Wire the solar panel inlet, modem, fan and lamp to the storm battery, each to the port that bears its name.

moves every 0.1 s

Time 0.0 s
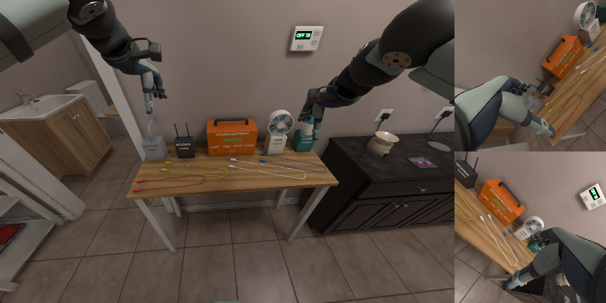C540 R558555343499600500502500600081t513490603i518589604m503590605r489590602e588519262 L454539347500600501498501400081t513510603i518411604m503411605r489410602e432511262

R500499499 L500500498
B503501499
B510503496
R499500499 L499500500 B520505492
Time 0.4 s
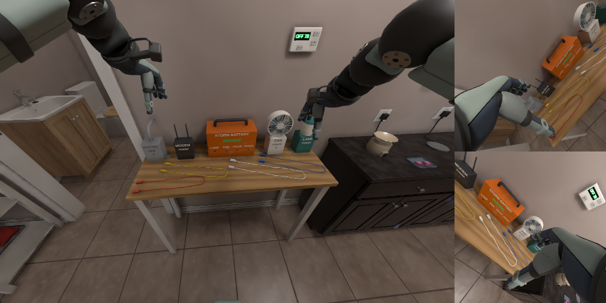C540 R559555344499600501502499600081t513490603i518589604m503590605r489590602e588520263 L454538348500600501498501400081t513510603i518411604m503411605r489410602e432511263

B530507487
B539509484
B546511481
B551512479
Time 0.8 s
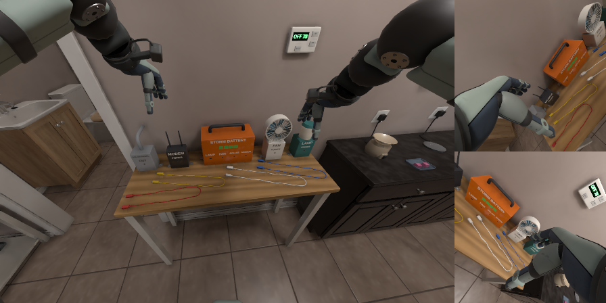C540 R559555344499600500502500600081t513490603i518589604m503590605r489590602e588520260 L454539348500600500498500400081t513510603i518411604m503411605r489410602e432511260

B553513477
B554513477
B552512478
L500498497 B550511480
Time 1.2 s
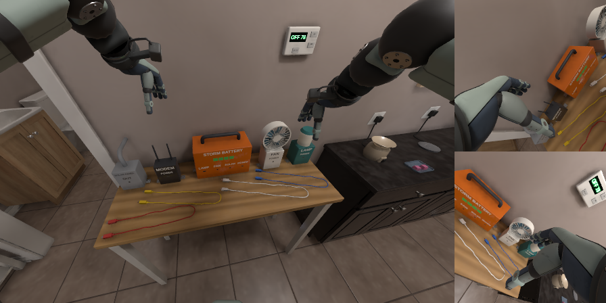C540 R559555343499600500502500600081t513490603i518589604m503590605r489590602e589519260 L454539347500600500498500400081t513510603i518411604m503411605r489410602e432511259

B544510482
B536509484
B528507488
B518505492
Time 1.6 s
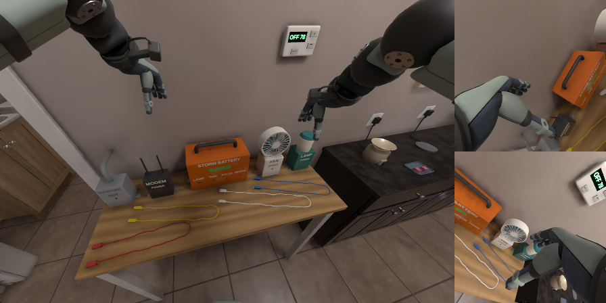C540 R559555342499600500502500600081t513490603i518589604m503590605r489590602e589519259 L454539347500600500498500400081t513510603i518411604m503411605r489410602e432511259

B508502497
hold
hold
hold
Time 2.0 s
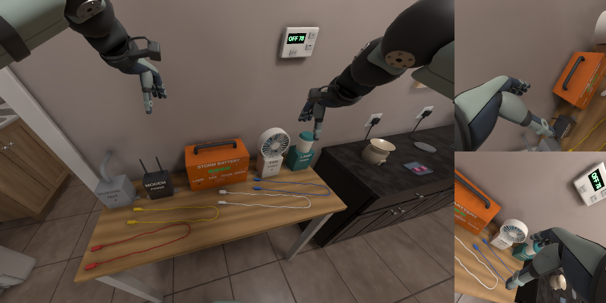C540 R559555343499600500502500600081t513490603i518589604m503590605r489590602e588519262 L454538347500600501498501400081t513510603i518411604m503411605r489410602e432511262

hold
hold
hold
R499499498
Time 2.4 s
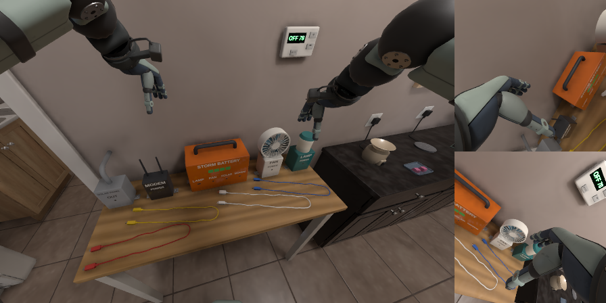C540 R559555343499600500502500600081t513490603i518589604m503590605r489590602e588519261 L454539348500600500498500400081t513510603i518411604m503411605r489410602e432511262

hold
hold
hold
R490512499500500501500t500503501i500497501m500497500r500497500 L498513494499501496500t500497501i500503501m500503500r500503500
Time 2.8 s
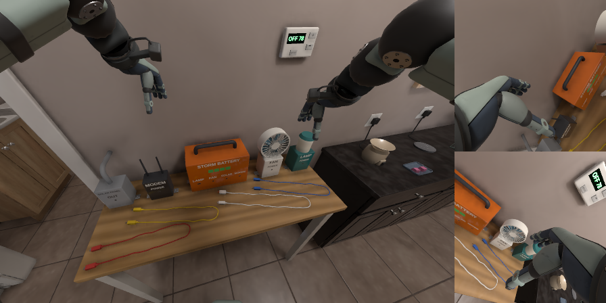C540 R558555343499600500502500600081t513490603i518589604m503590605r489590602e588519262 L454539347500600501498501400081t513510603i518411604m503411605r489410602e432511263

R479526499t500506501i500494501m500493500r500493500 L497526488498503492500t500494501i500506501m500507500r500507500
R467538498500501502500t500509501i500491501m500490500r500491500 L495539481498504489500t500491501i500509501m500510500r500510500
R459544498500501503500t500511500i500490500m500489500r500490500 L494545476498505486500t500489500i500510500m500511500r500511500
R457549497500500503500t500511500i500489500m500489500r500489500 L495549474497506485500t500489500i500511500m500511500r500511500
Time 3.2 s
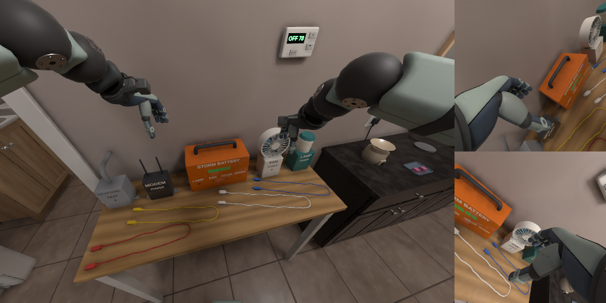C540 R545572343496600500503500600065t513500605i518578605m503578605r490579602e589522267 L453555339517598497492499400065t513500605i518422605m503422605r490421602e412518260

R458550497500500503500t500511500i500489500m500489500r500489500 L496550474497506485500t500489500i500511500m500511500r500511500
R460549498500501503500t500511500i500489500m500489500r500488500 L498550475497506485500t500489500i500511500m500511500r500511500
R461550498500501504500t500512500i500489500m500489500r500489500e481514530 L499550474497506485500t500488500i500511500m500511500r500511500
R460550497500500504500t500511500i500490500m500489500r500489500e478517532 L498551474496506485500t500489500i500511500m500511500r500511500
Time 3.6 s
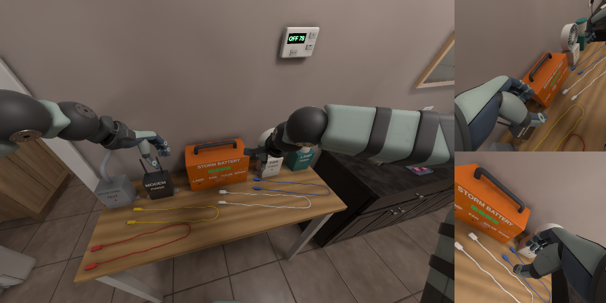C540 R527593343492600500504501600039t513513605i518565606m503565605r490565602e583527277 L453576329537593491483497402039t513487605i518435606m503435605r490435602e390535256

R460549497500500504500t501512498i500494499m500497499r500495500 L497550474496505485500t500495500i500503500m500501500r500506500
R460550497500501503500t500498500i500499500m500499500r500499500 L497550474497505485500t502479495i500512497m500506498r500505500
R461551497500501503500t500499500i500498500m500498500r500498500 L497550474497506485500t500501500i500502500m500502500r500501500
R461551498500500503500t500498500i500500501m500499500 L498549475497506485500t499500500m500504500r500501500
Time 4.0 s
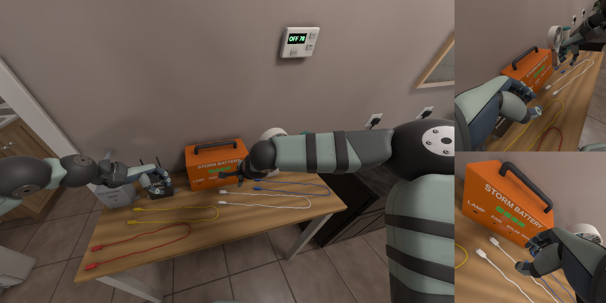C540 R511614342488599500505501600032t513517604i518561605m503561605r490561602e570534289 L452597319555582483474497403021t513476603i518444605m503440605r490440602e378558249

R463551498500500504500t501521495i500489498m500495499 L498550475497506485500t500492498i500505499m500503500
R465552498501501504500t500501500i500499500m500499500e465535524 L499550475497506485500t500502500i500499500m500501500
R469552497501501503500t500502500i500497499m500499500e468538521 L499547476497505486500
R480544498500500502500t499492502i500504501 L499538480498504488500
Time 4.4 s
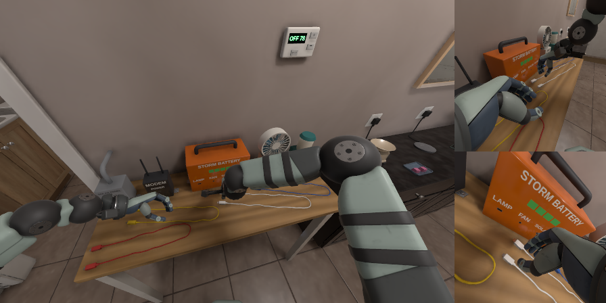C540 R496636342484599500505501600023t513523604i518556605m503559605r490560602e556547299 L451617309569568475467499406023t513478604i518443605m504442605r490440602e374579239

R492531499500500502500 L499526486499503492500t500504501
R500516499 L500514492499502496500
L501504496
Ri500501500
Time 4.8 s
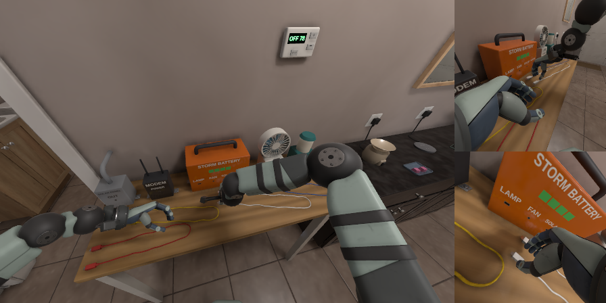C540 R495642342483598500505501600026t512520604i518558606m503559605r490559602e553553302 L451622307572564473464500407026t513480604i518442605m504442605r490440602e374584236

hold
hold
hold
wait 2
R502499498 L502499499
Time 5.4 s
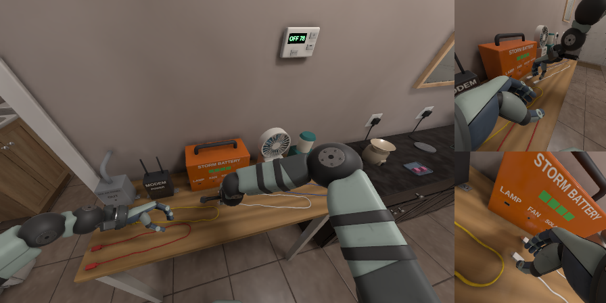C540 R495642342483598500505501600027t512520604i518559606m503559605r490559602e553553302 L451622307572564473464500407026t513480604i518442605m504442605r490440602e374585236

R502499498 L502498498
R502499499
hold
hold
hold
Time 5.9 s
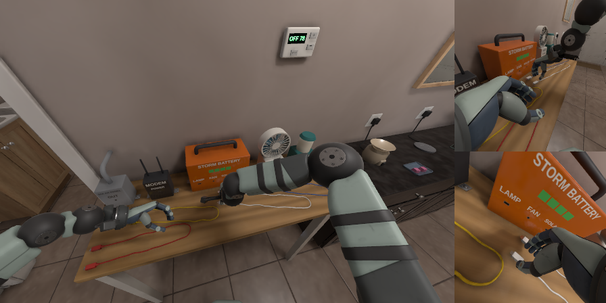C540 R496642342483598500505501600027t512520604i518559606m503559605r490559602e553553302 L451622307572564473464500407026t513480604i518442605m504442605r490440602e374585236

R503506502500501500500
R505512505500502500500
R503520504
R499522502
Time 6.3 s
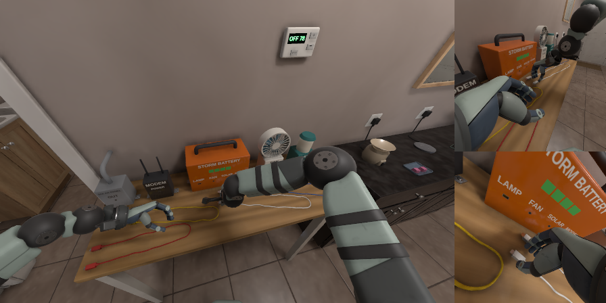C540 R496648344483599500507501600027t512520604i518559606m503559605r490559602e552556303 L451622307572564473464500407026t513480604i518442605m503442605r490440602e374585236

R498518500
R499509499
R500503499
hold
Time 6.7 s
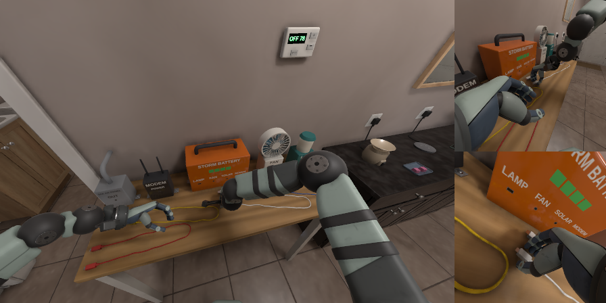C540 R496652344483599500507501600027t512520604i518559606m503559605r490559602e551560304 L451622307572564473464500407026t513480604i518442605m503442605r490440602e374585236

Rm500500501
hold
Rt500501500i500497500r500498500
Rt500505500i500494499m500496500r500495500
Ri500494500r500495500
Ri500495500m500496500r500495500
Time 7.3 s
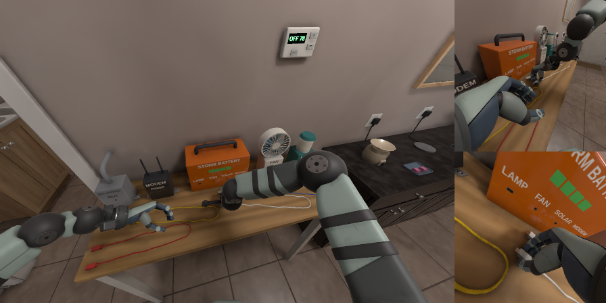C540 R496652344483599501507501600019t513524604i518554605m503556605r490555602e551560304 L451622307572564473464500407026t513480604i518442605m503442605r490440602e374585236

R501501498t500504500i500496500m500496500r500495500
Ri500495500m500496501r500495500
Rt500504500i500495500m500496501r500495500
Rt500504500i500495500m500496500r500495500
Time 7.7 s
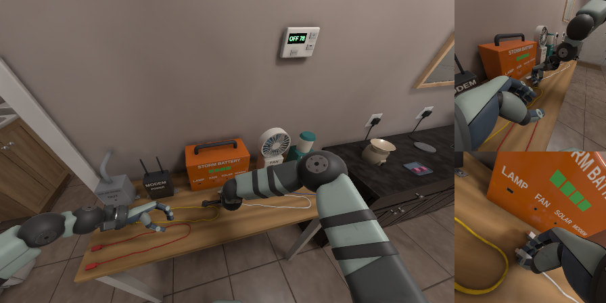C540 R496652344483599501507501600013t512526605i518550606m504552605r490549602e551560304 L451622307572564473464500407026t513480604i518442605m503442605r490440602e374585236

Rt500499500i500500499m500495500r500495500
Rt500499500i500501499m500495500r500495500
Rt501507498i500495498m500499499
Rt502517495i499490497m500499499
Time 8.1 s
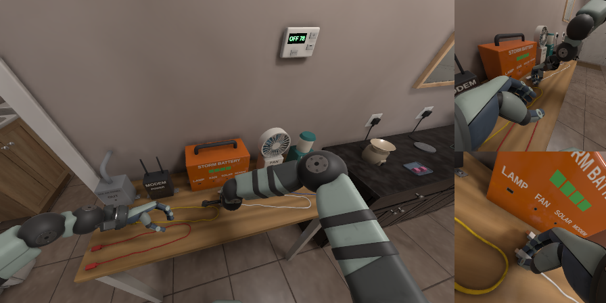C540 R496652344483599501507501600011t513526605i518549605m504550605r490544602e551560304 L451622307572564473464500407026t513480604i518442605m503442605r490440602e374585236

Rt502524491i499485495m500496497
Rt502524491
hold
R501501499
Ri499485494m500495498
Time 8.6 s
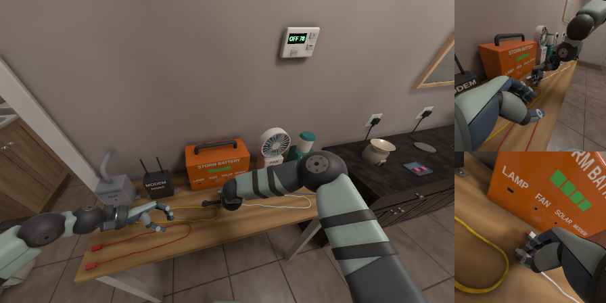C540 R496652344483599500507501600009t513528605i518549606m503550604r490544602e551560304 L451622307572564473464500407026t513480604i518442605m503442605r490440602e374585236

Rr500499500
hold
hold
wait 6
R501486499500502500500
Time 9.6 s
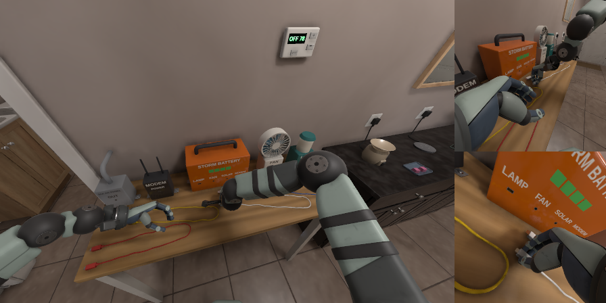C540 R496652344483599500507501600009t513528605i519548605m503549604r489544602e551560304 L451622307572564473464500407026t513480604i518442605m503442605r490440602e374584236

R502471499500504500500
R509460501500512500500 L501499499
R520461502500519500500
R537470505500523500500
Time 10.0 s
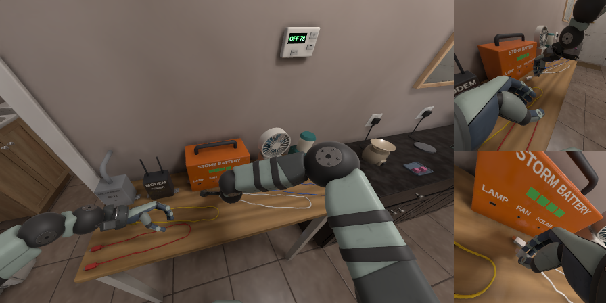C540 R499638344483599503523501597009t512528605i519548606m503550605r489544603e551551301 L451622307572564473464500407026t513480604i518442605m503442605r490440602e374584236

R552482509500523500500e523492497
R561490511500523500500
R562493512500522500500
R561494511500521500500
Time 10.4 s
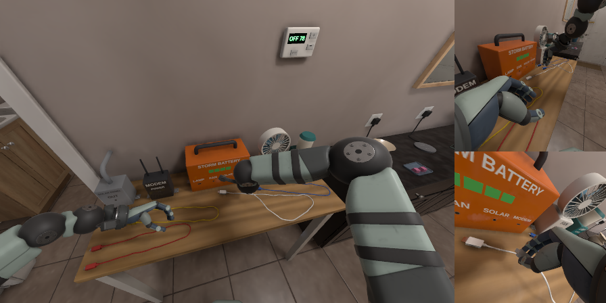C540 R522633349484598508553501585009t512528605i519548606m503550605r489544603e562548299 L451622307572564473464500407026t513480604i518442605m503442605r490440602e374584236

R561494511500520500500e521492493
R561494511500520500500
R561494511500520500500
R562496511499520500500
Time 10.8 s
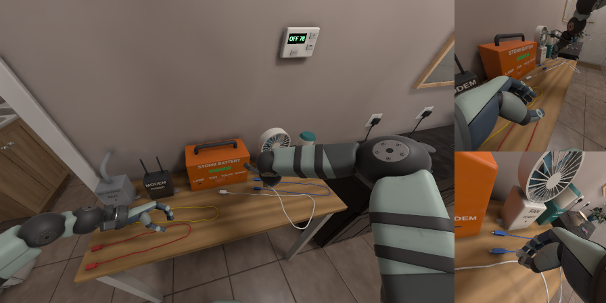C540 R547631354487598512575502566009t512528605i519548606m503550605r489544603e572545296 L451622307572564473464500407026t513480604i518442605m503442605r490440602e374584236

R561497511499520500500
R561497511500520499500
R561496511500520499500
R560496511500519500500e507504499
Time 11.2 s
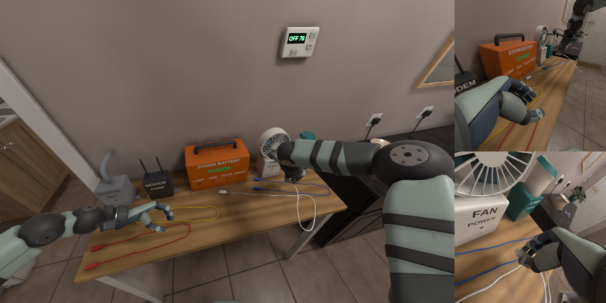C540 R572629359491599514591502542009t512528605i519548606m503550605r489544603e579547294 L451622307572564473464500407026t513480604i518442605m503442605r490440602e373585236

R559496511500519500500
R547496509500515500500
R534498505500511500500
R517499502
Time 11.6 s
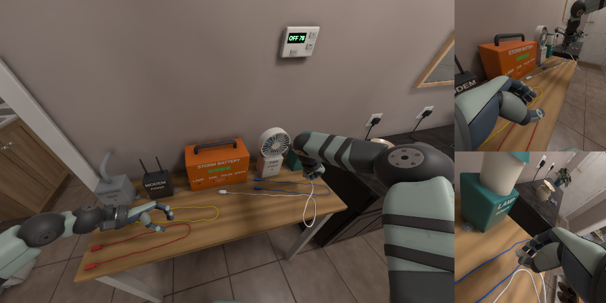C540 R592628362494599515598503521009t512528605i519548606m503550605r489544603e581549294 L451622307572564473464500407026t513480604i518442605m503442605r490440602e373585236

R506499500501502499500
hold
hold
hold
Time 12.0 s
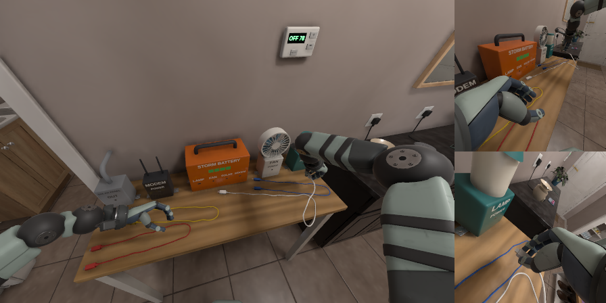C540 R594628363495599516598502519009t512528605i519548606m503550605r489544603e581549295 L451622307572564473464500407026t513480604i518442605m503442605r490440602e374585236

hold
R500501499
hold
hold
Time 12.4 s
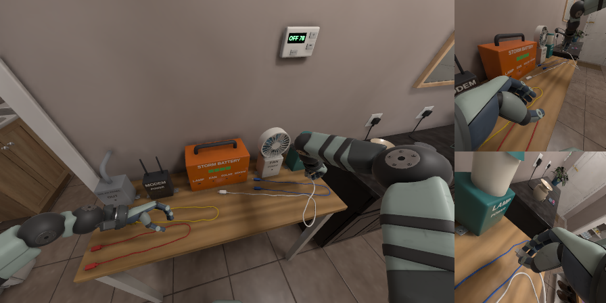C540 R593628363495599516598502519009t512528605i519548606m503550605r489544603e581549295 L451622307572564473464500407026t513480604i518442605m503442605r490440602e373585236

hold
B501496500
B505484499
B510470499
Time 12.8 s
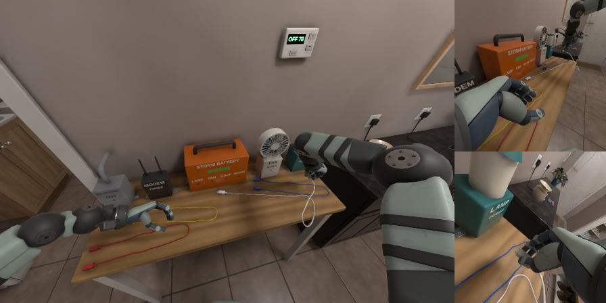C540 R594628363495599516598501519009t512528605i519548606m503550605r489544603e583549295 L452622307572564473464500407026t513480604i518442605m503442605r490440602e375585236

B512463499
B510468499
B506482499
hold
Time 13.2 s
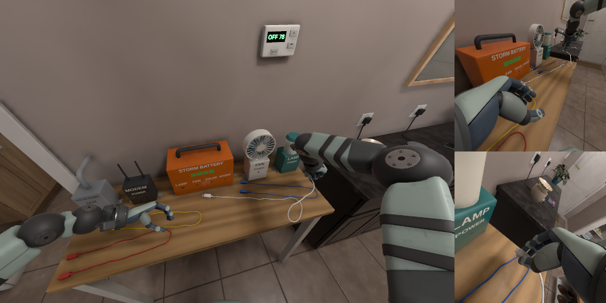C540 R592630362494598516598503519009t512528605i519548606m503550605r489544603e577549293 L449621306571565473464499407026t513480604i518442605m503442605r490440602e369584234

hold
R492495497
hold
hold
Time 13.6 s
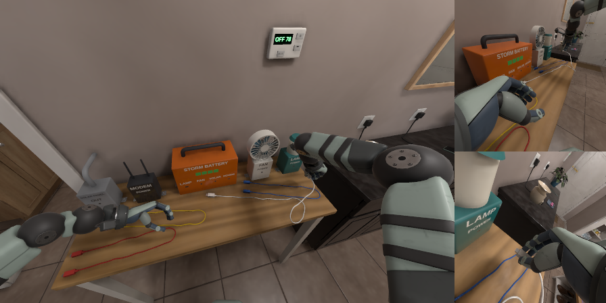C540 R594628363495599516598502519009t512528605i519548606m503550605r489544603e582549295 L451622307572564473464500407026t513480604i518442605m503442605r490440602e375585236

hold
hold
hold
R498498498
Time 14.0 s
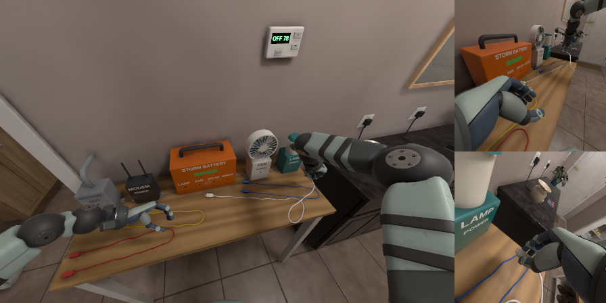C540 R593628363495599516598502519009t512528605i519548606m503550605r489544603e581549295 L451622307572564473464500407026t513480604i518442605m503442605r490440602e373585236

hold
hold
hold
R501506503501500500500
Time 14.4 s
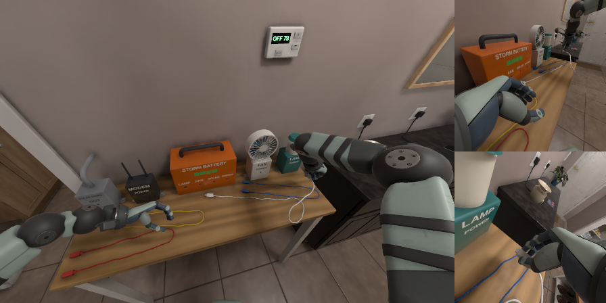C540 R593628363495599516598502519009t512528605i519548606m503550605r489544603e581549295 L451622307572564473464500407026t513480604i518442605m503442605r490440602e373585236

R499514507502499501500
R498520510503498501500
R499522511503498501500
R499518510503499501500
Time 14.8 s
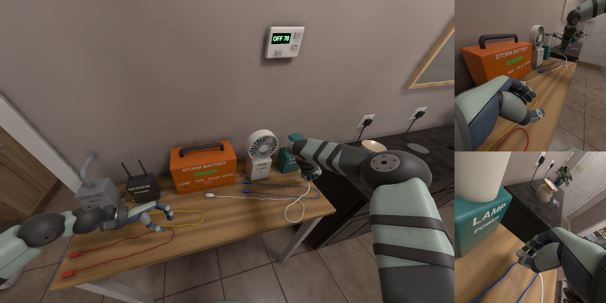C540 R593637368493598520598502521009t512528605i519548606m503550605r489544603e580555297 L451622307572564473464500407026t513480604i518442605m503442605r490440602e373585236

R499512506
R500506502
R501502499501500500500
hold
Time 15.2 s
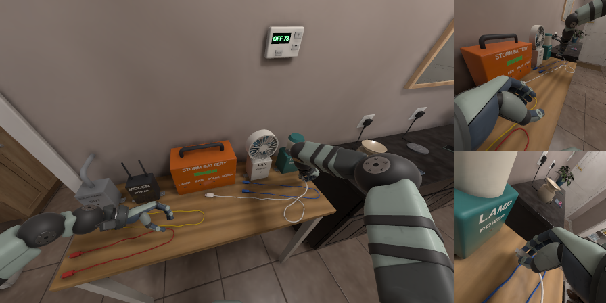C540 R592639369493597521598502521009t512528605i519548606m503550605r489544603e579557298 L451622307572564473464500407026t513480604i518442605m503442605r490440602e374585235

hold
R501499499
hold
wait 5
R499499505499500500500
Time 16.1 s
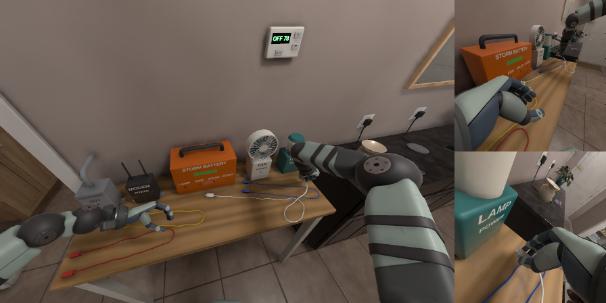C540 R593639369493597521598502521009t512528605i519548606m503550605r489544603e579557298 L451622307572564473464500407026t513480604i518442605m503442605r490440602e373585236

R497499512499501500500
R495499517499502500500
R495500518499502499500
R495500518499502499500
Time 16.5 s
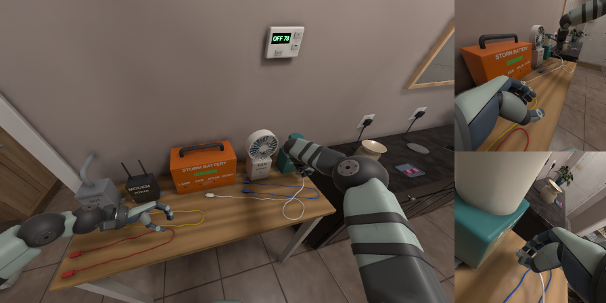C540 R591639377494598520598502519009t512528605i519548606m503550605r489544603e571562302 L451622307572564473464500407026t513480604i518442605m503442605r490440602e374585236

R495500517
R496499513499501500500
R498499508
R499499505
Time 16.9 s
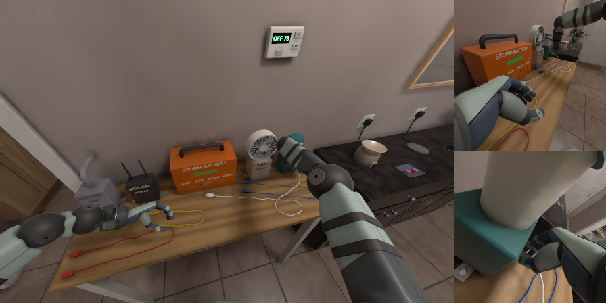C540 R589639382495598518598502517009t512528605i519548606m503550605r489544603e561571305 L451622307572564473464500407026t513480604i518442605m503442605r490440602e374585235

R500499504
R500500502
R499500501
R499499501
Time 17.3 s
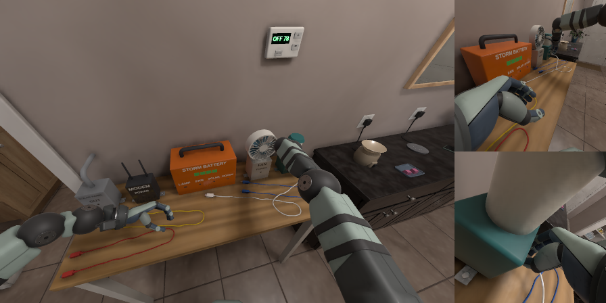C540 R589639384495598518598502517009t512528605i519548606m503550605r489545603e556577306 L451622307572564473464500407026t513480604i518442605m503442605r490440602e374585236

R498500502
R498500502
R498500502
R498500502
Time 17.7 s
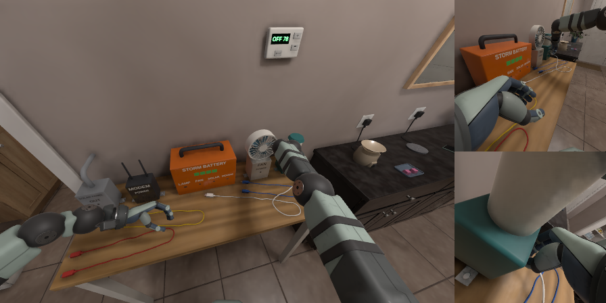C540 R588639385495598518599502517009t511528604i519548606m503550605r489545603e554580306 L451622307572564473464500407026t513480604i518442605m503442605r490440602e373584236

hold
hold
R496500503
R495500505
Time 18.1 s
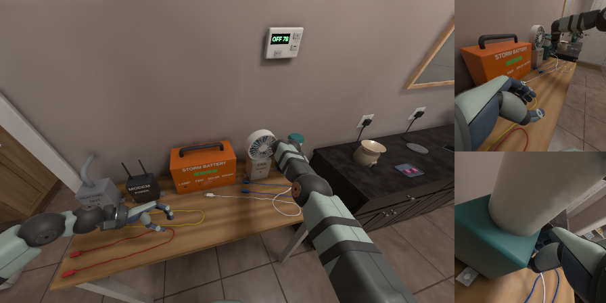C540 R588639386495598518599502517009t510528604i519549606m503550605r489545603e553581306 L451622307572564473464500407026t513480604i518442605m503442605r490440602e373584237

R493500507
R492500509
R491500510
R490500510
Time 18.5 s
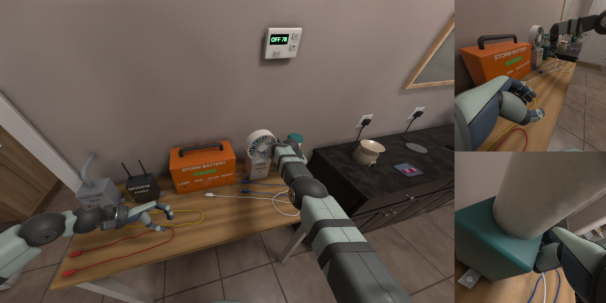C540 R587639388496598518599502516008t506530604i519549606m503552605r488549604e552584307 L451621308571564473464500407026t513480604i518442605m504442605r490440602e373584238

R490499509
R491499508
R495499505e501492501
R497498501
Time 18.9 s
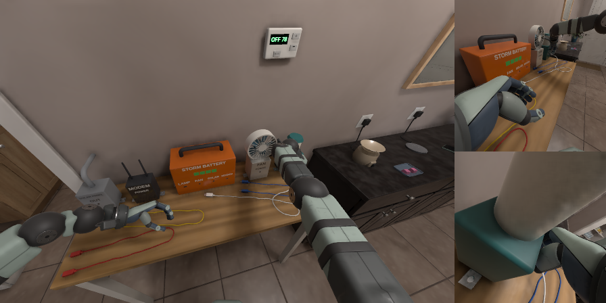C540 R587639388495598518599502516008t506530603i519549606m503553605r488549605e552583307 L451621308571564473464500407026t513480604i518442605m503442605r490440602e373584238

R499498499
R500498498
hold
R498498499
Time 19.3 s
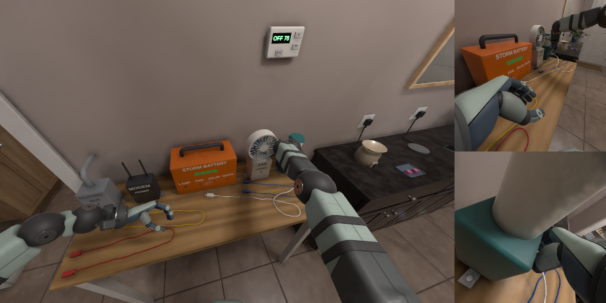C540 R589639386495598518598502517008t507530604i519549606m503552605r488548604e554578306 L451621307572564473464500407026t513480604i518442605m503442605r490440602e373584236

hold
hold
R498498498
R498498497
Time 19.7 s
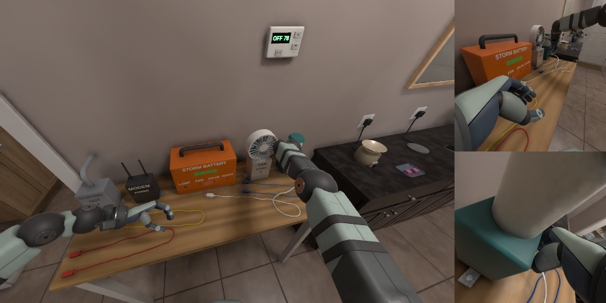C540 R588638385495598518598502517009t508530604i519549606m503552605r489547604e554577306 L451621307572564473464500407026t513480604i518442605m503442605r490440602e373584236

R497499500
R495499503
R492499506
R489499508
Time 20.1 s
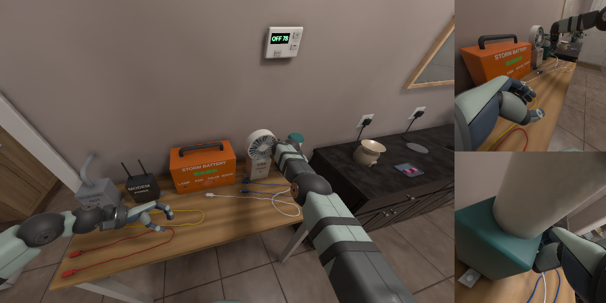C540 R587639387495598518599502516008t508530604i519549606m503552605r488547604e552580307 L451621307572564473464500407026t513480604i518442605m503442605r490440602e373585237

R488499510
R487499511
R487499510
R489499509
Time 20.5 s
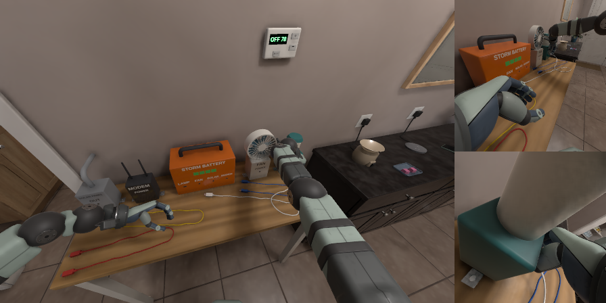C540 R586639389496598518599501515009t508531603i518551606m503553606r488548604e551584307 L450621308571565473464500407026t513480604i518442605m504442605r490440602e372584238

R494499505
R498499501
R502499499
R502498497
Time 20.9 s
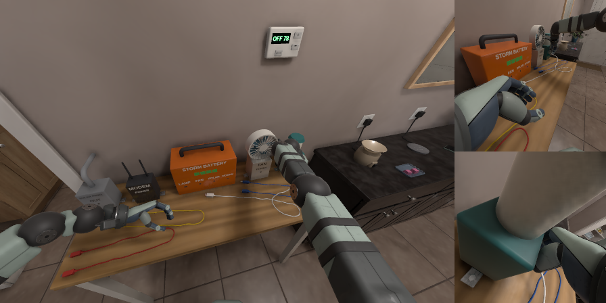C540 R588639386495598518599502517009t509530604i519550606m503552605r488547604e553581306 L451621307572564473464500407026t513480604i518442605m503442605r490440602e373584237

R501498497
hold
hold
hold
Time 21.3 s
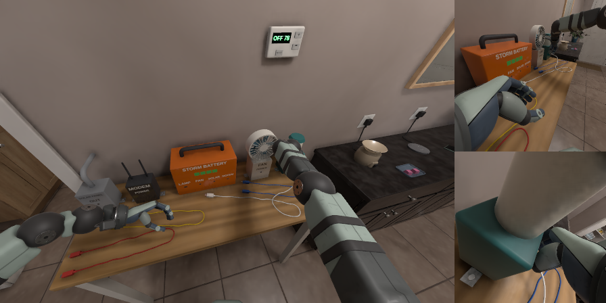C540 R588638386495598518598502517009t509530604i519550606m503552605r489546603e554578306 L451621307572564473464500407026t513480604i518442605m503442605r490440602e373585236

R502499497
R503499496t505517494i498485495m501493498r501497499
Rt504513496i498488496m501495498
R503500495t504511497i498490497m500496499r500497499
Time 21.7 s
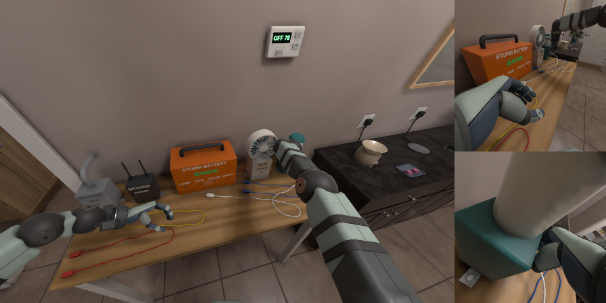C540 R589638385495598519598502518009t510528605i519549606m504551605r490545603e555577305 L451621307572564473464500407026t513480604i518442605m503442605r490440602e374585235

Rt504510497m500496499
hold
Rt503512497
Rt503513496i499490497
hold
R501500497t502509497i499495498m500500499r500503500
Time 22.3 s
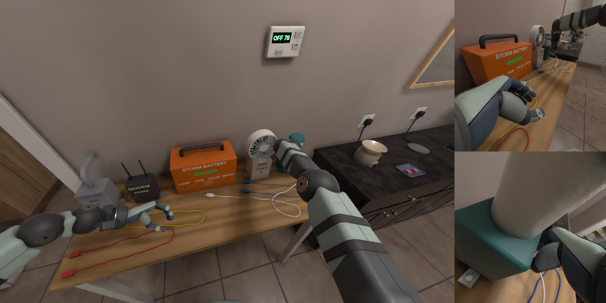C540 R589638385495598519598502518010t511527605i518548606m503550605r489544603e556576305 L451621306572564473464500407026t513480604i518442605m503442605r490440602e374585235

R501499498t502499499i500504499m500506500r500509500
Rt502493500i500510499m500509500r500513500
R501499498t502492500i500511499m500509500r500514499
Rt502492500
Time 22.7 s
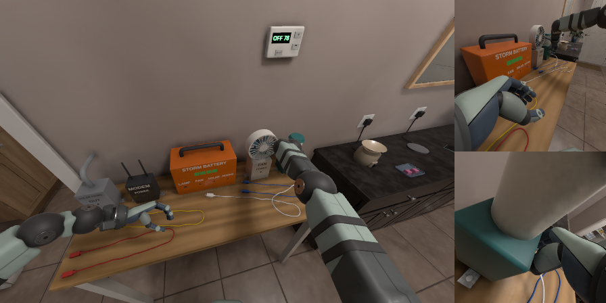C540 R589638386495598519598502518022t512522605i518556605m503557605r489555603e555578306 L451621307572564473464500407026t513480604i518442605m503442605r490440602e374585235

R501498496t500497500i500504500
R504488490500499500500
R506476483500498500500
R507471476500494500500
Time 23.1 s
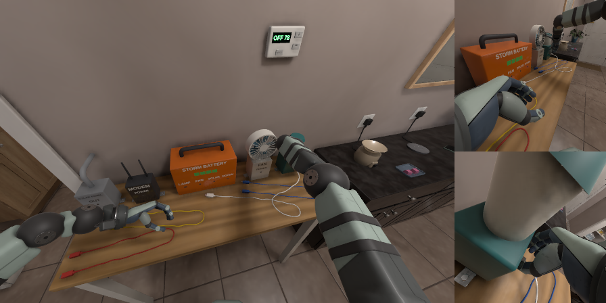C540 R590634383495598518598502519029t513519605i518560605m503560605r489560602e560568304 L451621306572564473464500407026t513480604i518442605m503442605r490440602e374585235

R508474472500490500500e550452481
R508476471500487500500e550462477
R510477472500483500500e548467471
R511478471499479500500e546471466
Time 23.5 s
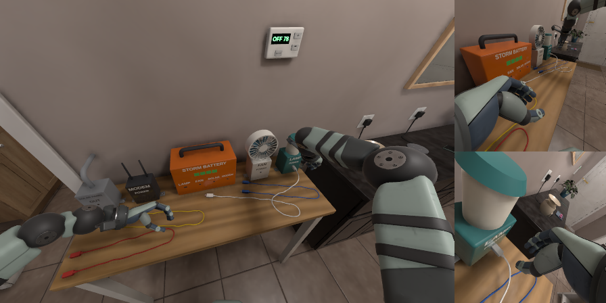C540 R592625373492598518594501533029t512519605i518560605m503560605r489560602e581550295 L451622307572564473464500407026t513480604i518442605m503442605r490440602e373585236

R512479471499477500500
R512480473499477500500
R513481474499476500500
R513481475500476500500
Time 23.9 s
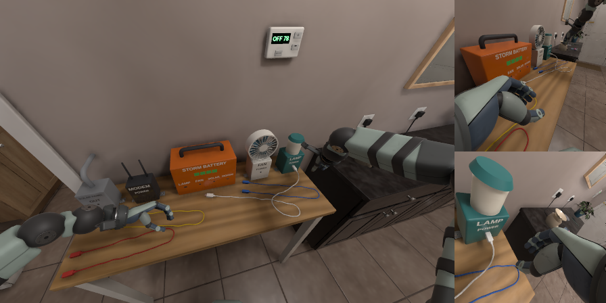C540 R597616361487598513576501565029t512519605i518560605m503560605r489560602e599541278 L451622307572564473464500407026t513480604i518442605m503442605r490440602e373585236

R512481476500476500500
R512481477500477499500e531507462
R512481477499476499500e529512464
R512482477499477499500
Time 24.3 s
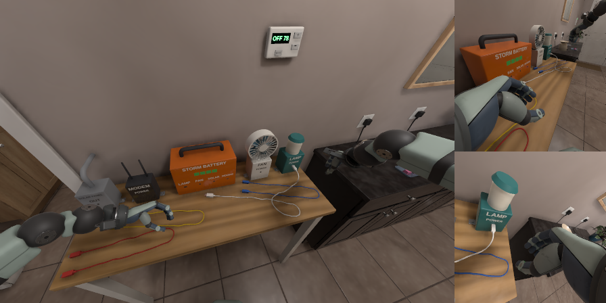C540 R602608352484598508550501587029t512519605i518560605m503560605r489560602e612543262 L451621307572564473464500407026t513480604i518442605m503442605r490440602e373584236

R509485481500481500500
R506489486500486500500
R503494492
R501497497
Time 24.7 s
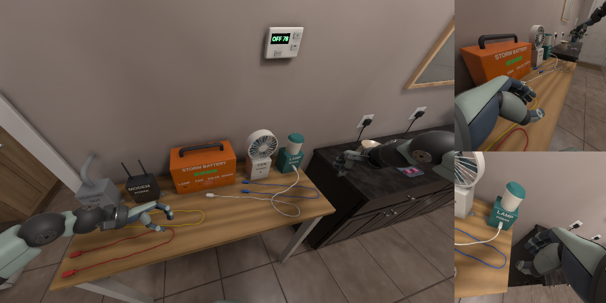C540 R604604346483598505531501595029t512519605i518560605m503560605r489560602e617546254 L451622307572564473464500407026t513480604i518442605m503442605r490440602e373584236

hold
R500499500500499500500
hold
R500499498500500500500
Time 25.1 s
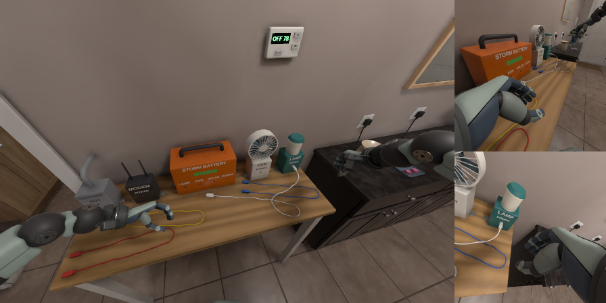C540 R604603346483598504530501595029t512519605i518560605m503560605r489560602e617546253 L451622307572564473464500407026t513480604i518442605m503442605r490440602e373584236

R500500498
hold
B499505502
B498514506
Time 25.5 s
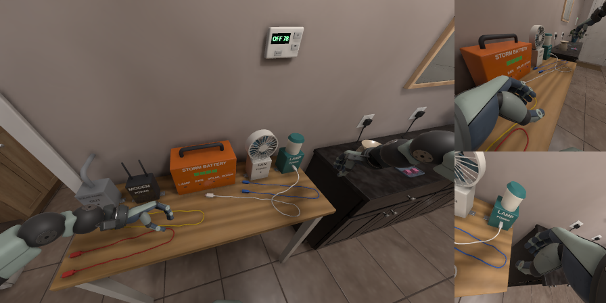C540 R604604346483598504530501595029t512519605i518560605m503560605r489560602e617546253 L451622307571564473464500407026t513480604i518442605m504442605r490440602e373584236

B496526511
B494537516
B492546521
B491554525
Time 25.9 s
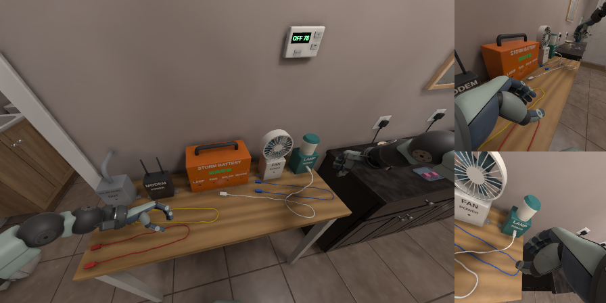C540 R603604345483598504530501595029t512519605i518560605m503560605r489560602e616546253 L450622307572564473465500407026t513480604i518442605m503442605r490440602e372585235

B490560527
B489565528
B488567530
B487568531
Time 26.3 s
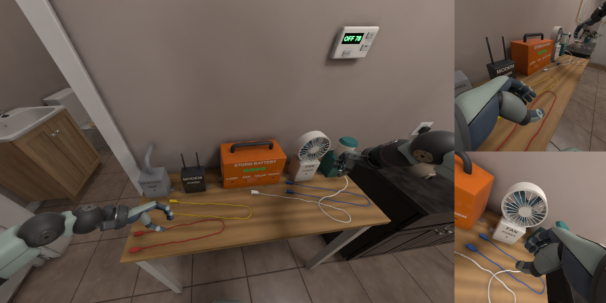C540 R604604345483598504530501595029t512519605i518560605m503560605r489560602e617546253 L451622307571564473464500407026t513480604i518442605m503442605r490440602e373584236

B488566530
B489562528
B490557525
B491549522
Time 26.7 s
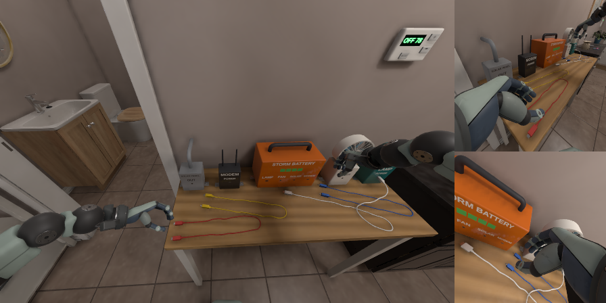C540 R605603346483599504530501595029t512519605i518560605m503560605r489560602e618546253 L451622307572564473464500407026t513480604i518442605m503442605r490440602e374584236

B493541518
B495531514
B497520509
B499509505
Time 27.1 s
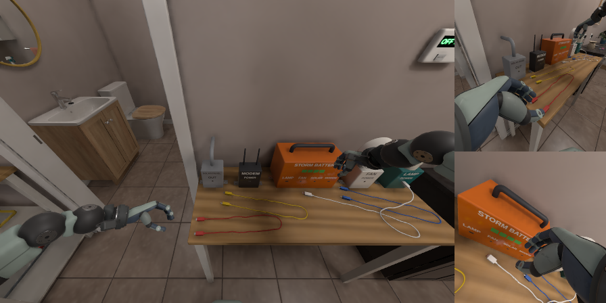C540 R605603346483599504530501595029t512519605i518560605m503560605r489560602e619546254 L452622307572564473464500407026t513480604i518442605m503442605r490440602e375584237

hold
hold
hold
hold
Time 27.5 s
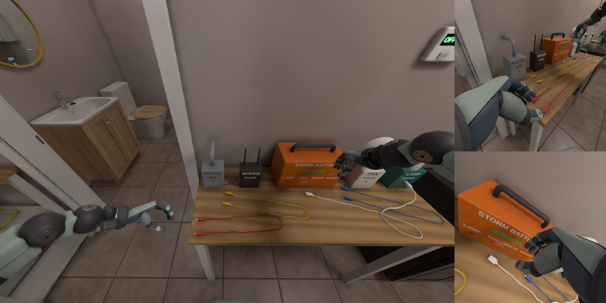C540 R604604346483598504530501595029t512519605i518560605m503560605r489560602e616546253 L450621307571564473464500407026t513480604i518442605m503442605r490440602e372584236

hold
hold
hold
hold
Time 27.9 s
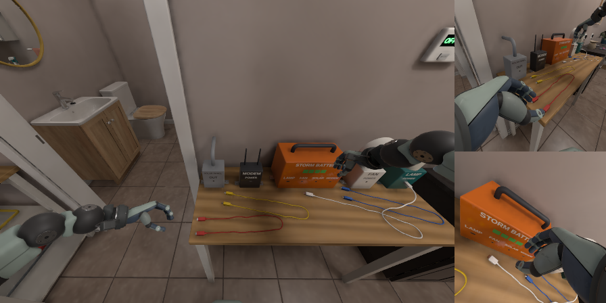C540 R604604346483598504530501595029t512519605i518560605m503560605r489560602e617546253 L451622307572564473464500407026t513480604i518442605m503442605r490440602e373584236

R500511500
R498523501
R498535502
R497542503
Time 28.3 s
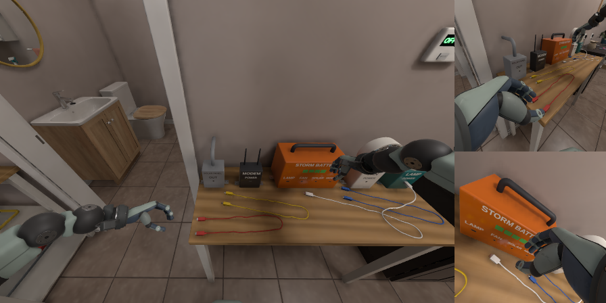C540 R604612347483598504530501595029t512519605i518560605m503560605r489560602e618549255 L451622307572564473464500407026t513480604i518442605m503442605r490440602e373584236

R497546504500501500500
R497546504
R497545504
R497544503
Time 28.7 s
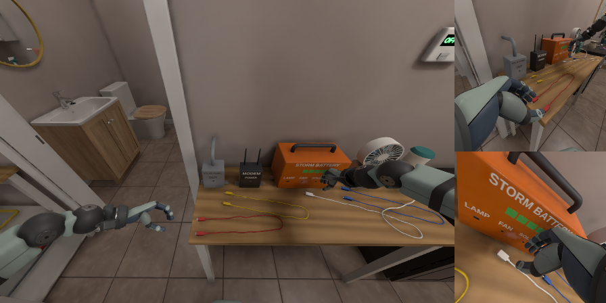C540 R603631349483599504531501595029t512519605i518560605m503560605r489560602e618555261 L451622307572564473464500407026t513480604i518442605m503442605r490440602e373584236

R497536502
R498525501
R499512500
hold
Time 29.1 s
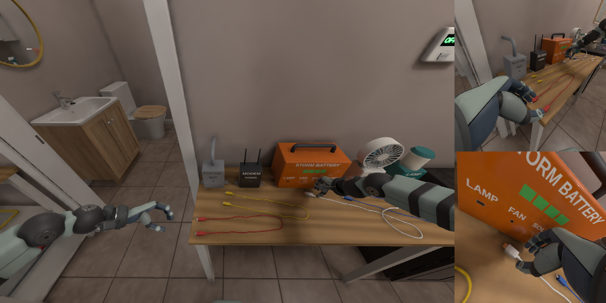C540 R602643349483599504531501595029t512519605i518560605m503560605r489560602e617558265 L451622307572564473464500407026t513480604i518442605m503442605r490440602e373584236

hold
hold
hold
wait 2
R499499500
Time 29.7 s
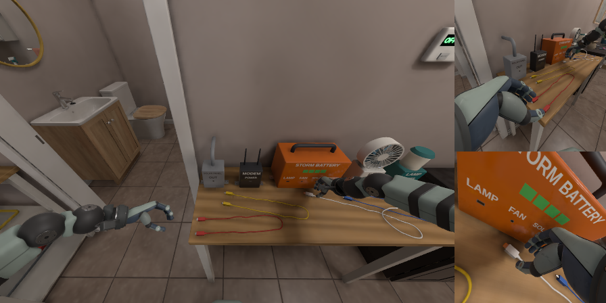C540 R602643350483599504531501595029t512519605i518560605m503560605r489560602e617558265 L451622307572564473464500407026t513480604i518442605m503442605r490440602e373584236

hold
hold
hold
R496504504500501500500
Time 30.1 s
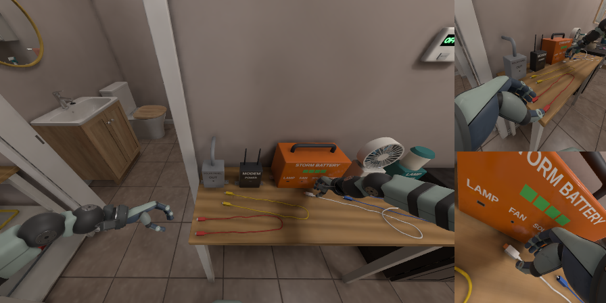C540 R602643350483599504531501595029t512519605i518560605m503560605r489560602e616558266 L451622307572564473464500407026t513480604i518442605m503442605r490440602e373584236

R493509509
R491517509
R493522506
R495517503
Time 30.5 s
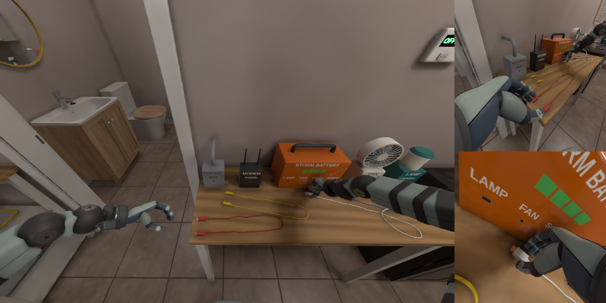C540 R599650353484599504532501595028t512519605i518560605m503558605r489560602e614560272 L451622307572564473464500407026t513480604i518442605m503442605r490440602e373584236

R498510503
hold
R499501502500500501500m500504501
hold
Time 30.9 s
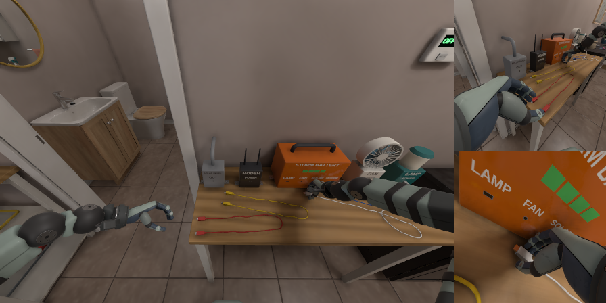C540 R598652354483598505533501594027t512519605i518560605m503557605r489560602e613562274 L451622307572564473464500407026t513480604i518442605m503442605r490440602e373584237

Rm501505501
Rt500503500i500498500m501501501r500499500
R500500503t500506500i500495500m500496501r500496500
hold
Rt500505500i500495500m500495500r500496500
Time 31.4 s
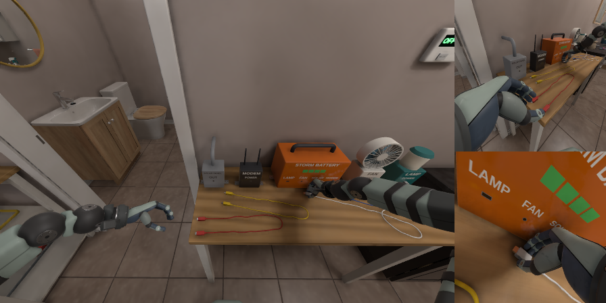C540 R598652354483598506533500594019t513523605i518556605m503552605r489557602e613562274 L451622307572564473464500407026t513480604i518442605m503442605r490440602e373584237

R499500501t500500499i500495500m501500500r500496500
Ri500495500r500496500
Ri500495500r500496500
R499500500500499500500i500495500r500496500
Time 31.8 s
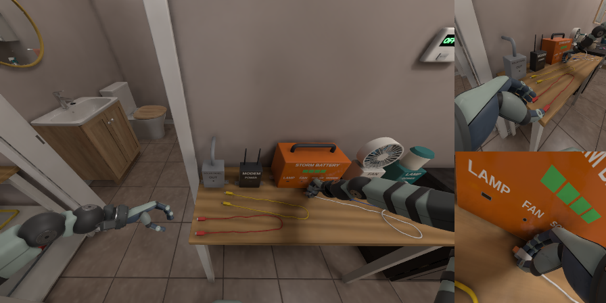C540 R598652354483598505533501594016t513522604i518551606m503551605r489553602e612562274 L451622307572564473464500407026t513480604i518442605m503442605r490440602e373584237

Rt500500501r500496500
Rt501508499i500496499m500499500r500494500
Rt502517496i499493497m500497499
Rt502524492i499489495m500495498
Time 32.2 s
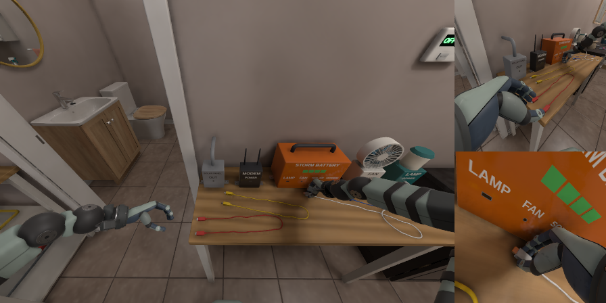C540 R598652354483598505533500594014t513523604i518549606m503550605r489547602e613562274 L451622307572564473464500407026t513480604i518442605m503442605r490440602e373584236

Rt502522492
Rt502522492i499486495m500493498r500497500
hold
Ri499485494
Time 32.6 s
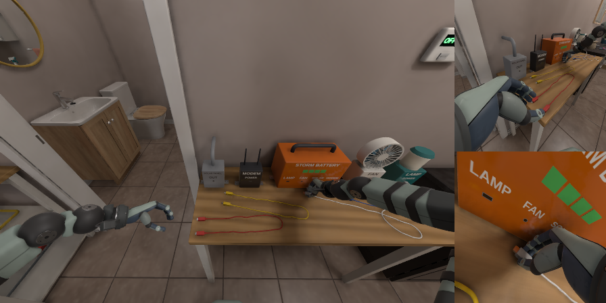C540 R598652354483598505533500594013t513525604i517550606m503550605r489544602e613562274 L451622307572564473464500407026t513480604i518442605m503442605r490440602e373584236

hold
hold
R500486497500501500500
R499472492500503500500e506489487
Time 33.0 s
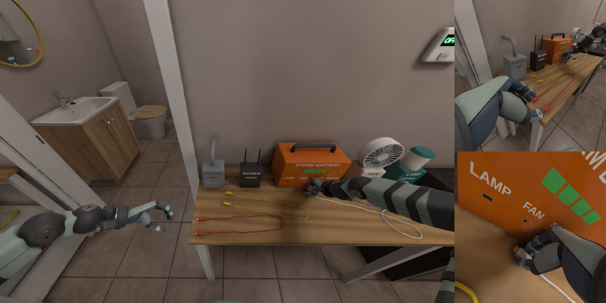C540 R598652354483598505533501595013t513524604i516550606m502549605r489543602e613561273 L451622307572564473464500407026t513480604i518442605m503442605r490440602e373584236

R495461480500508500500t501518493i501488495m501494497e510485477
R490461468501514499500t500515495i501489496m501495498
R485469469501520499500t500516495
R482480478501523499500t502520493i499487495m501493497r500499500
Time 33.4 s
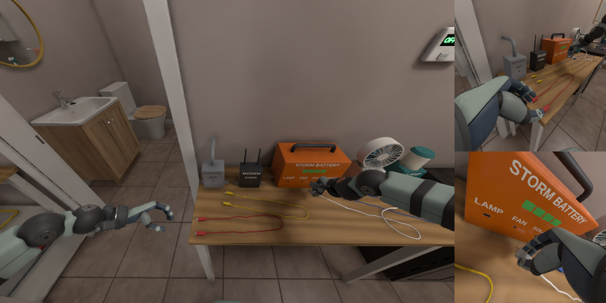C540 R594636345485598509550499587013t513524604i518549606m503550605r489543602e615554265 L451621307572564473464500407026t513480604i518442605m503442605r490440602e373585236

R481489487501524498500t502523492i499486495
R481493492500524498500t503524492i499485495m501492497
R481496494500524498500i500485494m500492497
R480496495501524499500t502521493i499485495
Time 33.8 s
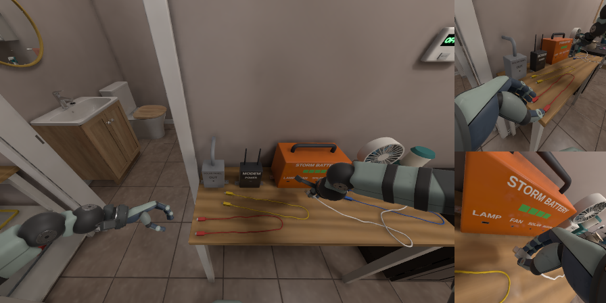C540 R587632341492599514576497565013t513525604i518550606m504550606r489543602e603546276 L451622307572564473464500407026t513480604i518442605m503442605r490440602e373584236

R480498495501524499500t501518495i499487496m500493498r501498500e449486535
R481499497501525499500e443485532
R482500498501525498500i500487495m501492497e440488527
R483503499501524498500t501519494i500486495r500498500e442494523
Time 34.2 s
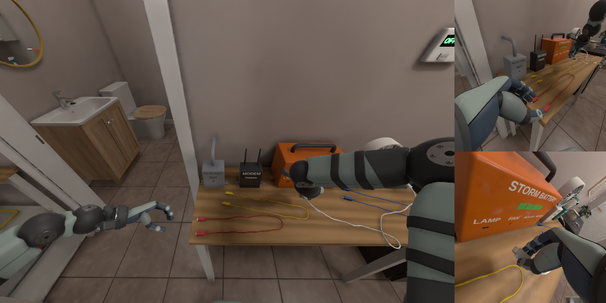C540 R579632340499599517593495535013t513524605i518549607m503549606r490542602e581540289 L451622307572564473464500407026t513480604i518442605m503442605r490440602e373584236

R485510502501524498500e445504521
R487516505501522499500e450513520
R493519506500515499500e464515515
R498515505500507500500e479512509
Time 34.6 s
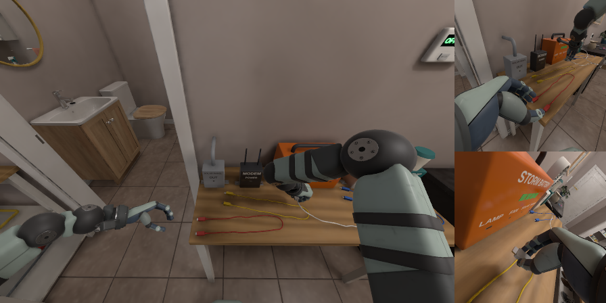C540 R574638342507598517599492506013t513523605i519548606m504549606r489542603e562543297 L451622307572564473464500407026t513480604i518442605m503442605r490440602e374584236

R501508502
R501502500
R501499499500500500500
hold
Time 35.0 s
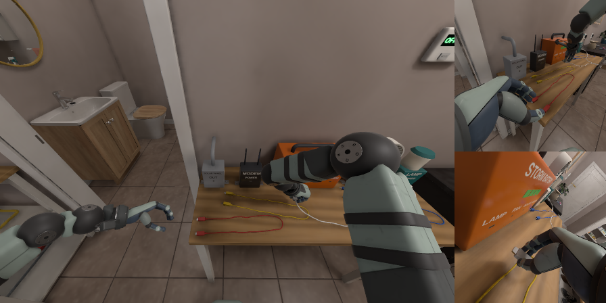C540 R574640343507598517600492505013t513523605i519548606m504549606r489542603e560545298 L451621307572564473464500407026t513480604i518442605m503442605r490440602e374585236

hold
hold
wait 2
R502500499
R502500499
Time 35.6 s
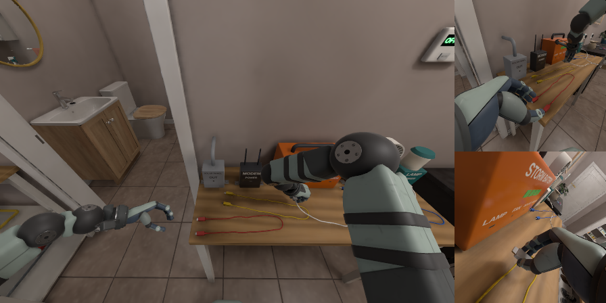C540 R574640343507598517600492505013t513523605i519548606m504549606r489542603e560545298 L451622307572564473464500407026t513480604i518442605m503442605r490440602e374584236

hold
hold
R501499505500502500500
R501499513500503500500
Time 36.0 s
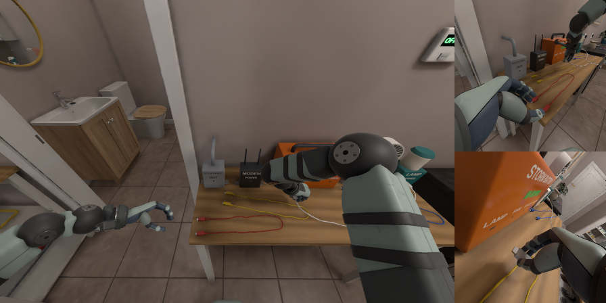C540 R574639344507598517600492503013t513523605i519548606m504549606r489542603e559545298 L451622307572564473464500407026t513480604i518442605m503442605r490440602e374585236

R500499517499504500500
R500498518499504500500
R500498518499504500500
R500498517500503500500
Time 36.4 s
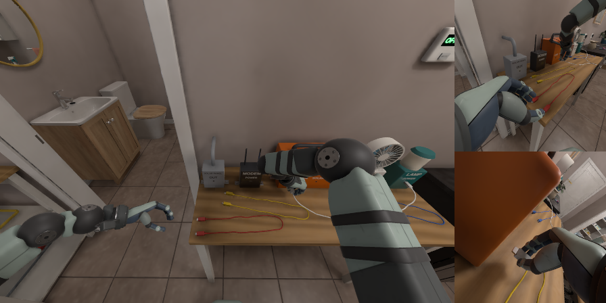C540 R574639352508599515600492497013t513523605i519548606m504549606r489542603e555549300 L451622307572564473464500407026t513480604i518442605m503442605r490440602e374584236

R500499513
R501499509
R501500505500500500500
R501499505
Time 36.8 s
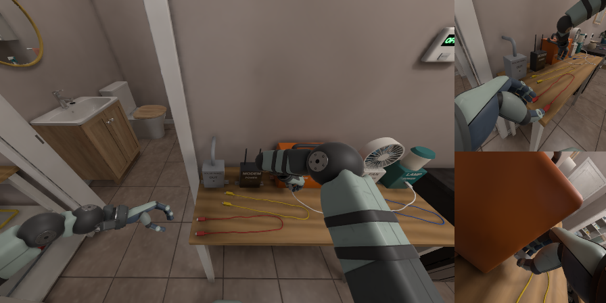C540 R574639356509599515600492497013t513523605i519548606m504549606r489542603e553553301 L451622307572564473464500407026t513480604i518442605m503442605r490440602e374585236

R501499504
R501499503
R501500503
R501500503t502523492i498486494m500491496
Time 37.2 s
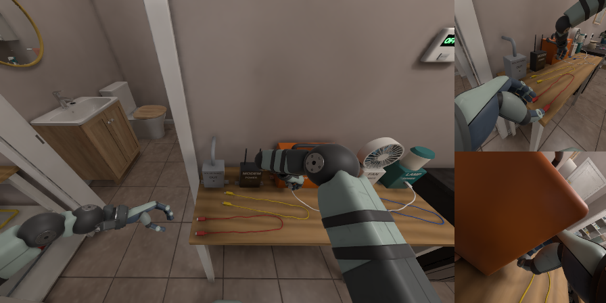C540 R574639358509599514600492497013t512523605i519548606m504549606r489542603e552554302 L451621307572564473464500407026t513480604i518442605m503442605r490440602e374585236

R500500503t503525491i498485494
R500500504t504527490i498484493m500490496
hold
hold
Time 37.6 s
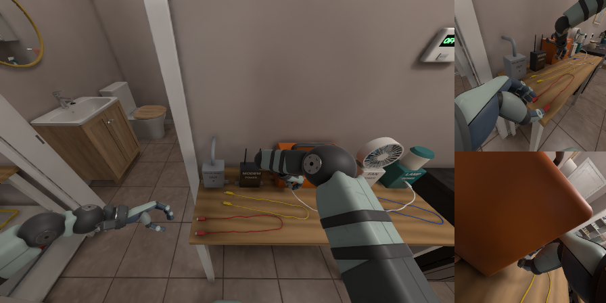C540 R574639358509599514600492496012t511523605i523547606m503549606r489543603e551555303 L451621307572564473464500407026t513480604i518442605m503442605r490440602e374584236

Rr501497499
hold
R499499503
R498499504
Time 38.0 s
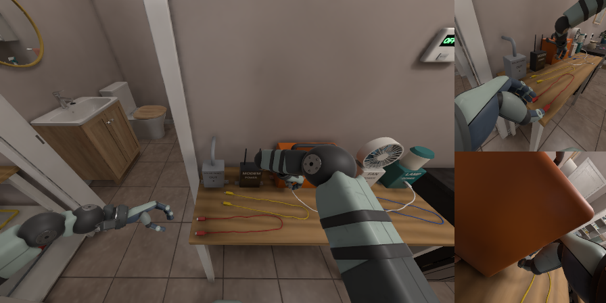C540 R574639359509599514600491496012t510523605i523546606m503549607r489543604e551555303 L451622307572564473464500407026t513480604i518442605m503442605r490440602e373584236

R498499507
R498499509
R497499511
R496499513t507527490i494486494m501488495r501493497
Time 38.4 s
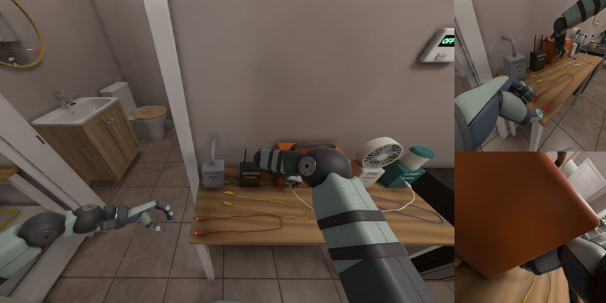C540 R574639361509599513600491496012t507524604i523546606m503550607r489544604e549557304 L451621307572564473464500407026t513480604i518442605m503442605r490440602e373584237

R496500514
hold
hold
R497500507
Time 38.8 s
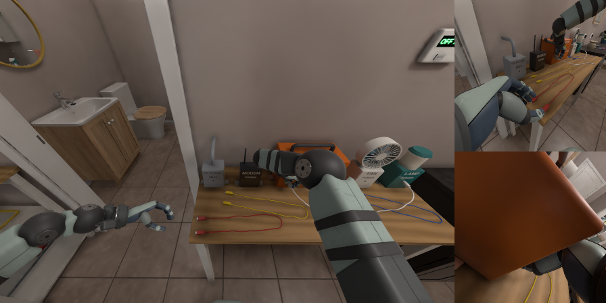C540 R574639362509599513600491496011t505525604i521546606m503551607r488544604e548558305 L451621308572564473464500407026t513480604i518442605m503442605r490440602e373584238

R498500503
R499500501
R498500499
hold
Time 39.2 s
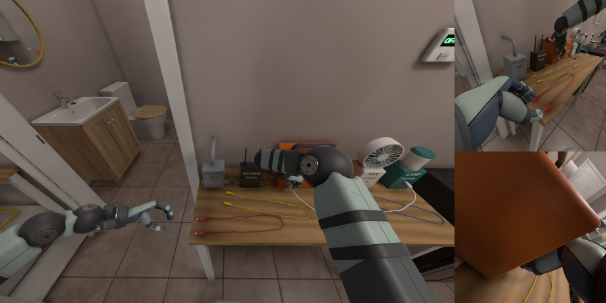C540 R575639360509599514600491496012t506524604i521546606m503550607r488543604e550556303 L451622307572564473464500407026t513480604i518442605m503442605r490440602e373584237

R498499500
hold
hold
R498500500
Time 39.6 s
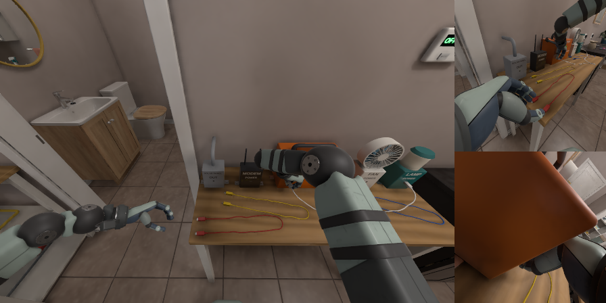C540 R574639360509599514600491496012t507524604i521547606m503550607r489542604e550555303 L451622307572564473464500407026t513480604i518442605m503442605r490440602e373584236

hold
R497500503
R496500506
R496500509
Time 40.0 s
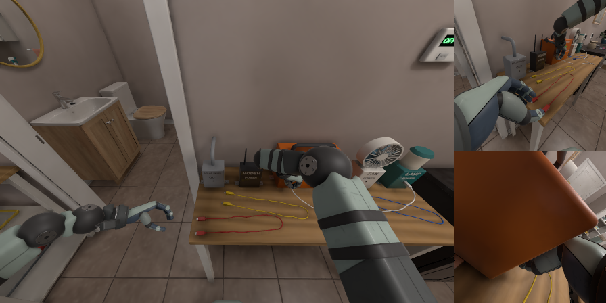C540 R574639360509599514600491496012t507524604i521547606m503550607r489542604e550556303 L451621307572564473464500407026t513480604i518442605m503442605r490440602e373585237

R495500512
R495500514
R494500515t508527490i495484493r502493497
hold
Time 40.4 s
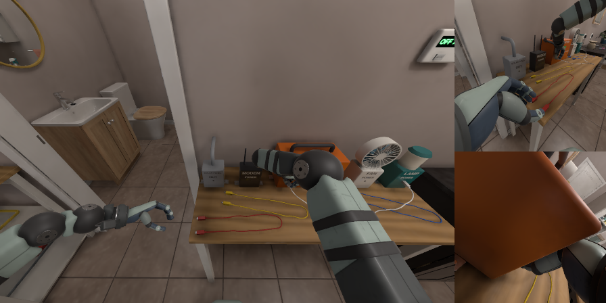C540 R574639363509599513599491495012t507525604i519548606m503550608r488543604e547559305 L451621308572564473464500407026t513480604i518442605m503442605r490440602e373584238

hold
R499501507
R501500503
R502500500
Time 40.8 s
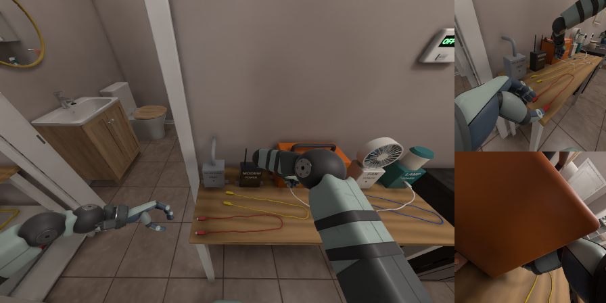C540 R574639361509599513600491496012t508525604i514550606m503550608r488542604e548558304 L451622307572564473464500407026t513480604i518442605m503442605r490440602e374584237

R502500498
R501500498
hold
hold
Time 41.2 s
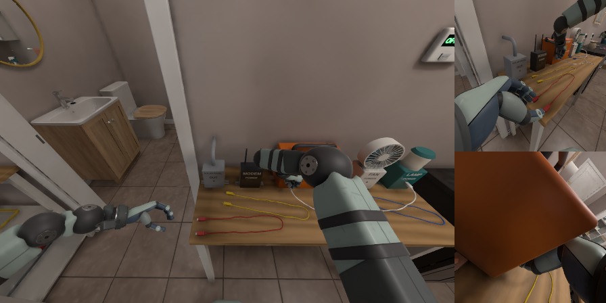C540 R574639360509599514600492497012t509525605i514549606m503550607r489541603e550556303 L451622307572564473464500407026t513480604i518442605m503442605r490440602e374584236

hold
R502500499
hold
R502500501
R501500503
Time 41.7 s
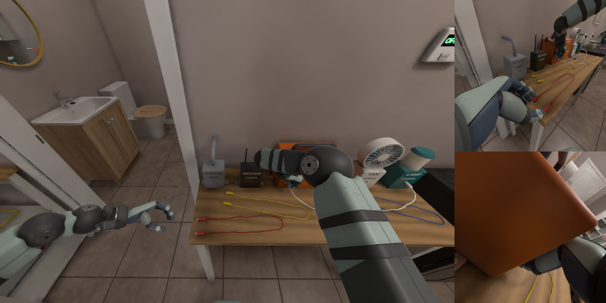C540 R574639360509599515600492497012t509524605i514549606m503549607r489540603e551556302 L451622307572564473464500407026t513480604i518442605m503442605r490440602e374584236

R500500506
R499500509
R499500512
R499500513
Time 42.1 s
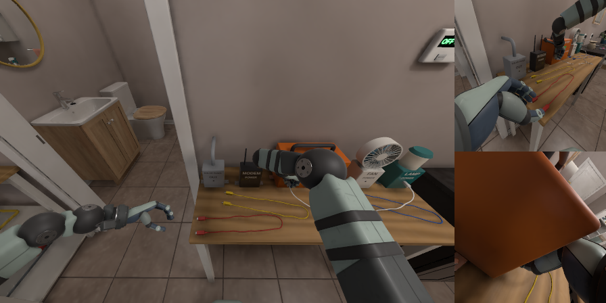C540 R574639362509599513600492496012t508524605i514549606m503549607r488541603e548558304 L451621307572564473464500407026t513480604i518442605m503442605r490440602e374584237

R499500513
hold
R501501508
R502501504
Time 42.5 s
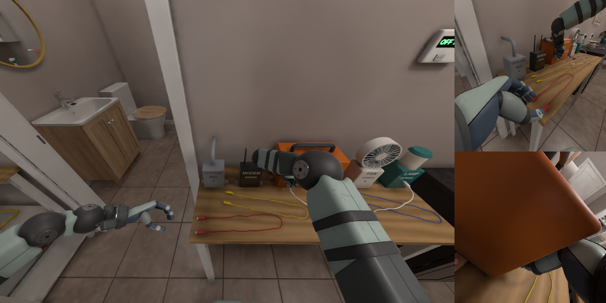C540 R574639363509599513600492496012t508525604i514549606m503549607r488541603e548559305 L451621308572564473464500407026t513480604i518442605m503442605r490440602e374584238

R503500501
R503500499
R502500499
hold
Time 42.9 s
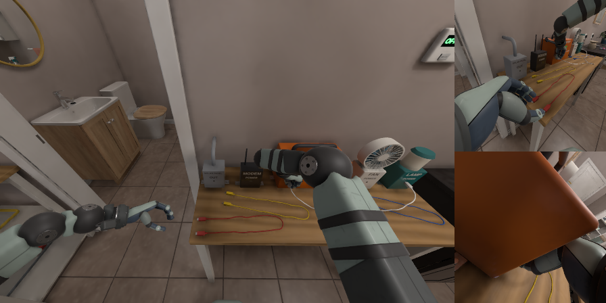C540 R574639360509599514600492497012t509524605i514549606m503549607r489540603e550556303 L451622307572564473464500407026t513480604i518442605m503442605r490440602e374584236

hold
hold
R502500499t506526491i503483494r501496498
R502500498t505523493i503485495m500490496
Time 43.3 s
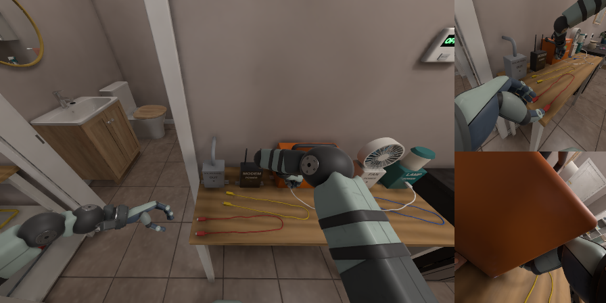C540 R574638360509599515600492497012t510524605i517548607m503549607r489540603e551556303 L451622307572564473464500407026t513480604i518442605m503442605r490440602e374584236

R502500497t505521494i502486495m500491496
R501500497t504520494
Rt504520495i498488496
Rt504519495
Rm501493497
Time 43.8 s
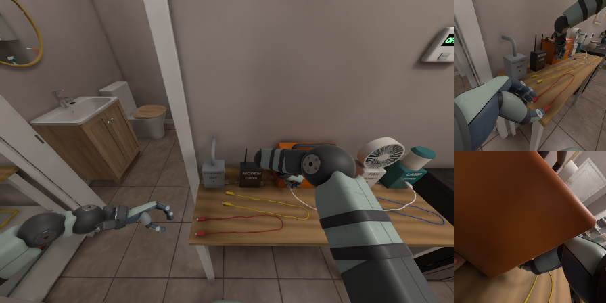C540 R574638360509598515600492497013t510522605i517548607m503548607r489539602e551555302 L451622307572564473464500407026t513480604i518442605m503442605r490440602e374585235

hold
Rt503518495i500489496r501498499
R501500498t503513497i500494498m500497498r500503500
R502499499t502505498i501504499m500504498r499511501
Rt502499499i500510499m500510499r499519500
Rt502498499i500510498m501509498
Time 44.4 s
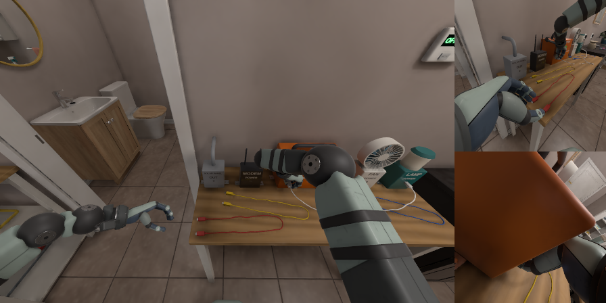C540 R574638360508599515600492497017t511522605i518551606m503552606r489548603e551555302 L451622307572564473464500407026t513480604i518442605m503442605r490440602e374585236

Rt503498500r501510499
R502497498t502499500m500503500r501505500
R501487491i500501500m500501500r501502500
R501475483501498500500
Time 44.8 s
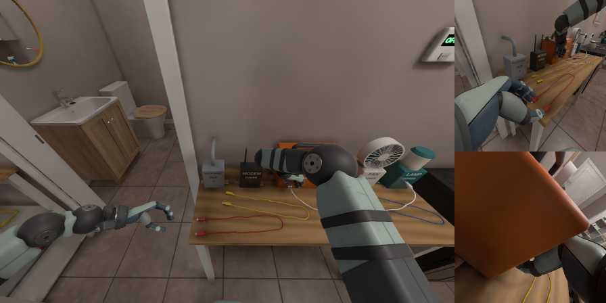C540 R574636358509599515600492497027t513519605i517559605m503559605r490558602e551553301 L451622307572564473464500407026t513480604i518442605m503442605r490440602e374584235

R505469472501491501500e518454479
R512469465501483501500t500501500e528447471
R527479470501478502500
R542491481500477503500
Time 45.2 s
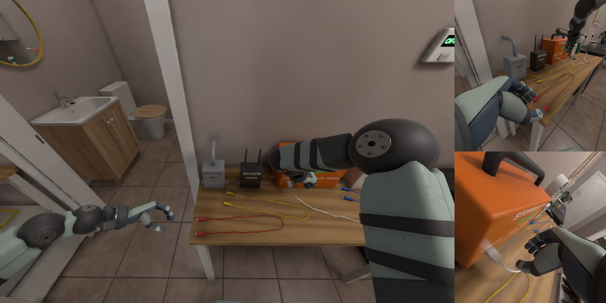C540 R579625348504598518598493517026t513520605i517558605m504558605r490559602e564534291 L451622307572564473464500407026t513480604i518442605m504442605r490440602e374585236

R554500490499477503500
R557503494500476502500
R559503495501476502500
R560503496501476502500
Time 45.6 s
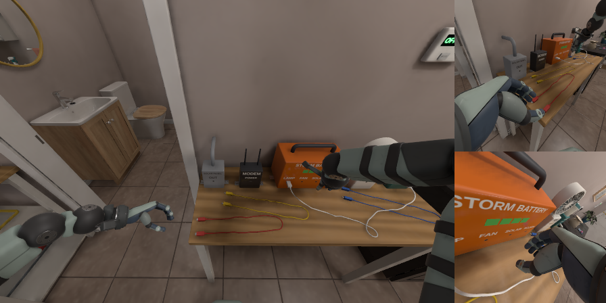C540 R601626344494598517587496549025t513521605i517558605m504558605r490559602e588530277 L451622307572564473464500407026t513480604i518442605m503442605r490440602e373584236

R562504497500476502500
R562505498500476502500
R560507499500476502500
R558509500501476502500
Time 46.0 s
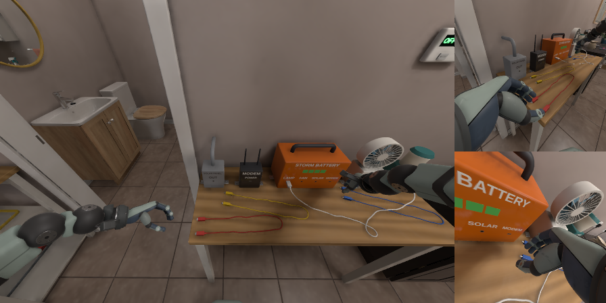C540 R623628344486598515569499572025t513521605i517558605m504558605r490559602e608538263 L451622307572564473464500407026t513480604i518442605m503442605r490440602e373584236

R555513501501476502500
R548518501500477501500
R531522501500482501500
R513522502501489501500
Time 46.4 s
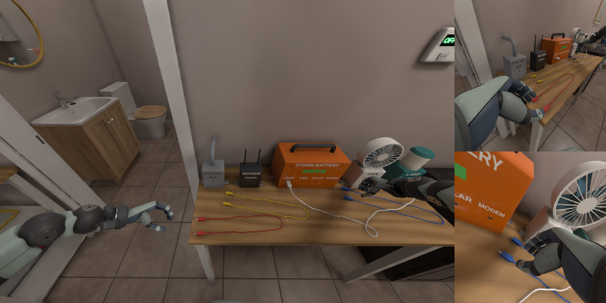C540 R645636344479597508540501592025t513521605i517558605m504558605r490559602e616553263 L451622307572564473464500407026t513480604i518442605m503442605r490440602e373584236

R502514501501495500500
hold
hold
hold
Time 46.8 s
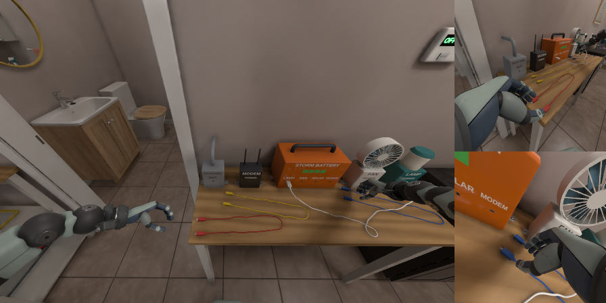C540 R646640344479597508535500594025t513521605i517558605m504558605r490559602e617557264 L451622307572564473464500407026t513480604i518442605m503442605r490440602e373584236

hold
hold
hold
R499499499
R497498499
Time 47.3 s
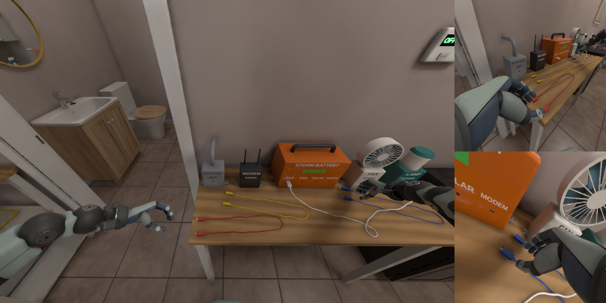C540 R645640344479597508536500593025t513521605i517558605m504558605r490559602e617557264 L451622307572564473464500407026t513480604i518442605m503442605r490440602e373584236

hold
hold
hold
R496507505498499503500
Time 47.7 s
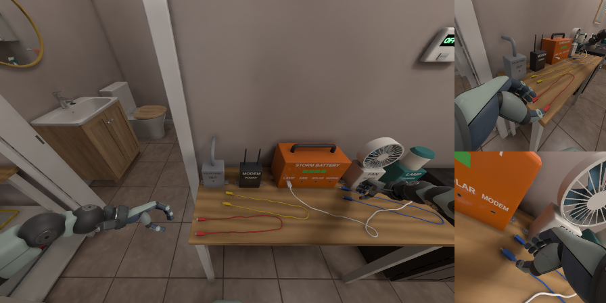C540 R645640345479597508536500593025t513521605i517558605m504558605r490559602e616556264 L451622307572564473464500407026t513480604i518442605m503442605r490440602e373584236

R491516509496498505500
R489527509496499505500
R489530506498500503500
R492523502
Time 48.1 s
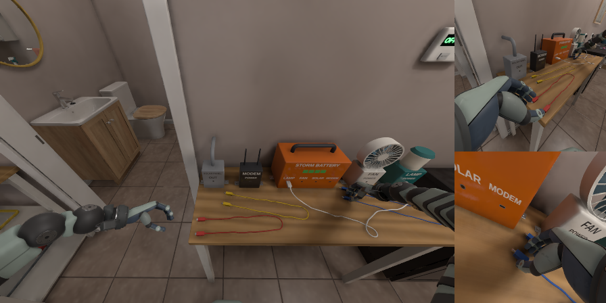C540 R641651348473596503534507594025t513521605i517558605m504558605r490559602e615564271 L451622307572564473464500407026t513480604i518442605m503442605r490440602e373584236

R496512500
R498505498500499501500
hold
R498504498499500501500
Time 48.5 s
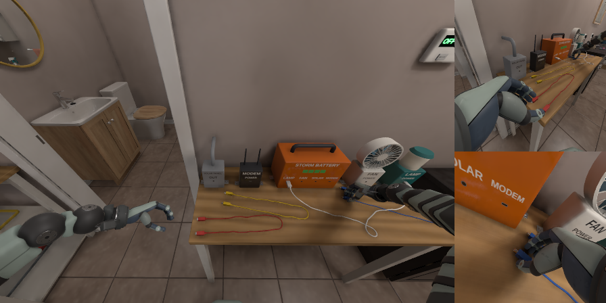C540 R641652349473596504533506594025t513521605i517558605m504558605r490557601e615567273 L451622307572564473464500407026t513480604i518442605m503442605r490440602e373584237

Rm500500501r499502501
R498504497r499503502
Rt499502500m500500501r500501501
R499503495t499505500i500496501m500496501r500497501
R499502493i500496500
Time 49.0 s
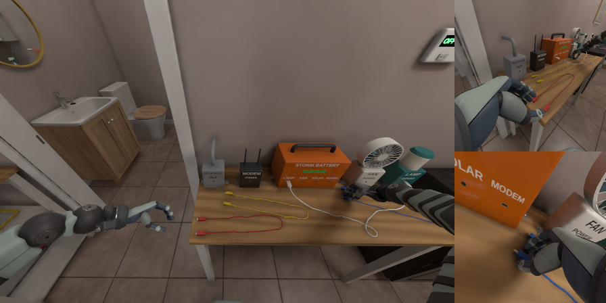C540 R641651349473596504534505594023t513522605i517558605m504557605r489557602e615566272 L451622307572564473464500407026t513480604i518442605m503442605r490440602e373584236

Rt500505500i500495500m500495500r500496501
Rt500505500i500494500m500494500r500496500
Rt500505500m500494500r500495500
Rt500505500i500495500m500495500r500495500
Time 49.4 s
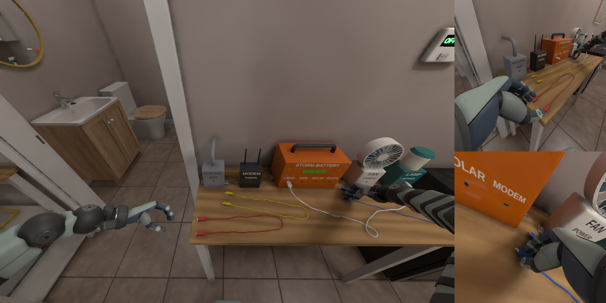C540 R640651348473596504534506594011t513527605i517552606m504551606r490552602e615566271 L451622307572564473464500407026t513480604i518442605m503442605r490440602e373584236

Rt500500499i500495500m500500499r500496500
Rt501509497i500494498m500497499r500495500
Rt502518493i500490496m500495497r500496501
Rt503524490i499488494m500493497r500498501
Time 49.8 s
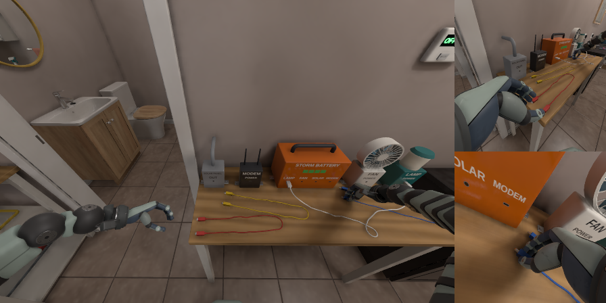C540 R640652348473596504534506594009t513528604i518549606m504550605r490547602e615566271 L451622307572564473464500407026t513480604i518442605m503442605r490440602e373584236

hold
Rt502522491i499487495m500493497
hold
Rr500499500
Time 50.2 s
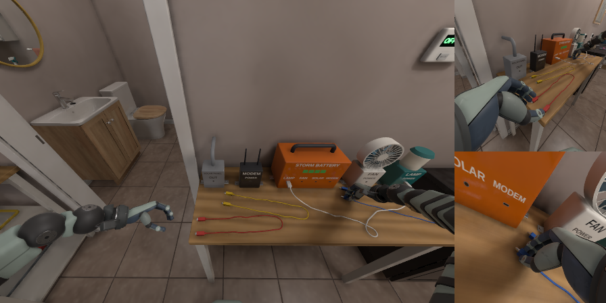C540 R640651348473596504533506594008t513530604i517550605m503550605r490546602e615566271 L451622307572564473464500407026t513480604i518442605m503442605r490440602e373584236

hold
hold
R498487495499501500500
R495471492499504500500
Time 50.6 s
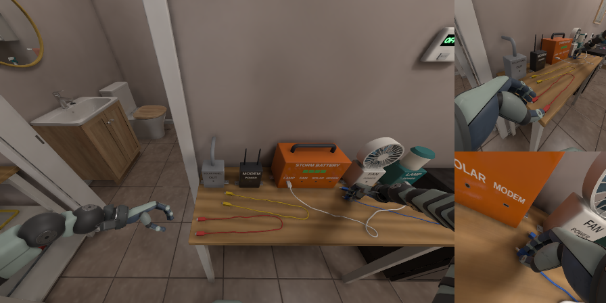C540 R639648347473596503534507594008t513530604i517551606m503550605r489546603e615564270 L451622307572564473464500407026t513480604i518442605m503442605r490440602e373584236

R485460489500510500500
R476461482500516500500t500514495i500489496m501494498
R467468483499520500500t500516494i500488495e495462477
R461479489499523501500t500518493i500487495m501493497
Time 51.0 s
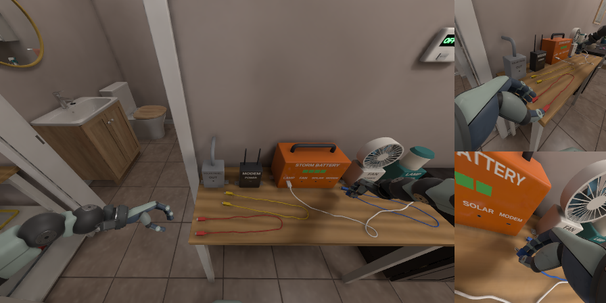C540 R631636342473596508552507585008t513530604i518550605m504550606r489546603e614547261 L451622307572564473464500407026t513480604i518442605m503442605r490440602e373584236

R457489495498525501500t502520492m500493497r500497499
R457494499498526501500t502516495i499490497m500494498
R456497500499526500500
R456497500500526500500t501516494
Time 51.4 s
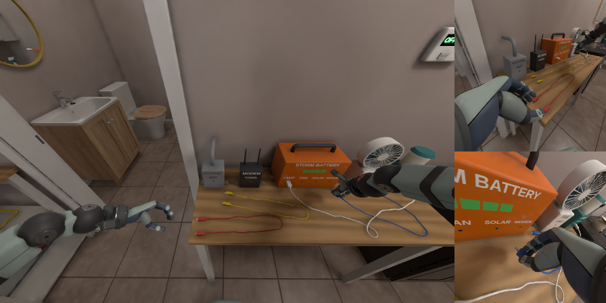C540 R611632341478596517582509557008t513530604i517550606m504550606r489545602e606538266 L451621307572564473464500407026t513480604i518442605m503442605r490440602e373584236

R456499501499526501500
R456501502499526502500
R459507505499526501500
R464515508499526501500
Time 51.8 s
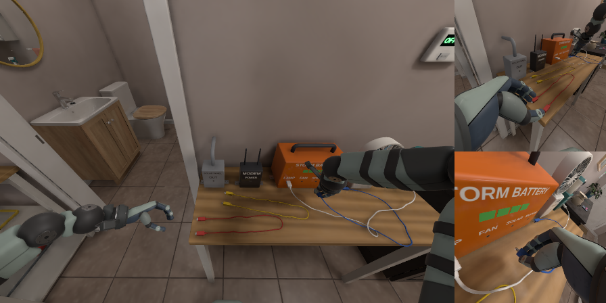C540 R594633344484596523597510523008t513530604i517551606m504550606r489545602e590535281 L451621307572564473464500407026t513480604i518442605m503442605r490440602e373584236

R476519508500520501500
R490517506500511501500
R499511503
hold
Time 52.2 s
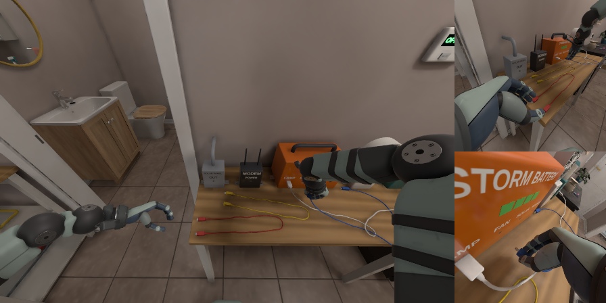C540 R590640346487596524599511509008t513530604i517551606m504550606r489545602e581541290 L451621307572564473464500407026t513480604i518442605m503442605r490440602e373585235

hold
hold
R501499500
hold
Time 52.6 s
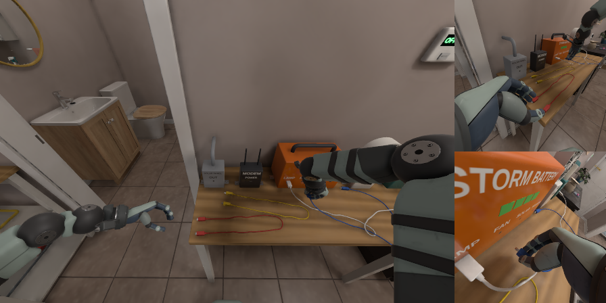C540 R590639346487596524599511509008t513530604i517551606m504550606r489545602e581541290 L451621307572564473464500407026t513480604i518442605m503442605r490440602e374584236

hold
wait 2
R502500498
hold
hold
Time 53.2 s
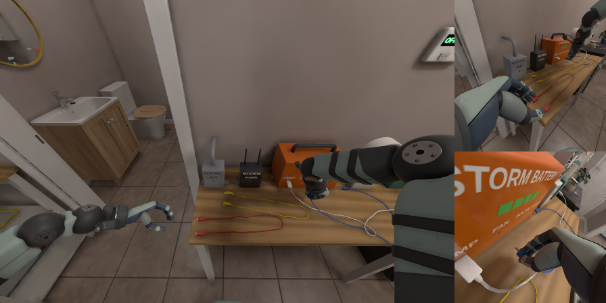C540 R590640346487596524599511509008t513530604i517551606m504550606r489545602e581541290 L451622307572564473464500407026t513480604i518442605m503442605r490440602e373584236

hold
R500499506501502500500
R499498513501503500500
R498498517501503500500
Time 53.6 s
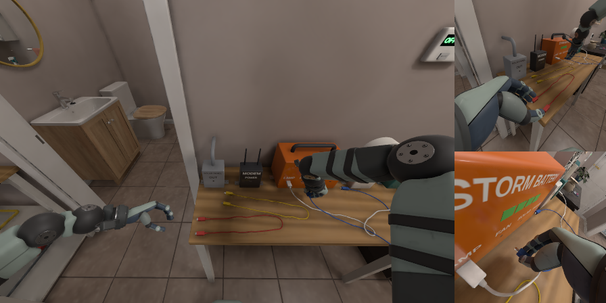C540 R590639349487596526599511507008t513530604i517551606m504550606r489545602e579542291 L451621307572564473464500407026t513480604i518442605m503442605r490440602e373585236

R499499517501503500500
R500499514
R500499509
R500499506
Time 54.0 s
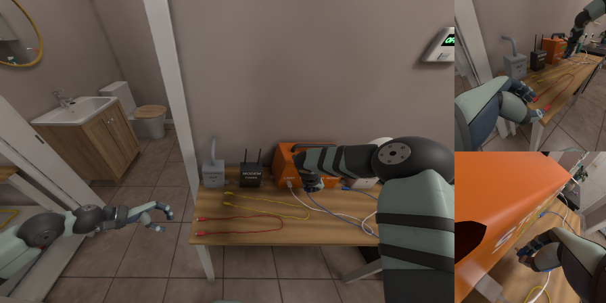C540 R590639355488596526599511505008t513530604i517551606m504550606r489545602e576544294 L451622307572564473464500407026t513480604i518442605m503442605r490440602e374585236

R501499506
R501500505
R501500504
R500499503
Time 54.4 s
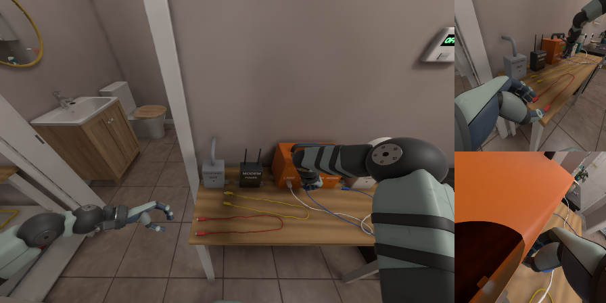C540 R590639357488596526599511505008t513530604i517550606m504550606r489545602e575545295 L451621307572564473464500407026t513480604i518442605m503442605r490440602e374585236

R499499504t502519493i500487495m500493497
R499499504t502521492i500486495m500492497
R499499504t503523490i499485494m500491496
hold
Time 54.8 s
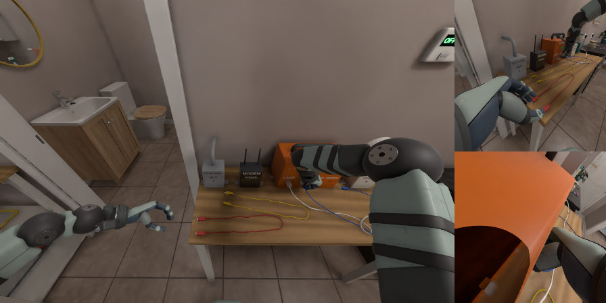C540 R590639359488596526599511504008t512530604i518550606m503550606r489545602e574546296 L451621307572564473464500407026t513480604i518442605m503442605r490440602e373584236

Rr501497500
hold
hold
R500499503
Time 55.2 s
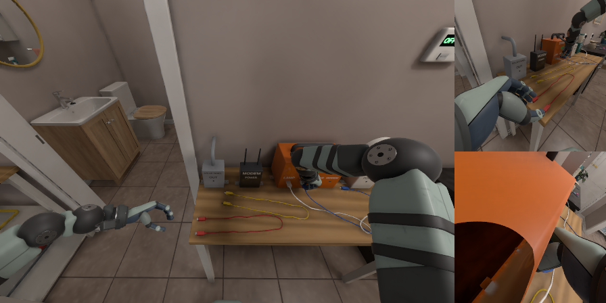C540 R590639359488596526599511504007t512530604i516550606m503550606r489544603e574546296 L451621307572564473464500407026t513480604i518442605m503442605r490440602e373584236

hold
R499498505
R499498507
R498498510
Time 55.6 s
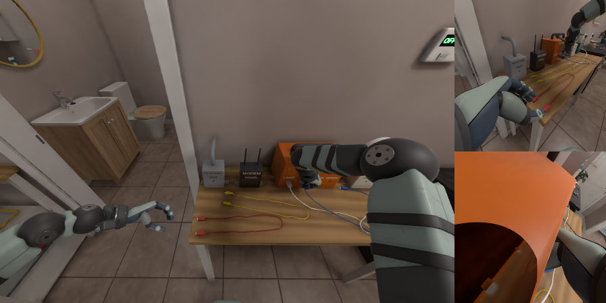C540 R589639360488596526599511504007t512530604i516550606m503550606r489544603e574547297 L451621307572564473464500407026t513480604i518442605m503442605r490440602e373584237

R497498512
R496498514
R496498517
R496498518
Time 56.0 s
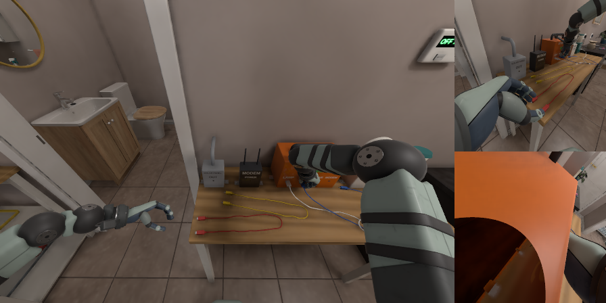C540 R589639362489596524599511503007t512530604i516550606m502550606r488545603e572549300 L451621308572564473464500407026t513480604i518442605m503442605r490440602e373584238

R496498517
R498498512
R500499507
R501500503
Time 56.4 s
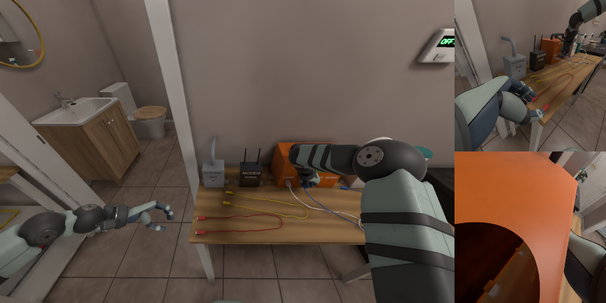C540 R589639361489596524599511504007t512530604i516550606m502550606r488545603e572548299 L451621308572564473464500407026t513480604i518442605m503442605r490440602e373584238

R501500501
R501500501
R500500501
hold
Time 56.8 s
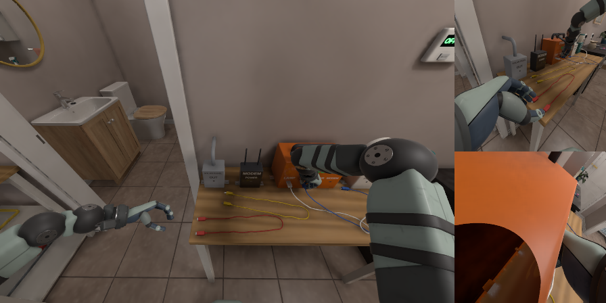C540 R590639360488596526599511505007t513530604i516550606m503550606r489544603e574547297 L451622307572564473464500407026t513480604i518442605m503442605r490440602e374584237

hold
R501500500
R502500499
R501500502
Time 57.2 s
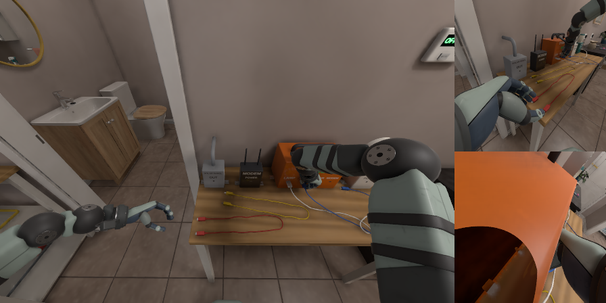C540 R590639359488596526599511505007t513530604i516550606m503549606r489544603e574546296 L451622307572564473464500407026t513480604i518442605m503442605r490440602e374584236

R500499505
R499499509
R498499511
R498498513
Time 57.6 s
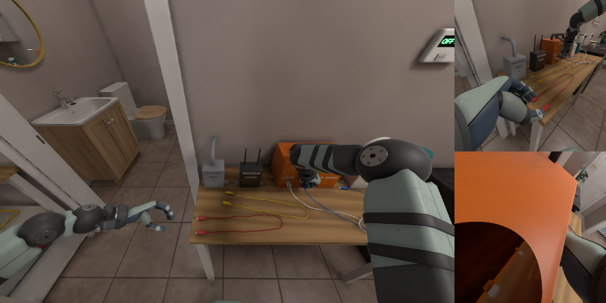C540 R590639361489596525599511504007t512530604i516550606m503550606r489544603e573548298 L451621308572564473464500407026t513480604i518442605m503442605r490440602e374584238

R497498515
R497498515
R498498514
R500499509
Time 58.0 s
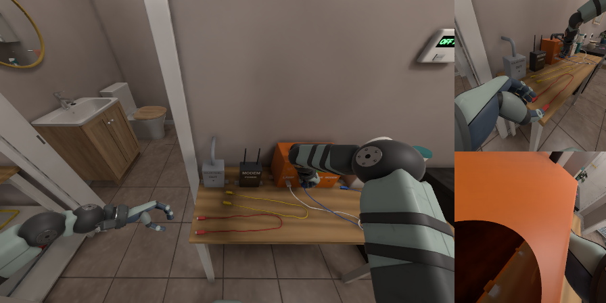C540 R589639362489596524599511504007t512530604i516550606m502550606r488545603e572549299 L451621308572564473464500407026t513480604i518442605m503442605r490440602e373584238

R501500504
R502500501
R503500499
R502500499
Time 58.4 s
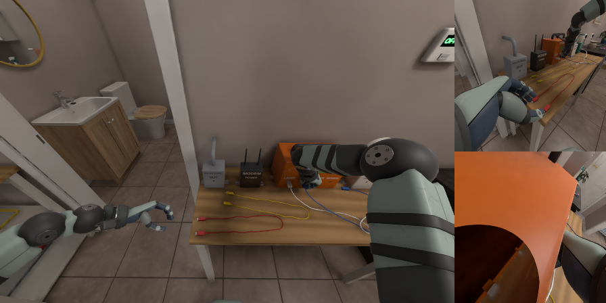C540 R590639360488596526599511505007t513530604i516550606m503549606r489544603e574547296 L451622307572564473464500407026t513480604i518442605m503442605r490440602e374584237

hold
hold
R502500499t502521492i501486495
R502500497t502519493i501488496m501493497
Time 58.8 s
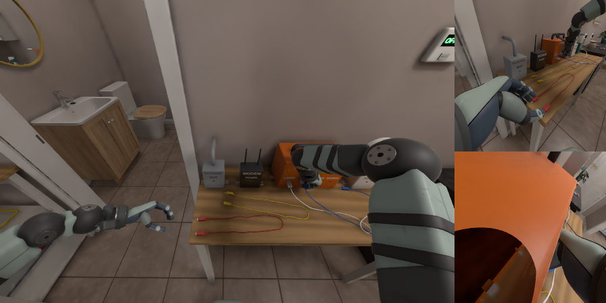C540 R590639359488596526599511505008t513529604i518550606m503549606r489544603e575546296 L451622307572564473464500407026t513480604i518442605m503442605r490440602e374584236

Rt501517494i500489496m501494497
R502500496t501514496i499491497m501495498
hold
hold
Rt500514495
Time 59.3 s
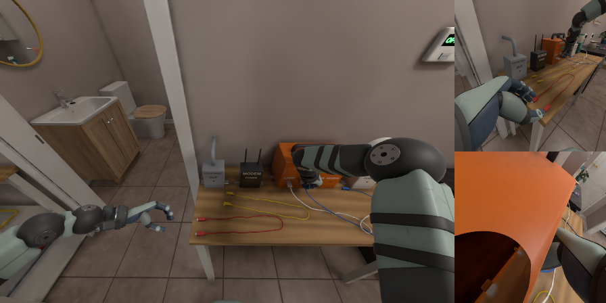C540 R590639359488596527599511505008t514529605i518550606m504549606r490543603e575546295 L451622307572564473464500407026t513480604i518442605m503442605r490440602e374585235

R502500497
Rt500513496
R501500498t499509497i499495498m500498498r499502500
R501500499t499500499i500502499m500504499r499508500
R500500499t499494499i500507499m500508499r500510499
R501499499t499493500i500507500r501509499
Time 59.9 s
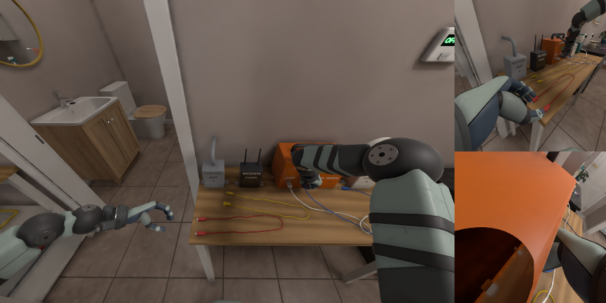C540 R590639359488596527599511505015t513526604i518553605m504554605r489551602e575546295 L451621307572564473464500407026t513480604i518442605m503442605r490440602e374585236

R501499499501500500500t499493500i500506500r501508499
R501497498t499496500
R500487492500499500500t500499500i500501500
R501475483500497500500
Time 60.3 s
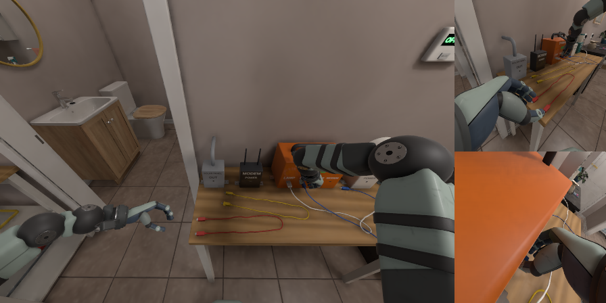C540 R590636357488596527599511506024t512521604i518558605m504557605r490557602e575544294 L451622307572564473464500407026t513480604i518442605m503442605r490440602e373584235

R501469473500489499500i500499500
R501471468500481499500
R499481474500477499500
R498491484500476499500e524490476
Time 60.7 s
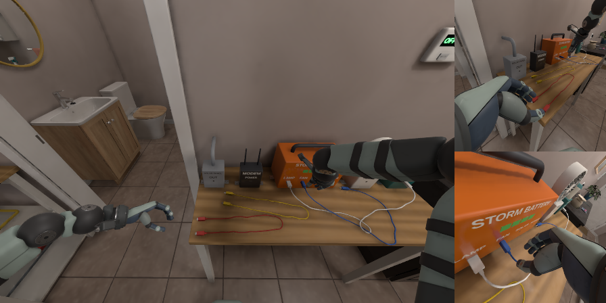C540 R589626347483596523594509532023t513521605i518557605m504557605r490557602e584532282 L451621307572564473464500407026t513480604i518442605m503442605r490440602e373585236

R497498492500475498500
R495500496501475498500
R495501496501475498500
R495501496501475499500
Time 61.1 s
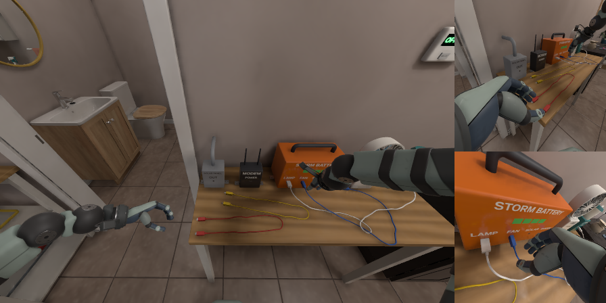C540 R587626344478596517577506563023t513521605i518557605m504557605r490557602e592531274 L451621307572564473464500407026t513480604i518442605m503442605r490440602e373584236

R495501497501476499500
R495501498501476499500
R494502499501475498500
R494503499501475498500
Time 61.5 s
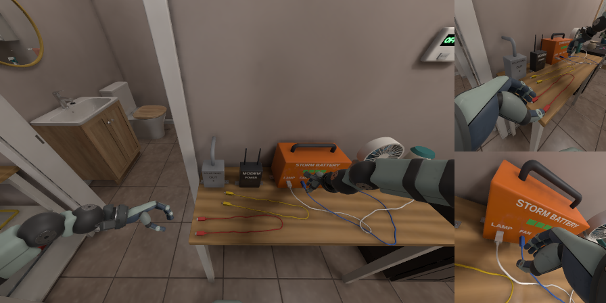C540 R584627344476596511554504584023t513521605i518557605m504557605r490557602e600533269 L451621307572564473464500407026t513480604i518442605m503442605r490440602e373584236

R494503499501475498500
R494503499501475499500
R494503499501475499500
R494503499501475499500
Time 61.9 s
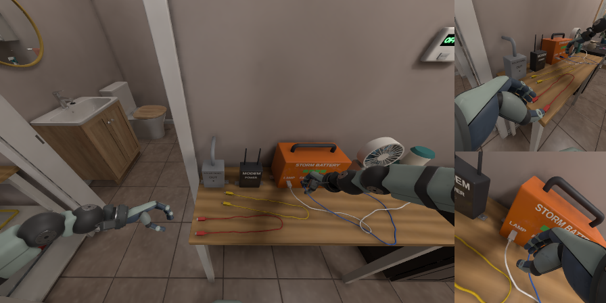C540 R581628344475597503517502599023t513521605i518557605m504557605r490557602e605536266 L451621307572564473464500407026t513480604i518442605m503442605r490440602e373584236

R494503499502476498500
R493503499501476498500
R495502499501481499500
R496501499501486499500
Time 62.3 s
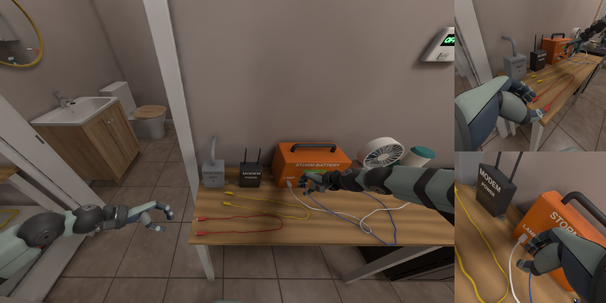C540 R579630344478597497487500599023t513521605i518557605m504557605r490557602e607539266 L451621307572564473464500407026t513480604i518442605m503442605r490440602e373584236

hold
R500499499500498500500
hold
R500500499
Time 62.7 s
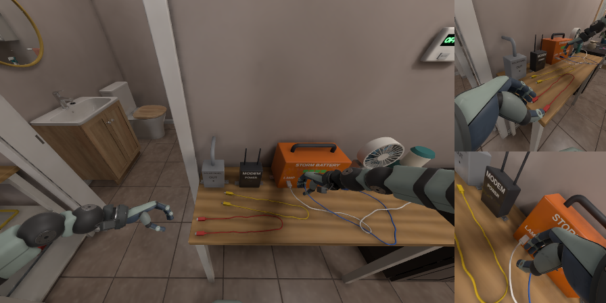C540 R579630344478597496483500598023t513521605i518557605m504557605r490557602e607540267 L451621307572564473464500407026t513480604i518442605m503442605r490440602e373584236

B500499499
B501491490
B502477474
B502461457
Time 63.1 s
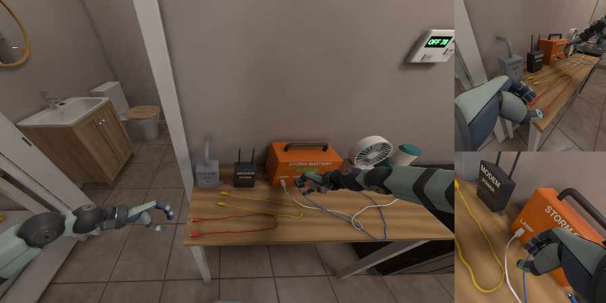C540 R580629344479598496483500599023t513521605i518557605m504557605r490557602e607540269 L452622307572564473464500407026t513480604i518442605m503442605r490440602e374584234

B502450445
B503445439
B503448441
B502457451
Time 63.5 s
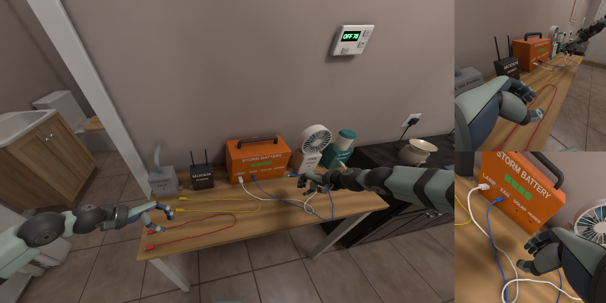C540 R578631343477597496483500599023t513521605i518557605m504557605r490557602e601540268 L450621306571565473464500407026t513480604i518442605m503442605r490440602e368584233

B501471467
B501487486
hold
hold
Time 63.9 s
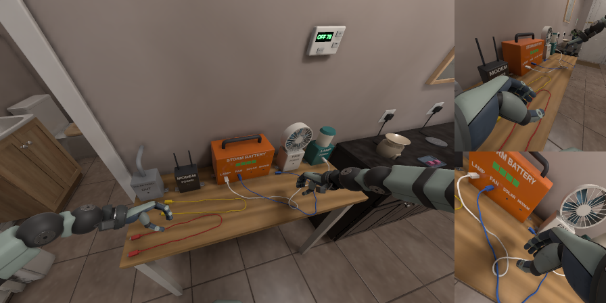C540 R577630344478597496483500599023t513521605i518557605m504557605r490557602e606539267 L450621307572564473465500407026t513480604i518442605m503442605r490440602e373585236

hold
hold
hold
hold
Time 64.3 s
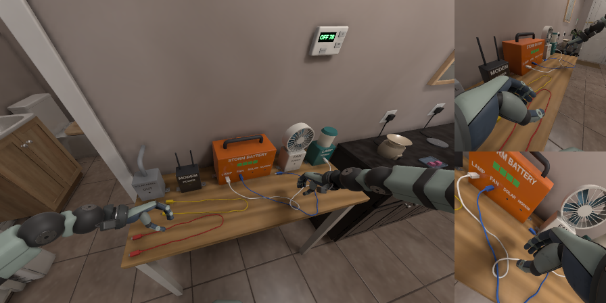C540 R578630344478597496483500599023t513521605i518557605m504557605r490557602e606540267 L451621307571564473464500407026t513480604i518442605m503442605r490440602e373584236

hold
hold
R495503511500499498500
R492509525501498496500
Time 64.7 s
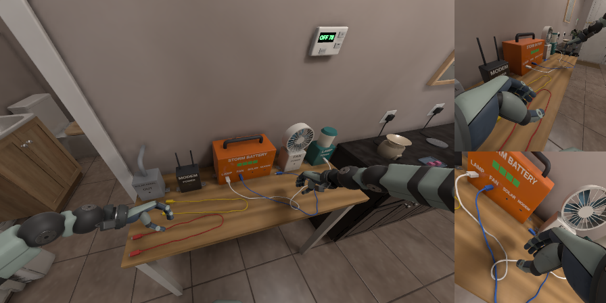C540 R578630346479598496483500598023t513521605i518557605m504557605r490557602e606540269 L451621307572564473464500407026t513480604i518442605m503442605r490440602e373584236

R488514538501497494500
R485516546502497493500
R483517549502497493500
R483516547502497493500
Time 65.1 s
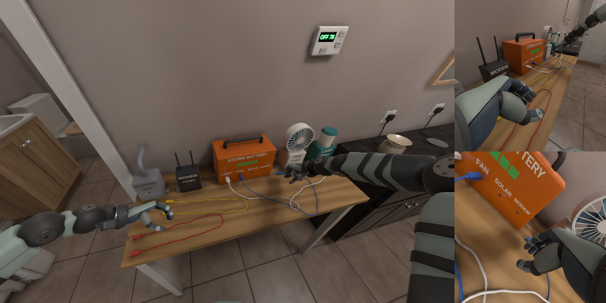C540 R572638366490599497478501598023t513521605i518557605m504557605r490557602e594546285 L451621307572564473464500407026t513480604i518442605m503442605r490440602e373584236

R486513537502497494500
R490509525502498496500
R496504512501499498500
R500500504501500499500
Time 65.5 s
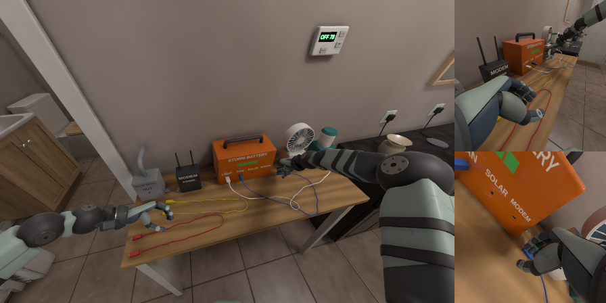C540 R569641376495600498475501597023t513521605i518557605m504557605r490557602e585553294 L451621307572564473464500407026t513480604i518442605m503442605r490440602e374585235

hold
R501499498
hold
hold
R499502507
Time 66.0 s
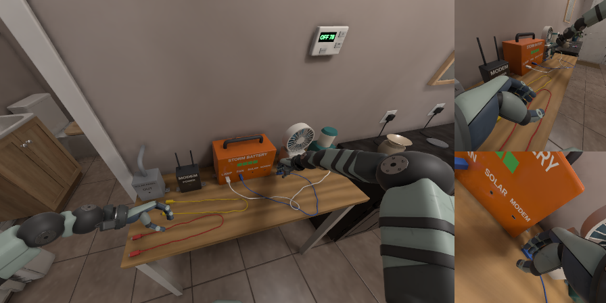C540 R569641376495600499476500597023t513521605i518557605m504557605r490557602e584553294 L451621307572564473464500407026t513480604i518442605m503442605r490440602e373585236

R497504515
R495507522
R495510523
R496516517
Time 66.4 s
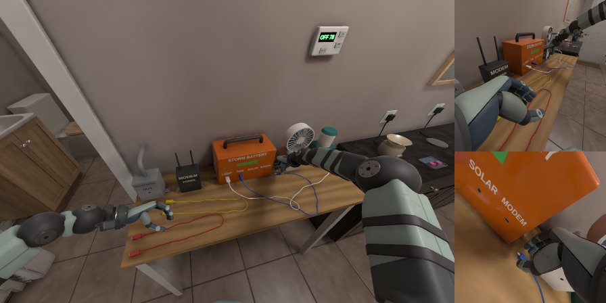C540 R567644384495600498475500597023t513521605i518557605m504557605r490557602e579561299 L451621307572564473464500407026t513480604i518442605m503442605r490440602e373585236

R498519508
R500517502
R501512499
R501506496
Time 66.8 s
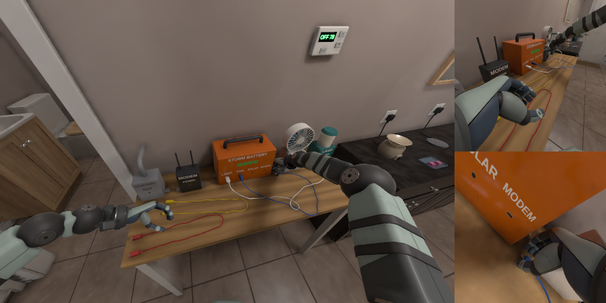C540 R567651386495600499476500597023t513521605i518557605m504557605r490557602e577568301 L451621307572564473464500407026t513480604i518442605m504442605r490440602e373585235

R502501493
R504499488
R505499483500500501500
R507499479500502501500
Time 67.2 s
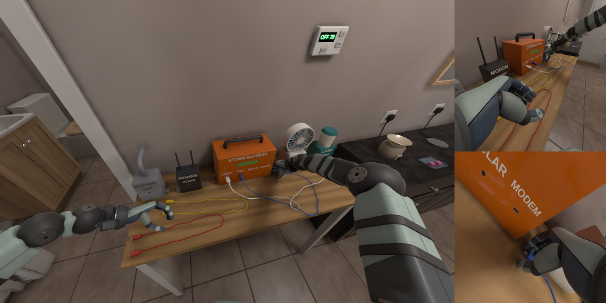C540 R568651382495600499476500597023t513521605i518557605m504557605r490557602e580565299 L451621307572564473464500407026t513480604i518442605m503442605r490440602e374585235

R508499478500504500500
R508499478500506500500
R508499480500508500500
R507500485500508500500
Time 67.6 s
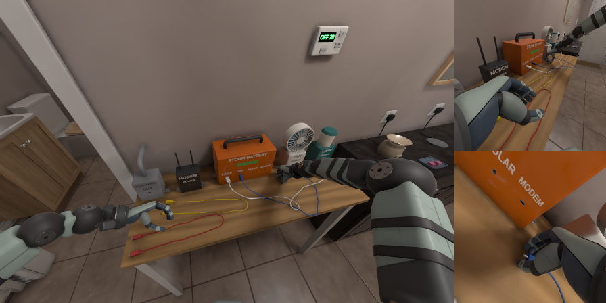C540 R571651374495600499484500599023t513521605i518557605m504557605r490557602e585558296 L451621307572564473464500407026t513480604i518442605m503442605r490440602e373585236

R505498490500506500500
R502491496
R503484500499500501500
R514481502498496506500
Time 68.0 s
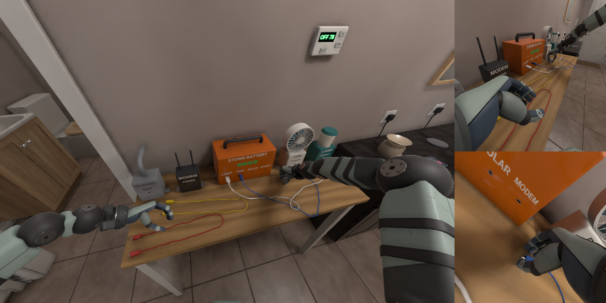C540 R572648372494600499489500599023t513521605i518557605m504557605r490557602e586555294 L451621307572564473464500407026t513480604i518442605m503442605r490440602e373585236

R526482502498493512500
R528485501498493512500
R522490500499494509500
R511494500500497505500
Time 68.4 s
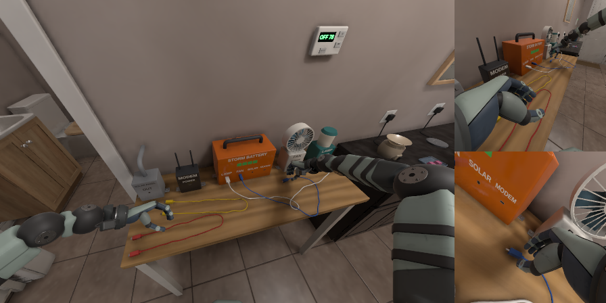C540 R581642373480598495480500598023t513521605i518557605m504557605r490557602e594558291 L451621307572564473464500407026t513480604i518442605m503442605r490440602e373585236

R503497500500499502500
hold
hold
hold
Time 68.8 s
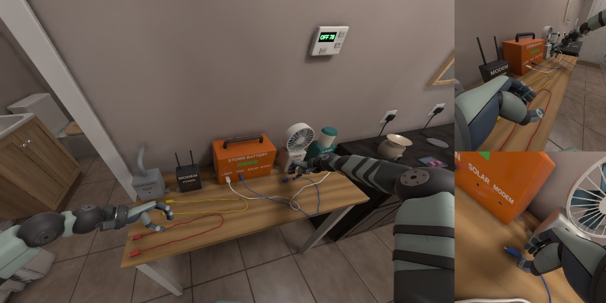C540 R582642373478597495479500598023t513521605i518557605m504557605r490557602e595559290 L451621307572564473464500407026t513480604i518442605m503442605r490440602e374585236

hold
R498501501500496500500
R494503503500492500500
R491507504500489500500
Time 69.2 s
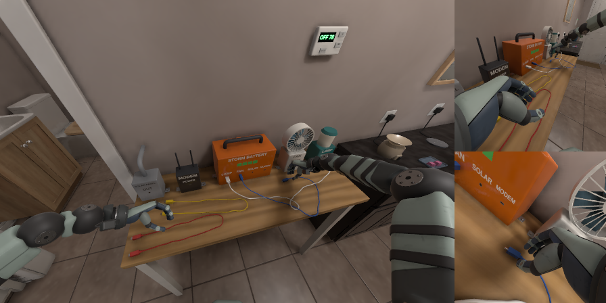C540 R581642374478597494473500596023t513521605i518557605m504557605r490557602e594561292 L451621307572564473464500407026t513480604i518442605m503442605r490440602e373585236

R490510504500488501500
R492516502500491501500
R494521500500495500500
R496517499
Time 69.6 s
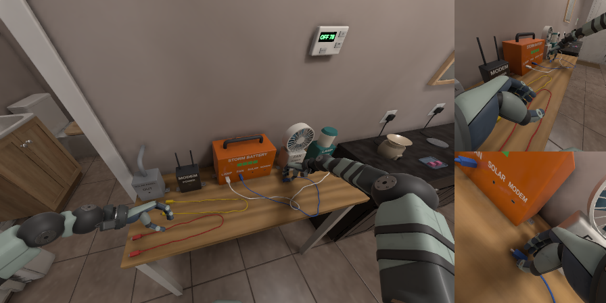C540 R577649375479597491461500592023t513521605i518557605m504557605r490557602e591569295 L451621307572564473464500407026t513480604i518442605m503442605r490440602e373585235

R497509498
hold
hold
Rm500500501r499501501
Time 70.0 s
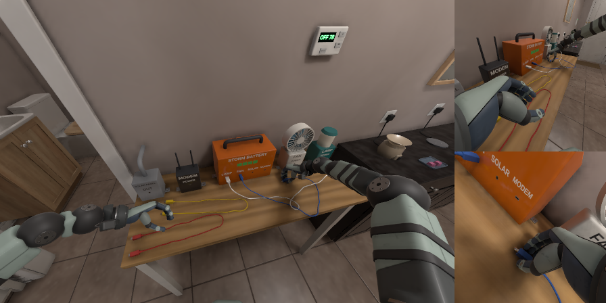C540 R577651375479597491461500592023t513521605i518557605m504557605r490557602e591571295 L451621307572564473464500407026t513480604i518442605m503442605r490440602e373585236

hold
R501501499t500502500i500498500r499500501
R502502498t500505500i500495500m500496500r500496500
Rt500505500m500495500r500495500
Rt500505500i500495500r500495500
Rt500505500i500495500m500495500r500495500
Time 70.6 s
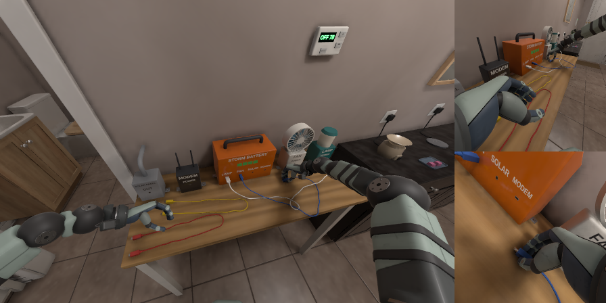C540 R577651375479597492461500592014t513526605i518552605m504552605r489553602e591571295 L451621307572564473464500407026t513480604i518442605m503442605r490440602e374584236

R502502497t500504500i500495500m500495500r500495500
Rt500499500i500498500m500495500r500495500
Rt500505498i500497498m500499499r500495500
Rt501515495i499493497m500498499r500496500
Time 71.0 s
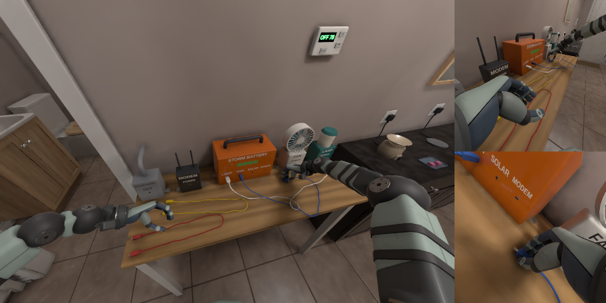C540 R577651375479597491461500592011t513526605i518550606m504549605r489548602e591571295 L451621307572564473464500407026t513480604i518442605m503442605r490440602e374585236

Rt502523491i499489496m500497498
Rt502523491i499487496m500495498
Ri500487495
Rt502521491i500486494m500494497r500499500
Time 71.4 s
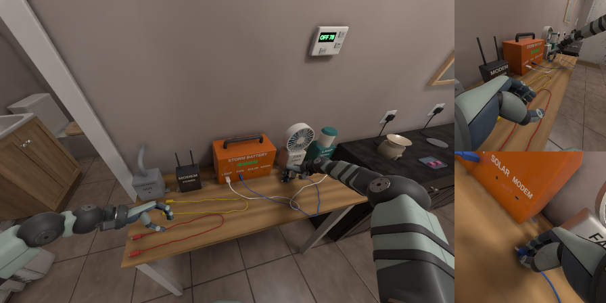C540 R577651375479597491461500592008t513530604i518550606m504550605r489546602e591571295 L451621307572564473464500407026t513480604i518442605m503442605r490440602e374585236

Rt502522491m500493497r500498500
hold
R501500498
R503488496500501500500
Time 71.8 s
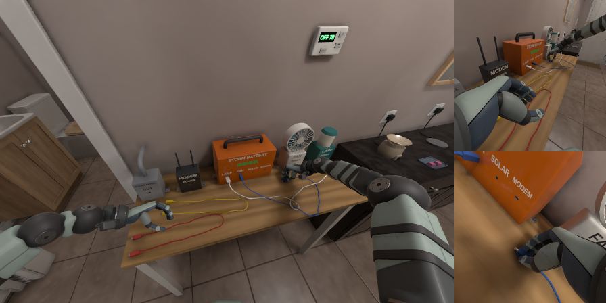C540 R577651375479597491461500592008t513529604i519549605m503550605r489545602e591571295 L451621307572564473464500407026t513480604i518442605m503442605r490440602e374585236

R505473493500504500500
R510461485500513500500t502519493i498488496m500495498e516459481
R513460478500520500500t501516494i498490496e519454473
R514471479500524500500t502517493i498489496
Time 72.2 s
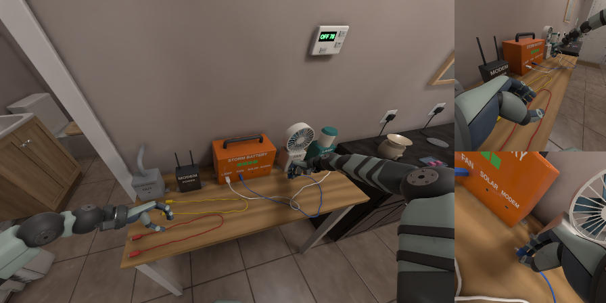C540 R580638370478597495477500597008t513529604i518550606m503550605r489545602e597555287 L451621307572564473464500407026t513480604i518442605m503442605r490440602e373585235

R513483488500525500500t502519493i499487496m501494498
R512492495500525499500t502517494i500488496m501495498
R511494499500525499500t501516494i500489496
R510496499500525499500r500498500
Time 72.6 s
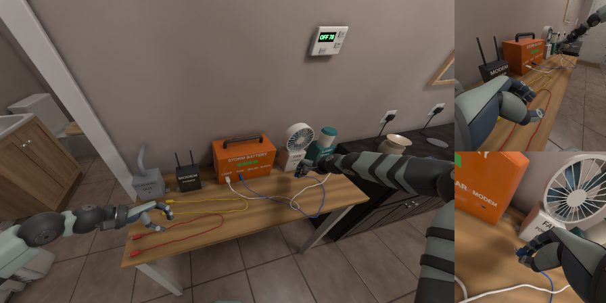C540 R585633367478598503513500599008t513529604i518550606m504550605r489545602e598547282 L451621307572564473464500407026t513480604i518442605m503442605r490440602e373584236

R509496499501525499500i499489496
R509497499501525499500
R509498501501525500500
R509499502500525500500
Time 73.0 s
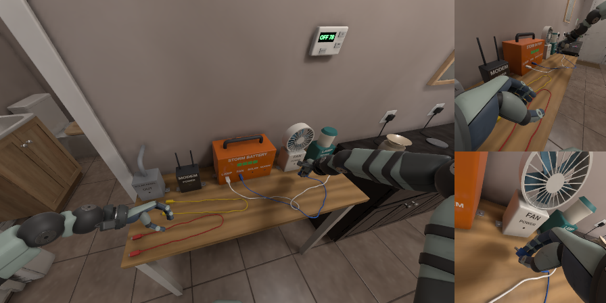C540 R589632368481598512547498588008t513529604i518550606m504550605r489544603e595544284 L451621307572564473464500407026t513480604i518442605m503442605r490440602e373585236

R509500502500525499500
R509500502500525499500
R508500502500525500500
R508502502500526500500
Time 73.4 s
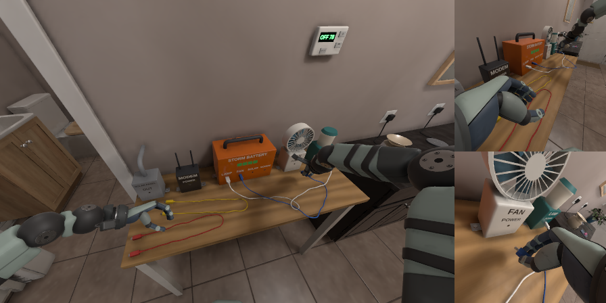C540 R593632369487598517575498566008t513529604i517550606m504550605r489544603e588545289 L451621307572564473464500407026t513480604i518442605m503442605r490440602e373584236

R508505503501525499500
R507511506500525499500
R505516508500524499500
R501517507500517500500
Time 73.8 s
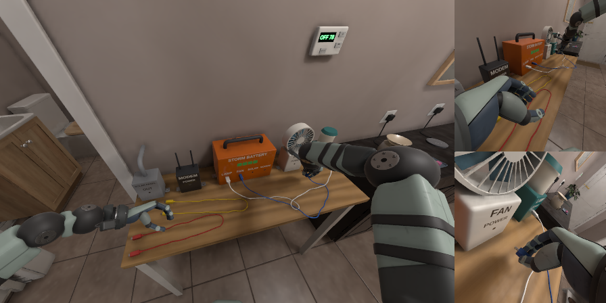C540 R596637372495598521594497535008t513529604i517550606m504550605r489544603e577553297 L451621307572564473464500407026t513480604i518442605m503442605r490440602e373585236

R499514505500509500500
R500508502
hold
R501499499501500500500
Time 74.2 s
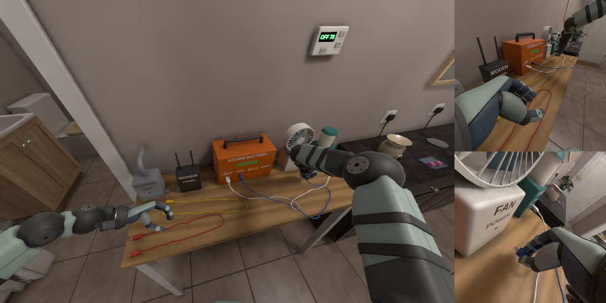C540 R596641374497598521596497527008t513529604i517550606m504550605r489544603e574558300 L451621307572564473464500407026t513480604i518442605m503442605r490440602e373585235

R501499499
hold
hold
R499498507
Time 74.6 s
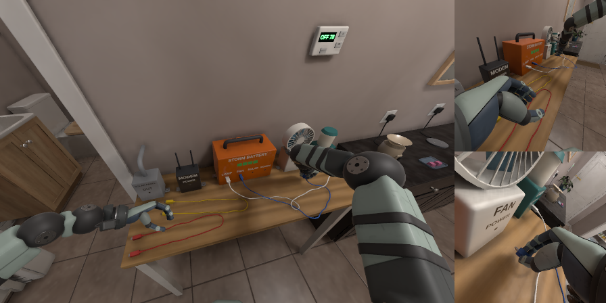C540 R596641374497598522596497527008t513529604i517550606m504550605r489544603e574558300 L451621307572564473464500407026t513480604i518442605m503442605r490440602e373585236

R496496515500500499500
R494496520
R494497520
R495497516
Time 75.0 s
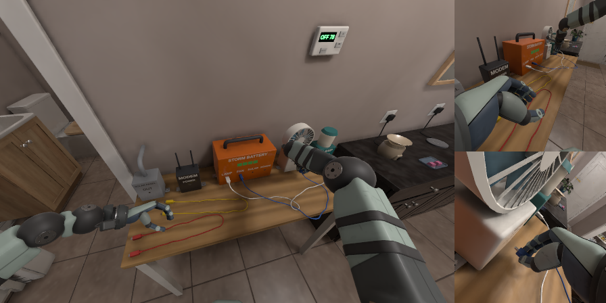C540 R594639382498598521596496527008t513529604i517550606m504550605r489544603e567564303 L451621307572564473464500407026t513480604i518442605m503442605r490440602e374585235

R497498510
R499499506
R499499505
R499499504
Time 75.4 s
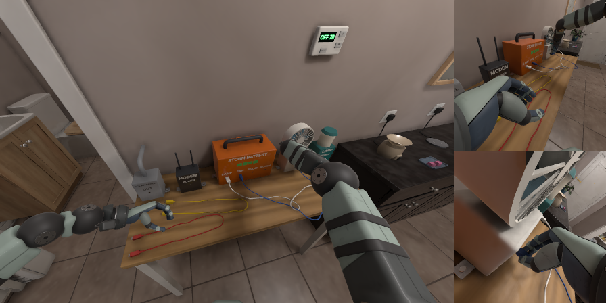C540 R592639386498598521596496527008t513529604i517550606m504550605r489544603e562569305 L451621307572564473464500407026t513480604i518442605m503442605r490440602e373585235

R499499503
R498499502
R498499503t502519493i500488496m500494498
R498500503t503521492i499487495
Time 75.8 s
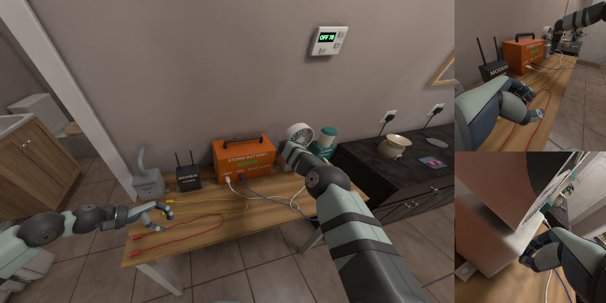C540 R592639388498598521596496527008t512529604i518549606m504550605r489545603e560573306 L451621307572564473464500407026t513480604i518442605m503442605r490440602e373585236

R497500503t503523490i499485494m500493497
hold
hold
hold
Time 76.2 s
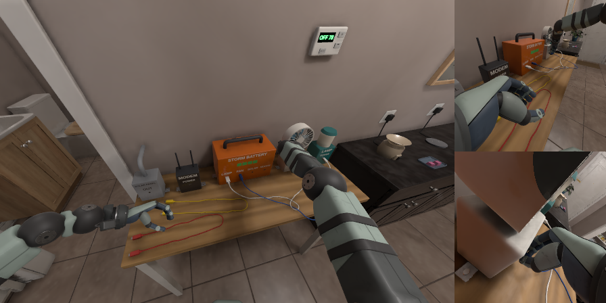C540 R592639388498598521596496527008t512530604i517549606m503550605r489545603e558574306 L451621307572564473464500407026t513480604i518442605m503442605r490440602e373584236

R497500503
R496500505
R496501508
R493500509
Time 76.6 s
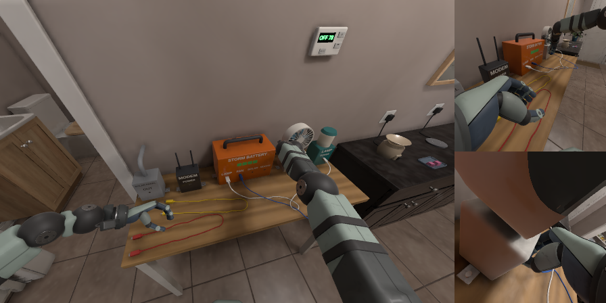C540 R592639390498598521596496526008t511529604i517549606m503550605r489544603e556579307 L451621307572564473464500407026t513480604i518442605m503442605r490440602e373584237

R490500511
R489501512
R489501512
R491501510
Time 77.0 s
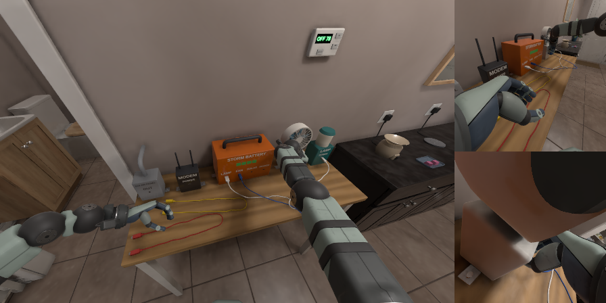C540 R590639392499598520597496525008t510530604i516550606m503550605r488545603e553586308 L451621308571564473464500407026t513480604i518442605m503442605r490440602e373584239

R497501507502498501500e500491501
R500501502e505483501
R501500500e508478500
R502500498501498500500
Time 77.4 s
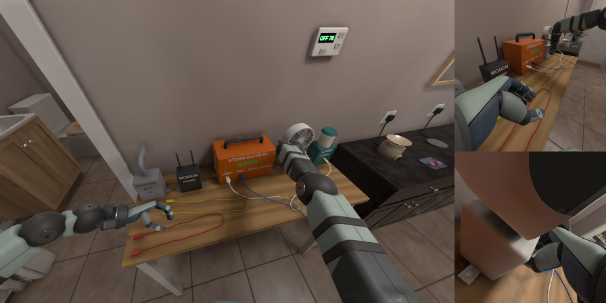C540 R592639389498598521596496526008t510530604i517550606m503550605r488545603e556580306 L451622307572564473464500407026t513480604i518442605m503442605r490440602e374584237

hold
hold
hold
R501499498t504519493i500487495
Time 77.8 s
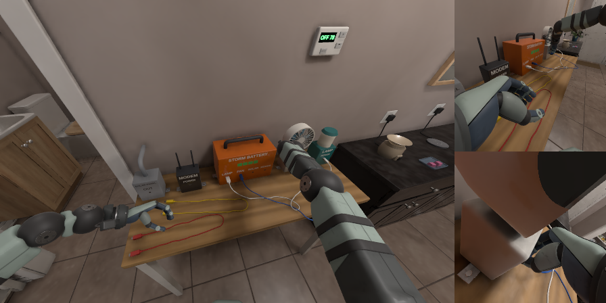C540 R592639389498598521596496527008t511530604i517550606m503550605r489544603e558576306 L451621307572564473464500407026t513480604i518442605m504442605r490440602e374584236

R502498497t503517494i500488496m500494498
R502498496t503515495i500489496m500495498
R502498496t502510497i500492498m500497499
R502498496
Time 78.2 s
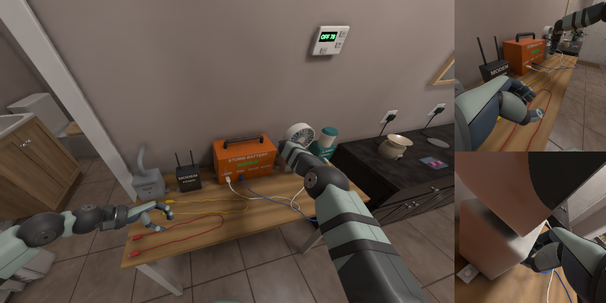C540 R592638388498598522596496527009t512529604i517550606m503550606r489544603e559573305 L451621306572564473464500407026t513480604i518442605m503442605r490440602e374585235

Rt502511497
Rt502512496m501496498
Rt502513496i500491497
Rt501513496
R502499498t501508498i500495498m500499499r500502500
R501500499t500500499i500502499m500504500r500509500
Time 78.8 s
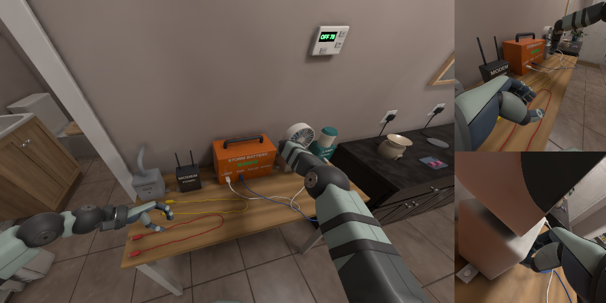C540 R592638388498598522596496527009t512528605i518549606m504549605r489544603e559573305 L451621306572564473464500407026t513480604i518442605m503442605r490440602e374585235

Rt500494500i500507499m500507500r500513500
Rt500494499i500508499m500508500r500511499
Rt501493500m500505500
R501498497t500497500i500503500
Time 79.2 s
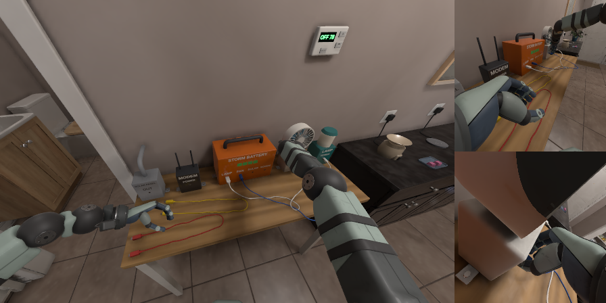C540 R592638388498598522596496527022t512522604i518557605m504557605r489556602e559574305 L451621307572564473464500407026t513480604i518442605m503442605r490440602e374585235

R503487490500499500500
R505475483500497500500
R504470475500492500500
R502474470500487500500
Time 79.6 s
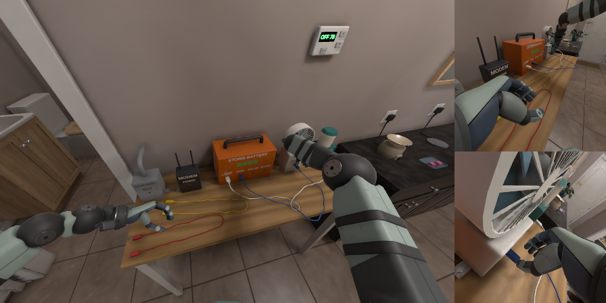C540 R593631383497598521595496532024t512521604i518557605m504557605r489557602e567558302 L451621306572564473464500407026t513480604i518442605m503442605r490440602e374585235

R491479469500483501500
R470489472499479501500e525468478
R453496476499477501500e514478484
R446501479499477501500e503483489
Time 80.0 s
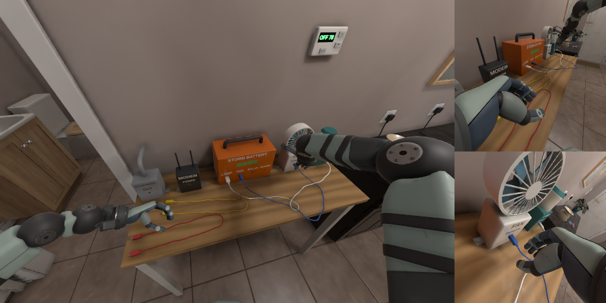C540 R582625372491598520582496557024t512521604i518557605m504557605r489557602e578543293 L451621307572564473464500407026t513480604i518442605m503442605r490440602e373585236

R444502481499477501500e497487493
R444503482499478501500
R444503483499479501500
R444504483499479501500
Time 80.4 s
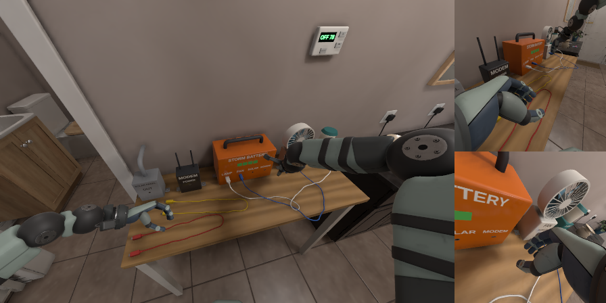C540 R558626365484598514560498580024t512521604i518557605m504557605r489557602e576538290 L451621307572564473464500407026t513480604i518442605m503442605r490440602e374584236

R443503484499479501500
R443504484499479501500
R443504485499479501500
R444504485499479501500
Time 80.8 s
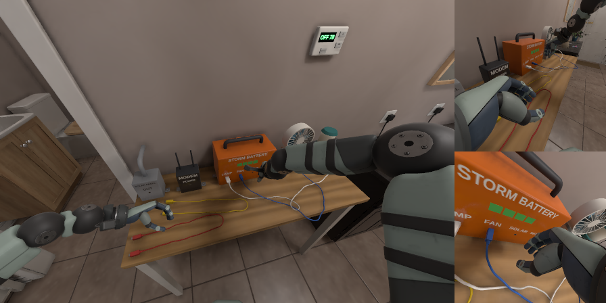C540 R534628359480598508533499594024t512521604i518557605m504557605r489557602e569536291 L451621307572564473464500407026t513480604i518442605m503442605r490440602e374584236

R444504485500480501500
R444504484500480501500e481506508
R449504486499482501500
R461502490499486501500
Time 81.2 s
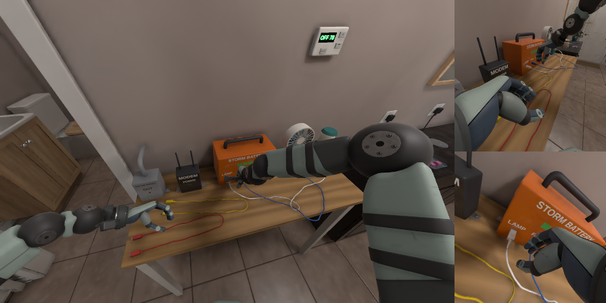C540 R511630353478598501505500600024t512521604i518557605m504557605r489557602e561538294 L451622307572564473464500407026t513480604i518442605m503442605r490440602e374584236

R476501493500491501500
R490500496500495501500
hold
hold
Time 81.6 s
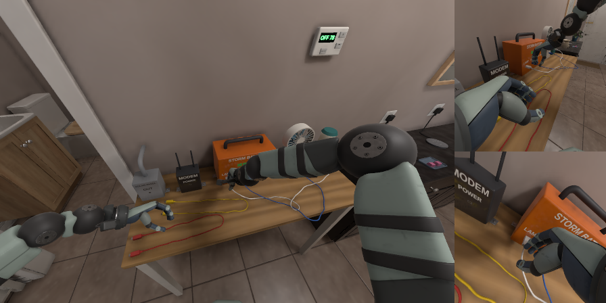C540 R504631351478597499496500600024t512521604i518557605m504557605r489557602e559539295 L451622307572564473464500407026t513480604i518442605m503442605r490440602e374584236

hold
hold
hold
B499505500
B496515500
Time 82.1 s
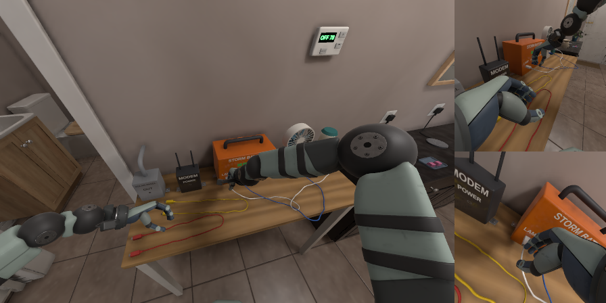C540 R504631352477597499496501600024t512521604i518557605m504557605r489557602e558539295 L451622307572564473464500407026t513480604i518442605m503442605r490440602e373584236

B492527500
B489538500
B487547501
B486554501
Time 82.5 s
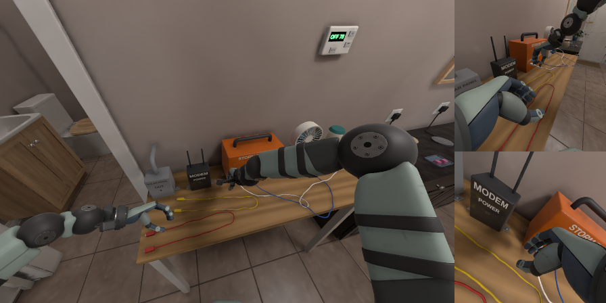C540 R504631351477597499496500600024t512521604i518557605m504557605r489557602e558539295 L451622307572564473464500407026t513480604i518442605m503442605r490440602e373585235

B485558500
B484559500
B484558500
B485554501
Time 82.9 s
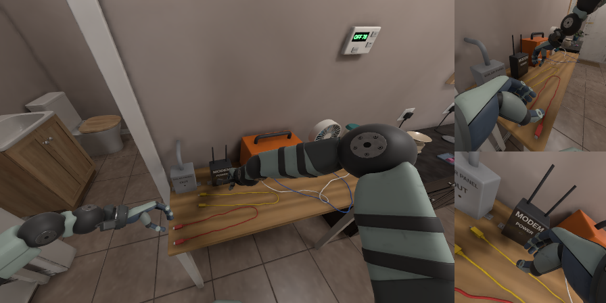C540 R505631352478597499496501600024t512521604i518557605m504557605r489557602e559539295 L451622307572564473464500407026t513480604i518442605m503442605r490440602e374584236

B487548500
B489539500
B492529500
B495518501
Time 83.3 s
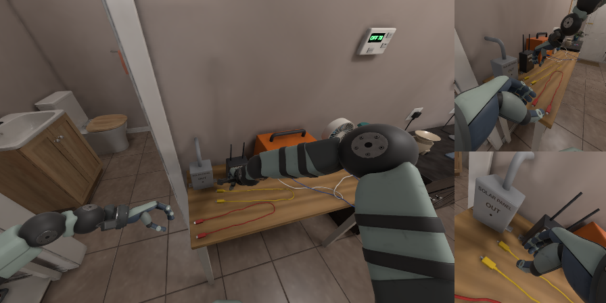C540 R505631352478598499496500600024t512521604i518557605m504557605r489557602e560539295 L452622307572564473464500407026t513480604i518442605m503442605r490440602e374584236

hold
hold
hold
hold
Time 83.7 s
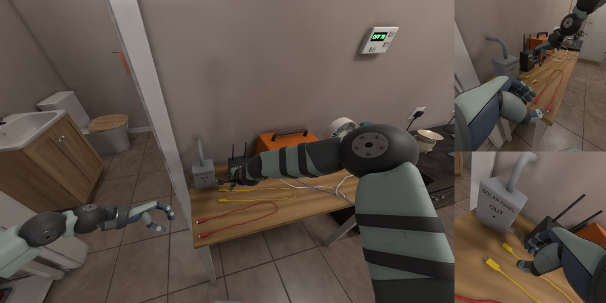C540 R505631352478597499496501600024t512521604i518557605m504557605r489557602e560539295 L452622307572564473464500407026t513480604i518442605m503442605r490440602e374584236

hold
hold
hold
hold
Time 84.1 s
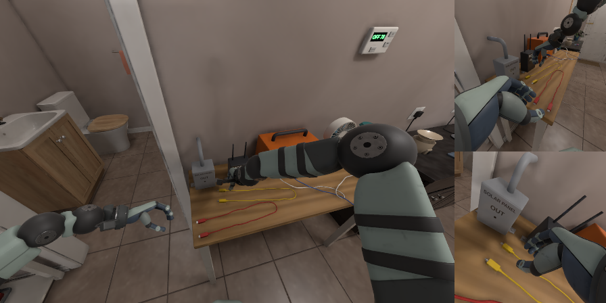C540 R505631352478597499496500600024t512521604i518557605m504557605r489557602e559539295 L451622307572564473464500407026t513480604i518442605m503442605r490440602e374585236

hold
hold
R497506503
R493513508
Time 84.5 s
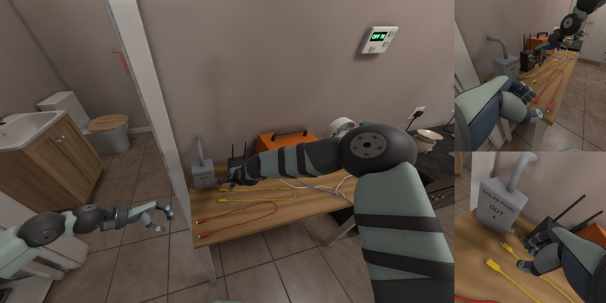C540 R504631352478597499496500600024t512521604i518557605m504557605r489557602e558540295 L451622307572564473464500407026t513480604i518442605m503442605r490440602e374584236

R490519512
R489522513
R490524512
R490525510
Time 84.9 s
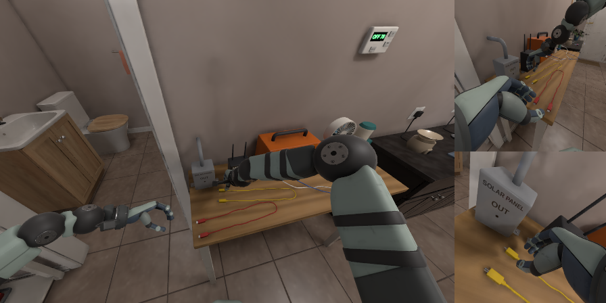C540 R500640358478598498496501600024t512521604i518557605m504557605r489557602e552548299 L451622307572564473464500407026t513480604i518442605m503442605r490440602e374584236

R491526507
R493526504
R496519501
R498510500
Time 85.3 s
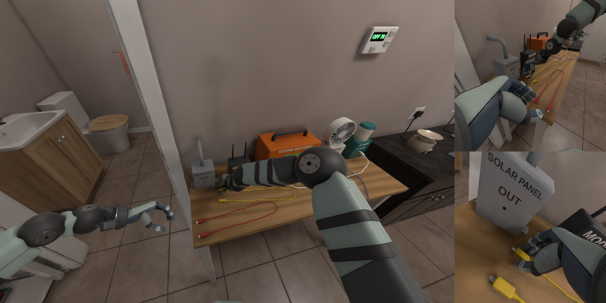C540 R497650360478598499496501600024t512521604i518557605m504557605r489557602e548556302 L451622307572564473464500407026t513480604i518442605m503442605r490440602e374584236

R500503499
R501501498500500501500
Rr501501501
hold
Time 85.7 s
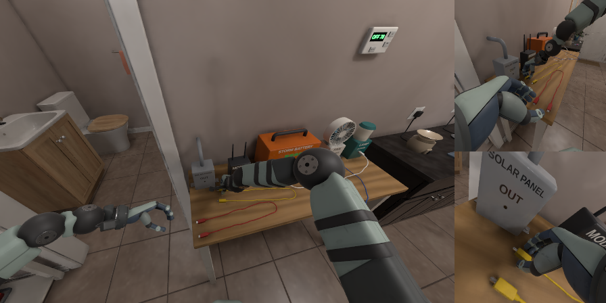C540 R496651361477597499496500600024t512521604i518557605m504557605r489557602e548557303 L451622307572564473464500407026t513480604i518442605m503442605r490440602e374584236

Rt500503500i500499500m500499500r500500501
R500502497t500506500i500496500m500496500r500496500
R500502496
Rt500505500i500496500m500496500r500495500
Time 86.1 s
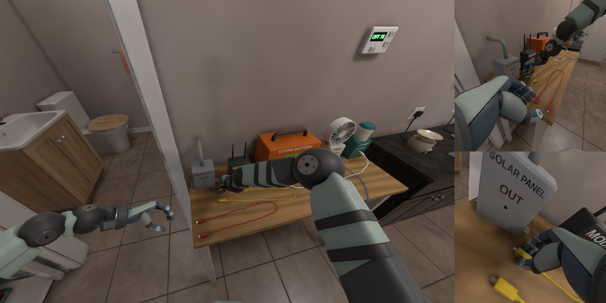C540 R496651360477597500496500600016t512526605i518554605m504554605r490554602e547557303 L451622307572564473464500407026t513480604i518442605m503442605r490440602e374584236

R500502496t500505500i500496500m500496500r500496500
Ri500496500m500496500r500496500
Rt500505500i500496500m500496500r500496500
Rt500504499i500498500m499500500r500495500
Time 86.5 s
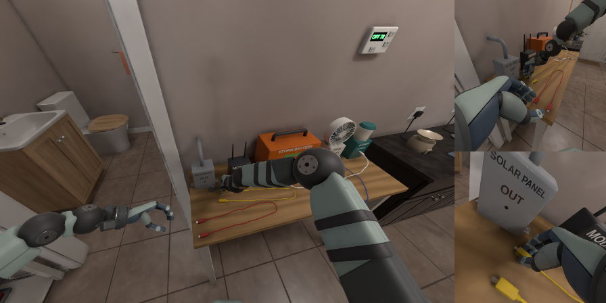C540 R496651360477597500496500600010t512528605i518551606m504551605r490550602e547557303 L451622307572564473464500407026t513480604i518442605m503442605r490440602e374584236

Rt501513495i499494498m500498499r500497501
Rt502521491i499489496m500495498r500499501
Rt503522490i499488495m500494497
Rt503522491i499487495m500493498r500498500
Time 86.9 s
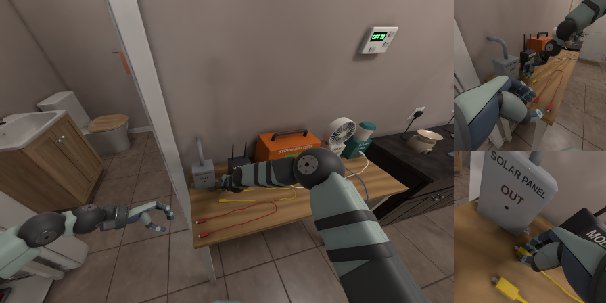C540 R496651360477597499496500600008t513531604i517552606m503552605r490548602e547557303 L451622307572564473464500407026t513480604i518442605m503442605r490440602e374584236

hold
hold
R505488495499501500500i500486495m501493497
R512473492499503500500
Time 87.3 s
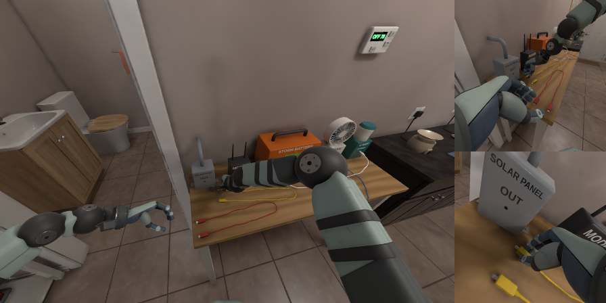C540 R497648359478597499497500600008t513531604i517552605m503551605r490546602e548556302 L451622307572564473464500407026t513480604i518442605m503442605r490440602e374584236

R527463487500508500500t502518493i500488496m501494498
R543465481499513500500t501515494i500490496m500495498
R556471485498518501500
R562480494498521501500t502517493i500488496m500494497
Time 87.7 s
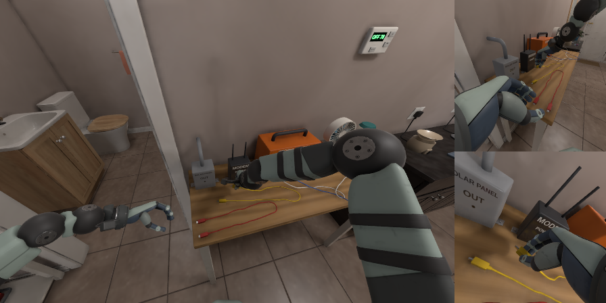C540 R515635354476597502518502598008t513531604i517552605m503551605r490546602e559542297 L451622307572564473464500407026t513480604i518442605m503442605r490440602e374585236

R565488503498522501500t501515494i500490497m500494498e533491490
R565493508498522500500e531497492
R564495510498522501500
R565496512498523501500
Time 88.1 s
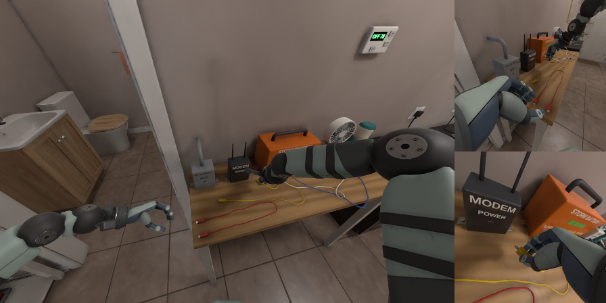C540 R538633356477597506544505590008t513531604i518552606m503551606r490546602e572539292 L451622307572564473464500407026t513480604i518442605m503442605r490440602e374584236

R564497513498523501500
R564497514498523501500
R564498514498522501500
R563499515498522501500
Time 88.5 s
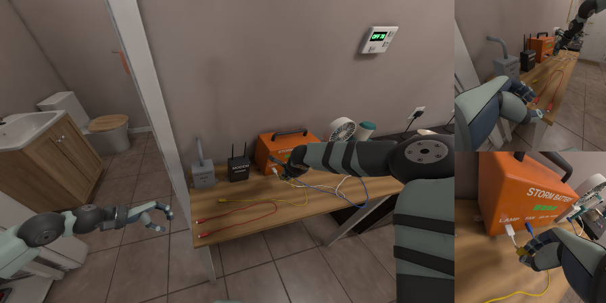C540 R568632363477597511573509568008t513531604i518552606m503551606r490546602e580541291 L451622307572564473464500407026t513480604i518442605m503442605r490440602e374585236

R563501515498523501500
R562503516499524501500
R559509518499524500500
R550516519499523501500
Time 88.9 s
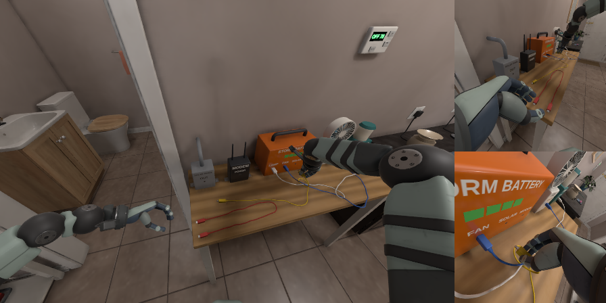C540 R590633370480597516590511543008t513531604i518552606m503551606r490546602e582548294 L451622307572564473464500407026t513480604i518442605m503442605r490440602e373585236

R530518514499516501500t502516493i499489496
R510515508500509500500t501515494
R500508503
Rr500499500
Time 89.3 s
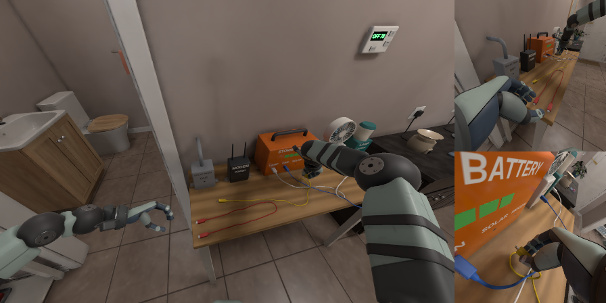C540 R598640374482597518595512527008t513531604i517552605m503551606r490546602e579557298 L451622307572564473464500407026t513480604i518442605m503442605r490440602e373585235

hold
hold
hold
R498499507500499500500
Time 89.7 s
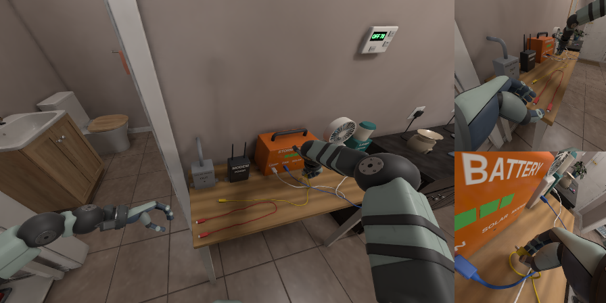C540 R597640374482597518595512528008t513531604i517552605m503551606r490546602e578557298 L451622307572564473464500407026t513480604i518442605m503442605r490440602e373585236

R495498515499498500500
R493498520499497500500
R493498520
R495498515500498500500
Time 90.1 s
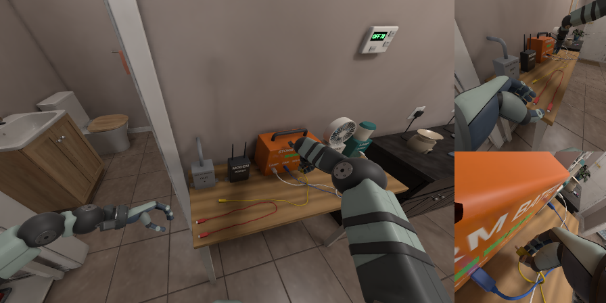C540 R595639382482597516594513530008t513531604i517552605m503551606r490546602e571564302 L451622307572564473464500407026t513480604i518442605m503442605r490440602e374585235

R496499510
R498499506
R499499505
R500499504
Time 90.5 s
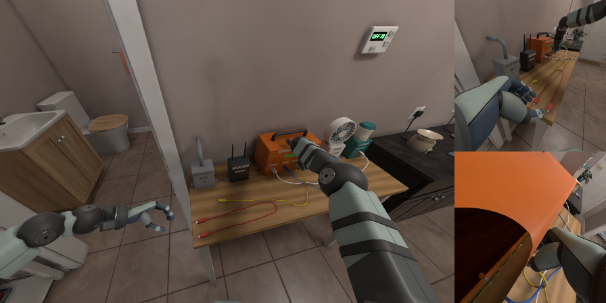C540 R594639386482597516594512531008t513531604i517552605m503551606r490546602e566569304 L451622307572564473464500407026t513480604i518442605m503442605r490440602e374585235

R499500503
R498500503t502517494
R497499503t502519493i500488496
R497499503t503521491i500487495m501493497
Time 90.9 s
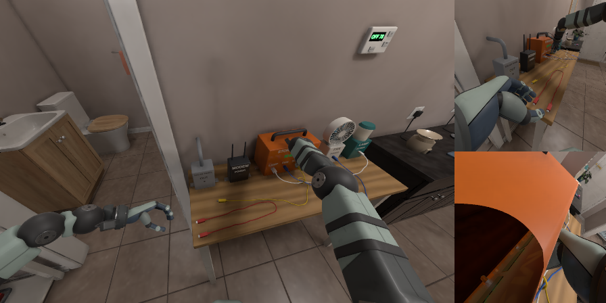C540 R593639387482597516594512531008t512531604i517552605m503551606r490546603e564573305 L451621307572564473464500407026t513480604i518442605m503442605r490440602e373585236

R497499503t503522491i500486495
R497499503
hold
hold
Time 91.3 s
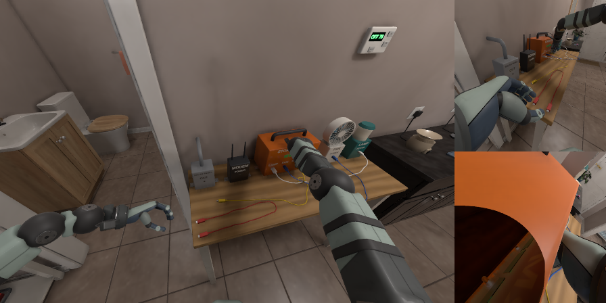C540 R593639388482597516594512531008t512531604i517552605m504551606r490546603e563575306 L451621307572564473464500407026t513480604i518442605m503442605r490440602e373584236

R496500504
R495500506
R493500509
R491499511
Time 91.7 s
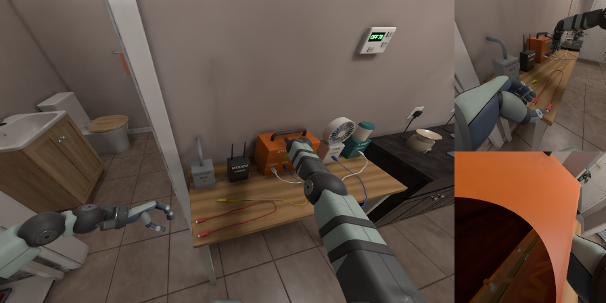C540 R593639390482597515595512530008t509532604i517552605m504552606r489547603e561579307 L451621307572564473464500407026t513480604i518442605m503442605r490440602e373584237

R489499512
R489500511
R489500510
R491500509
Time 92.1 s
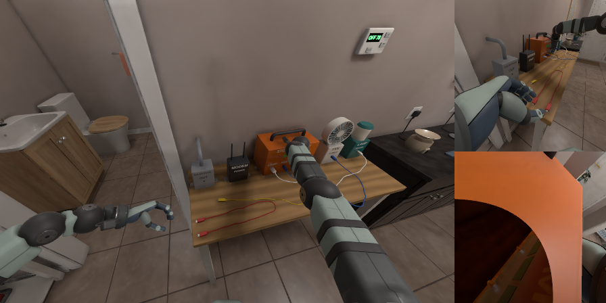C540 R591639392483597515595512529008t509532604i517552606m504552606r488547603e559584307 L451621308571564473464500407026t513480604i518442605m503442605r490440602e373584238

R496500506502498501500
R499499502e502483502
R501500499e506477499
R501500497
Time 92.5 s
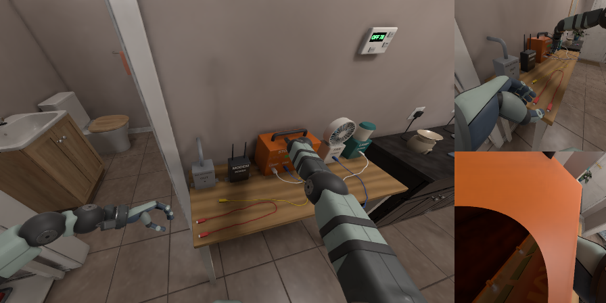C540 R593639389482597516595513530008t510531604i517552606m504551606r489546603e561578306 L451622307572564473464500407026t513480604i518442605m503442605r490440602e373584237

R500499497
hold
hold
hold
R501500498t504520492i499486495
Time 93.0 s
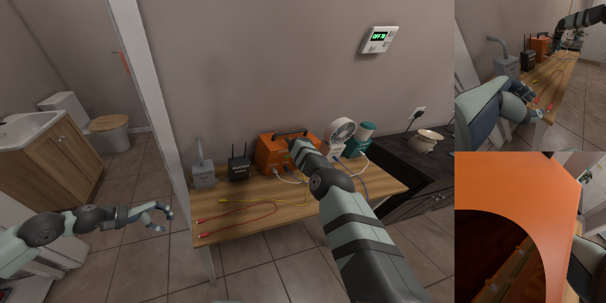C540 R593639388482597516594513531008t511531604i518552606m504551606r490546603e563574305 L451621307572564473464500407026t513480604i518442605m503442605r490440602e373585236

R502499496t503517493i499488496m500493497
R503499496t503513495i500491497m500495498
R503500496t502510497i500492498m500496499
R503500495
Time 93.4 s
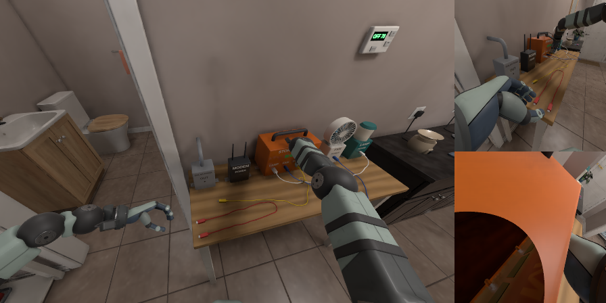C540 R594639388481597516594513531009t512530604i518552606m504551606r490546603e564573304 L451622307572564473464500407026t513480604i518442605m503442605r490440602e374585235

Rt502511496m500496498
Rt502513496i499491497m500495498r500498500
Rt501512496
R502500497i500492497
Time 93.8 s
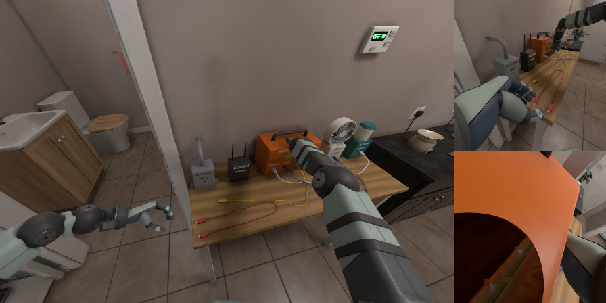C540 R594639388481597516594513531009t513530605i517551606m504551606r490545603e564572304 L451622306572564473464500407026t513480604i518442605m503442605r490440602e374585235

R501500498t501507497i500495498m500499498r500502500
R500499499t500498499i500502499m500504499r500509500
Rt500492500i500506500m500507500r500513500
R501499499t500491500i500506500m499507500r500511499
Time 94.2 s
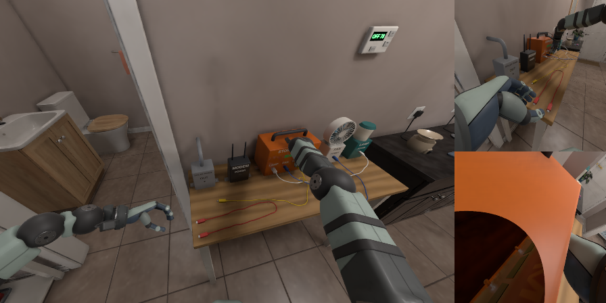C540 R593639388482597516594513531014t512527604i518553605m504554605r489552603e563574305 L451621307572564473464500407026t513480604i518442605m503442605r490440602e374585235

Rt500492500i500505500
R501498496t500497500i500502500m500502500
R503487490500499500500r500501500
R506475482500497500500
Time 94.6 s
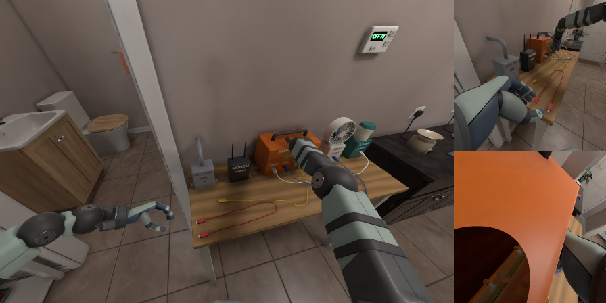C540 R594637387482597516594513531025t512521604i518558605m503558605r489558602e565570304 L451622306572564473464500407026t513480604i518442605m503442605r490440602e374585235

R506470473501492500500
R505472467501486499500
R499479465500481498500
R490489464500478498500
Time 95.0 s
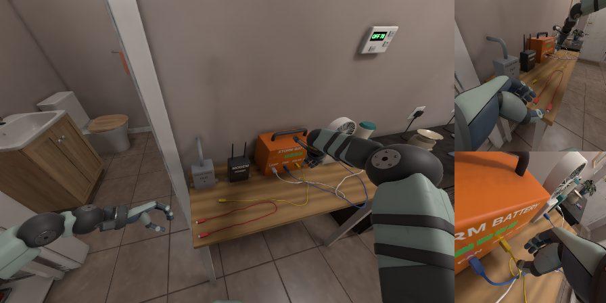C540 R595626376481597514587511548025t512521604i518558605m504558605r489558602e580548294 L451621307572564473464500407026t513480604i518442605m503442605r490440602e373585236

R481497465501476499500e531476471
R477500466501476499500e527483474
R475501466501476498500
R474502466501476498500
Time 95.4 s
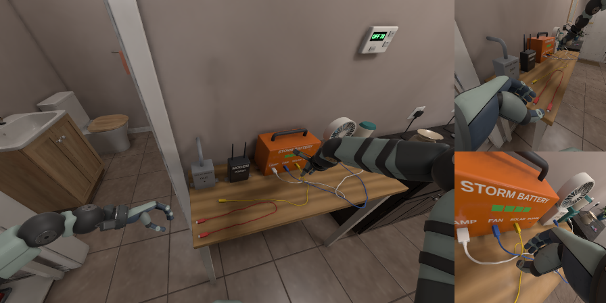C540 R587626364479597509569508572025t512521604i518558605m504558605r489558602e591539282 L451622307572564473464500407026t513480604i518442605m503442605r490440602e373584236

R473503466501476499500
R474503467501476499500
R473503468501476499500
R473504468502476499500
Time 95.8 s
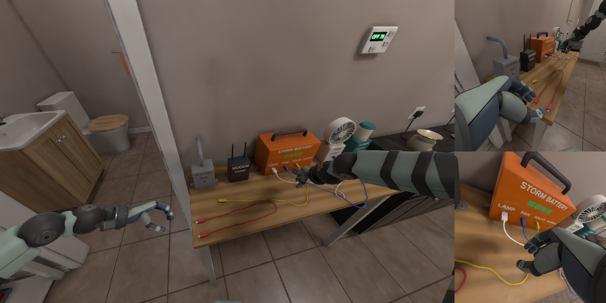C540 R576627350480598504541505591025t512521604i518558605m504558605r489558602e598536274 L451622307572564473464500407026t513480604i518442605m503442605r490440602e373584236

R473504468502476499500
R473504467501476498500
R476503471501479498500
R482502478501484499500
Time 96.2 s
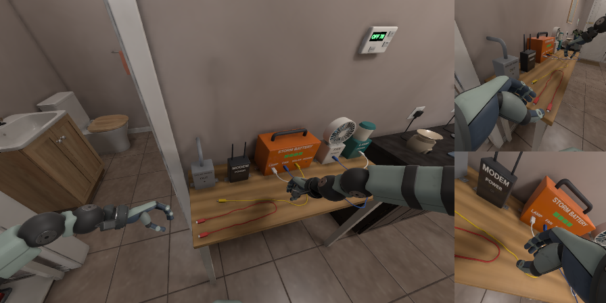C540 R564629337482598500508502600025t512521604i518558605m504558605r489558602e603536268 L451622307572564473464500407026t513480604i518442605m503442605r490440602e373584236

R489501487500490500500
R496501494500495500500
R499500498
Re503503500
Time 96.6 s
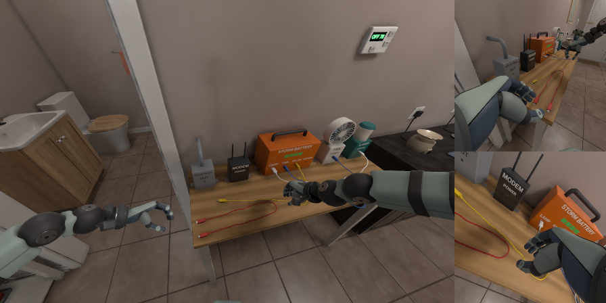C540 R560629333483598498495501600025t512521604i518558605m504558605r489558602e604536267 L451622307572564473464500407026t513480604i518442605m503442605r490440602e373584236

hold
hold
hold
B499503502
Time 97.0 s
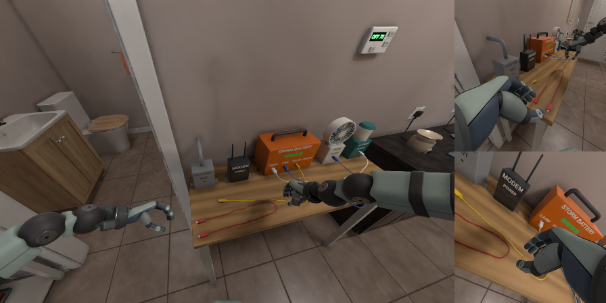C540 R560629333482598498495501600025t512521604i518558605m504558605r489558602e605537267 L451622307572564473464500407026t513480604i518442605m503442605r490440602e373584236

B496513509
B491526520
B486540530
B482550537
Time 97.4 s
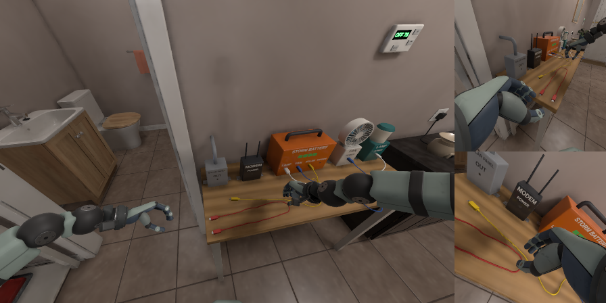C540 R559630332482598498495501600025t512521604i518558605m504558605r489558602e606537266 L450622306571564473464500407026t513480604i518442605m503442605r490440602e374585237

B479557542
B478559545
B478558544
B480553540
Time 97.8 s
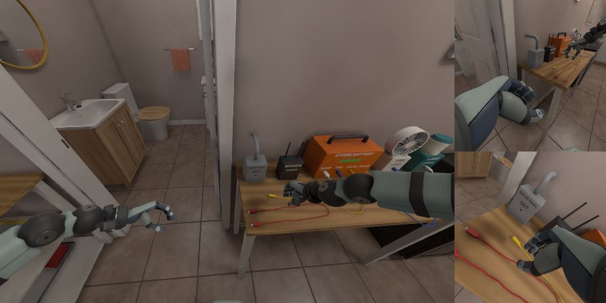C540 R560629333483598498495501600025t512521604i518558605m504558605r489558602e609537266 L451622307572564473464500407026t513480604i518442605m503442605r490440602e378585239

B483545534
B488534526
B493521516
hold
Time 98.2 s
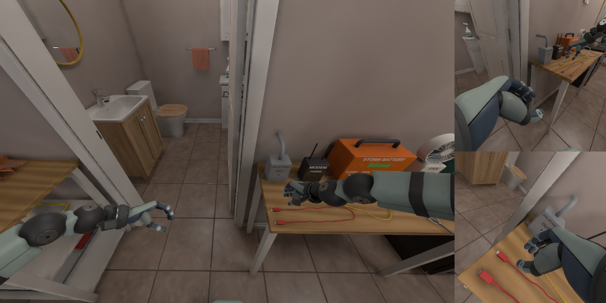C540 R561629333483599498495501600025t512521604i518558605m504558605r489558602e608537267 L452622307572564473464500407026t513480604i518442605m503442605r490440602e376584238

hold
hold
hold
hold
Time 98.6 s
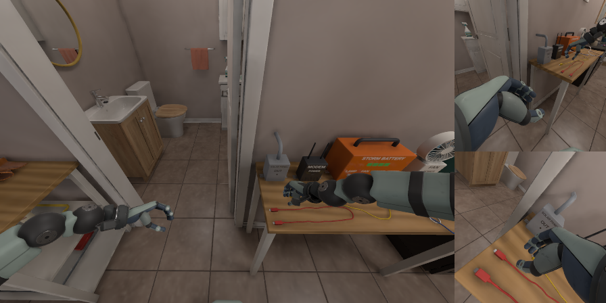C540 R560630333482598498495501600025t512521604i518558605m504558605r489558602e604537267 L450622307571564473464500407026t513480604i518442605m503442605r490440602e372584236

hold
hold
hold
hold
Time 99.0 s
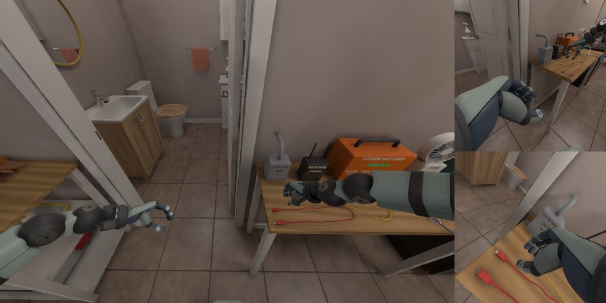C540 R560629333483598498495501600025t512521604i518558605m504558605r489558602e605537267 L451622307572564473464500407026t513480604i518442605m503442605r490440602e373584236

hold
R497507500
R494515501
R492522502
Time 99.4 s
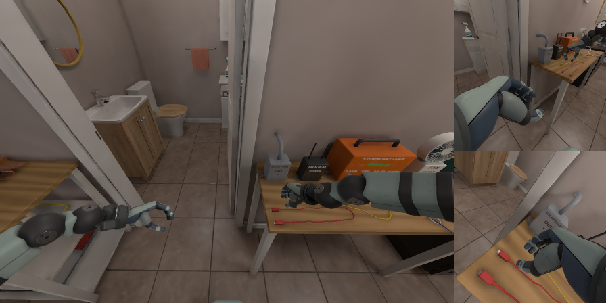C540 R559634333483598498495501600025t512521604i518558605m504558605r489558602e604538270 L451622307572564473464500407026t513480604i518442605m503442605r490440602e373584236

R491525503
R491527502500501500500
R491528502
R492527501
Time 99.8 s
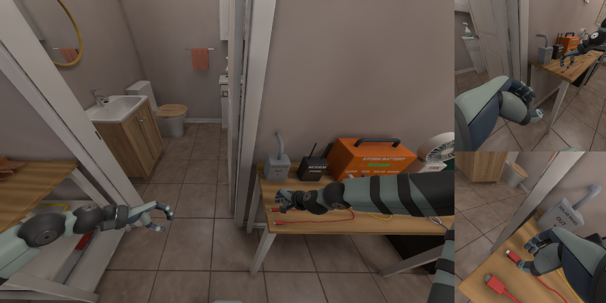C540 R555645335483599498496501600025t512521604i518558605m504558605r489558602e600544279 L451622307572564473464500407026t513480604i518442605m503442605r490440602e373584236

R493526500
R496519499501500501500
R498511499
hold
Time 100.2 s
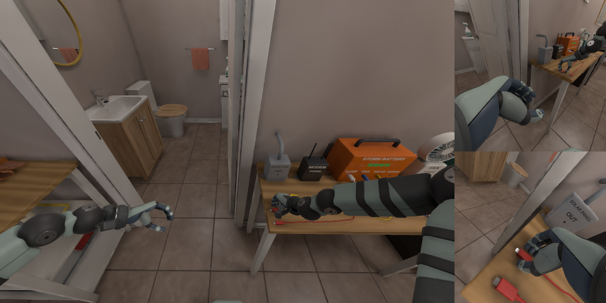C540 R553652335482598499496500600024t512521604i518558605m504557604r489558602e598550284 L451622307572564473464500407026t513480604i518442605m503442605r490440602e373584236

Rm500500501
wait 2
R501500498
R501498497m499501501
R501498494
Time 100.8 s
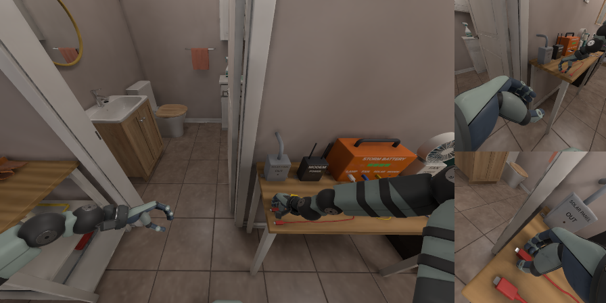C540 R553652335482598499496500600025t512521604i518558605m503558606r489558602e599550284 L451622307572564473464500407026t513480604i518442605m503442605r490440602e373584236

R501499491
R501499489
R501499490m501499499
R501500494
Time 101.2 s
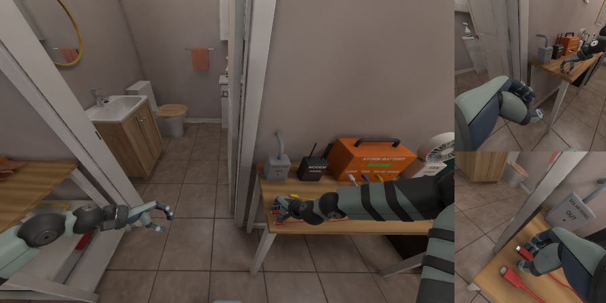C540 R553652331482598499496500600025t512521604i518558605m503558605r489558602e600549282 L451622307572564473464500407026t513480604i518442605m503442605r490440602e373584236

R500501499
R500503502
R500503503
Rm500502501
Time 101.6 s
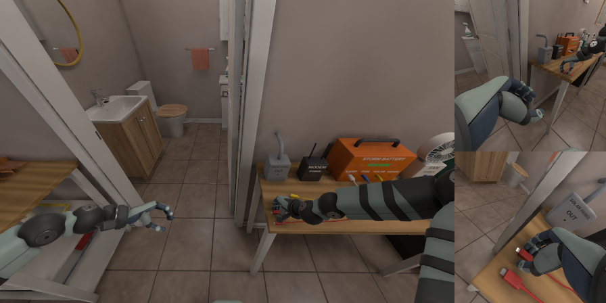C540 R553652332482598499496500600023t512521604i518558605m504555604r490556601e600550283 L451622307572564473464500407026t513480604i518442605m503442605r490440602e373584236

Rm499503502
hold
Rm499504502r500503501
Rt500502500i500498500m500502502r500500501
Rt500505500i500495500m500498501r500496501
Rm500497501
Rt500505500i500495500m500496501r500495500
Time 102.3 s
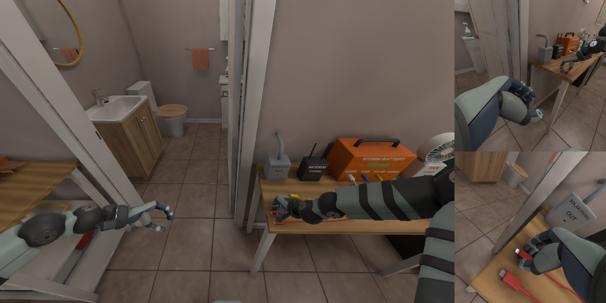C540 R553652333482598500496500600018t513523604i518555605m503554605r490556602e600550283 L451622307572564473464500407026t513480604i518442605m503442605r490440602e373584236

Rt500504500i500495500m500496500r500494500
Rt500504500i500495500m500496500r500494500
Rt500499500i500495500m500500501r500495500
Rt500505499i500497499m500499500r500496500
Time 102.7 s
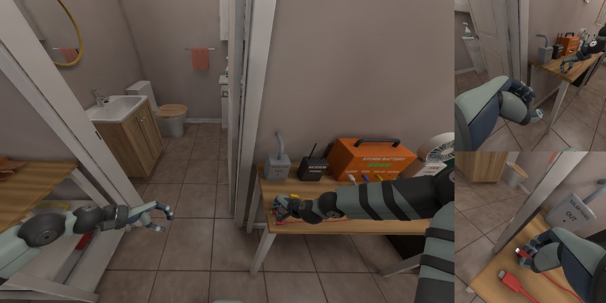C540 R553652333482598500496500600012t513526605i518550606m503551605r490549602e600550283 L451622307572564473464500407026t513480604i518442605m503442605r490440602e373584236

Rt501514495i499494497m500497498r500497500
Rt502522492i499490496m500495498
Rt503523491i499487495m500493498r500498500
hold
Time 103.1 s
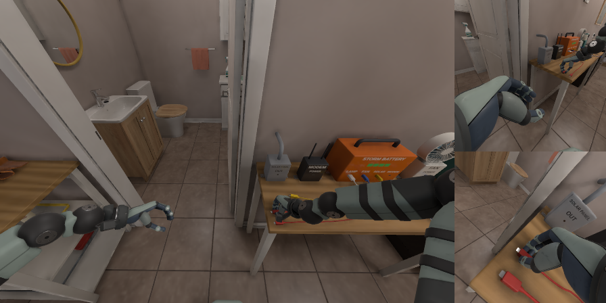C540 R553652333482598500496500600009t513529604i517550606m503551605r490546602e600550283 L451622307572564473464500407026t513480604i518442605m503442605r490440602e374584236

hold
hold
Rt502522491m501493497r500498500
hold
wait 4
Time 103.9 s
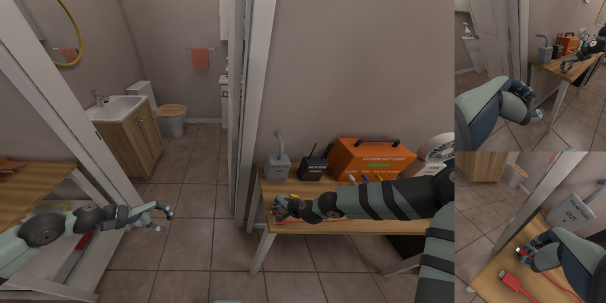C540 R553652333482598500496500600009t513529604i517550606m504550605r490545603e600550283 L451622307572564473464500407026t513480604i518442605m503442605r490440602e374584236

R503488497499502500500
R506473498499505500500
R514462503500512500500e501474482
R523463505500519499500t501515494i500489496m500495498r500499499
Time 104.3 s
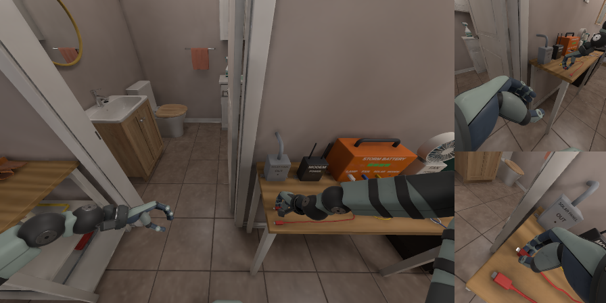C540 R556643332482598500504501600009t513529604i517550606m504550605r489545603e600543278 L451622307572564473464500407026t513480604i518442605m503442605r490440602e373584236

R528472507501523499500
R530483507501524499500t501517494m500494498
R530490508500524499500t501516494m500495498
R530493509500525499500
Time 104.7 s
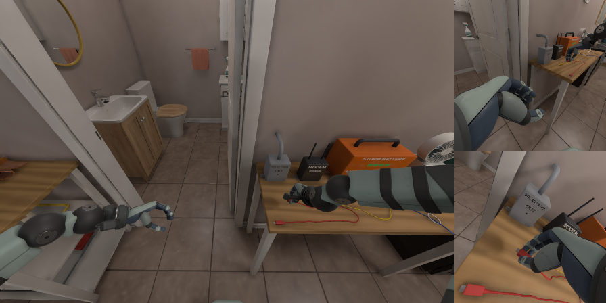C540 R568635336485599506537500593009t513529604i518550606m503550605r489545603e597536275 L451622307572564473464500407026t513480604i518442605m503442605r490440602e373584236

R530495509500525499500
R530496508501524499500
R530497508501524499500
R530498508500524499500
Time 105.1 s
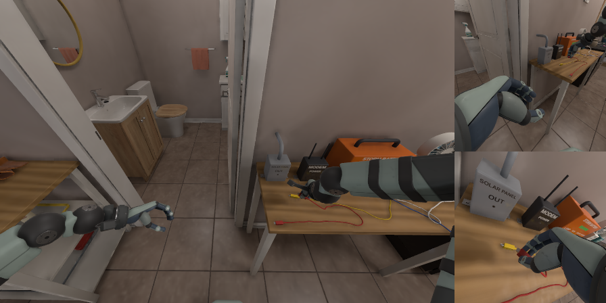C540 R580633340489599512567499574009t513529604i518550606m503550605r489545602e592534278 L451622307572564473464500407026t513480604i518442605m503442605r490440602e373584236

R530499508500525499500
R530499509500525499500
R530499509501524499500
R529499509501524499500
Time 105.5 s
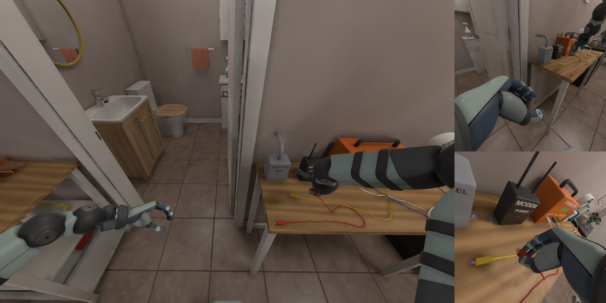C540 R593632344494599515589498546009t513529604i518550606m503550605r489545602e587536283 L451622307572564473464500407026t513480604i518442605m503442605r490440602e373584236

R529501509500524499500e492515515
R528504509500524499500
R525511511500524499500
R521516513500523499500
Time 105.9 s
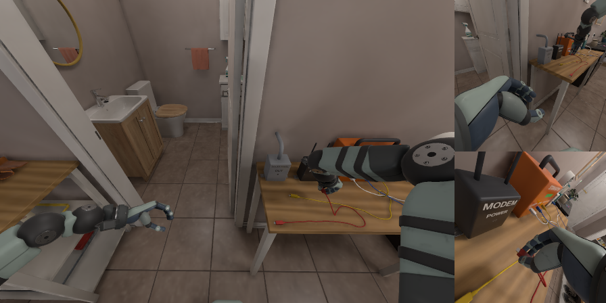C540 R604634348501599516599497513009t513529604i518550606m503550605r489545602e583543290 L451621307572564473464500407026t513480604i518442605m503442605r490440602e373584236

R512517511500516499500t501517494m501494498
R505514507501508500500t502519493i499487496
R501507502501503500500t501517494i499489496
Rt501516495m500495498
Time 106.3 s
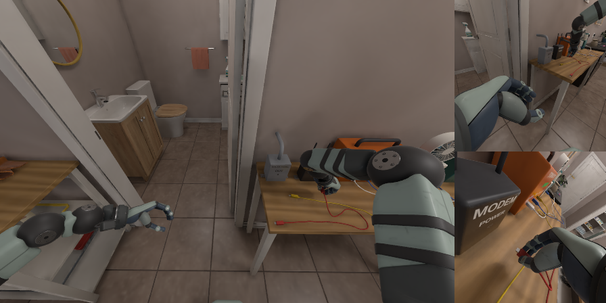C540 R608640352504599516600497497009t513529604i518550606m504550605r489545602e579551295 L451622307572564473464500407026t513480604i518442605m503442605r490440602e373585235

Rm500494498
Rt501517494
hold
hold
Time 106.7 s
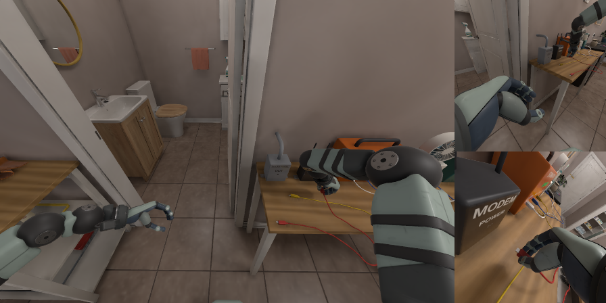C540 R608640352504599516600496497009t513528605i518550606m504550606r489545602e579551296 L451621307572564473464500407026t513480604i518442605m503442605r490440602e373585236

hold
hold
hold
hold
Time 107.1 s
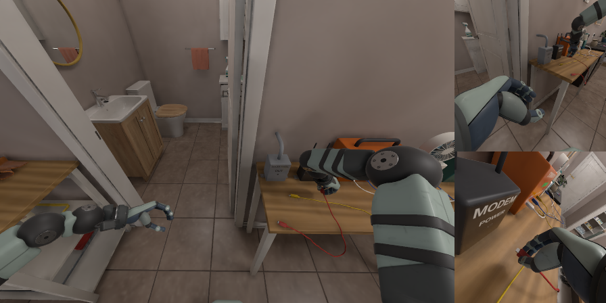C540 R608640352504599516600496497009t513528605i518550606m504550606r489545602e579551296 L451621307572564473464500407026t513480604i518442605m503442605r490440602e373585236

R501500499
hold
hold
hold
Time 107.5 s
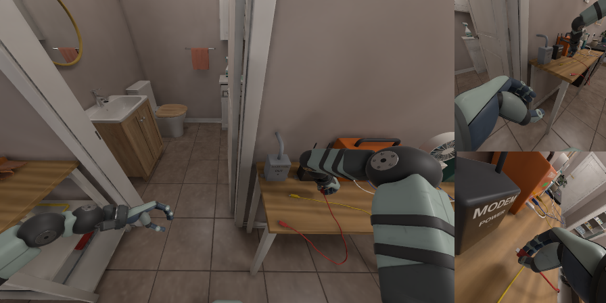C540 R608640352504599516600496497009t513528605i518550606m504550606r489545602e579551296 L451622307572564473464500407026t513480604i518442605m503442605r490440602e373585236

hold
hold
hold
hold
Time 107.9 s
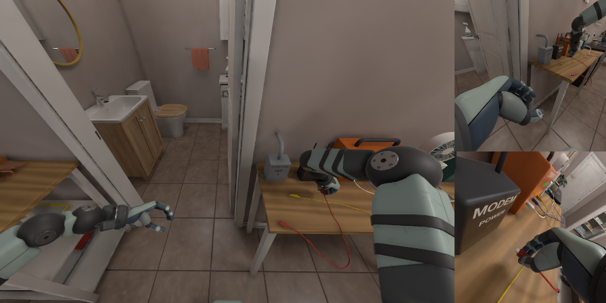C540 R608640352504599516600496497009t513528605i518550606m504550606r489545602e579551296 L451622307572564473464500407026t513480604i518442605m503442605r490440602e373585236

hold
hold
hold
R500499507
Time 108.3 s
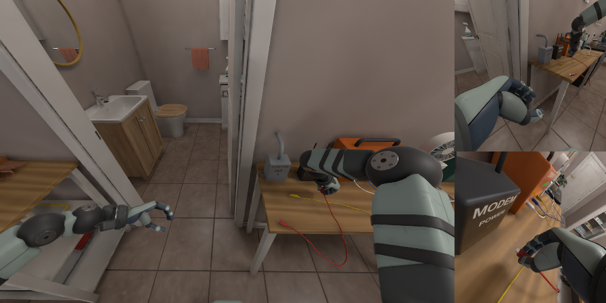C540 R608640352504599516600496497009t513528605i518550606m504550606r489545602e579551296 L451622307572564473464500407026t513480604i518442605m503442605r490440602e373585236

R499498515
R499498520500501499500
R499498520
R500499520
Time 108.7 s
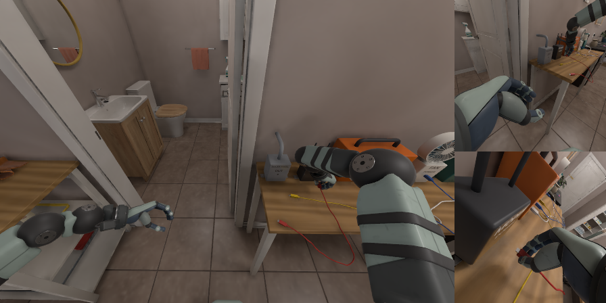C540 R607639359505599516600496496009t513528605i518550606m504550606r489545602e574555299 L451622307572564473464500407026t513480604i518442605m503442605r490440602e373584236

R500499519
R500499515501500500500
R500499510
R501499507
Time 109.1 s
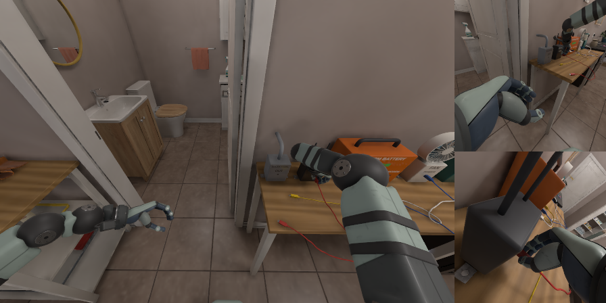C540 R607639366505599516600495496009t513528605i518550606m504550606r489545602e569561302 L451622307572564473464500407026t513480604i518442605m503442605r490440602e373585235

R501499505
R501499503
R500499502
R500500503t502518493i499489496r500498500
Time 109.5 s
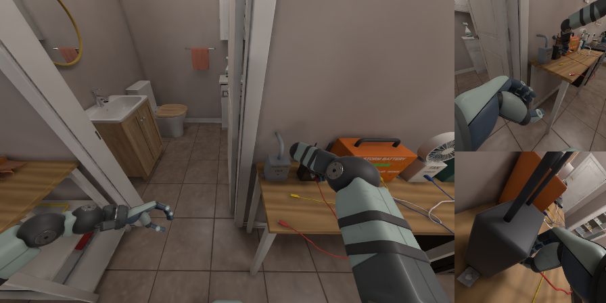C540 R607639368505599516600495496009t513528605i518550606m504550606r489545602e568563303 L451621307572564473464500407026t513480604i518442605m503442605r490440602e374585236

R500500503t502520492i499487495m500493497
R499500504t503522491i499486495
R499499504t503523490
Ri500485494
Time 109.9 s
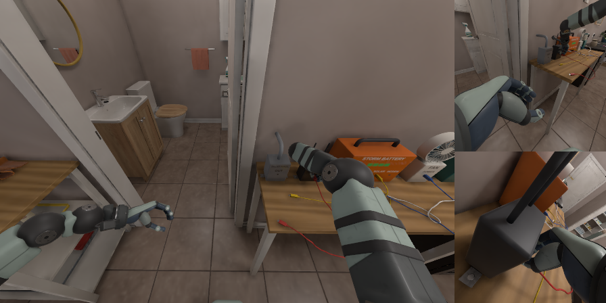C540 R607639370505599516600495495009t512529604i517550606m503550606r489544603e566565304 L451621307572564473464500407026t513480604i518442605m503442605r490440602e373584236

R500500503m501492496
R500500503501500500500
hold
hold
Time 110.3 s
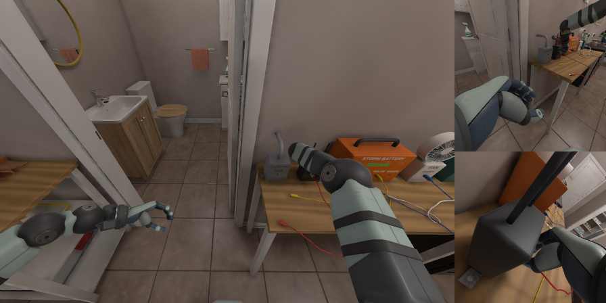C540 R607639370506599516600495495009t512529604i518549606m504550606r489544603e566566304 L451621307572564473464500407026t513480604i518442605m503442605r490440602e373584237

R498500505
R497500508
R496500511
R496500513
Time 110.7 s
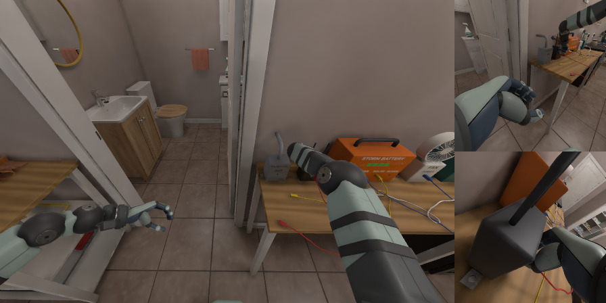C540 R607639371506599515600495494008t510529604i518550606m504551606r488545603e564568305 L451621307572564473464500407026t513480604i518442605m503442605r490440602e373584237

R495500515
R493499515
R493499513
R495500512
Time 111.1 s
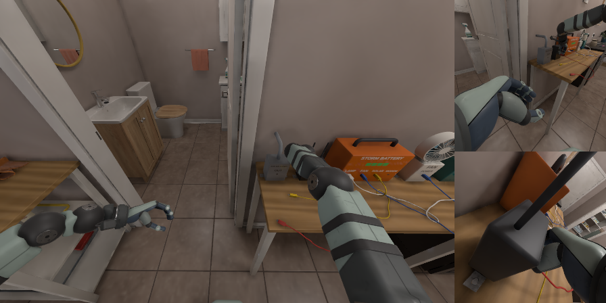C540 R607639373506599515600495493008t509530603i518551606m504552606r488546604e561574307 L451621308572564473464500407026t513480604i518442605m503442605r490440602e373584238

R498500507
R499499503
R500499500
R501499499
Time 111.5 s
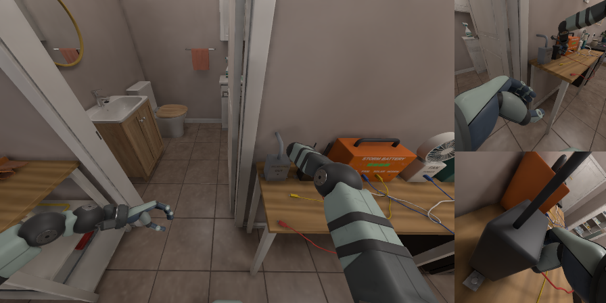C540 R607639371506599516600495494008t510530604i518550606m504551606r488546604e564569305 L451622307572564473464500407026t513480604i518442605m503442605r490440602e373584237

R500499499
hold
hold
hold
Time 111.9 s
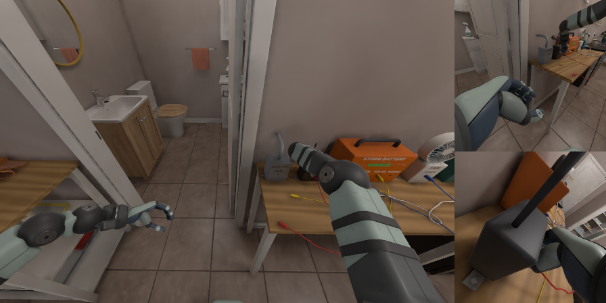C540 R608639371506599516600495495009t510530604i518550606m504551606r489545603e566567304 L451621307572564473464500407026t513480604i518442605m503442605r490440602e373584236

hold
hold
hold
hold
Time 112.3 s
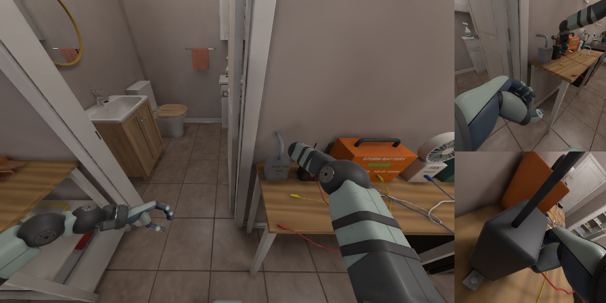C540 R607639371506599516600495495009t511530604i519550606m504551606r489545603e566567304 L451621307572564473464500407026t513480604i518442605m503442605r490440602e373585236

R501499498t504520492i498485495m500491497
R502499496t504518494i498487495m500492497
Rt503513496i499490497m500494498
R502499495t503510497i500492497m500495498
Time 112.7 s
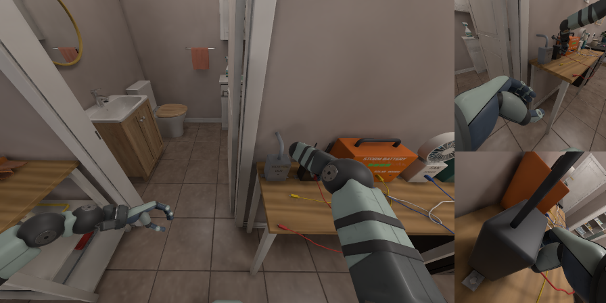C540 R608639370505598517600495496009t511529604i517550606m504550606r489544603e567566303 L451622307572564473464500407026t513480604i518442605m503442605r490440602e373585235

Rt503512497i500491497
Rm500495498
Rt502514496
Rt502513496
hold
R501500498t502508497i499495498m500498498r500502500
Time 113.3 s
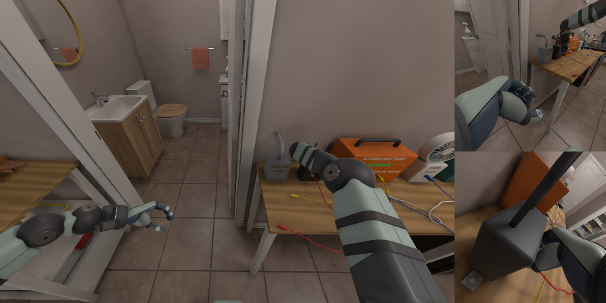C540 R608639370505598517600495496010t512528605i518550606m504550606r489544603e567565303 L451622306572564473464500407026t513480604i518442605m503442605r490440602e374585235

R501500499500500500500t501500499i499502499m500503499r500508500
Rt501495500i500507500m500507500r500510500
Rt501494500i500507500m500507500r499512499
Rt501494500i500506500r500509499
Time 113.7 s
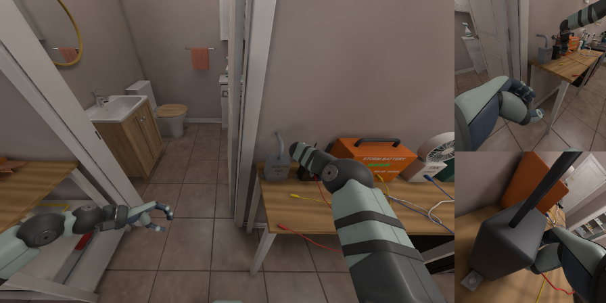C540 R608639370505598517600495496019t512524605i518555606m504556605r489553603e567566304 L451621307572564473464500407026t513480604i518442605m503442605r490440602e374585236

R500498498t500497500i500502500m500502500r501505499
R500486490500499500500t500499500r501502500
R501473481500496500500e522464487
R501468472501490500500e536452476
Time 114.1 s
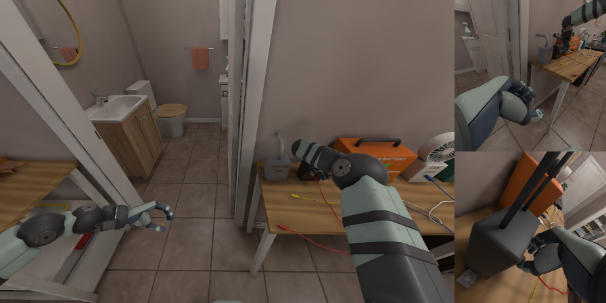C540 R608634366505598517600495498024t512521605i518557606m504558605r490558602e571558300 L451622306572564473464500407026t513480604i518442605m503442605r490440602e374585235

R500471467501483501500e542451466
R495480470500477502500e538461465
R489491478500474502500e532474469
R485499485500474501500e526485475
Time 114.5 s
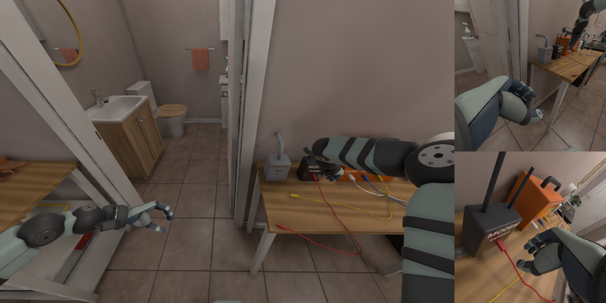C540 R605625356498598518596496528024t512521605i518557606m504558605r490558602e587541287 L451621307572564473464500407026t513480604i518442605m503442605r490440602e373585236

R483502489500474502500
R483503491500474502500
R483504492500473502500
R483504493500473502500
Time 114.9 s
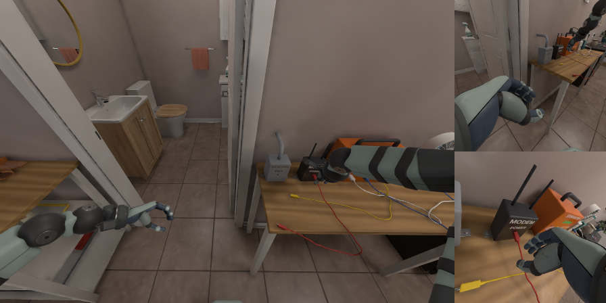C540 R597627352490598516579498561024t512521605i518557606m504558605r490558602e597538278 L451622307572564473464500407026t513480604i518442605m503442605r490440602e373584236

R482505493500474502500
R482506494500474502500
R483508494500474501500
R484512494500473501500
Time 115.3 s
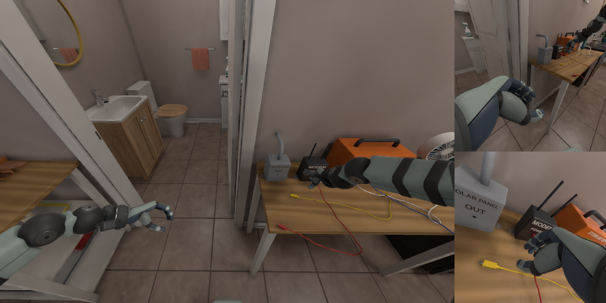C540 R590630350483598511551499586024t512521605i518557606m504558605r490558602e604540271 L451622307572564473464500407026t513480604i518442605m503442605r490440602e373584236

R485516494500473502500
R489521496500478502500
R495524498500485501500
R499519499500492500500
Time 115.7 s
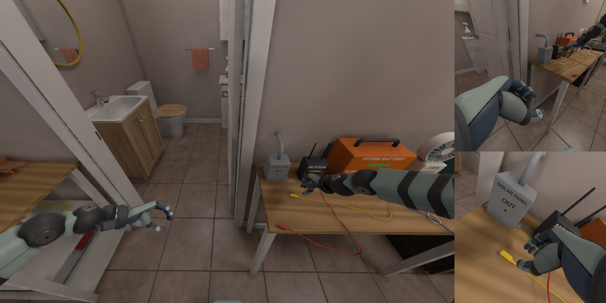C540 R585638349479598505522500598024t512521605i518557606m504558605r490558602e608546271 L451622307572564473464500407026t513480604i518442605m503442605r490440602e373584236

R500509499
hold
hold
hold
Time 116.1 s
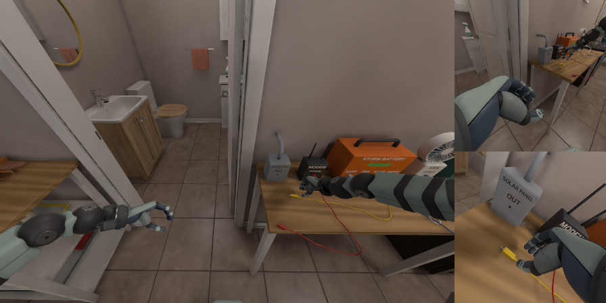C540 R585641349479598504519500598024t512521605i518557606m504558605r490558602e609548271 L451622307572564473464500407026t513480604i518442605m503442605r490440602e373584236

hold
hold
R499499500
hold
hold
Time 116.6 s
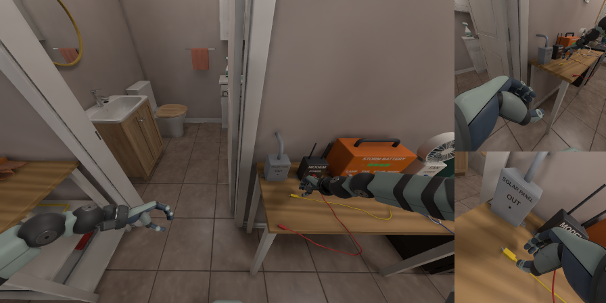C540 R584640349479598504519500598024t512521605i518557606m504558605r490558602e608548272 L451622307572564473464500407026t513480604i518442605m503442605r490440602e373584236

hold
R495506501500501501500
R489514504500502502500
R487523505
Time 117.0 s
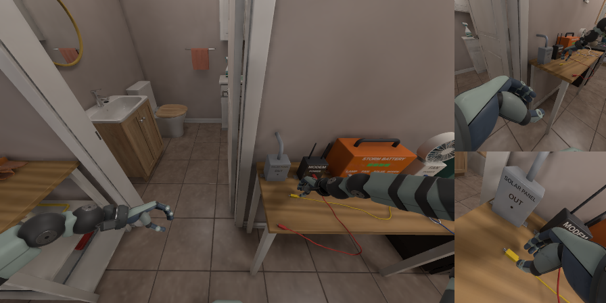C540 R583642350478597504520500598024t512521605i518557606m504558605r490558602e607549274 L451622307572564473464500407026t513480604i518442605m503442605r490440602e373584236

R489526504501501501500
R494521501
R497511499
R499504498
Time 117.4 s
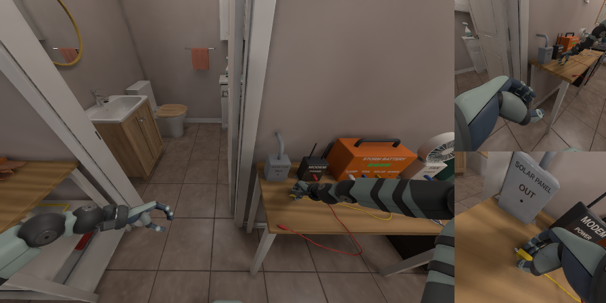C540 R579652351477597505521500598024t512521605i518557606m504558605r490558602e605554279 L451622307572564473464500407026t513480604i518442605m503442605r490440602e373584236

hold
hold
Rm499499500
Rt500502500i500497500m500498500r500499500
R502501499t500506500i500494500m500495500r500496500
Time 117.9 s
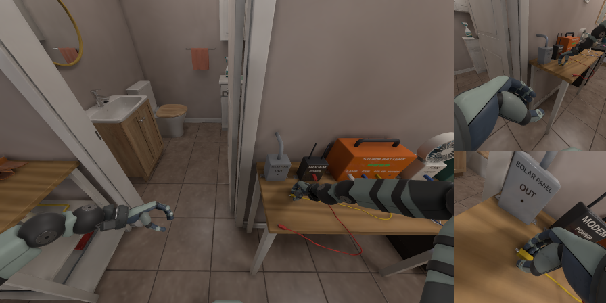C540 R579652351477597506521500598023t512522605i518557606m503557605r490558602e605554280 L451622307572564473464500407026t513480604i518442605m503442605r490440602e373584236

Rt500505500i500494500m500495500
R502502498t500505500i500493500m500495500r500496500
Rt500505500i500493500m500495500r500496500
Ri500493499m500495500r500496500
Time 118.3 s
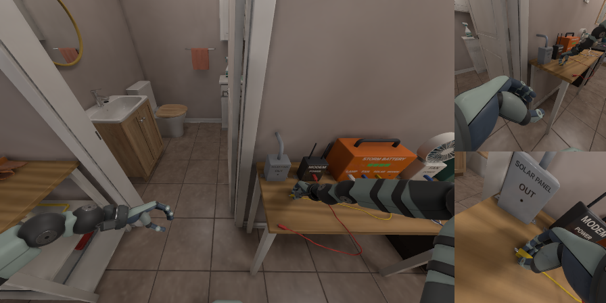C540 R580652351477597506521499598012t513527605i518550606m504552605r490553602e605554280 L451622307572564473464500407026t513480604i518442605m503442605r490440602e373584236

Rt500499500i500499499m500495500r500496500
Rt500503499i500495499m499500500r500495500
Rt501512496i499492497m500499499r500493500
Rt502521492i499487495m500497498r500493500
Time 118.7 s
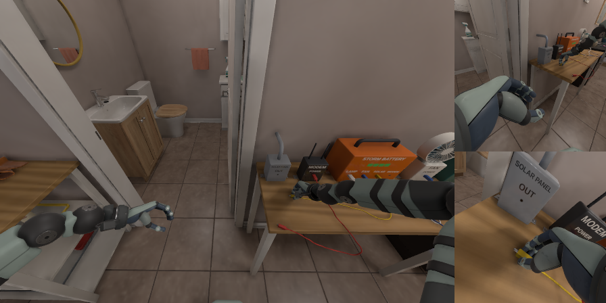C540 R580652351477597506521499598010t512526605i518548606m503550605r490548602e605554279 L451622307572564473464500407026t513480604i518442605m503442605r490440602e373584236

Rt503526490i499485494m501495498r500496501
Rt503524491i499484494r500497500
R501502498
R501500498499501500500t503523490m500494497r500496498
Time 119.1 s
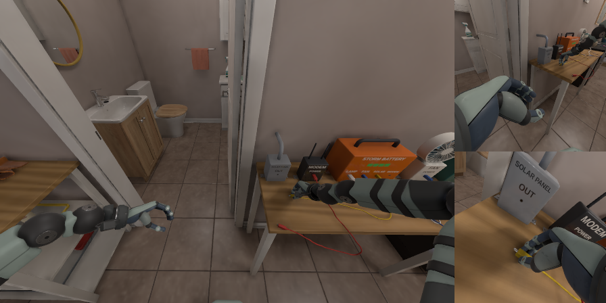C540 R580652352477597506521499598008t513528605i520547606m504549605r490545603e605554280 L451622307572564473464500407026t513480604i518442605m503442605r490440602e373584236

R500491498499504500500t503524490i496484493
R498481498500508500500e499490496
R493477499501515500500
R491482498500522500500
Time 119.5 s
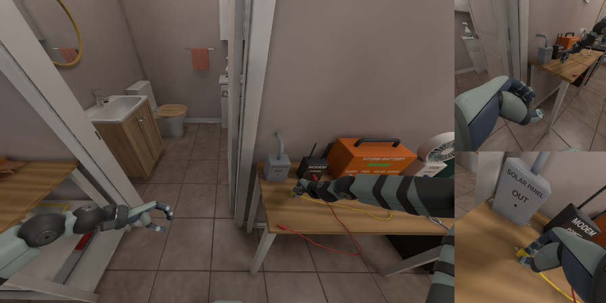C540 R578646351478597508533500594007t513529604i513548606m504548604r489542601e604551278 L451622307572564473464500407026t513480604i518442605m503442605r490440602e373584236

R489488499500525500500t502522492i503484494m500496499
R489491500500526500500t501517494i504486495m500497499
R489493499500526500500
R490494499500526500500t501519493i502485495m500496499
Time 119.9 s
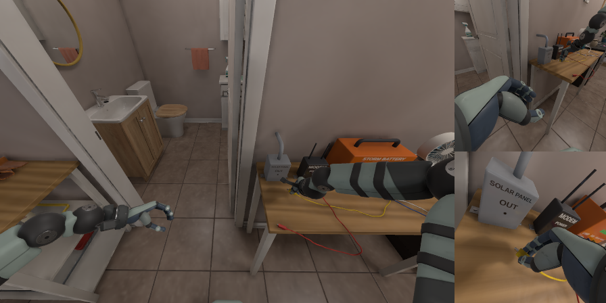C540 R574642351482597515564500577008t513528605i518548607m503548605r489542601e593546286 L451622307572564473464500407026t513480604i518442605m503442605r490440602e373584236

R491496499500526500500t501518494i499486495r501499500
R490497500500526500500
R490498501500526500500t502519493i498486495
R490498501499526500500
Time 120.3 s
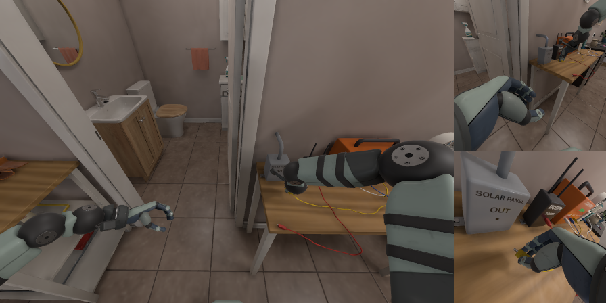C540 R570641352489597520588500548008t513527605i518548607m503548605r490543602e578546294 L451622307572564473464500407026t513480604i518442605m503442605r490440602e373584236

R490498501499526500500
R491499502500526500500
R491500502500526499500e459509511
R491499502500525499500e456507508
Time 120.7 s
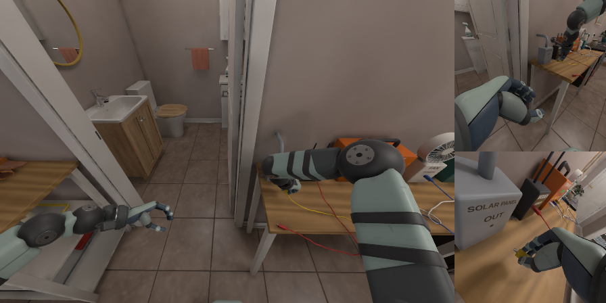C540 R566640353497597522599500512008t513527605i518548607m503548605r490543602e564550300 L451622307572564473464500407026t513480604i518442605m503442605r490440602e373585236

R493499501500518500500e466505505
R497499500500510500500e481504502
R500499499500504500500
hold
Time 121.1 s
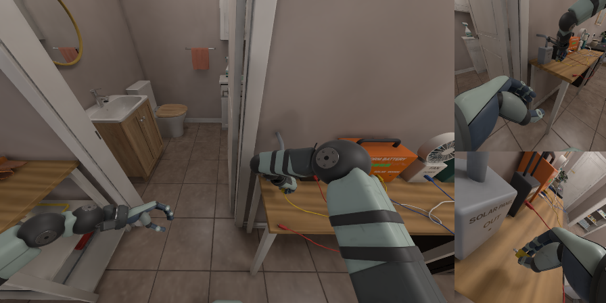C540 R565640353502597522600500494008t513527605i518548607m503548605r490543602e554551301 L451622307572564473464500407026t513480604i518442605m503442605r490440602e374585236

hold
hold
hold
R501500505501499500500
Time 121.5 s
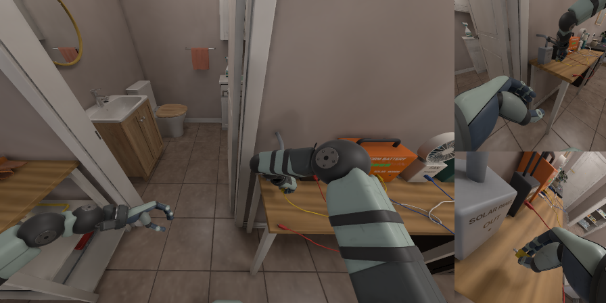C540 R564640354502597523600500494008t513527605i518548607m503548605r490543602e554551301 L451621307572564473464500407026t513480604i518442605m503442605r490440602e374584236

R502499512
R502499517502499500500
R501499518502499500500
R501498518502498500500
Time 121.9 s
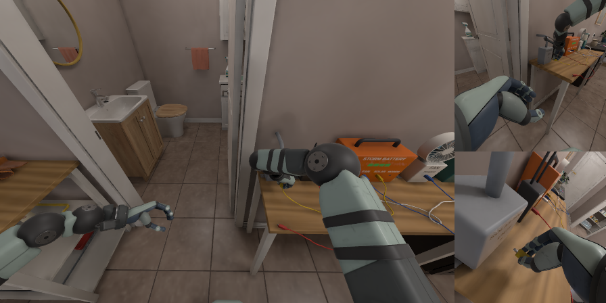C540 R565639361501597525600500496008t513527605i518548607m503548605r490543602e552553302 L451622307572564473464500407026t513480604i518442605m503442605r490440602e374584236

R501498516
R501499512
R501499509501500500500
R501499506
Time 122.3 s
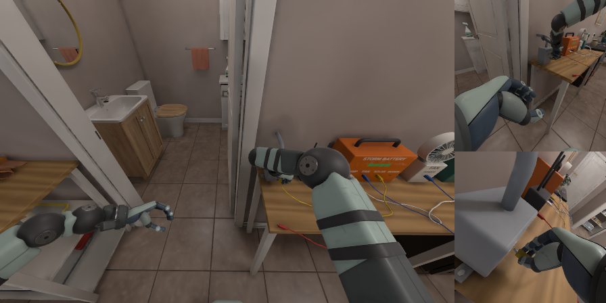C540 R565639366501597526600500497008t513527605i518548607m503548605r490543602e549557303 L451622307572564473464500407026t513480604i518442605m503442605r490440602e374585236

R501499505
R501499505
R501500504
R501500503
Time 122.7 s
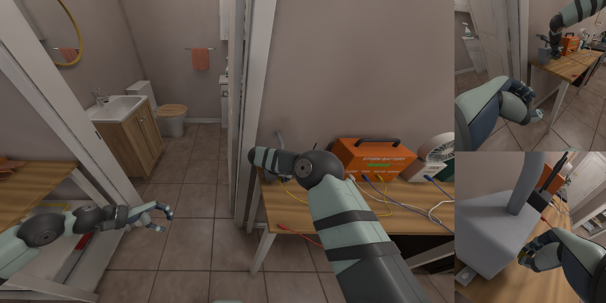C540 R565639369501597526600499497008t512527605i518547607m503548605r490544602e548559303 L451621307572564473464500407026t513480604i518442605m503442605r490440602e374585236

R500499503t503522492i498485494m500495498
R500499504t503524491i498484493m500494497
R500500504t504526490i499482493r500497499
hold
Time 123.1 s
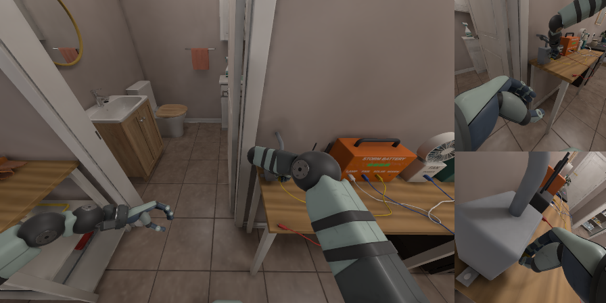C540 R565639370501597525600500497008t511528605i513547606m503548605r489544602e547560304 L451622307572564473464500407026t513480604i518442605m503442605r490440602e374584236

hold
Rt504526489m501493497r501496498
hold
R501499502
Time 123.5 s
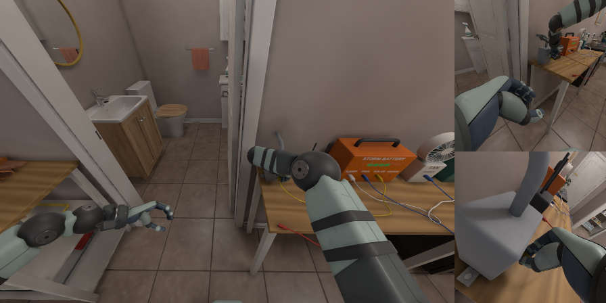C540 R565639370501597526600500497008t511528605i513548607m503548605r489543602e547560304 L451621307572564473464500407026t513480604i518442605m504442605r490440602e374584236

R501499504
R500500507
R500500510
R499499513
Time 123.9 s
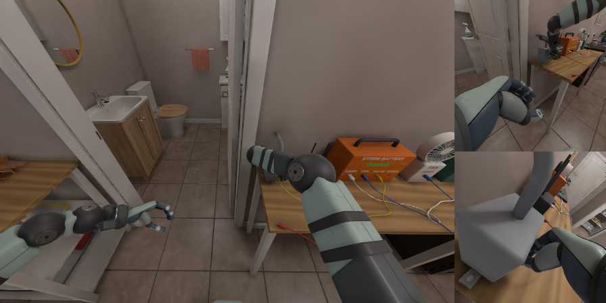C540 R565639372501597525600499497007t510528605i514548607m503549605r489544602e546562305 L451621307572564473464500407026t513480604i518442605m503442605r490440602e374584237

R499500513
R498500515
R499500515
R499500514
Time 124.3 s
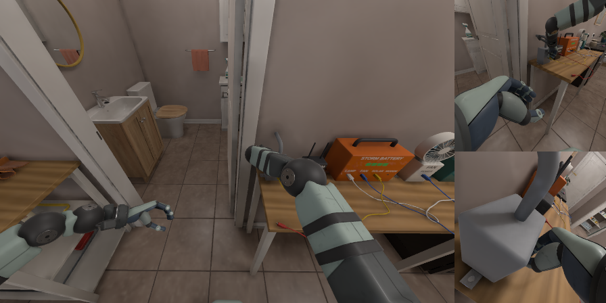C540 R564639374502597524600499496007t509529605i513548607m503549606r488545602e543566307 L451621308572564473464500407026t513480604i518442605m503442605r490440602e374584239

R501501510
R501501506
R502501503
R502500501
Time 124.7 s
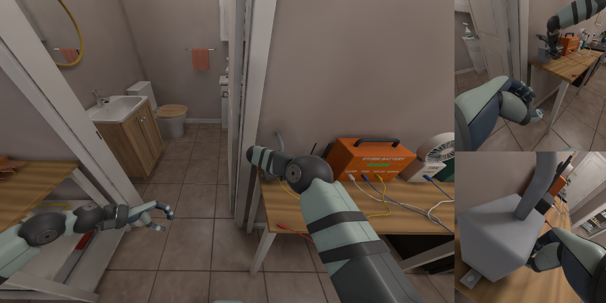C540 R565639372501597525600499496007t510529605i513548607m503549605r489544602e545563305 L451621307572564473464500407026t513480604i518442605m503442605r490440602e374584237

R502500501502499501500
hold
R501500502
hold
hold
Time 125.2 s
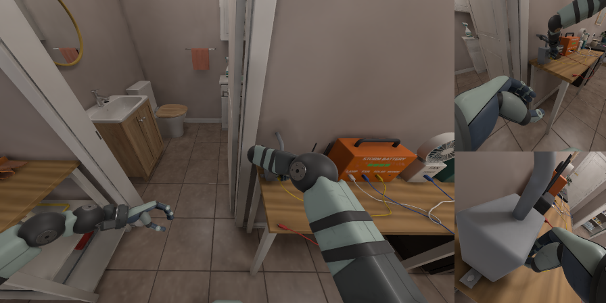C540 R565639371501597525600500497007t510528605i514548607m503549605r489544602e547561304 L451621307572564473464500407026t513480604i518442605m503442605r490440602e374584237

R502500501
R503500500
R502500502
R501500505
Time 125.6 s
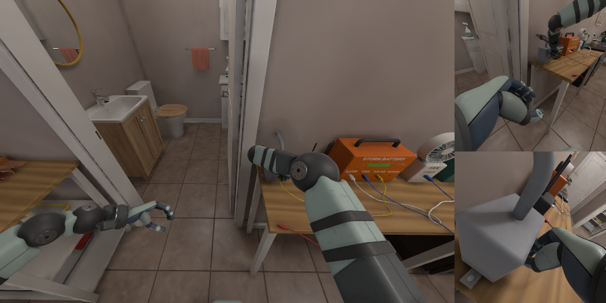C540 R565639371501597525600500497007t510528605i514547607m503548605r489544602e547561304 L451621307572564473464500407026t513480604i518442605m503442605r490440602e374584236

R500500508
R500500511
R500500512
R499500514
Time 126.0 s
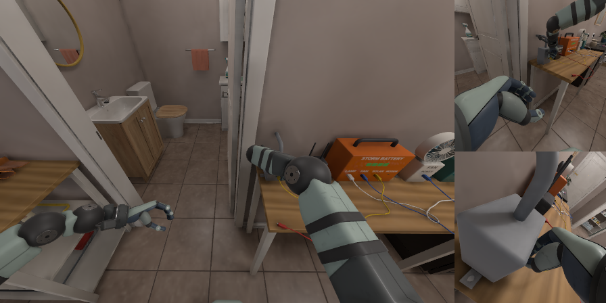C540 R565639373501597524600500497007t510528605i514548607m503549605r488544602e545564306 L451621308572564473464500407026t513480604i518442605m503442605r490440602e374584238

hold
R500500513
R502501509
R503501505
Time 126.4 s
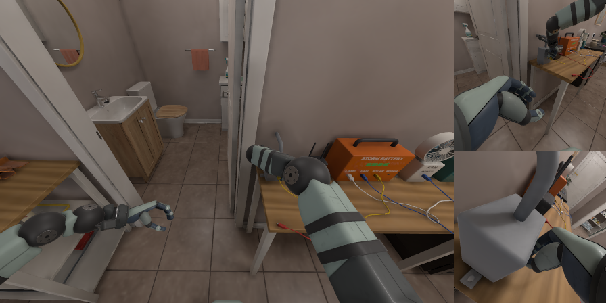C540 R565639373501597524600500497008t510528605i513548607m503549605r488544602e544564306 L451621308572564473464500407026t513480604i518442605m503442605r490440602e374584238

R503501502
R503501501
R503500501
hold
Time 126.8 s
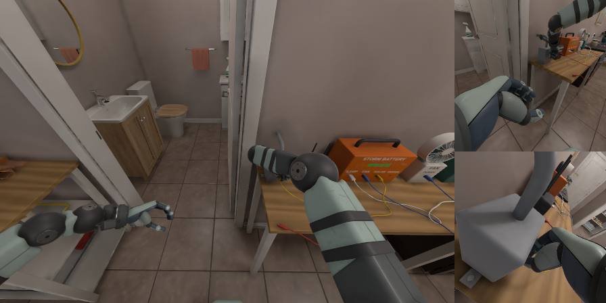C540 R565639371501597525600500497007t510528605i514547607m503548605r489543602e547561304 L451622307572564473464500407026t513480604i518442605m503442605r490440602e374584237

hold
R502500500t505525490r501497499
R501500499t504522492i503484494m501494497
R501500498t504520493i503485495m501495498
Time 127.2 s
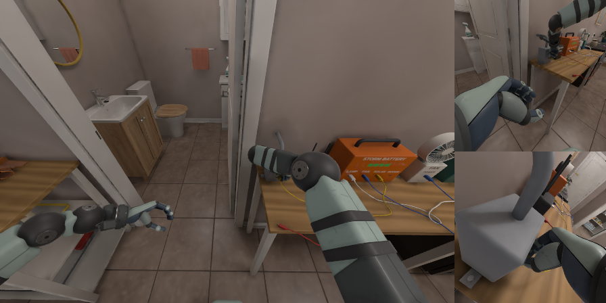C540 R565639371501597526600500497008t511528605i516547607m503548605r489543602e547560304 L451622307572564473464500407026t513480604i518442605m503442605r490440602e374584236

R501500497t503518494i502486495r501498499
Rt503517494i500487495m500496498
Rt502515496i500489496
Rt502513497i500490497m500497499
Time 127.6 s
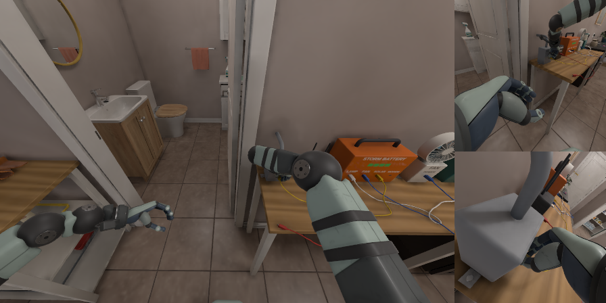C540 R565639370501597526600500497008t512527605i519547607m503548605r490542602e548560303 L451621307572564473464500407026t513480604i518442605m503442605r490440602e374584236

Rr499500500
Rt501513497
hold
Rr501499500
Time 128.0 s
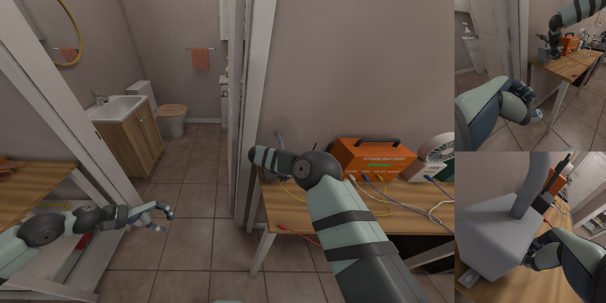C540 R565639370501597526600500497009t512526606i519547607m504548606r489543602e548560303 L451621307572564473464500407026t513480604i518442605m503442605r490440602e374585236

R501500498m500497499r501499500
R501500497
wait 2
Rt501515496i498489497m500496499
Rt501516495i498489496m500496498
Rt501517495i498488496
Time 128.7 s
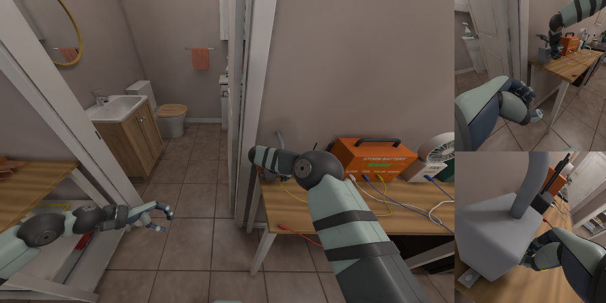C540 R565639370501597526600500497009t513526606i518547607m503548606r490543602e548559303 L451622307572564473464500407026t513480604i518442605m503442605r490440602e374585235

hold
Rt501515496i500490497m500497499r500500499
R501500499t500507498i500499499m500502500r499506500
Rt500498499i500507499m500508500r500508499
Rt500495498i500509498m500509499r500512500
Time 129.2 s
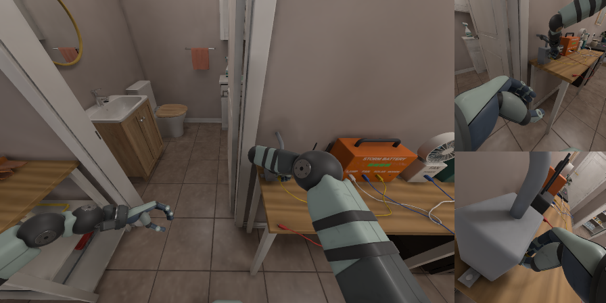C540 R565639370500597526600500497013t513526605i518550607m503552606r489548602e548559303 L451621307572564473464500407026t513480604i518442605m503442605r490440602e374585236

Rt500494498i500511497m500508499r500510500
Rt499495499m500504500r500508501
R501492495i500504500
R501479487500499500500t500499501i500500501
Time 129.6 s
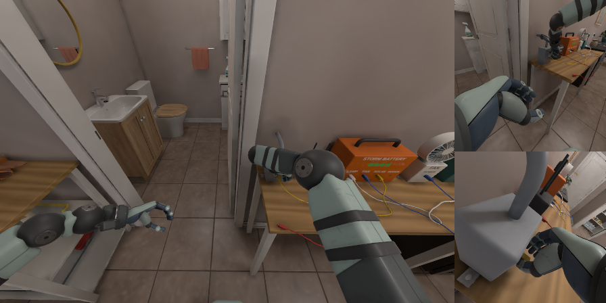C540 R565637369501597526600500497025t512520604i518559605m503558605r489558602e548558303 L451622307572564473464500407026t513480604i518442605m503442605r490440602e374584235

R501470476500494500500
R499469466500487500500t500501500
R495475461499481500500
R488486465499478500500
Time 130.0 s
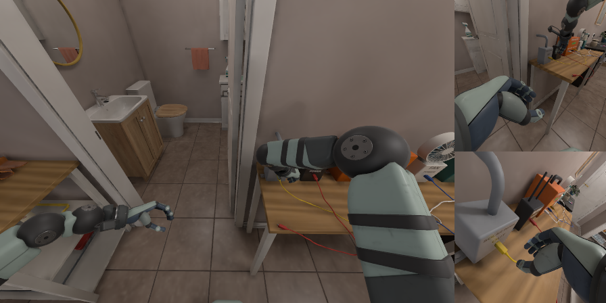C540 R563626356496597525598500518024t513521604i518558605m503558605r490558602e558540296 L451621307572564473464500407026t513480604i518442605m503442605r490440602e374585236

R482496470499476500500
R479501474499475500500
R478503475498475500500
R478504476498475500500
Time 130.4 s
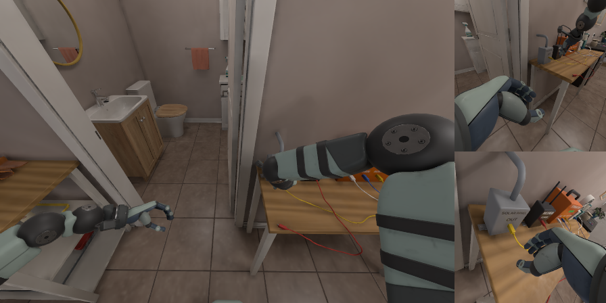C540 R553626345488597521586500551024t512521604i518558605m503558605r490558602e564532289 L451622307572564473464500407026t513480604i518442605m503442605r490440602e374584236

R477504476499475500500
R477504477499475500500e511496495
R477504478499475500500
R477505478499475500500
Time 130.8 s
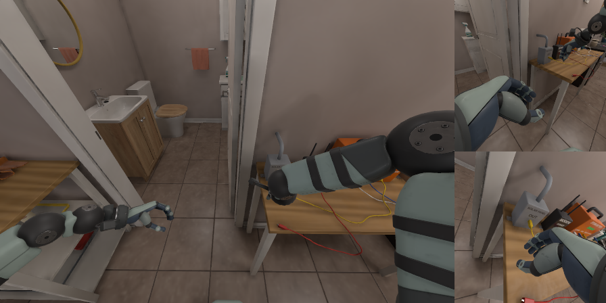C540 R543628336482597514562500578024t512521604i518558605m503558605r490558602e568530287 L451622307572564473464500407026t513480604i518442605m503442605r490440602e374584236

R479505480499478500500
R484503484499483500500
R491502490500489500500
R496501495
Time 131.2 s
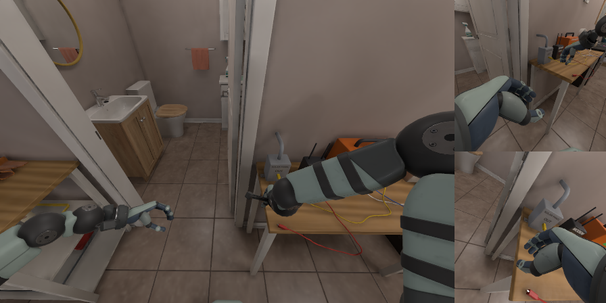C540 R537630331480598509544500590024t512521604i518558605m503558605r490558602e570529286 L451622307572564473464500407026t513480604i518442605m503442605r490440602e374584236

R500500498
hold
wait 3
R502500499
hold
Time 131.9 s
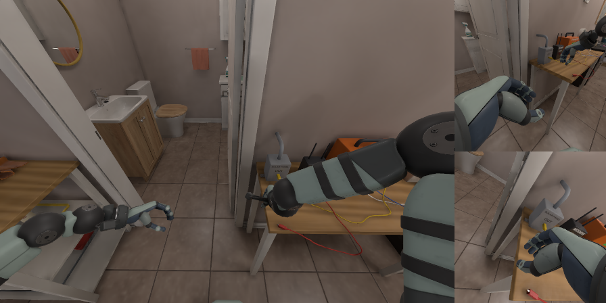C540 R537630331480598509544501590024t512521604i518558605m503558605r490558602e570529286 L451622307572564473464500407026t513480604i518442605m503442605r490440602e374584236

hold
hold
B498497500
B491488500
B481475501
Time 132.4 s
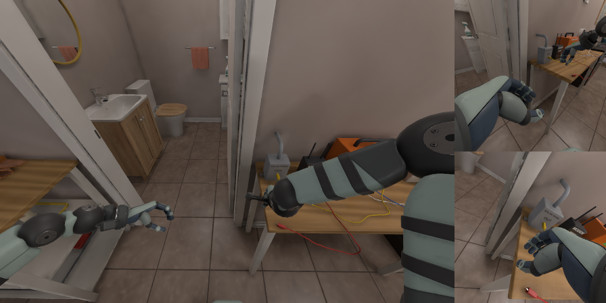C540 R537630330480598509544501590024t512521604i518558605m503558605r490558602e572529285 L452622306572564472464500407026t513480604i518442605m503442605r490440602e375584235

B473464501
B469458501
B469458500
B474465500
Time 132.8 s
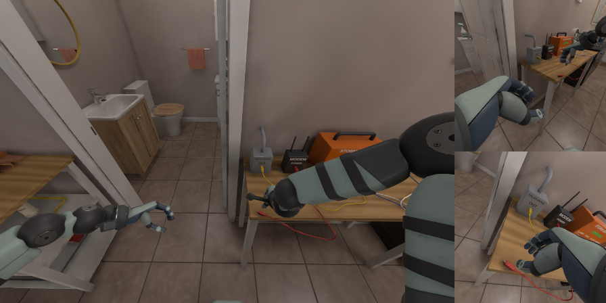C540 R537630331479597510544500590024t512521604i518558605m503558605r490558602e567529288 L451621307571565473464500407026t513480604i518442605m503442605r490440602e370585238

B484478500
hold
hold
hold
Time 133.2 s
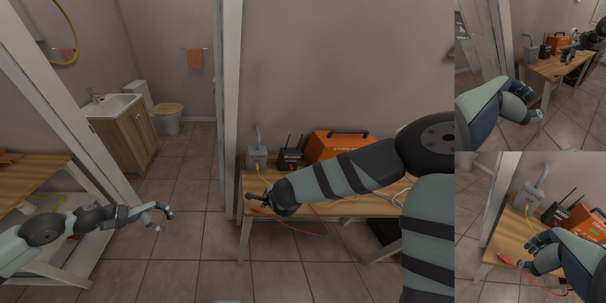C540 R536630331480597509544501590024t512521604i518558605m503558605r490558602e569530287 L450622307572564473465500407026t513480604i518442605m503442605r490440602e373584237

hold
R504498496500500501500
R504498496
hold
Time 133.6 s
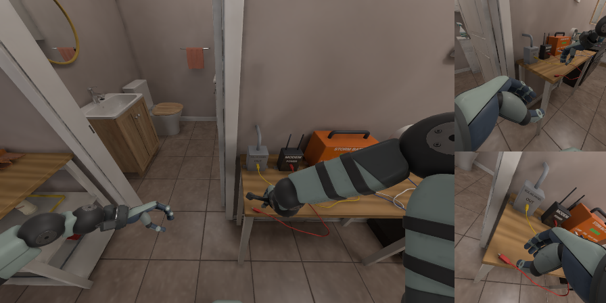C540 R537630331479597509544501590024t512521604i518558605m503558605r490558602e570529286 L451621307572564473464500407026t513480604i518442605m503442605r490440602e373584236

hold
hold
hold
R499509501500499500500
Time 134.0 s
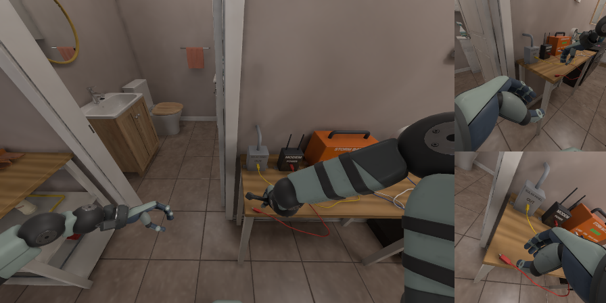C540 R537630331479597509544501590024t512521604i518558605m503558605r490558602e571529286 L451622307572564473464500407026t513480604i518442605m503442605r490440602e374584236

R496519504500498500500
R494529507500498500500
R492533508501498501500
R493535506501498501500
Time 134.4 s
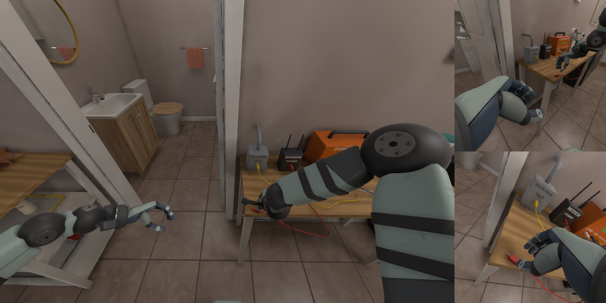C540 R534643334479597508541501591024t512521604i518558605m503558605r490558602e567538293 L451622307572564473464500407026t513480604i518442605m503442605r490440602e374584236

R495533503
R498524501500499500500
R499513500
R500504499
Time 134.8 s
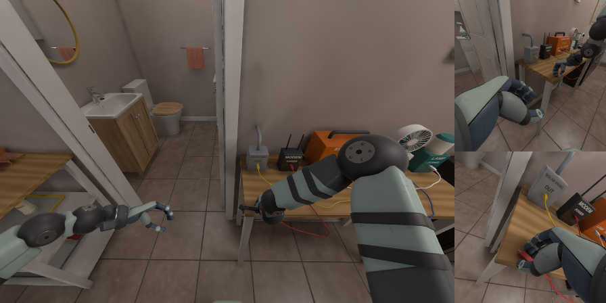C540 R532651335479597508540501592024t512521604i518558605m503558605r490558602e564546298 L451622307572564473464500407026t513480604i518442605m503442605r490440602e374584236

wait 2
R501500499
Rt500501500i500498500m500498500r500498500
R502501499t500504500i500495500m500495500r500494500
Ri500495500m500495500
R502501498t500504500i500494500m500495500r500494500
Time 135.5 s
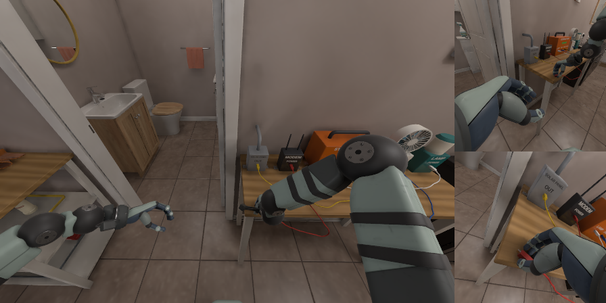C540 R533651335479597508540501592018t513524604i518554605m503554605r490554602e564546298 L451622307572564473464500407026t513480604i518442605m503442605r490440602e374584236

Rt500504500i500494500m500495500r500494500
Ri500494500m500495500r500495500
Rt500504500i500494500m500495500r500495500
Rt500502500i500494500m500495500r500495500
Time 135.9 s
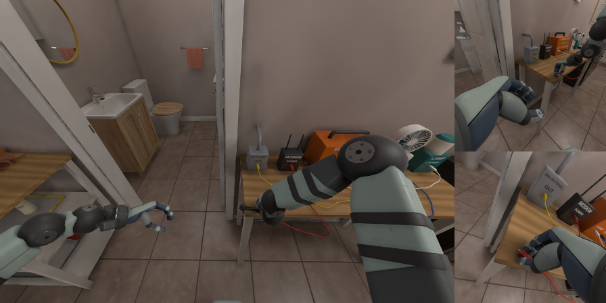C540 R533651335479597508540501592009t513527605i518548606m503549605r490548602e564546298 L451622307572564473464500407026t513480604i518442605m503442605r490440602e374584236

Rt500501500i500498499m500499500r500494500
Rt501506498i499496498m500499499
Rt501513496i499494497m500498499
Rt501517494i499490496m500495498r500496500
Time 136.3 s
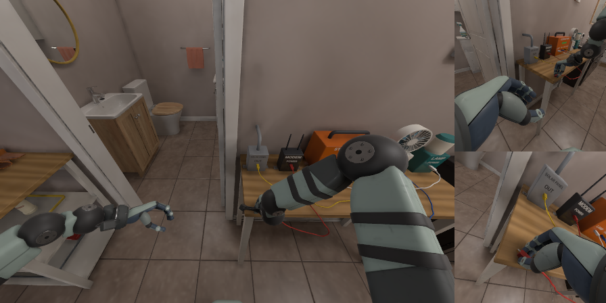C540 R533651335479597508540501592008t513527604i518547606m503548605r490543602e564546298 L451622307572564473464500407026t513480604i518442605m503442605r490440602e374584236

Rt501516495
hold
hold
hold
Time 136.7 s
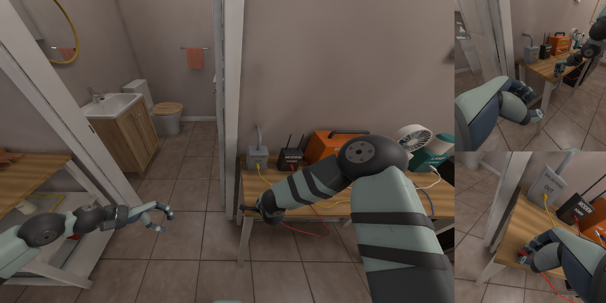C540 R533651335479597508540501592006t513528604i518547606m503547605r489541603e564546298 L451622307572564473464500407026t513480604i518442605m503442605r490440602e374584236

R500496505500503500500
R500491512500506500500
R499491519500511499500t501513496i499491497
R499494521499516498500t500511497i499492498m501497499
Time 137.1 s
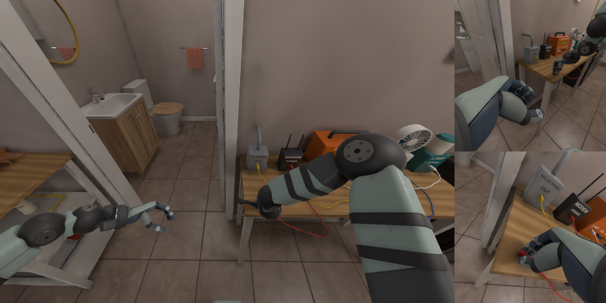C540 R533649340481598510547501588006t513528604i518547606m503547605r489541603e561545298 L451622307572564473464500407026t513480604i518442605m503442605r490440602e374584236

R498498521499518498500
R498499520499519498500
R498501520499519498500i500491497
R498503520499518498500
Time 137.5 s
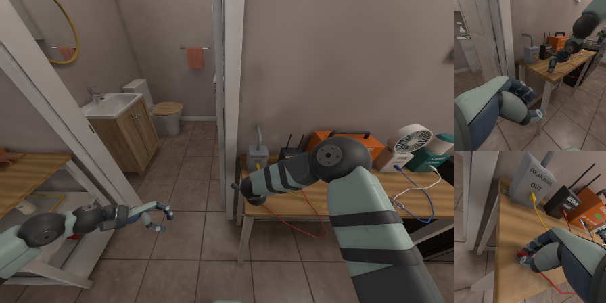C540 R532649349486598512569501572007t513527605i517547606m504546605r489541603e551549300 L451622307572564473464500407026t513480604i518442605m503442605r490440602e374584236

R499506515500512499500
R500507509500507500500
R501505503
hold
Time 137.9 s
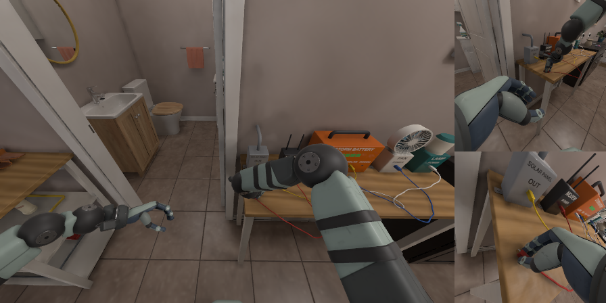C540 R532651353489599513578501563007t513527605i518546606m504546605r489541603e546554301 L451622307572564473464500407026t513480604i518442605m503442605r490440602e374584236

hold
hold
hold
Rt500508497i499496498m500500499r500503500
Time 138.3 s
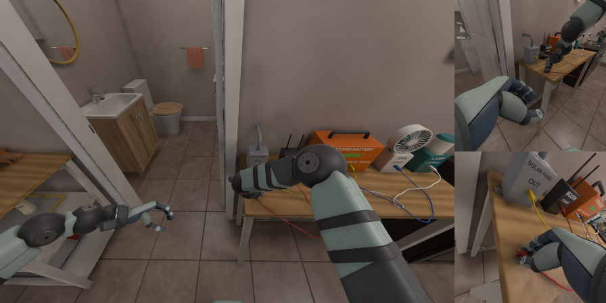C540 R531651353489599513578500563007t513527605i518546606m504546605r489541603e546554302 L451622307572564473464500407026t513480604i518442605m503442605r490440602e374584236

R501500499t500500499i500505499m500506500r500507499
Rt499495500i500512500m500511500r500516499
Rt499493500i500511499m500510500r500516500
Rm500509500r500511500
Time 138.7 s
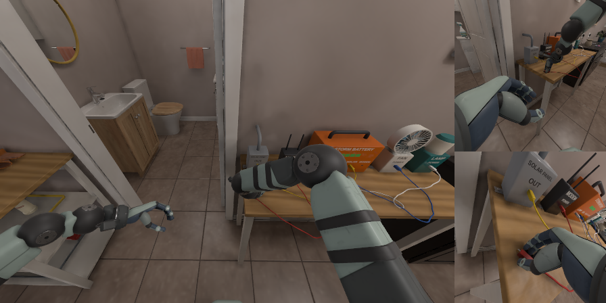C540 R531651353489598513577500563021t512523604i518557605m504556605r489556602e546554302 L451622307572564473464500407026t513480604i518442605m503442605r490440602e374584236

Rt500497500i500503499m499506500
Rm499505500
hold
Ri500499500m500501500
Rm500500501
R502499500m500499501
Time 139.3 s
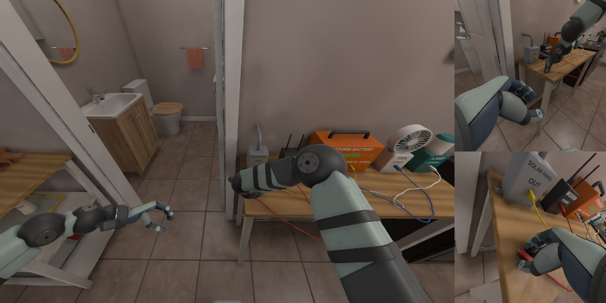C540 R531651353489598513577500563026t512521604i518558605m503561605r489559602e546554302 L451622307572564473464500407026t513480604i518442605m503442605r490440602e374584236

hold
R502500500m501499500
R503500501m501499500
R504499501m501499500
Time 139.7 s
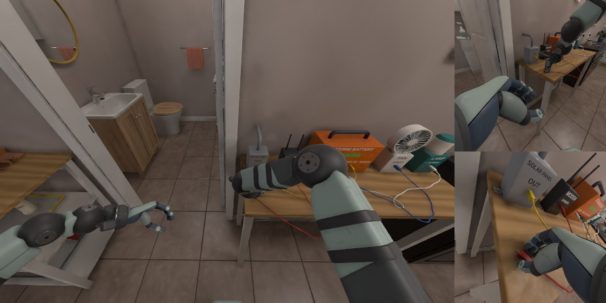C540 R532651354489598513577500563025t512521604i518557605m504559605r489559602e547554302 L451622307572564473464500407026t513480604i518442605m503442605r490440602e374584236

R504498502m500499500
R505496502
R506494503
R506494503
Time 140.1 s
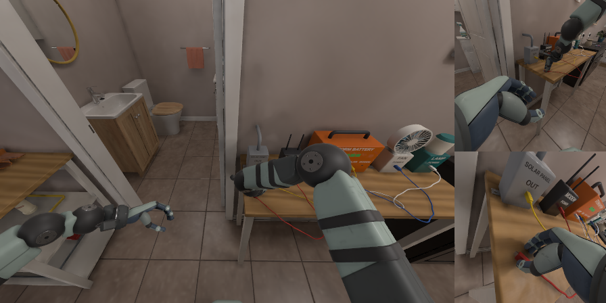C540 R534650355489598513578500563024t512521604i518557605m504558605r489559602e548553301 L451622307572564473464500407026t513480604i518442605m503442605r490440602e374584236

R506494503
R506496504
R506497504
R505495503
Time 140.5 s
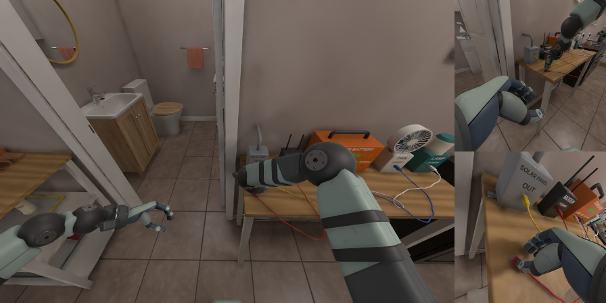C540 R536648357489599513578501563024t512521604i518557605m504558605r489559602e549552301 L451622307572564473464500407026t513480604i518442605m503442605r490440602e374584236

R503491499
R501487489502500501500
R499486480503500502500
R499487479503500503500e510488495
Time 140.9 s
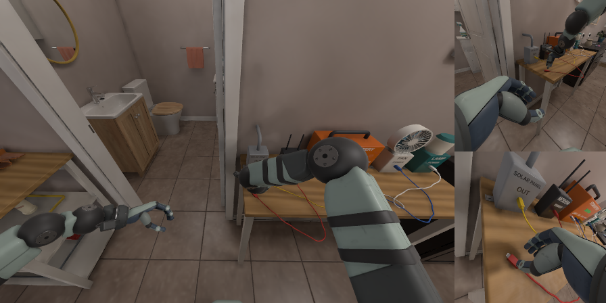C540 R536644353487598515577500563024t512521604i518557605m504558605r489559602e552548299 L451622307572564473464500407026t513480604i518442605m503442605r490440602e374584236

R500491483502500502500e508493497
R500495490
hold
hold
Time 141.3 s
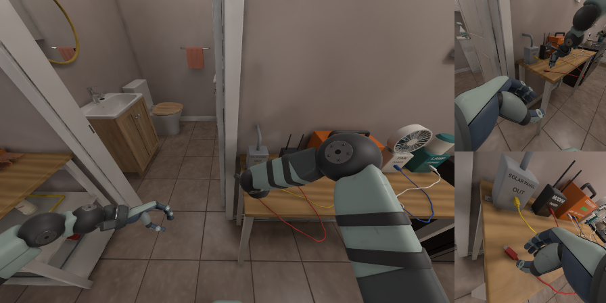C540 R535642349486597517577500563024t512521604i518557605m504558605r489559602e554545299 L451622307572564473464500407026t513480604i518442605m503442605r490440602e374584236

hold
hold
R500504505500504501500
R498510511501508501500
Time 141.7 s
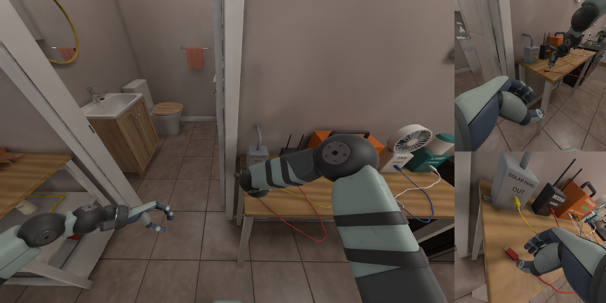C540 R535643351486597518580501560024t512521604i518557605m504558605r489559602e553546299 L451622307572564473464500407026t513480604i518442605m503442605r490440602e374584236

R496519512501507501500
R496524509500504500500
R498519505500502500500
R500510501
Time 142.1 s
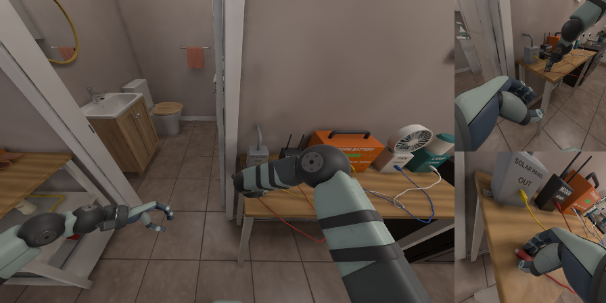C540 R534651355487597518583501556024t512521604i518557605m504558605r489559602e548554302 L451622307572564473464500407026t513480604i518442605m503442605r490440602e374584236

R500503499
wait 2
R501501499r500499500
Rt500502500m500498500r500498500
Rt500505500i500497500m500495500r500495500
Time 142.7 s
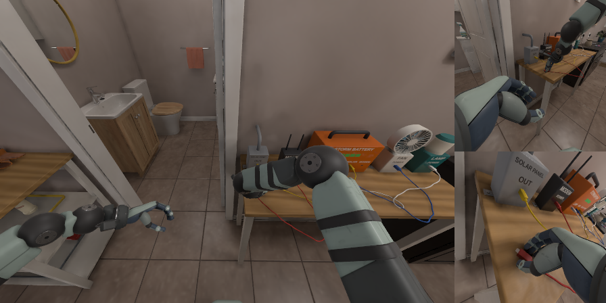C540 R534651355487597519583500556024t512521604i518557605m504558605r489558602e548555302 L451622307572564473464500407026t513480604i518442605m503442605r490440602e374584236

hold
R500502499t500505500i500497500m500495500r500495500
Rt500504500i500497500m500495500r500495500
Rt500504500i500497500
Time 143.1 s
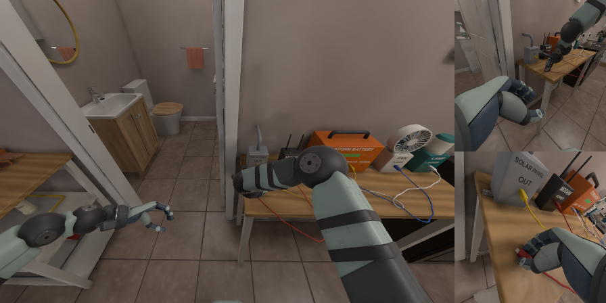C540 R534651355487597519583500556014t513526605i518554605m504552605r489553602e548555302 L451622307572564473464500407026t513480604i518442605m503442605r490440602e374584236

Rt500504500i500497500m500495500r500495500
Rt500499500i500497501m500501500r500495500
Ri500496501r500495500
Rt500506498i500499499m500499499
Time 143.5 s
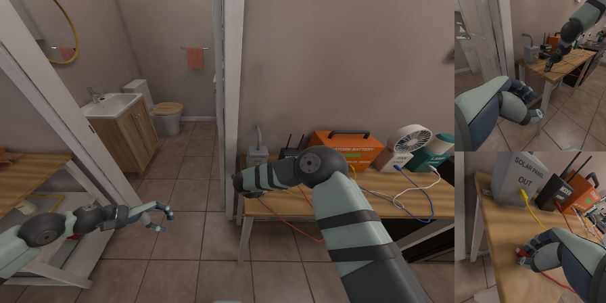C540 R534651355487597519583500556013t513526605i518551606m504551605r489547602e548555302 L451622307572564473464500407026t513480604i518442605m503442605r490440602e374584236

Rt501516495i499495497m500496499r500499501
R500501498t502523492i499491496m500493498r500501501
Rt503523491i499489496r500500501
Rt502522491
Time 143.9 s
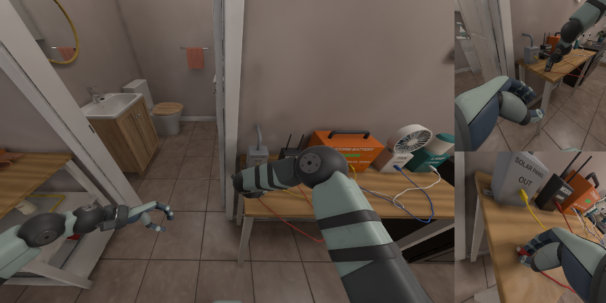C540 R534651355487597519583500556009t513530604i517552605m503551605r490547602e548555302 L451622307572564473464500407026t513480604i518442605m503442605r490440602e374584236

Rm500492497r500499500
hold
hold
hold
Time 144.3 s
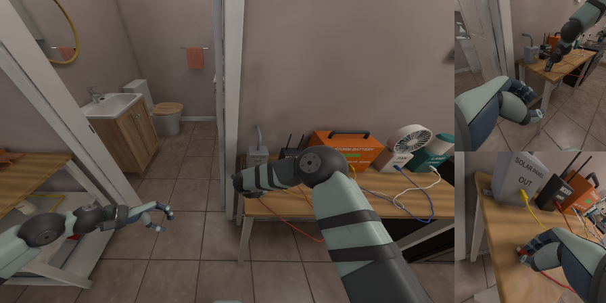C540 R534651355487597519583500556009t513531604i517552605m503551605r490546602e548555302 L451622307572564473464500407026t513480604i518442605m503442605r490440602e374584236

hold
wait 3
R501487498
R503472498500502501500
R512459498500506500500t502518492i500489496m501493497
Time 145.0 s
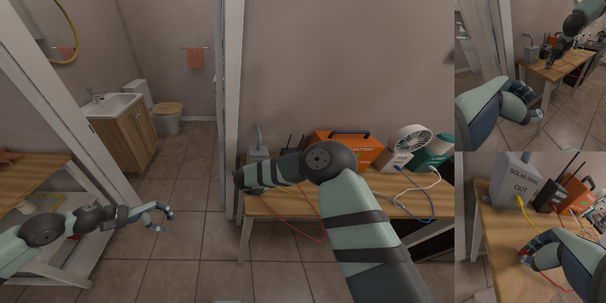C540 R534644354487597519584501554009t513531604i517552605m503551605r490546602e549551301 L451622307572564473464500407026t513480604i518442605m503442605r490440602e374584236

R523458496500510500500t501515494i500491497m501494498
R540468493500512499500
R553481491500512499500
R560490490499512500500
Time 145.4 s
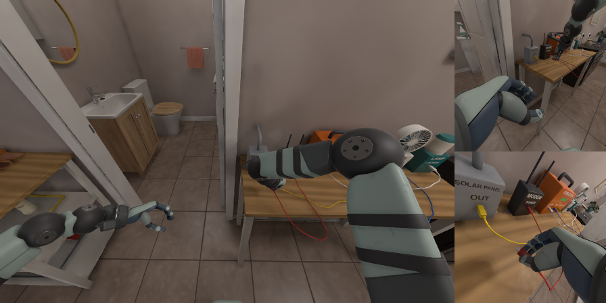C540 R552633352491597521592500540009t513530604i518552605m504551606r489546603e558542297 L451622307572564473464500407026t513480604i518442605m503442605r490440602e374584236

R562493490499512500500
R561494490500512499500e537498491
R560495490500511499500
R560496490500511499500
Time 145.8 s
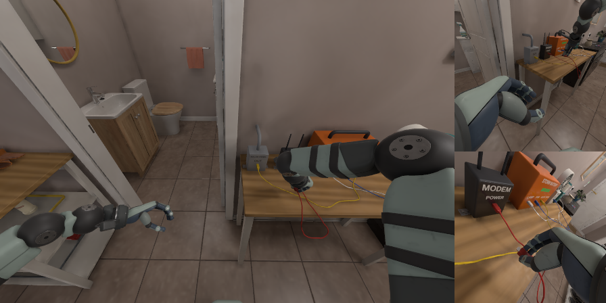C540 R576630348495598521597500524009t513531604i518552605m504551606r489546603e574540292 L451622307572564473464500407026t513480604i518442605m503442605r490440602e374585236

R561496489500511499500
R561496489500511499500
R559496490499511499500
R547497492499508500500
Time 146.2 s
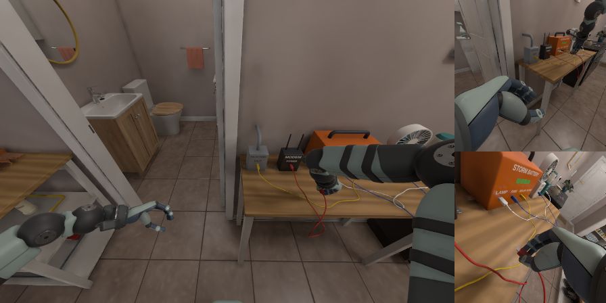C540 R601629344499598521600499509009t513531604i518552605m504551606r489546603e586539286 L451621307572564473464500407026t513480604i518442605m503442605r490440602e373585236

R533498494500506500500
R517498496
hold
R500499499
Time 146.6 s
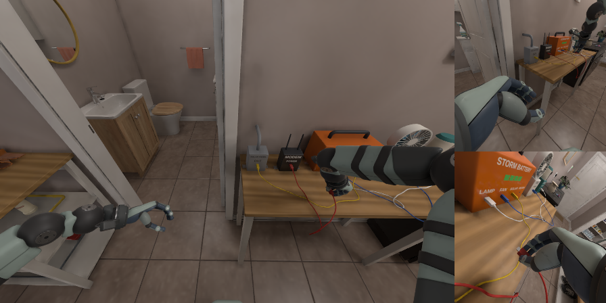C540 R607629343499598521600500505009t513531604i518552605m504551606r489546603e590540284 L451622307572564473464500407026t513480604i518442605m503442605r490440602e373584236

hold
hold
hold
B501497500
B503490500
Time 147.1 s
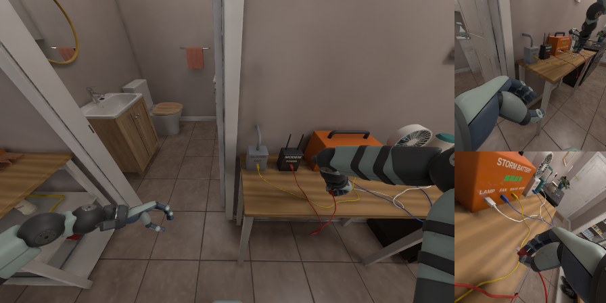C540 R607629343500598521600499505009t513531604i518552605m504551606r489546603e591540284 L451622307572564473464500407026t513480604i518442605m503442605r490440602e374584236

B507479500
B512467500
B515456501
B518447501
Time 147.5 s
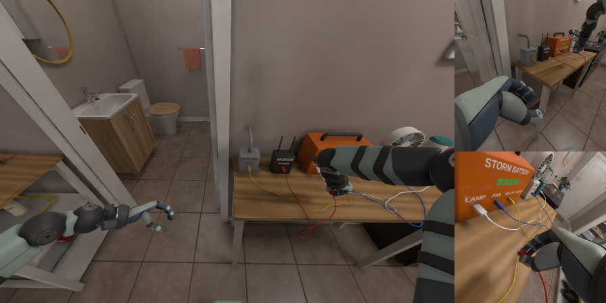C540 R608629343500598521600499505009t513531604i518552605m504551606r489546603e589540283 L452622307572564473464500407026t513480604i518442605m503442605r490440602e372584236

B520441501
B522438500
B522436501
B522437501
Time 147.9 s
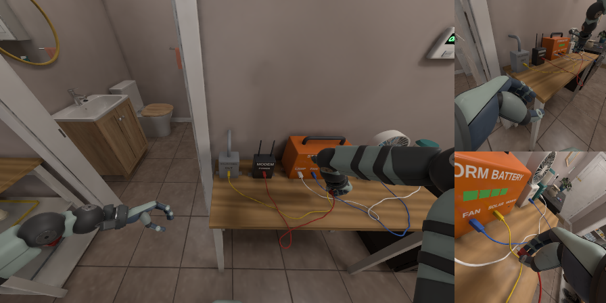C540 R607629343500598521600499505009t513531604i518552605m504551606r489546603e587540283 L451622307572564473464500407026t513480604i518442605m503442605r490440602e370584235

B521439501
B519443500
B517449500
B514458500
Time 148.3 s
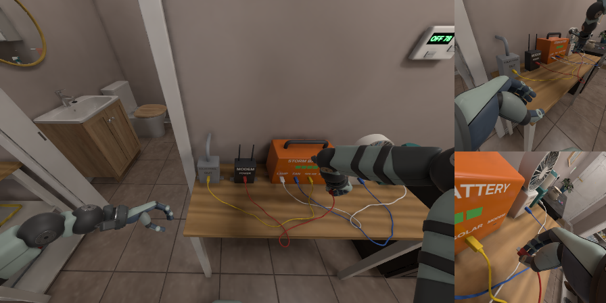C540 R606629342499598521600500505009t513531604i518552605m504551606r489546603e587540283 L450621307571564473464500407026t513480604i518442605m503442605r490440602e370585235

B511468500
B507479501
B504491501
hold
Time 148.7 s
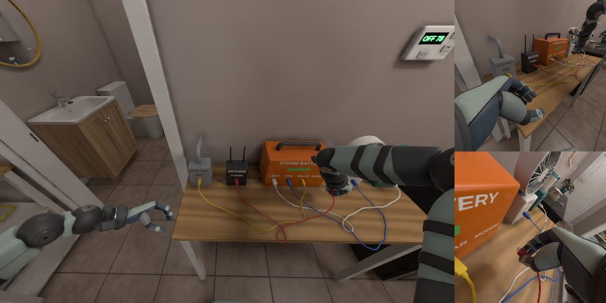C540 R606629342499598521600500505009t513531604i518552605m504551606r489546603e589540283 L450621307571564473464500407026t513480604i518442605m503442605r490440602e372585235

hold
hold
hold
hold
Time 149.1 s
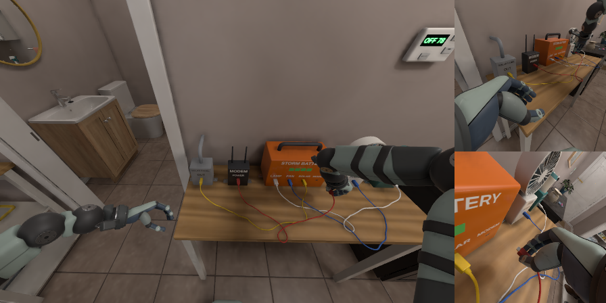C540 R607629343500598521600499505009t513531604i518552605m504551606r489546603e591540284 L451622307572564473464500407026t513480604i518442605m503442605r490440602e374585236

hold
hold
hold
R499513507
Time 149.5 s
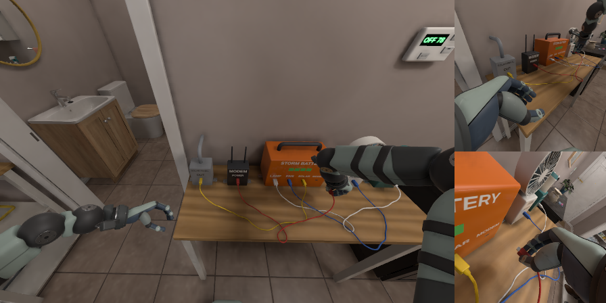C540 R607629343500598521600499505009t513531604i518552605m504551606r489546603e590540284 L451622307572564473464500407026t513480604i518442605m503442605r490440602e373584236

R499526515500499499500
R499528516
R500518511500499499500
R500508505
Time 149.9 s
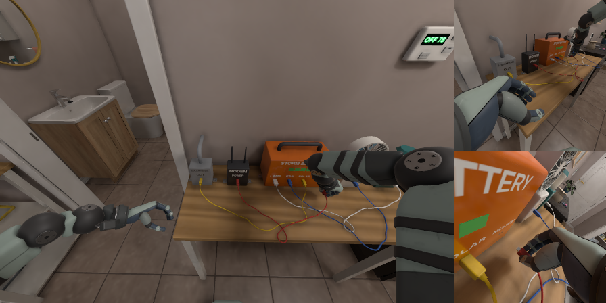C540 R607639348501598520600498506009t513531604i518552605m504551606r489546603e587547290 L451622307572564473464500407026t513480604i518442605m503442605r490440602e373584235

hold
hold
hold
R501500499
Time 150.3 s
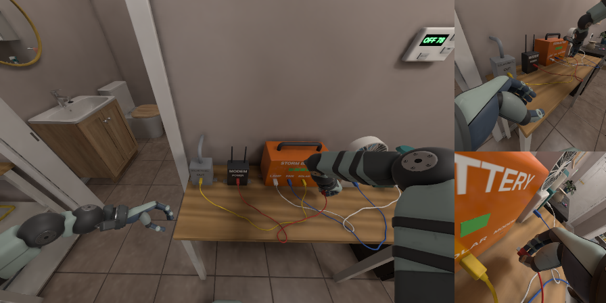C540 R607639349501598521600498506009t513531604i518552605m504551606r489546603e586548291 L451621307572564473464500407026t513480604i518442605m503442605r490440602e373585236

hold
R501500500
R500500506499501500500
R500500513499502500500
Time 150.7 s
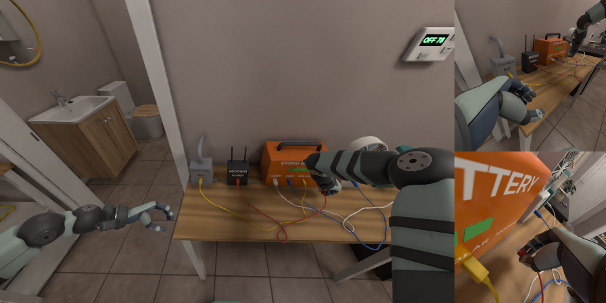C540 R607639351501598520600498505009t513531604i518552605m504551606r489546603e585548292 L451621307572564473464500407026t513480604i518442605m503442605r490440602e373585236

R499500518499503500500
R500500518499503501500
R500500514
R501500509t501516494m500493497
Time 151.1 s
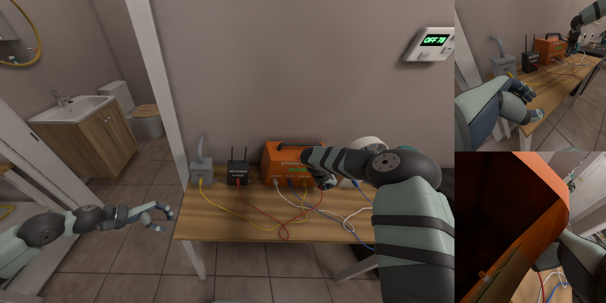C540 R607639357501598519600499502009t513531604i518552605m504551606r489546603e581552296 L451622307572564473464500407026t513480604i518442605m503442605r490440602e374584236

R501499506t501515494
R501499505t501516494
R501499504t501515494
R501500503
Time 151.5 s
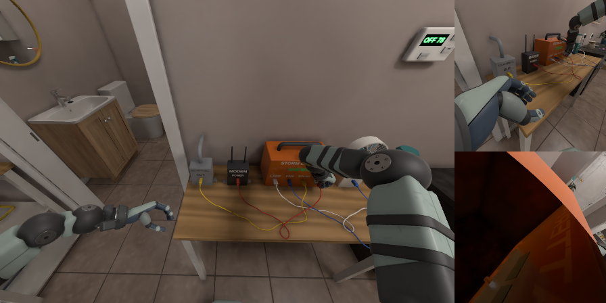C540 R607639360501598519600499502009t513530604i518552605m503551606r489546603e579554297 L451622307572564473464500407026t513480604i518442605m503442605r490440602e373585236

R500500503t501516494i500490497
R499500503500500500500t502519493i500489496
R499499504t502521492i499488496m501492497
R499499505t503522491
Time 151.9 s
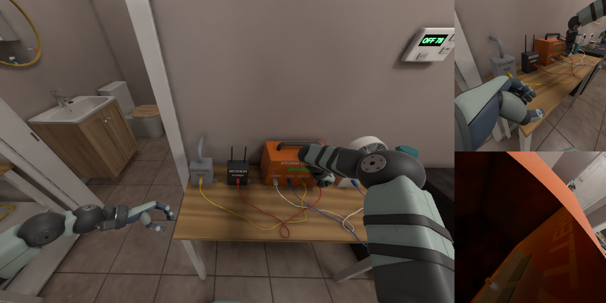C540 R607639361501598518600499502009t512531604i517552605m503551606r489546603e578555299 L451621307572564473464500407026t513480604i518442605m503442605r490440602e373584236

hold
Ri500487495
hold
hold
R499500506
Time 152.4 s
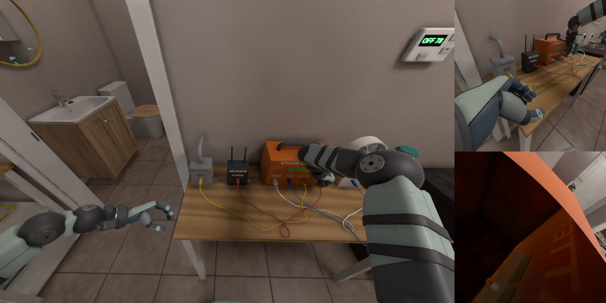C540 R607639361501598518600498502009t512531604i517552605m504552606r489546603e578555299 L451622307572564473464500407026t513480604i518442605m503442605r490440602e373584237

R497500509
R496500512
R495500516
R494501518
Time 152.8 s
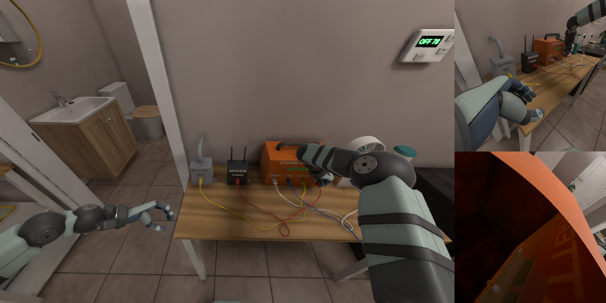C540 R606639364501598518600499501009t511531604i517553605m504552606r489547603e576557302 L451621308572564473464500407026t513480604i518442605m503442605r490440602e373584239

R493501520
hold
hold
R497502511
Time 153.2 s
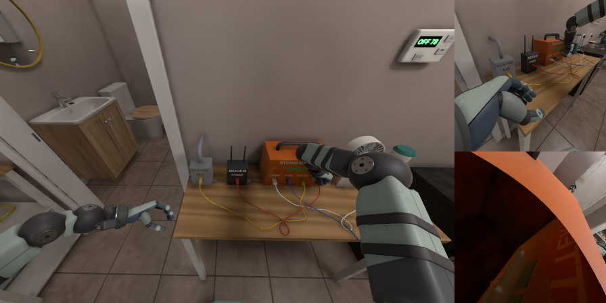C540 R606639365500598519600499502009t510532604i516554605m504553606r488548603e575557302 L451621308572564473464500407026t513480604i518442605m503442605r490440602e373584239

R499502506
R501502503
R501502501
R501501501
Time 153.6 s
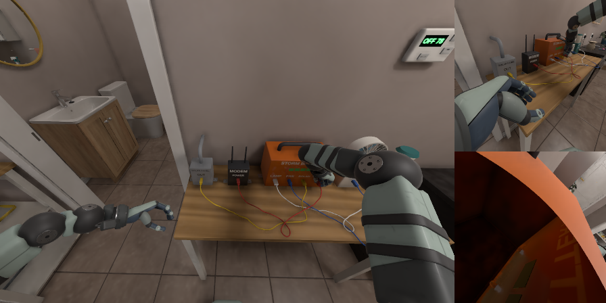C540 R607639363500598519600500502009t511532604i517554605m504553606r489548603e578556299 L451622307572564473464500407026t513480604i518442605m503442605r490440602e374584237

hold
hold
R501501500t503519492i500487496m500490496
R501500499t503516494i500489497m500491497
R501500498t503514495i500490497m500492497
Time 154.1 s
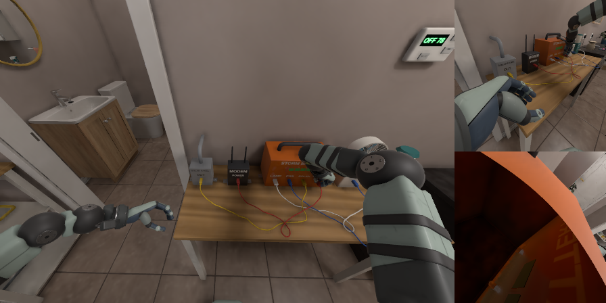C540 R607639362500598519600499502009t512531604i517553606m504552606r489547603e578555298 L451622307572564473464500407026t513480604i518442605m503442605r490440602e373584236

R501500497t503513495r500498499
Rt502513495i500491497
Rt502512496i500492498
Rt501510497i500493498m500494498
Rt501511496
hold
Rt501506498i500497499m500498499r500503500
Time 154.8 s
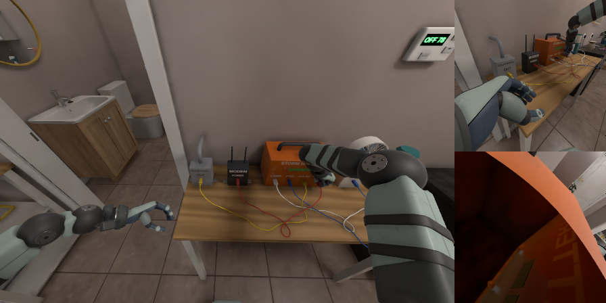C540 R607639361501598519600499502010t512530604i517553606m504552606r489546602e578554297 L451622307572564473464500407026t513480604i518442605m503442605r490440602e373585235

Rt501495500i500504500m500505499r500510500
Rt500488500i501508500m500509499r500514500
R501499498t500487500i501509500m500510499r500512500
Rm500507500r500508500
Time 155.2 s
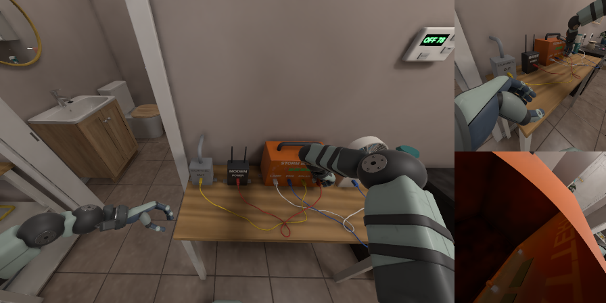C540 R607639361501598518600499502029t513519605i518560606m504561605r489560602e578554298 L451621307572564473464500407026t513480604i518442605m503442605r490440602e373585236

Ri500503500m500503500
Rt500499500
hold
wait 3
R501497497
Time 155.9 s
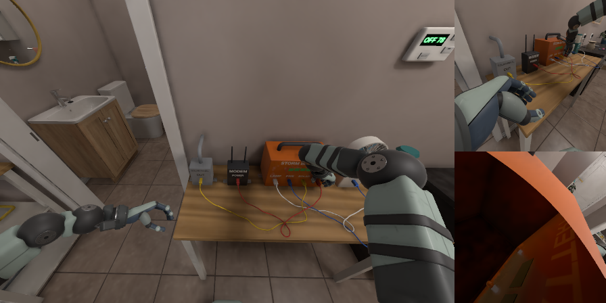C540 R607639361501598518600499502033t513517605i518562606m504562605r489562602e578554298 L451622307572564473464500407026t513480604i518442605m503442605r490440602e373585236

R502487489500499500500
R504475479500496500500
R510467464500491500500
R516466452500486500500
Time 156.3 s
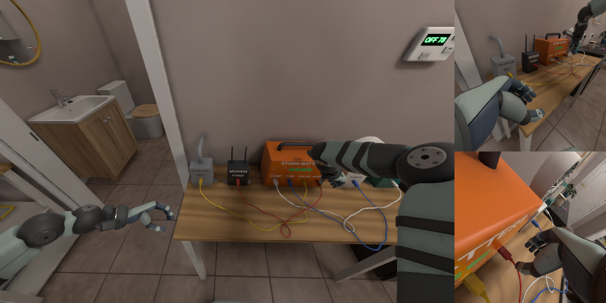C540 R610628350500598518599498511033t513517605i518562606m504562605r489562602e585544290 L451622306572564473464500407026t513480604i518442605m503442605r490440602e374585235

R520468445500483500500
R519472445499482500500e548478434
R515479456499485500500
R510485470499489500500
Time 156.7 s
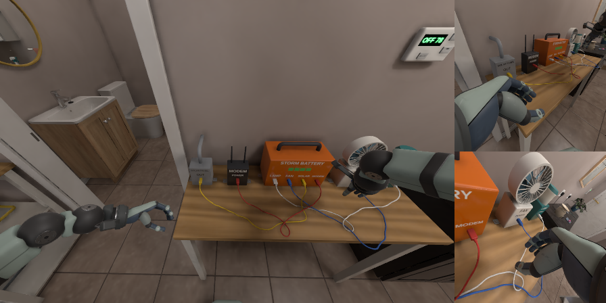C540 R615619333496598518595498532033t513517605i518562606m504562605r489562602e604534265 L451621307572564473464500407026t513480604i518442605m503442605r490440602e373585236

R504492485
R501497494
R500500499500500500500
hold
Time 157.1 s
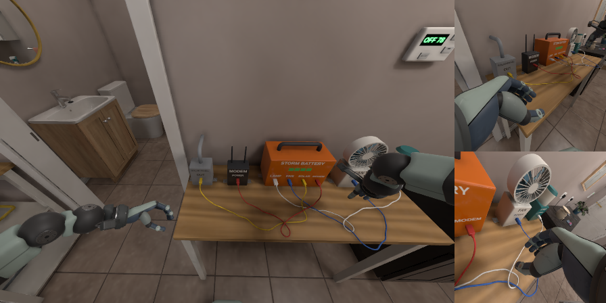C540 R616617329495598517593499536033t513517605i518562606m504562605r489562602e607533258 L451622307572564473464500407026t513480604i518442605m503442605r490440602e373584236

hold
hold
hold
R499499499
hold
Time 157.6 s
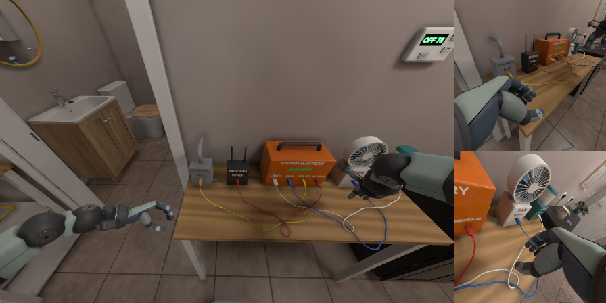C540 R616617329495598517593499536033t513517605i518562606m504562605r489562602e607533258 L451621307572564473464500407026t513480604i518442605m503442605r490440602e373584236

hold
hold
hold
hold
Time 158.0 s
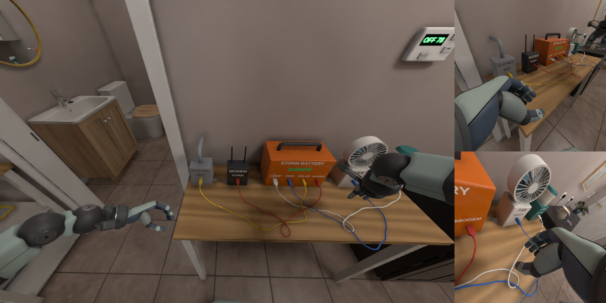C540 R616617329495598517593499536033t513517605i518562606m504562605r489562602e607533258 L451621307572564473464500407026t513480604i518442605m503442605r490440602e373584236

hold
hold
hold
hold
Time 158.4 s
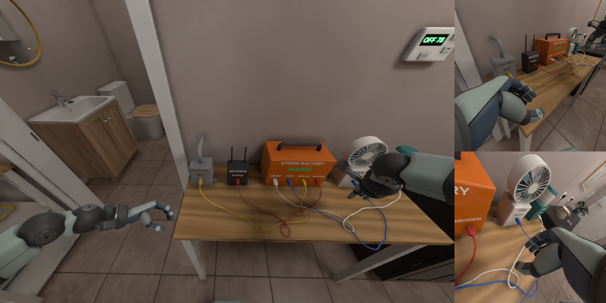C540 R616617329495598517593499536033t513517605i518562606m504562605r489562602e607533258 L451621307572564473464500407026t513480604i518442605m503442605r490440602e373584236

done
